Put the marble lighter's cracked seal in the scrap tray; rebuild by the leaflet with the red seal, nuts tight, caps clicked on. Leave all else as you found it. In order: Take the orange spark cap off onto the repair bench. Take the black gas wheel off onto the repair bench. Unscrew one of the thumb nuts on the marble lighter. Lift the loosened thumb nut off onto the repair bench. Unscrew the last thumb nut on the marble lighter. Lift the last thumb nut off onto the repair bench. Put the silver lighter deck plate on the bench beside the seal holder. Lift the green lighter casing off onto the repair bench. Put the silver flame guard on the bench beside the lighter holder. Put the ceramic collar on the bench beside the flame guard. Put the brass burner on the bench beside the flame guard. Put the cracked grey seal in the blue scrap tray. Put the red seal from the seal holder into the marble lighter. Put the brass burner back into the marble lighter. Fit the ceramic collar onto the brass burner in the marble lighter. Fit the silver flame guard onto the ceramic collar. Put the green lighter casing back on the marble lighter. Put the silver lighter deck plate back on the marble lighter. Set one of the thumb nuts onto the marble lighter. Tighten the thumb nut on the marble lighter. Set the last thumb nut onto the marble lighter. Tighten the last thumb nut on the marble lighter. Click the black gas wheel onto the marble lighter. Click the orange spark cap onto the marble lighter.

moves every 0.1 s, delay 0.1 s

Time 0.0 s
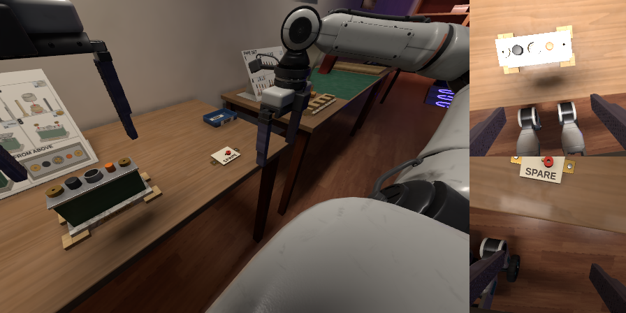C538 R532569343500600500570500572128e602512319 L446538302500600500570500572128e433485229

hold
B499500503
B497500512
B494500523
B491500534
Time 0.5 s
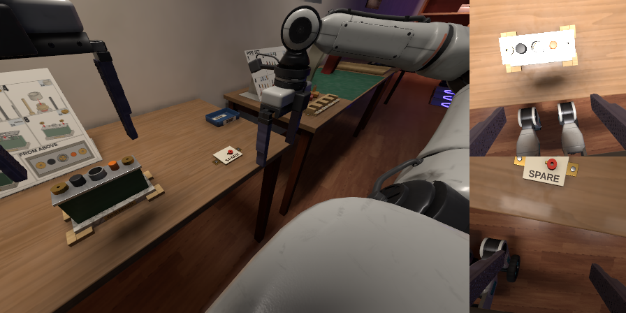C538 R532569343500600500570500572128e602512318 L446538302500600500570500572128e433485229

R499500500 L499500499 B488499544
B485499554
B483499562
B481499567
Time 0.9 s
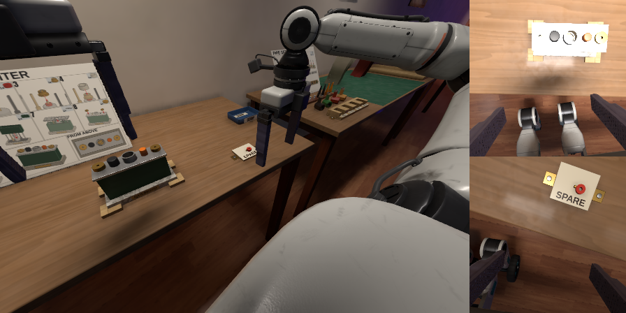C538 R531569343500600500570500572128e602512319 L445539302500600500570500572128e433485229

R499500500 B480499572
B480499575
B480498576
B480498575
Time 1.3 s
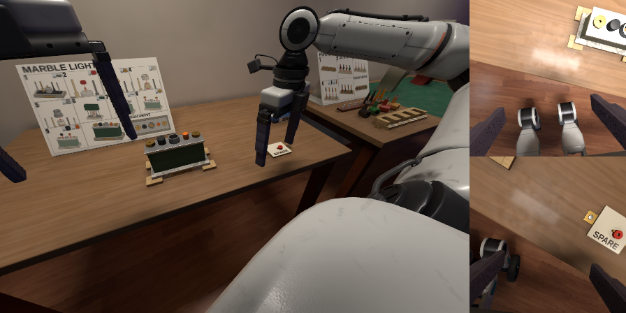C538 R531569343500600500570500572128e602511319 L445539302500600500570500572128e433485229

B480499573
B481499569
B483499564
B485499556
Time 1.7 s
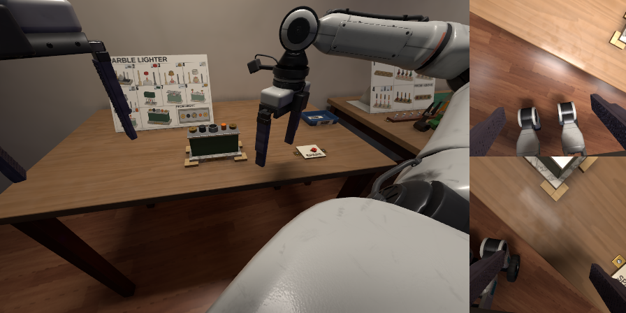C538 R531569343500600500570500572128e601511319 L445538302500600500570500572128e433485229

R500500500 B487499548
B490500538
R501500500 B493500527
B496500516
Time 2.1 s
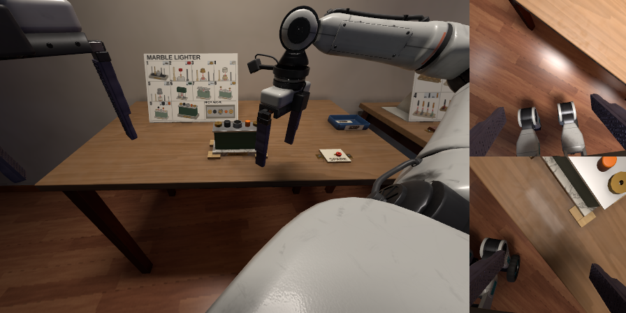C538 R531569343500600500570500572128e602512319 L445538302500600500570500572128e433485229

R501500500 L501500501
R501500500
hold
hold
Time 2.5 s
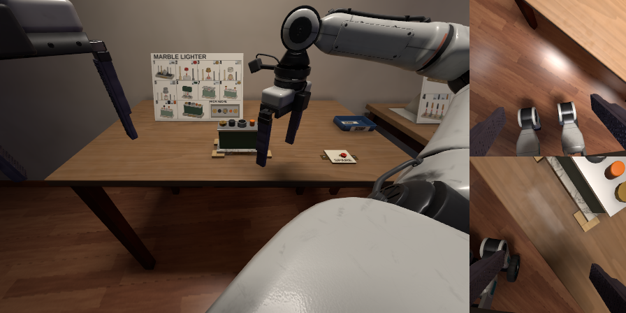C538 R532569343500600500570500572128e602512319 L446538302500600500570500572128e433485229

R497494506500495500460 L492500491
R494488513500489500460 L483500482
R489484523500483500460 L473499471
R485483534500478500500 L466500463e472494461
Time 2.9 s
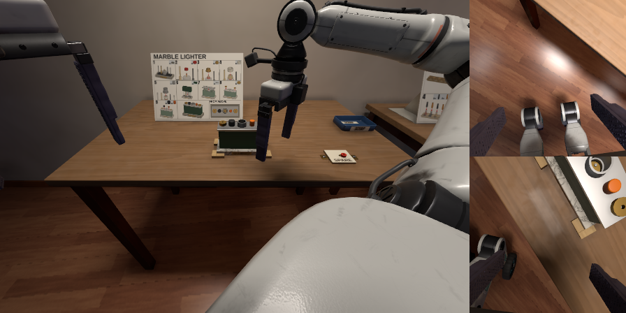C538 R529564349500600499558500582122e598508320 L439538294500600500570500572128e426484221

R482482542501474500462 L461500458e472495457
R480482546501472501500 L460500456e473499456
R480484545501473501500 L459499455e475503456
R482487540501475500500 L459500456e478506457
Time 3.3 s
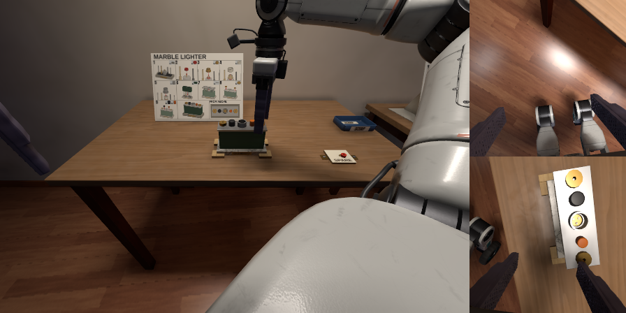C538 R521557368500600499520501598084e582498326 L421538275500600501570499572128e414483201

R486490530501481500500 L462500458e482508460
R491493520502488501500 L465500462e486509465
R496496511502494501500 L473500470
L482499480
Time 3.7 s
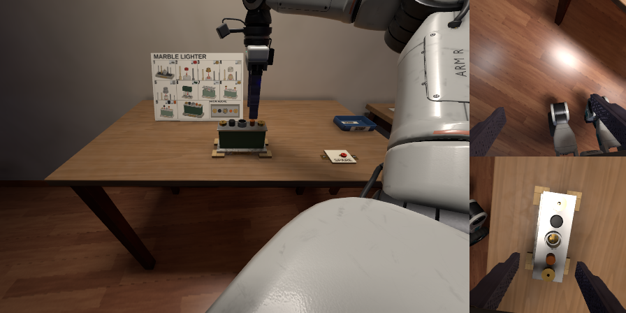C538 R516553377500600499499501600084e573496329 L406538259500600501570499572128e407487185

L492499490
hold
L500500500
hold
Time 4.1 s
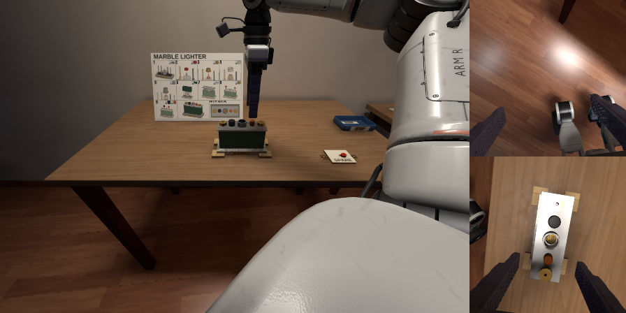C538 R516553377500600500499500600084e573496329 L404538256500600500570500572128e406488183

R501502500500500500460
R503513501500500500460
R505524502500501500460
R504527501 L500500501
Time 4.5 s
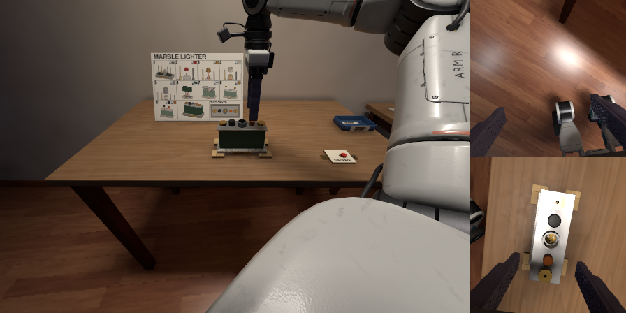C538 R518559378500600500500500600084e575498329 L404538256500600500570500572128e406488183

R501523500
R499513500500500500468
R500504500
R500500500
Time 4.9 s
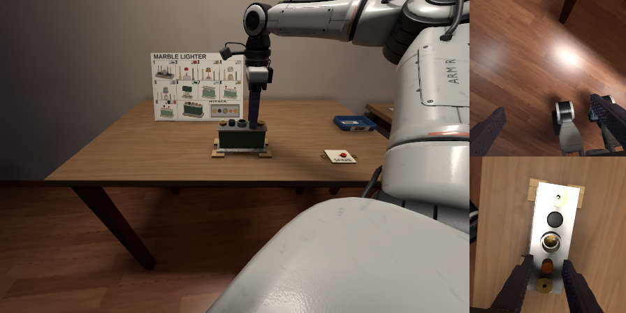C538 R518565378500600500500500600044e576501330 L404538256500600500570500572128e406488183

hold
hold
hold
R500500500500500500467
hold
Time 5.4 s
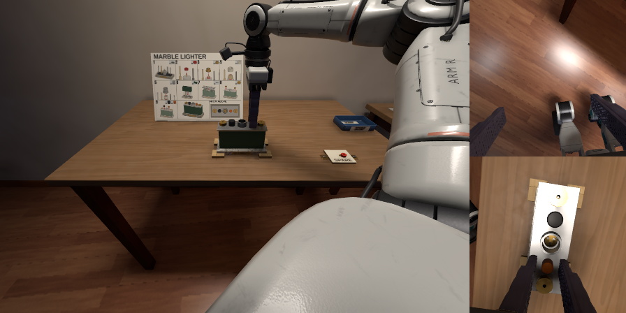C538 R518565378500600500500500600023e576501330 L404538256500600500570500572128e406488183

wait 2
R500499500
R500497500
R500496500
R500494500
R500494500
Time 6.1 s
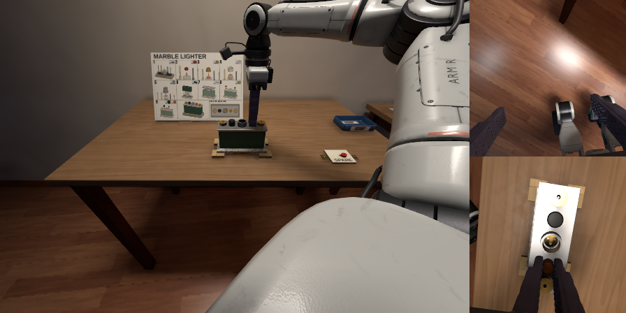C538 R518564378500600500500500600016e576500330 L404538256500600500570500572128e406488183

hold
hold
hold
R500493500
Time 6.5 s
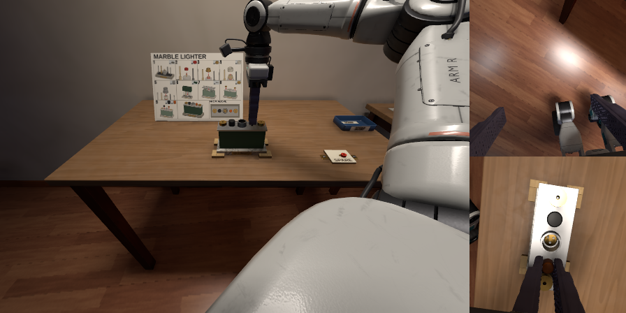C538 R518563378500600500500500600016e576500330 L404538256500600500570500572128e406488183

R501486499
R507484494
R516486488
R529494480
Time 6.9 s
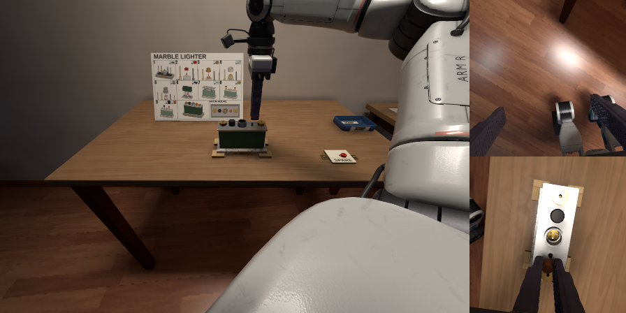C538 R521557375499600500500500600016e580499328 L404538256500600500570500572128e406488183

R538505474
R538523474
R533536477
R520536485e522546499
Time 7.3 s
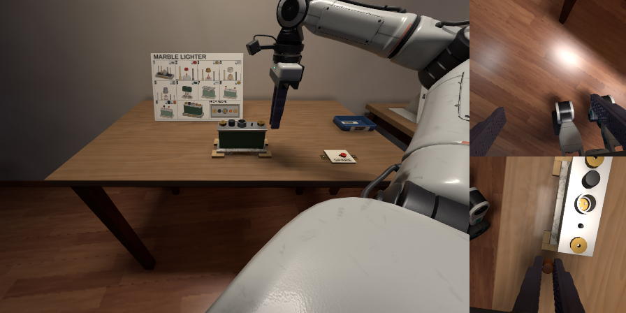C538 R537565364499600501500499600016e598519325 L404538256500600500570500572128e406488183

R510530492e510528499
R506527495e507515497
R505527496e508500492
R505529497e509490489
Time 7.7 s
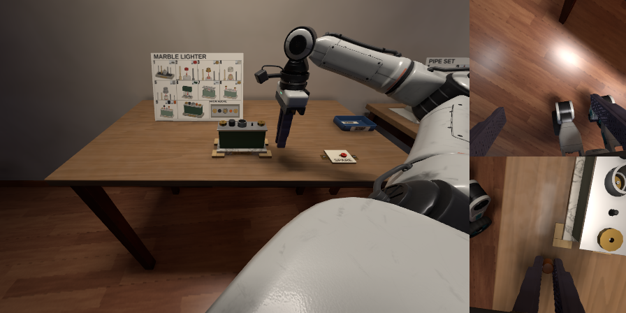C538 R540578362500600500500500600016e603526323 L404538256500600500570500572128e406488183

R503531497e505490492
R501527499e503493495
R500518500
R500508500
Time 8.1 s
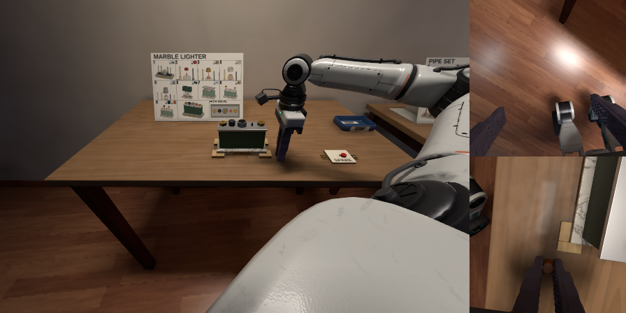C538 R541590361500600500500500600016e604523321 L404538256500600500570500572128e406488183

hold
hold
R500500500500500500522
hold
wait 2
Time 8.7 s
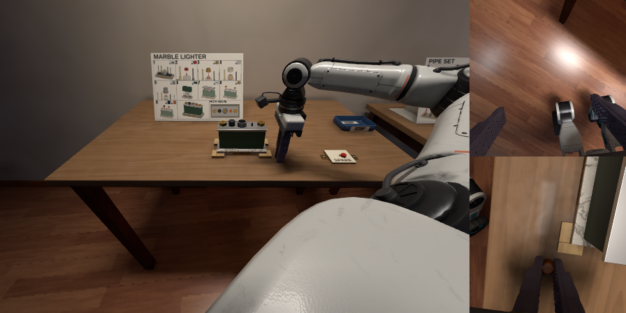C538 R541590361500600500500500600019e604523321 L404538256500600500570500572128e406488183

hold
hold
R500498500
R500489500
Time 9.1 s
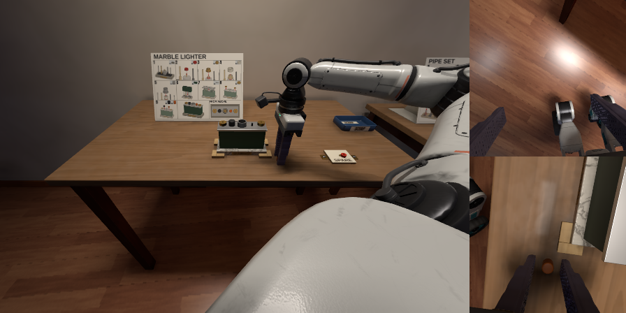C538 R541590361500600500500500600038e604523321 L404538256500600500570500572128e406488183

R499478500
R497470501
R496465502e492511511
R495467503e490497509
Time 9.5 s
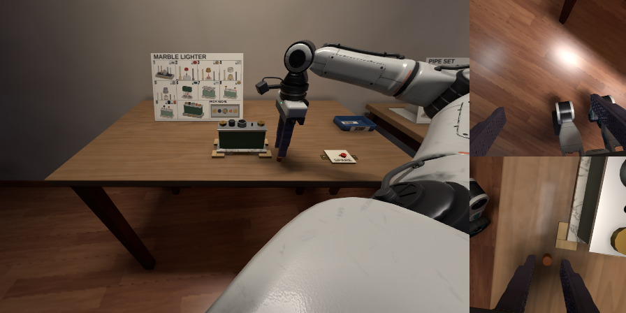C538 R540577361500600500500500600038e603526323 L404538256500600500570500572128e406488183

R493472503e490472501
R489474504e487458497
R487473505e484460497
R478471510
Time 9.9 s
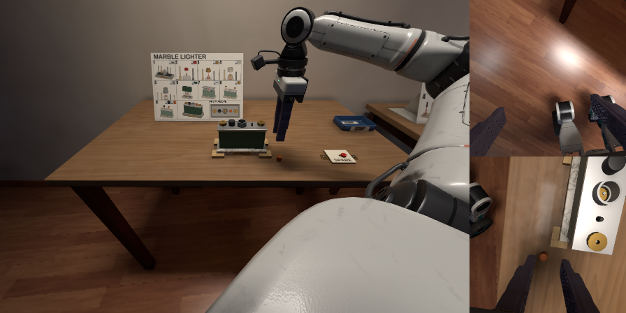C538 R536565363500600500500500600038e597511323 L404538256500600500570500572128e406488183

R466470515
R457476517
R452485519
R452496521
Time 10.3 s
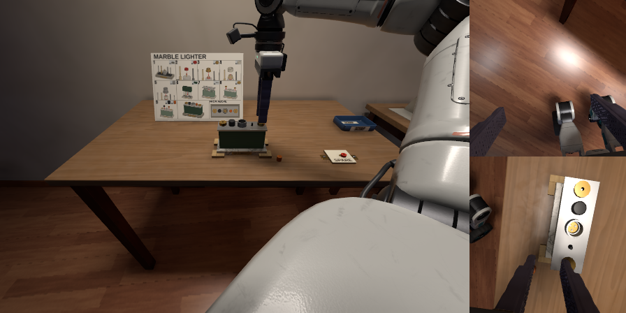C538 R518554370501600499500501600038e577494326 L404538256500600500570500572128e406488183

R454505520
R464512515
R477517511
R490521507
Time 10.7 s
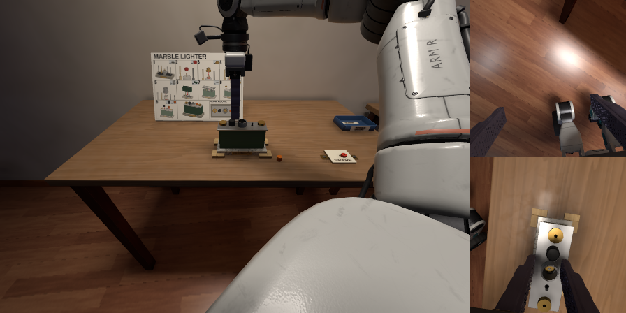C538 R502559377501600499500501600038e560493331 L404538256500600500570500572128e406488183

R497522502
R500515500
hold
hold
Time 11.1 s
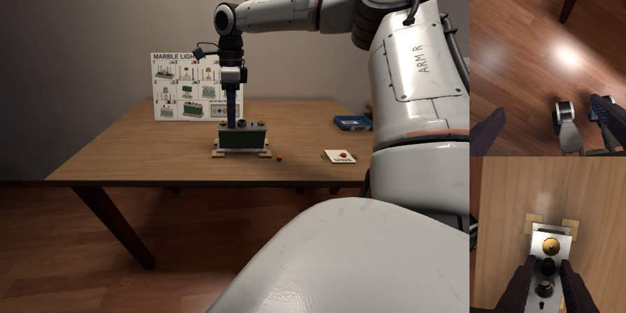C538 R501565377500600500500500600038e560495332 L404538256500600500570500572128e406488183

hold
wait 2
R501500500500500500462
hold
R500500500
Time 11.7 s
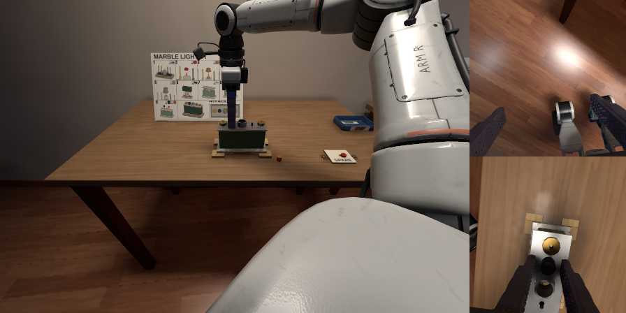C538 R501565377500600500500500600038e561495332 L404538256500600500570500572128e406488183

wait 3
R500499500
R500498500
R500496500
R500494500
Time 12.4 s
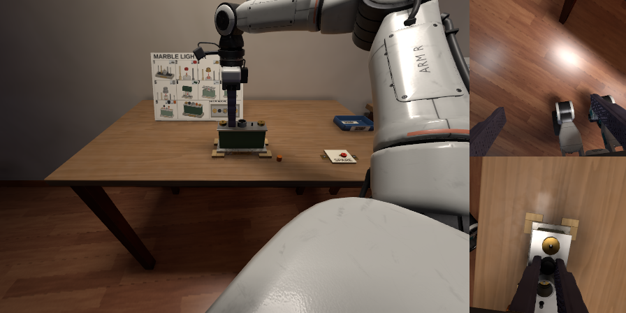C538 R501565377500600500500500600021e560495332 L404538256500600500570500572128e406488183

R500493500
hold
hold
hold
R500492500
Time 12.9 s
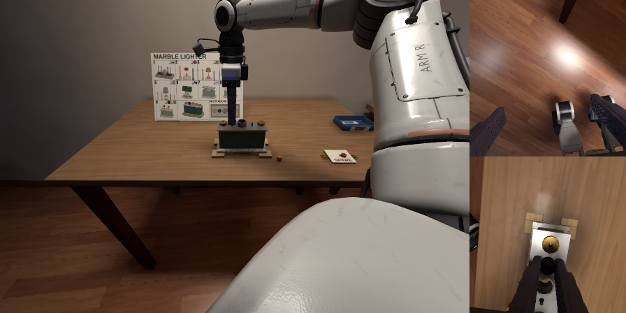C538 R501563378500600500500500600021e560495331 L404538256500600500570500572128e406488183

R500484501
R499482506
R499488513
R500502523
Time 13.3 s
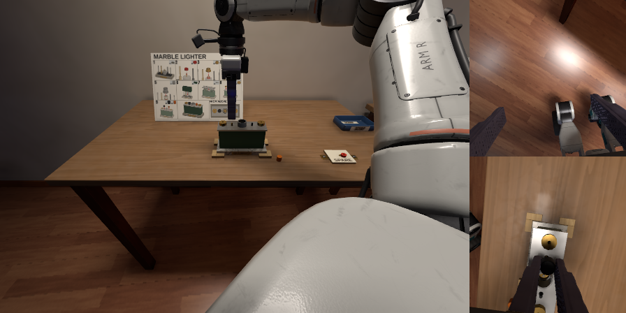C538 R501557380500600500500500600021e557494331 L404538256500600500570500572128e406488183

R499516531
R499530533
R499540531
R499546524
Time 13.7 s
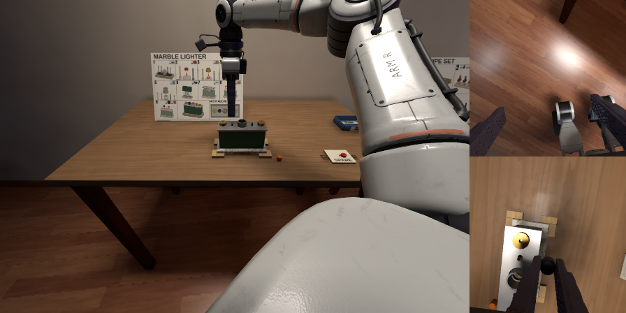C538 R500566392500600499500501600021e549502337 L404538256500600500570500572128e406488183

R499547516
R500540509
R500531504
R500521501
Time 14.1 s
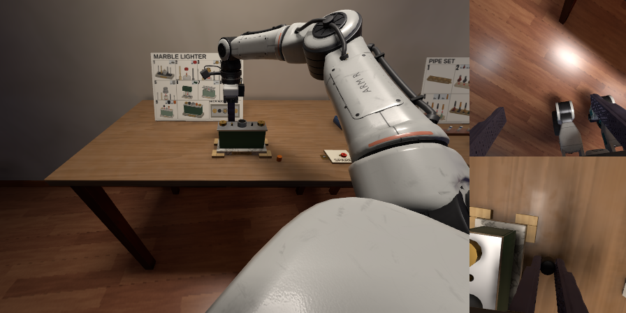C538 R500585398500600500500500600021e547510341 L404538256500600500570500572128e406488183

R500514500
R500507500
R500502500
hold
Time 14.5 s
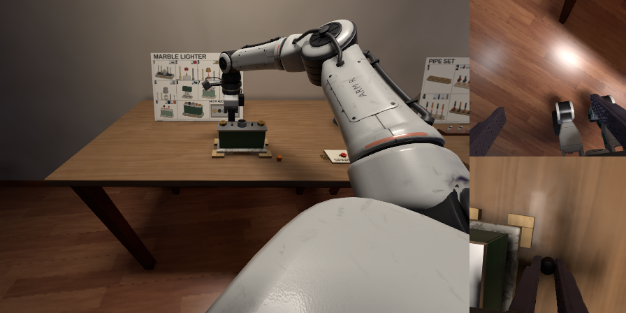C538 R500590399500600500500500600021e547511341 L404538256500600500570500572128e406488183

hold
R500500500500500500519
hold
hold
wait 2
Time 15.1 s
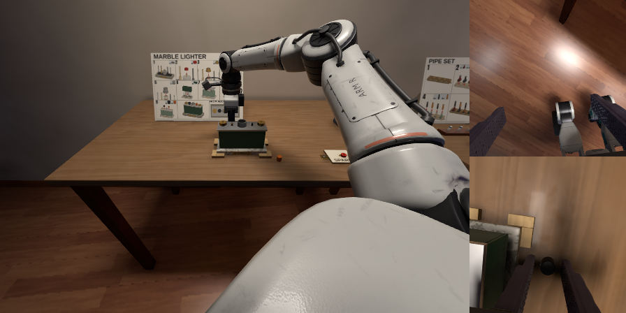C538 R500590399500600500500500600040e547511341 L404538256500600500570500572128e406488183

hold
R500495500
R500486500
R500477500500512500500
R499473500500532500500
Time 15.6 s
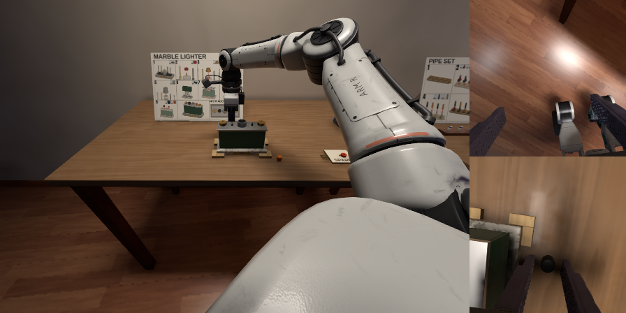C538 R500586399500600500503500600040e547509340 L404538256500600500570500572128e406488183

R499472498500546500500
R500471497500551500500
R499471496499551500500e497492496
R498472495499551500500e498495498
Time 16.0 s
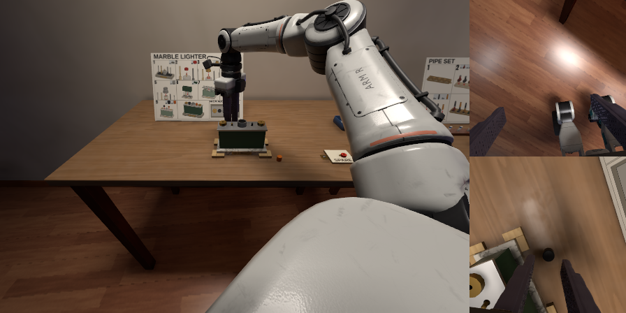C538 R500573398500600500566500575040e546503338 L404538256500600500570500572128e406488183

R498474494500551500500e499492497
R497473492500551500500e499491495
R496474488499551500500e499489494
R496477485499551500500e503489494
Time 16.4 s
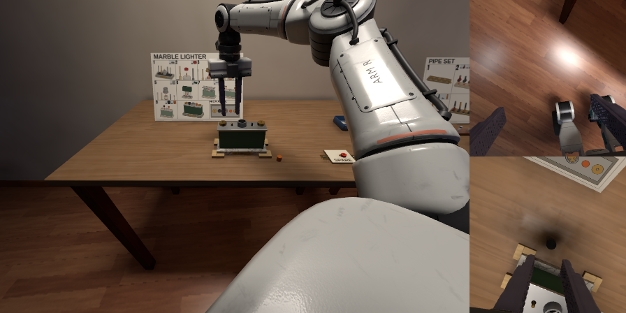C538 R499561395499600500600501506040e546499336 L404538256500600500570500572128e406488183

R495481482500551500500e506489494
R493486478500551500500e509492495
R492494476500551500500e510491494
R492504476499552500500e510491494
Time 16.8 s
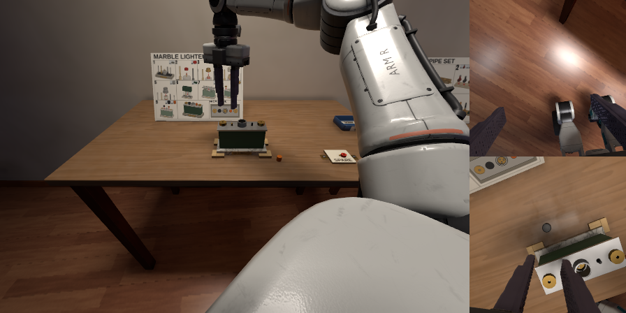C538 R496554387500600501581501442040e548496333 L404538256500600500570500572128e406488183

R493514479499552500500e512500500
R496522486499551500500e512508505
R498524493500539501500e509508504
R499520497500519501500e505506503
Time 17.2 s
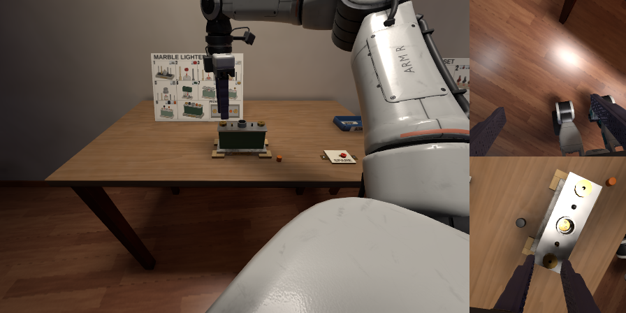C538 R494559379501600500516500401040e553496333 L404539256500600500570500572128e406488183

R500513499
hold
hold
hold
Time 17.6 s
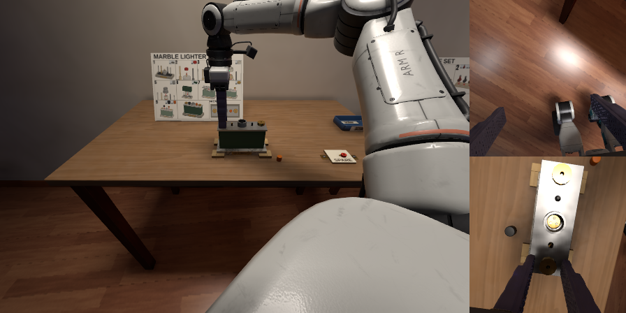C538 R493565378500600500500500400040e555497334 L404538256500600500570500572128e406488183

R500500500500500500460
hold
hold
hold
hold
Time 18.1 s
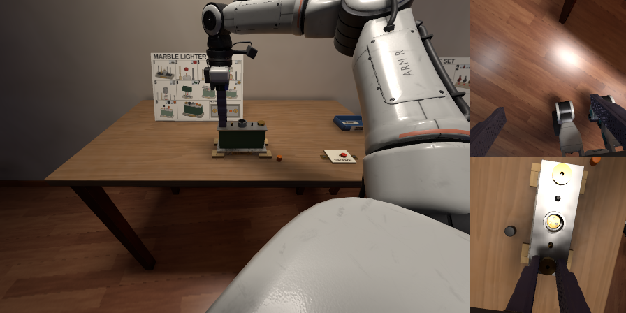C538 R493565378500600500499500400024e555497334 L404538256500600500570500572128e406488183

hold
R500500500500487500500
R500500500500465500500
R500500500500450500500
R500500500500445500500
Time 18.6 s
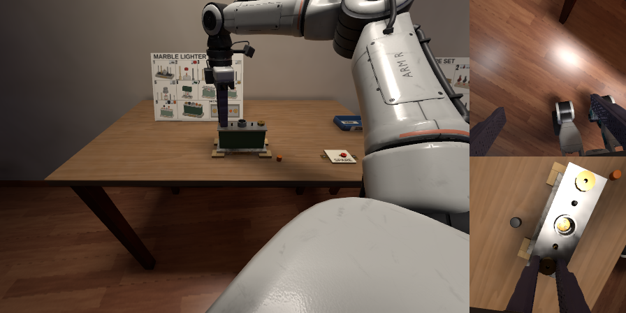C538 R493565378500600500544500410024e555499335 L404538256500600500570500572128e406488183

R500500500500445500500
R500500500500445500500
R500500500500445500500
R500500500500445500500
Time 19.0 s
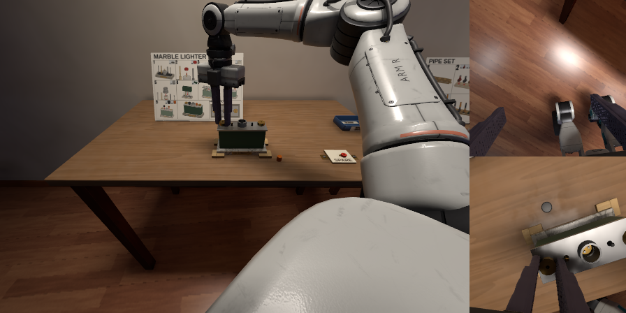C538 R493565378500600500593500463024e556501336 L404538256500600500570500572128e406488183

R500500500500445500500
R500500500500445500500
R500500500500445500500
R500500500500445500500
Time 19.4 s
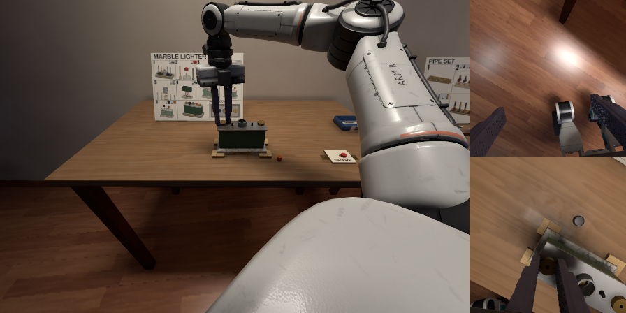C538 R493565378500600500584500554024e556504338 L404538256500600500570500572128e406488183

R500500500500445500500
R500500500500445500500e501508504
R501500500500445500500
R501500500500445500500e501500500
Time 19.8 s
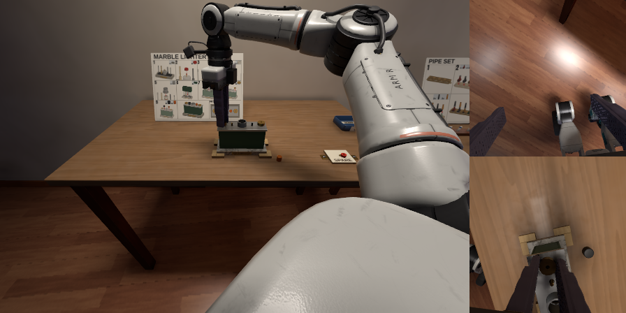C538 R493565378500600500515500599024e557507339 L404538256500600500570500572128e406488183

R501500500500445500500
R500500500500445500500
R500500500500445500500e500500500
R501500500500445500500e500496498
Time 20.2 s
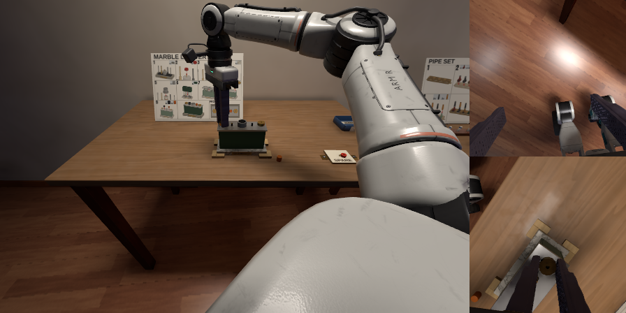C538 R493565378500600500436500577024e557507339 L404539256500600500570500572128e406488183

R501500501500444500500
R500500501500444500500
R500500501500445500500e500500500
R500500501500445500500
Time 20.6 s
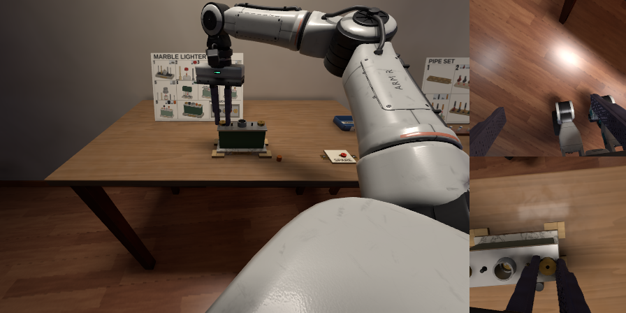C538 R493565378500600500400500503024e557507339 L404538256500600500570500572128e406488183

R500500501500445500500
R500500501500445500500
R500500501500458500500
R500500501500480500500
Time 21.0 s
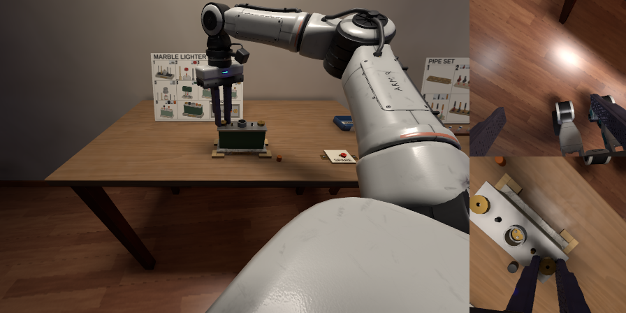C538 R493565378500600500426500433024e557508340 L404538256500600500570500572128e406488183

hold
hold
R500500501500501500510
R500500501500501500508
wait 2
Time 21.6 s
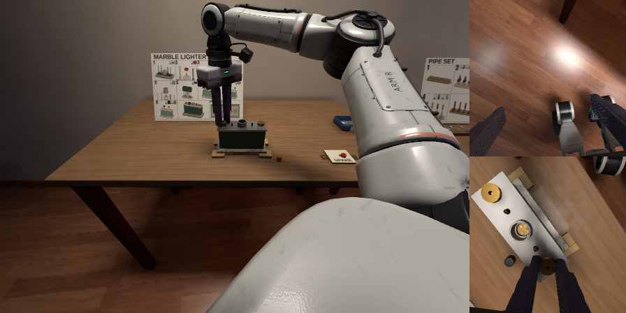C538 R493565378500600500429500429024e557508340 L404538256500600500570500572128e406488183

hold
hold
R499499499500501500500
R499496499500509500500
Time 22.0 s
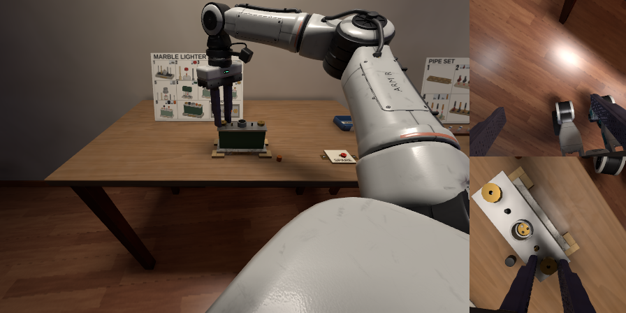C538 R493565378500600500429500430032e557508339 L404538256500600500570500572128e406488183

R500494500500519500500
R500496500500535500500
R500498500500549500500
R500500500500555500500
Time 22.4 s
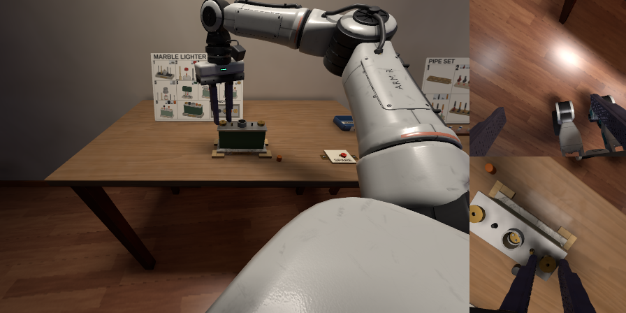C538 R493563378500600500404500474032e556506339 L404538256500600500570500572128e406488183

R500500500500557500500
R500500500500556500500
R500500500500556500500
R500500500500556500500
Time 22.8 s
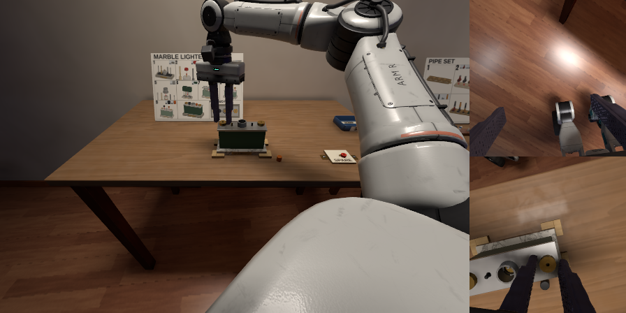C538 R493563378500600500417500556032e556503337 L404538256500600500570500572128e406488183

R500500500500556500500
R500500500500556500500
R500499500500556500500
R500500500500556500500
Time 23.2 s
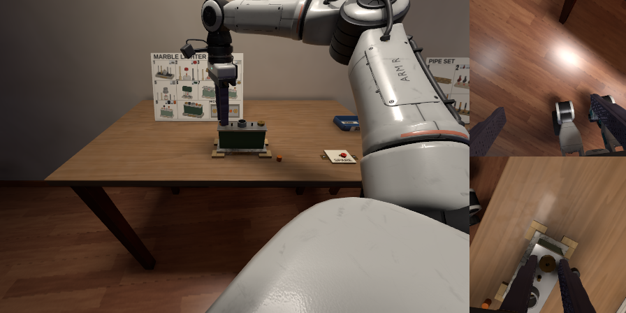C538 R493563378500600500489500599032e555500336 L404538256500600500570500572128e406488183

R500500500500556500500
R500500500500556500500
R500500500500556500500
R500500500500556500500e498497498
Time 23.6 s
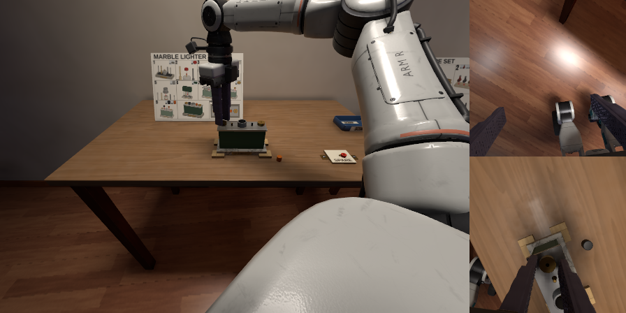C538 R493563378500600500568500573032e554497334 L404538256500600500570500572128e406488183

R500500500500556500500e500501501
R500500500500556500500
R500500500500557500500e500501500
R500500500500556500500
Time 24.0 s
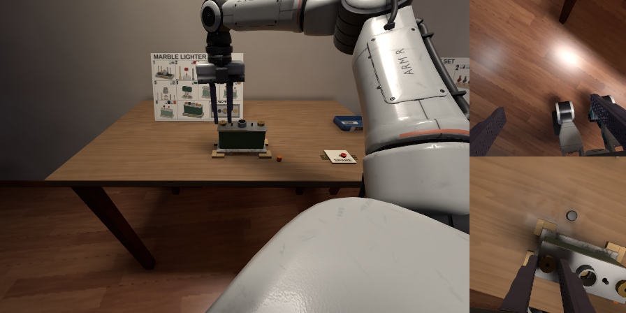C538 R493563378500600500600500495032e554497334 L404538256500600500570500572128e406488183

R500500500500556501500e501501501
R500499500500556501500
R500500500500556500500e500500500
R500500500500556500500
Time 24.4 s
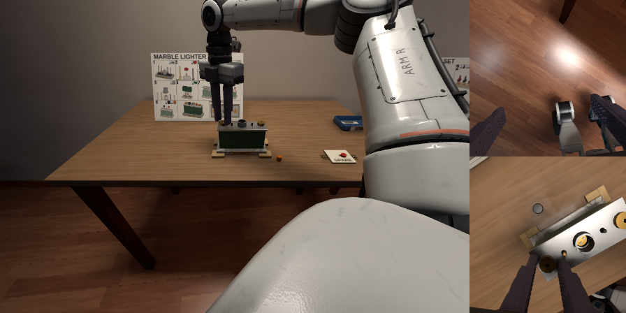C538 R493563378500600500562500421032e554496334 L404538256500600500570500572128e406488183

R500501500500554500500e499498499
R500503500500541500500
R500506500500526500500
R500505500500513500500
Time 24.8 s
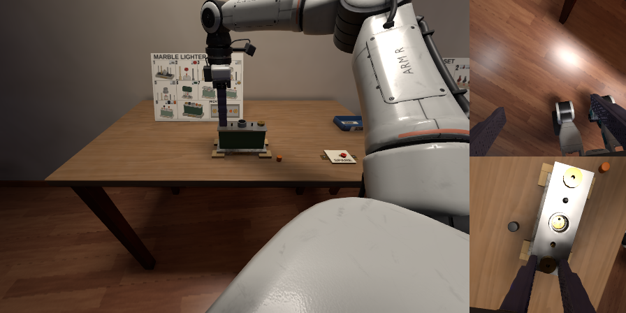C538 R493565378500600500503500400032e553496333 L404539256500600500570500572128e406488183

hold
hold
hold
R500500500500500501486
hold
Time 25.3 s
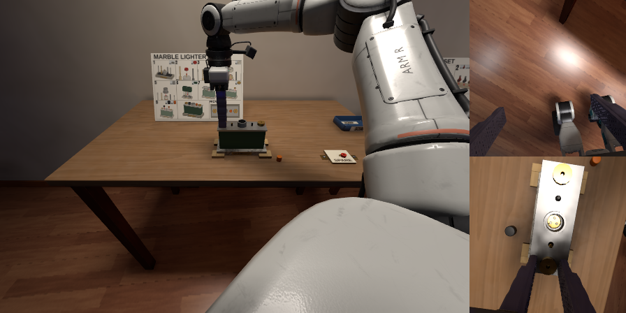C538 R493565378500600500500500400032e554496333 L404539256500600500570500572128e406488183

R500500500500500500500
hold
R500500500
hold
R500500500500487500500
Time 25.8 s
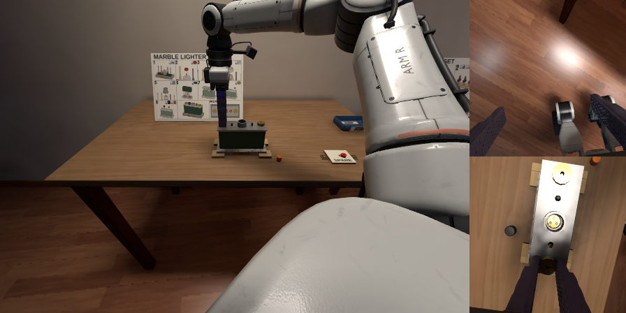C538 R493565378500600500500500400025e554496333 L404538256500600500570500572128e406488183

R500500500500465500500
R500500500500450500500
R500500500500446500500
R500500500500445500500
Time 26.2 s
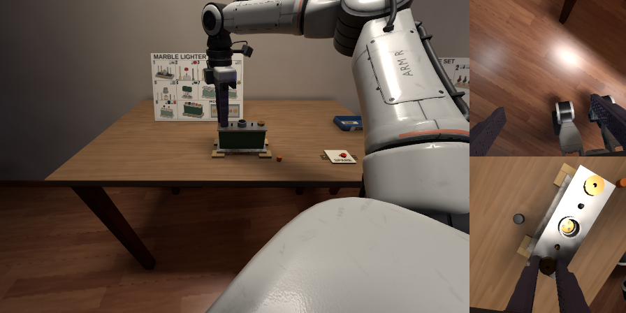C538 R493565378500600500553500415025e555498335 L404538256500600500570500572128e406488183

R500500500500445500500
R500500500500445500500
R500500500500445500500
R500500500500445500500
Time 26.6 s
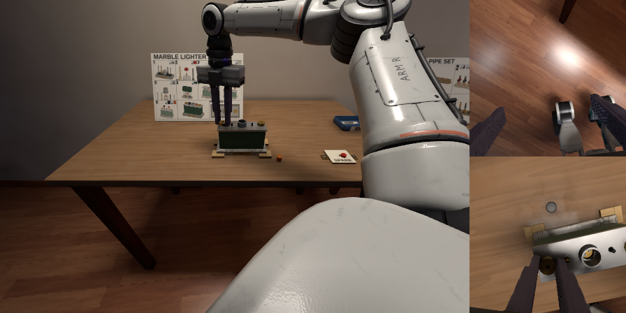C538 R493565378500600500599500484025e556501336 L404538256500600500570500572128e406488183

R500500500500445500500
R500500500500445500500
R500500500500445500500
R500500500500445500500
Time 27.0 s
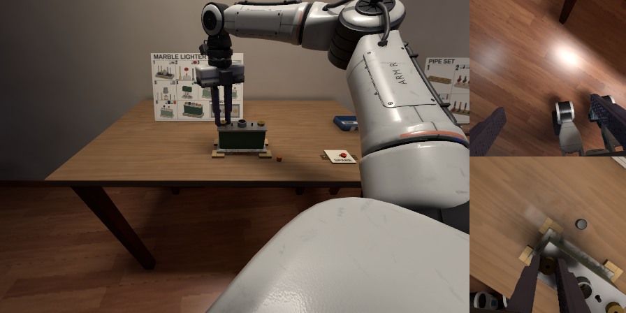C538 R493565378500600500578500563025e556504338 L404538256500600500570500572128e406488183

R500500500500445500500
R500500500500445500500
R500500500500445500500e501508504
R500500500500445500500
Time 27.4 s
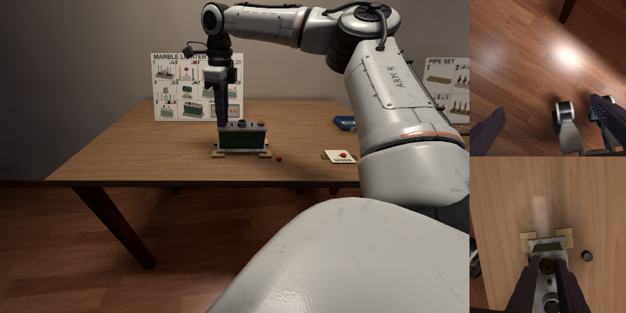C538 R493565378500600500505500600025e557507339 L404538256500600500570500572128e406488183

R500500500500444500500e500499499
R500500500500445500500
R500500500500445500500
R500500500500445500500e500499500
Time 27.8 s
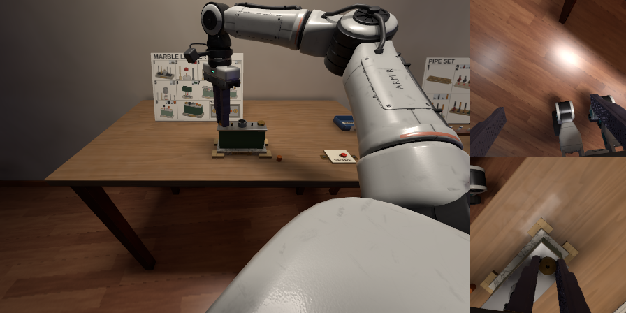C538 R493565378500600500428500570025e557507339 L404538256500600500570500572128e406488183

R500500500500445500500
R500500500500445500500
R500500500500445500500
R500500500500445500500
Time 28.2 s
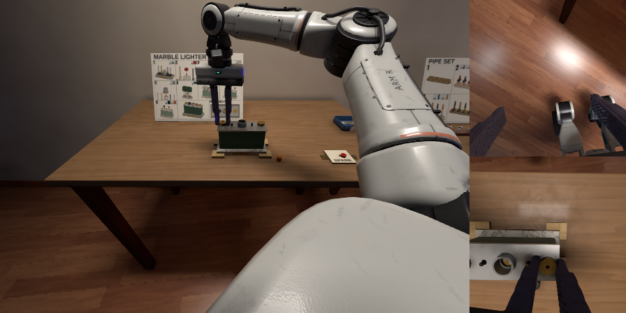C538 R493565378500600500400500493025e557508339 L404539256500600500570500572128e406488183

R500500500500445500500
R500500500500457500500
R500500500500480500500
R500500500500495500500
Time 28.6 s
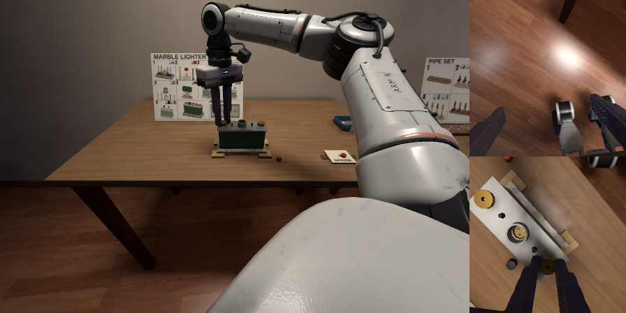C538 R493565378500600500428500430025e557509340 L404539256500600500570500572128e406488183

hold
hold
R500500500500500500510
R500500500500500500508
hold
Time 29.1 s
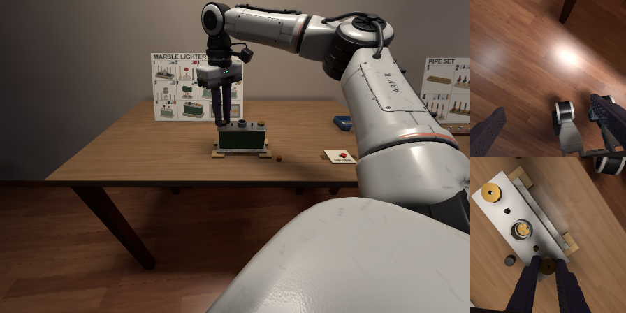C538 R493565378500600500429500429028e557509340 L404539256500600500570500572128e406488183

hold
R500498500500505500500
R500495500500514500500
R500495500500527500500
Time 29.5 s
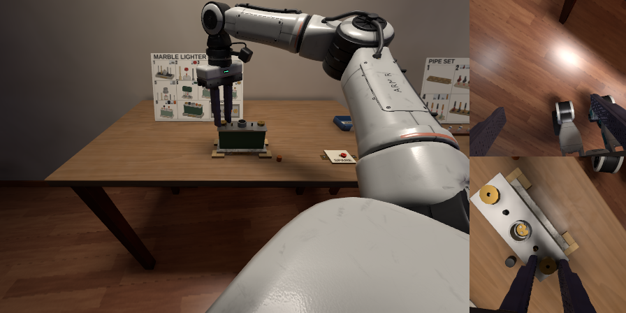C538 R493564378500600500425500434033e557509340 L404539256500600500570500572128e406488183

R500497500500543500500
R500499500500553500500
R500500500500556500500
R500500500500556500500
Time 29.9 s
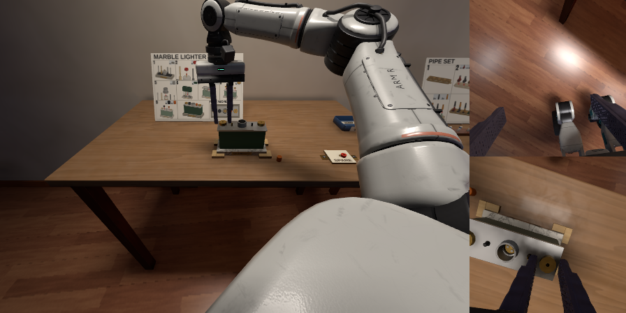C538 R493563378500600500400500506033e557506338 L404539256500600500570500572128e406488183

R500500500500556500500
R500500500500556500500
R500500500500556500500
R500500500500556500500e499497498
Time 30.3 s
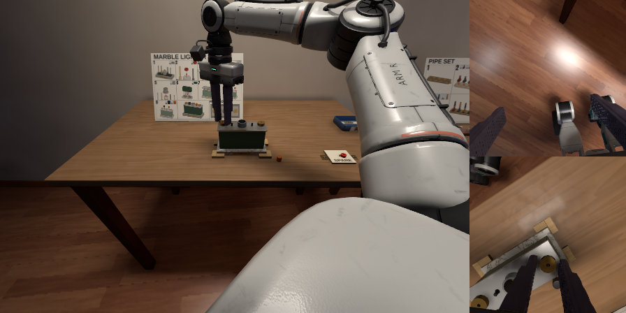C538 R493563378500600500431500573033e556504337 L404539256500600500570500572128e406488183

R500500500500556500500
R500500500500556500500
R500499500500556500500
R500500500500556500500
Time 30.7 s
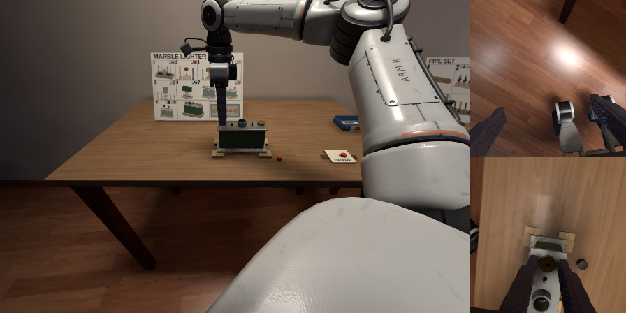C538 R493563378500600500521500598033e555500336 L404538256500600500570500572128e406488183

R500500500500556500500
R500500500499556500500
R500500500500556500500
R500500500500556500500
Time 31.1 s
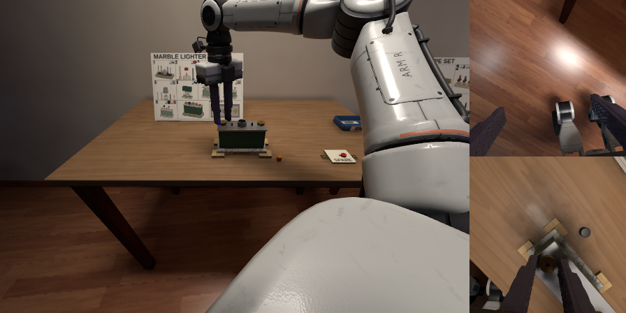C538 R493563378500600500588500548033e554497334 L404538256500600500570500572128e406488183

R500500500500556500500e501500500
R500500500500556500500
R500501500500556500500e501501500
R500500500500556500500
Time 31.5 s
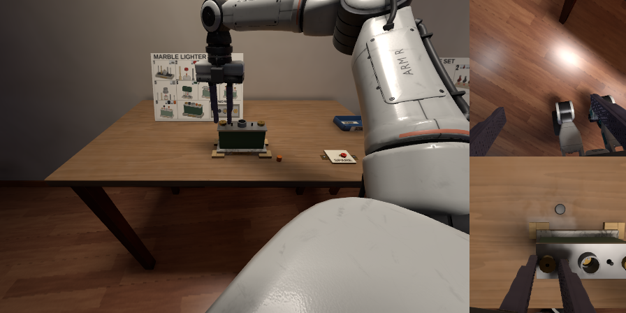C538 R493563378500600500593500464033e554497334 L404538256500600500570500572128e406488183

R500500500500557500500e502502501
R500499500500557501500
R500500500500556500500e500498498
R500502500500548500500e500502501
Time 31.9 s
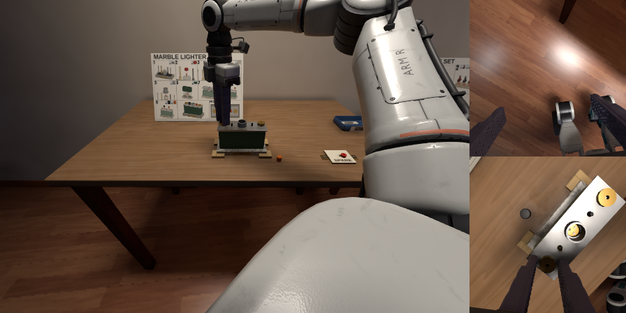C538 R493563378500600500533500406033e554496333 L404538256500600500570500572128e406488183

R500505500500534500500
R500505501500519500500
R500502500500507500500
hold
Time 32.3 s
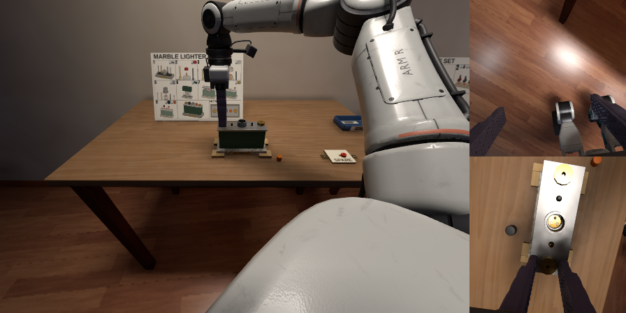C538 R493565378500600500500500400033e554497334 L404538256500600500570500572128e406488183

hold
hold
R500500500500500500486
hold
hold
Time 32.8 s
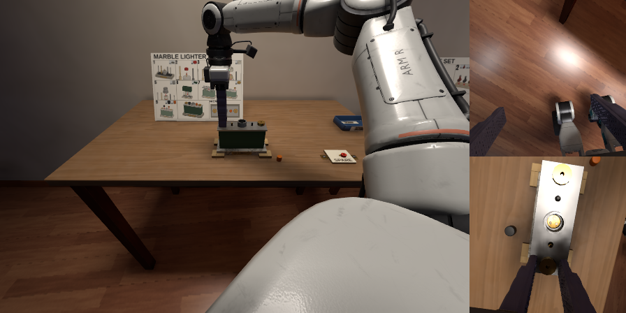C538 R493565378500600500500500400027e554497334 L404538256500600500570500572128e406488183

hold
hold
hold
R500500500500487500500
R500500500501465500500
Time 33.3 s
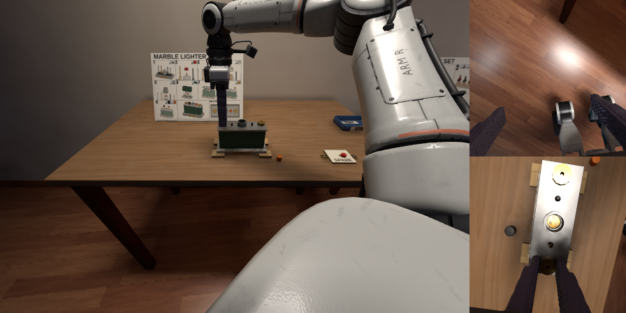C538 R493565378500600500508500400025e554497334 L404538256500600500570500572128e406488183

R500500500500450500500
R500500500500446500500
R500500500500445500500
R500500500500445500500
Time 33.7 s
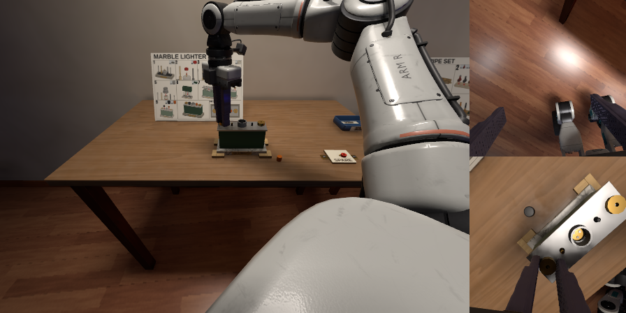C538 R493565378500600500577500436025e555500335 L404538256500600500570500572128e406488183

R500500500500445500500
R500500500500445500500e502509505
R500500500500445500500
R500500500500445500500
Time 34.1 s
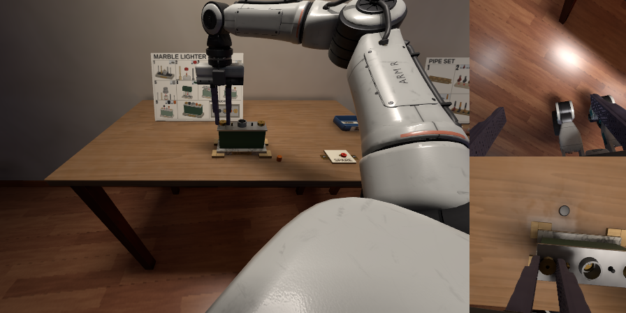C538 R493565378500600500599500515025e556503337 L404538256500600500570500572128e406488183

R500500500500445500500
R500500500500445500500
R500500500500445500500
R500500500500445500500
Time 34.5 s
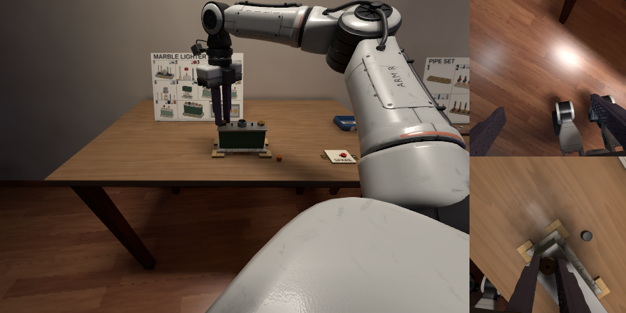C538 R493565378500600500554500584025e557505338 L404538256500600500570500572128e406488183

R500500500500445500500
R501500500500445500500
R501500500500445500500
R501500500500445500500
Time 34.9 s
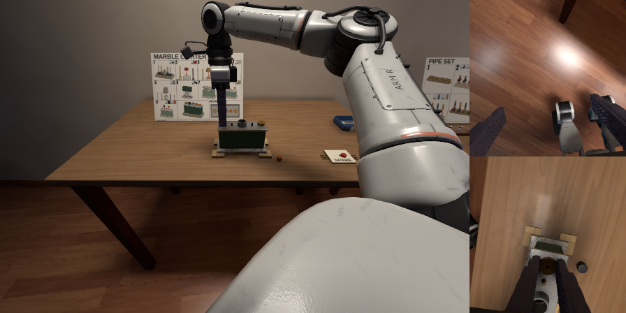C538 R493565378500600500473500596025e557507339 L404538256500600500570500572128e406488183

R500500500500445500500e499497499
R500500500500444500500
R500500500500444500500
R500500500501445500500
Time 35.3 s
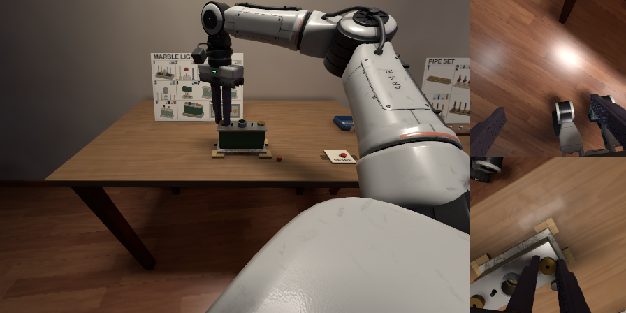C538 R493565378500600500410500543025e557507339 L404538256500600500570500572128e406488183

R500500500501445500500e500496498
R500500501500445500500
R500500501500445500500
R500500500500445500500
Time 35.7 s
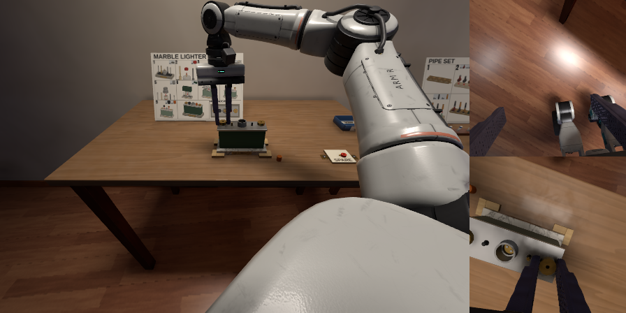C538 R493564378500600500408500461025e557507339 L404538256500600500570500572128e406488183

R500500500500458500500
R500500500500480500500
hold
hold
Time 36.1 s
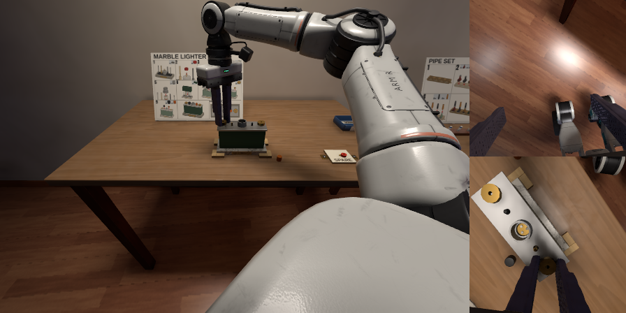C538 R493564378500600500429500429025e557508339 L404538256500600500570500572128e406488183

R500500500500500500510
R500500500500500500507
hold
hold
hold
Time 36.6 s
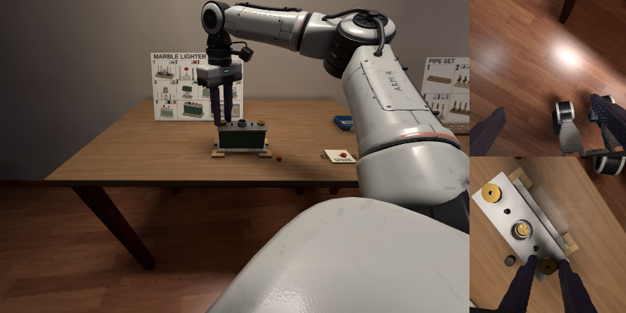C538 R493564378500600500429500429032e557508339 L404538256500600500570500572128e406488183

hold
R500500500500501500500
R500497500500509500500
R500495500500520500500
R500496500500535500500
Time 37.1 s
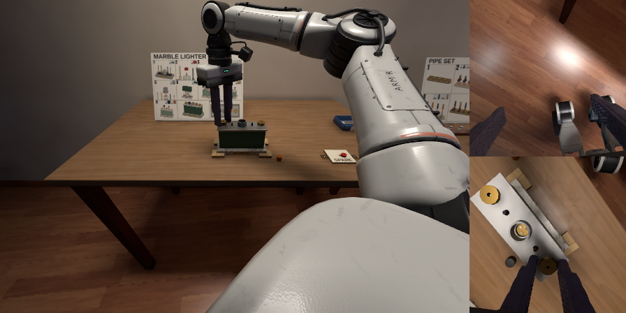C538 R493564378500600500422500437032e557507339 L404538256500600500570500572128e406488183

R500499500500549500500
R500500500500555500500
R500500500500556500500
R500500500500556500500
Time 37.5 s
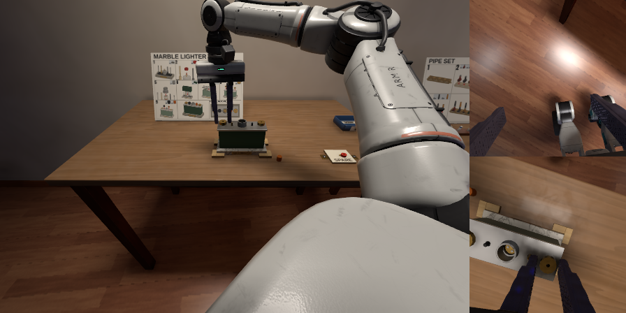C538 R493563378500600500400500506032e556504338 L404538256500600500570500572128e406488183

R500500500500556500500
R500500500500556500500
R500500500500556500500
R500500500500556500500
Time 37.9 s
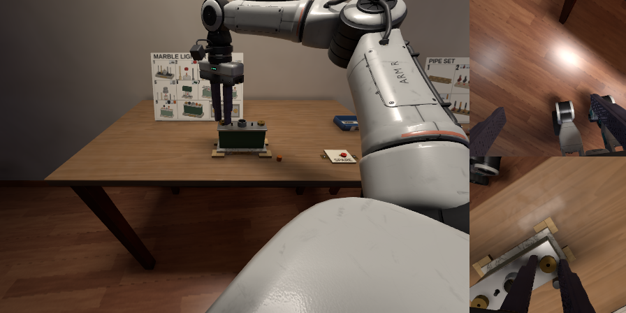C538 R493563378500600500439500580032e556501336 L404538256500600500570500572128e406488183

R500500500500556500500
R500500500500556500500
R500499500500556500500
R500500500500556500500
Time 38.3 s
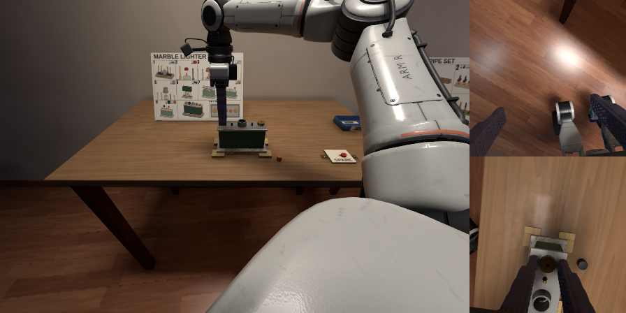C538 R493563378500600500521500598032e555498335 L404538256500600500570500572128e406488183

R499500500499556500500
R500500500499556500500e498496498
R500500500500556500500e501501501
R500500500500556500500
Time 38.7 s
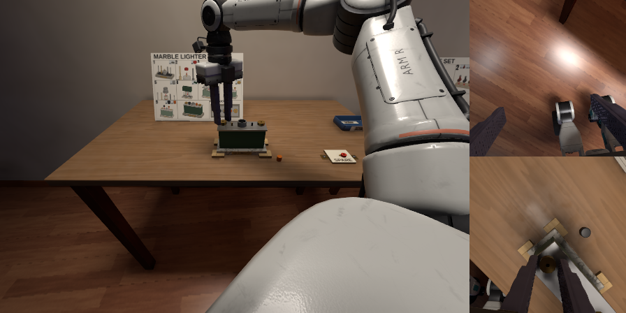C538 R493563378500600500588500548032e554497334 L404538256500600500570500572128e406488183

R500500500500556500500e501501501
R500499500500556500500
R500501500500557500500e501501500
R500500500500557500500
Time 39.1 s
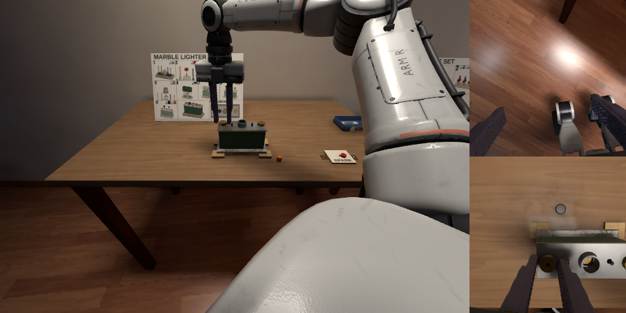C538 R493563378500600500593500464032e554497334 L404539256500600500570500572128e406488183

R500500500500556500500e501502501
R500499500500556500500
R500501501500554500500e500499499
R500503501501541500500
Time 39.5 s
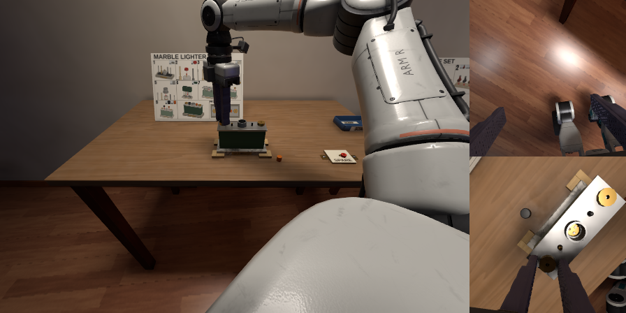C538 R493563378500600500533500406032e554496333 L404538256500600500570500572128e406488183

R500505500500526500500
R500503499500513500500
hold
R500500500
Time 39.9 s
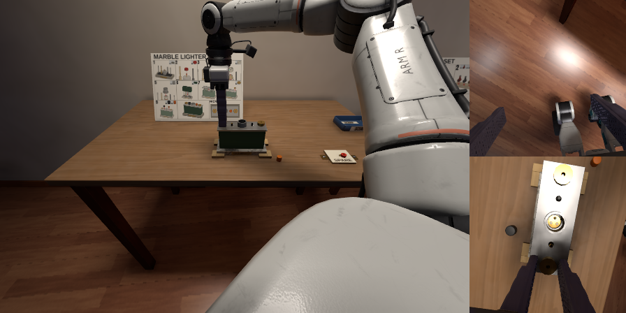C538 R493565378500600500500500400032e554496333 L404538256500600500570500572128e406488183

hold
R500501500500500500487
hold
R500500500
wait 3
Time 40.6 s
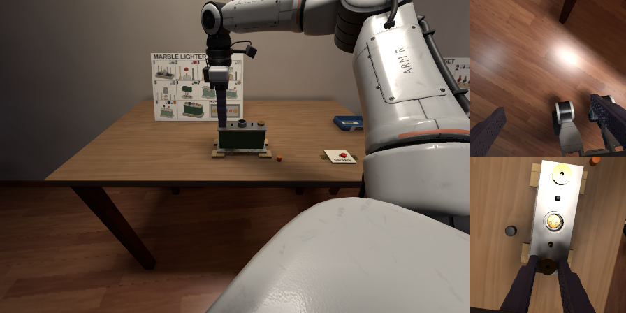C538 R493565378500600500499500400032e554496333 L404538256500600500570500572128e406488183

hold
hold
R500500500500496500500
R500500500500476500500
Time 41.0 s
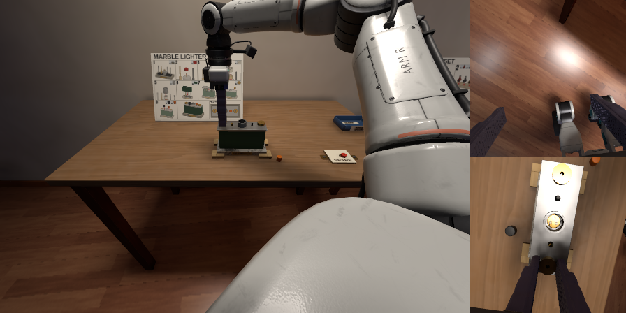C538 R493565378500600500502500400025e554496333 L404538256500600500570500572128e406488183

R500500500500455500500
R500500500500447500500
R500500500499445500500
R500500500499445500500
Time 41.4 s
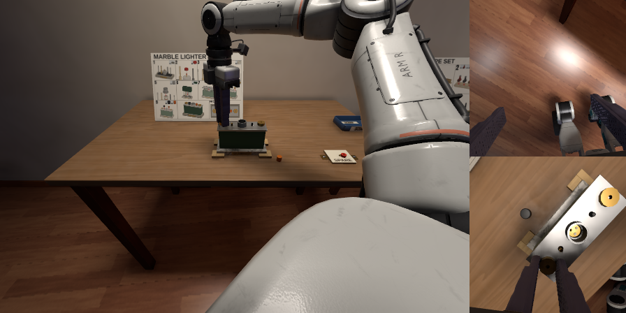C538 R493565378500600500570500429025e555499335 L404538256500600500570500572128e406488183

R500500500500445500500
R500500500500445500500
R500500500500445500500
R500500500500445500500
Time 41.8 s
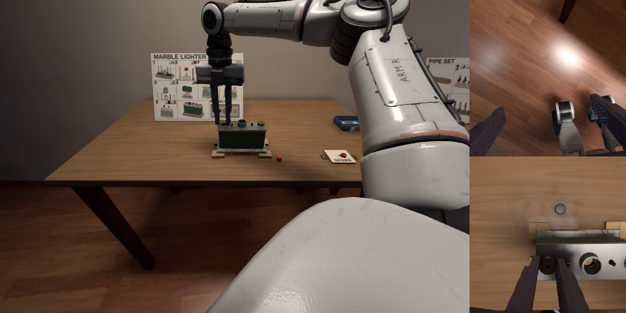C538 R493565378500600500600500505025e556502337 L404538256500600500570500572128e406488183

R500500500500445500500
R500500500500445500500
R500500500500445500500
R500500500500445500500
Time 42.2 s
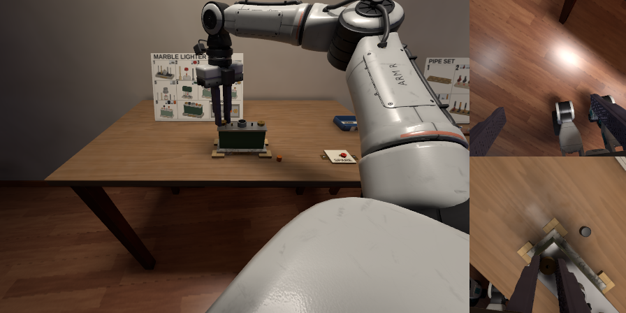C538 R493565378500600500563500578025e556504338 L404538256500600500570500572128e406488183

R500500500500445500500
R500500500500445500500
R500500500500445500500
R500500500500445500500
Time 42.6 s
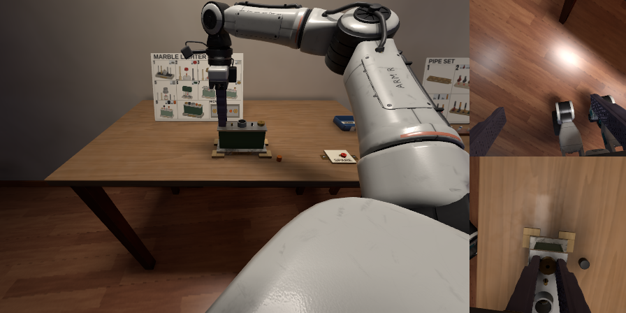C538 R493565378500600500483500599025e557506339 L404538256500600500570500572128e406488183

R500500500500445500500
R500500500500445500500
R500500500500445500500e500500500
R500500500500445500500e500495498
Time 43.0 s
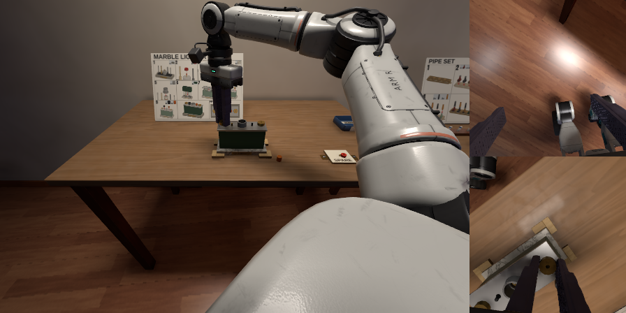C538 R493565378500600500415500553025e557507339 L404538256500600500570500572128e406488183

R500500500500444500500
R500500500500444500500
R500500500500445500500
R500500500500445500500
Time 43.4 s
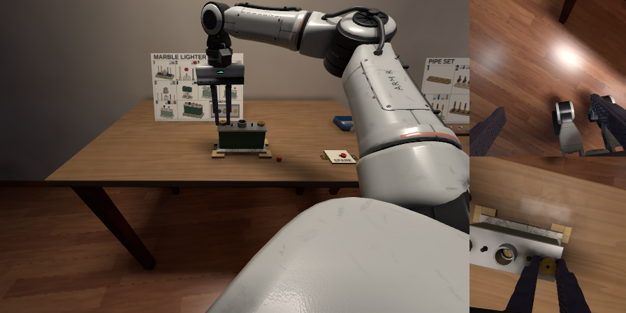C538 R493565378500600500404500471025e557508339 L404539256500600500570500572128e406488183

R500500500500449500500
R500500500500469500500
R500500500500489500500
hold
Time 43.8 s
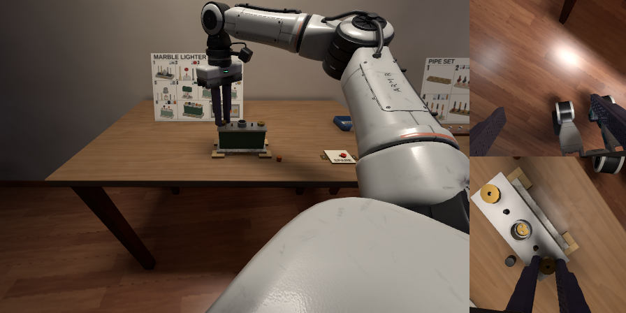C538 R493565378500600500429500429025e557508340 L404539256500600500570500572128e406488183

hold
R500500500500500500510
R500500500500500500507
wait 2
R500500500500502500500
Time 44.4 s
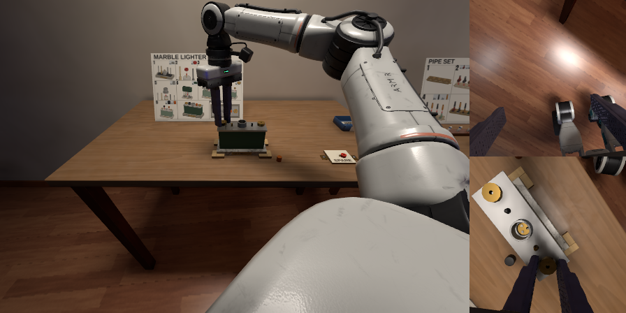C538 R493565378500600500429500429032e557508340 L404539256500600500570500572128e406488183

R500497500500509500500
R500495500500519500500
R500497500500536500500
R500499500500550500500
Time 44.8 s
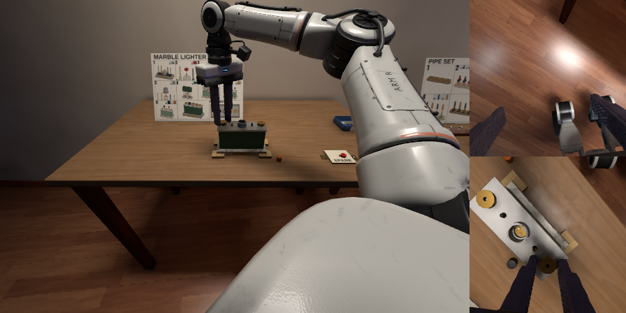C538 R493564378500600500415500447032e557507339 L404539256500600500570500572128e406488183

R500500500500556500500
R500500500500557500500e500498499
R500500500500557500500
R500500500500557500500
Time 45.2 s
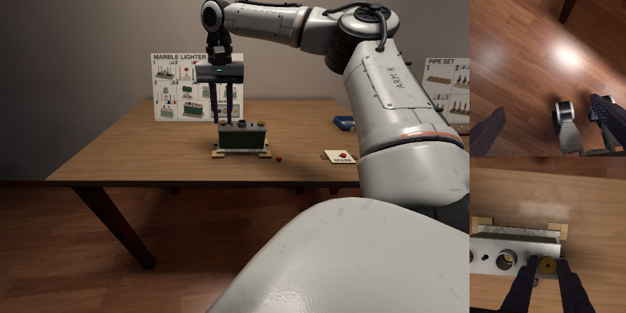C538 R493563378500600500404500528032e557505338 L404539256500600500570500572128e406488183

R500500500500557500500
R500500500500557500500
R500500500500557500500
R500500500500557500500
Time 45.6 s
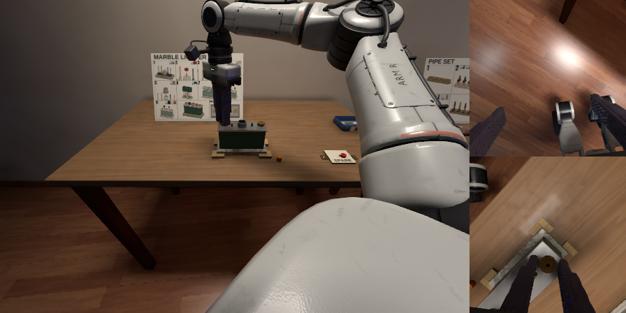C538 R493564378500600500461500592032e556502337 L404539256500600500570500572128e406488183

R500500500500558500500
R500500500500557500500
R500500500499557500500
R500499500499557500500
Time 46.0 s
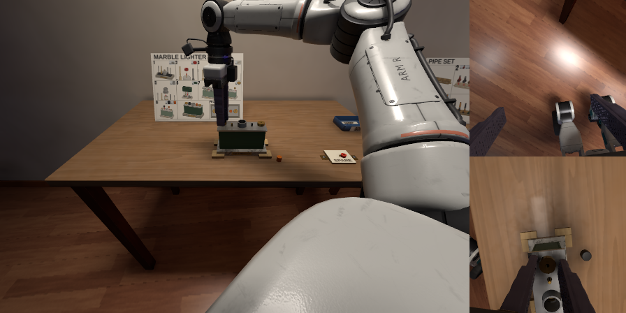C538 R493564378500600500546500589032e555499335 L404539256500600500570500572128e406488183

R500500500500557500500
R500500500500557500500
R500500500500557500500e499498498
R500500500500557500500e500501500
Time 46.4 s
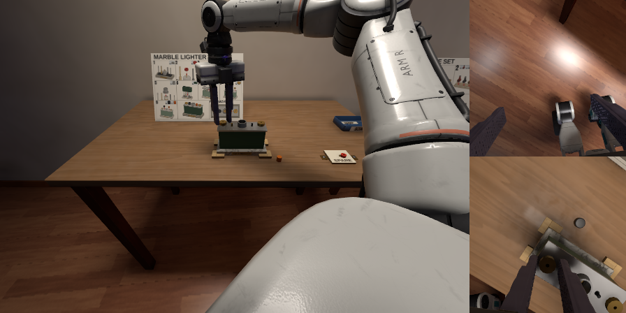C538 R493563378500600500598500522032e554497334 L404539256500600500570500572128e406488183

R500500500500557500500e501501501
R500500500500555500500e501501501
R500503500500542500500
R500505500500527500500
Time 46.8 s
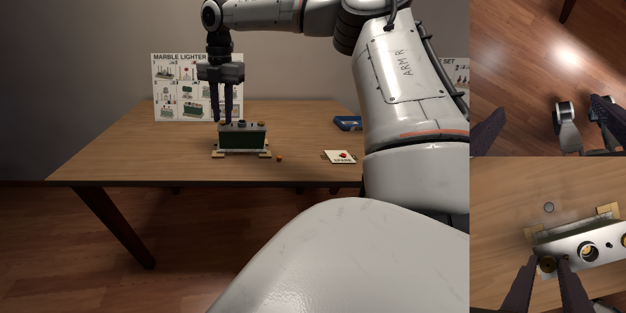C538 R493564378500600500582500442032e554497334 L404539256500600500570500572128e406488183

R500503500500513500500
hold
hold
R500500500500500500468
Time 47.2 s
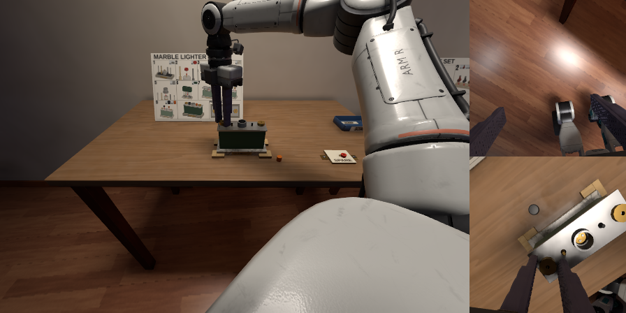C538 R493565378500600500570500429032e554497334 L404539256500600500570500572128e406488183

hold
hold
hold
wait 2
R500500500500496500500
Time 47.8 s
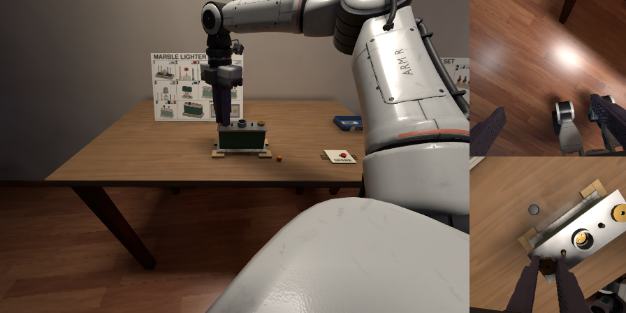C538 R493565378500600500570500429024e554497334 L404539256500600500570500572128e406488183

R500500500500476500500
R500500500500456500500
R500500500500447500500
R500500500500446500500
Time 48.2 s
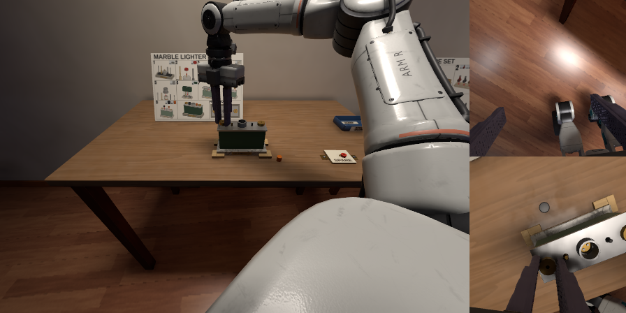C538 R493565378500600500594500467024e555499335 L404539256500600500570500572128e406488183

R500500500500446500500
R500500500500445500500
R500500500500445500500
R500500500500446500500
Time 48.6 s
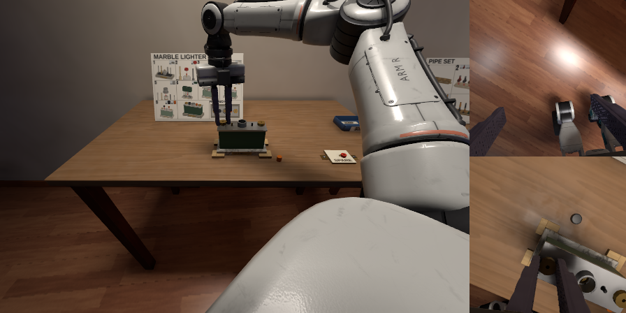C538 R493565378500600500587500549024e556502337 L404539256500600500570500572128e406488183

R500500500500446500500
R500500500500445500500
R500500500500445500500
R500500500500446500500
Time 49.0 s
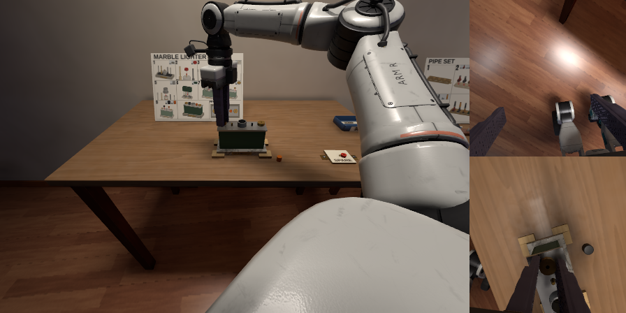C538 R493565378500600500523500597024e556504338 L404539256500600500570500572128e406488183

R500500500500446500500
R500500500500445500500e501508504
R501500500500445500500
R500500500500445500500e500500500
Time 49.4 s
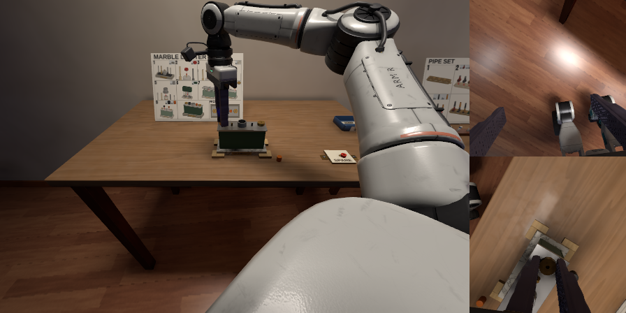C538 R493565378500600500443500582024e557507339 L404539256500600500570500572128e406488183

R500500500500446500500
R500500500500446500500
R500500500500445500500
R500500500500449500500e500496498
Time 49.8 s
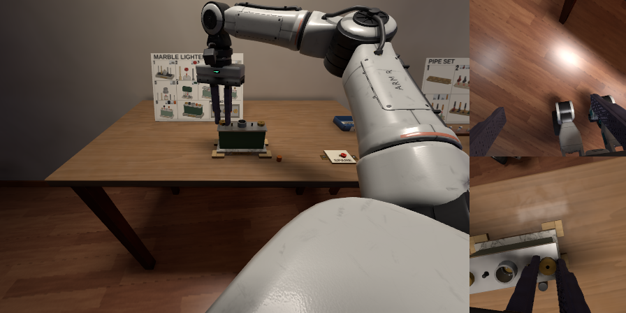C538 R493565378500600500401500512024e557508339 L404539256500600500570500572128e406488183

R500498500500469500500
R500496500
R500497500500498500500
hold
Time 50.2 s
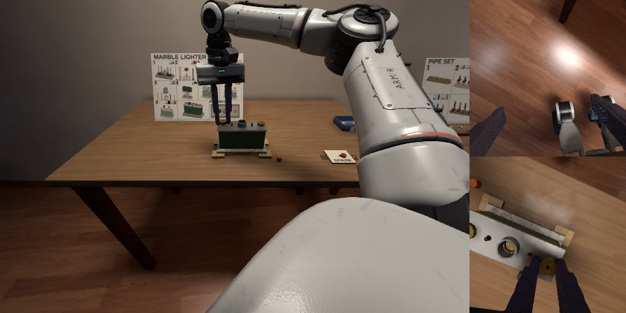C538 R493564378500600500403500474024e557506339 L404539256500600500570500572128e406488183

hold
hold
R500494500
R499488500500503500500
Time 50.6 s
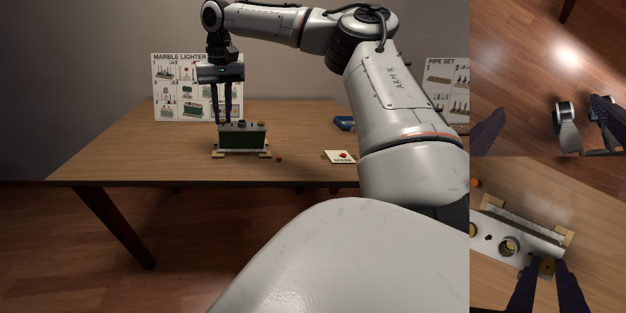C538 R493563378500600500404500474024e556506339 L404539256500600500570500572128e406488183

R491485496500515500500
R482488492500529500500
R475501489501541500500
R471515487500549500500
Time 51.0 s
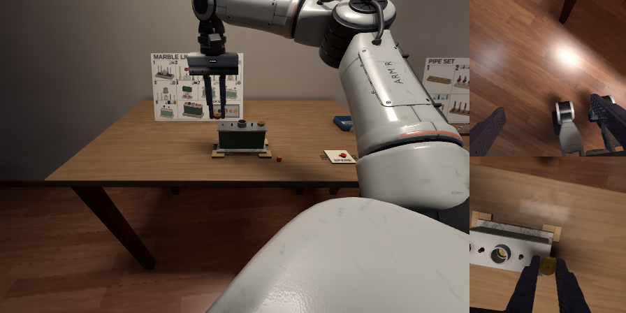C538 R486559375500600500401500514024e550502337 L404539256500600500570500572128e406488183

R475528489500553500500
R481536492500554500500
R488540494500554501500
R493541497500554501500
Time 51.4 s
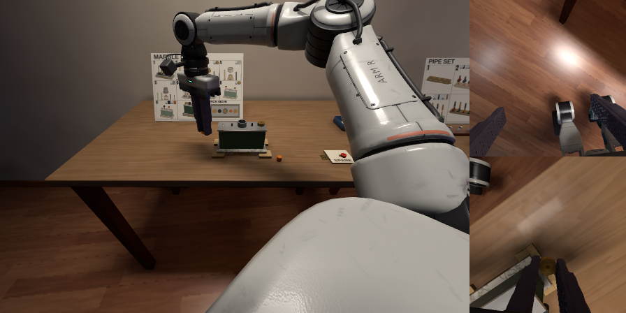C538 R477574371501600500443500582024e544503337 L404539256500600500570500572128e406488183

R496538498500549501500
R498534499500542500500
R499524499500525500500
R500514500
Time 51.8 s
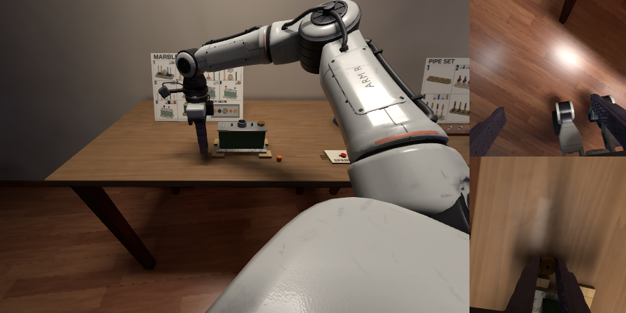C538 R476589370501600500499500600024e542505338 L404539256500600500570500572128e406488183

R500506500
R500501500500500500500
hold
hold
R500500500500500500516
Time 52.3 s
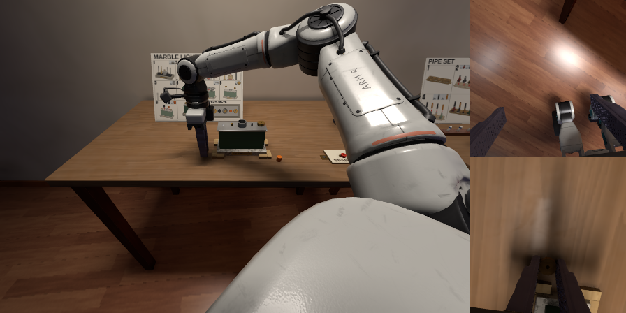C538 R476590370500600500500500600024e542506339 L404539256500600500570500572128e406488183

hold
hold
hold
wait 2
R500497500
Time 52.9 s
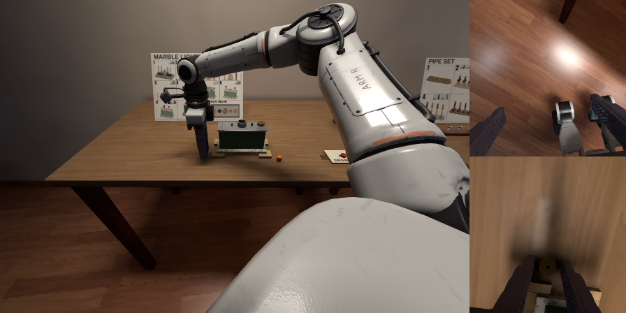C538 R476590370500600500500500600040e542506339 L404539256500600500570500572128e406488183

R500491500
R501479500500511500500
R501466501500531500500
R504458501500545500500e504486493
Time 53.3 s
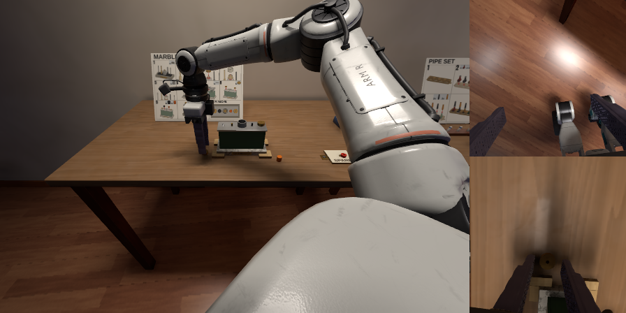C538 R476581370500600500522500598040e542502337 L404539256500600500570500572128e406488183

R507455501500550500500e508491495
R512456501499552500500e509490494
R517457502499553500500e511491495
R523460503500553500500e516491495
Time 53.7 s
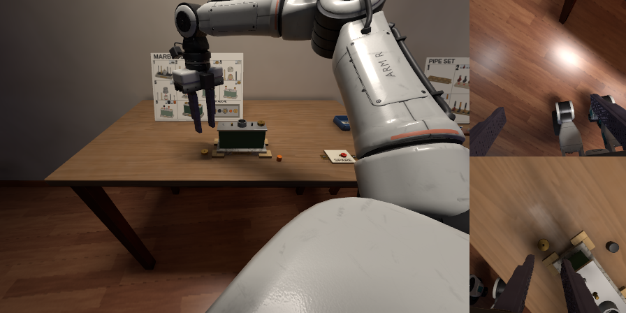C538 R482561371499600500585501553040e547497334 L404538256500600500570500572128e406488183

R530466505500552499500
R536473506500552499500
R541482506500553500500
R545492507500553500500
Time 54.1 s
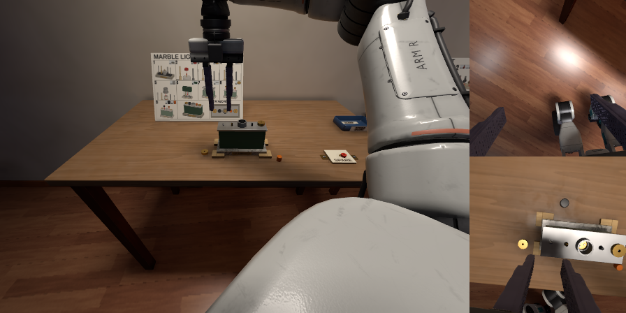C538 R497549373499600500597501475040e558492330 L404538256500600500570500572128e406488183

R546501507499552500500
R544510507499552500500
R542517507500552499500e531503491
R537523506500550499500
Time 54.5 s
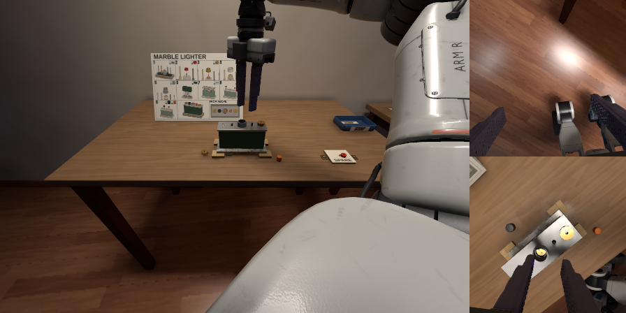C538 R517552376499600500549501413040e573494327 L404538256500600500570500572128e406488183

R528529504500548500500
R518529502500536500500
R507522501500516499500
R501513500
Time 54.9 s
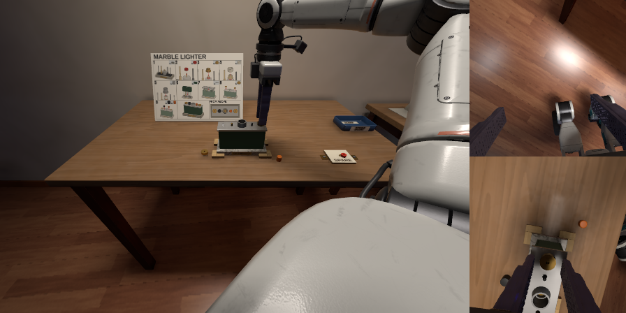C538 R525564378499600500500500400040e580497326 L404538256500600500570500572128e406488183

R500506500500500500500
hold
R500499500
hold
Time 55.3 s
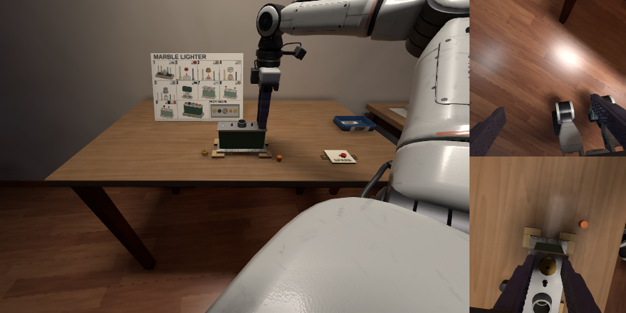C538 R525565378499600500500500400040e581498326 L404539256500600500570500572128e406488183

hold
R500500500500500500460
hold
hold
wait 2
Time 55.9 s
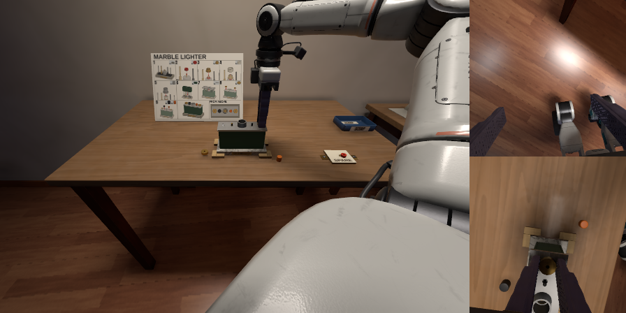C538 R525565378499600500500500400024e581497326 L404539256500600500570500572128e406488183

hold
R500500500500496500500
R500500500500476500500
R500500500500456500500
R500500500500447500500
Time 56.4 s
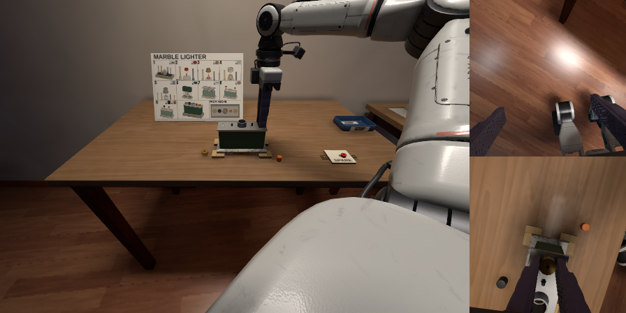C538 R525565378499600500525500403024e581500327 L404539256500600500570500572128e406488183

R500500500500445500500
R500500500500445500500
R500500500500445500500
R500500500500445500500
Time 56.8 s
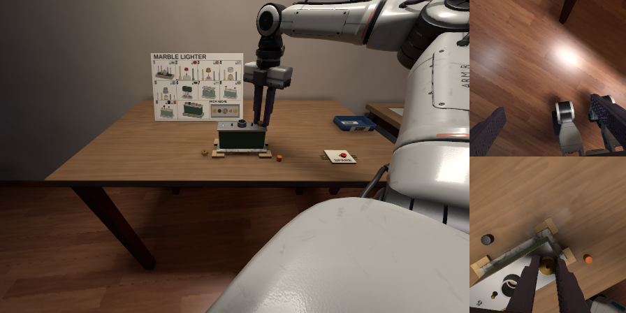C538 R525565378499600500589500454024e583504329 L404539256500600500570500572128e406488183

R500500500500445500500
R500500500500445500500
R500500500500445500500
R500500500501445500500
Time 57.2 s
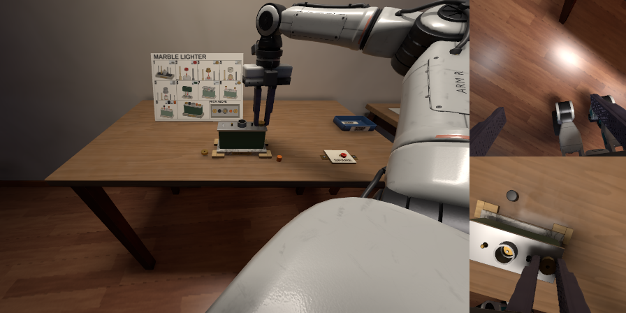C538 R525565378500600499594500535024e583506331 L404539256500600500570500572128e406488183

R500500500501445500500
R500500500500445500500
R500500500500445500500
R500500500500444500500
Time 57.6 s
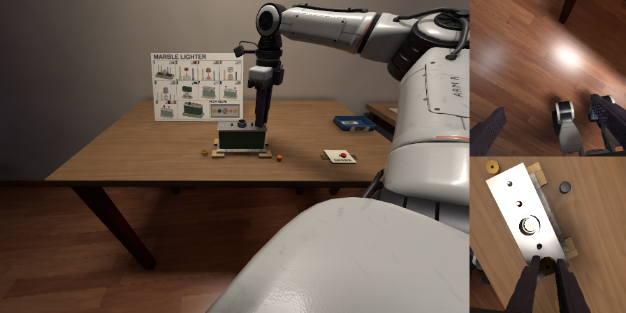C538 R525565378500600500536500593024e583509331 L404539256500600500570500572128e406488183

R500500500500444500500
R500500500500445500500
R500500500500445500500
R500500500500445500500
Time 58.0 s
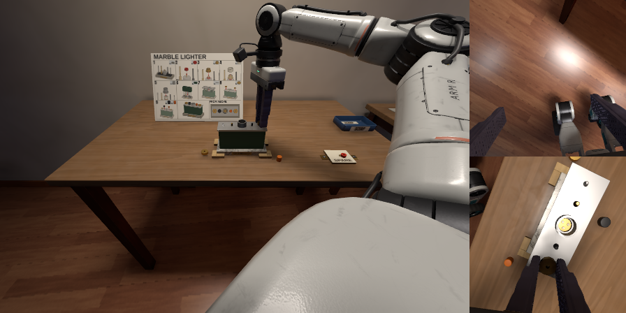C538 R525565378500600500453500588024e583510332 L404539256500600500570500572128e406488183

R500500500500445500500
R500500500500445500500
R500500500500445500500
R500500500500445500500e501507502
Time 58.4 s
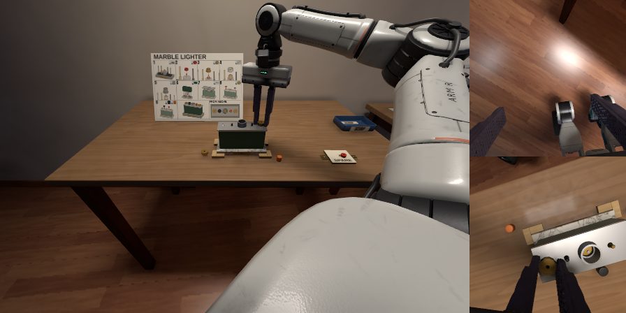C538 R525565378500600500406500534024e584511332 L404539256500600500570500572128e406488183

R500500500500445500500
R500500500500445500500
R500500500500449500500
R500500500500468500500
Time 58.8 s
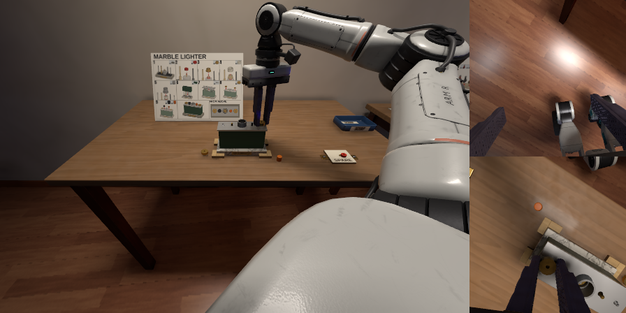C538 R525565378500600500417500444024e584513333 L404538256500600500570500572128e406488183

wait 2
R500500500500500500500
hold
R500500500500500500510
R500500500500500500508
hold
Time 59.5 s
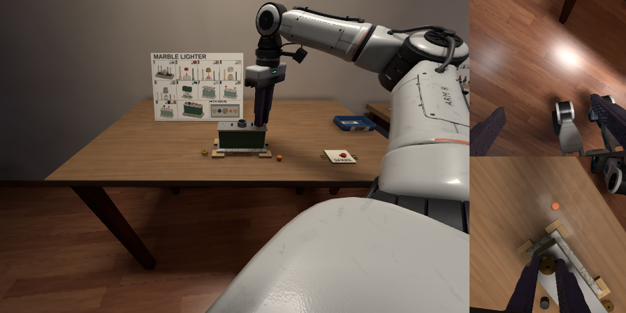C538 R525565378500600500429500429024e584514333 L404538256500600500570500572128e406488183

hold
R500499500500502500500
R500496500500509500500
R500494500500519500500
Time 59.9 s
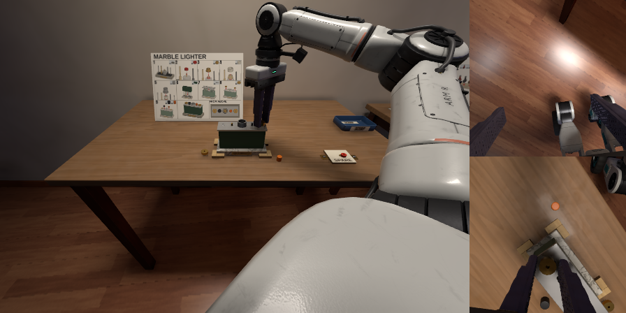C538 R525565378500600500427500432032e584513333 L404538256500600500570500572128e406488183

R499496500500535500500
R500498500500549500500
R500500500500555500500
R500500500500556500500e500500500
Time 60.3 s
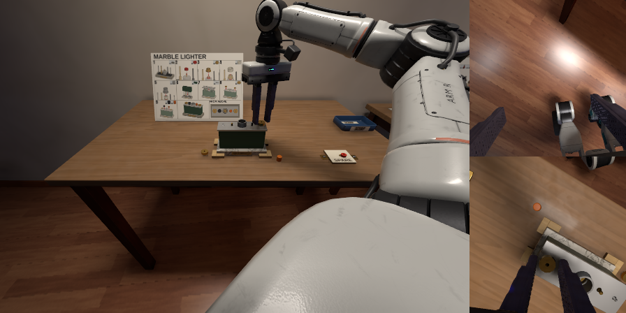C538 R525563378500600500401500484032e583511333 L404538256500600500570500572128e406488183

R500500500500556500500
R500500500500556500500
R500500500500556500500
R500500500500556500500
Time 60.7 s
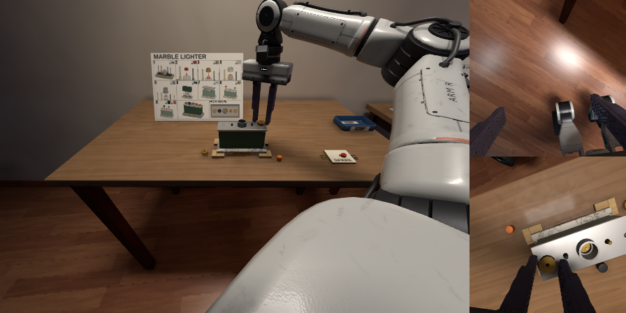C538 R525563378500600500424500565032e583510332 L404538256500600500570500572128e406488183

R500500500500556500500
R500500500500556500500
R500500500500556500500
R500500500500556500500
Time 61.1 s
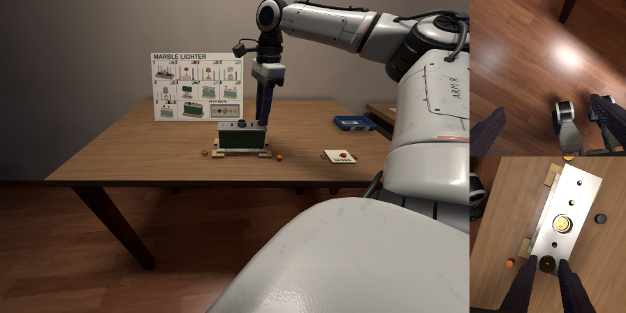C538 R525563378500600500500500600032e583508331 L404538256500600500570500572128e406488183

R500500500500556500500e499497499
R500500500499556500500
R500500500499557500500
R500499500500557500500
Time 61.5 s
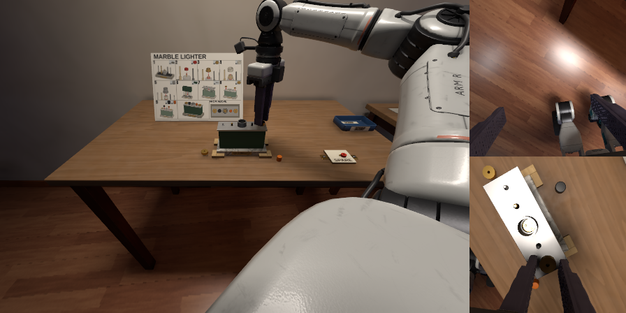C538 R525563378500600500576500565032e582506330 L404538256500600500570500572128e406488183

R500500500500556500500
R500500500500556500500
R500500500500556500500
R500500500500556500500
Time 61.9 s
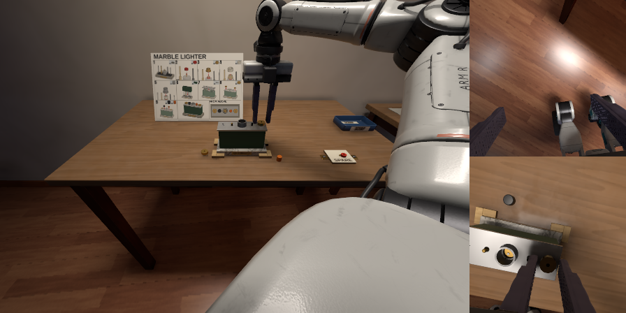C538 R525563378500600500599500485032e582502329 L404538256500600500570500572128e406488183

R500500500500556500500
R500500500500556500500
R500500500500556500500
R500500500500554500500
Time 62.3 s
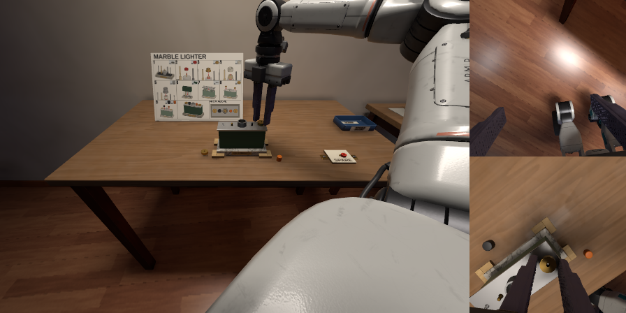C538 R525563378500600500553500415032e580498327 L404538256500600500570500572128e406488183

R500503500500541500500
R500506500501526500500
R500505500500513501500
hold
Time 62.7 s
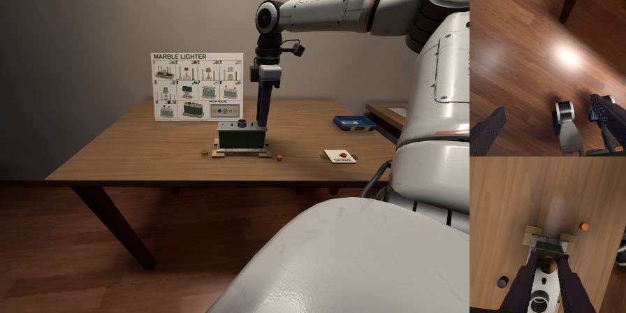C538 R525565378500600500503500400032e579496326 L404538256500600500570500572128e406488183

R500500500500500500500
hold
R500500500500499500486
hold
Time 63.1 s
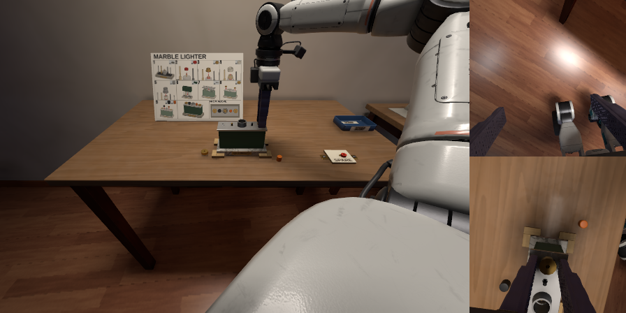C538 R525565378500600500500500400032e580496326 L404538256500600500570500572128e406488183

R500500500500500500500
hold
hold
hold
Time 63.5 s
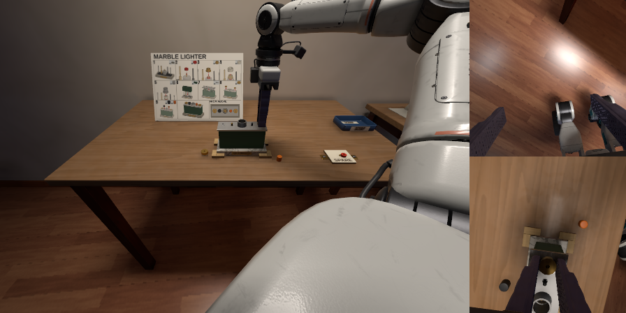C538 R525565378500600500500500400025e580496326 L404538256500600500570500572128e406488183

R500500500500496500500
R500500500500477500500
R500500500501456500500
R500500500501447500500
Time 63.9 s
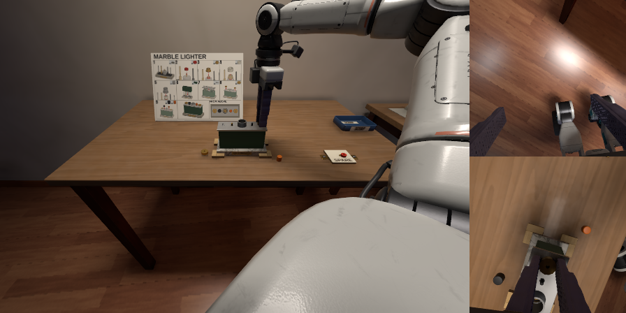C538 R525565378500600500534500406025e581498327 L404538256500600500570500572128e406488183

R500500500500445500500
R500500500500445500500
R500500500500445500500
R500500500500445500500
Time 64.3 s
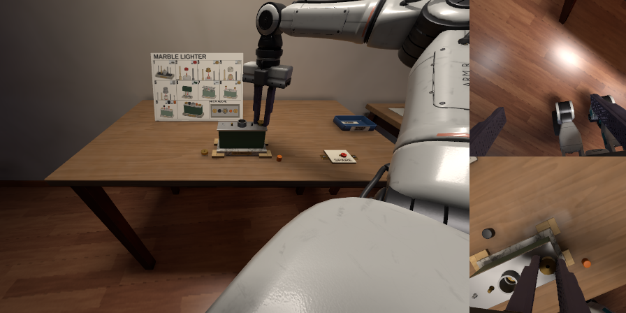C538 R525565378500600500589500454025e582502328 L404538256500600500570500572128e406488183

R500500500500445500500
R500500500500445500500
R500500500500445500500
R500500500500445500500
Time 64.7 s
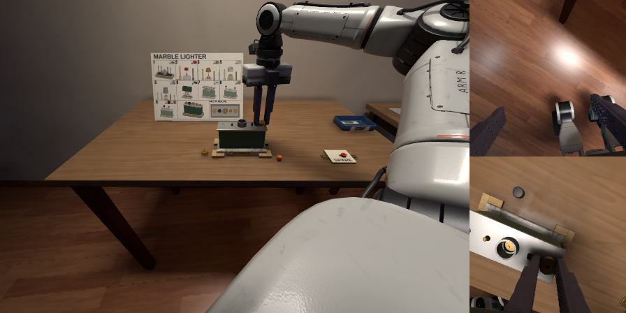C538 R525565378500600500593500536025e583505330 L404538256500600500570500572128e406488183

R500500500500445500500
R500500500500445500500
R500500500500445500500
R500500500500445500500
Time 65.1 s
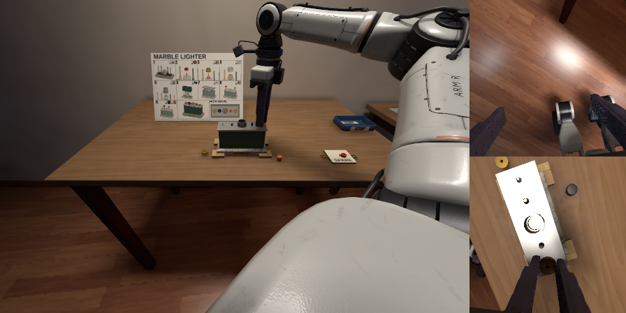C538 R525565378500600500525500597025e583508331 L404538256500600500570500572128e406488183

R500500500500445500500
R500500500500445500500
R500500500500444500500
R500500500500444500500
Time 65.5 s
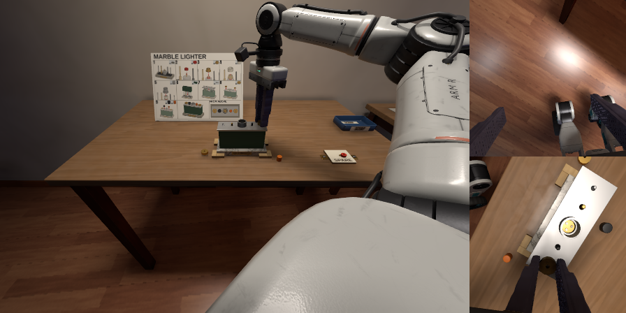C538 R525565378500600500444500583025e583510332 L404538256500600500570500572128e406488183

R500500500500445500500
R500500500500445500500
R500500500500445500500e501508503
R500500500500445500500
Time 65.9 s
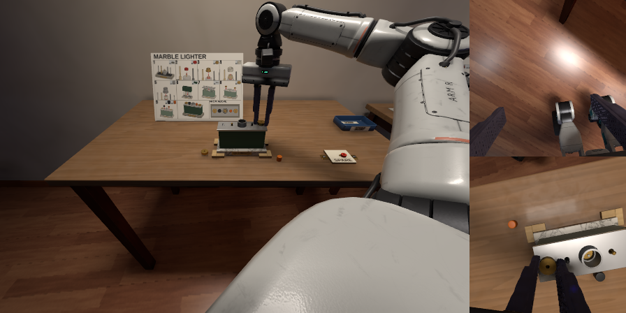C538 R525565378500600500401500513025e583512333 L404538256500600500570500572128e406488183

R500500500500445500500
R500500500500445500500
R500500500500449500500
R500500500500468500500
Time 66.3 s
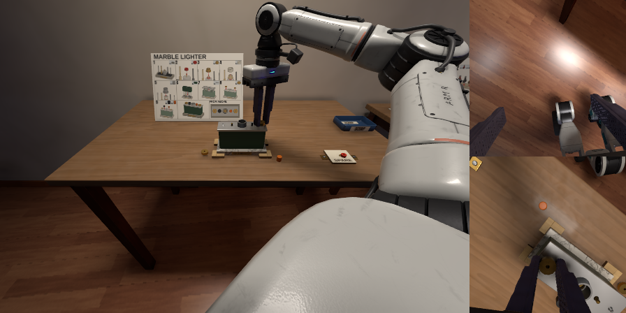C538 R525565378500600500423500436025e584513333 L404538256500600500570500572128e406488183

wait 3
R500500500500500500510
R500500500500500500508
hold
hold
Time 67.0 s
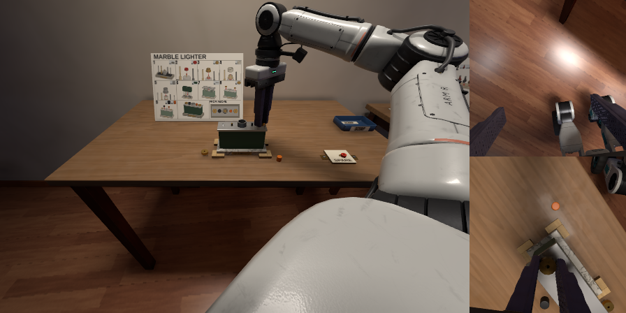C538 R525565378500600500429500429025e584513333 L404538256500600500570500572128e406488183

hold
hold
R500498500500505500500
R500495500500513500500
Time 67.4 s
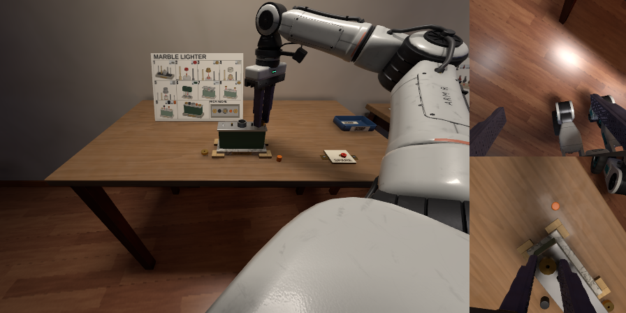C538 R525565378500600500428500430033e584513333 L404538256500600500570500572128e406488183

R500495500500527500500
R500498500500543500500
R500499500500553500500
R500500500500556500500
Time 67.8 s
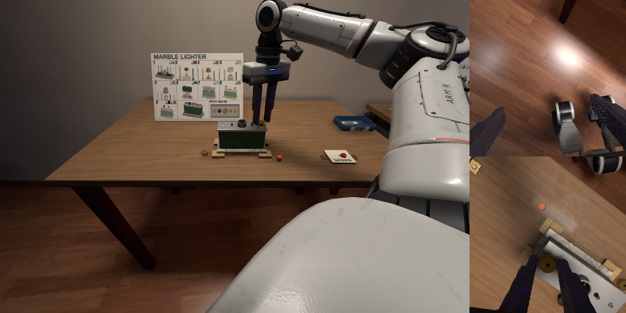C538 R525563378500600500404500474033e583511333 L404538256500600500570500572128e406488183

R500500500500556500500e500499499
R500500500500556500500
R500500500500556500500
R500499500500556500500
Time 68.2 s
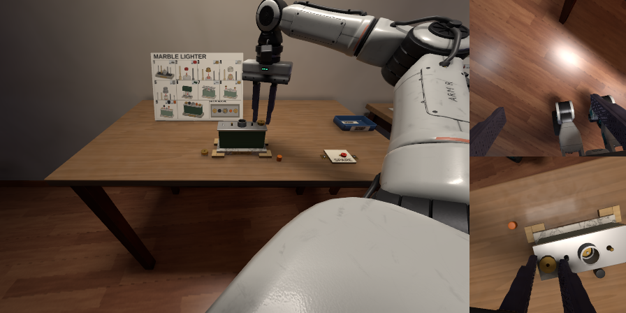C538 R525563378500600500417500556033e583510332 L404538256500600500570500572128e406488183

R500500500500556500500
R500500500500556500500
R500500500500556500500
R500500500500556500500e500497499
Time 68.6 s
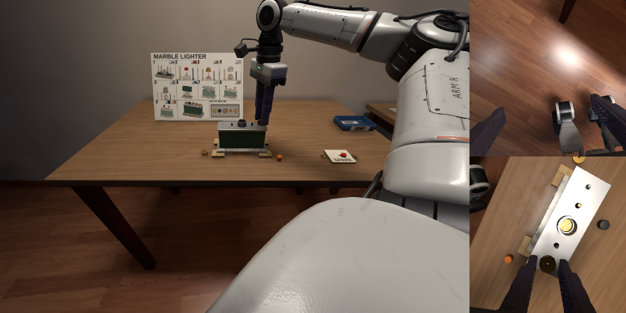C538 R525563378500600500489500599033e583508331 L404538256500600500570500572128e406488183

R500500500500556500500
R500500500500556500500
R499500499499556500500
R500500499499556500500
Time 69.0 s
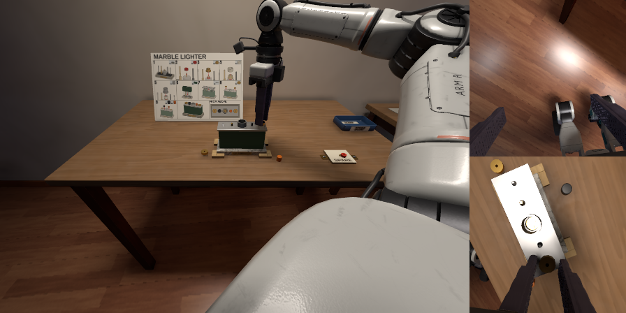C538 R525563378500600500568500573033e583506330 L404538256500600500570500572128e406488183

R500500500500557500500
R500500500500556500500
R500500500500556500500
R500500501500556500500e499495498
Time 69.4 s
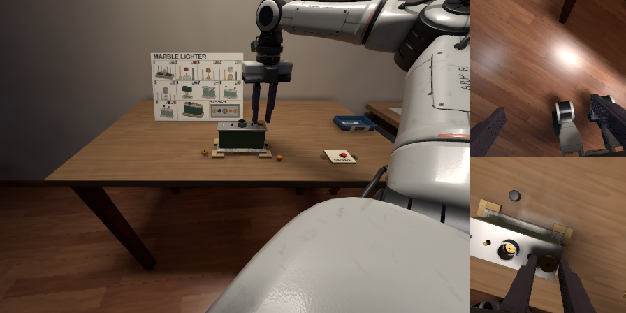C538 R525563377500600500600500496033e582502329 L404538256500600500570500572128e406488183

R500500500500556500500
R500501500500556500500
R500500500500556500500
R500499500500556500500
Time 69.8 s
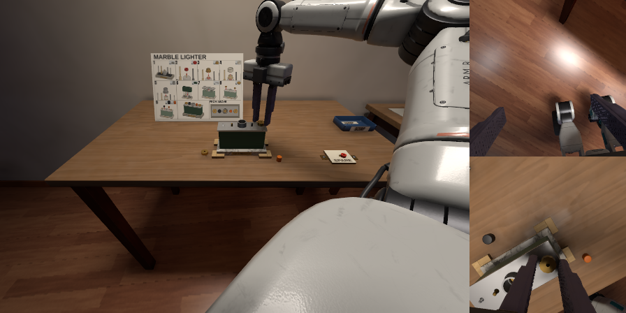C538 R525564378500600500562500421033e581499327 L404539256500600500570500572128e406488183

R500501500500548501500
R500505500500534500500
R500505500500519500500
R500503500500507500500
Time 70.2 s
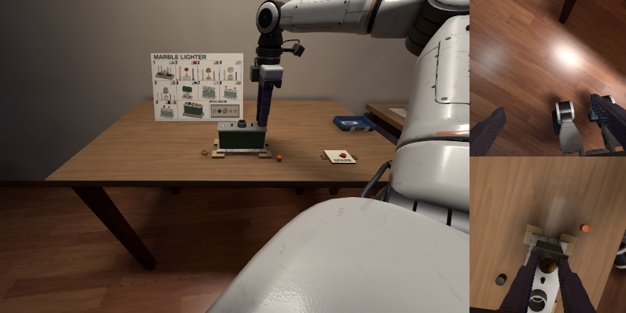C538 R525565378500600500503500400033e580496326 L404539256500600500570500572128e406488183

hold
R500500500
hold
R500499500500500500486
hold
R500500500
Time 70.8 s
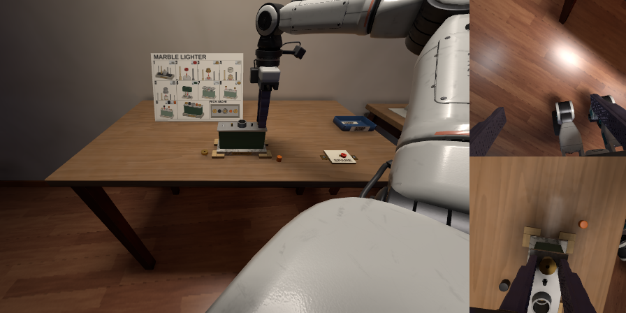C538 R525565378500600500500500400033e580496326 L404539256500600500570500572128e406488183

hold
hold
hold
R500500500501488500500
R500500500501465500500
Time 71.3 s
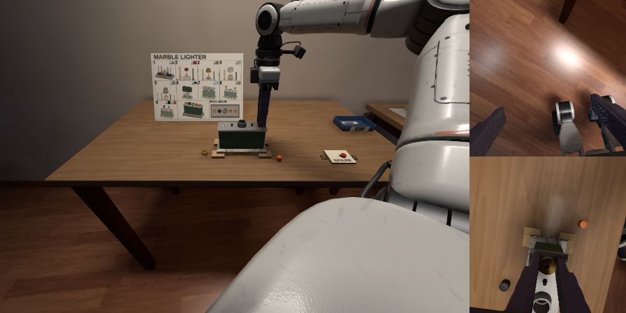C538 R525565378500600500502500400025e580496326 L404539256500600500570500572128e406488183

R500500500500450500500
R500500500500446500500
R500500500500445500500
R500500500500445500500
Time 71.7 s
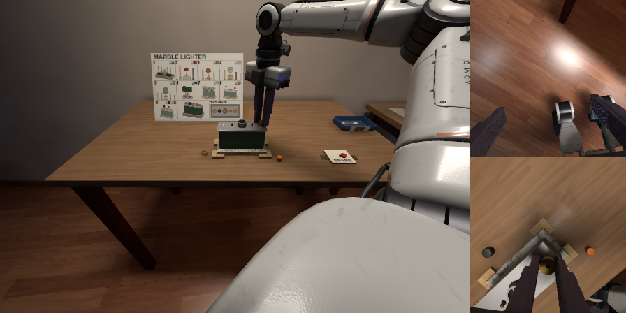C538 R525565378500600500577500436025e582501328 L404539256500600500570500572128e406488183

R500500500500445500500
R500500500500445500500
R500500500500445500500
R500500500500445500500
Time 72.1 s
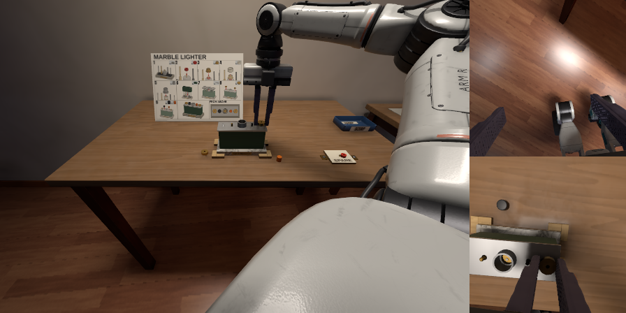C538 R525565378500600500600500505025e583504329 L404539256500600500570500572128e406488183

R500500500500445500500
R500500500500445500500
R500500500500445500500
R500500500500445500500
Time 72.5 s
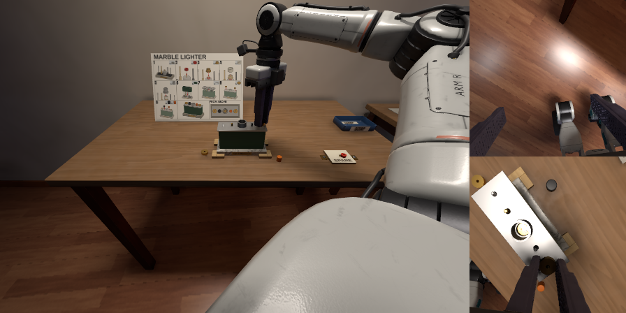C538 R525565378500600500554500584025e583508331 L404539256500600500570500572128e406488183

R500500500500445500500
R500500500500445500500
R500500500500444500500
R500500500500444500500
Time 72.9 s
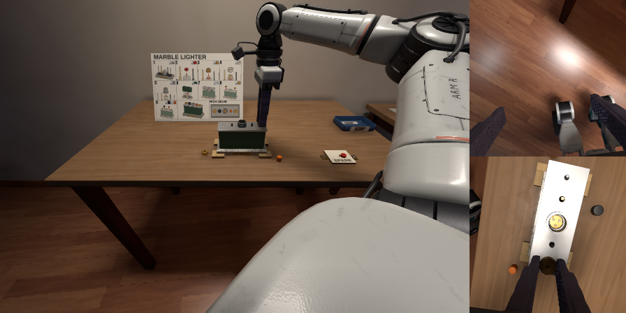C538 R525565378500600500473500596025e583509332 L404539256500600500570500572128e406488183

R500500500500445500500
R500500500500445500500
R500500500500445500500
R500500500501445500500
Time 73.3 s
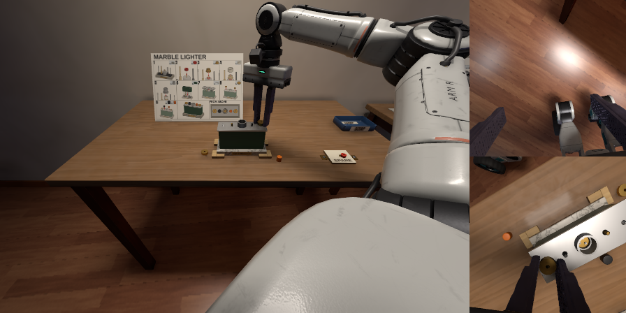C538 R525565378500600500410500543025e583511332 L404539256500600500570500572128e406488183

R500500500501445500500e501507502
R500500500500445500500
R500500500500445500500
R500500500500445500500
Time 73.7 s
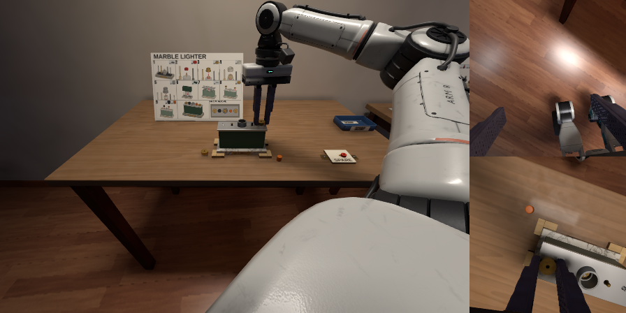C538 R525565378500600501408500462025e584513333 L404538256500600500570500572128e406488183

R500500500500458500500
R500500500500480500500
hold
hold
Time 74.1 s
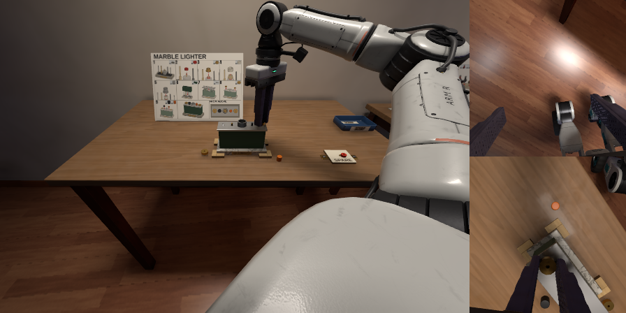C538 R525565378500600501429500429025e584513333 L404538256500600500570500572128e406488183

R500500500500500500510
R500500500500500500507
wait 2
R500500500500502500500
R500497500500509500500
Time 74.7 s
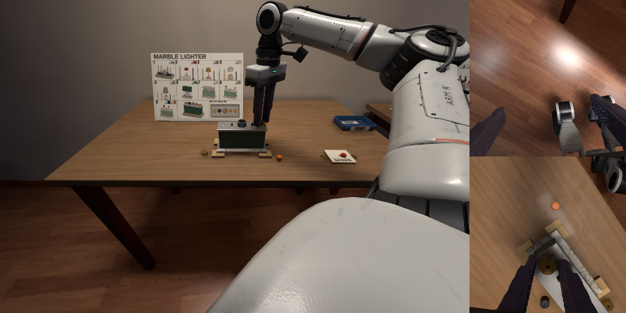C538 R525565378500600501429500430032e584513333 L404538256500600500570500572128e406488183

R500495500500519500500
R500496500500535500500
R500499500500549500500
R500500500500555500500e499499500
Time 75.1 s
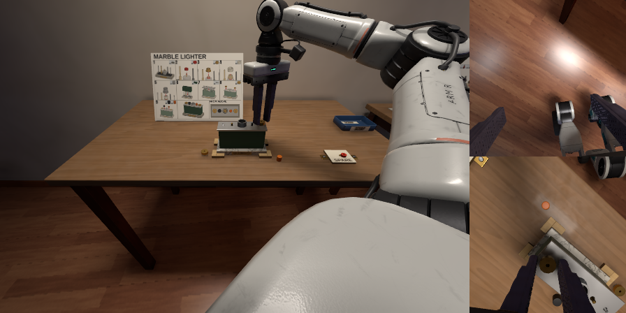C538 R525563378500600500407500464032e583511333 L404538256500600500570500572128e406488183

R500500500500556500500
R500500500500556500500
R500500500500556500500
R500500500500556500500
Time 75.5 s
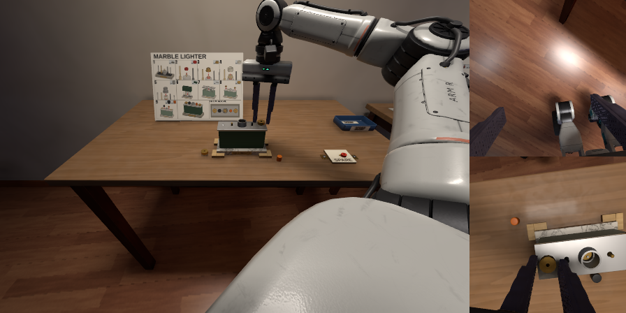C538 R525563378500600500412500547032e583510332 L404538256500600500570500572128e406488183

R500500500500556500500
R500500500500556500500
R500500500500556500500
R500500500500557500500e500498500
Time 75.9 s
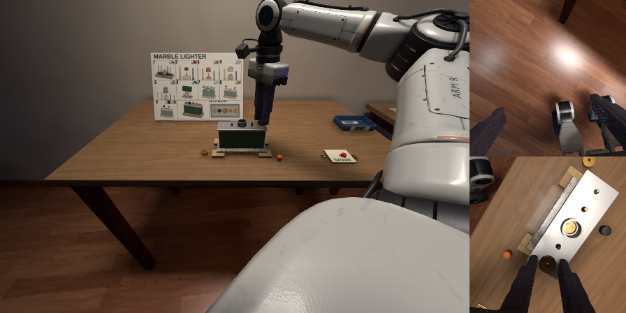C538 R525563378500600500478500598032e583507331 L404538256500600500570500572128e406488183

R500500500500557500500
R500501500500556500500
R500500500500556500500
R500499499500556501500
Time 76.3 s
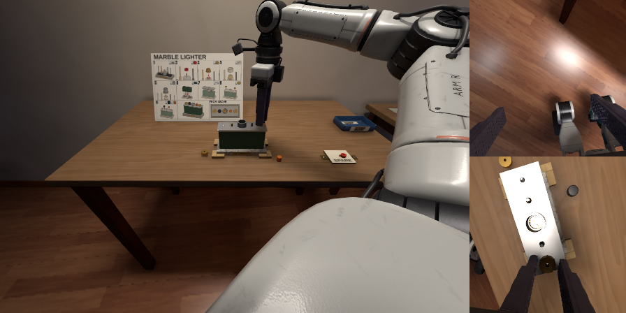C538 R525564378500600500551500586032e583507331 L404539256500600500570500572128e406488183

R500499500500556501500
R500500500500556500500
R500500500500556500500
R500500500500556500500
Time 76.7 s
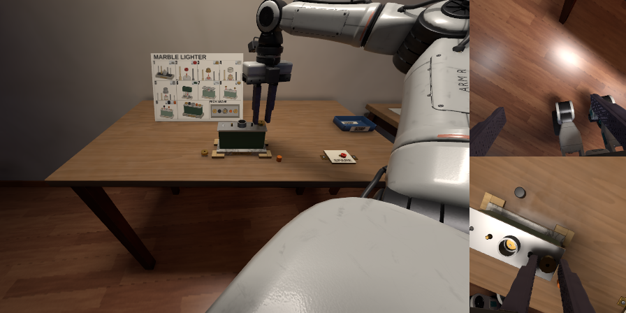C538 R525563378500600500600500506032e582503329 L404539256500600500570500572128e406488183

R500500500500556501500
R500500500500556500500
R499500500500556500500
R500500500500556500500
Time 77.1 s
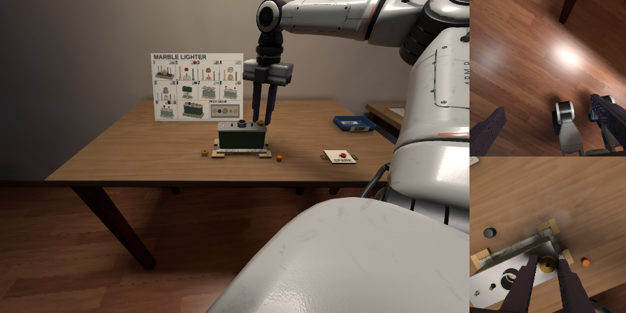C538 R525564378500600500570500428032e581499327 L404539256500600500570500572128e406488183

R500501500500554501500
R500503500500541501500
R500504500500526500500
R500503500500513500500
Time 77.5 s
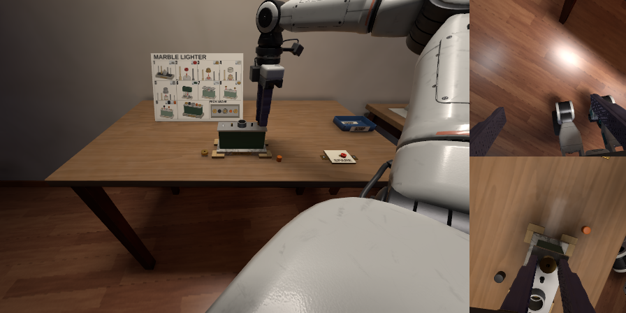C538 R525564378500600500507500400032e580496326 L404539256500600500570500572128e406488183

hold
hold
R500500500500499500487
hold
R500501500500500500500
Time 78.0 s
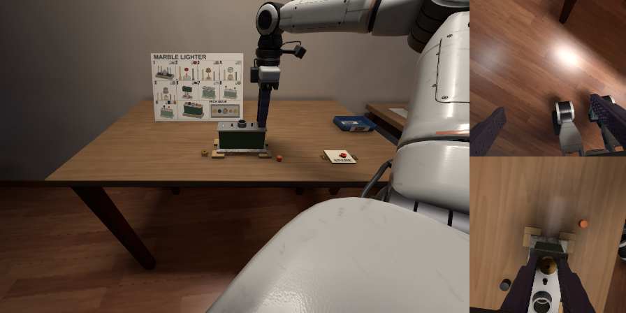C538 R525565378500600500500500400032e580496325 L404539256500600500570500572128e406488183

hold
hold
hold
R500500500500496500500
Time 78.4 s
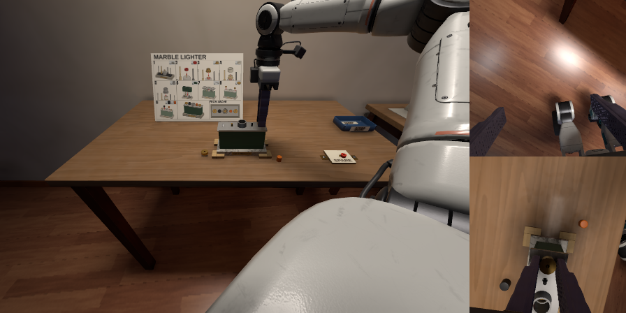C538 R525565378500600500500500400025e580496326 L404539256500600500570500572128e406488183

R500500500500477500500
R500500500500456500500
R500500500500447500500
R500500500500445500500
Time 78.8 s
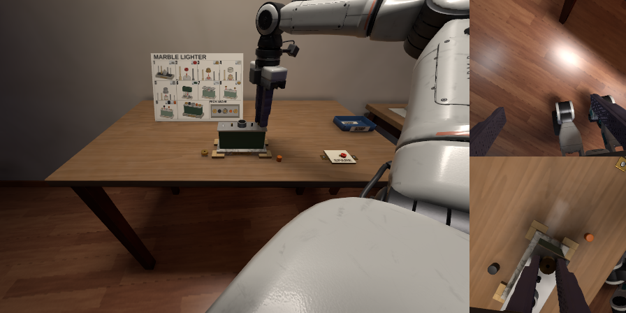C538 R525565377500600500553500415025e581499327 L404539256500600500570500572128e406488183

R500500500500445500500
R500500500500445500500
R500500500500445500500
R500500500500445500500
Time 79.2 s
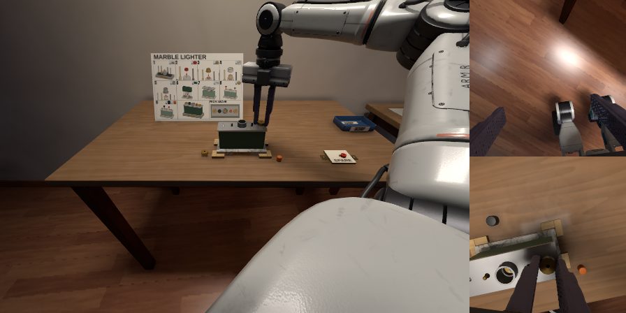C538 R525565377500600500599500484025e582503329 L404539256500600500570500572128e406488183

R500500500500445500500
R500500500500445500500
R500500500500445500500
R499500500500445500500
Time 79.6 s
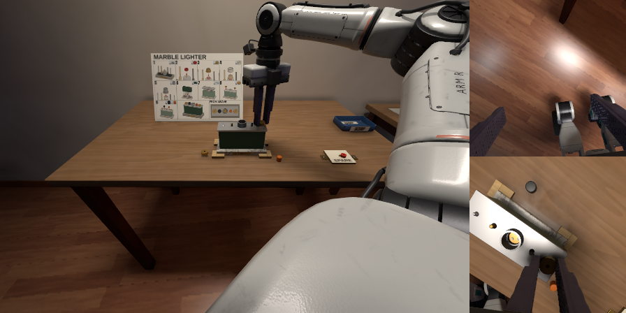C538 R525565377500600500578500563025e583506330 L404539256500600500570500572128e406488183

R499500500500444500500
R499500500500444500500
R499500500500445500500
R499500500500445500500
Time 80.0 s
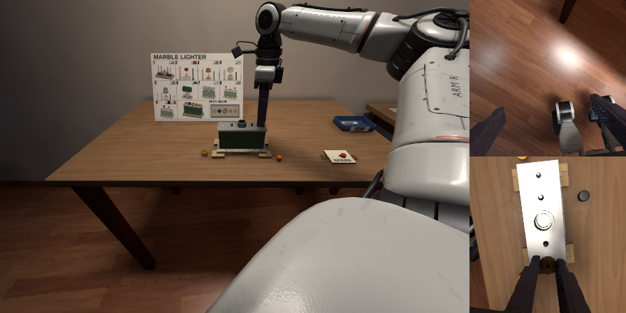C538 R525565378501600500504500600025e583508331 L404539256500600500570500572128e406488183

R499500500500445501500
R499500500500445501500
R499500500500445500500
R499500500500445500500
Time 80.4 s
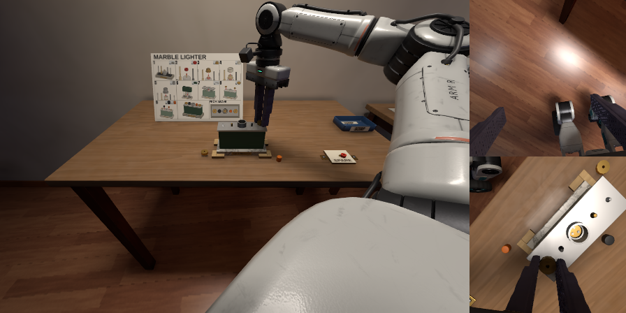C538 R525565378501600500428501570025e583510332 L404539256500600500570500572128e406488183

R499500499500445500500
R499500499500445500500
R500500499499445500500e501508502
R500500499499444500500
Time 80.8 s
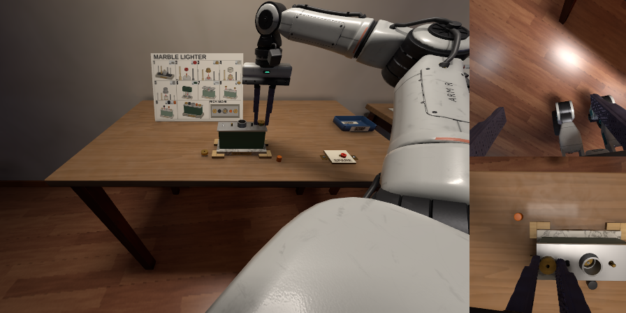C538 R525564378500600501400501493025e583512333 L404538256500600500570500572128e406488183

R500500499499445500500
R500500499500449500500
R500500499500468500500
hold
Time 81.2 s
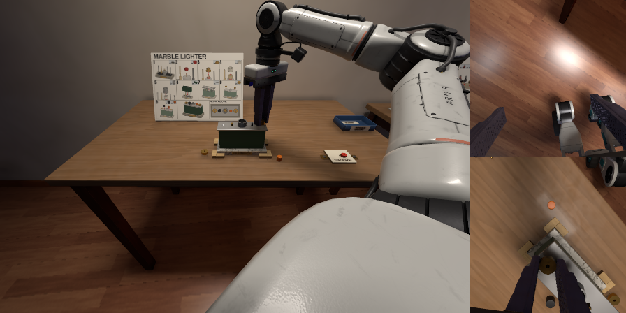C538 R525564378500600501427501432025e584513333 L404538256500600500570500572128e406488183

hold
R500500500499500500500
hold
hold
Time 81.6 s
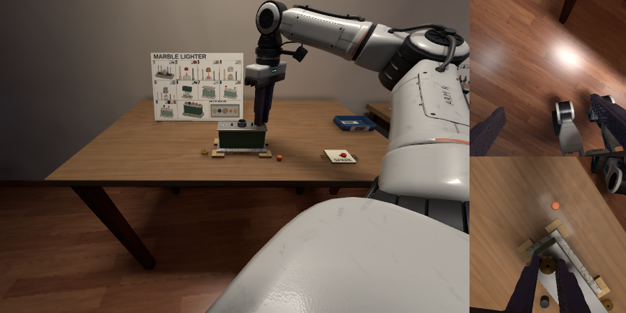C538 R525564378500600500429500429025e583513333 L404538256500600500570500572128e406488183

R500500500500500500510
R500500499500500500507
hold
hold
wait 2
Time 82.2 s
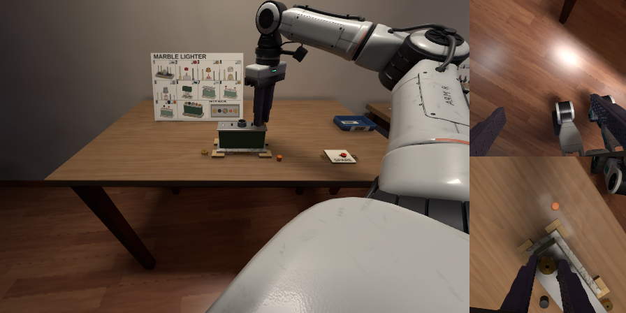C538 R525564377500600500430500429032e584513333 L404538256500600500570500572128e406488183

R500500501500502500500
R500498501500509500500
R500496500500519500500
R500496500500536500500
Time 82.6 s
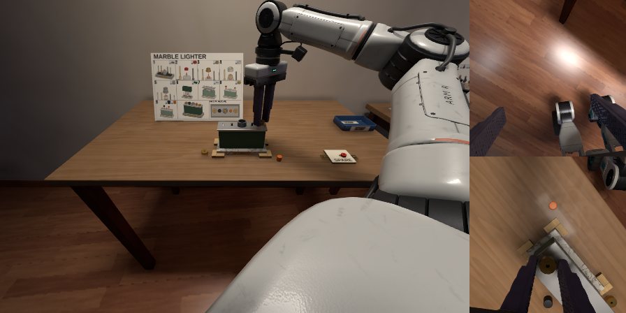C538 R525564378500600500420500440032e583512333 L404538256500600500570500572128e406488183

R500498500500550500500
R500500500500556500500
R500501500500557500500
R500500500500557500500e500499500
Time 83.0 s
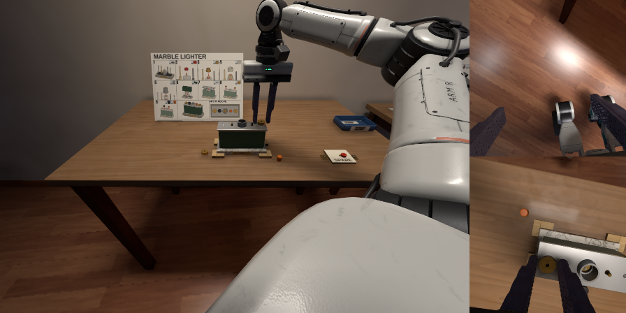C538 R525563378500600500402500518032e583510332 L404538256500600500570500572128e406488183

R500500500500557500500
R501501500500557500500
R500500500500557500500
R499499500500557500500
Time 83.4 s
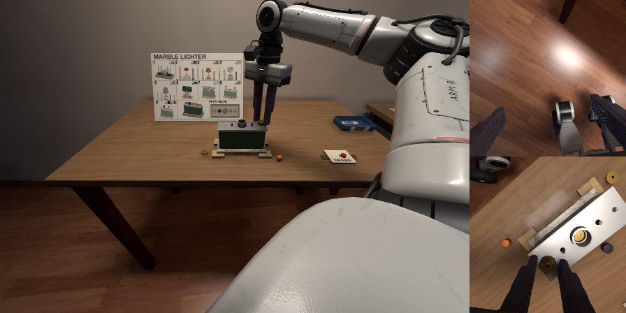C538 R525563378500600500451500587032e583509332 L404539256500600500570500572128e406488183

R500499500500558500500
R501500499500558500500
R500500500500557500500
R499500500499557500500
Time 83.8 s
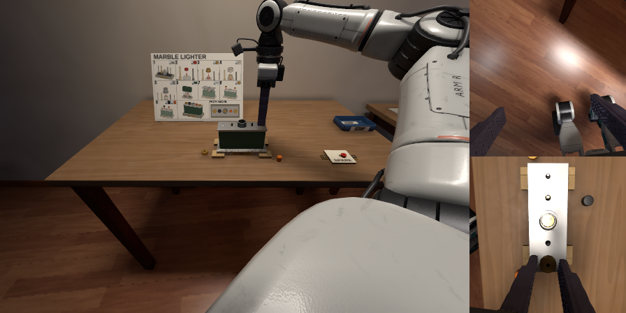C538 R525563378500600500536500593032e583507331 L404539256500600500570500572128e406488183

R500500500499557500500e499497499
R501500500500557500500
R500500500500557500500
R499500500500557500500
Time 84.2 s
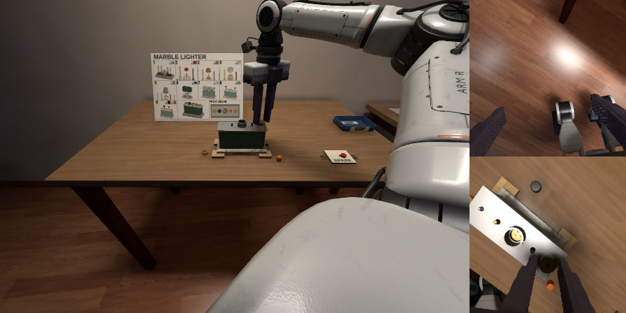C538 R525563378500600500595500532032e582505330 L404539256500600500570500572128e406488183

R500500500500557500500
R500500500500557500500
R500500500500555500500
R500502500500542500500
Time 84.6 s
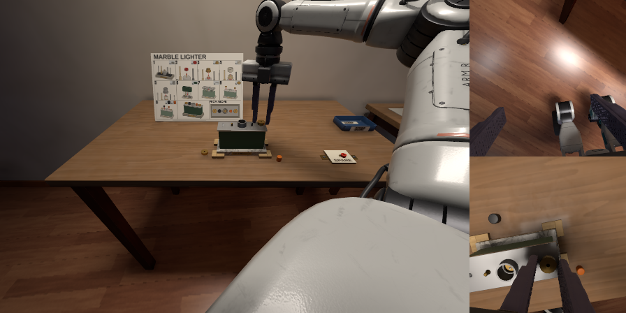C538 R525563378500600500586500449032e581501328 L404539256500600500570500572128e406488183

R500505500500526501500
R500504500500513501500
R500501500500504500500
hold
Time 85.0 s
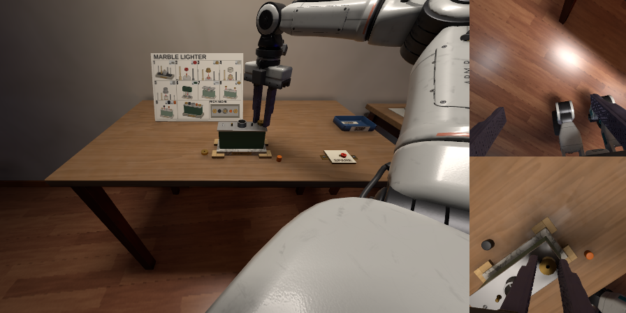C538 R525565378500600500570500429032e581500328 L404539256500600500570500572128e406488183

hold
R500500500500499500468
hold
R500500500500500500500
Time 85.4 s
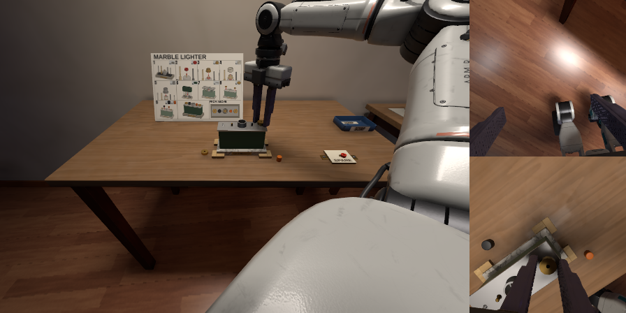C538 R525565378500600500571500429032e581500328 L404539256500600500570500572128e406488183

hold
R500500500500496500500
R500500500500477500500
R500500500500456500500
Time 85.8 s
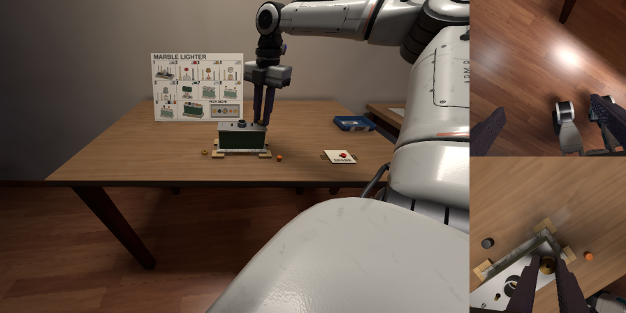C538 R525565377500600500581500441024e582501328 L404539256500600500570500572128e406488183

R500500500500447500500
R500500500500446500500
R500500500500446500500
R500500500500445500500
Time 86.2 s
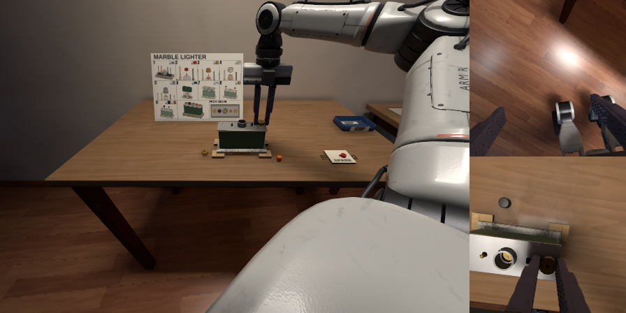C538 R525565377500600500598500519024e583504330 L404539256500600500570500572128e406488183

R500500500500445500500
R500500500500446500500
R499500500500446500500
R499500500500445500500
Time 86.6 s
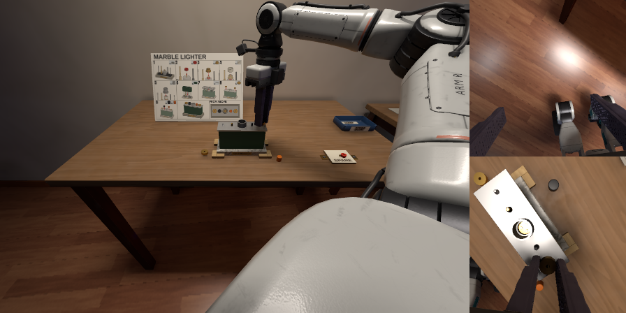C538 R525565378500600500552500585024e583507331 L404539256500600500570500572128e406488183

R499500500500445500500
R499500500500445500500
R499500500500445500500
R499500500500446500500
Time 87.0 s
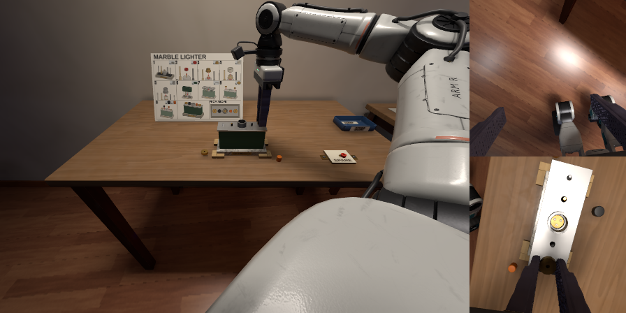C538 R525565378500600500471500596024e583509332 L404539256500600500570500572128e406488183

R499500500500446500500
R499500500500445500500
R500500500500445500500
R500500500500446500500
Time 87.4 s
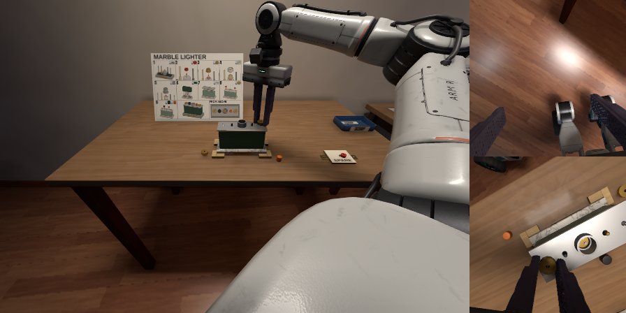C538 R525565378500600500409500542024e583511332 L404539256500600500570500572128e406488183

R500500500500446500500e501507502
R500500500500449500500
R500498500500468500500
R500497500
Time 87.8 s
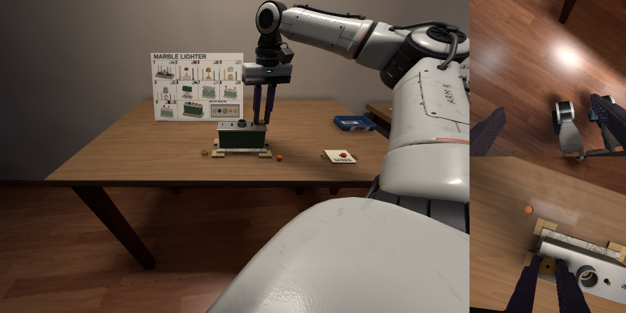C538 R525564378500600500403500475024e583512333 L404538256500600500570500572128e406488183

R500497500
hold
hold
hold
R500494500
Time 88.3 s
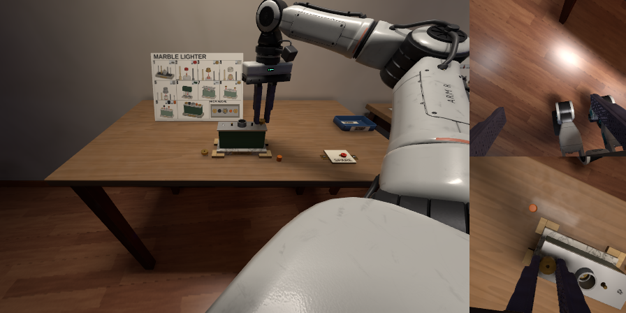C538 R525563378500600500403500474024e583512333 L404538256500600500570500572128e406488183

R501487500500502500500
R506482499500515500500
R513482499500530500500
R521497500500539500500
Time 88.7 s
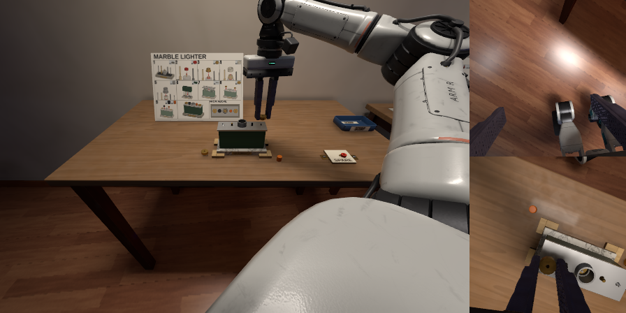C538 R527557378500600501400500490024e584510332 L404538256500600500570500572128e406488183

R526515500500545500500
R524530500499550500500
R519539500499554500500
R513543500500556499500
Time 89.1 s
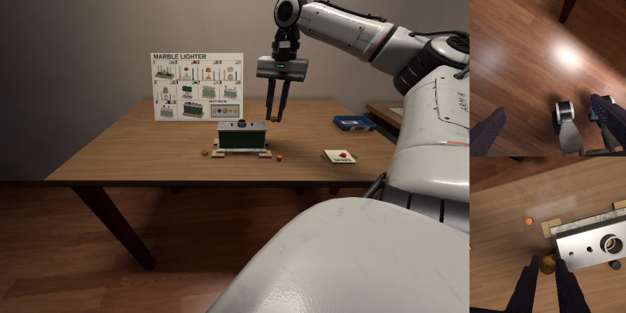C538 R537566378500600500419500558024e593520330 L404538256500600500570500572128e406488183

R509544500500555499500
R505540500500551500500
R502535500500543500500
R501524500500525500500
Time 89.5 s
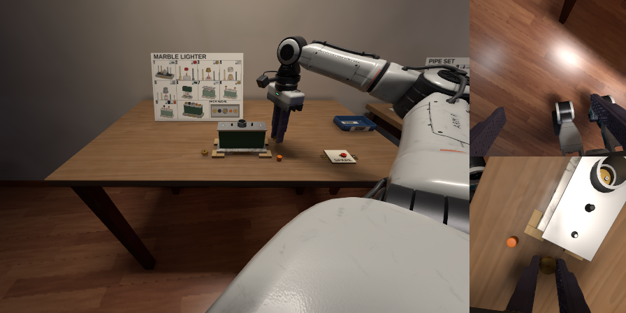C538 R541584378500600500486500599024e597530329 L404538256500600500570500572128e406488183

R500514499500508500500
R500506500
hold
hold
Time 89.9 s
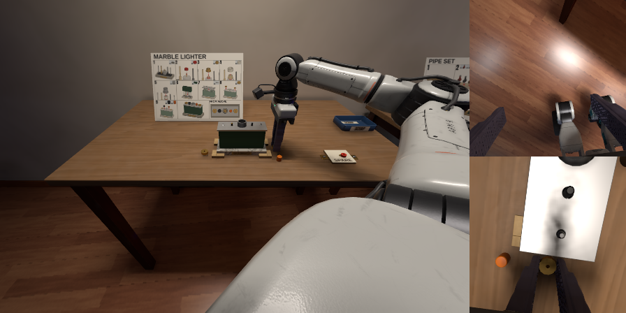C538 R541590377500600500500500600024e597531329 L404538256500600500570500572128e406488183

R500501500500500500540
R500501500500500500540
R500501500500500500540
R500501500500500500540
R500500500500500500533
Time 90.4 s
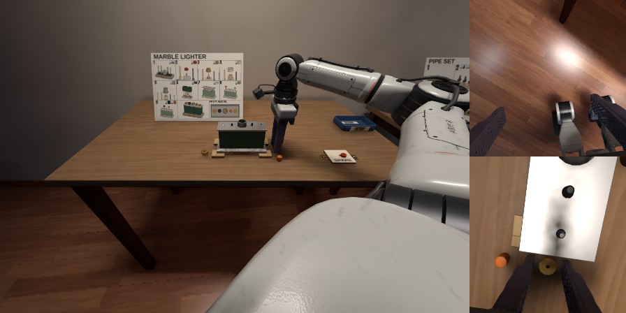C538 R541590377500600500500500600063e597531329 L404538256500600500570500572128e406488183

hold
hold
hold
R500499500
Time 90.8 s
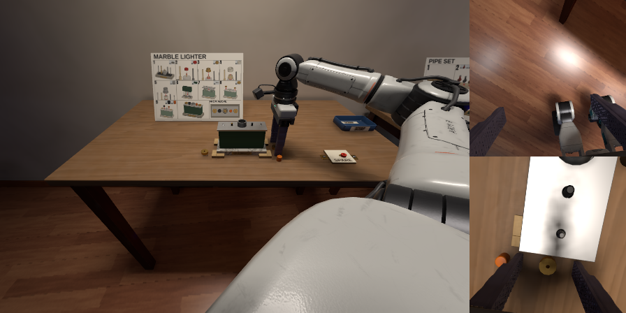C538 R541590377500600500500500600074e597531329 L404538256500600500570500572128e406488183

R500493500
R498485500e498496501
R491474500e492485504
R482466500
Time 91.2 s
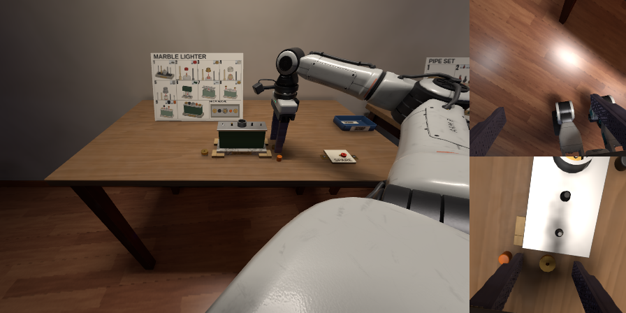C538 R539583377500600500500500600074e596528330 L404538256500600500570500572128e406488183

R468462500
R456464501
R451470501
R452478500
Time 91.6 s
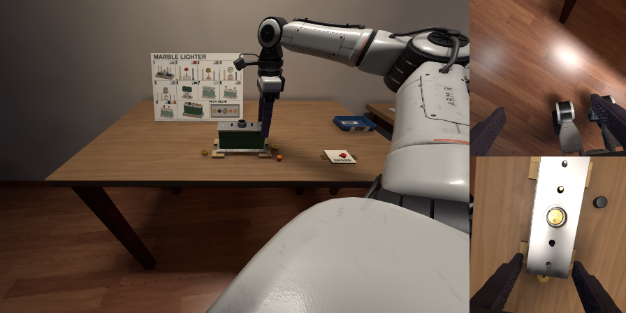C538 R522568378501600500500500600074e581509333 L404539256500600500570500572128e406488183

R462488500
R474498500
R487506500
R496510500
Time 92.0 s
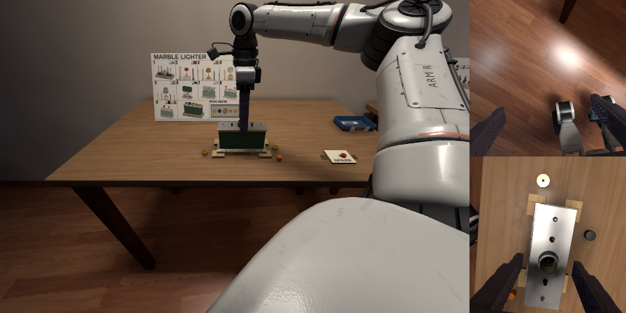C538 R509566378501600500500500600074e570504335 L404539256500600500570500572128e406488183

R500507500
hold
hold
R501500500500500500460
R501500500500500500460
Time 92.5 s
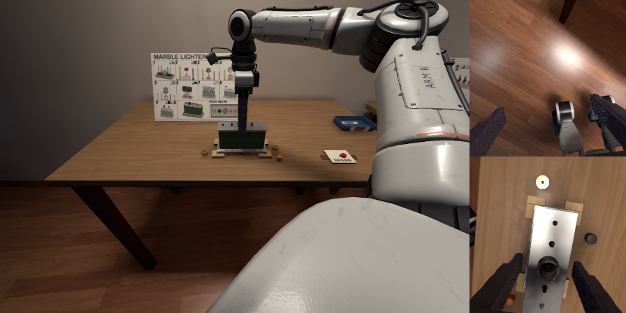C538 R509568377500600500500500600074e571505335 L404539256500600500570500572128e406488183

R500500500500500500460
hold
R500500500500500500460
R500500500500500500490
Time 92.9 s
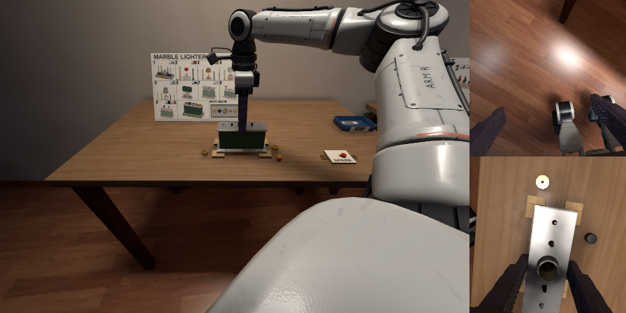C538 R509568377500600500500500600058e571505335 L404539256500600500570500572128e406488183

R500499500500500500490
R500493500500500500490
R500485501
R500481500
R501481500
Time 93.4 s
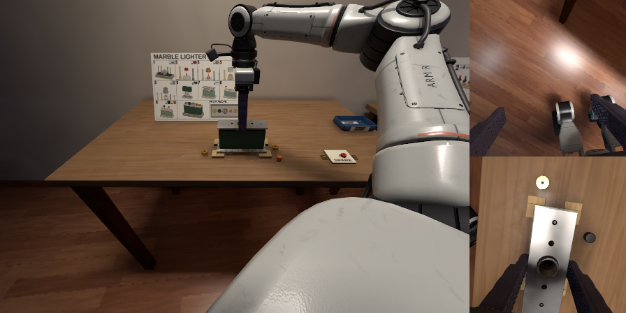C538 R509564378500600500500500600058e570503334 L404539256500600500570500572128e406488183

R509484501
R521488503
R536492505
R548494506
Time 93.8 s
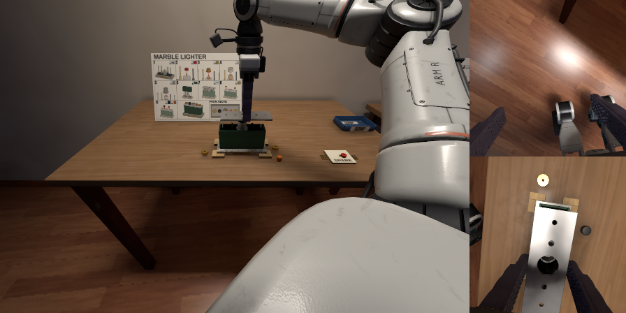C538 R516557379500600500500500600058e576504332 L404539256500600500570500572128e406488183

R556499506
R559504507
R559511507
R555515506
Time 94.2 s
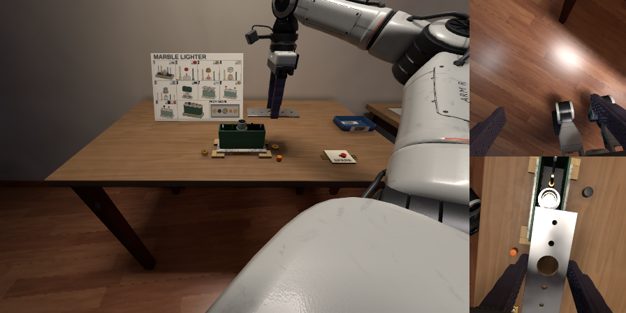C538 R540558382499600500500500600058e592516329 L404539256500600500570500572128e406488183

R539515504
R523512503
R516511502
R515511502
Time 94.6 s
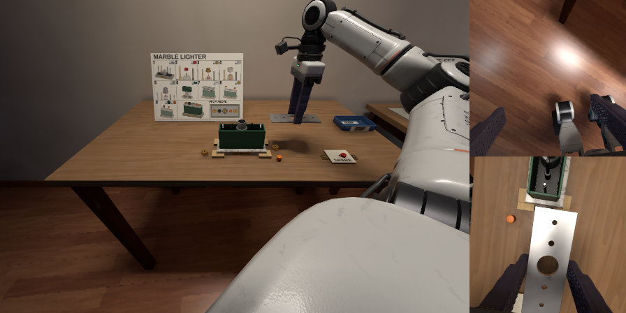C538 R556564383500600500500500600058e598526328 L404539256500600500570500572128e406488183

R516511502
R516510502
R512509501e504513498 Le500500501
R507508501e503508498
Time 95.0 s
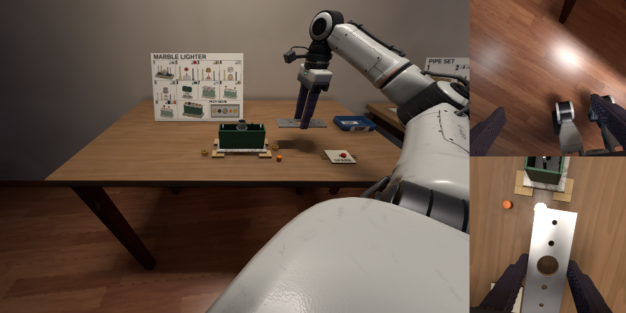C538 R562569384500600500500500600058e600534327 L404539256500600500570500572128e406488183

R503506501e502506500
R501507501500499499500e506484493
R502507500e510461485
R506507499500501501500e510456481
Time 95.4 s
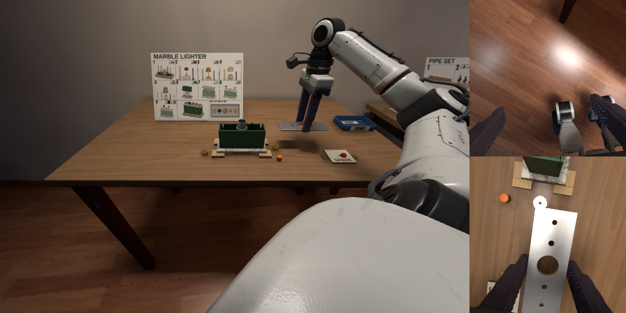C538 R563572384501600500499500600058e600533326 L404538256500600500570500572128e406488183

R506507500e505474488
R505507501e502490495
R504506501e502495496
R503506500
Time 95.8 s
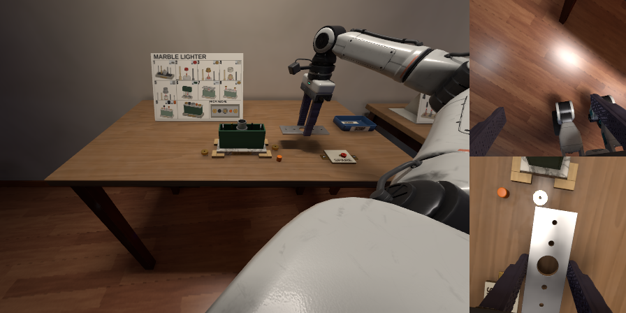C538 R566576385500600500500500600058e603520320 L404538256500600500570500572128e406488183

R503507500
R504507501
R504506500
R504508500
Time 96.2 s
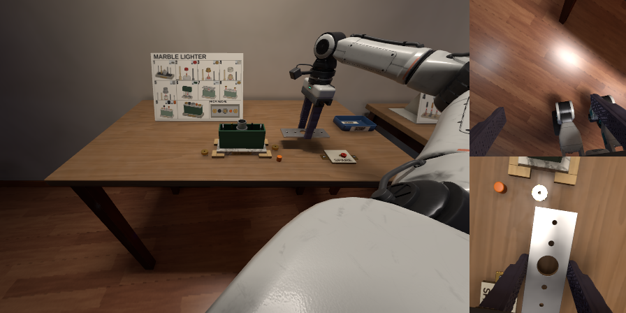C538 R567579385500600500500500600058e604520320 L404538256500600500570500572128e406488183

R504518501
R504527500
R502524500
R501515500
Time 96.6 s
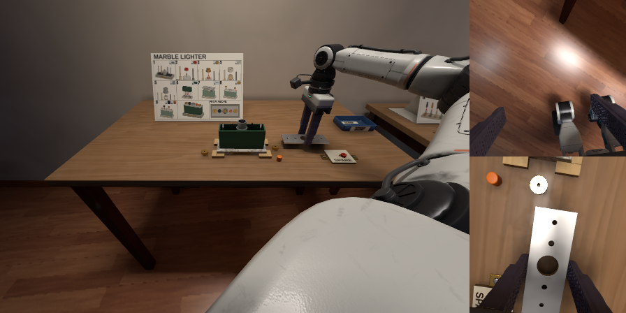C538 R569588385500600499500501600058e605521319 L404538256500600500570500572128e406488183

R500507500
hold
hold
R500501500500500500515
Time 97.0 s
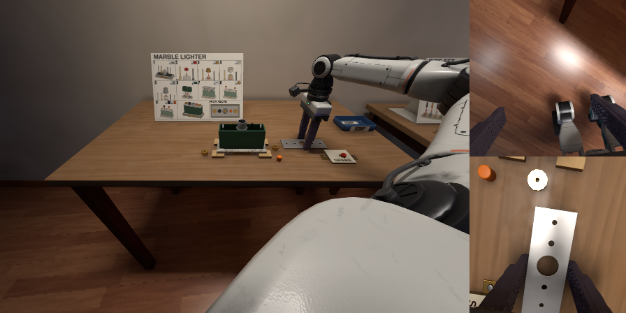C538 R569591385500600500500500600058e605521319 L404538256500600500570500572128e406488183

hold
hold
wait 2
R500500500
R500498500
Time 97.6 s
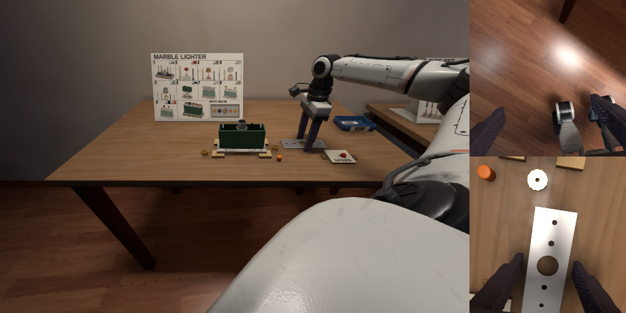C538 R569591385500600500500500600073e605521319 L404538256500600500570500572128e406488183

R500493500
R495485499
R486475498
R478472497
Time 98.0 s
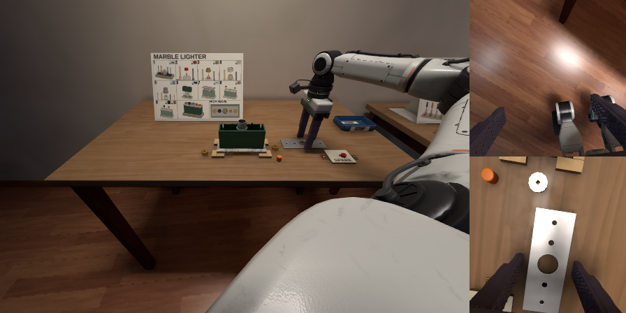C538 R567586385500600500500500600073e604522320 L404538256500600500570500572128e406488183

R474477497
R474482497e489501511
R474484497e487477505
R465480496e481462504
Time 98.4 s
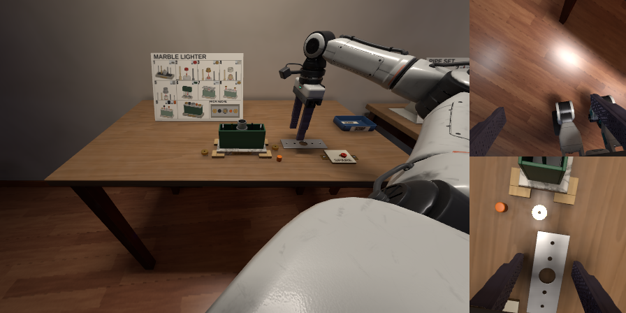C538 R556576383500600500500500600073e600520324 L404538256500600500570500572128e406488183

R452477495e472458506
R443478494
R440481493
R441485493
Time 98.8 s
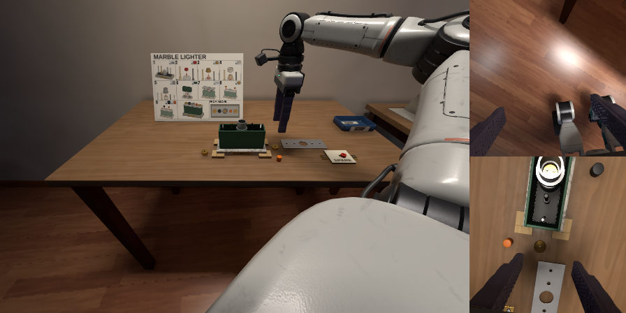C538 R535567381501600500500500600073e584503328 L404539256500600500570500572128e406488183

R443490493
R452499494
R466508496
R482515499
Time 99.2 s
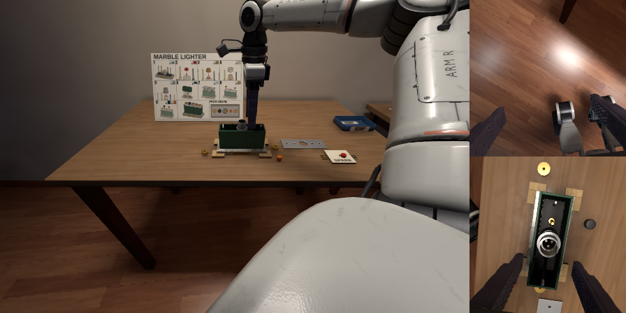C538 R512564378501600499499501600073e569496331 L404539256500600500570500572128e406488183

R494519500
R499517501
R500512501
R501507500
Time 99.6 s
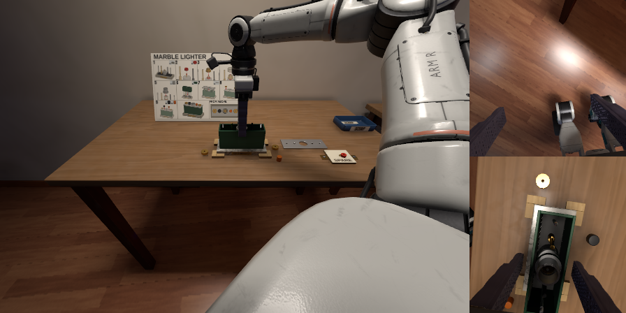C538 R509572378500600500500500600073e568498332 L404538256500600500570500572128e406488183

hold
R500500500
hold
R500500500500500500460
R500500500500500500460
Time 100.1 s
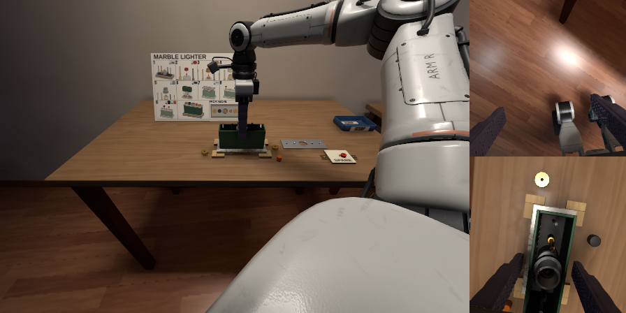C538 R509573378500600500500500600073e568498332 L404539256500600500570500572128e406488183

R500500500500500500460
hold
R500500500500500500460
R500500500500500500460
R500500500500500500490
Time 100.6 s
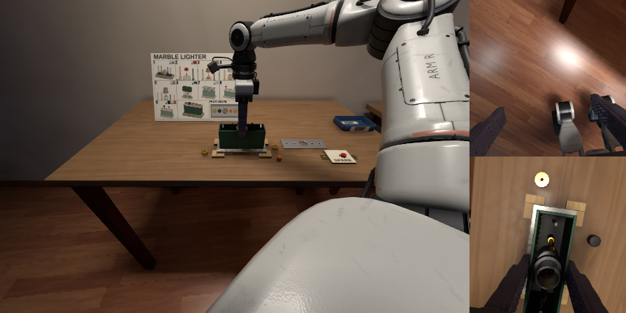C538 R509573378500600500500500600051e569498332 L404539256500600500570500572128e406488183

R500494500500500500490
R500485500500500500490
R500471500
R500459500
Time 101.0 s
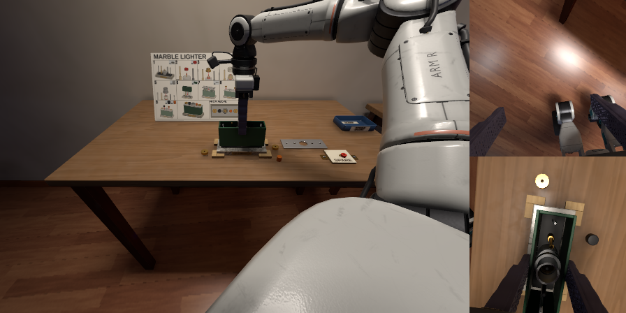C538 R509566378500600500500500600051e568497331 L404538256500600500570500572128e406488183

R500453500
R500452500
R503460504
R509471511
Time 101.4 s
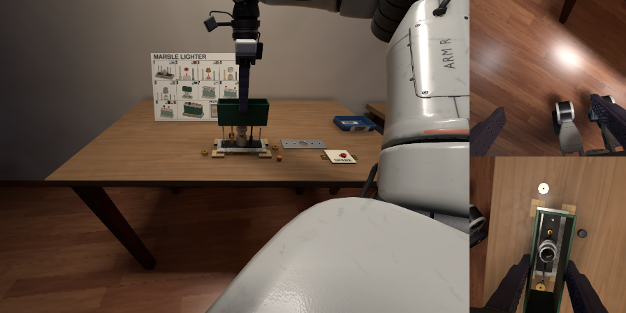C538 R510547378500600500500500600051e564491328 L404539256500600500570500572128e406488183

R518488522
R527505533
R531522538
R531535537
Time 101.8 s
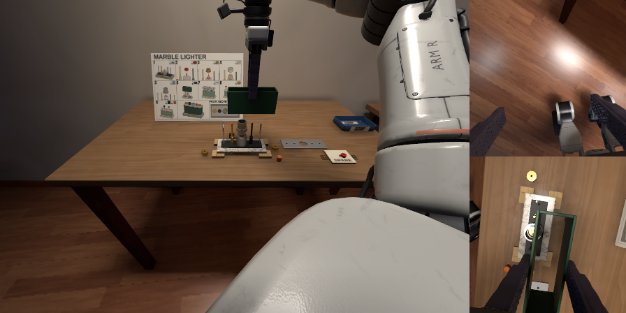C538 R520548391499600499500501600051e563495331 L404538256500600500570500572128e406488183

R527545532e504519511
R521551525
R513548516
R506541508
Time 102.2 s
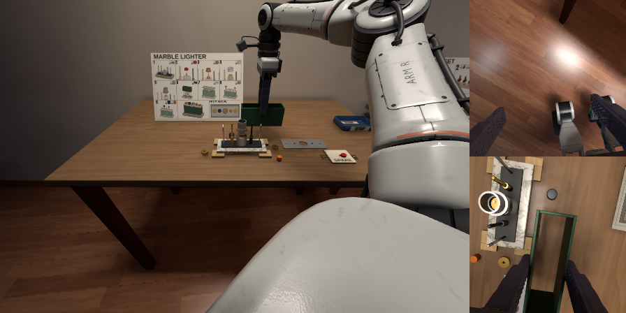C538 R530568402500600499500501600051e565504336 L404538256500600500570500572128e406488183

R502529503
R501518501
R500509500
hold
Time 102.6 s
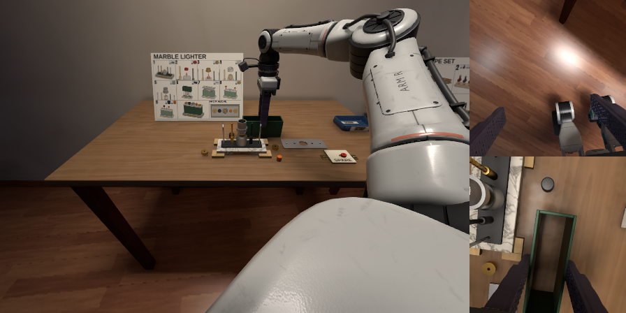C538 R530578403500600500500500600051e567507337 L404538256500600500570500572128e406488183

R500500499
hold
R500500500500501500515
hold
R500501500500500500500
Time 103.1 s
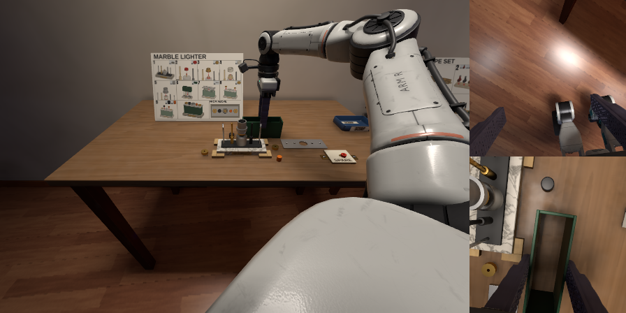C538 R530578403500600500500500600057e567507337 L404538256500600500570500572128e406488183

hold
R500500500
R500496500
R500492500
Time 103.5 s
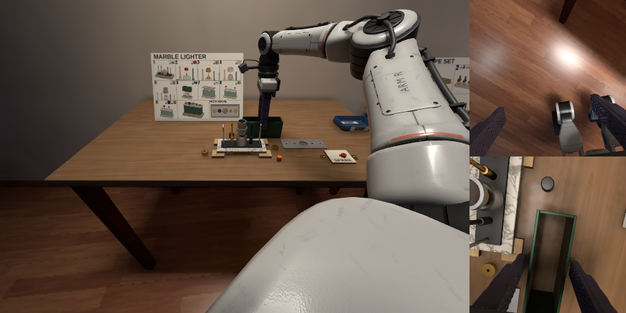C538 R530578403500600500500500600066e567507337 L404538256500600500570500572128e406488183

R500486500
R500480500
R496474495
R490469489
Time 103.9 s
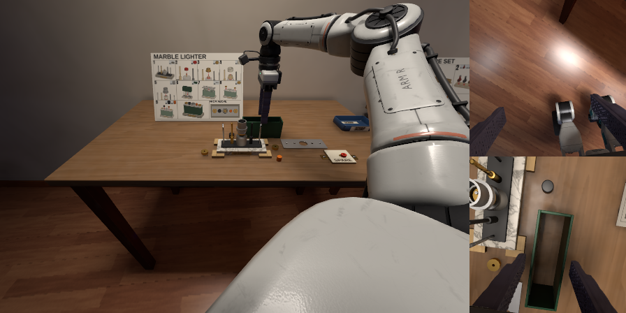C538 R530569402500600500500500600066e566505336 L404538256500600500570500572128e406488183

R481470478
R472475467
R468483460
R467491459
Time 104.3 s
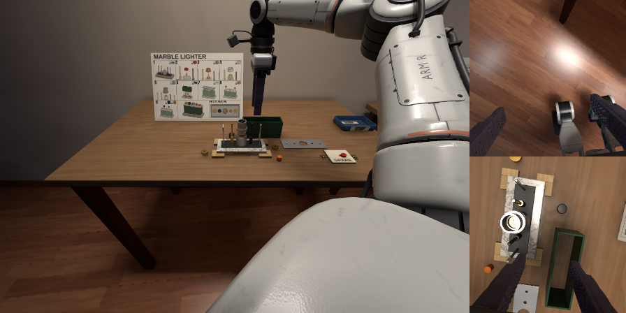C538 R519558389500600501500499600066e567497332 L404538256500600500570500572128e406488183

R472501466e499489493
R480511476
R489519486
R496523495
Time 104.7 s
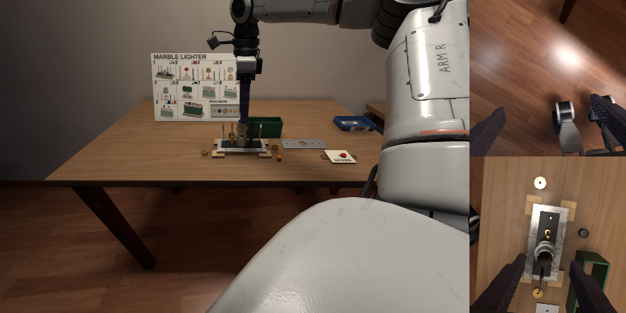C538 R509562378500600500500500600066e567495330 L404538256500600500570500572128e406488183

R499518499
hold
R500501500
hold
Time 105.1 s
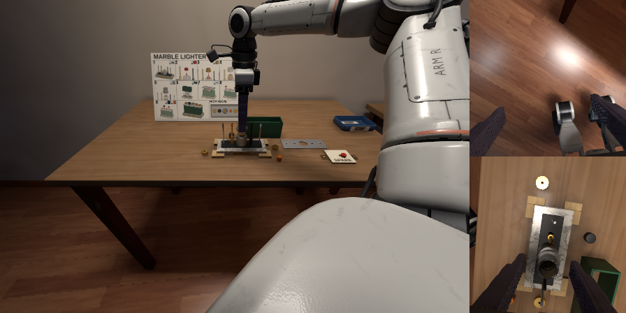C538 R509566378500600500500500600066e568496331 L404538256500600500570500572128e406488183

R500500500500500500460
R500500500500500500460
R500500500500500500460
R500500500500500500460
R500500500500500500461
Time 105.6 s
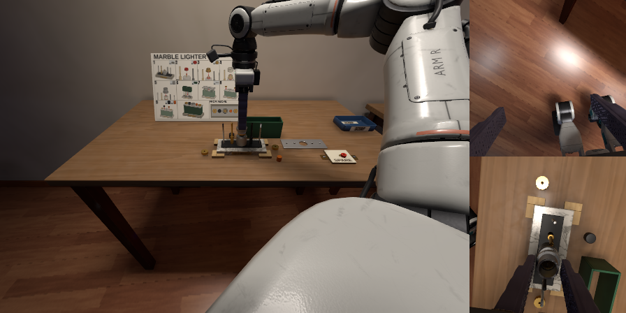C538 R509566378500600500500500600029e568496331 L404538256500600500570500572128e406488183

hold
hold
R500495500
R500487500
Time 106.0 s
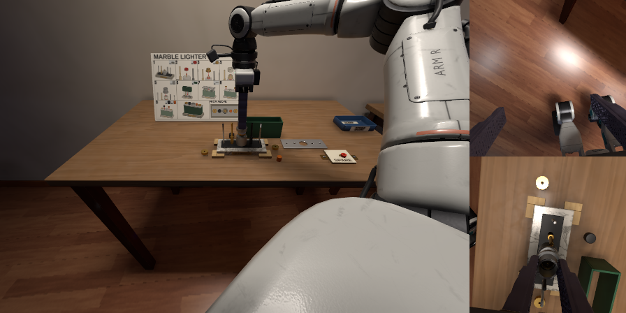C538 R509566378500600500500500600029e568496331 L404538256500600500570500572128e406488183

R500484494
R500487485
R500498472
R500513461
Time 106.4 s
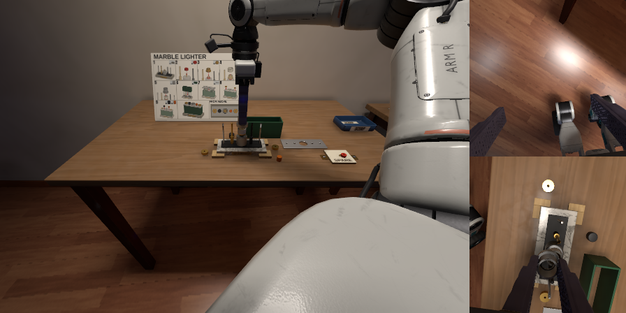C538 R509561371500600500500500600029e571494328 L404538256500600500570500572128e406488183

R500529462
R500543470
R500547481
R500541491
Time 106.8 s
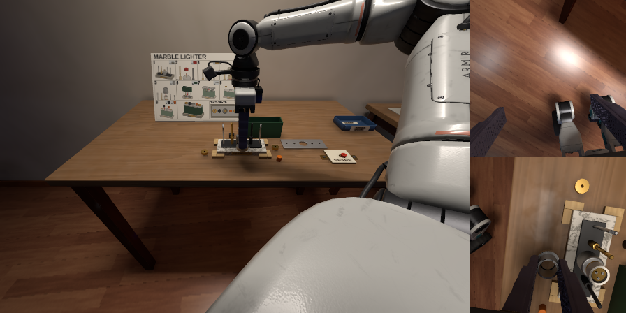C538 R509578357500600500500500600029e577498328 L404538256500600500570500572128e406488183

R500528497
R500517499
R500509500e498499500
Re498498499
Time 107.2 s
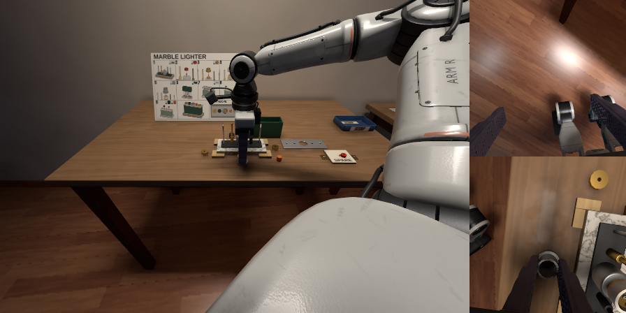C538 R509587357500600500500500600029e577500330 L404538256500600500570500572128e406488183

R500500500
hold
R500500500500500500515
hold
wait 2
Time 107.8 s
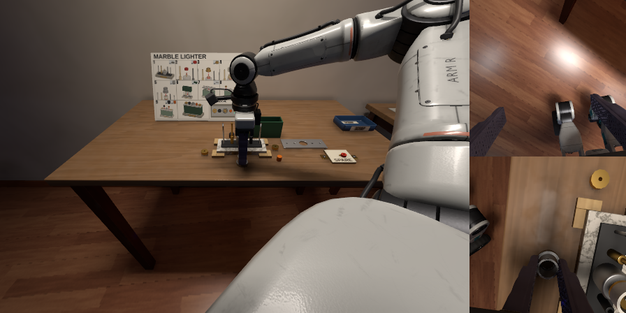C538 R509587357500600500500500600029e577500330 L404538256500600500570500572128e406488183

hold
hold
hold
R500492500
R500480500
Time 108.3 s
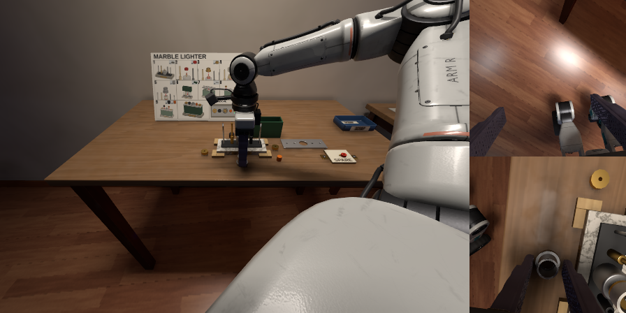C538 R509586356500600500500500600044e577500329 L404538256500600500570500572128e406488183

R500466505
R500455511
R500456525
R500466540
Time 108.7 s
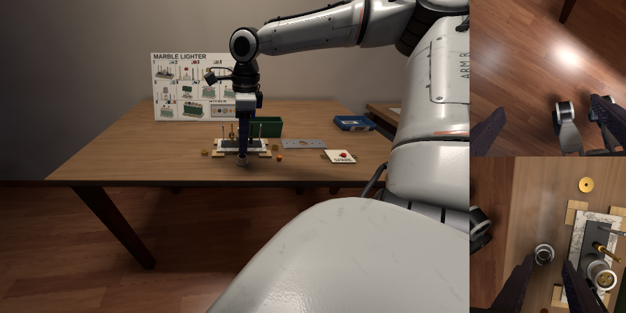C538 R509573359500600500500500600044e577496327 L404538256500600500570500572128e406488183

R500486543
R500507535
R500519521
R500521509
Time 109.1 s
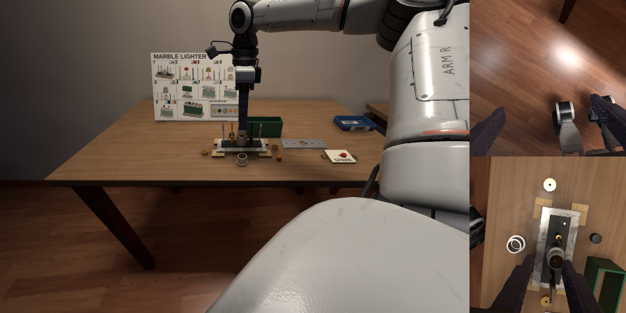C538 R509566377500600499500501600044e568497331 L404538256500600500570500572128e406488183

R500515502
R500507500
hold
hold
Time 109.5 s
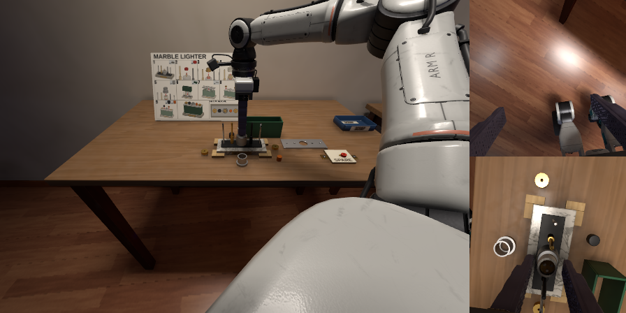C538 R509572378500600500500500600044e568498332 L404538256500600500570500572128e406488183

R500500500500500500480
hold
hold
hold
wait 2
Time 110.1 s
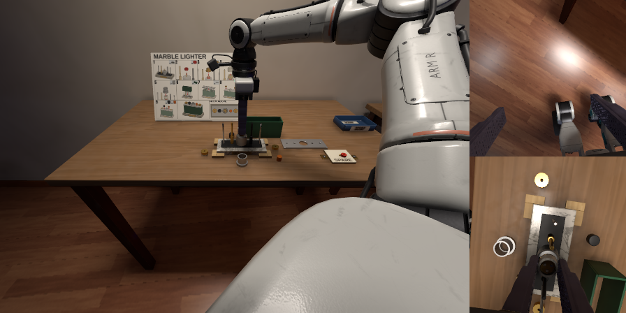C538 R509572378500600500500500600028e568498332 L404538256500600500570500572128e406488183

R500498500
R500488500
R501481497
R505485489
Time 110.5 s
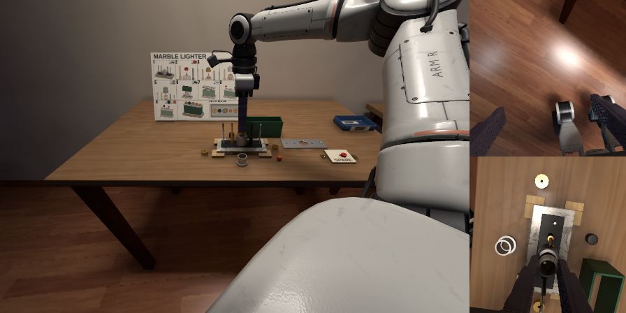C538 R509567377500600500500500600028e569497331 L404538256500600500570500572128e406488183

R510495479
R517507466
R521519457e538510489
R520532457
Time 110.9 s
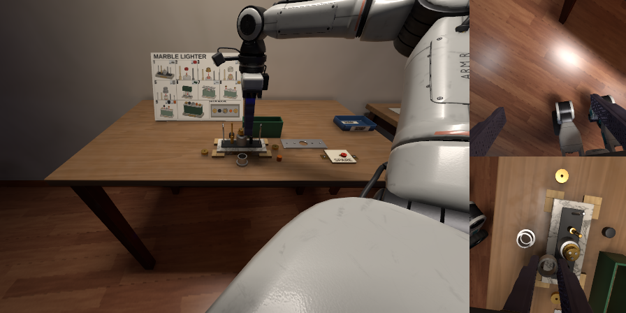C538 R516570363500600501500499600028e582499326 L404538256500600500570500572128e406488183

R517540463
R511540476
R505534489
R502523496
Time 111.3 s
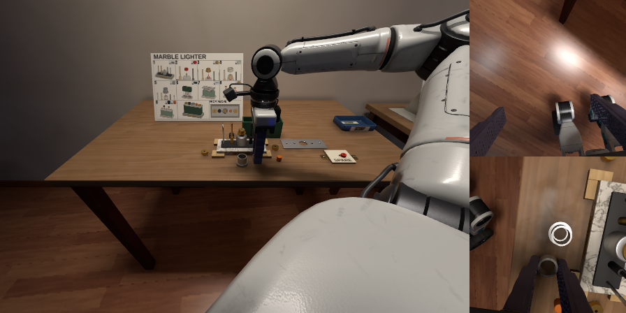C538 R521586352500600500500500600028e591508326 L404538256500600500570500572128e406488183

R501513499
R500506500
hold
hold
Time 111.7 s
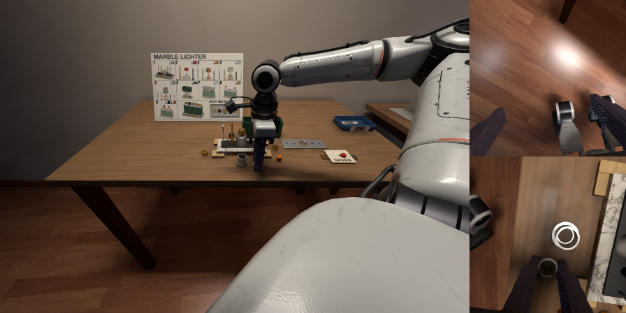C538 R521590352500600500500500600028e591509327 L404538256500600500570500572128e406488183

R500500500500500500515
hold
hold
hold
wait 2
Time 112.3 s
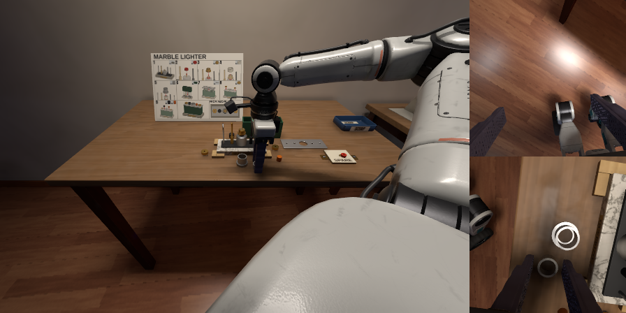C538 R521590352500600500500500600043e591509327 L404538256500600500570500572128e406488183

R500498500
R500491500
R499481501
R498466504
R496454510
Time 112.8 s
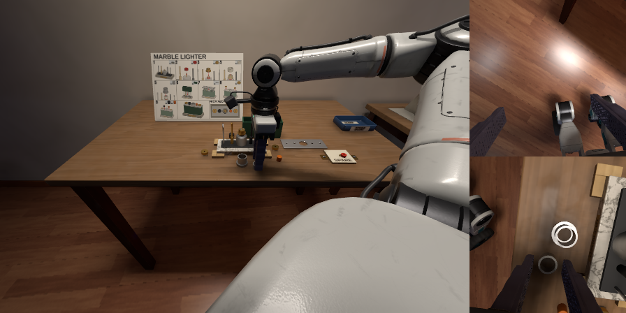C538 R521584352500600500500500600043e590506326 L404538256500600500570500572128e406488183

R490450521
R484456533
R480472543
R479490546
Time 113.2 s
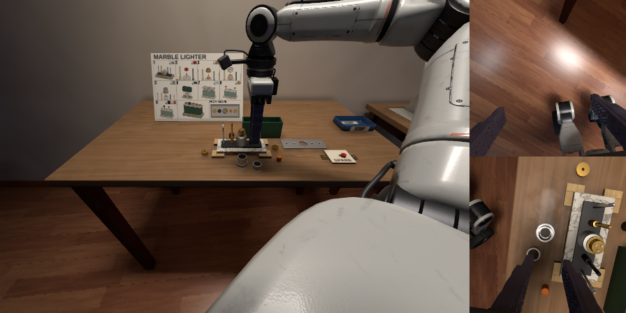C538 R516563364500600499500501600043e578496327 L404538256500600500570500572128e406488183

R483511536
R489524524
R496525512
R499520504
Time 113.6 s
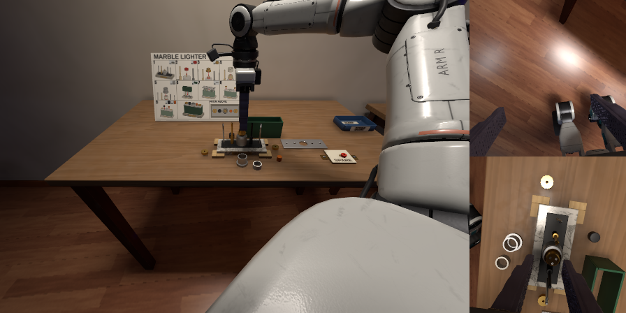C538 R509569377500600499500501600043e568497332 L404538256500600500570500572128e406488183

R500511500
hold
hold
R501500500500500500460
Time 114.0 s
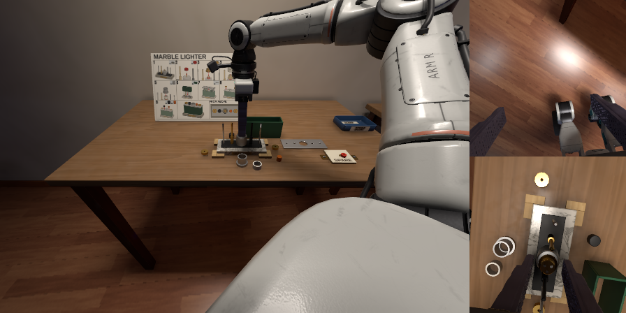C538 R509572378500600500500500600043e568498332 L404538256500600500570500572128e406488183

R501500500500500500460
R500500500500500500460
R500500500500500500465
hold
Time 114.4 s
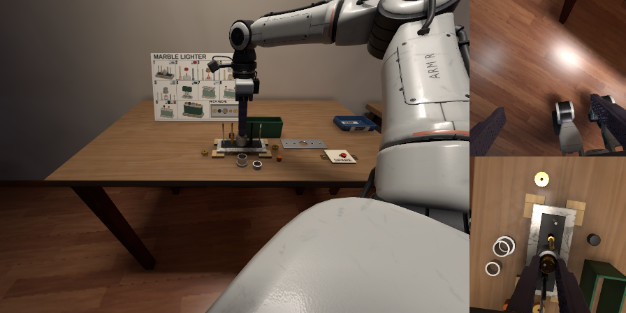C538 R509572378500600500500500600022e568498332 L404538256500600500570500572128e406488183

R500494500
R500485500
R497484494
R493491486
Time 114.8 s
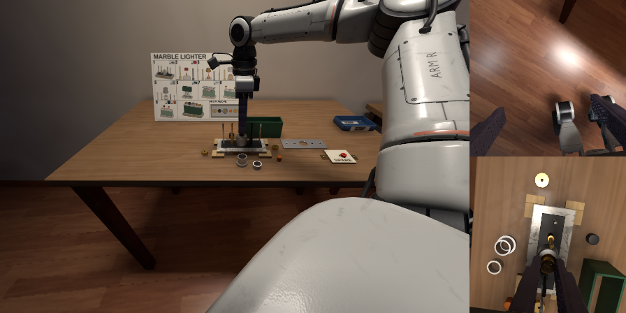C538 R509568377500600500500500600021e568497331 L404538256500600500570500572128e406488183

R488503475
R482514463
R480525458e498494496
R480533459
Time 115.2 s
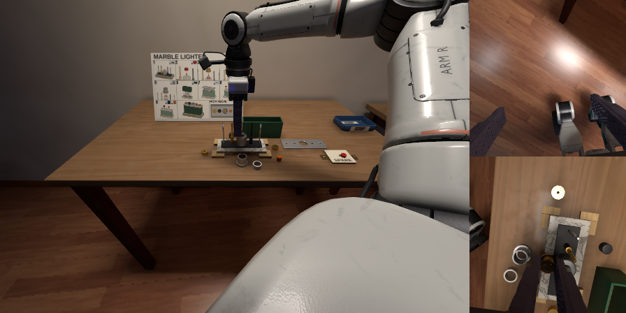C538 R503572364500600500500500600021e568494329 L404538256500600500570500572128e406488183

R485535468
R491532480 L500500500
R496525490
R499517497
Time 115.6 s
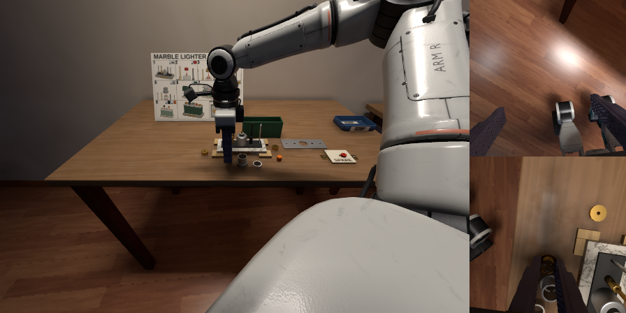C538 R497586352500600500500500600021e565495331 L404538256500600500570500572128e406488183

R500509500
hold
hold
R500501500500500500515
hold
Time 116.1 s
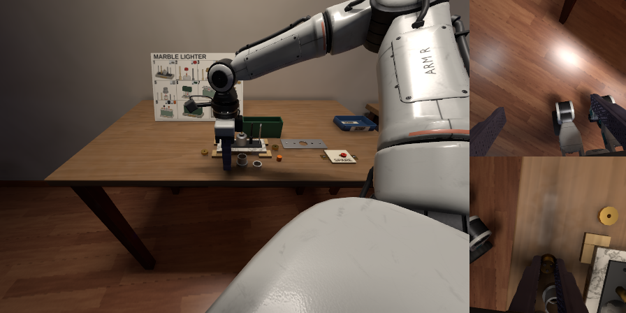C538 R497589352500600500500500600021e564496331 L404538256500600500570500572128e406488183

hold
hold
R500497500
R500488500
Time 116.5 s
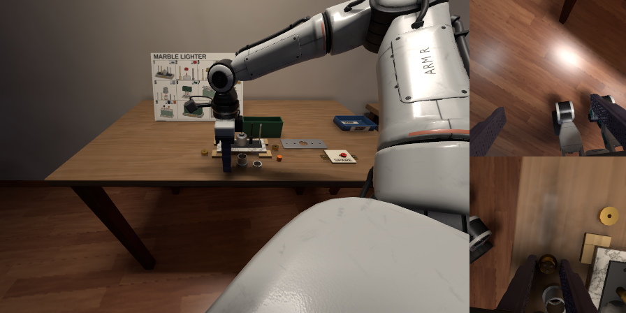C538 R497590352500600500500500600036e565496331 L404538256500600500570500572128e406488183

R500478501
R501467503
R504458507
R507455515
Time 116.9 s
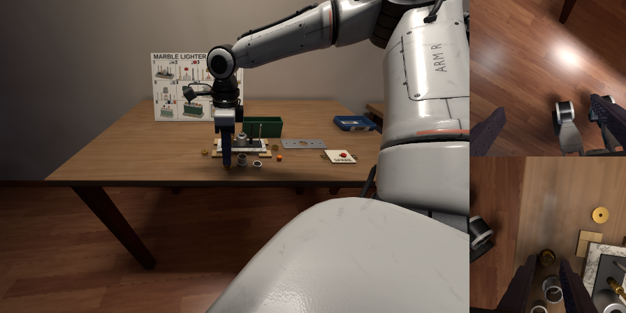C538 R498578353500600500500500600036e567493328 L404538256500600500570500572128e406488183

R511458525
R516469534
R519483538
R518501537
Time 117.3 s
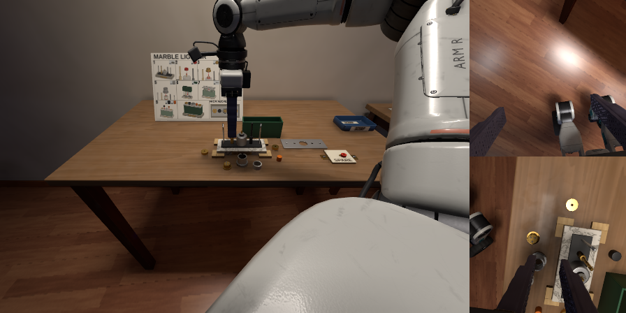C538 R503562365499600499500501600036e569493328 L404538256500600500570500572128e406488183

R514515531
R510527521
R506531512
R503525505
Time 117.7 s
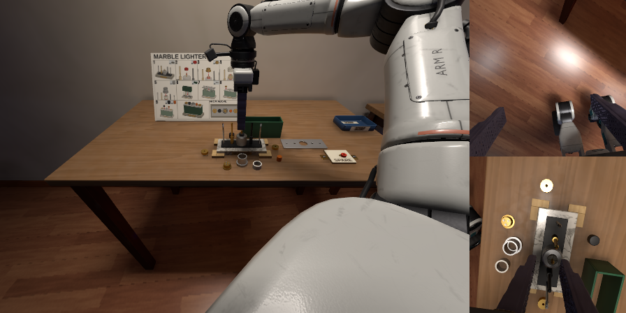C538 R509569377500600499500501600036e568498332 L404538256500600500570500572128e406488183

R500516501501500500500
R499507500
R500502500
hold
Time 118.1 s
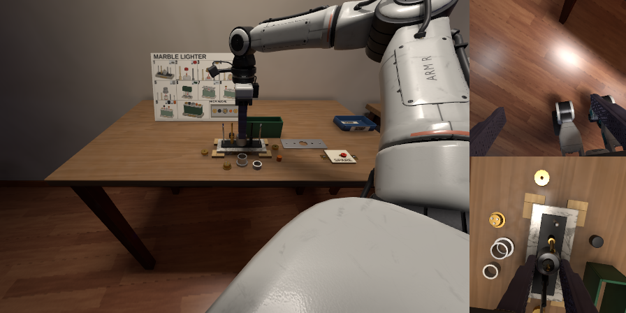C538 R509576378500600500500500600036e569500333 L404538256500600500570500572128e406488183

hold
R500500500500500500477
hold
hold
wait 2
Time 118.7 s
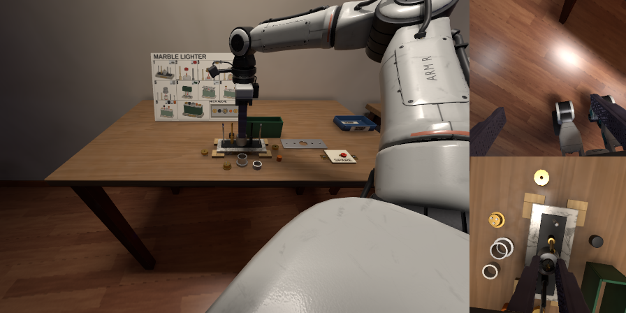C538 R509576378500600500500500600017e569500333 L404538256500600500570500572128e406488183

hold
R500498500e499496498
R500494500
R500488500
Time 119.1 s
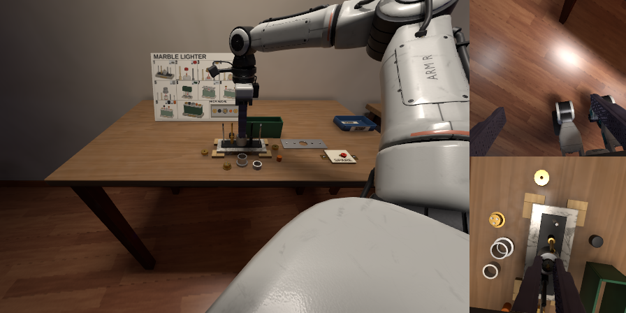C538 R509575378500600500500500600017e568499332 L404538256500600500570500572128e406488183

R500484500
R501481501500499500500
R508477503500496499500
R518474506500493498500
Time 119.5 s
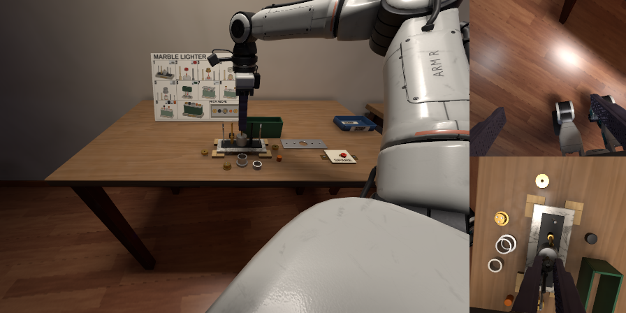C538 R511566378500600500497500600017e569496331 L404539256500600500570500572128e406488183

R533478512500491496500
R546485516501489494500
R553492518501488493500
R555497519501488493500
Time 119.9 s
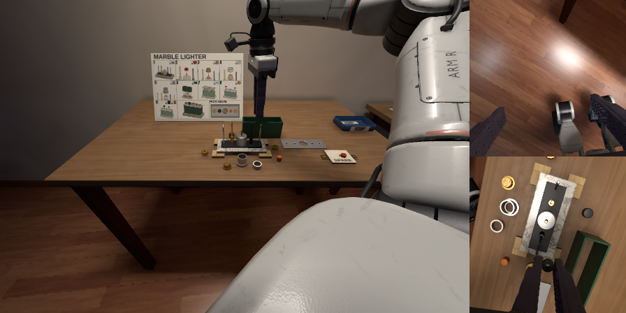C538 R526559384506600501483500599017e573497329 L404539256500600500570500572128e406488183

R556501520502487493500
R556504520502487492500
R556506520503488492500
R556507520503488493500e522513494
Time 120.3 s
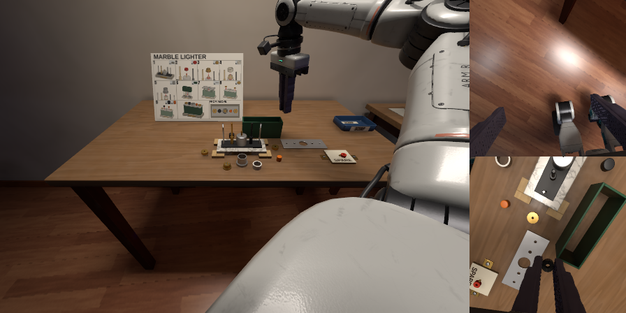C538 R554560393516598507463500593017e585504328 L404539256500600500570500572128e406488183

R556509520503487493500e522515493
R556510520504487493500e522519494
R556510520504487493500
R555510520504488494500
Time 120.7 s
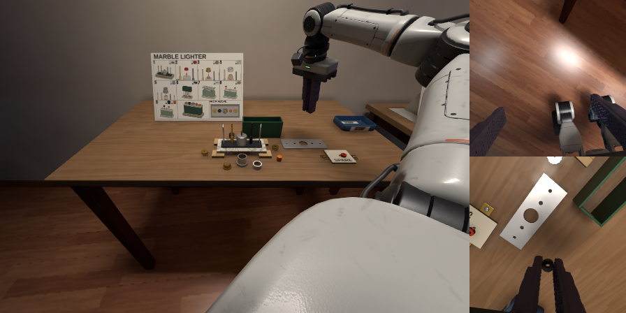C538 R578563402522596515445500584017e595512325 L404538256500600500570500572128e406488183

R555511520504488494500
R555512520505487494500e518522493
R555513520505487494500e516514489
R555513520505487494500e512506490
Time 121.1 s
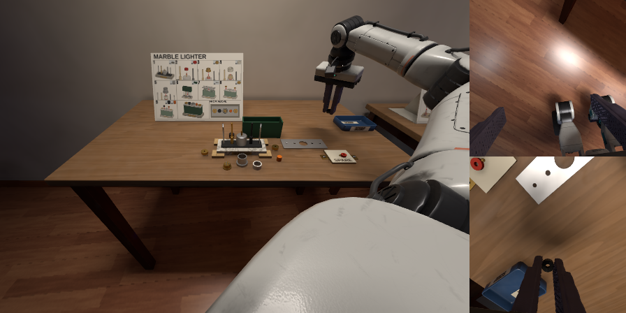C538 R602569410525593525430499572017e603521322 L404538256500600500570500572128e406488183

R555513520506488494500
R554512519506488495500
R552512518506488496500
R547511517505489496500
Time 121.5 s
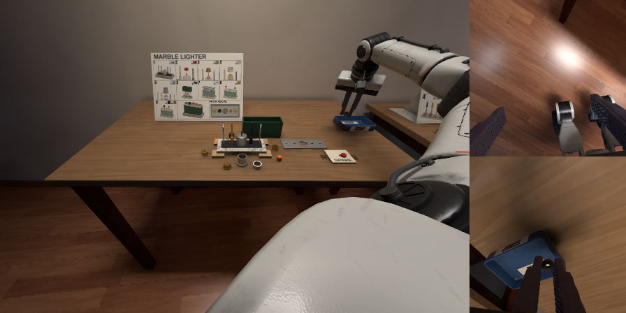C538 R626575418525589537418500557017e606523319 L404538256500600500570500572128e406488183

R536509514504492496500
R523506510503495497500
R512502505
hold
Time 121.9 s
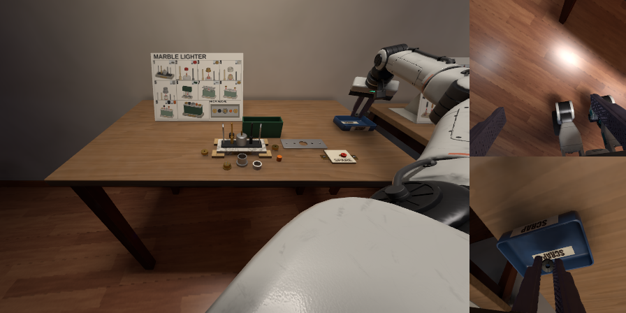C538 R637578422525587543413500550017e606527320 L404538256500600500570500572128e406488183

R501499500501500500500
hold
hold
R499507500
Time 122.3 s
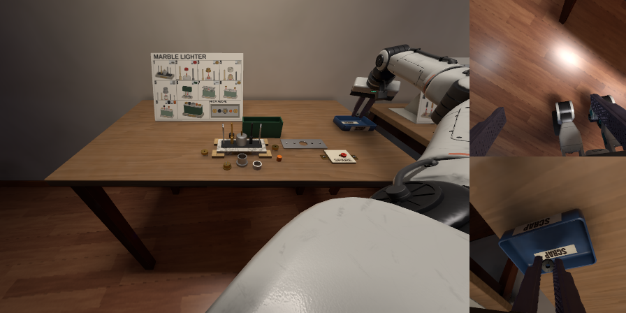C538 R637577422525587543413500550017e606526320 L404538256500600500570500572128e406488183

R499514500
R500519501
R500521500
R500518500
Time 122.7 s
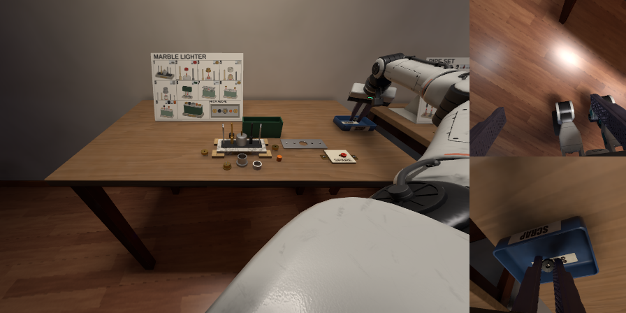C538 R637585423525587543413500550017e607527319 L404538256500600500570500572128e406488183

R500511500
R500505500
hold
hold
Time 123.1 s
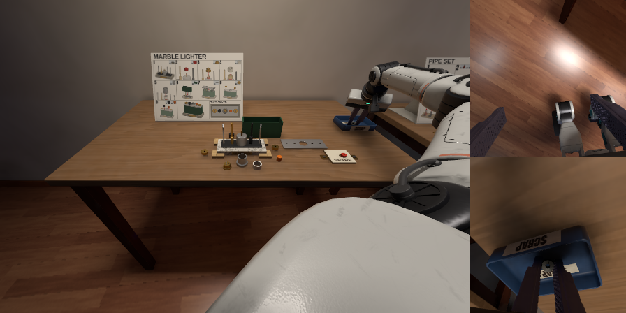C538 R637588423525587543413500550017e607528319 L404538256500600500570500572128e406488183

hold
R500500500500500500515
hold
hold
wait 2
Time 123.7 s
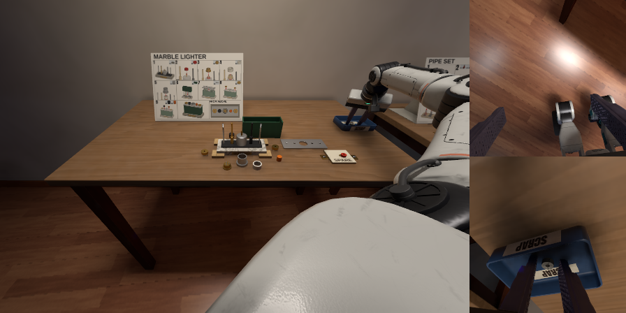C538 R637588423525587543413500550032e607528319 L404538256500600500570500572128e406488183

hold
R500497500
R500492500
R497484496499503501500
R493477490498509501500
R485477479496515503500
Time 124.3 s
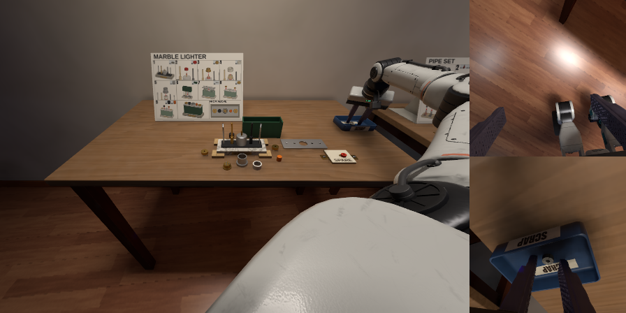C538 R636583421526587542415500553032e607526319 L404538256500600500570500572128e406488183

R476482466493520506500
R470488457491522508500
R466495453491523509500
R465501451492523510500e506483484
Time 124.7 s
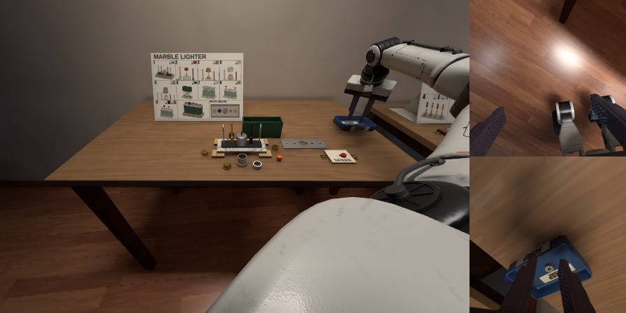C538 R625576406528593524435500576032e609519314 L404538256500600500570500572128e406488183

R466504450493524511500
R466506450493524513500
R465508451494523513500
R466509453495523513500
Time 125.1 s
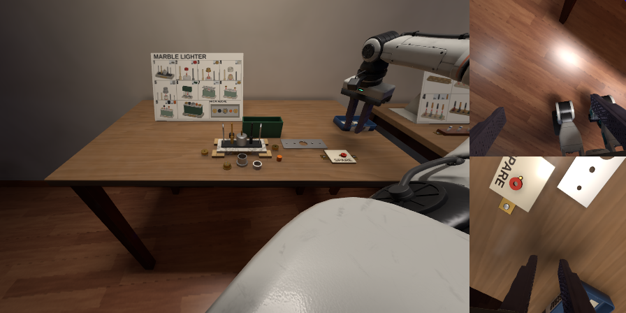C538 R610578384518598507466499594032e613513304 L404538256500600500570500572128e406488183

R468509455497522512500
R473508463498518511500
R480506473498513509500
R488504484498508506500
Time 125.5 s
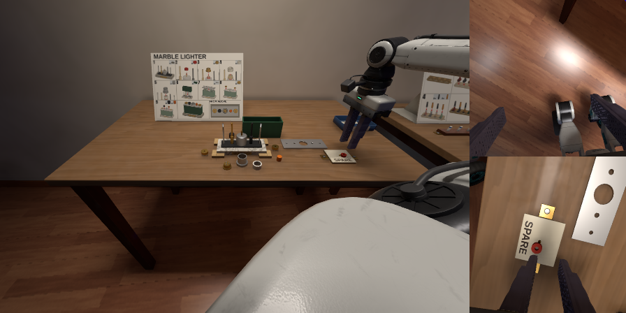C538 R597581367503600501495499600032e617511293 L404538256500600500570500572128e406488183

R495502493
R499501498
hold
hold
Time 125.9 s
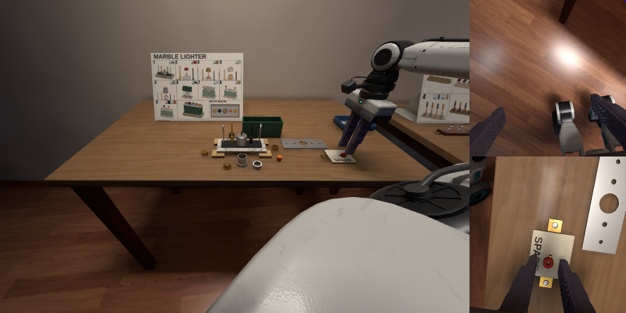C538 R595582364500600500500500600032e617511292 L404538256500600500570500572128e406488183

R503507501
R506514502
R504515502
R501513501
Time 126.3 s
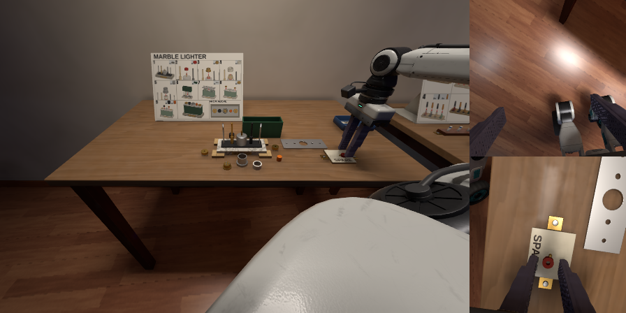C538 R597586364500600500500500600032e618512293 L404538256500600500570500572128e406488183

R500508500
hold
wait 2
R500500500500501500497
hold
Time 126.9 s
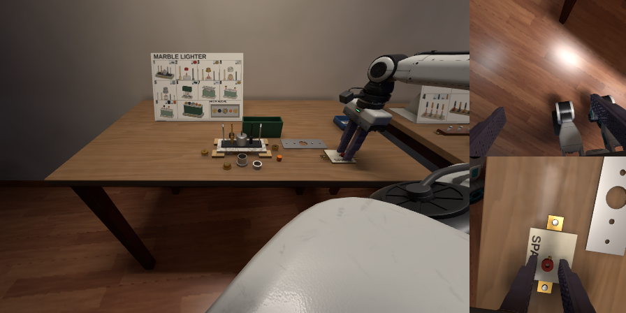C538 R597588364500600500500500600032e618512293 L404538256500600500570500572128e406488183

hold
R500500500500500500497
hold
R500500500500500500497
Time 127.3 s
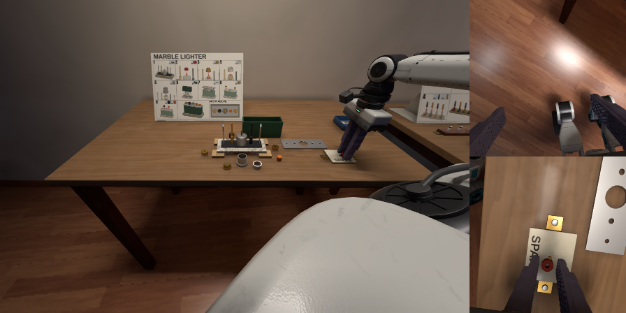C538 R597588364500600500501500600026e618512293 L404538256500600500570500572128e406488183

hold
R500500500500500500497
hold
R500500500500500500497
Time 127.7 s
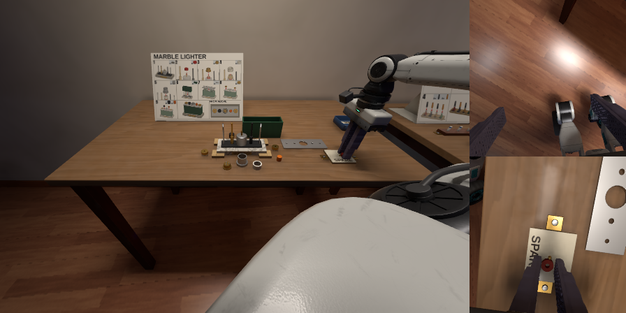C538 R597588364500600500501500600020e618512293 L404538256500600500570500572128e406488183

hold
R500500500500500500497
hold
hold
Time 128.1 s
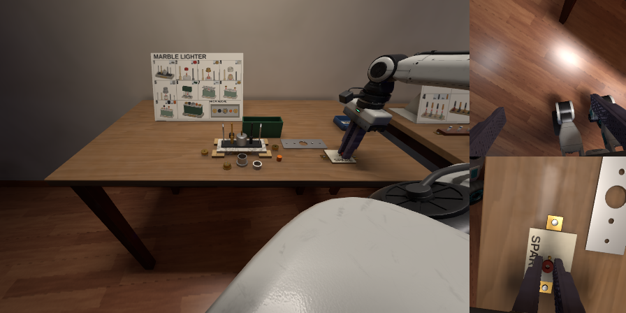C538 R597588365500600500501500600015e618512293 L404538256500600500570500572128e406488183

R500497500
R500493500
R496486500
R487479502
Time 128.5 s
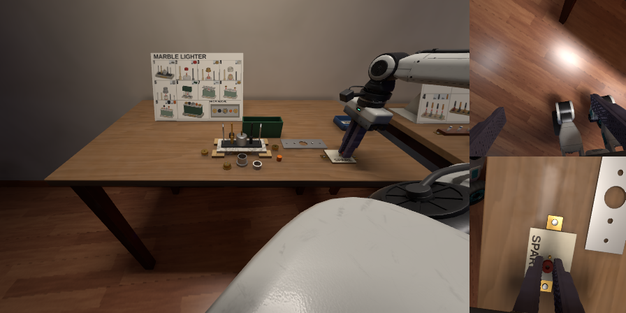C538 R597586364500600500501500600016e617512293 L404538256500600500570500572128e406488183

R476474504
R463473506e491494516
R454473507
R450475507
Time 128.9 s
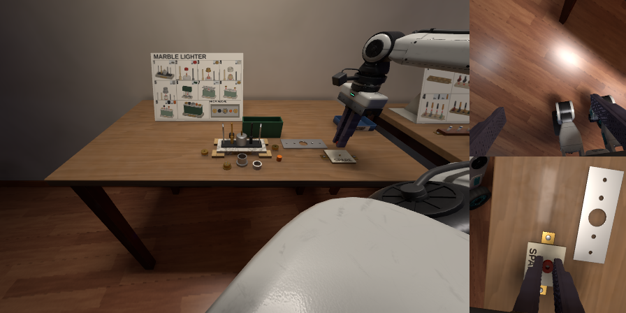C538 R584574367500600500501500600016e614509299 L404538256500600500570500572128e406488183

R449478507
R448480508
R449482508e478504534
R453485508e476496528
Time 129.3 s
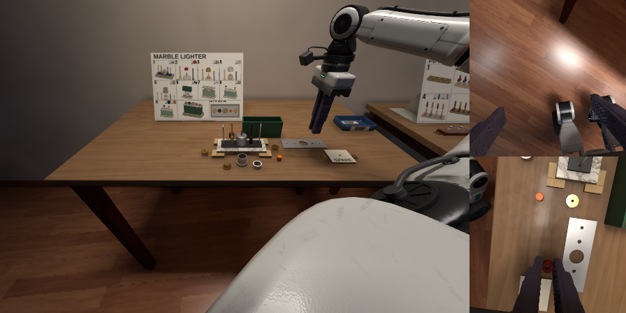C538 R564565369500600500501500600016e608511310 L404538256500600500570500572128e406488183

R454487507e472482520
R450488508e465468514
R446490509e458465513
R443493509
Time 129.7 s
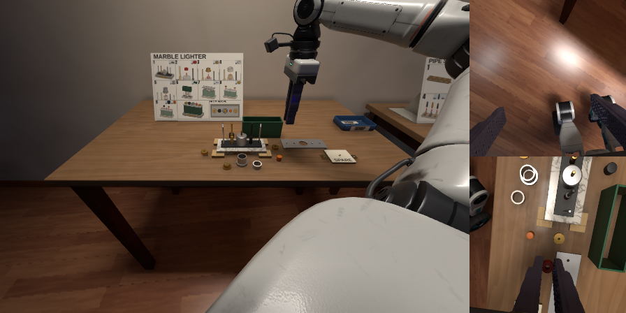C538 R540559373501600499501501600016e590499322 L404538256500600500570500572128e406488183

R443499509
R446507509
R453515508
R468523506
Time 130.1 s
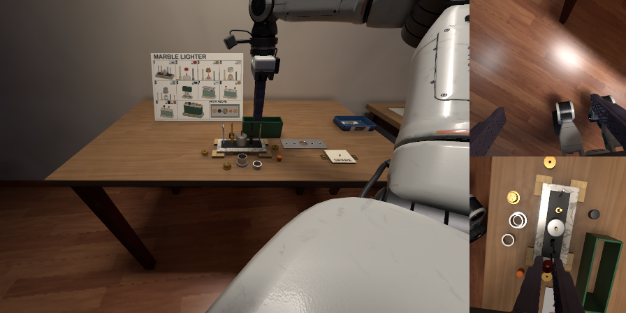C538 R516560376501600499501501600016e570493328 L404538256500600500570500572128e406488183

R483526504
R494519503
R498509501
R500503500
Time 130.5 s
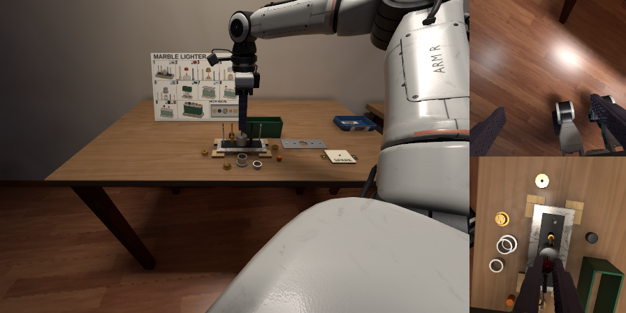C538 R509570378500600500501500600016e567495330 L404538256500600500570500572128e406488183

hold
hold
hold
R500501500
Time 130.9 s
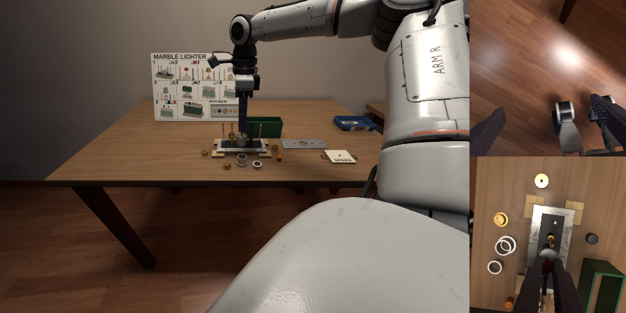C538 R509570378500600500501500600016e567495330 L404538256500600500570500572128e406488183

R499503500500499500500
R500506500
R500507501
R500508501
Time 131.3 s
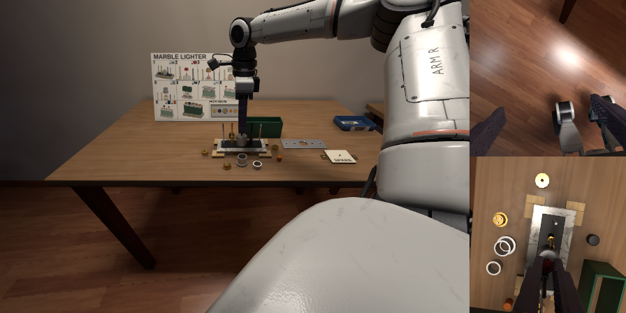C538 R509572378500600500500500600016e567496331 L404538256500600500570500572128e406488183

R500510500
R501511500
R501508500
hold
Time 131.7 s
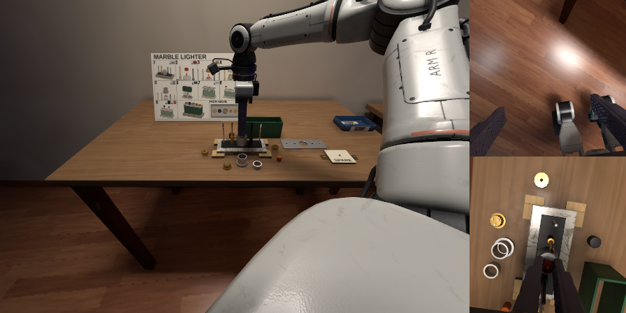C538 R509574378499600500500500600016e568497331 L404538256500600500570500572128e406488183

hold
hold
hold
R501502500500500499524
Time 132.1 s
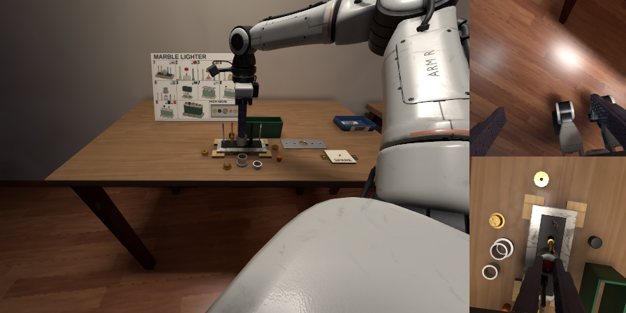C538 R509575378499600500500500600016e568497331 L404538256500600500570500572128e406488183

hold
hold
hold
R500499500
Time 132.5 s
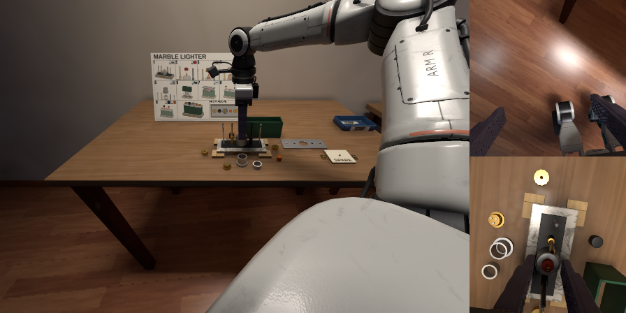C538 R509576378500600500500500600040e567497331 L404538256500600500570500572128e406488183

R500494500
R500487500
R498476498
R497469494
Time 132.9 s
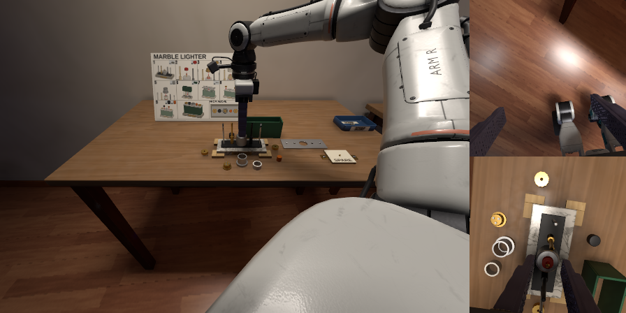C538 R509570377500600500500500600040e567495330 L404538256500600500570500572128e406488183

R494471487e498486490
R490480479
R486496471e503495495
R484511465e506503500
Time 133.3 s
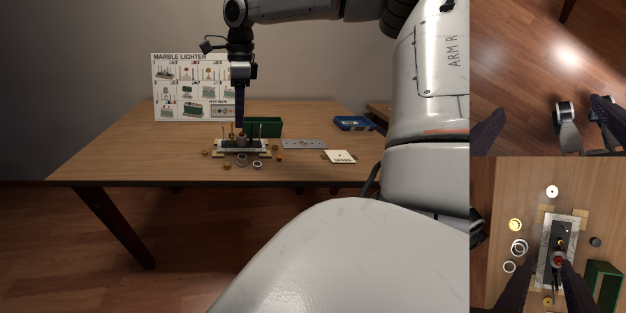C538 R505561368500600501500499600040e567491327 L404538256500600500570500572128e406488183

R484525465
R484534467
R488535474
R492531483
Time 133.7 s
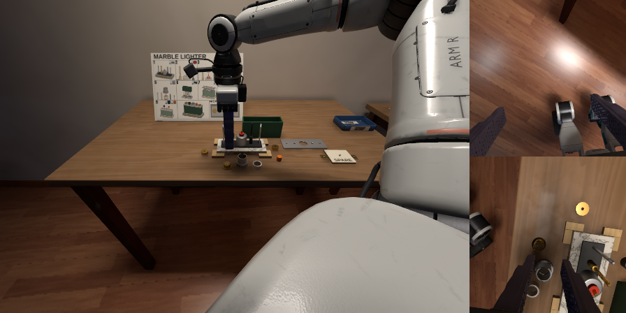C538 R498574354501600501500499600040e567492328 L404538256500600500570500572128e406488183

R496523491
R498515497
R500507499
hold
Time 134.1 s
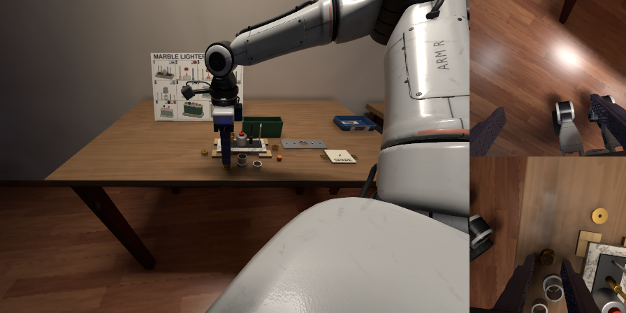C538 R497582352501600500500500600040e565493329 L404538256500600500570500572128e406488183

hold
hold
R500509501
R500517501
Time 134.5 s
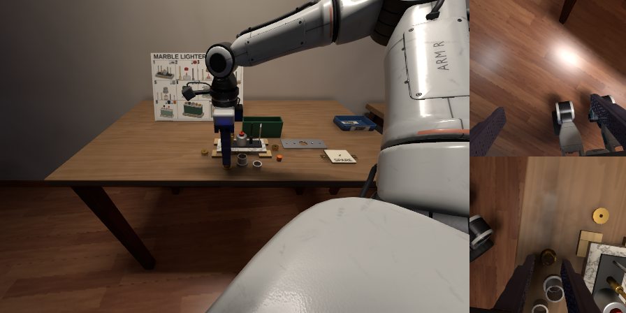C538 R497583352500600500500500600040e565494330 L404538256500600500570500572128e406488183

R500518500
R500514500
R500507500500501501500
R500502500
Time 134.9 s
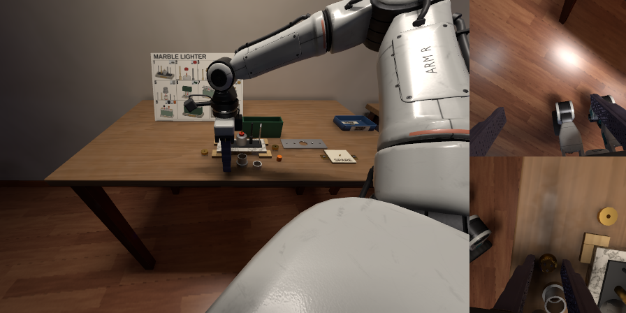C538 R497589352500600500500500600040e564495331 L404538256500600500570500572128e406488183

hold
hold
R500500500500499500460
hold
R500500500500500500500
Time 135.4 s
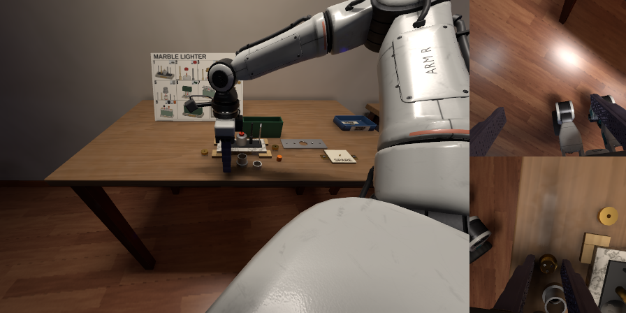C538 R497589352500600500500500600040e565496331 L404538256500600500570500572128e406488183

hold
hold
hold
R500498500
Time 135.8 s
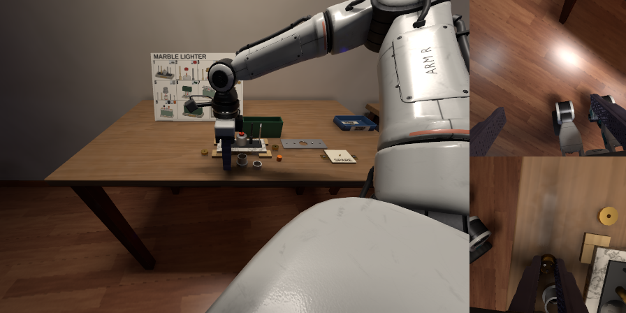C538 R497589352500600500500500600021e565496331 L404538256500600500570500572128e406488183

R500494500
R501485503
R504474509
R508467519
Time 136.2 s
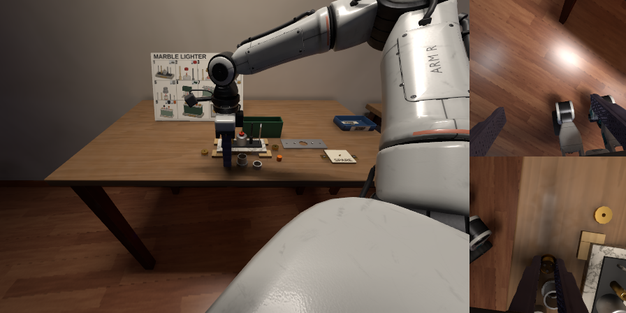C538 R498583354499600500500500600021e567495330 L404538256500600500570500572128e406488183

R515465531
R519468538
R520474541
R518483537
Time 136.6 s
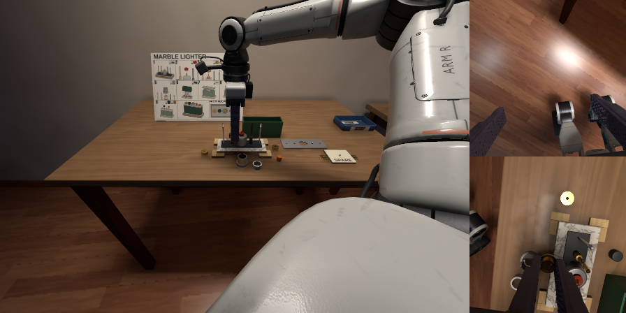C538 R505569369499600499500501600021e569495330 L404538256500600500570500572128e406488183

R513494528
R508502517
R503506507
R501505502
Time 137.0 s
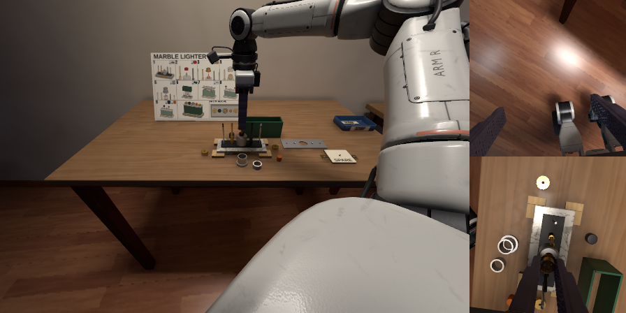C538 R509568378500600500500500600021e568497331 L404538256500600500570500572128e406488183

hold
hold
hold
R499502499
R499503499
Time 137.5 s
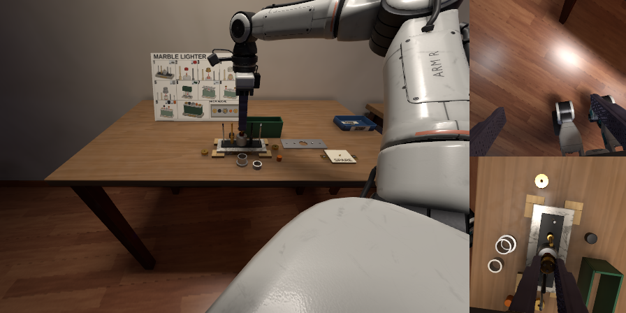C538 R509569378500600500500500600021e568497331 L404538256500600500570500572128e406488183

R500505500
R500507500
R500507500
R500505500
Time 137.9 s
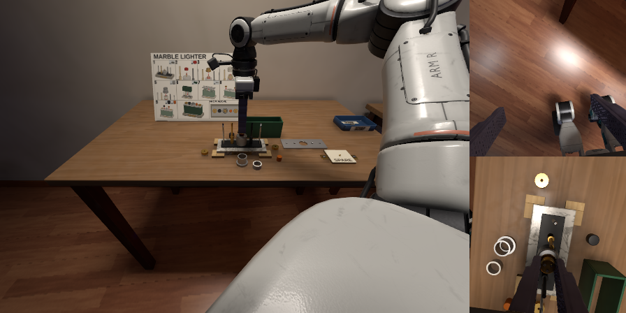C538 R509572378500600500500500600021e569498332 L404538256500600500570500572128e406488183

hold
R500501500
hold
hold
R500501500500500500523
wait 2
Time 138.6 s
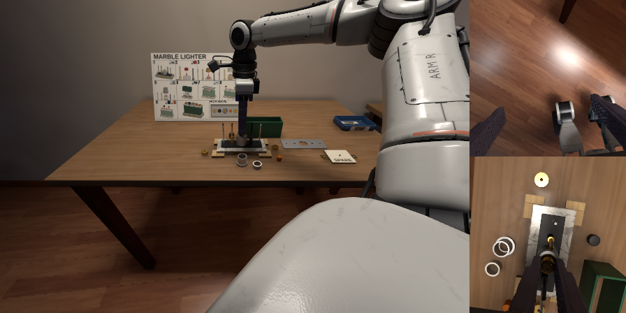C538 R509572378500600500500500600025e569498332 L404538256500600500570500572128e406488183

hold
hold
hold
R500496500
R500488500
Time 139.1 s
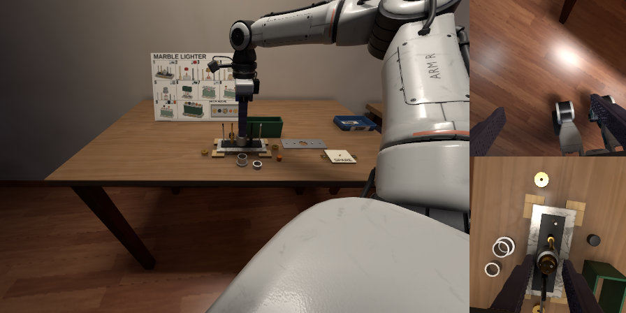C538 R509572378500600500500500600044e569498332 L404538256500600500570500572128e406488183

R501478498e498490494
R502469495
R505473489
R509487480
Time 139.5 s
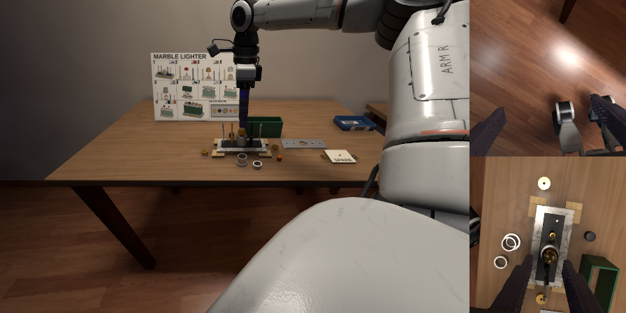C538 R510561375499600500500500600044e570494329 L404538256500600500570500572128e406488183

R514507472
R516524466
R517535465
R515539468
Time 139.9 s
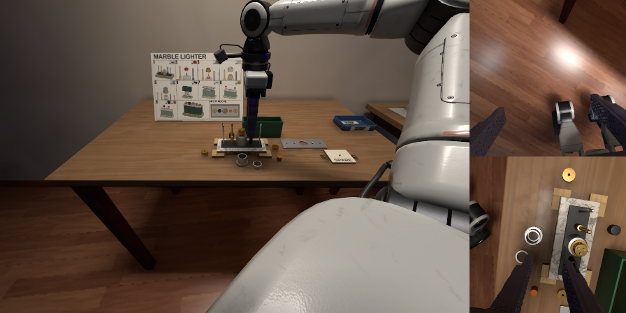C538 R517569361499600501500499600044e584499325 L404538256500600500570500572128e406488183

R512535473
R509526481
R505516489
R502507495
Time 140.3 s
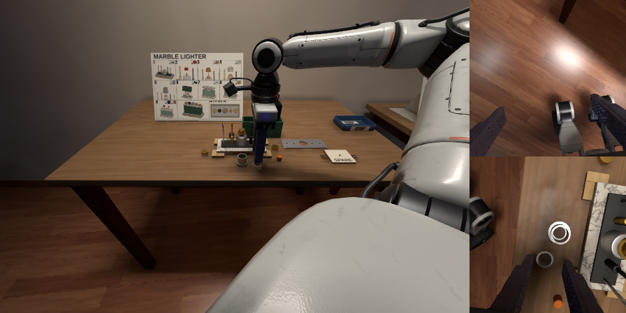C538 R521581352499600500500500600044e591507325 L404538256500600500570500572128e406488183

hold
hold
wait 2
R500509501
R500518501
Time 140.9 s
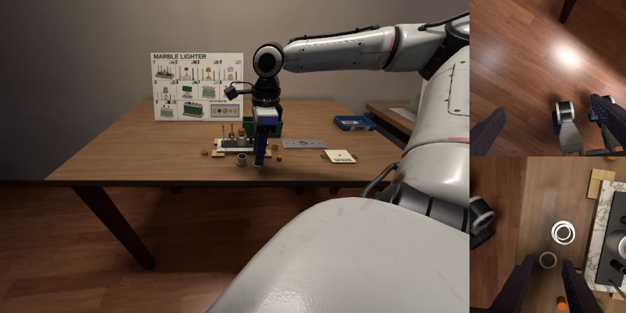C538 R521582352500600500500500600044e591507326 L404538256500600500570500572128e406488183

R501519500
R500515500
R500508500
hold
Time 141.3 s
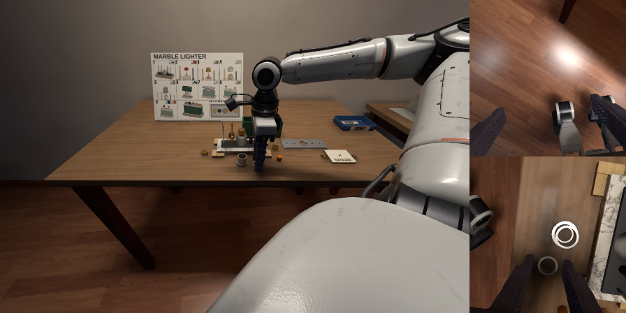C538 R521590352500600500500500600044e591509327 L404538256500600500570500572128e406488183

hold
R500500500500500500480
hold
hold
hold
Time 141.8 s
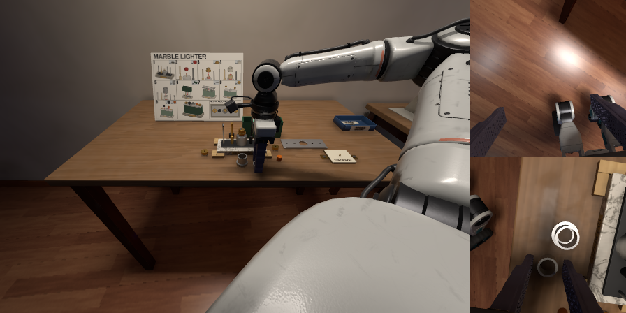C538 R521590352500600500500500600038e591509327 L404538256500600500570500572128e406488183

hold
hold
R500499500
R500496500
R499490501
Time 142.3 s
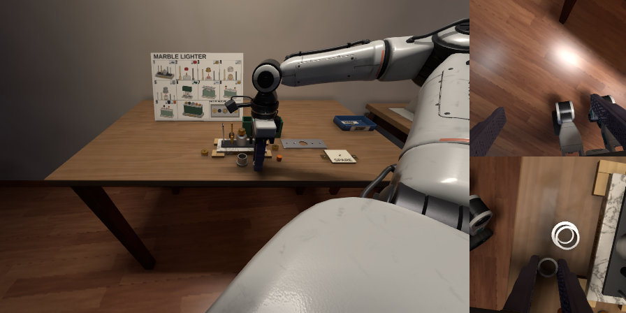C538 R521589352500600500500500600028e591509327 L404538256500600500570500572128e406488183

R498478504
R495466509
R490460522500500499500
R485460534
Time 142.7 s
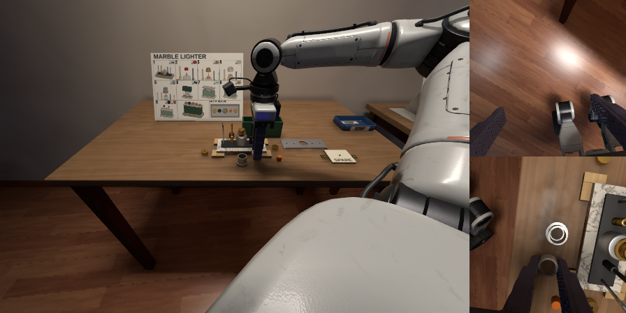C538 R519575357500600500500500600028e587502326 L404538256500600500570500572128e406488183

R480468541
R479479543
R484492535
R489501525
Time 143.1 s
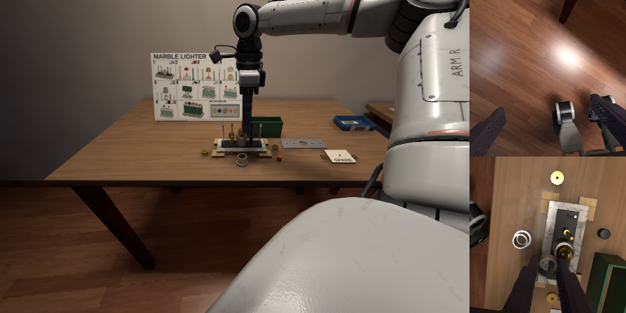C538 R511566374501600499500501600028e570496330 L404538256500600500570500572128e406488183

R495507514
R499508504
R500505500
hold
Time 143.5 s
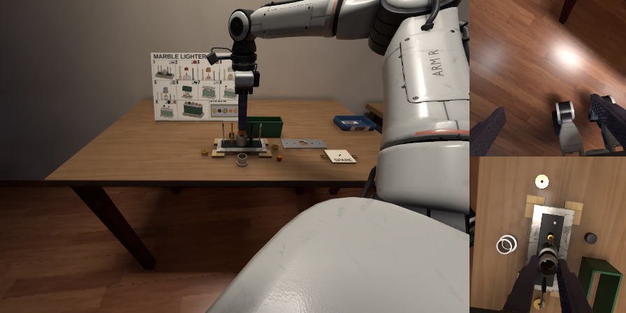C538 R509568378500600500500500600028e568497331 L404538256500600500570500572128e406488183

hold
R501502500
R501504500
R500505500
R500507500
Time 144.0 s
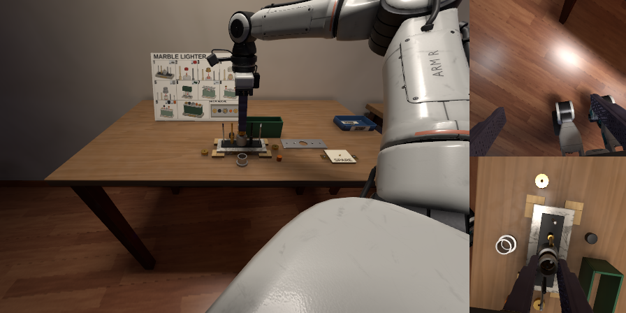C538 R509569378500600500500500600028e568497331 L404538256500600500570500572128e406488183

R500507500
R500506500
hold
hold
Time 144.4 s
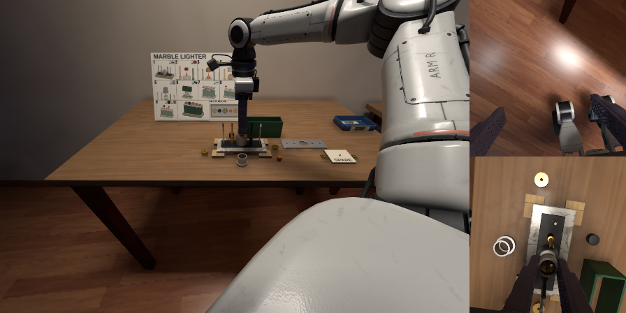C538 R509572378500600500500500600028e568498332 L404538256500600500570500572128e406488183

R500501500500500500519
hold
hold
hold
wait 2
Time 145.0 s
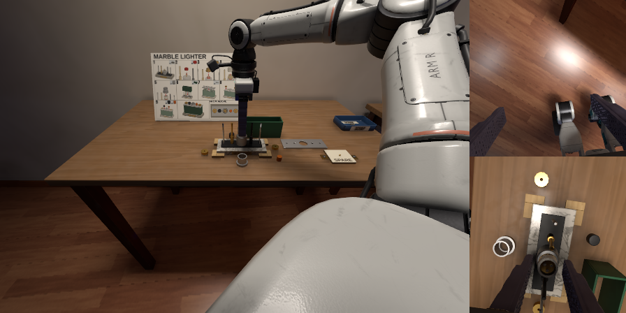C538 R509572378500600500500500600047e568498332 L404538256500600500570500572128e406488183

R500498500
R500491500
R500483499
R500478492
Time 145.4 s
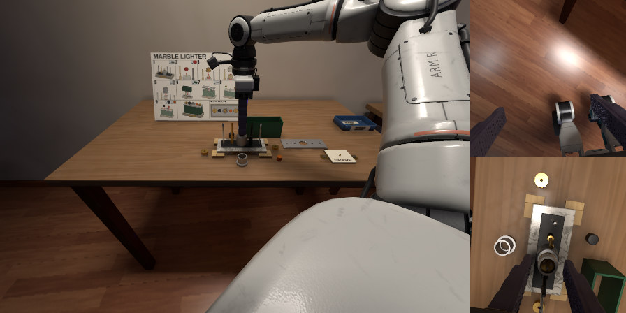C538 R509568377500600500500500600047e568497331 L404538256500600500570500572128e406488183

R500479483e506489491
R500493470e514492489
R500511460e519498491
R500526462
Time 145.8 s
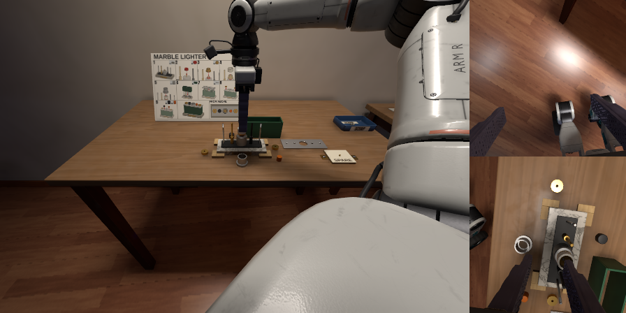C538 R509566365500600501500499600047e574494327 L404538256500600500570500572128e406488183

R500532471
R500528483
R500519493
R500509498
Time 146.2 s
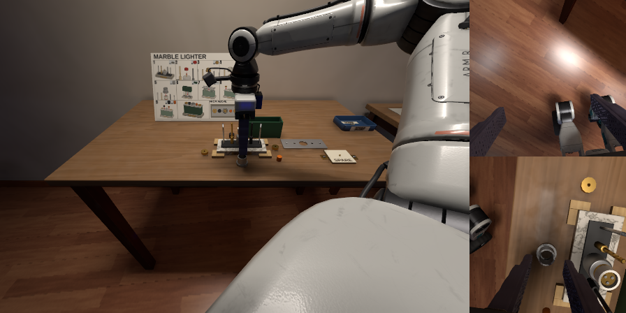C538 R509577357500600501500499600047e577497328 L404538256500600500570500572128e406488183

hold
R500500500
hold
R500502500
R500510500
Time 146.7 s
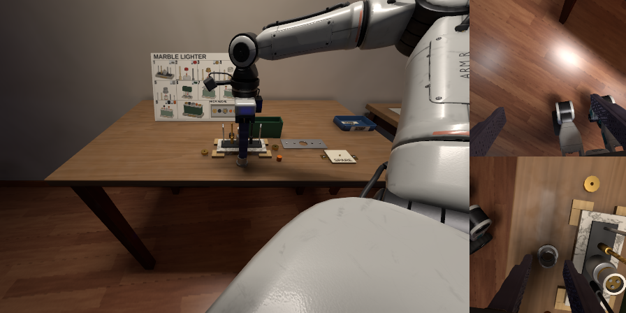C538 R509578357500600500500500600047e577497328 L404538256500600500570500572128e406488183

R500519500
R500521500
R500517500500500501500
R500509500
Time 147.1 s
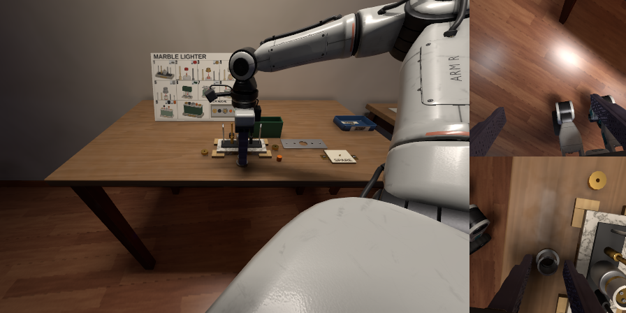C538 R509585356500600500500500600047e577499329 L404538256500600500570500572128e406488183

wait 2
R500500500
hold
R500500500500500500460
R500500500500500500460
R500500500500500500460
hold
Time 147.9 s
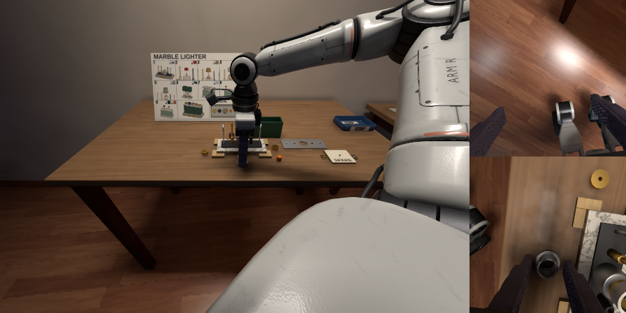C538 R509587357500600500500500600047e577500330 L404538256500600500570500572128e406488183

R500500500500500500461
hold
R500498500
R500494500
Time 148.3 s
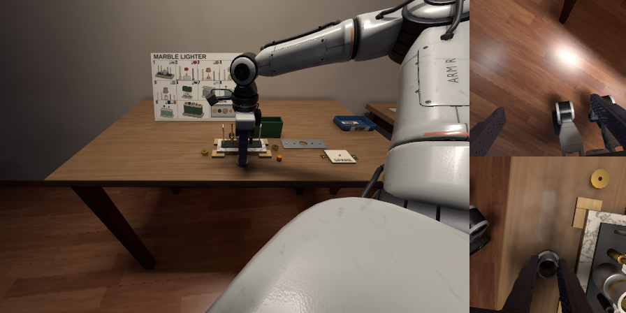C538 R509587357500600500500500600029e577500330 L404538256500600500570500572128e406488183

R500484501
R500471502
R500461508
R500454517
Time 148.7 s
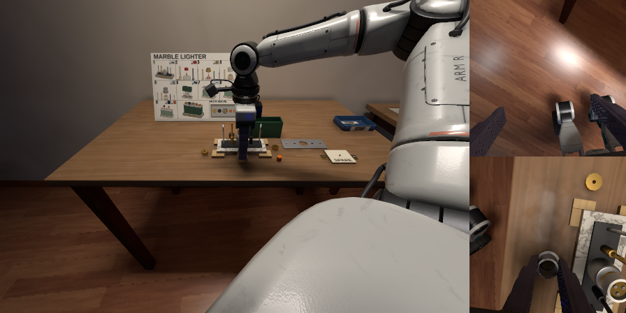C538 R509577358499600500500500600029e578497328 L404538256500600500570500572128e406488183

R500457528
R500468538
R499484538
R500500530
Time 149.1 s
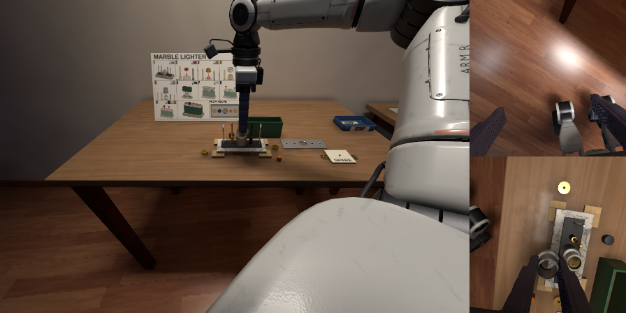C538 R509561371499600499500501600029e570494329 L404538256500600500570500572128e406488183

R500508519
R500509508
R500506502
hold
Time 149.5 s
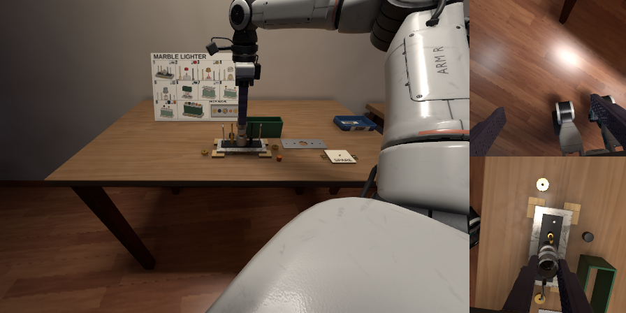C538 R509563378500600500500500600029e568496330 L404538256500600500570500572128e406488183

hold
hold
R500501500
R500503500
R500506500
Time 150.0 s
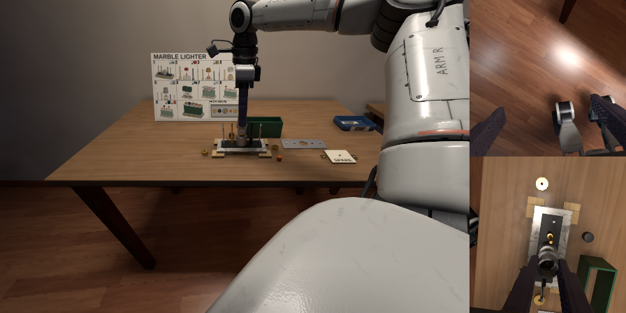C538 R509564378500600500500500600029e568496330 L404538256500600500570500572128e406488183

R500507500
R500505500
hold
hold
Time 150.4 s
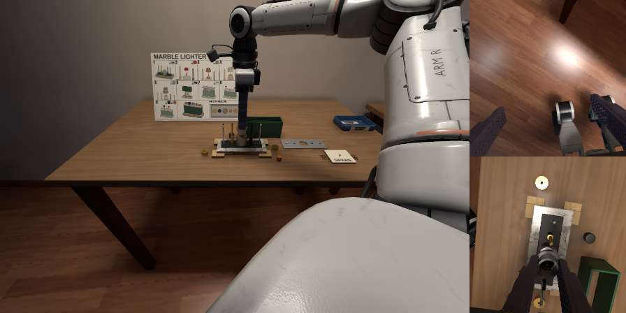C538 R509566378500600500500500600029e568496331 L404538256500600500570500572128e406488183

hold
R500500500500500500540
R500500500500500500540
R500500500500500500540
R500500500500500500540
R500500500500500500540
R500500500500500500520
hold
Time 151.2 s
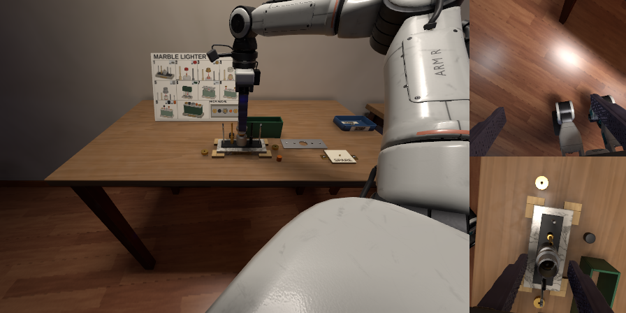C538 R509566378500600500500500600069e568496331 L404538256500600500570500572128e406488183

hold
R500495500
R500485500
R503478503
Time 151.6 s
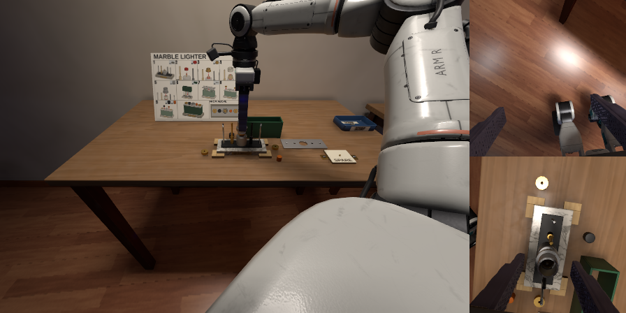C538 R509563378500600500500500600070e568496330 L404538256500600500570500572128e406488183

R508479510
R517489521
R527503533
R533514540
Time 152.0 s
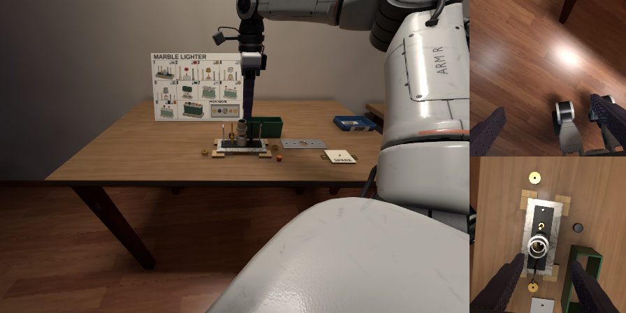C538 R517559387499600500500500600070e568497331 L404538256500600500570500572128e406488183

R534520541500500499500
R529521535
R521517525
R513510515
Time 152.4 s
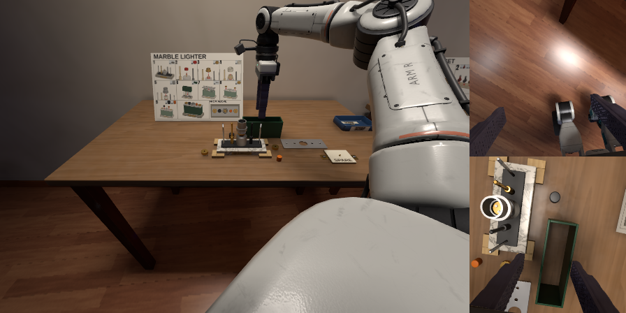C538 R529567401500600499500501600070e565504336 L404538256500600500570500572128e406488183

R505504507
hold
hold
hold
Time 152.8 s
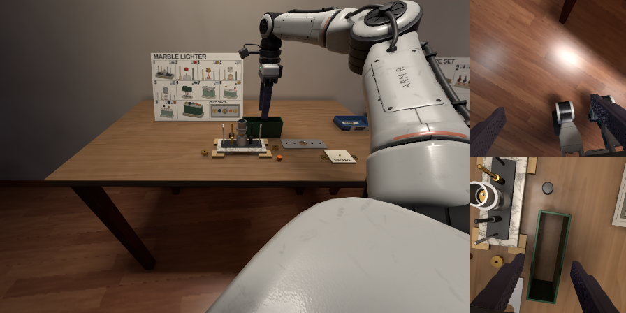C538 R530568403500600500500500600070e565505337 L404538256500600500570500572128e406488183

R500511500
R500522500500501500500e504503500
R500524500
R499518500
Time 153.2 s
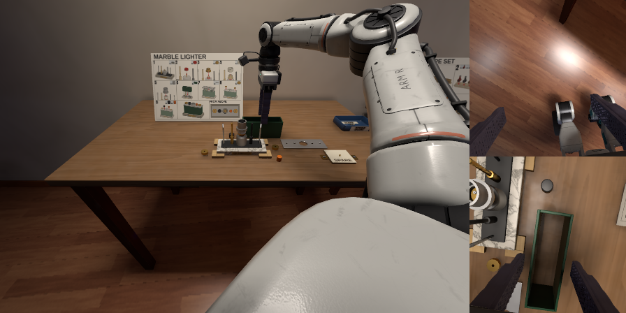C538 R530575403500600500501500600070e566506337 L404538256500600500570500572128e406488183

R500510500
hold
R500500500
hold
R500500500500500500460
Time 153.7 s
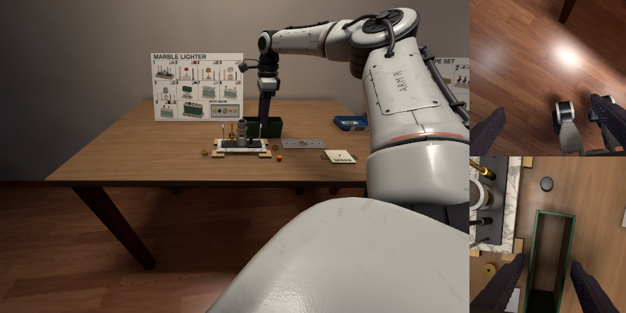C538 R530578403500600500501500600070e566507337 L404539256500600500570500572128e406488183

R500500500500500500460
R500500500500500500460
hold
R500500500500500500460
R500500500500500500490
R500500500500500500490
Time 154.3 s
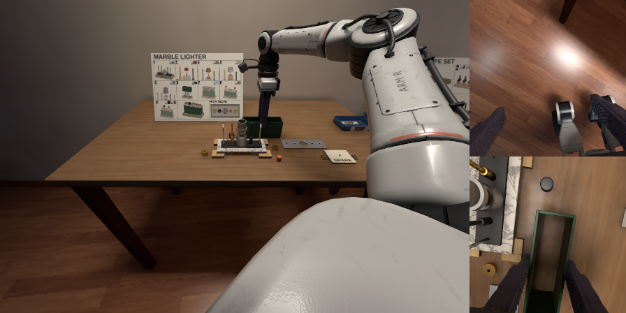C538 R530578403500600500501500600051e566507337 L404539256500600500570500572128e406488183

R500496500500500500490
R500490500
R499475499
R497461497
R493450492
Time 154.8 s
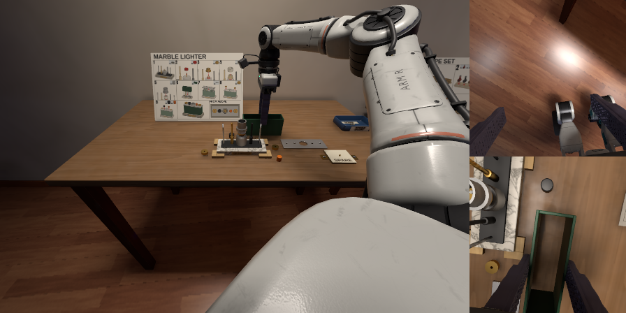C538 R530570403500600500501500600051e565504336 L404538256500600500570500572128e406488183

R488446485
R481448477500499500500
R475457469
R469472462
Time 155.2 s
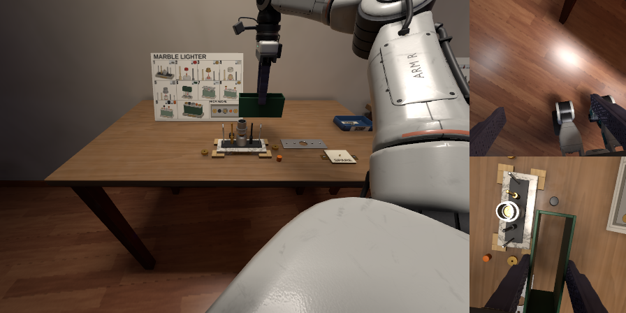C538 R523548395500600500500500600051e562495331 L404539256500600500570500572128e406488183

R467487459
R473504466e504490491
R481516477
R490525489
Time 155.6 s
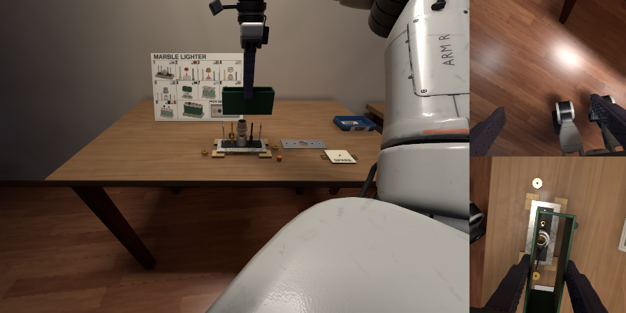C538 R511545379501600501500499600051e564490327 L404538256500600500570500572128e406488183

R497528497
R500530500
R500529500
R500529500
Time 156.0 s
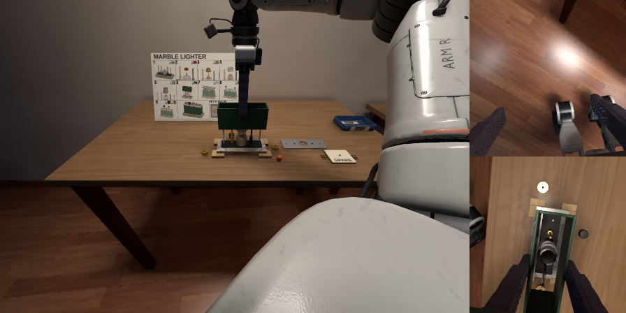C538 R509557378500600500500500600051e567494329 L404538256500600500570500572128e406488183

R500528500
R501524500
R500517500
R500509500
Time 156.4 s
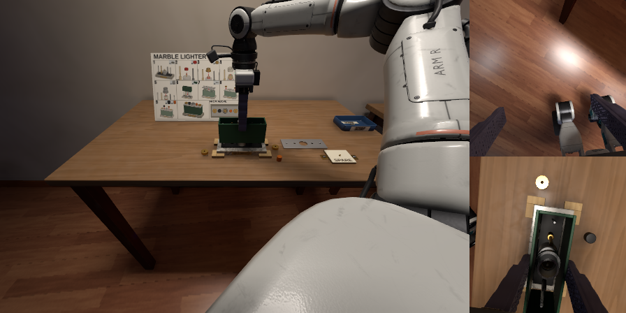C538 R509569378500600500500500600051e568497331 L404538256500600500570500572128e406488183

hold
hold
hold
R500500500
R499502500
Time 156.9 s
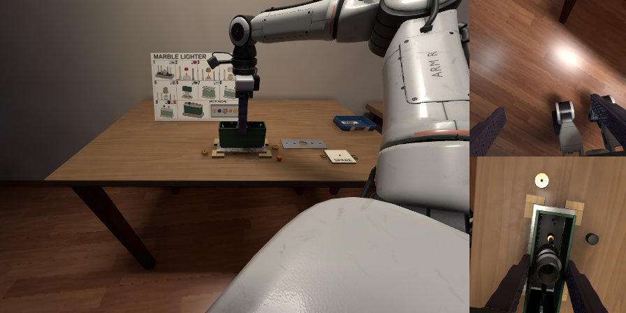C538 R509570378500600500500500600051e568497331 L404538256500600500570500572128e406488183

R499505500
R500506500
R500504500
hold
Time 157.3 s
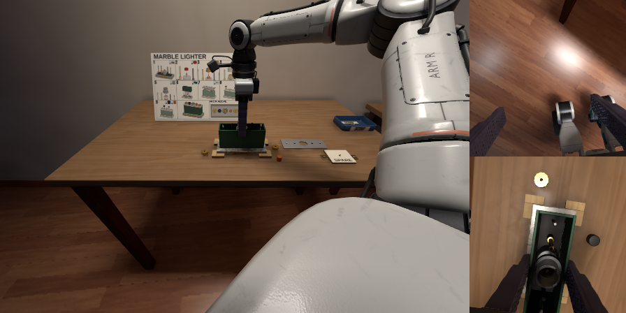C538 R509573378500600500500500600051e568498332 L404538256500600500570500572128e406488183

hold
R500500499500500500523
hold
hold
hold
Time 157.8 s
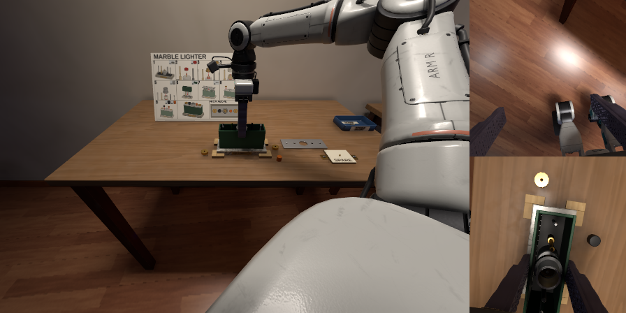C538 R509573378500600500500500600051e568498332 L404538256500600500570500572128e406488183

hold
hold
R500494500
R500482500
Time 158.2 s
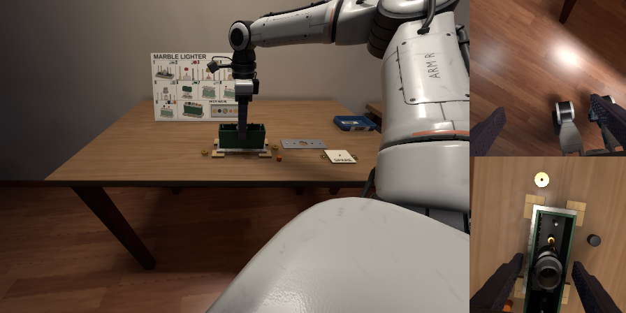C538 R509572377500600500500500600074e568498332 L404538256500600500570500572128e406488183

R503475501
R510475502
R522483503
R535494504
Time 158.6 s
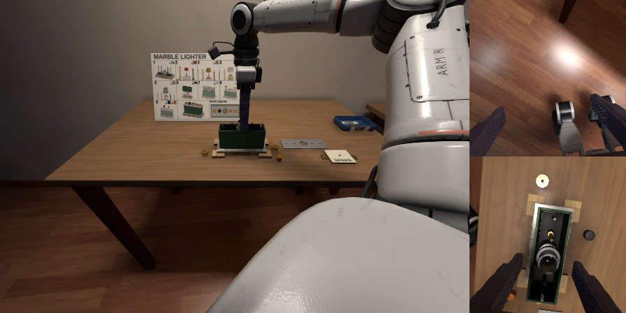C538 R512562378500600500500500600074e571496330 L404538256500600500570500572128e406488183

R545505506e534512493
R550513507e537518493
R552519506
R552522506
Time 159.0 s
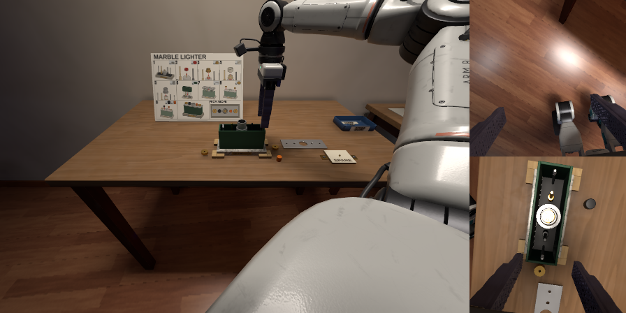C538 R530564380499600500500500600074e583502328 L404539256500600500570500572128e406488183

R549523506
R546523505e528537493
R543522505e522525490
R541522505e517508486
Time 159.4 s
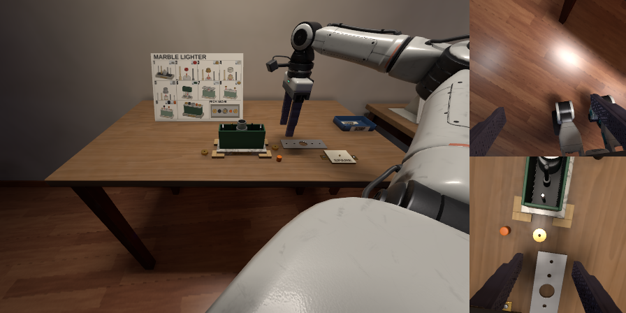C538 R553576383499600500500500600074e600520324 L404539256500600500570500572128e406488183

R539521505e513498486
R530516503
R519510502
R509505501
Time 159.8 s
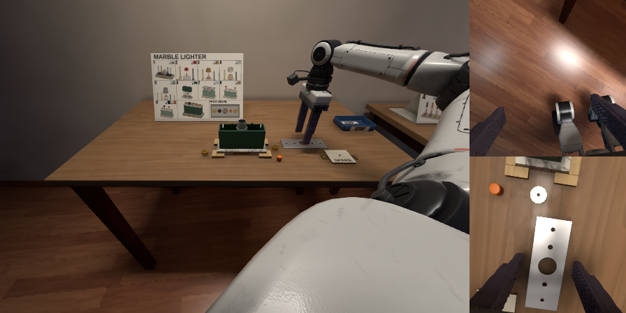C538 R568584385499600500500500600074e604519319 L404538256500600500570500572128e406488183

hold
hold
R500507500
R500514500
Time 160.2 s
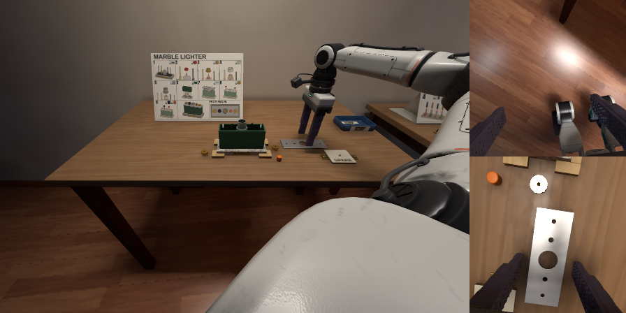C538 R569585385500600500500500600074e605519319 L404538256500600500570500572128e406488183

R500515500
R500511500
R500506500
hold
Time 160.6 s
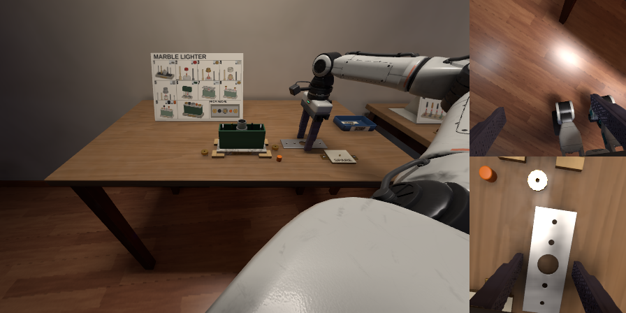C538 R569590385500600500500500600074e605520319 L404538256500600500570500572128e406488183

hold
hold
R500500500500499500460
R500500500500499500460
R500500500500500500460
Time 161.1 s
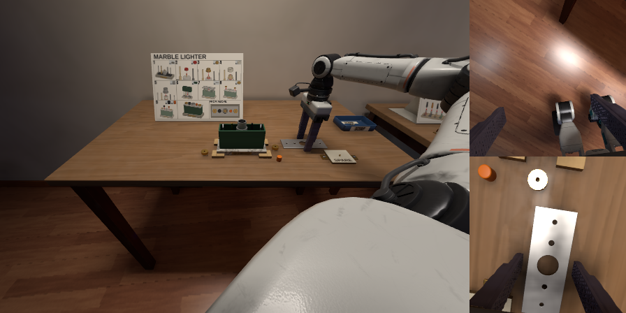C538 R569591385500600500499500600060e605520319 L404538256500600500570500572128e406488183

R500500500500500500460
R500500500500500500490
R500500500500500500490
R500498500500500500490
R500494500
R499484500
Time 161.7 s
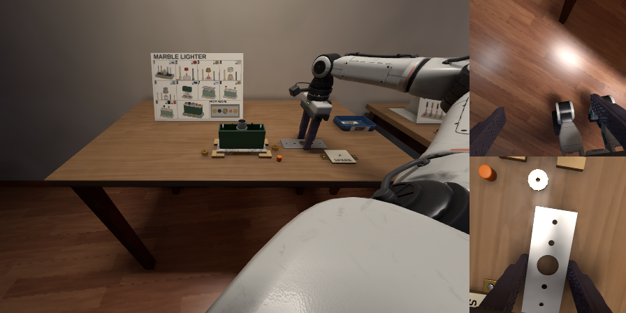C538 R569590385500600500499500600058e605520319 L404538256500600500570500572128e406488183

R497470500
R490459499
R480453497e490492507
R469454496500501500500e483480509
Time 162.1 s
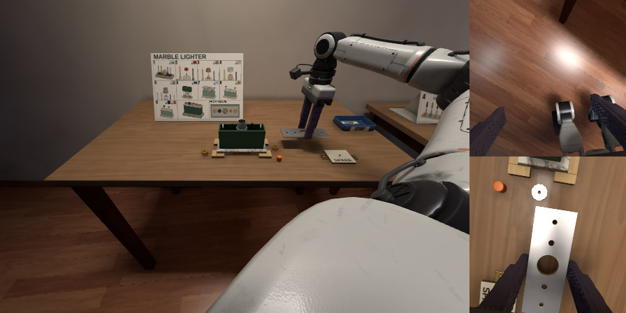C538 R564573384500600500499500600058e602518321 L404538256500600500570500572128e406488183

R459460495e477470508
R451469494e473466506
R446477494e469467506
R443483494
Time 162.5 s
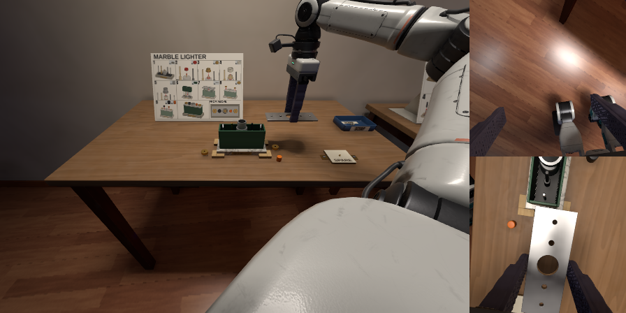C538 R544559382501600500500500600058e590503324 L404539256500600500570500572128e406488183

R442489493
R443496493
R445501494
R453504495
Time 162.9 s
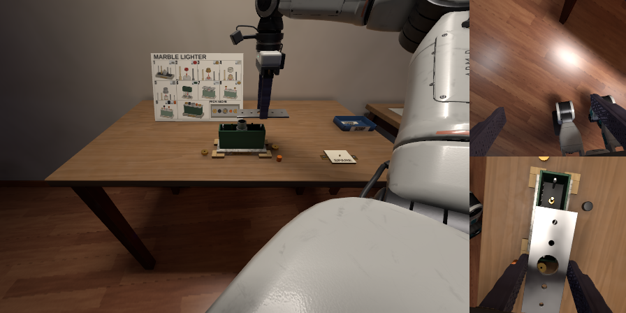C538 R519557379501600500500500600058e573494328 L404539256500600500570500572128e406488183

R465507497
R480508499
R492507500
R499504500
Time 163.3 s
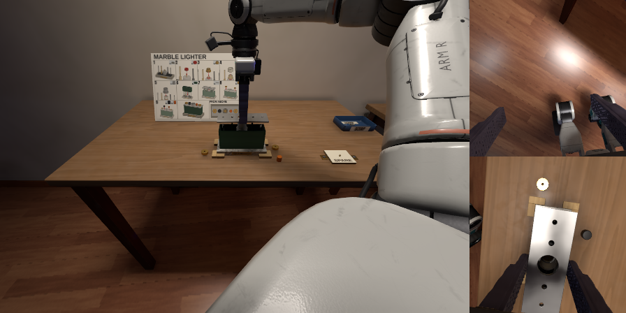C538 R509561378500600500500500600058e566493329 L404539256500600500570500572128e406488183

R501502500
hold
hold
R500500501
R500502501500499500500
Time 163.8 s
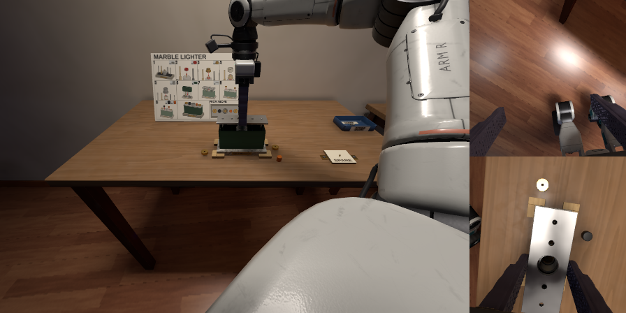C538 R509561378500600500500500600058e567494329 L404539256500600500570500572128e406488183

R500503500
R500504499
hold
hold
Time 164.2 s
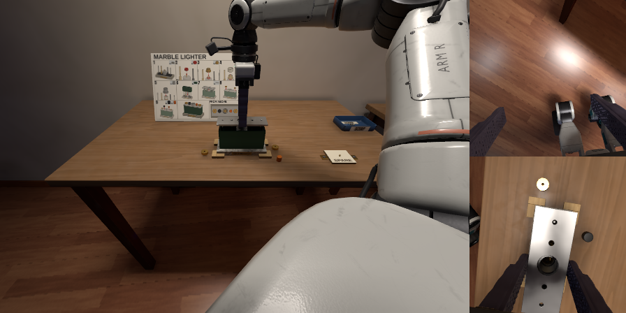C538 R509563378500600500499500600058e567494330 L404539256500600500570500572128e406488183

hold
R500505500
R500510500
R500511500
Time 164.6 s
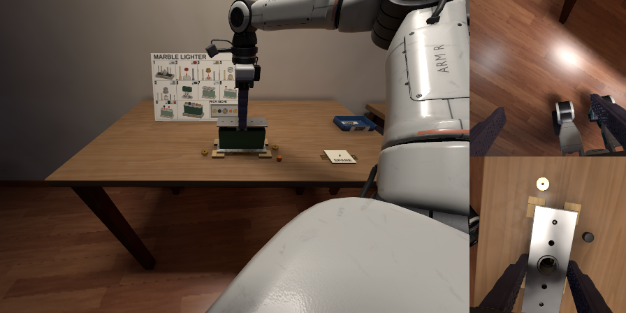C538 R509565378500600500499500600058e567495330 L404539256500600500570500572128e406488183

R500509500
R500505500
hold
hold
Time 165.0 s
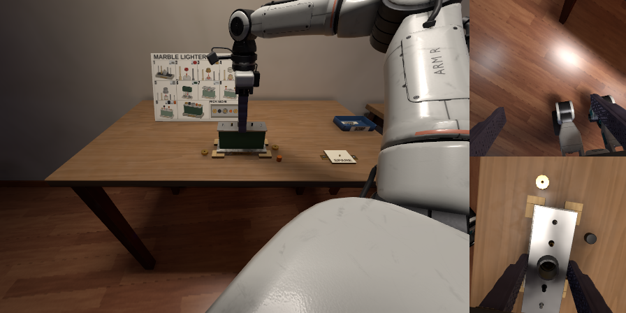C538 R509568378500600500500500600058e568496331 L404539256500600500570500572128e406488183

R500500500500500500515
hold
hold
hold
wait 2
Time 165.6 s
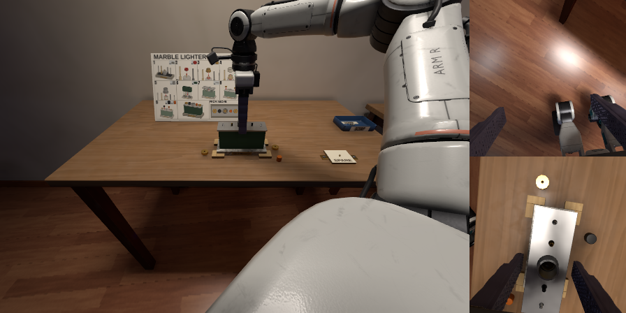C538 R509568378500600500500500600073e568496331 L404539256500600500570500572128e406488183

R500497500
R500493500
R494485499500502500500
R484477496500506500500
R469476493500509500500e475493500
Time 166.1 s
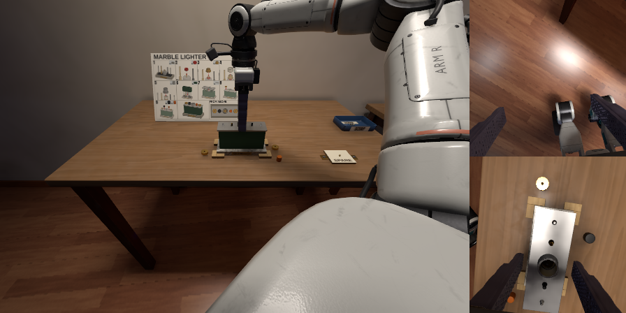C538 R507563377500600500502500600073e564493330 L404539256500600500570500572128e406488183

R453482490500511500500e466502507
R446499488500512500500e463512513
R449519488500512500500e466514512
R461535491500512500500
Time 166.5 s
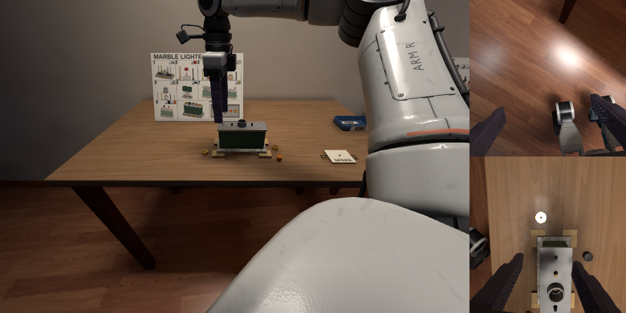C538 R490557373500600500517500599073e553495333 L404538256500600500570500572128e406488183

R473547494500511501500
R485547496500510501500
R494536499500508501500
R498523500500504501500
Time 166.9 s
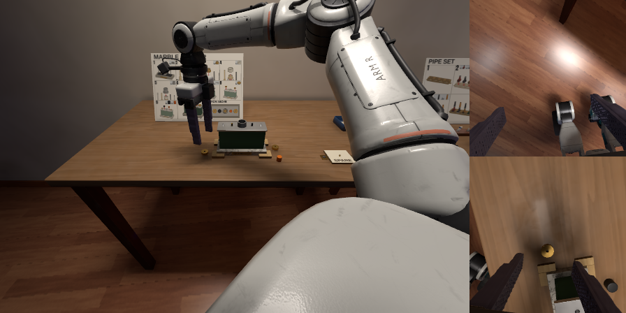C538 R477577370501600500535500594073e542501336 L404539256500600500570500572128e406488183

R500514500500502501500
R500507500
hold
hold
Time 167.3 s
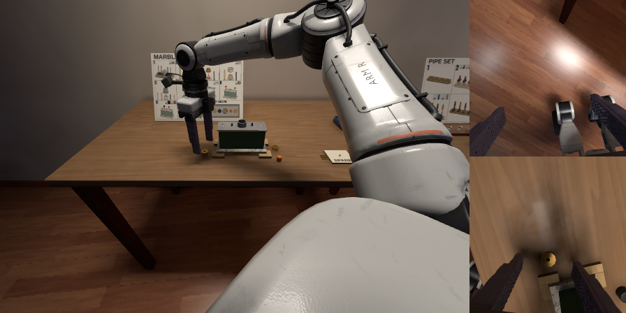C538 R476583370500600500538500593073e543503337 L404539256500600500570500572128e406488183

hold
R500508500500500500467
R500516500
R501518501
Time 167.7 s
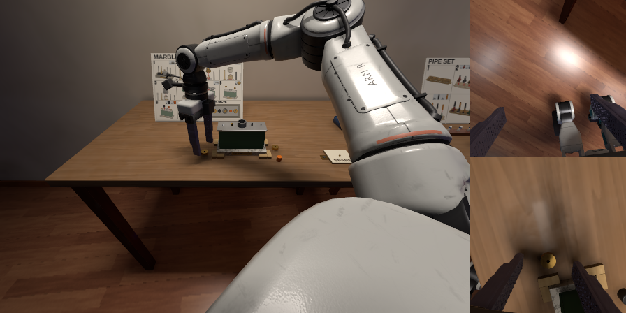C538 R476586370500600500538500593070e542504338 L404539256500600500570500572128e406488183

R501513500
R500507499
hold
hold
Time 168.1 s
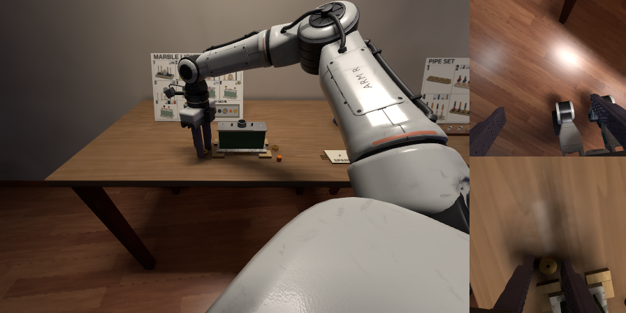C538 R476590370500600500538500593040e542505338 L404539256500600500570500572128e406488183

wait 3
R500500501501500500460
hold
R500500500
hold
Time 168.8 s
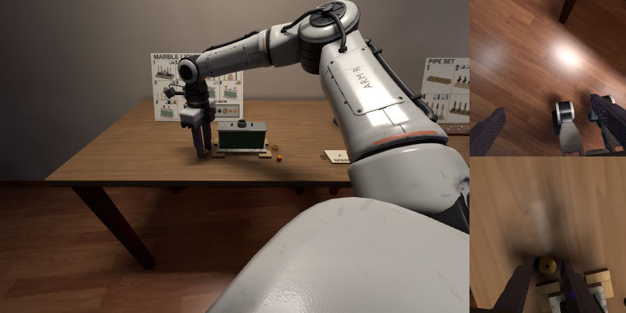C538 R476590370500600501538500593030e542505338 L404539256500600500570500572128e406488183

hold
hold
R500498500
R500494500
R500485500500493500500
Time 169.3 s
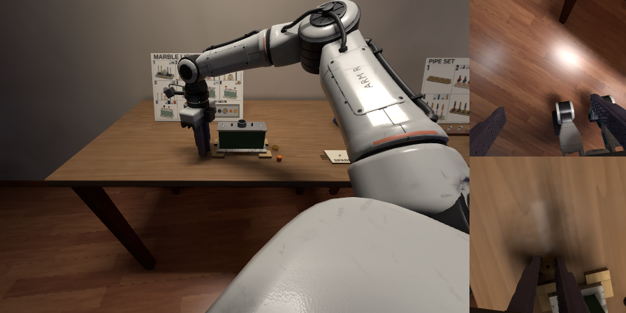C538 R476589370500600501538500593023e543504338 L404539256500600500570500572128e406488183

R501474500500479500500
R503464501500466500500
R505458503500457499500
R509456505500454499500
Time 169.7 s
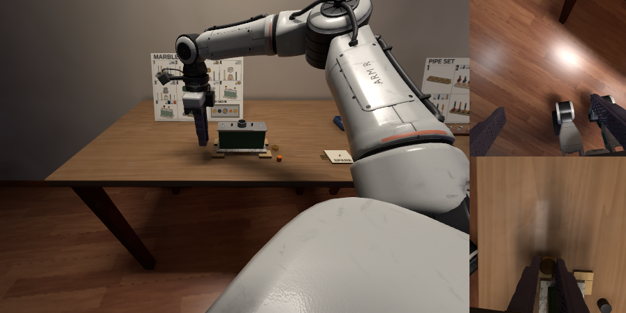C538 R477576370499600500500500600023e544502337 L404539256500600500570500572128e406488183

R515457507500453500500
R522465509500455500500
R527476512500459499500
R527491513500464499500
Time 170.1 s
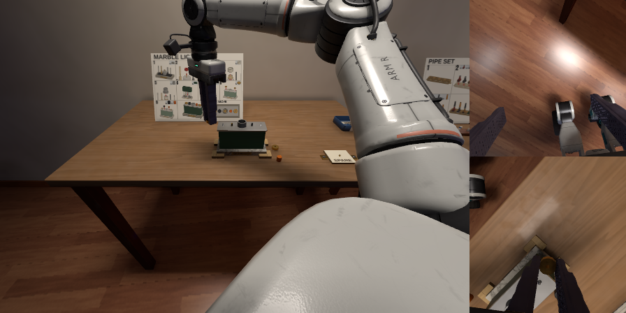C538 R487558375500600500431500572023e551501336 L404539256500600500570500572128e406488183

R522504510500470500500
R514511506500480500500
R506511502
R501507501
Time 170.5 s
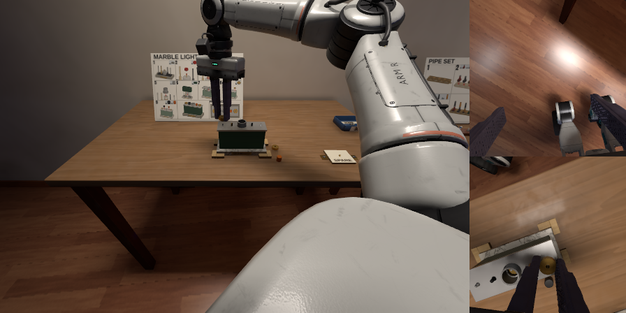C538 R493561378499600500412500547023e556504337 L404539256500600500570500572128e406488183

hold
hold
hold
R500502499500499500500
R500504499
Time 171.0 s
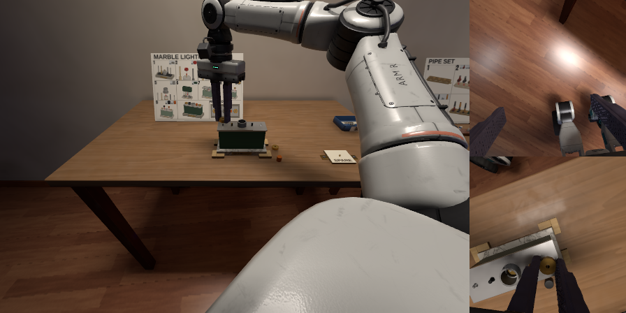C538 R493562378500600500412500547023e556504338 L404539256500600500570500572128e406488183

R500505500
R500506500
R500505500
hold
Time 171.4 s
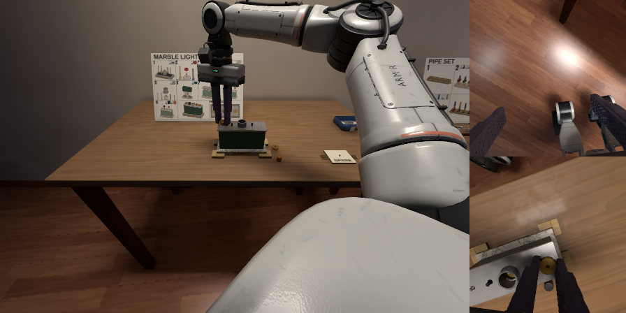C538 R493565378500600500412500547023e557505338 L404539256500600500570500572128e406488183

R500501500
hold
R500501500500504500500
R500501500500523500500
R500501500500544500500
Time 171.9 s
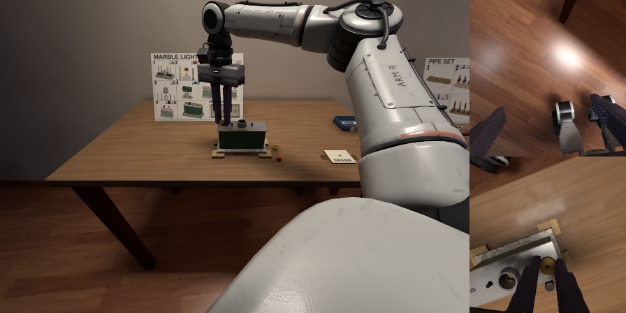C538 R493565378500600500420500560023e557504338 L404539256500600500570500572128e406488183

R500501500500554500500
R500501500500555500500
R500501500500555500500
R500501500500555500500
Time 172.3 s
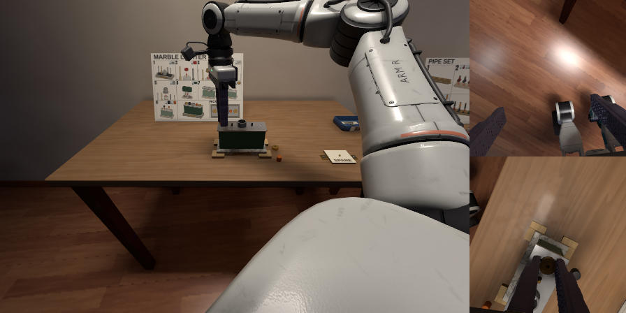C538 R493565378500600500490500600023e556501336 L404539256500600500570500572128e406488183

R500501500500555500500
R500501500500555500500
R500501500500555500500
R500501500500555500500
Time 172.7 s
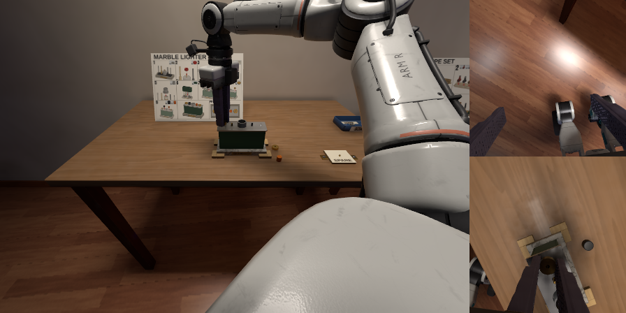C538 R493565378500600500568500573023e555498334 L404539256500600500570500572128e406488183

R500501500500555500500e498498498
R500501500500555500500e500502501
R500501500499555500500
R500501500500555500500e500501501
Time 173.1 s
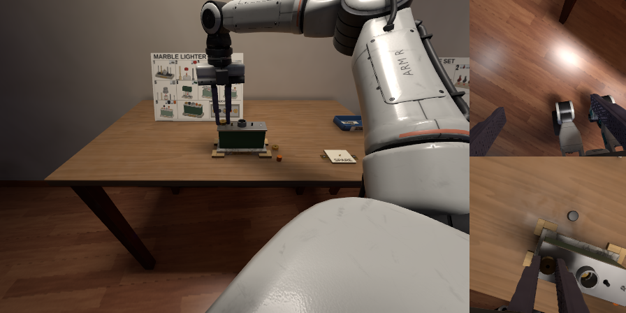C538 R493564378500600500600500509023e554497334 L404538256500600500570500572128e406488183

R500501500500555500500
R500501500500555500500e501502501
R500501500500555500500
R500501500500555501500e501502502
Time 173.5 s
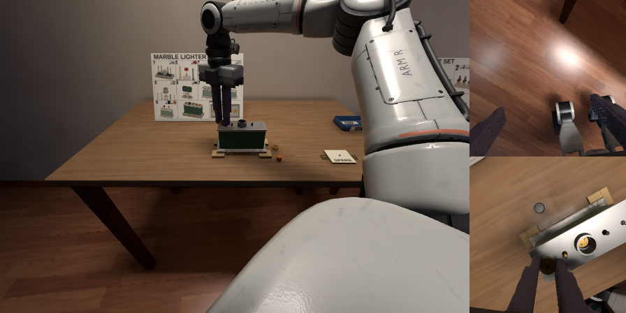C538 R493565378500600500565500424023e554497334 L404538256500600500570500572128e406488183

R500501500500555500500
R500500500500551500500
R500500500500532500500
R500500500500511500500
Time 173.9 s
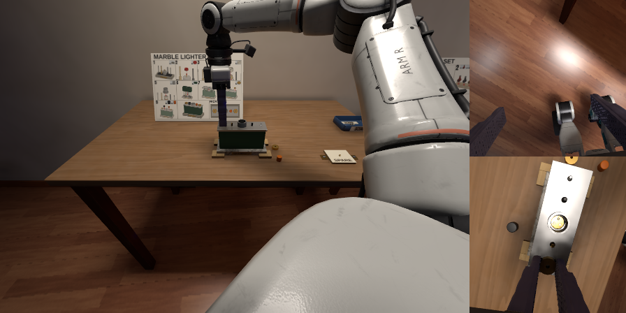C538 R493565378500600500501500400023e553496333 L404539256500600500570500572128e406488183

hold
hold
R500501500500500500510
hold
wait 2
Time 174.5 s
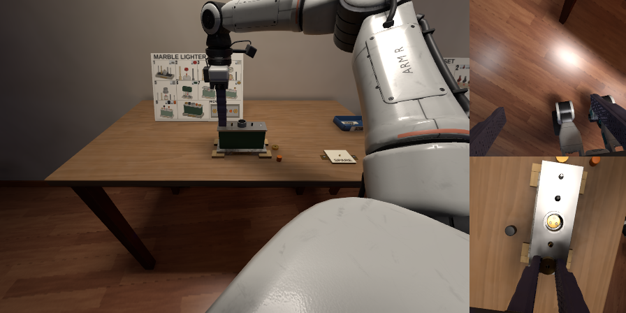C538 R493565378500600500500500400033e553496333 L404538256500600500570500572128e406488183

hold
hold
R500498500500495500500
R500495500500487500500
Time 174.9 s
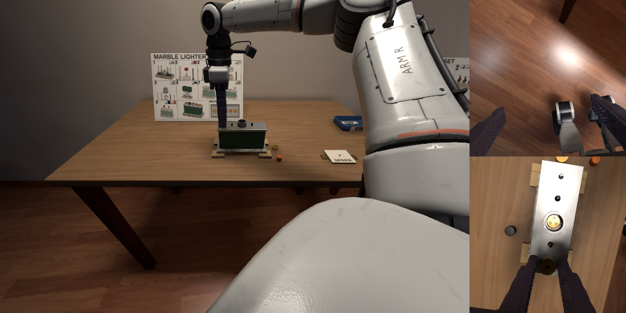C538 R493565378500600500503500400033e553496333 L404538256500600500570500572128e406488183

R500495500500473500500
R500497500500457500500
R500500500500447500500
R500500500500444500500
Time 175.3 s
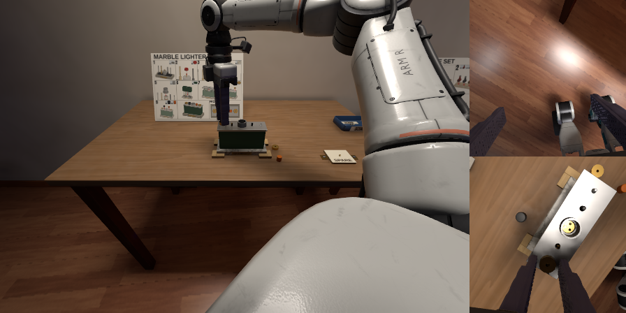C538 R493563378500600500559500419033e554498334 L404538256500600500570500572128e406488183

R500500500500444500500
R500500500500444500500
R500501500500444500500
R500500500500444500500
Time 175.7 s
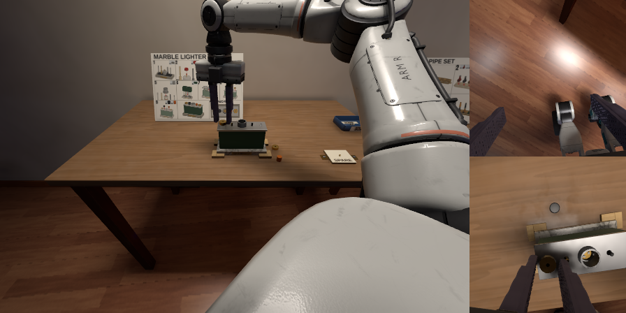C538 R493563378500600500598500481033e556500336 L404538256500600500570500572128e406488183

R500500500500444499500e500509505
R500500500500444499500
R500500500500444500500
R500500500500444500500
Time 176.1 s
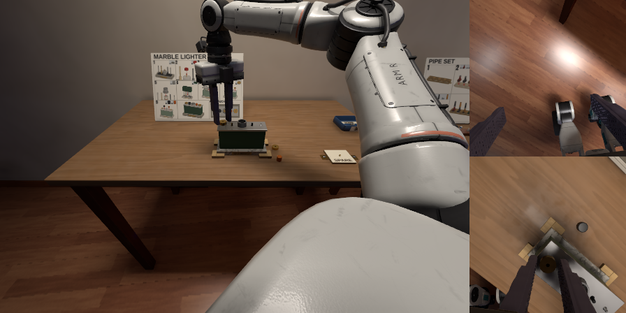C538 R493563378500600500571500570033e557504338 L404538256500600500570500572128e406488183

R500500500500444500500
R500500500500444500500
R500500500500444500500
R500500500500444500500
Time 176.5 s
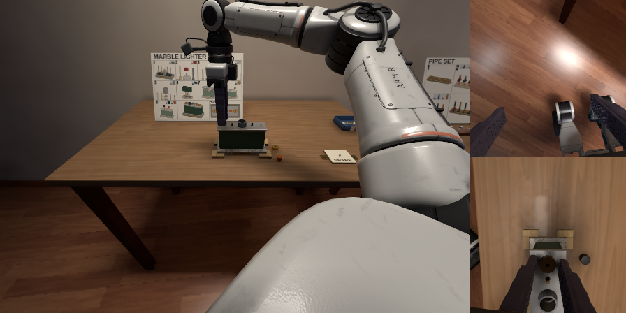C538 R493563378500600500493500600033e557506339 L404538256500600500570500572128e406488183

R500500500500444500500e500500500
R500500500501444500500
R500500500501444500500
R500501500500444500500e499498499
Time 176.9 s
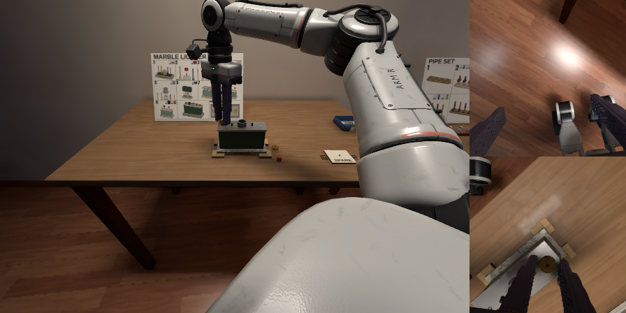C538 R493563378500600500420500560033e557507339 L404539256500600500570500572128e406488183

R500500500500443500500
R500499500500443500500
R500500500500444500500e499499500
R500501501500444500500
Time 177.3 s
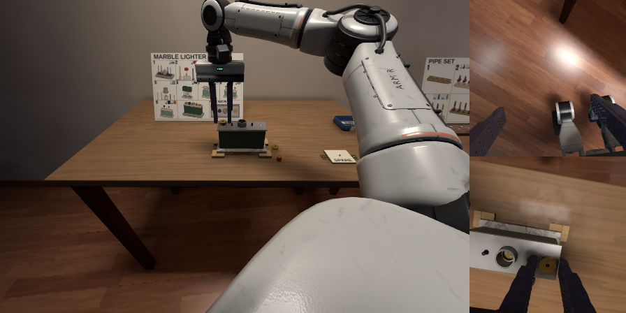C538 R493563378500600500403500477033e557506339 L404538256500600500570500572128e406488183

R500501500500452500500
R500504500500467500500
R500504500500481500500
R500502500500492500500
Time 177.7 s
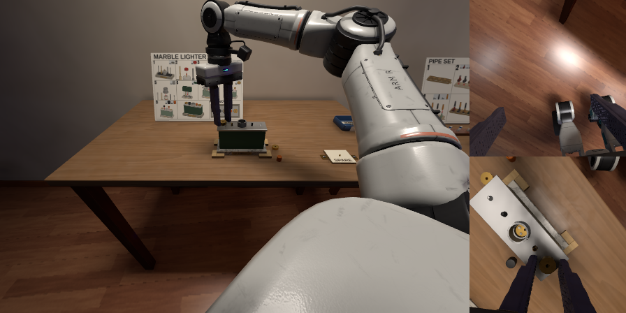C538 R493564378500600500428500430033e557507339 L404538256500600500570500572128e406488183

hold
hold
R500500500500501500485
hold
hold
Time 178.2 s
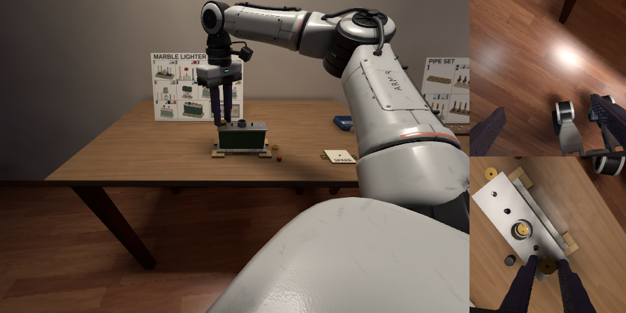C538 R493564378500600500429500430033e557507339 L404538256500600500570500572128e406488183

hold
hold
hold
R500500500500503500500
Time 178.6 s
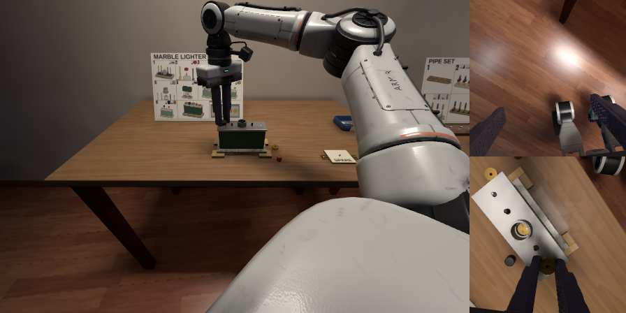C538 R493564378500600500429500430023e557507339 L404538256500600500570500572128e406488183

R500500500500523500500
R500500500500545500500
R500500500500554500500
R500500500500555500500
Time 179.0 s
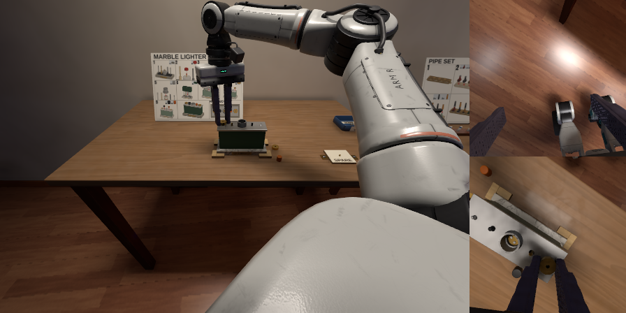C538 R493564378500600500402500478023e557506338 L404538256500600500570500572128e406488183

R500500500500555500500
R500500500501555500500
R500500500500555500500
R500500500500555500500
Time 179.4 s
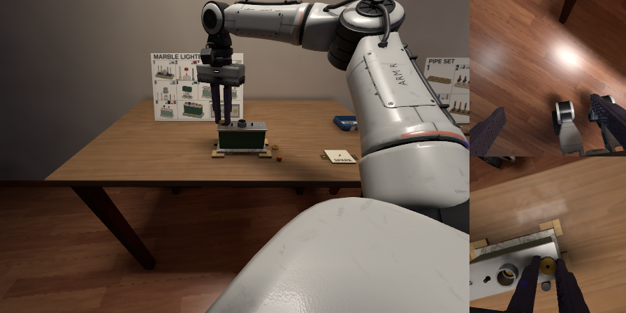C538 R493565378500600500419500559023e556503337 L404538256500600500570500572128e406488183

R500500500500555500500
R500500500500555500500
R500500500500555500500
R500500500500555500500
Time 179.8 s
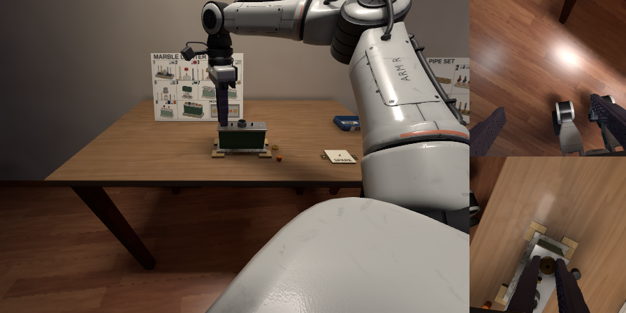C538 R493565378500600500490500600023e556500336 L404538256500600500570500572128e406488183

R500500500500555500500
R500500500500555500500
R500500500500555500500
R500500500500555500500e499500500
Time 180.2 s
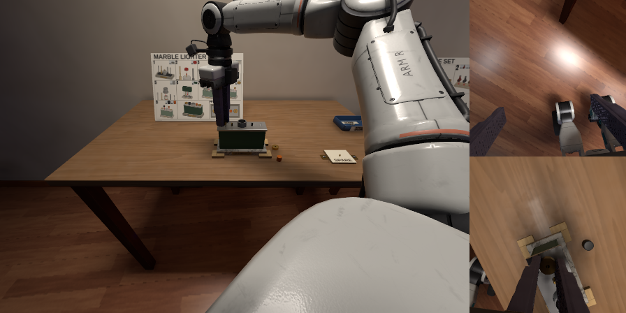C538 R493565378500600500568500573023e554497334 L404538256500600500570500572128e406488183

R500500500500555500500
R500500500500555500500e500501501
R500500500500555500500
R500500500500555500500e500499499
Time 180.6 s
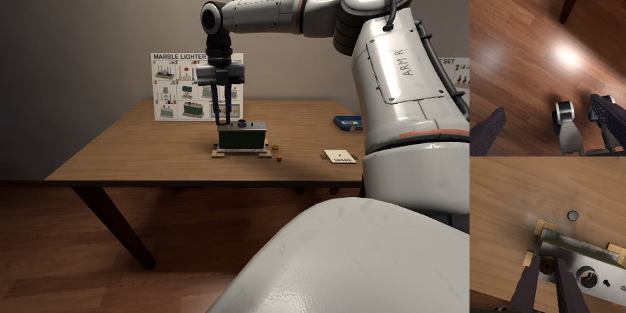C538 R493565378500600500600500498023e554497334 L404538256500600500570500572128e406488183

R500500500500555500500e501502501
R500500500500555500500
R500500500500555500500e501502501
R500500500500555500500
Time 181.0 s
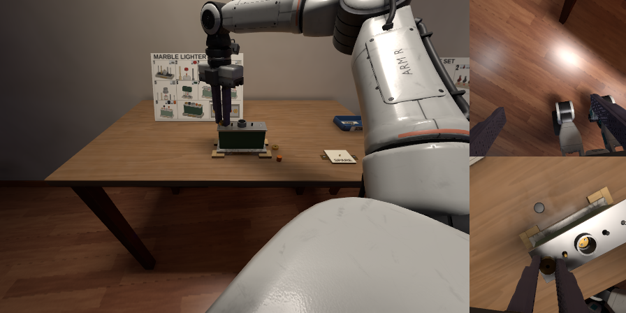C538 R493565378501600500565500424023e554497334 L404539256500600500570500572128e406488183

R500500500500555501500e502501501
R500500500500551501500
R500500500500532500500
R500500500500511500500
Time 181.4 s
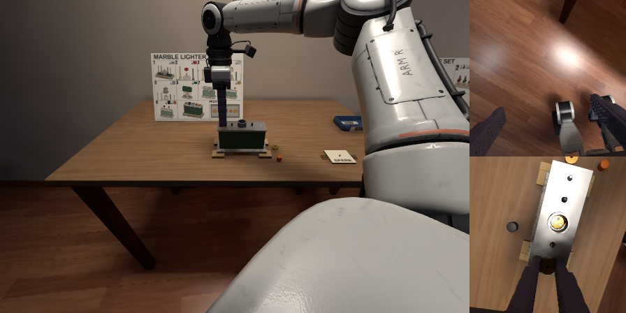C538 R493565378500600500501500400023e554496334 L404539256500600500570500572128e406488183

hold
hold
R500500500500500500510
R500500500500500500509
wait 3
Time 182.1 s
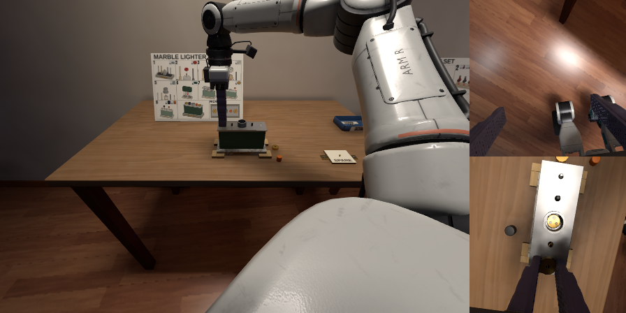C538 R493565378500600500500500400032e554496334 L404539256500600500570500572128e406488183

hold
R500499500500495500500
R500496500500487500500
R500495500500473500500
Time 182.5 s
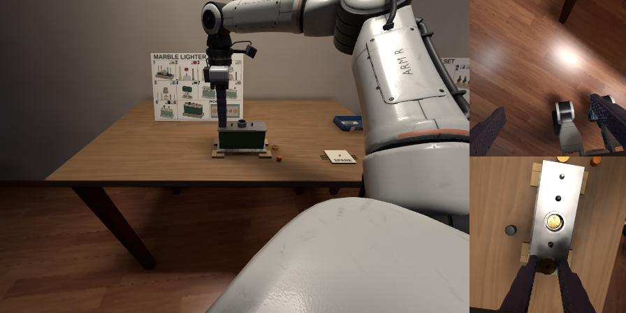C538 R493564378500600500506500400032e554497334 L404539256500600500570500572128e406488183

R500497500500457500500
R500500500500447500500
R501501500500444500500
R500500500500444500500
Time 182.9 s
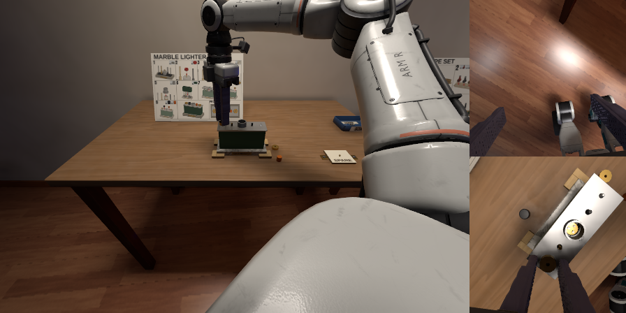C538 R493563378500600500567500426032e555499335 L404539256500600500570500572128e406488183

R500500500500444500500
R500500500500444500500
R500500500500444500500e502510505
R500500500500444500500
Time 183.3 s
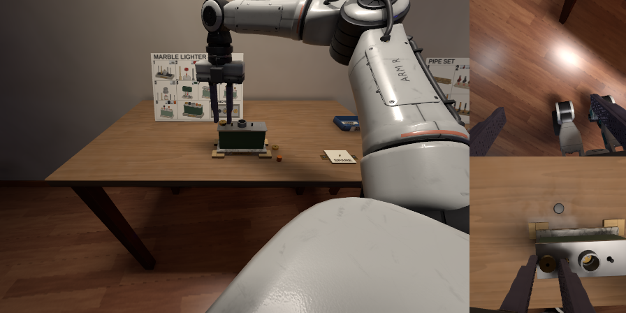C538 R493563378500600500600500502032e556503337 L404539256500600500570500572128e406488183

R500500501500444500500
R500500500500444500500
R500500499501444500500
R500500500501444500500
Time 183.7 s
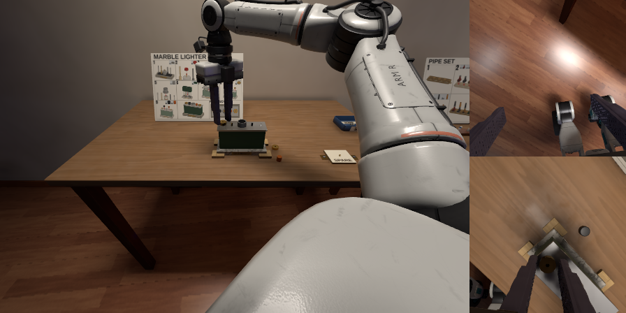C538 R493563378500600500563500577032e557505338 L404539256500600500570500572128e406488183

R500500500500444499500
R500500500500444499500
R500500500500444500500e500500500
R500500500500444500500
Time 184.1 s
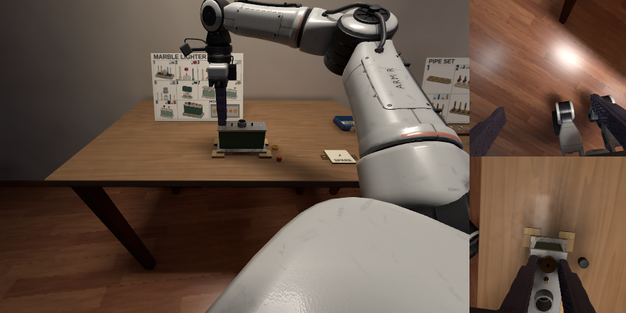C538 R493563378500600500482500598032e557506339 L404539256500600500570500572128e406488183

R500500500500443500500
R500501500500443500500e501499499
R500500501500444500500
R500499500500444500500
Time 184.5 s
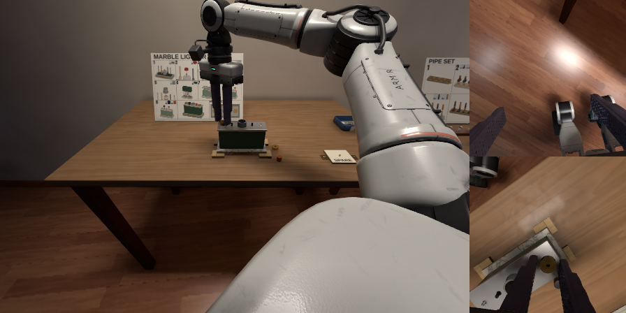C538 R493563378500600500419500559032e557506339 L404538256500600500570500572128e406488183

R500500500500444500500e501500500
R500501500500444500500
R500500500500444500500
R500502500500452500500
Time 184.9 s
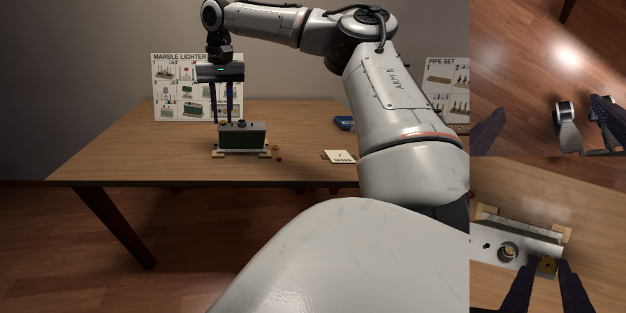C538 R493563378500600500406500467032e557507339 L404538256500600500570500572128e406488183

R500504500500466501500
R500504500500481500500
R500503500500493500500
hold
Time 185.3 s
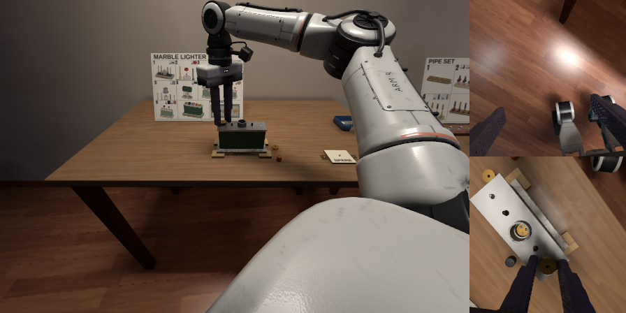C538 R493565378500600500429500430032e557508340 L404539256500600500570500572128e406488183

R500500500500500500500
hold
hold
R500500500500500500486
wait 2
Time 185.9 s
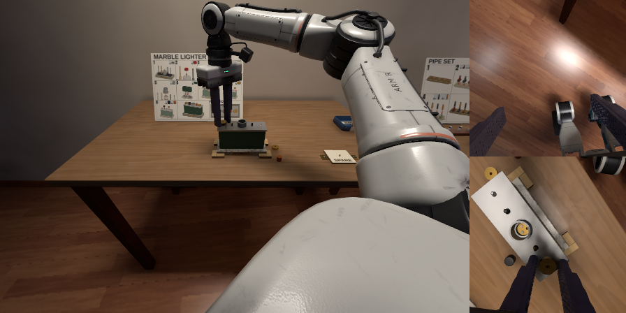C538 R493565378500600500429500429031e557508340 L404539256500600500570500572128e406488183

hold
hold
hold
R500500500500513500500
R500500500500535500500
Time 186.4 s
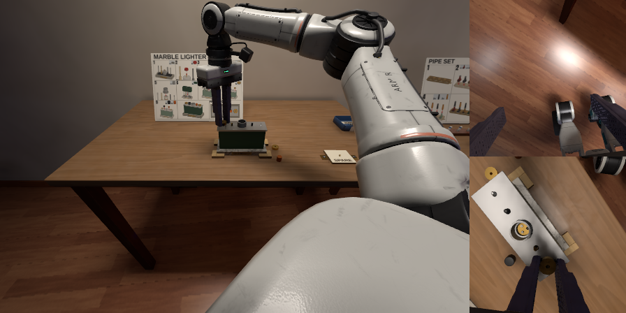C538 R493565378500600500424500435023e557508339 L404539256500600500570500572128e406488183

R500500500500550500500
R500500500500555500500
R500500500500555500500
R500500500500555500500
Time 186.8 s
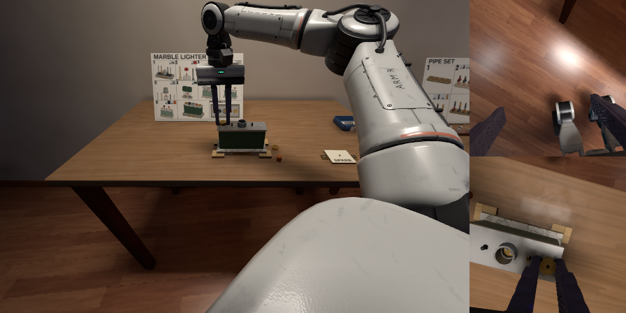C538 R493565378500600500400500510023e557505338 L404539256500600500570500572128e406488183

R500500500500555500500
R500500500500555500500
R500500500500555500500
R500500500500555500500
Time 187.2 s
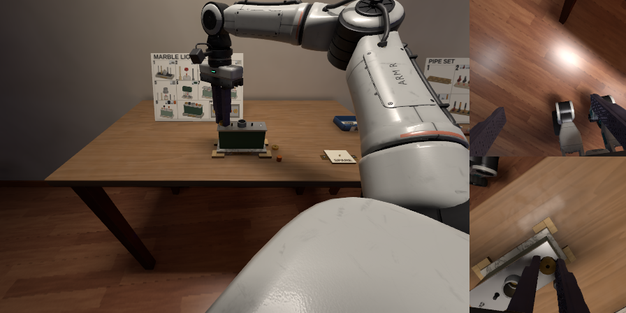C538 R493565378500600500441500581023e556503337 L404539256500600500570500572128e406488183

R500500500500555500500
R500500500500555500500
R500500500500555500500
R500500500500555500500
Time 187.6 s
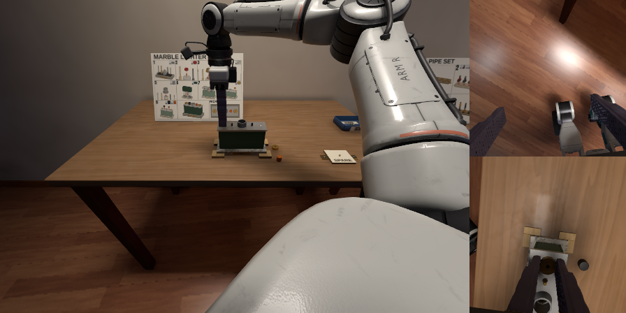C538 R493565378500600500521500598023e555500335 L404539256500600500570500572128e406488183

R500500500500555500500
R500500500500555500500
R500500500500555500500e498497498
R500500500500555500500e500500500
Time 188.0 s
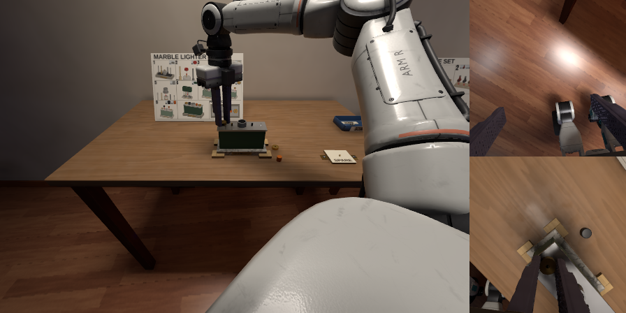C538 R493565378500600500587500549023e554497334 L404538256500600500570500572128e406488183

R500500500500555500500e500501501
R500500500500555500500e500501501
R500500500500555500500
R500500500500555500500e500500500
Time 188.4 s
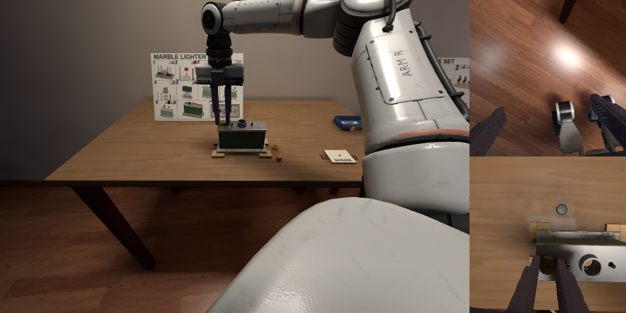C538 R493565378500600500594500467023e554497334 L404538256500600500570500572128e406488183

R500500500500555500500
R500500500500555500500e501502501
R500500500500556500500
R500500500500556500500
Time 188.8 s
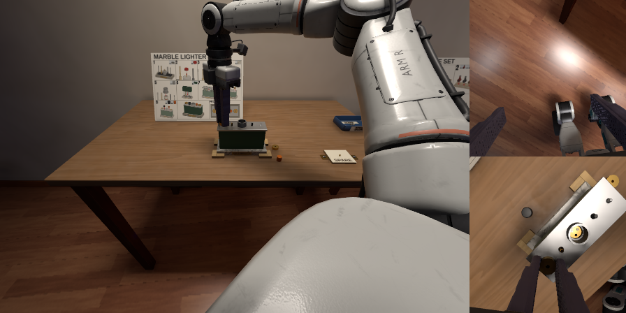C538 R493565378500600500538500407023e554497334 L404538256500600500570500572128e406488183

R500500500500542500500
R500500500500520500500
hold
hold
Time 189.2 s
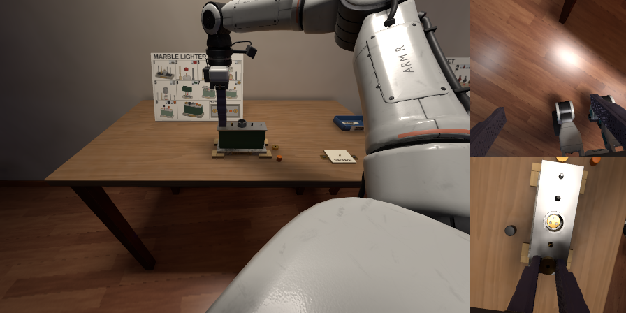C538 R493565378500600500499500400023e553495333 L404538256500600500570500572128e406488183

R500500500500500500510
R500500500500500500509
hold
hold
R500500500500498500500
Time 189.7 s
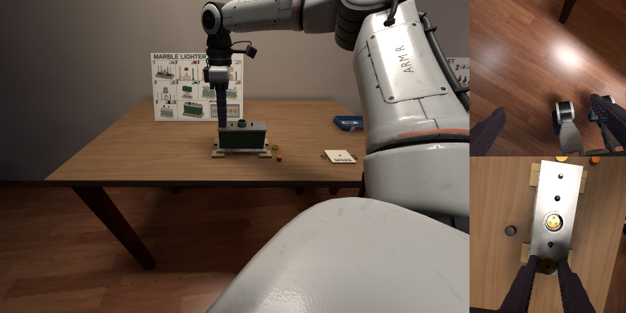C538 R493565378500600500499500400032e553495333 L404538256500600500570500572128e406488183

R500497500500491500500
R500494500500480500500
R500496500500464500500
R500499500500451500500
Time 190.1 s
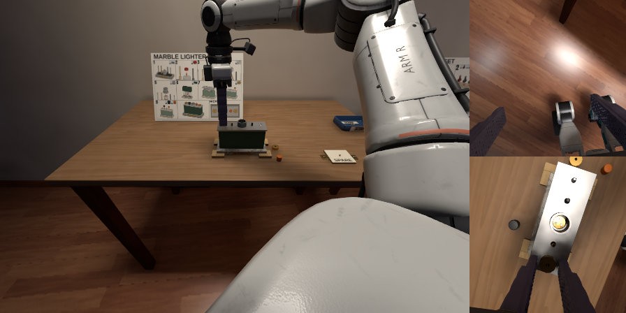C538 R493563378500600500531500405032e554496333 L404538256500600500570500572128e406488183

R500500500500446500500
R500500500500444500500
R500500500500444500500
R500500500500444500500
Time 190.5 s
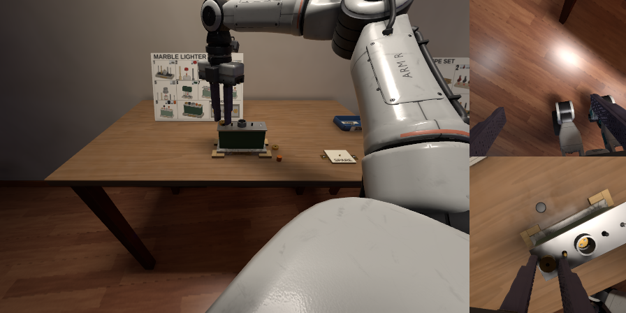C538 R493563378500600500592500460032e555499335 L404538256500600500570500572128e406488183

R500500500500444500500
R500500500500444499500
R500500501500444499500
R500500500500444500500
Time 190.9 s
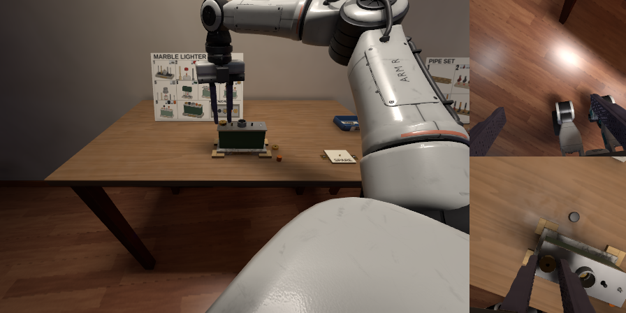C538 R493563378500600500590500544032e555502337 L404538256500600500570500572128e406488183

R501500500500444500500e503509504
R500500500500444500500
R500500500500444500500
R500500500500443500500
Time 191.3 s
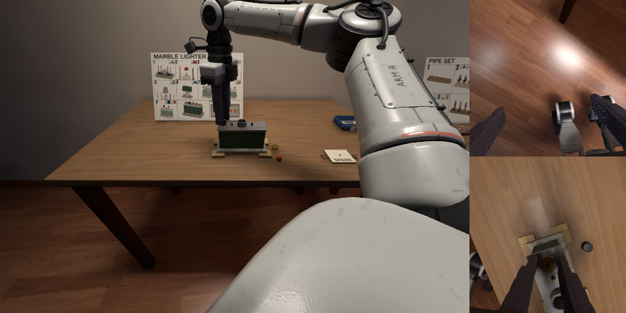C538 R493563378500600500525500597032e556505338 L404538256500600500570500572128e406488183

R500501500500443500500
R500500500500444500500
R500500500500444500500e500499500
R500500500500444500500
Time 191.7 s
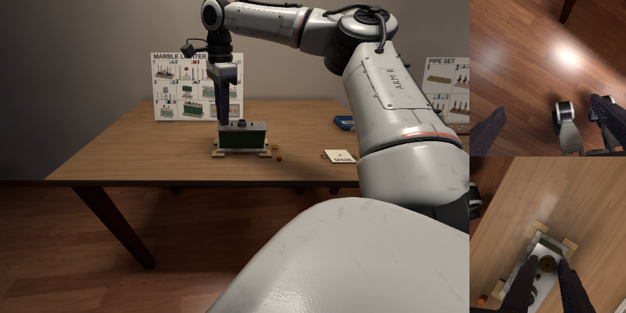C538 R493563378500600500442500582032e557506339 L404538256500600500570500572128e406488183

R500500500501444500500
R500500500500444500500e501499499
R500500500500444500500
R499500500500444500500
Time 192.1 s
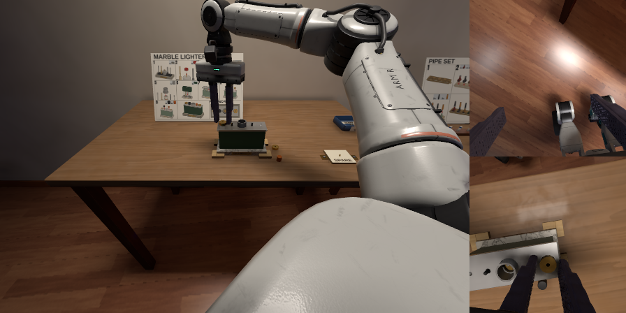C538 R493563378500600500400500510032e557506339 L404539256500600500570500572128e406488183

R500500500500444500500
R500500500500446500500
R500503500500459500500
R500506500500474500500
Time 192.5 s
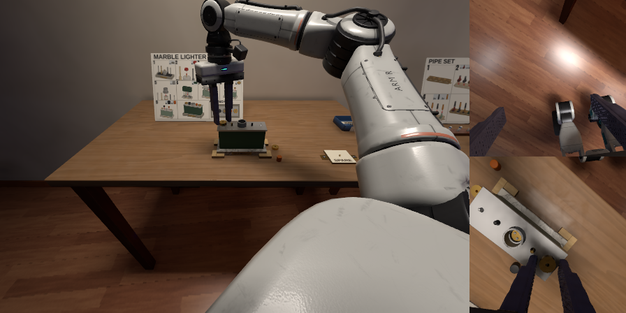C538 R493564378500600500422500438032e557508340 L404539256500600500570500572128e406488183

R500505500500487500500
hold
hold
R500499500500500501486
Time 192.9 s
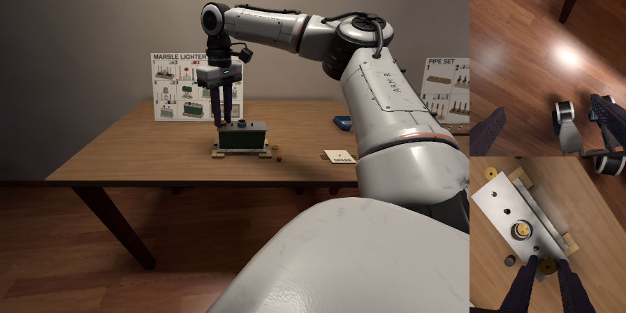C538 R493565378500600500429500429032e557509340 L404539256500600500570500572128e406488183

hold
R500500500
hold
R500500500500504500500
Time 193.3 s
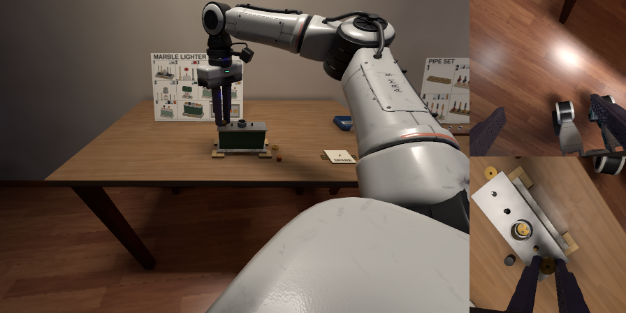C538 R493565378499600500429500429023e558509340 L404539256500600500570500572128e406488183

R500500500500524500500
R500500500500545500500
R500500500500553500500e497489496
R500500500500555500500
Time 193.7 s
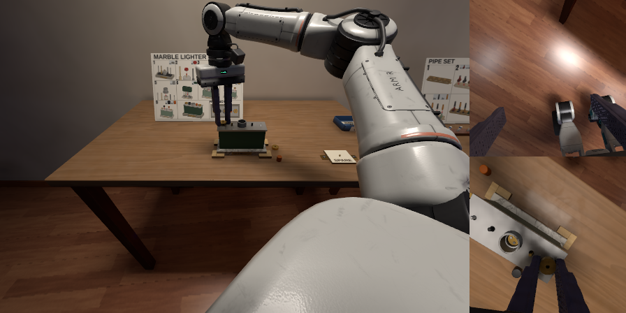C538 R493565378500600500402500478023e557506339 L404539256500600500570500572128e406488183

R500500500500555500500
R500500500500555500500
R500500500500555500500
R500500500500555500500
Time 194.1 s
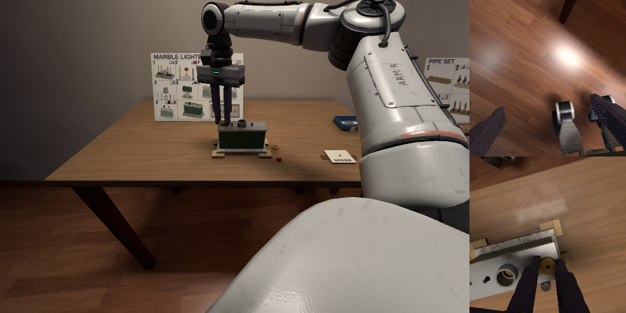C538 R493565378500600501419500559023e557503337 L404539256500600500570500572128e406488183

R500500500500555500500
R500500500500555500500e498498499
R500500500500555500500
R500500500500555500500
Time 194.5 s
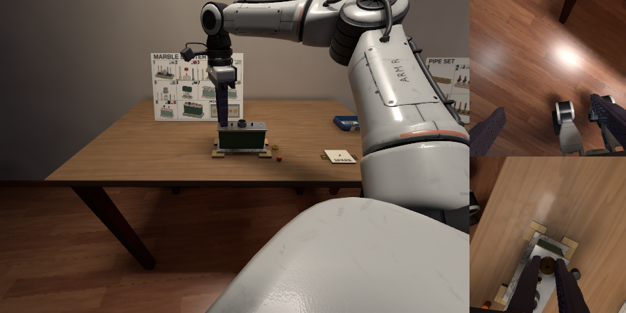C538 R493565378500600500479500598023e556501336 L404538256500600500570500572128e406488183

R500500500500555500500
R500500500500555500500
R500500500500555500500
R500500500500555500500
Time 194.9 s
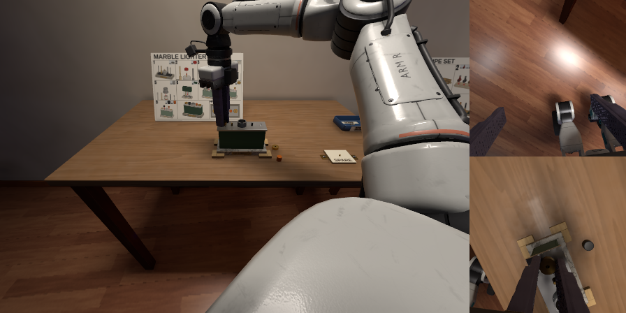C538 R493565378501600500568500574023e554498334 L404538256500600500570500572128e406488183

R500500500500555500500e499496498
R500500500500555500500e502502501
R500500500500555500500
R500500500500555500500e501501500
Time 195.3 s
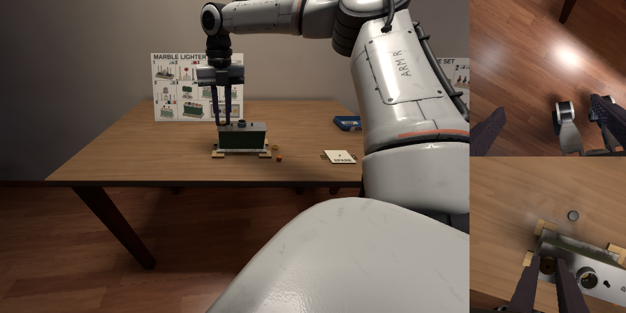C538 R493565378500600500600500498023e554497334 L404539256500600500570500572128e406488183

R500500500500555500500
R500500500500556500500e501501500
R500500500500556500500
R500500500500555500500e501499499
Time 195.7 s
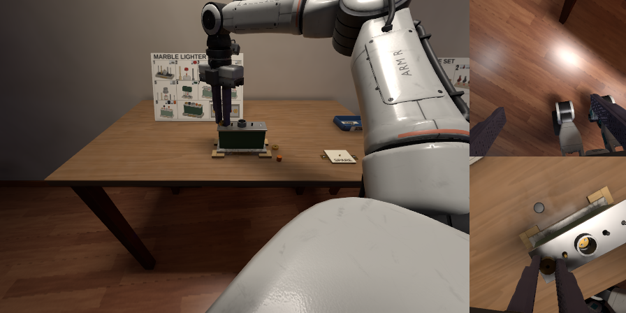C538 R493565378500600499564500424023e554497334 L404538256500600500570500572128e406488183

R500500500500555500500e502502502
R500500500500551500500
R500500500500531500500
R500500500500511500500
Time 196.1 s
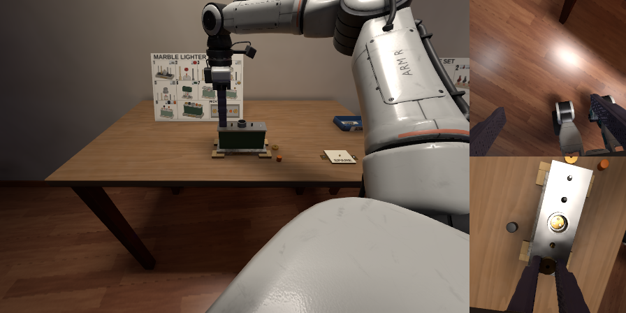C538 R493565378500600500501500400023e554497334 L404539256500600500570500572128e406488183

hold
hold
R500500500500500500510
R500500500500500500509
hold
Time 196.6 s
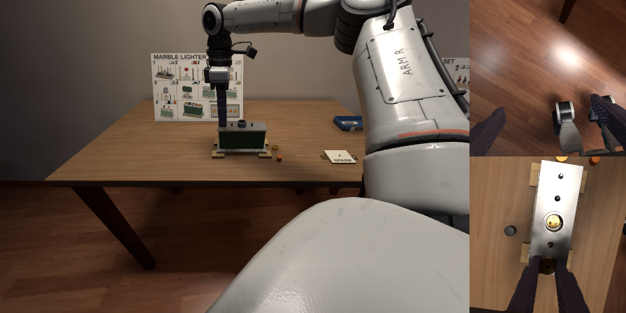C538 R493565378500600500499500400023e554496334 L404539256500600500570500572128e406488183

hold
R500500500500498500500
R500497500500491500500
R500494500500481500500
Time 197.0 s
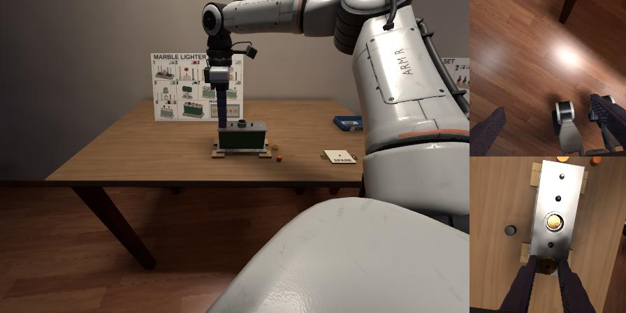C538 R493565378500600500505500400032e554496334 L404539256500600500570500572128e406488183

R500495500500465500500
R500498500500451500500
R500500500500445500500
R500501500500444500500
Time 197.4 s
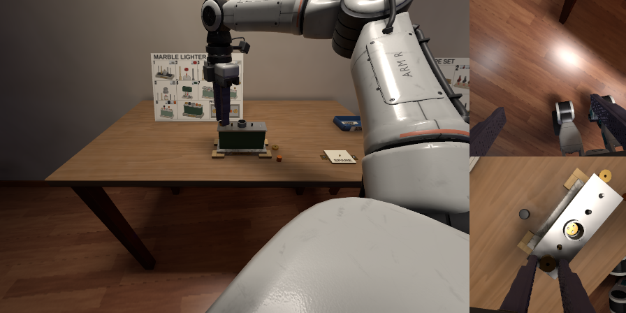C538 R493563378500600500567500425032e555499335 L404539256500600500570500572128e406488183

R500500500500444500500
R500500500500443500500
R500500500500443500500
R500501500500444500500
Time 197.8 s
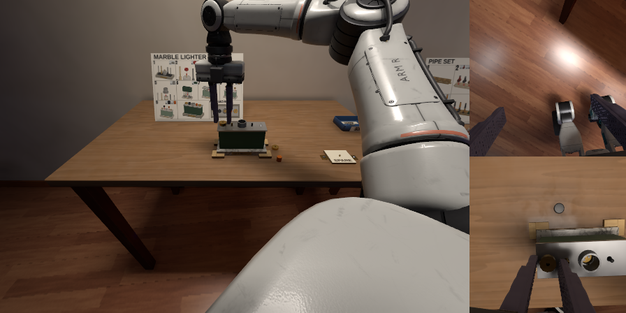C538 R493563378500600500600500503032e556502337 L404539256500600500570500572128e406488183

R500500500500444500500
R500500500501444500500e502508504
R500500500500444500500
R500500500500444500500
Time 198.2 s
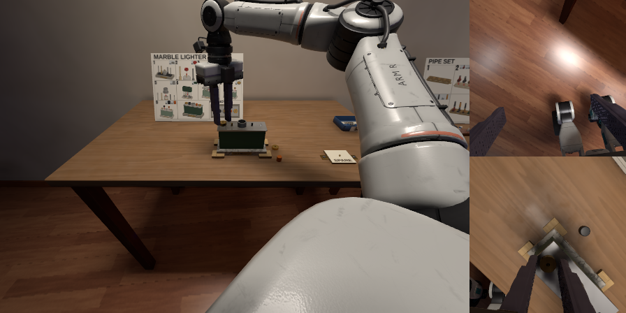C538 R493563378500600500563500578032e556505338 L404539256500600500570500572128e406488183

R500500500500444500500
R500500500500444500500
R500500501500444500500
R500500500501444500500e501500500
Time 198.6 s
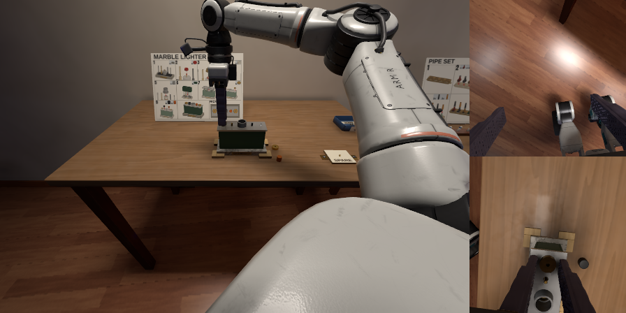C538 R493563378500600500482500598032e556506339 L404539256500600500570500572128e406488183

R500500500501444500500
R500500500500444500500
R500501500500444500500e500498499
R500500500500444500500
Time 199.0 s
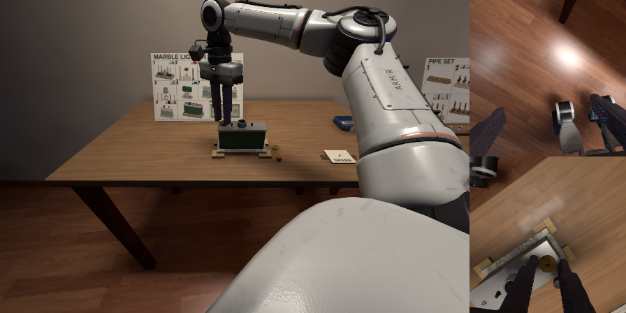C538 R493563378500600500414500551032e557506339 L404539256500600500570500572128e406488183

R500499500500444500500
R500500500500444500500e500499500
R500500500500444500500
R500500500500446500500
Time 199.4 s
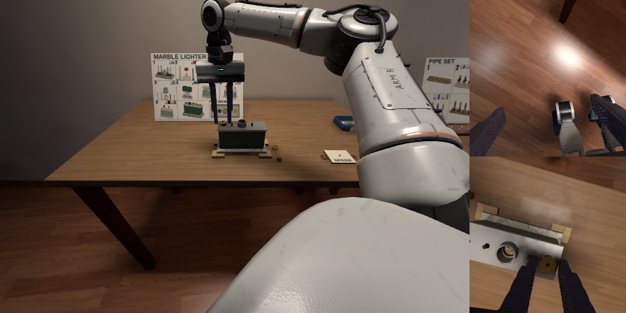C538 R493563378500600500405500467032e556506339 L404539256500600500570500572128e406488183

R500504500500459500500
R500507500500474500500
R500505500500487501500
hold
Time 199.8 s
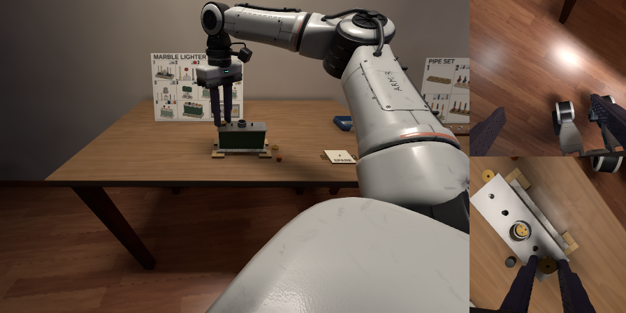C538 R493565378500600500429500430032e557508339 L404539256500600500570500572128e406488183

hold
hold
R500500500500500500468
hold
hold
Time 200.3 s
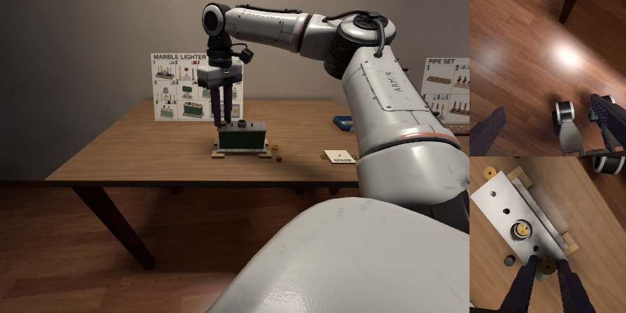C538 R493565378499600500429499429023e557508339 L404539256500600500570500572128e406488183

hold
hold
hold
R500500500500513500500
R500500500500535499500
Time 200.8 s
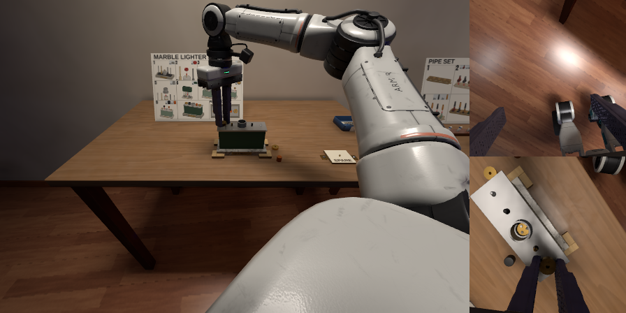C538 R493565378499600500424499435023e557508339 L404539256500600500570500572128e406488183

R500500500500550499500
R500500500500554500500
R500500500500555500500
R500500500500555500500
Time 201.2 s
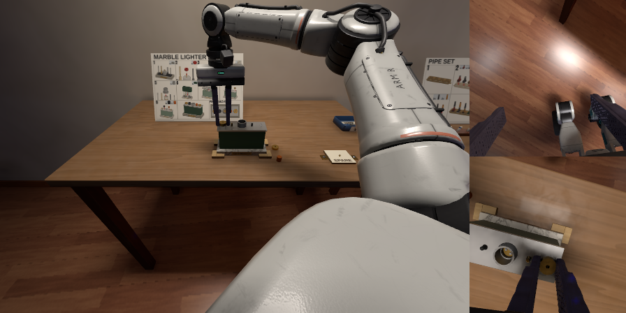C538 R493565378500600500400500510023e557505338 L404539256500600500570500572128e406488183

R500500500500555500500
R500500500500555500500
R500500500500555500500
R500500500500555500500
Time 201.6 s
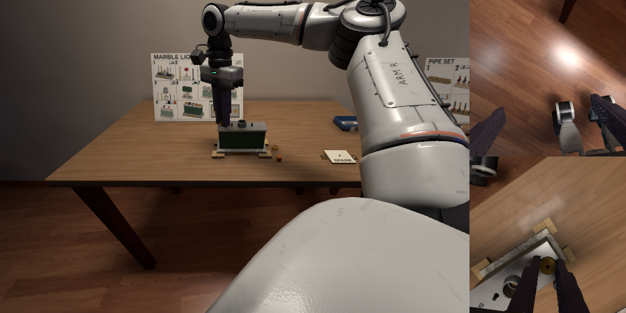C538 R493565378500600500441500581023e556502337 L404539256500600500570500572128e406488183

R500500500500555500500
R500500500500555500500
R500500500500555500500
R500500500500555500500
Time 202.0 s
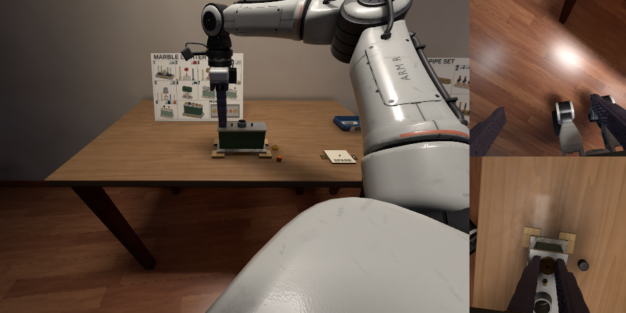C538 R493565378500600500521500598023e555499335 L404539256500600500570500572128e406488183

R500500500500555500500
R500500500500555500500
R500500500500555500500e499500500
R500500500500555500500
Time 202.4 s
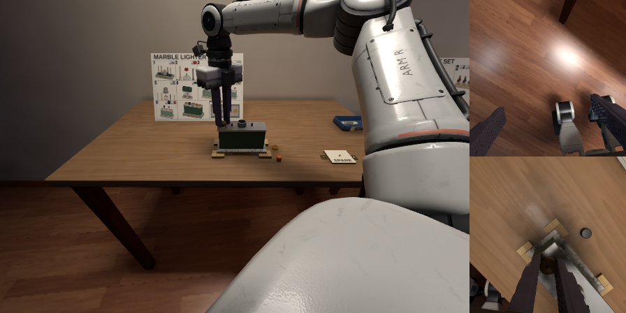C538 R493565378500600500587500549023e554497334 L404539256500600500570500572128e406488183

R500500500500555500500e500501501
R500500500500556500500
R500500500500556500500e500501500
R500500500500555500500
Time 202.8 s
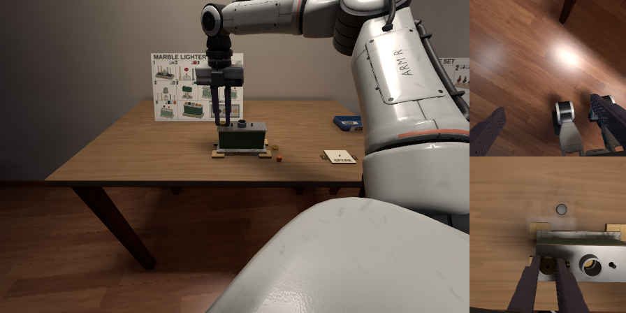C538 R493565378500600500594500467023e554497334 L404539256500600500570500572128e406488183

R500500500500555500500e500499499
R500500500500555500500e502502501
R500500500500551500500
R500500500500544500500
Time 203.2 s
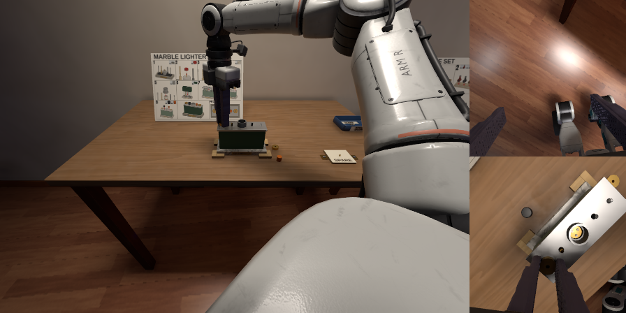C538 R493565378500600500541500409023e554497334 L404538256500600500570500572128e406488183

R500500500500535500500
R500500500500527500500
R500500500500518500500
R500500500500509500500
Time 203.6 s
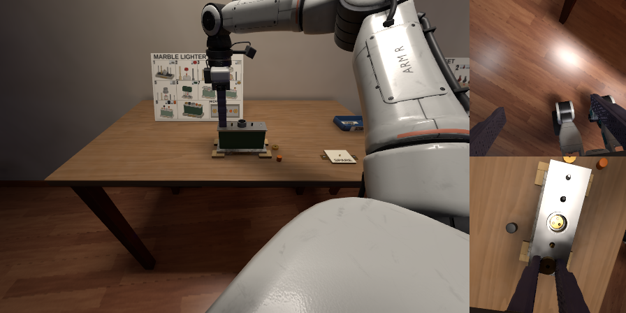C538 R493565378500600500503500400023e553495333 L404538256500600500570500572128e406488183

hold
hold
R500500500500502500517
hold
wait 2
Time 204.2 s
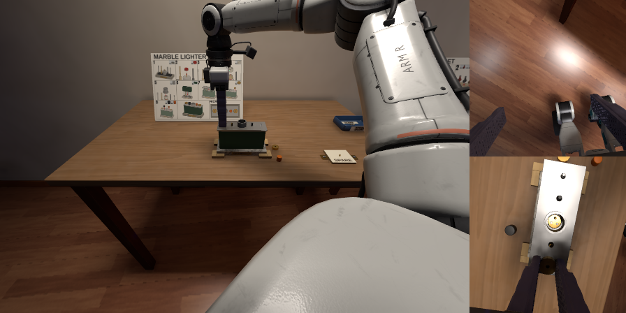C538 R493565378500600500501500400023e553495333 L404538256500600500570500572128e406488183

hold
hold
R500496500
R500490500e501501500
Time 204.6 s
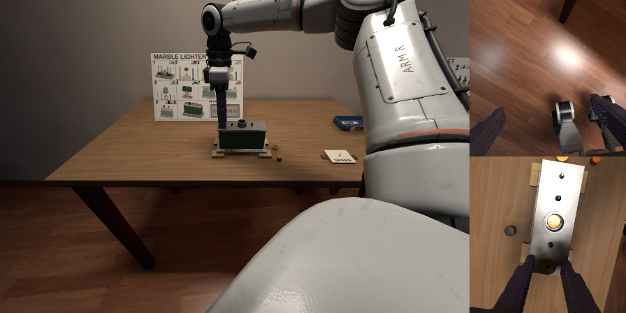C538 R493565378500600500500500400040e553495332 L404538256500600500570500572128e406488183

R505481500500490500500e507505502
R514472500500473500500e513503501
R526468500500459500500e520501499
R537469500500451500500e527499495
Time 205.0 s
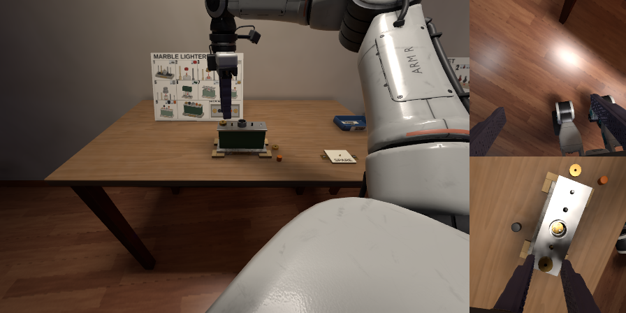C538 R499553378500600500536500407040e559496333 L404538256500600500570500572128e406488183

R546477500500448500500
R550486499500446499500
R551498499500446499500
R551511500500446499500
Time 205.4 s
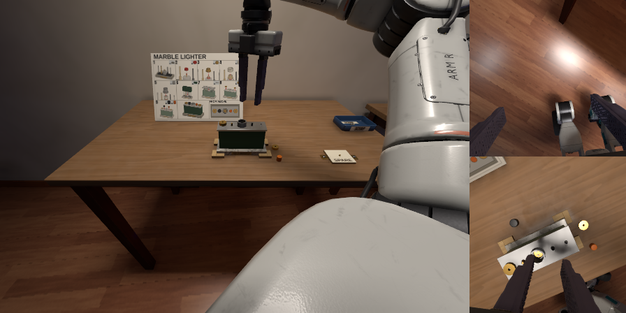C538 R521547378499600500593501462040e576500330 L404538256500600500570500572128e406488183

R546524500500446499500
R537537500500447498500
R527546500500447498500
R518550500499447499500
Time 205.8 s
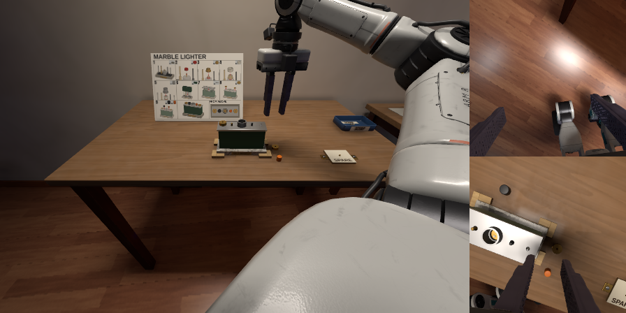C538 R537562378500600500591500542040e591517330 L404538256500600500570500572128e406488183

R511547500500451499500
R506540499500459499500
R502528499500470500500
R501517500500483500500
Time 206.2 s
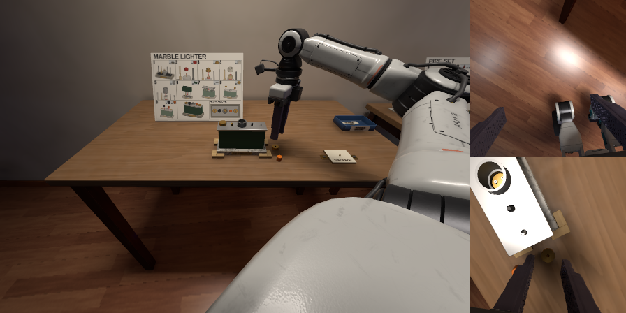C538 R540579377500600500549500587040e596528329 L404538256500600500570500572128e406488183

R500509500500491500500
R500506500500493500500
R500505500500495500500
hold
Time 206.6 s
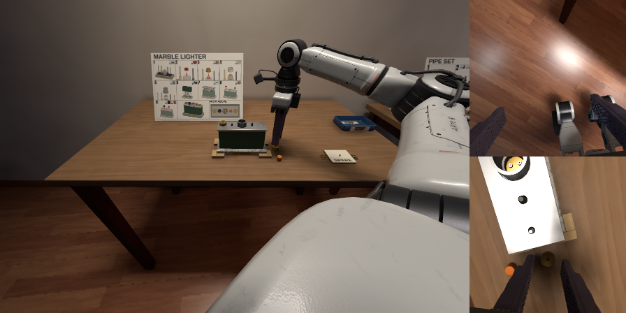C538 R541582377500600500539500592040e596529329 L404538256500600500570500572128e406488183

hold
hold
R501508500500500500492
R502516499
R502517499
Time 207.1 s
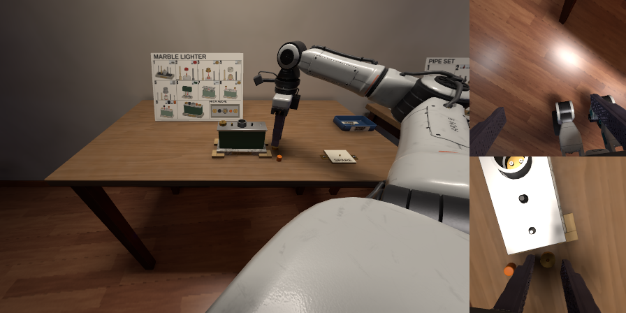C538 R541585377500600500538500593040e597531329 L404538256500600500570500572128e406488183

R501513500
R500507500
hold
hold
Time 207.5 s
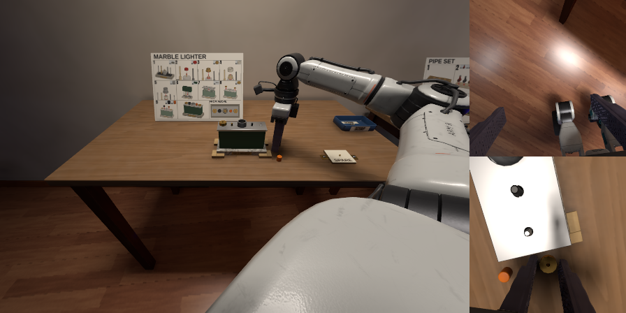C538 R541590377500600500538500592032e598533329 L404538256500600500570500572128e406488183

hold
hold
R500500500500500500468
hold
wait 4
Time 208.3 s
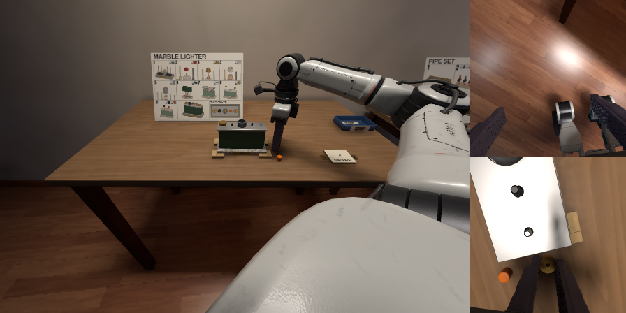C538 R541590377500600500538500592023e598533329 L404538256500600500570500572128e406488183

R500496500
R500488500
R499476501500488500500
R498463501500467500500
R495455500500452500500e491479503
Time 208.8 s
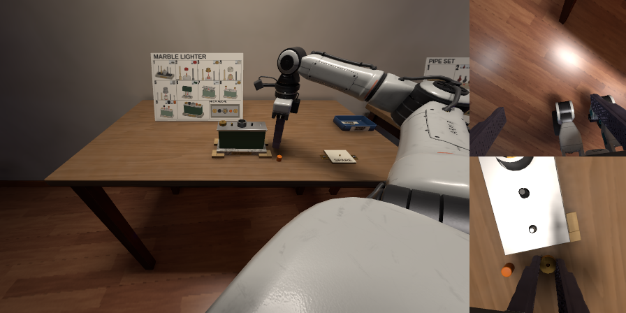C538 R541584377500600500531500595023e597531329 L404538256500600500570500572128e406488183

R491452500500446500500e487475504
R484457501500445500500
R475464502501447500500
R471478502501453500500
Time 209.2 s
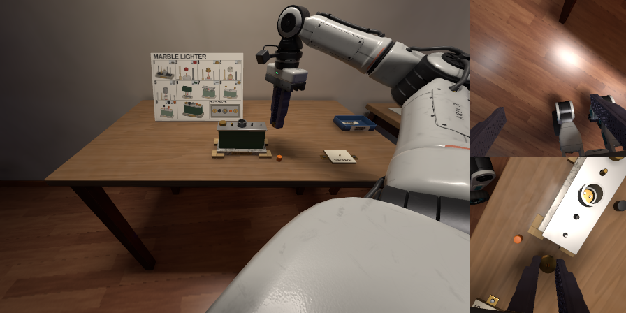C538 R535562378500600500446500584023e588515331 L404538256500600500570500572128e406488183

R473496502500461500500
R482507501500474500500
R492510501500489501500
R498507500
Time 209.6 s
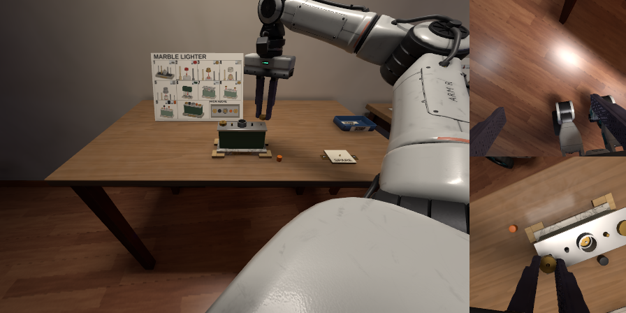C538 R526561378501600500412501548023e582511333 L404538256500600500570500572128e406488183

hold
hold
hold
R501502500
R501504499
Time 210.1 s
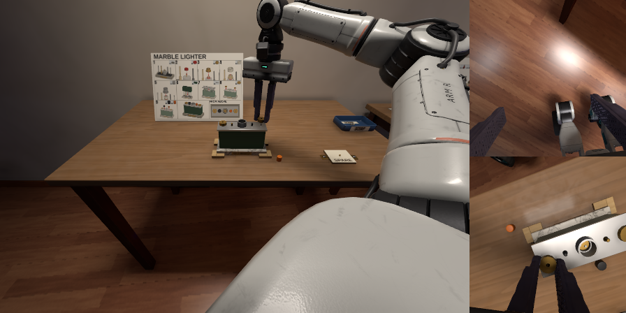C538 R525562378500600500412500547023e583512333 L404538256500600500570500572128e406488183

R500505499
R500506500
hold
hold
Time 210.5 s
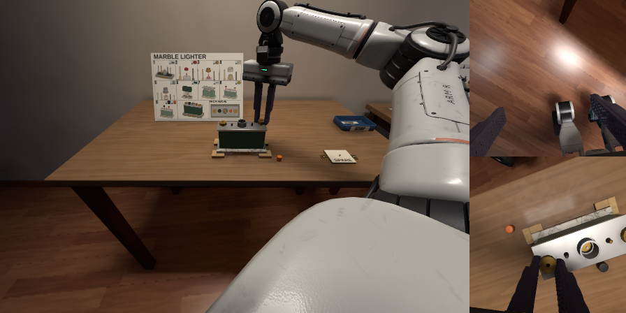C538 R525564378500600500412500547023e584512333 L404538256500600500570500572128e406488183

R500501500
hold
R500501500500503500500
R500501500500523500500
R501501500500544500500
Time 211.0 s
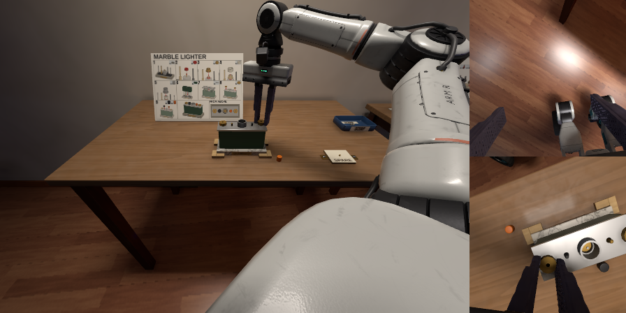C538 R525564378500600500415500553023e584512333 L404538256500600500570500572128e406488183

R501500499500554500500e502500499
R501500499500555500500
R500500499500555500500
R500500499500555500500
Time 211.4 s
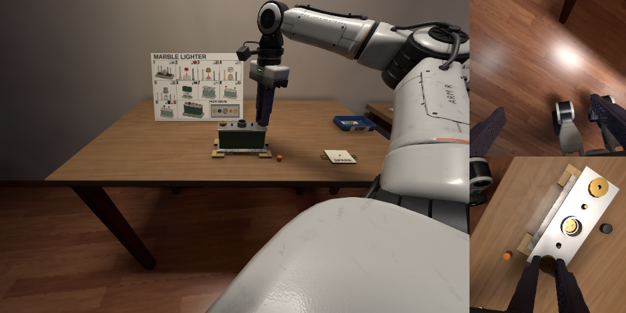C538 R526564378500600500480500598023e584512332 L404539256500600500570500572128e406488183

R500500499500555500500
R500500499500555500500
R499500500500555500500e499498500
R499500500500555500500
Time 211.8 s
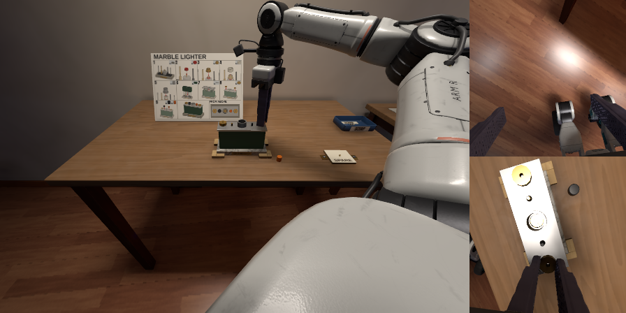C538 R526564377500600500551500586023e584510331 L404539256500600500570500572128e406488183

R499500500500555500500
R499500500500555500500
R499500500500555500500
R499500500500555500500
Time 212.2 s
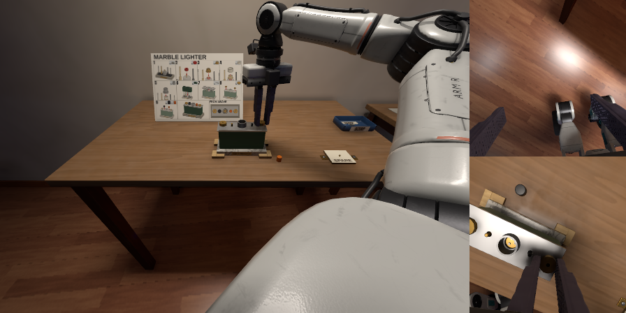C538 R525565377500600500598500519023e584508331 L404539256500600500570500572128e406488183

R499500501500555500500
R499500501500555500500
R499500501500555500500
R500500501500555500500e498496498
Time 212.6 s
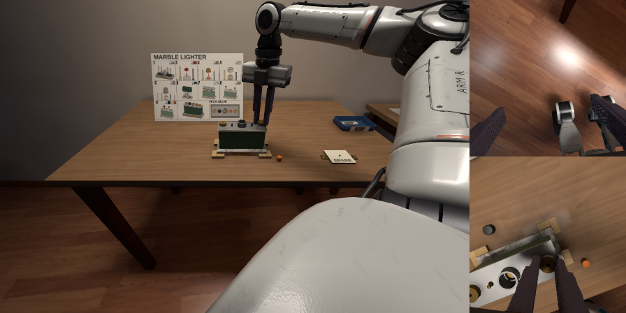C538 R525565377500600500572500431023e582504330 L404539256500600500570500572128e406488183

R500500501500556500500
R500500501500552500500
R500500501500531500500
R500500500500510500500
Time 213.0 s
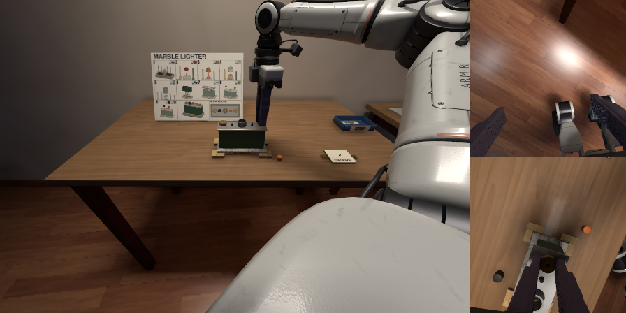C538 R525564377500600500503500400023e581501329 L404538256500600500570500572128e406488183

R500500500500502500500
hold
R500500500500500500510
hold
hold
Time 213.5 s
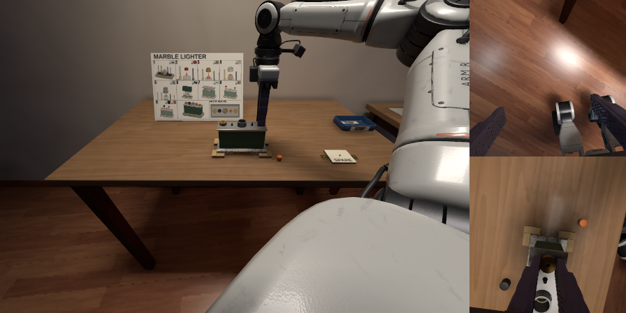C538 R525564377500600500499500400023e581501328 L404538256500600500570500572128e406488183

hold
R500500500500499500500
R500498500500491500500
R500495500500480500500
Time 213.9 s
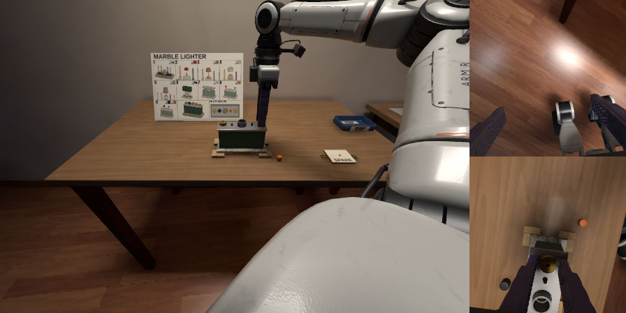C538 R525564377500600500500500400033e581501328 L404538256500600500570500572128e406488183

R500496500500465500500
R501499500500451500500
R501500500500445500500
R500500500500444500500
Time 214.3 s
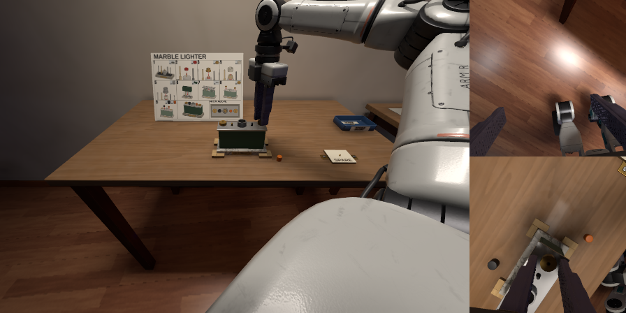C538 R525563378500600500558500419033e582504330 L404538256500600500570500572128e406488183

R500501500500444500500
R500500500500444500500
R500500500500444500500
R500500500500444499500
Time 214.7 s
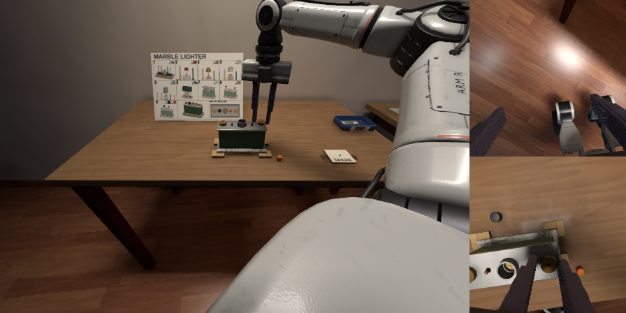C538 R525563377500600500600500491033e583507331 L404538256500600500570500572128e406488183

R500500500500444499500
R500500500500444500500
R501500500500444500500
R501500500500444500500
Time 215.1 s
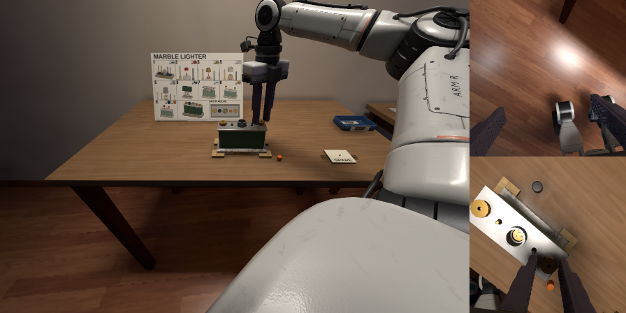C538 R525563377500600500572500570033e583508332 L404538256500600500570500572128e406488183

R500500500500444500500
R500500500500443500500e501507503
R500500500500443500500
R500501500500444500500
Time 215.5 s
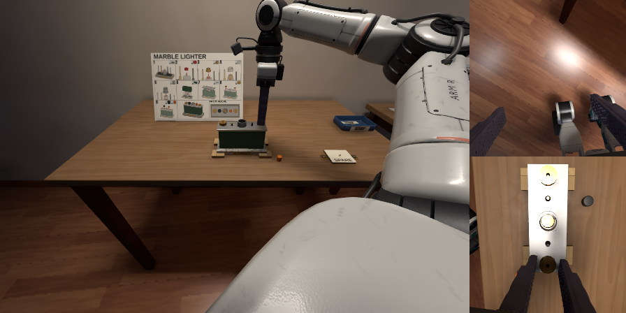C538 R525563377500600500493500600033e583511333 L404538256500600500570500572128e406488183

R500500500500444500500
R500500500500444500500
R500500500500444500500
R500500500500444500500
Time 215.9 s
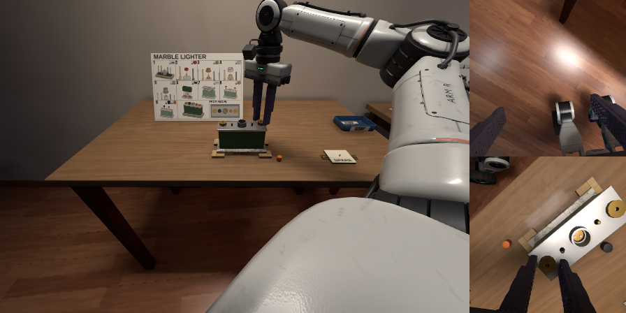C538 R525563377500600500420500560033e583512333 L404539256500600500570500572128e406488183

R500500500500444500500
R501500500500444500500e501507502
R501500500500444501500
R500501500500446501500
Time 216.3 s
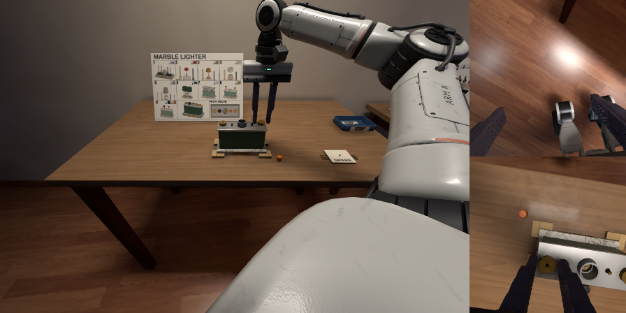C538 R525563377500600500402500478033e583514334 L404538256500600500570500572128e406488183

R500503500500459500500
R500505500500474500500
R500503501500487500500
hold
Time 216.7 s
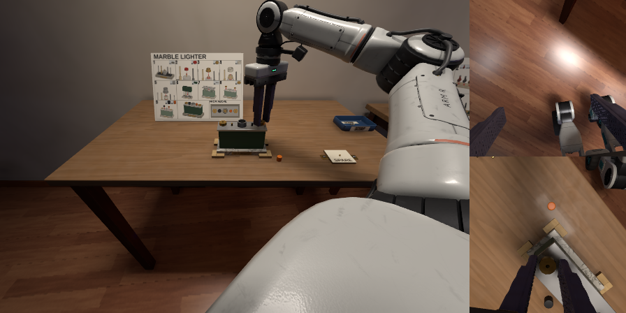C538 R525564377500600500428500431033e584515334 L404538256500600500570500572128e406488183

hold
hold
R500500500500500500485
hold
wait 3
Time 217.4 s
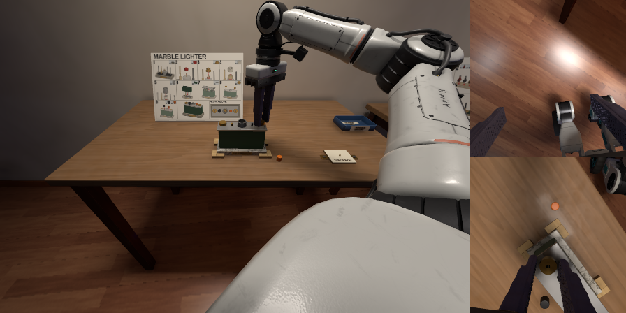C538 R525564378500600500429500430027e584515334 L404538256500600500570500572128e406488183

R500500500
R500500500500513500500
R500500500500535500500
R500500500500550500500
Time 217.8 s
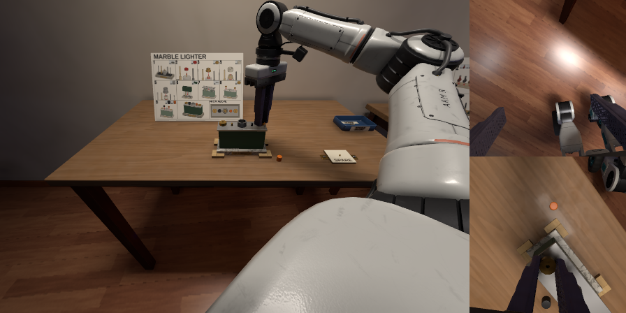C538 R525564377500600500419500442023e584514334 L404538256500600500570500572128e406488183

R500500500500555500500
R500500500500555500500e500500500
R500500500500555500500
R500500500500555500500
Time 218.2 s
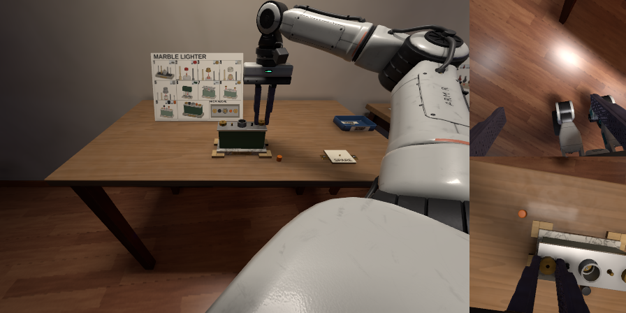C538 R525564378500600500402500521023e584514333 L404538256500600500570500572128e406488183

R500500500500555499500
R500500500500555500500
R500500500500555500500
R500500500500555500500e499498500
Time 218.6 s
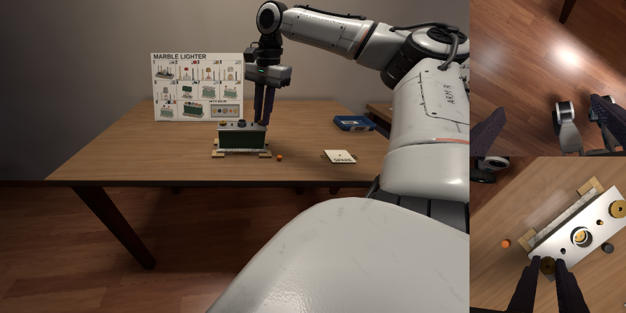C538 R525564377500600500450500587023e584512333 L404538256500600500570500572128e406488183

R500500500500555500500
R500500500500555500500
R500500500500556500500
R500500500500555500500
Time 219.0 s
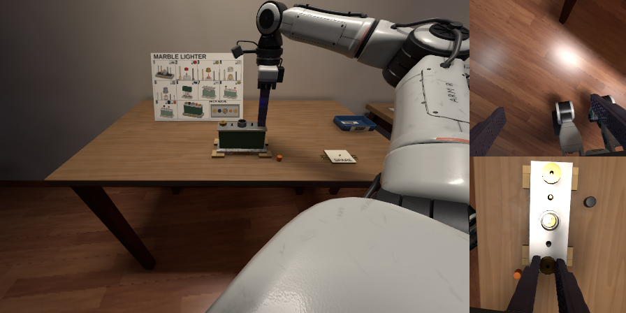C538 R525564377500600500532500595023e584510332 L404538256500600500570500572128e406488183

R500500500500555500500e499498500
R500500500500555500500
R500500500500555500500
R500500500500555500500
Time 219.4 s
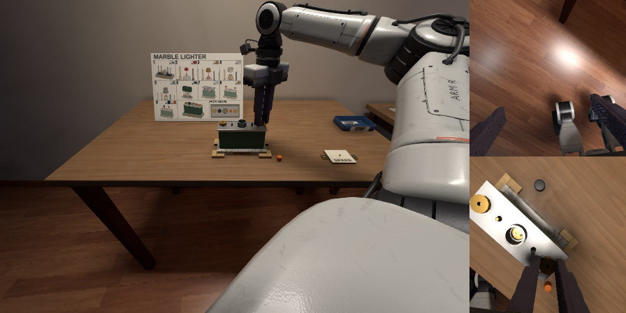C538 R525565377500600500588500548023e583510332 L404538256500600500570500572128e406488183

R500500500500555500500
R500500500500555500500
R500500500500555500500
R500500500500555500500
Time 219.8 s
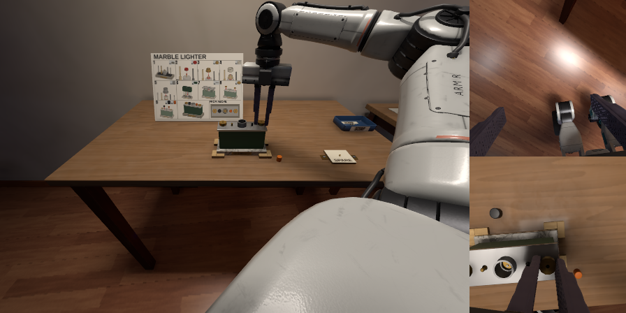C538 R525565377500600500590500457023e583506330 L404539256500600500570500572128e406488183

R500500500500555500500e500497498
R500500500500555500500
R500500500500555500500
R500500500500543500500
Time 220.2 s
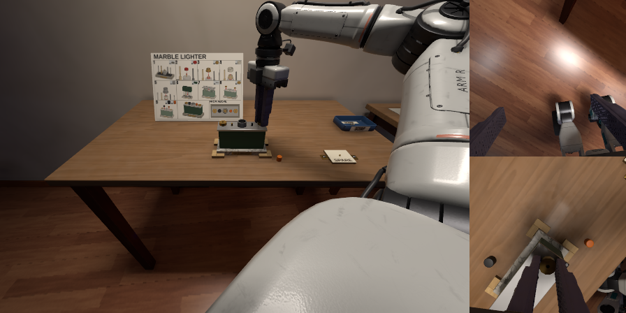C538 R525565377500600500527500404023e582503329 L404538256500600500570500572128e406488183

R500500500500521500500
hold
hold
R500500500500499500510
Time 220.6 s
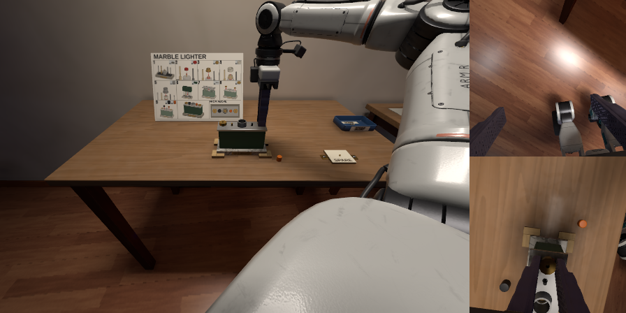C538 R525565377500600500499500400023e582503329 L404538256500600500570500572128e406488183

R500500500500499500509
hold
hold
R500500500500499500500
R500497500500491500500
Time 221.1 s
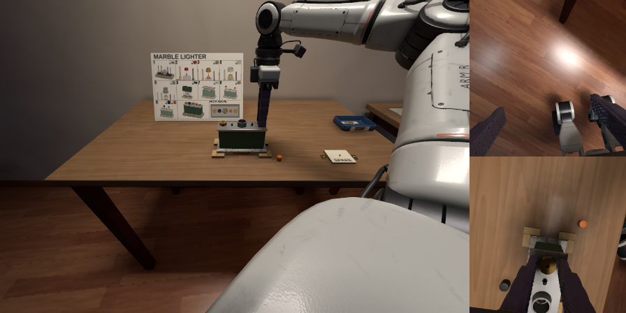C538 R525565377500600500500500400032e582503329 L404538256500600500570500572128e406488183

R500495500500481500500
R500496500500465500500
R500499500500451500500
R500500500500445500500
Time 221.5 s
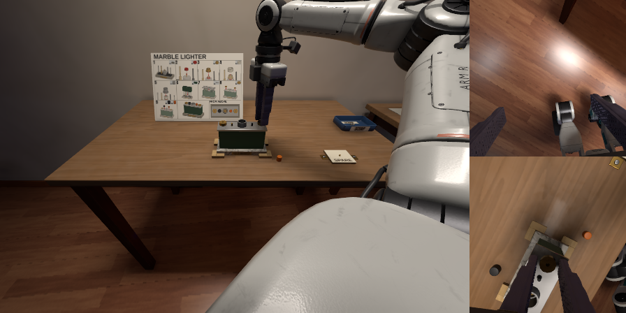C538 R525563377500600500549500413032e582504330 L404538256500600500570500572128e406488183

R500501500500444500500
R500500500500444500500
R500500500500444500500
R500500500500444500500
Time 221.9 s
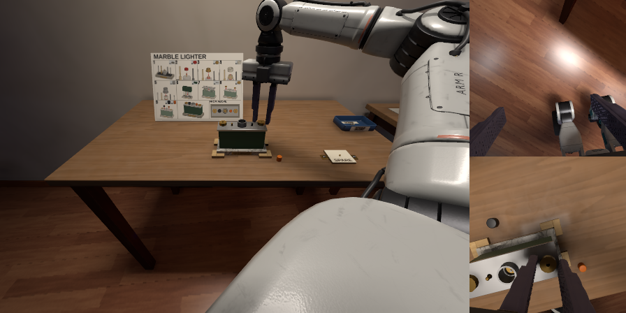C538 R525563378500600500598500480032e583507331 L404538256500600500570500572128e406488183

R500500500500444500500
R500500500500444500500
R500500500500443499500
R500500500500443499500e500507503
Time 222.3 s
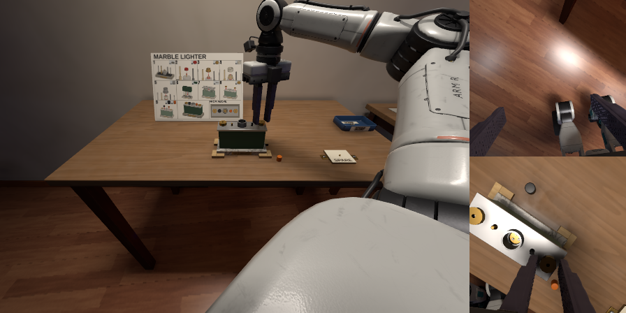C538 R525563377500600500579500562032e583509332 L404538256500600500570500572128e406488183

R500500500500444500500
R501501500500444500500
R500500500500444500500
R500500500500444500500
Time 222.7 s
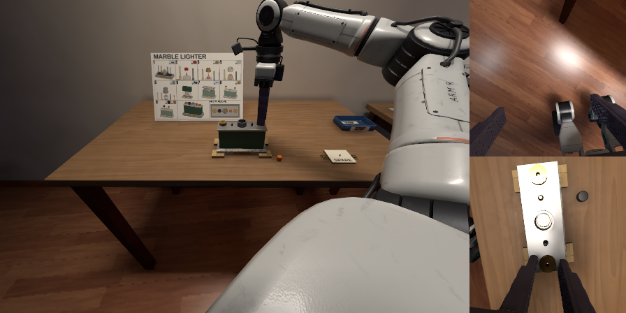C538 R525563377500600500504500600032e583511333 L404538256500600500570500572128e406488183

R500500500500444500500
R500500500500444500500
R500500500500444500500
R500500500500444500500
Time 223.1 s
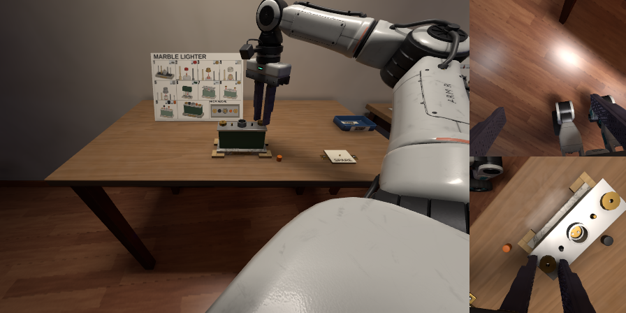C538 R525563377500600500427500568032e583512333 L404538256500600500570500572128e406488183

R500500500500444500500
R500500500500444500500e501506502
R500500500500444500500
R500500500500444500500
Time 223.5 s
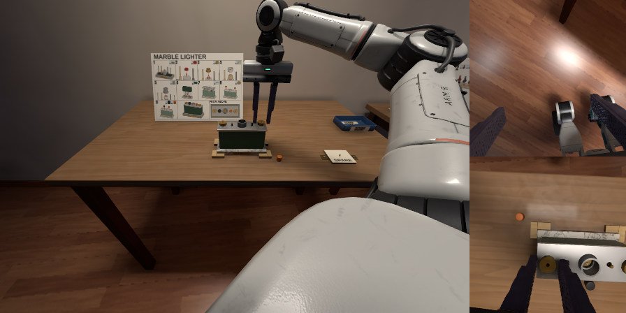C538 R525563377500600500400500500032e583514333 L404539256500600500570500572128e406488183

R500500500500446501500
R500503500500459500500
R500506500500474500500
R499504500500487500500
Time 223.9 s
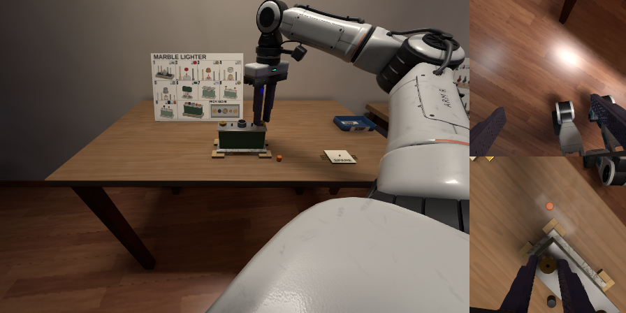C538 R525564377500600500426500432032e584515334 L404539256500600500570500572128e406488183

hold
hold
hold
R500500500500500500486
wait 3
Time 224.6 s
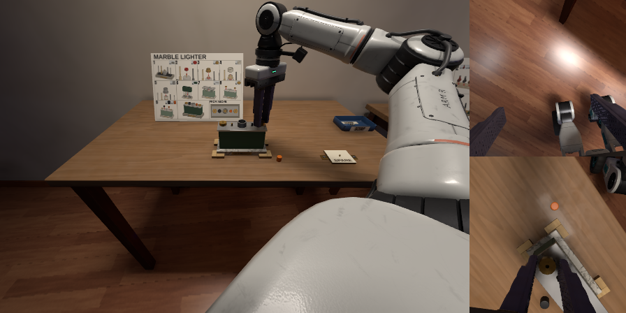C538 R525565377500600500429500430032e584515334 L404539256500600500570500572128e406488183

hold
R500500500
R500500500500513500500
R500500500500535500500
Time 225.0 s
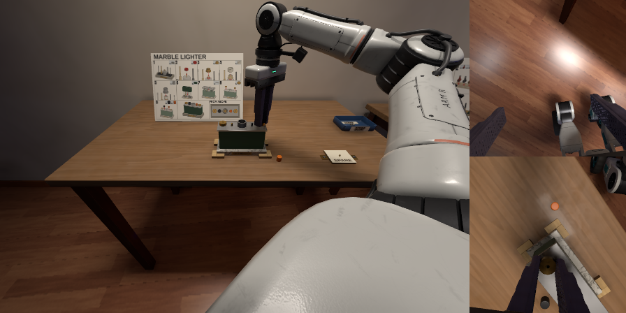C538 R525565377500600500423500436023e584515334 L404539256500600500570500572128e406488183

R500500500500550501500e501501500
R500500500500554500500
R500500500500555500500
R500500500500555500500
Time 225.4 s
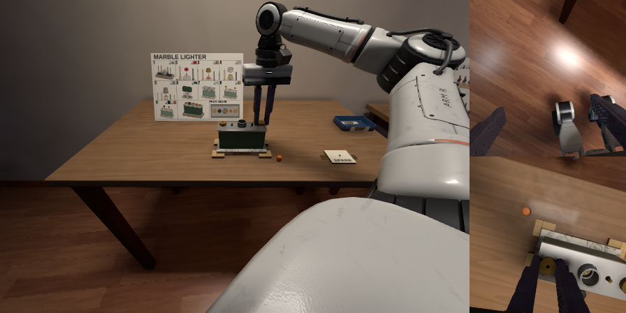C538 R525565377500600500401500510023e584514334 L404539256500600500570500572128e406488183

R500500500500555500500
R500500500500555500500e500500500
R500500500500555500500
R500500500500555500500
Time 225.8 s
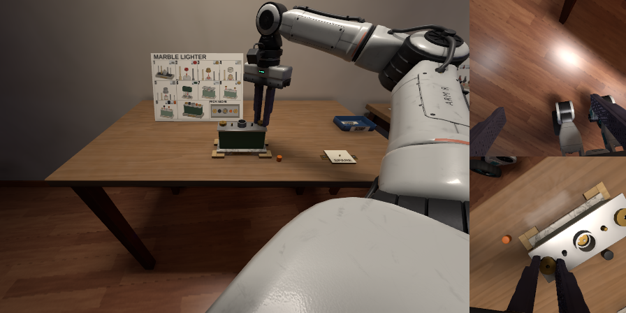C538 R525565377500600500442500581023e584513333 L404539256500600500570500572128e406488183

R500500500500555500500
R500500500500555500500
R500500500500555500500
R500500500500556500500
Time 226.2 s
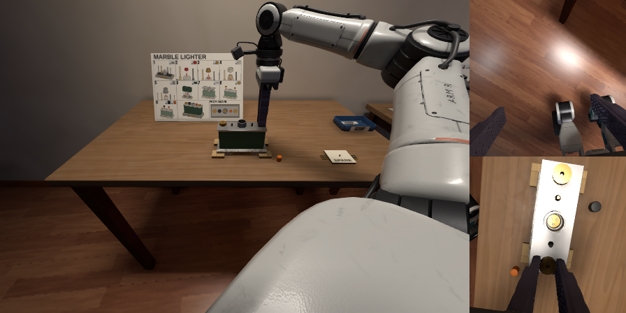C538 R525565377500600500522500598023e584511332 L404539256500600500570500572128e406488183

R500500500500556500500e500499499
R500500500500555500500
R500500500500555500500
R500500500500555500500
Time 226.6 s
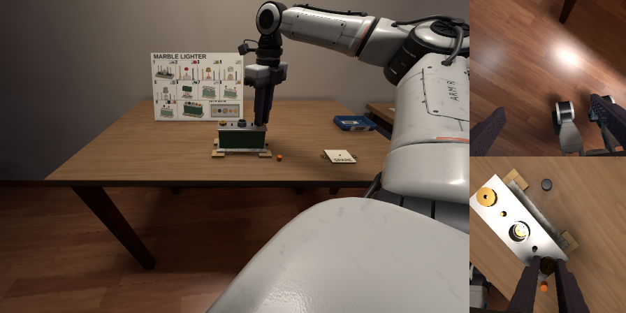C538 R525565377500600500588500548023e584510332 L404538256500600500570500572128e406488183

R500500500500555500500
R500500500500555500500
R500500500500555500500e500497499
R500500500500555500500
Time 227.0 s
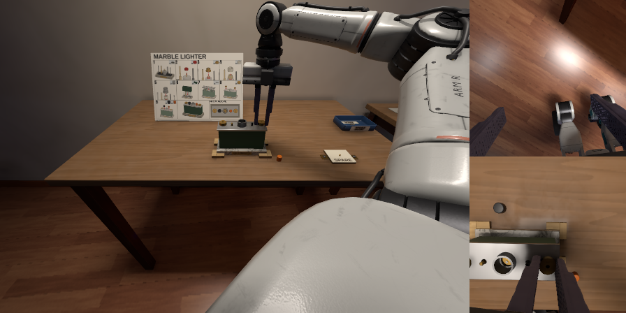C538 R525565377500600500594500466023e583508331 L404538256500600500570500572128e406488183

R500500500500555500500
R500500500500555500500
R500500500500555500500
R500500500500555500500
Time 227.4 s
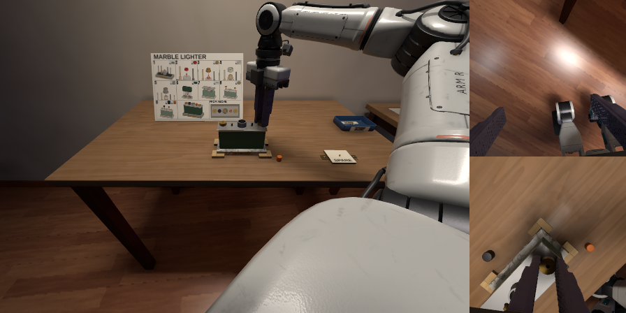C538 R525565377500600500537500407023e583505330 L404539256500600500570500572128e406488183

R500500500500543500500
R500500500500520500500
hold
hold
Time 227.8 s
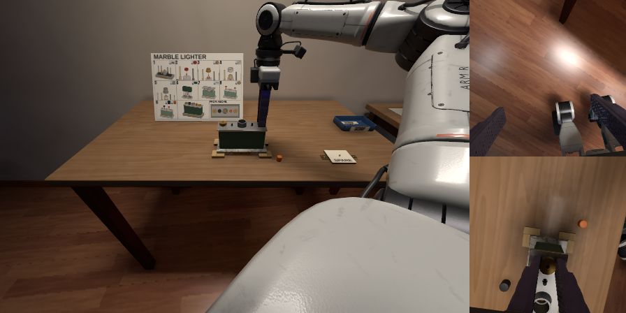C538 R525565377500600500499500400023e582503329 L404539256500600500570500572128e406488183

R500500500500500500510
R500500500500500500509
hold
hold
R500499500500498500500
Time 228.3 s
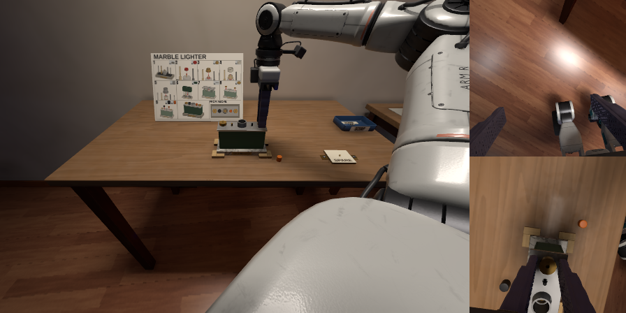C538 R525565377500600500499500400032e582503329 L404539256500600500570500572128e406488183

R500497500500491500500
R500495500500481500500
R500496500500465500500
R500499500500451500500
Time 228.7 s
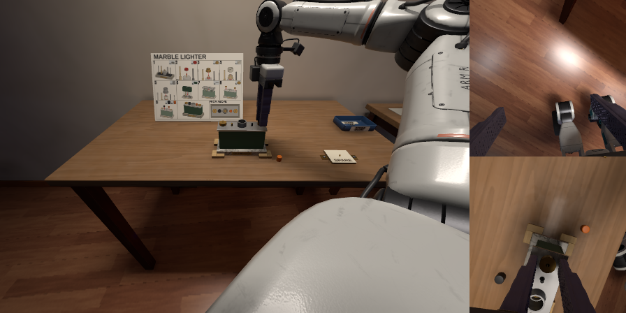C538 R525563377500600500530500405032e582504329 L404539256500600500570500572128e406488183

R500500500500445500500e502510504
R501500500500444500500
R500500500500444500500
R500500500500444499500
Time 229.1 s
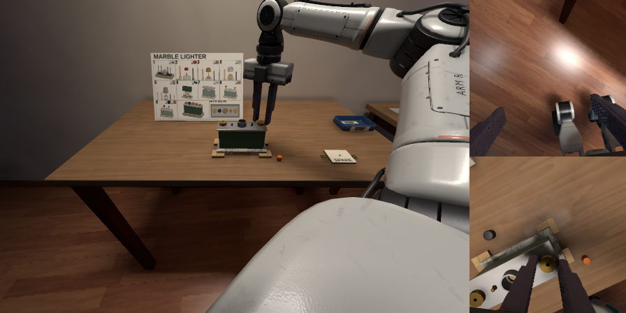C538 R525563377499600500587500450032e583507330 L404538256500600500570500572128e406488183

R500500500500444499500
R500500500500444500500
R500500500500444500500
R500500500500444500500
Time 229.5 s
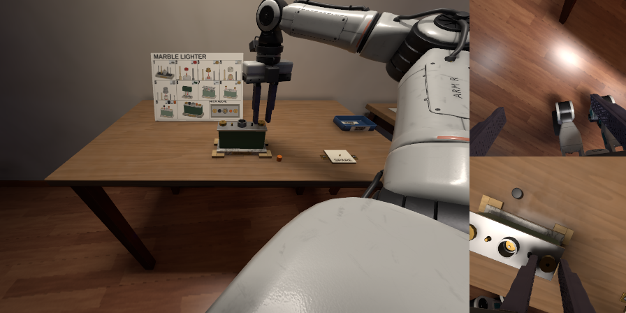C538 R525563377500600500594500533032e583508331 L404538256500600500570500572128e406488183

R500500500500444500500
R500500500500443500500
R500500500500443500500e500506503
R500500500500444500500
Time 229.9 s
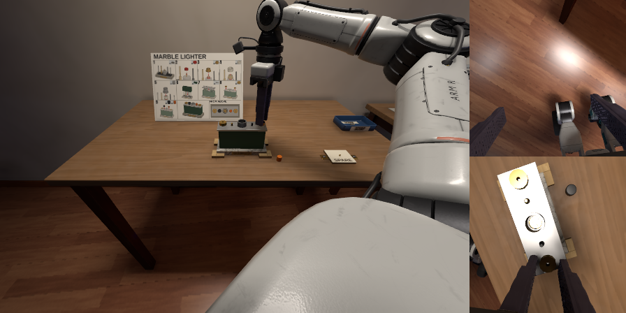C538 R525563377500600500525500597032e583511332 L404538256500600500570500572128e406488183

R500501500500444500500
R500500500501444500500
R500500500501444500500
R500500500500444500500
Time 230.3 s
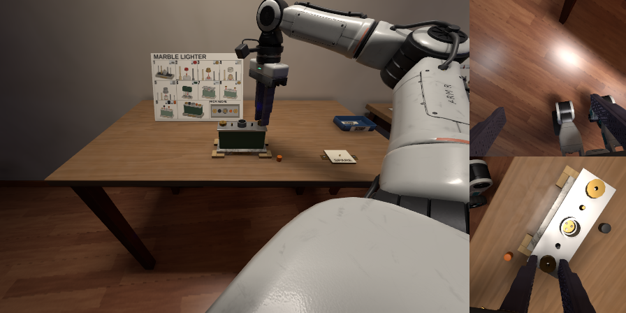C538 R525563377500600500443500582032e584512333 L404539256500600500570500572128e406488183

R500500500500444500500
R500500500500444500500e500505502
R500500500500444500500
R500500500500444500500
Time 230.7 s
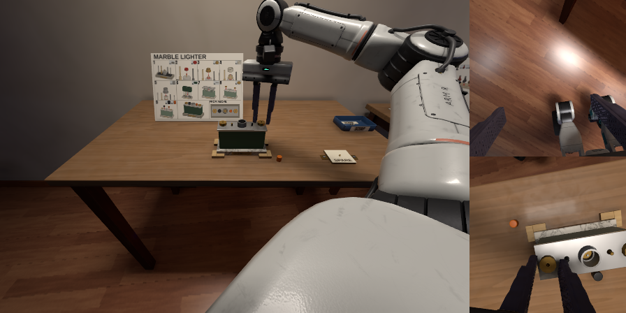C538 R525563377500600500401500510032e583514334 L404539256500600500570500572128e406488183

R500500500501444500500
R500501500500446500500
R500503500500459500500
R500505500500474500500
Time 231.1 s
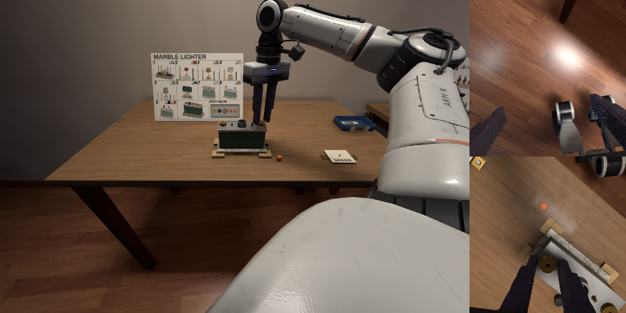C538 R525564377500600500421500439032e584515334 L404539256500600500570500572128e406488183

R500505500500487500500
hold
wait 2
R500499500500500500486
hold
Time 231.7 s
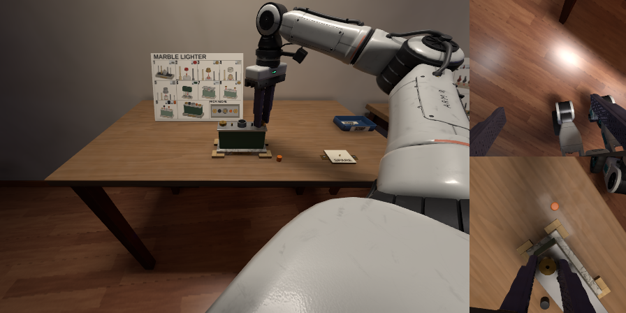C538 R525565377500600500429500430032e584515334 L404538256500600500570500572128e406488183

hold
hold
hold
hold
R500500500500513500500
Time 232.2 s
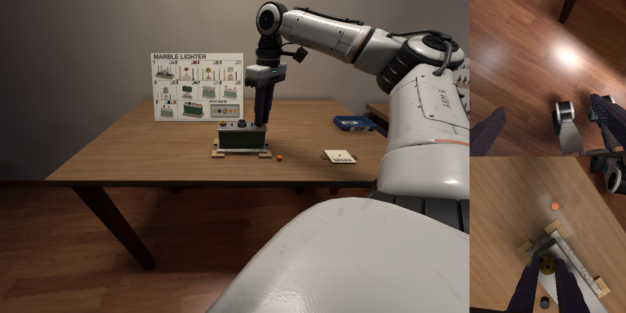C538 R525565377500600500429500430023e584515334 L404538256500600500570500572128e406488183

R500500500500535500500e500502501
R500500500500550500500
R500500500500555500500
R500500500500555500500
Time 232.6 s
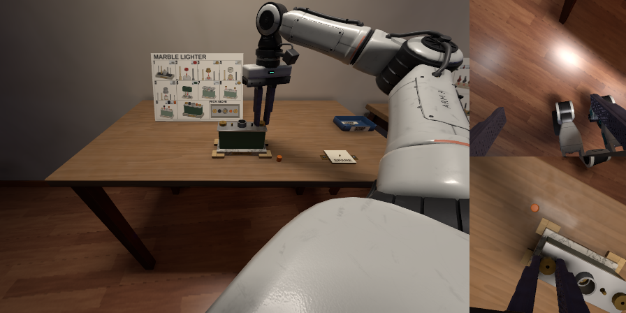C538 R525565377500600500401500489023e584515334 L404539256500600500570500572128e406488183

R500500501500555500500
R500500501500555500500
R500500500500555500500e500500500
R500500500500555500500
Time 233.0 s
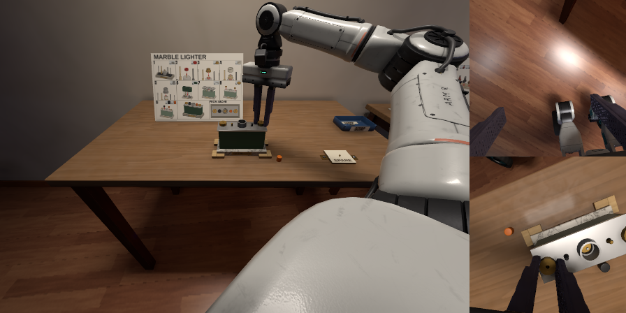C538 R525565377500600500426500567023e584514333 L404539256500600500570500572128e406488183

R500500500500555500500
R500500500500555500500
R500500500500555500500
R500500500500555500500
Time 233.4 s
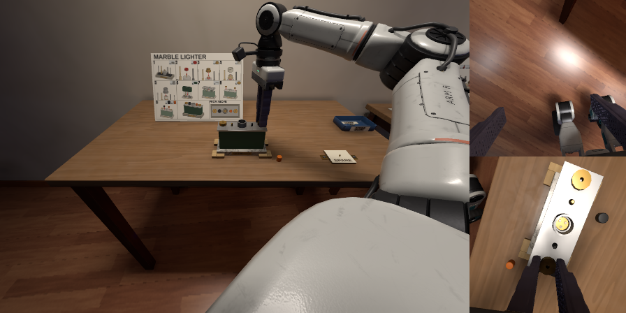C538 R525565377500600500501500600023e584512333 L404539256500600500570500572128e406488183

R500500500500555500500
R500500500500555500500e499499500
R500500500500555500500
R500500500500555500500
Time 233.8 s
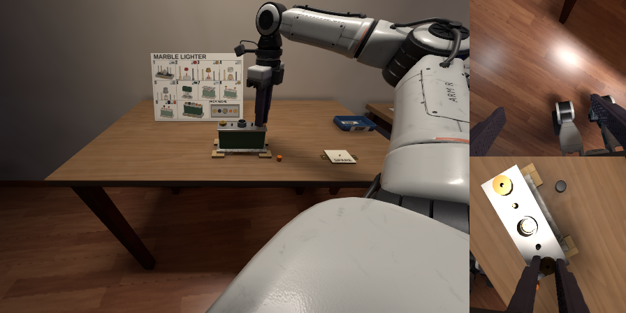C538 R525565377500600500568500573023e584511332 L404538256500600500570500572128e406488183

R500500500500555500500
R500500500500555500500
R500500500500555500500
R500500500500556500500e500498499
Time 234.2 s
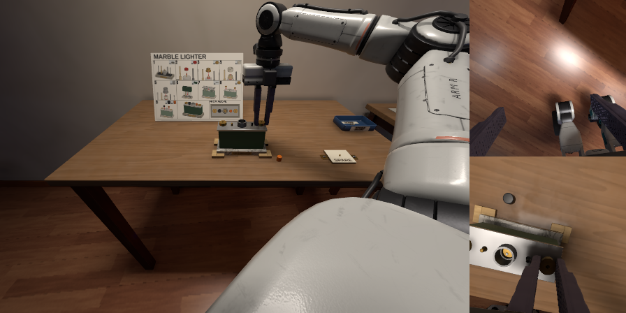C538 R525565378500600500599500487023e583508331 L404538256500600500570500572128e406488183

R500500500500556500500
R500500500500555500500
R500500500500555500500
R500500500500555500500
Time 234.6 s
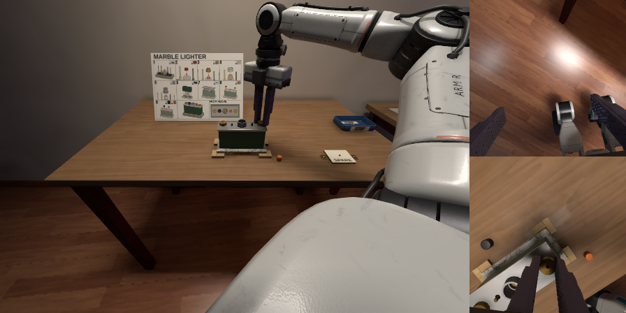C538 R525565378500600500556500417023e583507330 L404538256500600500570500572128e406488183

R500500500500555500500
R500500500500542500500
R500500500500520500500
hold
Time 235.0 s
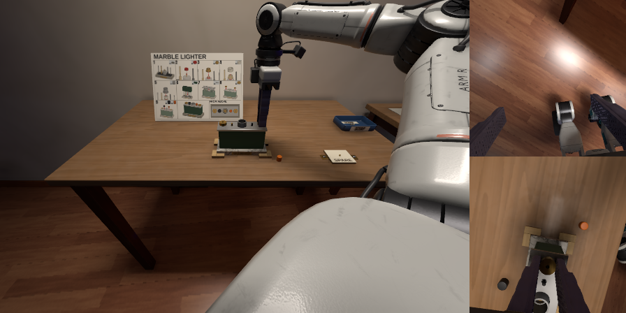C538 R525565377500600500499500400023e583504329 L404538256500600500570500572128e406488183

hold
R500500500500500500510
R500500500500500500509
hold
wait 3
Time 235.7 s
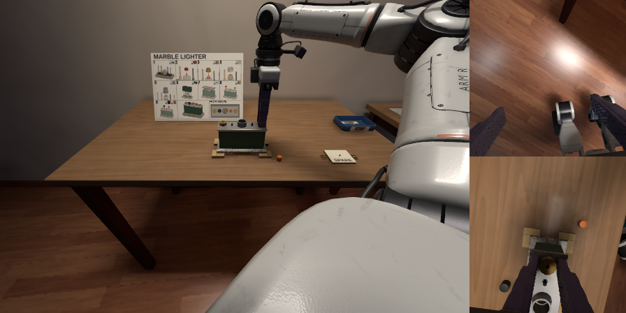C538 R525565377500600500499500400032e583504329 L404538256500600500570500572128e406488183

R500500500500498500500
R500497500500491500500
R500494500500481500500
R500495500500465500500
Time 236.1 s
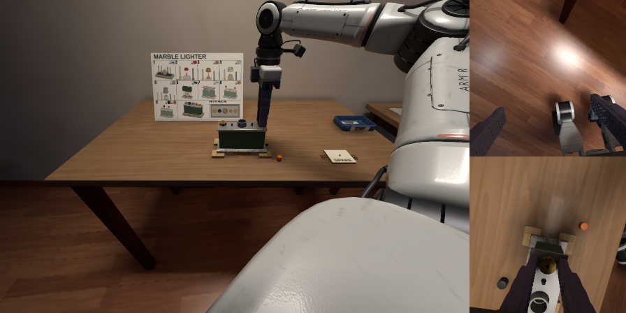C538 R525564377500600500514500401032e583504329 L404538256500600500570500572128e406488183

R500498500500451500500
R500500500500445500500
R500500500500444500500e501509504
R500500500500444500500
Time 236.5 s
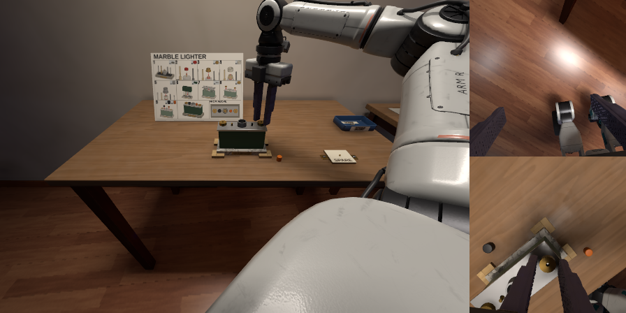C538 R525563377500600500581500441032e583507331 L404538256500600500570500572128e406488183

R500501500500444500500
R500500500500443499500
R500500500500443499500
R500500500500444500500
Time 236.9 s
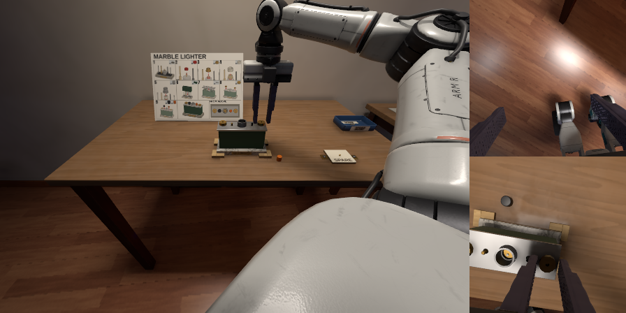C538 R525563377500600500599500513032e583509331 L404538256500600500570500572128e406488183

R500500500500444500500
R500500500500444500500
R500500500500444500500
R500500500500444500500e500506503
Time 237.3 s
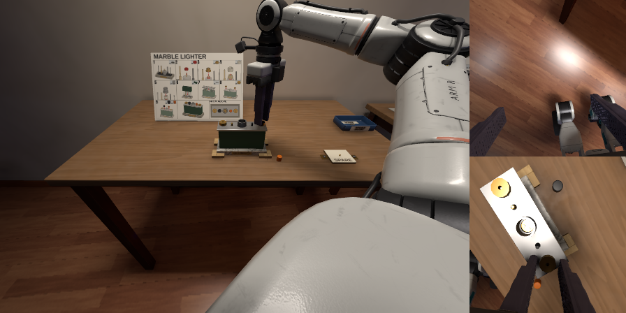C538 R525563377500600500546500589032e583510332 L404538256500600500570500572128e406488183

R500500500500444500500
R500500500500444500500
R500500500501444500500
R500500500501444500500
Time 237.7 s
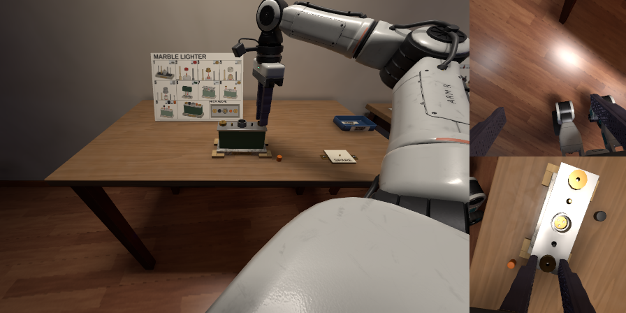C538 R525563377500600500462500593032e584512333 L404538256500600500570500572128e406488183

R500500500500444500500
R500500500500444500500
R500500500500444500500e500505502
R500500500500444500500
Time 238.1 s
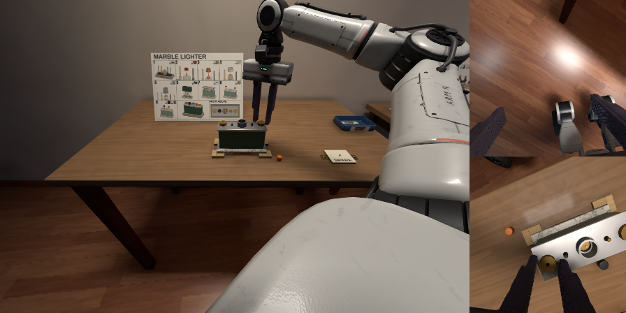C538 R525563377500600500405500532032e584514333 L404538256500600500570500572128e406488183

R500501500500444500500
R500500500500444500500
R500501500500446500500
R500504500500459500500
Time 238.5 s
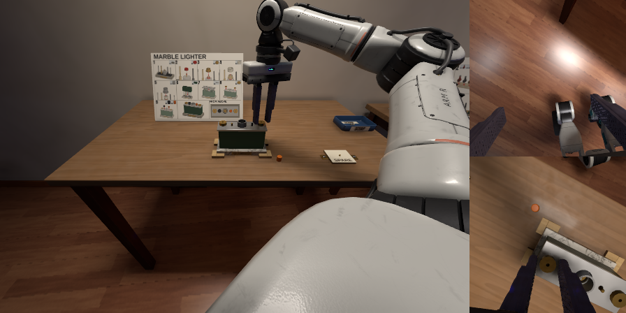C538 R525563377500600500414500450032e583514334 L404538256500600500570500572128e406488183

R500506500500474500500
R500504500500487500500
hold
hold
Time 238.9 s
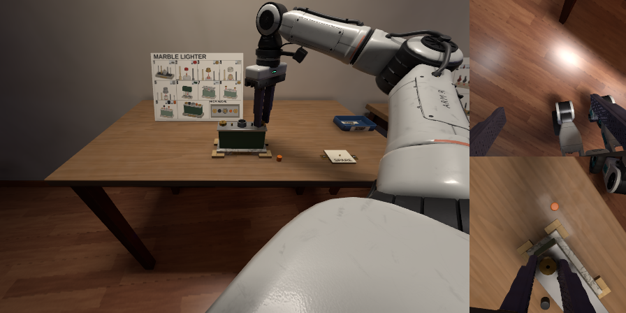C538 R525565377500600500429500430032e584515334 L404538256500600500570500572128e406488183

R499500500500500500468
hold
hold
hold
hold
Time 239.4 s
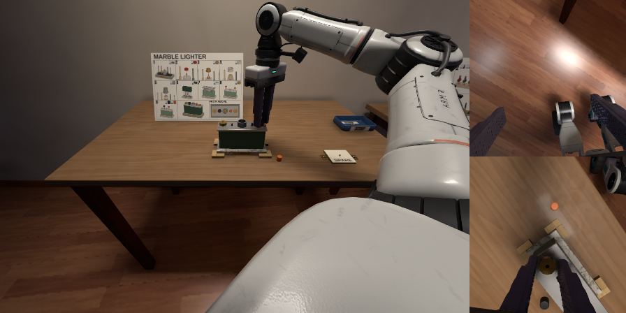C538 R525565377500600500429500430025e584515334 L404538256500600500570500572128e406488183

R500500500
R500500500500504501500
R500500500500523501500e501503501
R500500500500544500500
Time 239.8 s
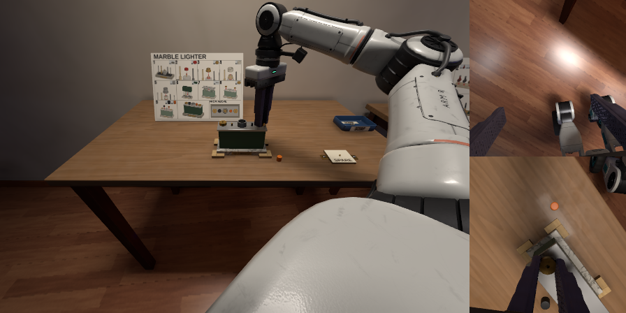C538 R525565377500600500424500435023e584516334 L404538256500600500570500572128e406488183

R500500500500554500500
R500500500500555500500
R500500500500555500500
R500500500500555500500
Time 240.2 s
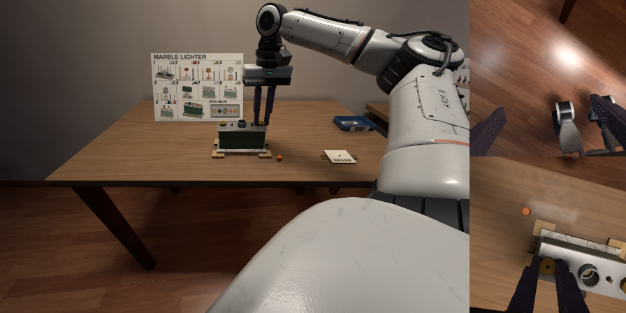C538 R525565377500600500401500510023e584514334 L404539256500600500570500572128e406488183

R500500500500555500500e500500500
R500500500500555500500
R500500500500555500500
R500500500500555500500
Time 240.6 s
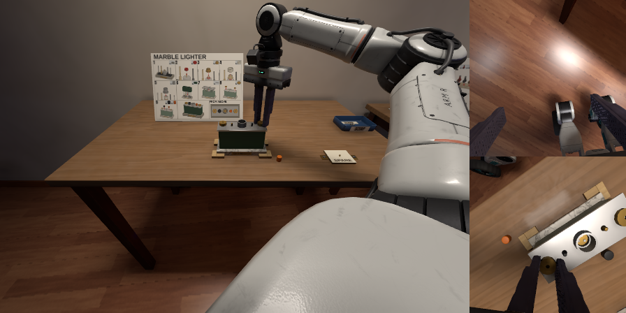C538 R525565377500600500442500581023e584514333 L404539256500600500570500572128e406488183

R500500500500555500500
R500500500500555500500
R500500500500555500500e499499500
R500500500500555500500
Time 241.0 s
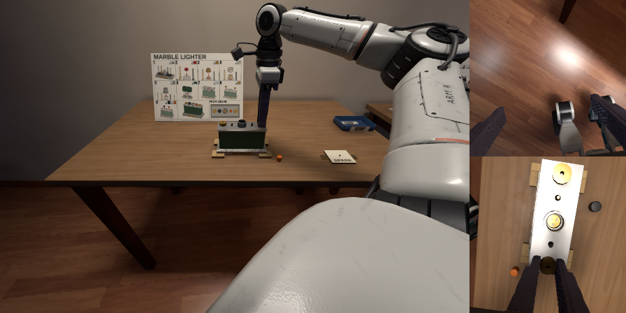C538 R525565377500600500522500598023e584512333 L404539256500600500570500572128e406488183

R500500500500556500500
R500500500500556500500
R500500500500555500500
R500500500500555500500e500498499
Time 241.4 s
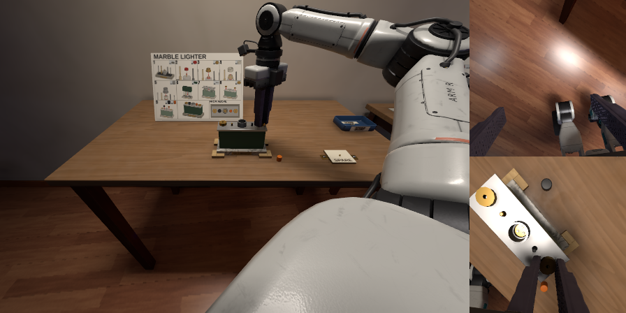C538 R525565377500600500588500548023e584510332 L404538256500600500570500572128e406488183

R500500500500555500500
R500500500500555500500
R500500500500555500500
R500500500500555500500
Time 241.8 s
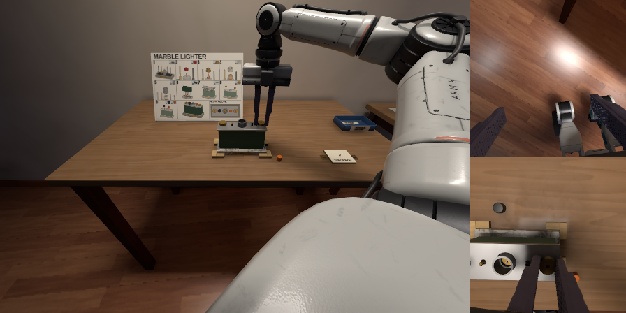C538 R525565377500600500594500466023e583508331 L404538256500600500570500572128e406488183

R500500500500555500500
R500500500500554500500e500498499
R500500500500548500500
R500500500500540500500
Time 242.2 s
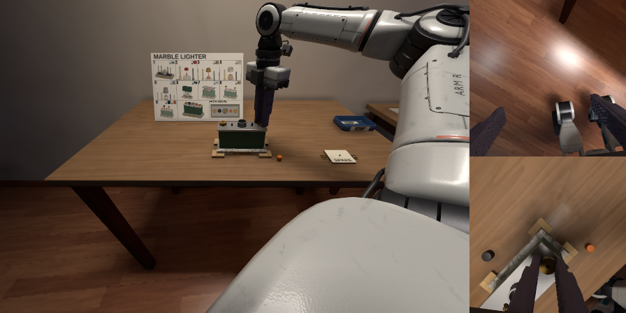C538 R525565377500600500540500408023e583507331 L404538256500600500570500572128e406488183

R500500500500530500500
R500500500500522500500
R500500500500513500500
hold
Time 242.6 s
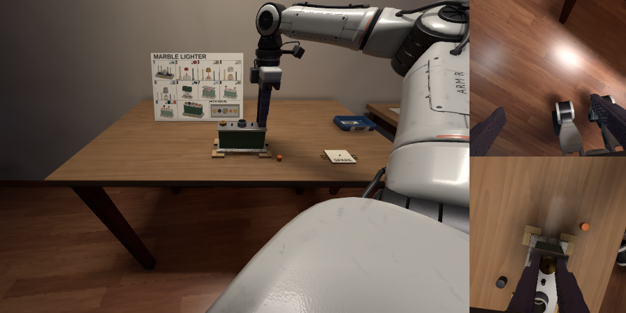C538 R525565377500600500504500400023e583506330 L404538256500600500570500572128e406488183

hold
R500500500500502500515
hold
hold
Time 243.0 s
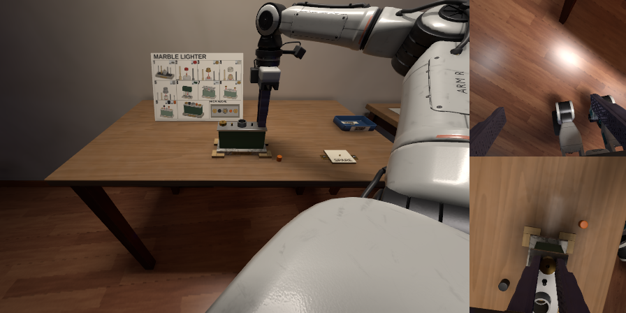C538 R525565377500600500501500400033e583506330 L404538256500600500570500572128e406488183

hold
R500499500
R500493500
R499487501500497500500
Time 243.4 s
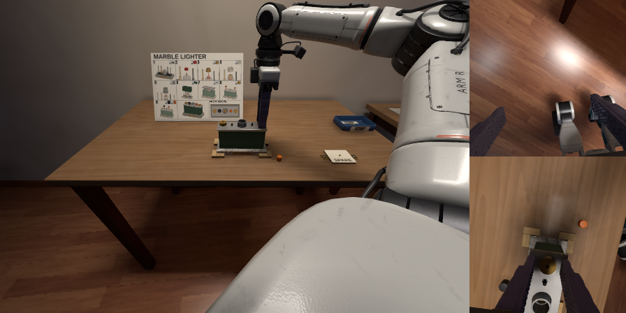C538 R525564377500600500499500400038e583505330 L404538256500600500570500572128e406488183

R495483504500478500500
R490484509500458500500
R484493513500448500500
R481502516500445500500
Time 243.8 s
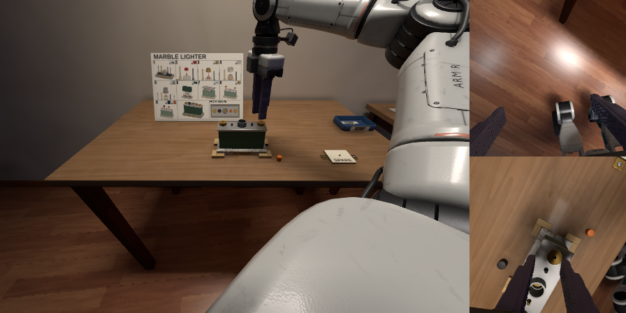C538 R521558381500600500551500414038e576502332 L404538256500600500570500572128e406488183

R480508517500445500500
R481510516501445500500
R481513516501445500500
R482514516500445500500
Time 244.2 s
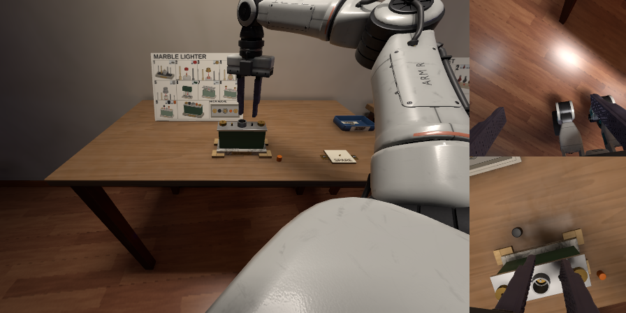C538 R512562388500600500598500481038e565503336 L404538256500600500570500572128e406488183

R483516515500445500500
R484517514501445501500
R485518513501445501500
R485520512501445500500
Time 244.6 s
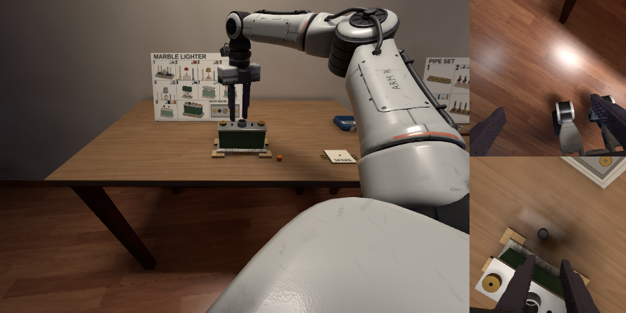C538 R505570394500600499580500561038e556508340 L404538256500600500570500572128e406488183

R487522511500446500500
R489522510500447500500
R493519506501456500500
R496514503501469501500
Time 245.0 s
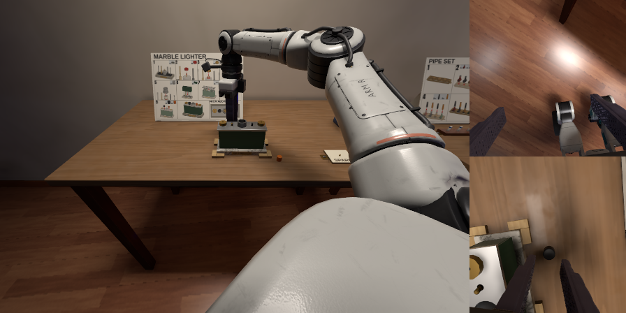C538 R500579398501600500515500599038e549513342 L404538256500600500570500572128e406488183

R499507501501484501500
R500502500500495500500
R500500500
hold
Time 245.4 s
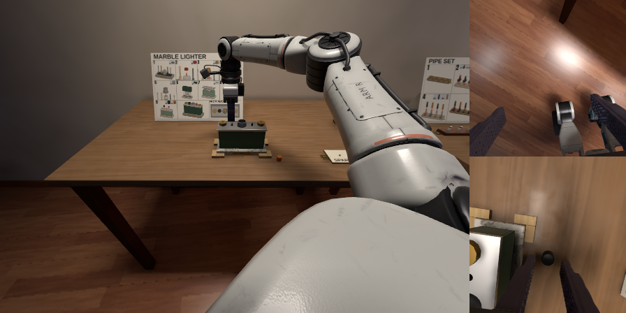C538 R500581399500600500500500600038e550514342 L404538256500600500570500572128e406488183

R500502500
R500510500
R501519500
R501520500
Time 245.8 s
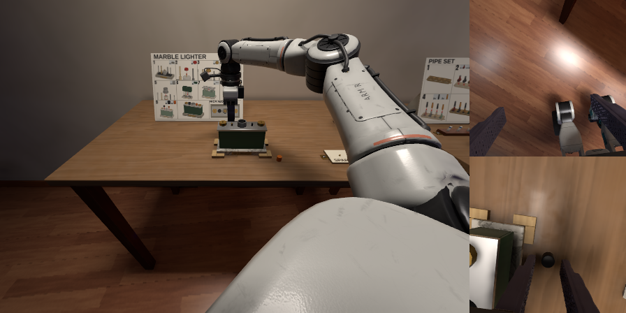C538 R500586399500600500500500600038e550516343 L404538256500600500570500572128e406488183

R500516500e500502501
R500509500
hold
hold
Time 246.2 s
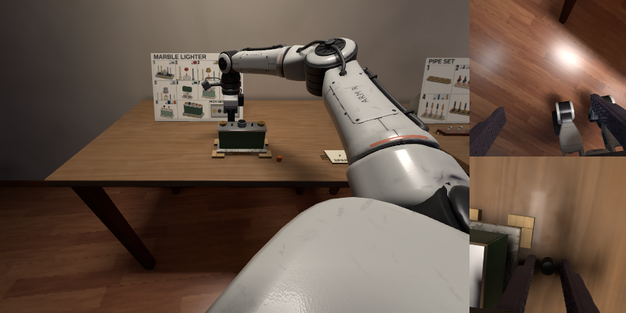C538 R500590399500600500501500600038e550517343 L404539256500600500570500572128e406488183

R500500500
R500500500500500500462
hold
hold
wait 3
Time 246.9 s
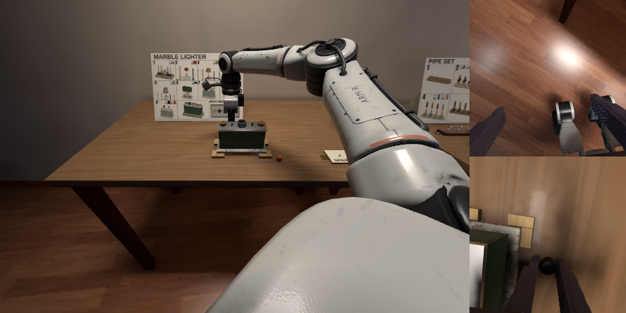C538 R500590399500600500501500600021e550517343 L404539256500600500570500572128e406488183

R500499500
R500496500
R500491500
R500480499
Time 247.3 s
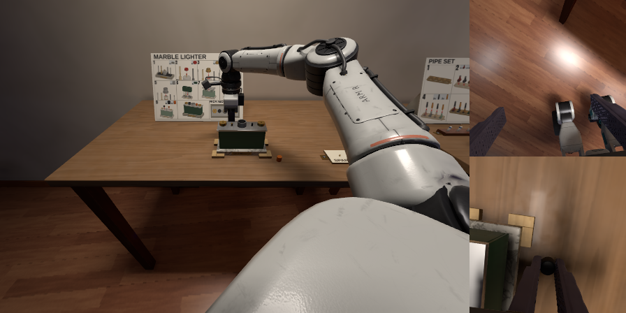C538 R500589399500600500501500600021e550516343 L404539256500600500570500572128e406488183

R499469497
R500459492
R501454486
R501454478
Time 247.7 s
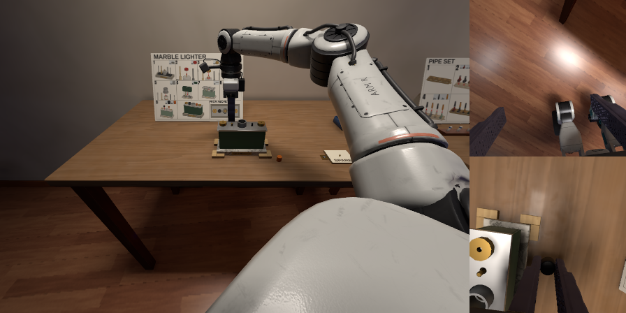C538 R500571395500600500501500600021e552509340 L404539256500600500570500572128e406488183

R501459472
R501469468
R501481468
R501496475
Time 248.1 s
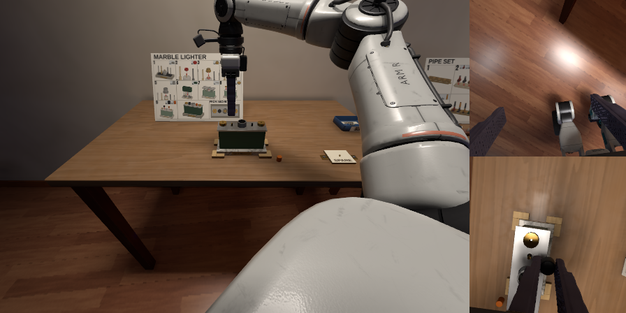C538 R501557382500600501501499600021e559502336 L404539256500600500570500572128e406488183

R501508484
R500513492
R500513498
R500508500
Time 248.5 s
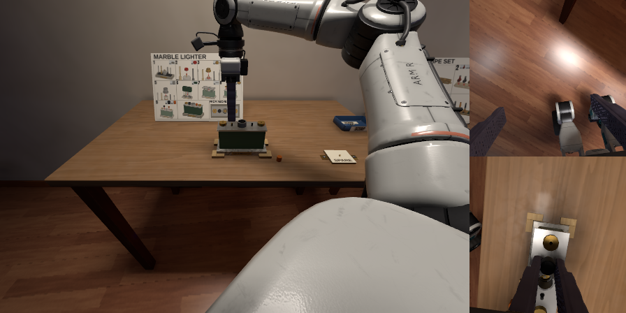C538 R501561377500600500501500600021e563503336 L404539256500600500570500572128e406488183

R500503500
hold
hold
R500501501
R500503501
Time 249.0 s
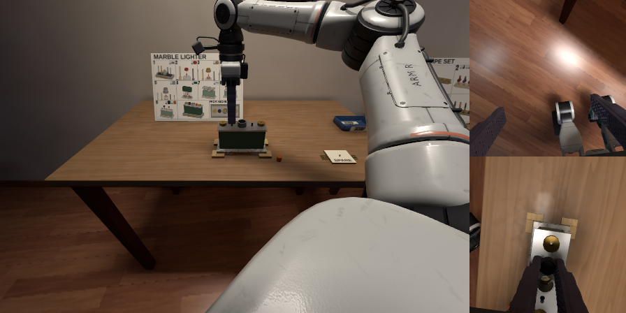C538 R501562378500600500501500600021e563504337 L404539256500600500570500572128e406488183

R500507501
R500510500
R500511500
R500509500
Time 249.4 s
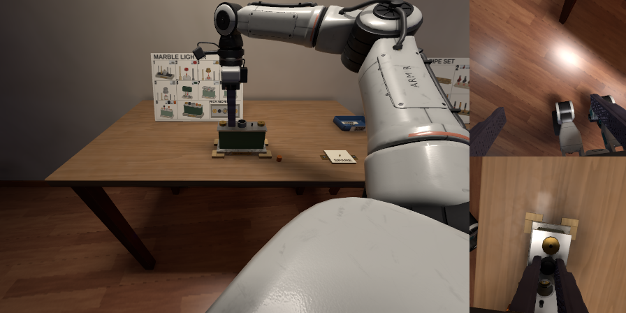C538 R501566378500600500501500600021e563505337 L404539256500600500570500572128e406488183

R500508500
R500507500
R500503500500500500500
R500499500
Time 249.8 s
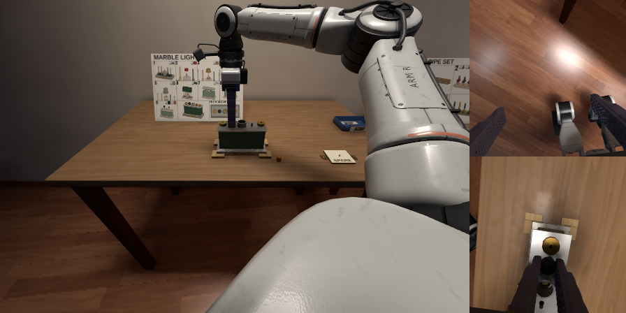C538 R501566378500600500501500600021e563505337 L404539256500600500570500572128e406488183

R500498500
hold
hold
R500498500500500500515
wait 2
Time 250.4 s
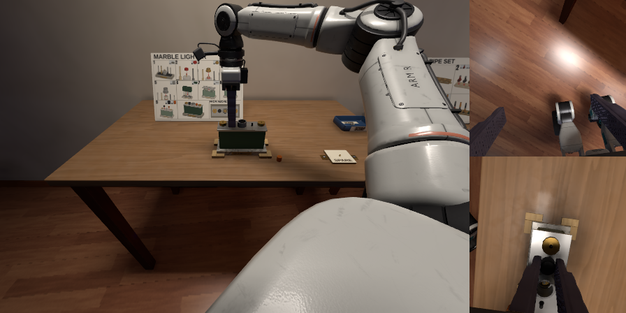C538 R501565378500600500501500600021e563505337 L404539256500600500570500572128e406488183

hold
hold
hold
R500495500
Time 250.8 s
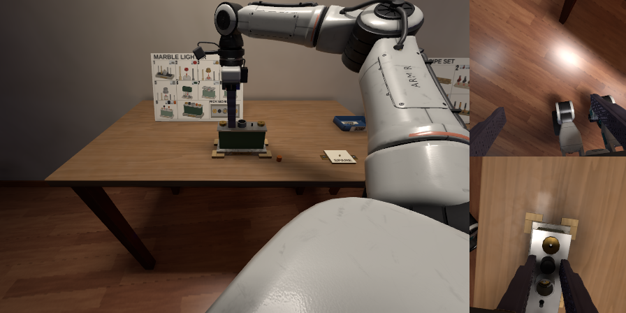C538 R501565378500600500501500600036e563505337 L404539256500600500570500572128e406488183

R500485500
R504479498
R511478495
R522482491
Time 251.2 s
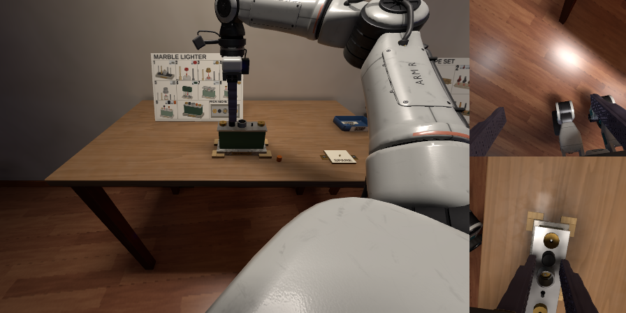C538 R503557377500600500501500600036e565502335 L404539256500600500570500572128e406488183

R536490485
R545500482
R549509481
R548519481
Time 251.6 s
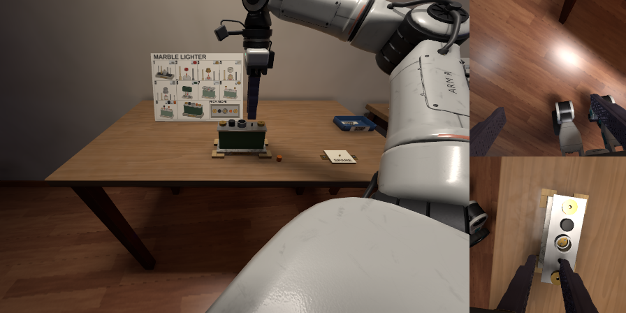C538 R521556369499600501501499600036e583509332 L404539256500600500570500572128e406488183

R544528481
R537535484
R530540487
R521538491
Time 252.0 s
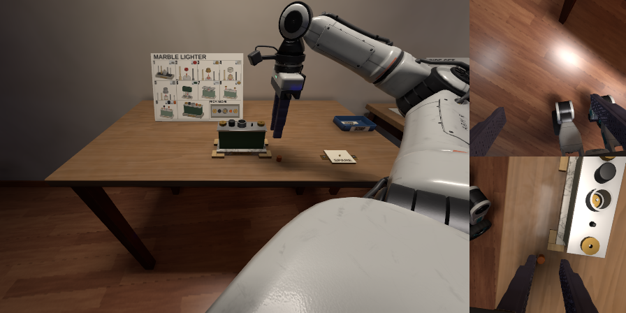C538 R538570362499600501501499600036e598532328 L404539256500600500570500572128e406488183

R511532495
R505523498
R502513499
R501506500
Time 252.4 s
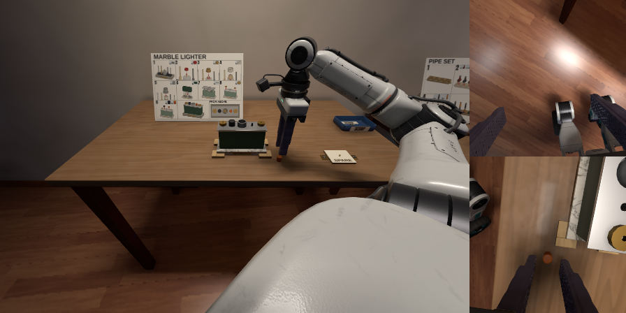C538 R541581361500600500501500600036e601542326 L404539256500600500570500572128e406488183

hold
hold
hold
R500510500500500500497
R500520500
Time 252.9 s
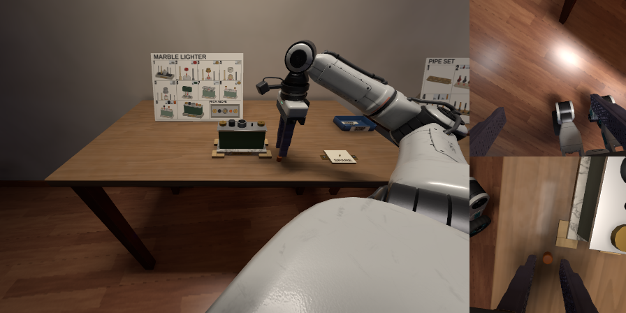C538 R541582361500600500501500600036e601544326 L404539256500600500570500572128e406488183

R500521500
R500516500e504506496
R500509500
hold
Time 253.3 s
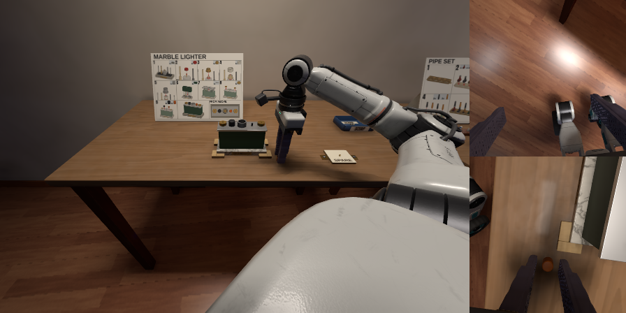C538 R541590361500600500501500600033e602546325 L404538256500600500570500572128e406488183

R499500500
hold
hold
hold
R500500500500500500467
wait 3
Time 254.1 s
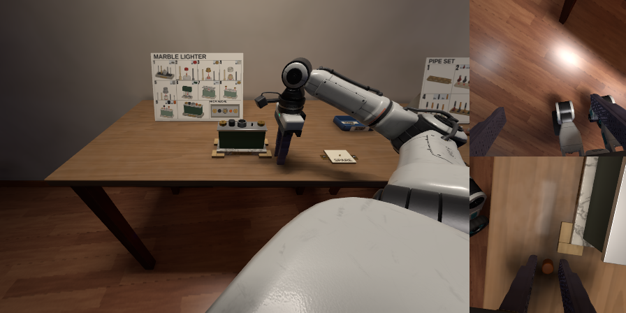C538 R541590361500600500501500600027e602546325 L404538256500600500570500572128e406488183

hold
hold
R500498500
R500494500
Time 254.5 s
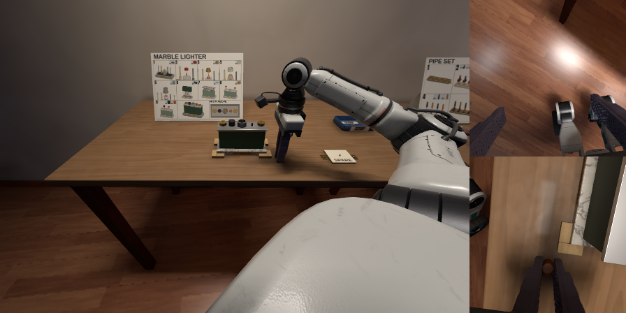C538 R541590361500600500501500600016e602546325 L404538256500600500570500572128e406488183

R500484501
R499471501
R496459503
R491451506
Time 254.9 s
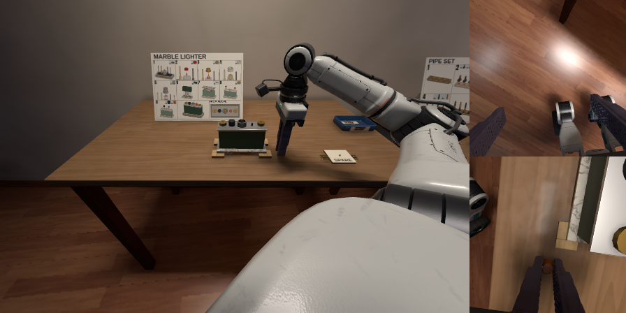C538 R540578362500600500501500600016e600539327 L404538256500600500570500572128e406488183

R484450511
R476454518
R468466523e468449508
R462482527e462461509
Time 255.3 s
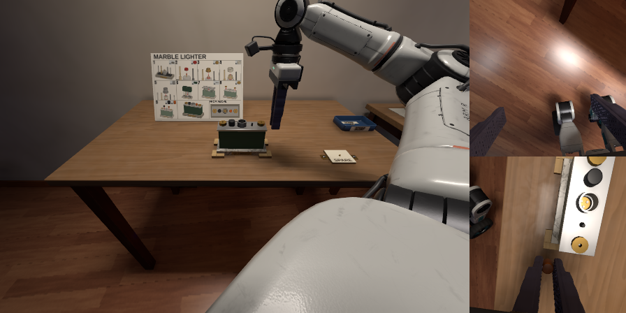C538 R530558369501600499501501600016e589515331 L404539256500600500570500572128e406488183

R464498525501500501500
R473509519
R485513512
R495513505
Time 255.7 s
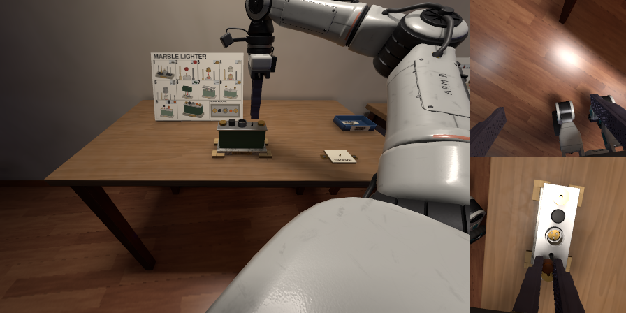C538 R518560377500600500501500600016e577507334 L404538256500600500570500572128e406488183

R500509501
hold
hold
hold
R500502500
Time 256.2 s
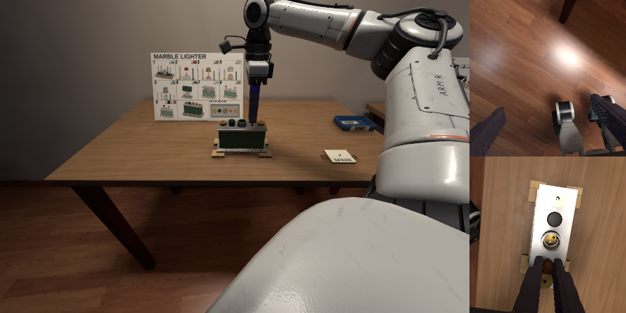C538 R518562378500600500501500600016e578508334 L404538256500600500570500572128e406488183

R500504500
R500507500
R500510500
R500511500
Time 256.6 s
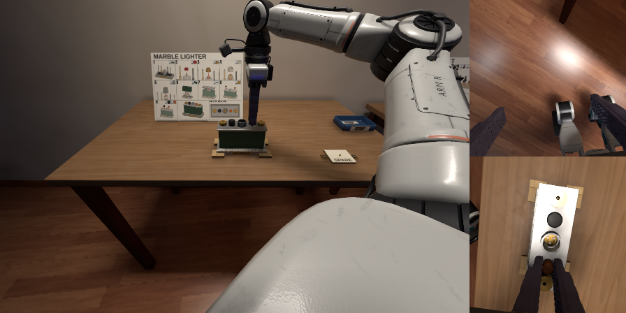C538 R518565378500600500501500600016e578509334 L404538256500600500570500572128e406488183

R500509500
R500508500
hold
R500503500
R500499500
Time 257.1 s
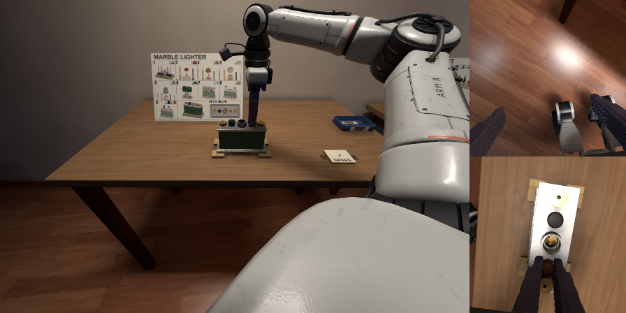C538 R518565378500600501501499600016e578509335 L404538256500600500570500572128e406488183

R500498500
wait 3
R500498500500500500529
hold
hold
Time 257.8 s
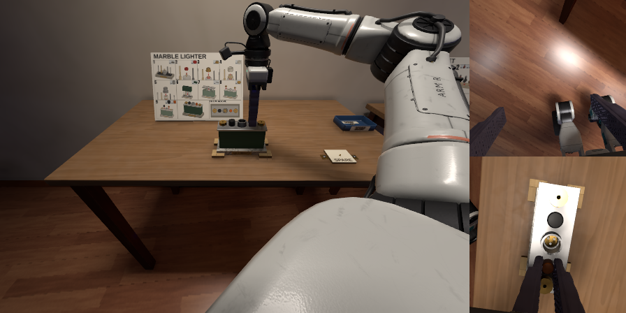C538 R518565377500600500501500600016e578509334 L404538256500600500570500572128e406488183

hold
hold
hold
R500499500
R500491500
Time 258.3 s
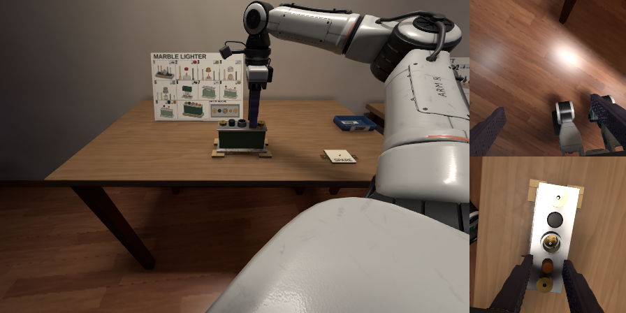C538 R518565378500600500501500600045e578509334 L404538256500600500570500572128e406488183

R500481499
R500471494
R500466488
R500468482
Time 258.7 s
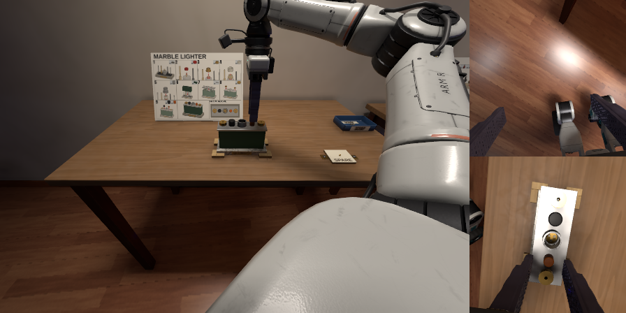C538 R518555376500600500501500600045e577504332 L404538256500600500570500572128e406488183

R500474479
R500481481e504489492
R500488486e503490493
R499495492
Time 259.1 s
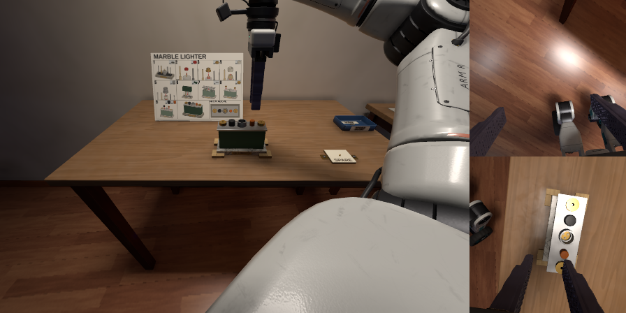C538 R518544368500600501501499600045e578500329 L404538256500600500570500572128e406488183

R500499498
hold
hold
hold
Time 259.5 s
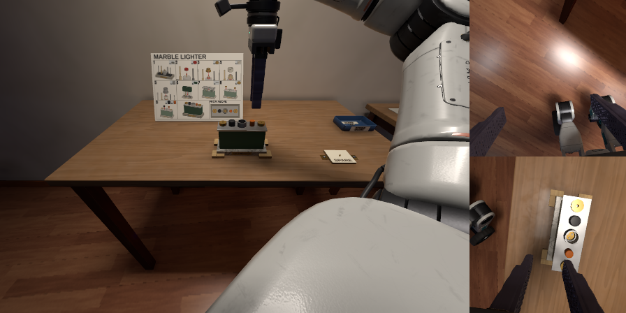C538 R518544366500600500501500600045e578500329 L404539256500600500570500572128e406488183

hold
hold
hold
hold
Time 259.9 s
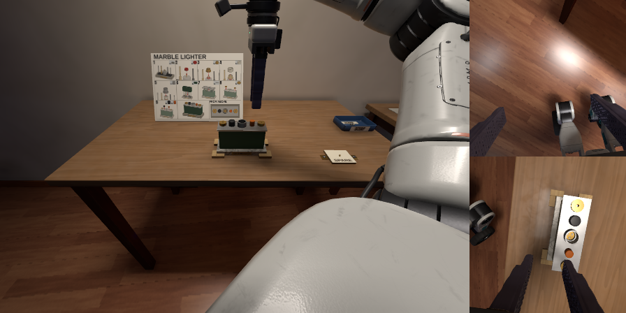C538 R518544366500600500501500600045e578500329 L404539256500600500570500572128e406488183

hold
hold
hold
hold
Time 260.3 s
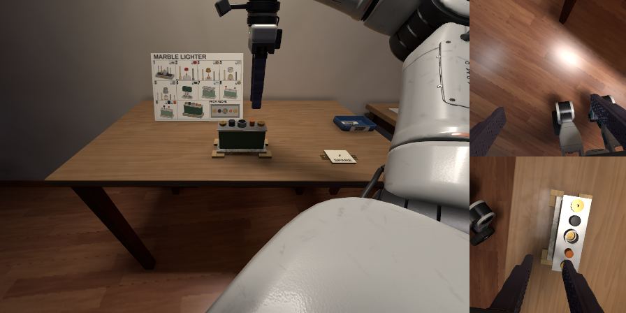C538 R518544366500600500501500600045e578500329 L404539256500600500570500572128e406488183

done
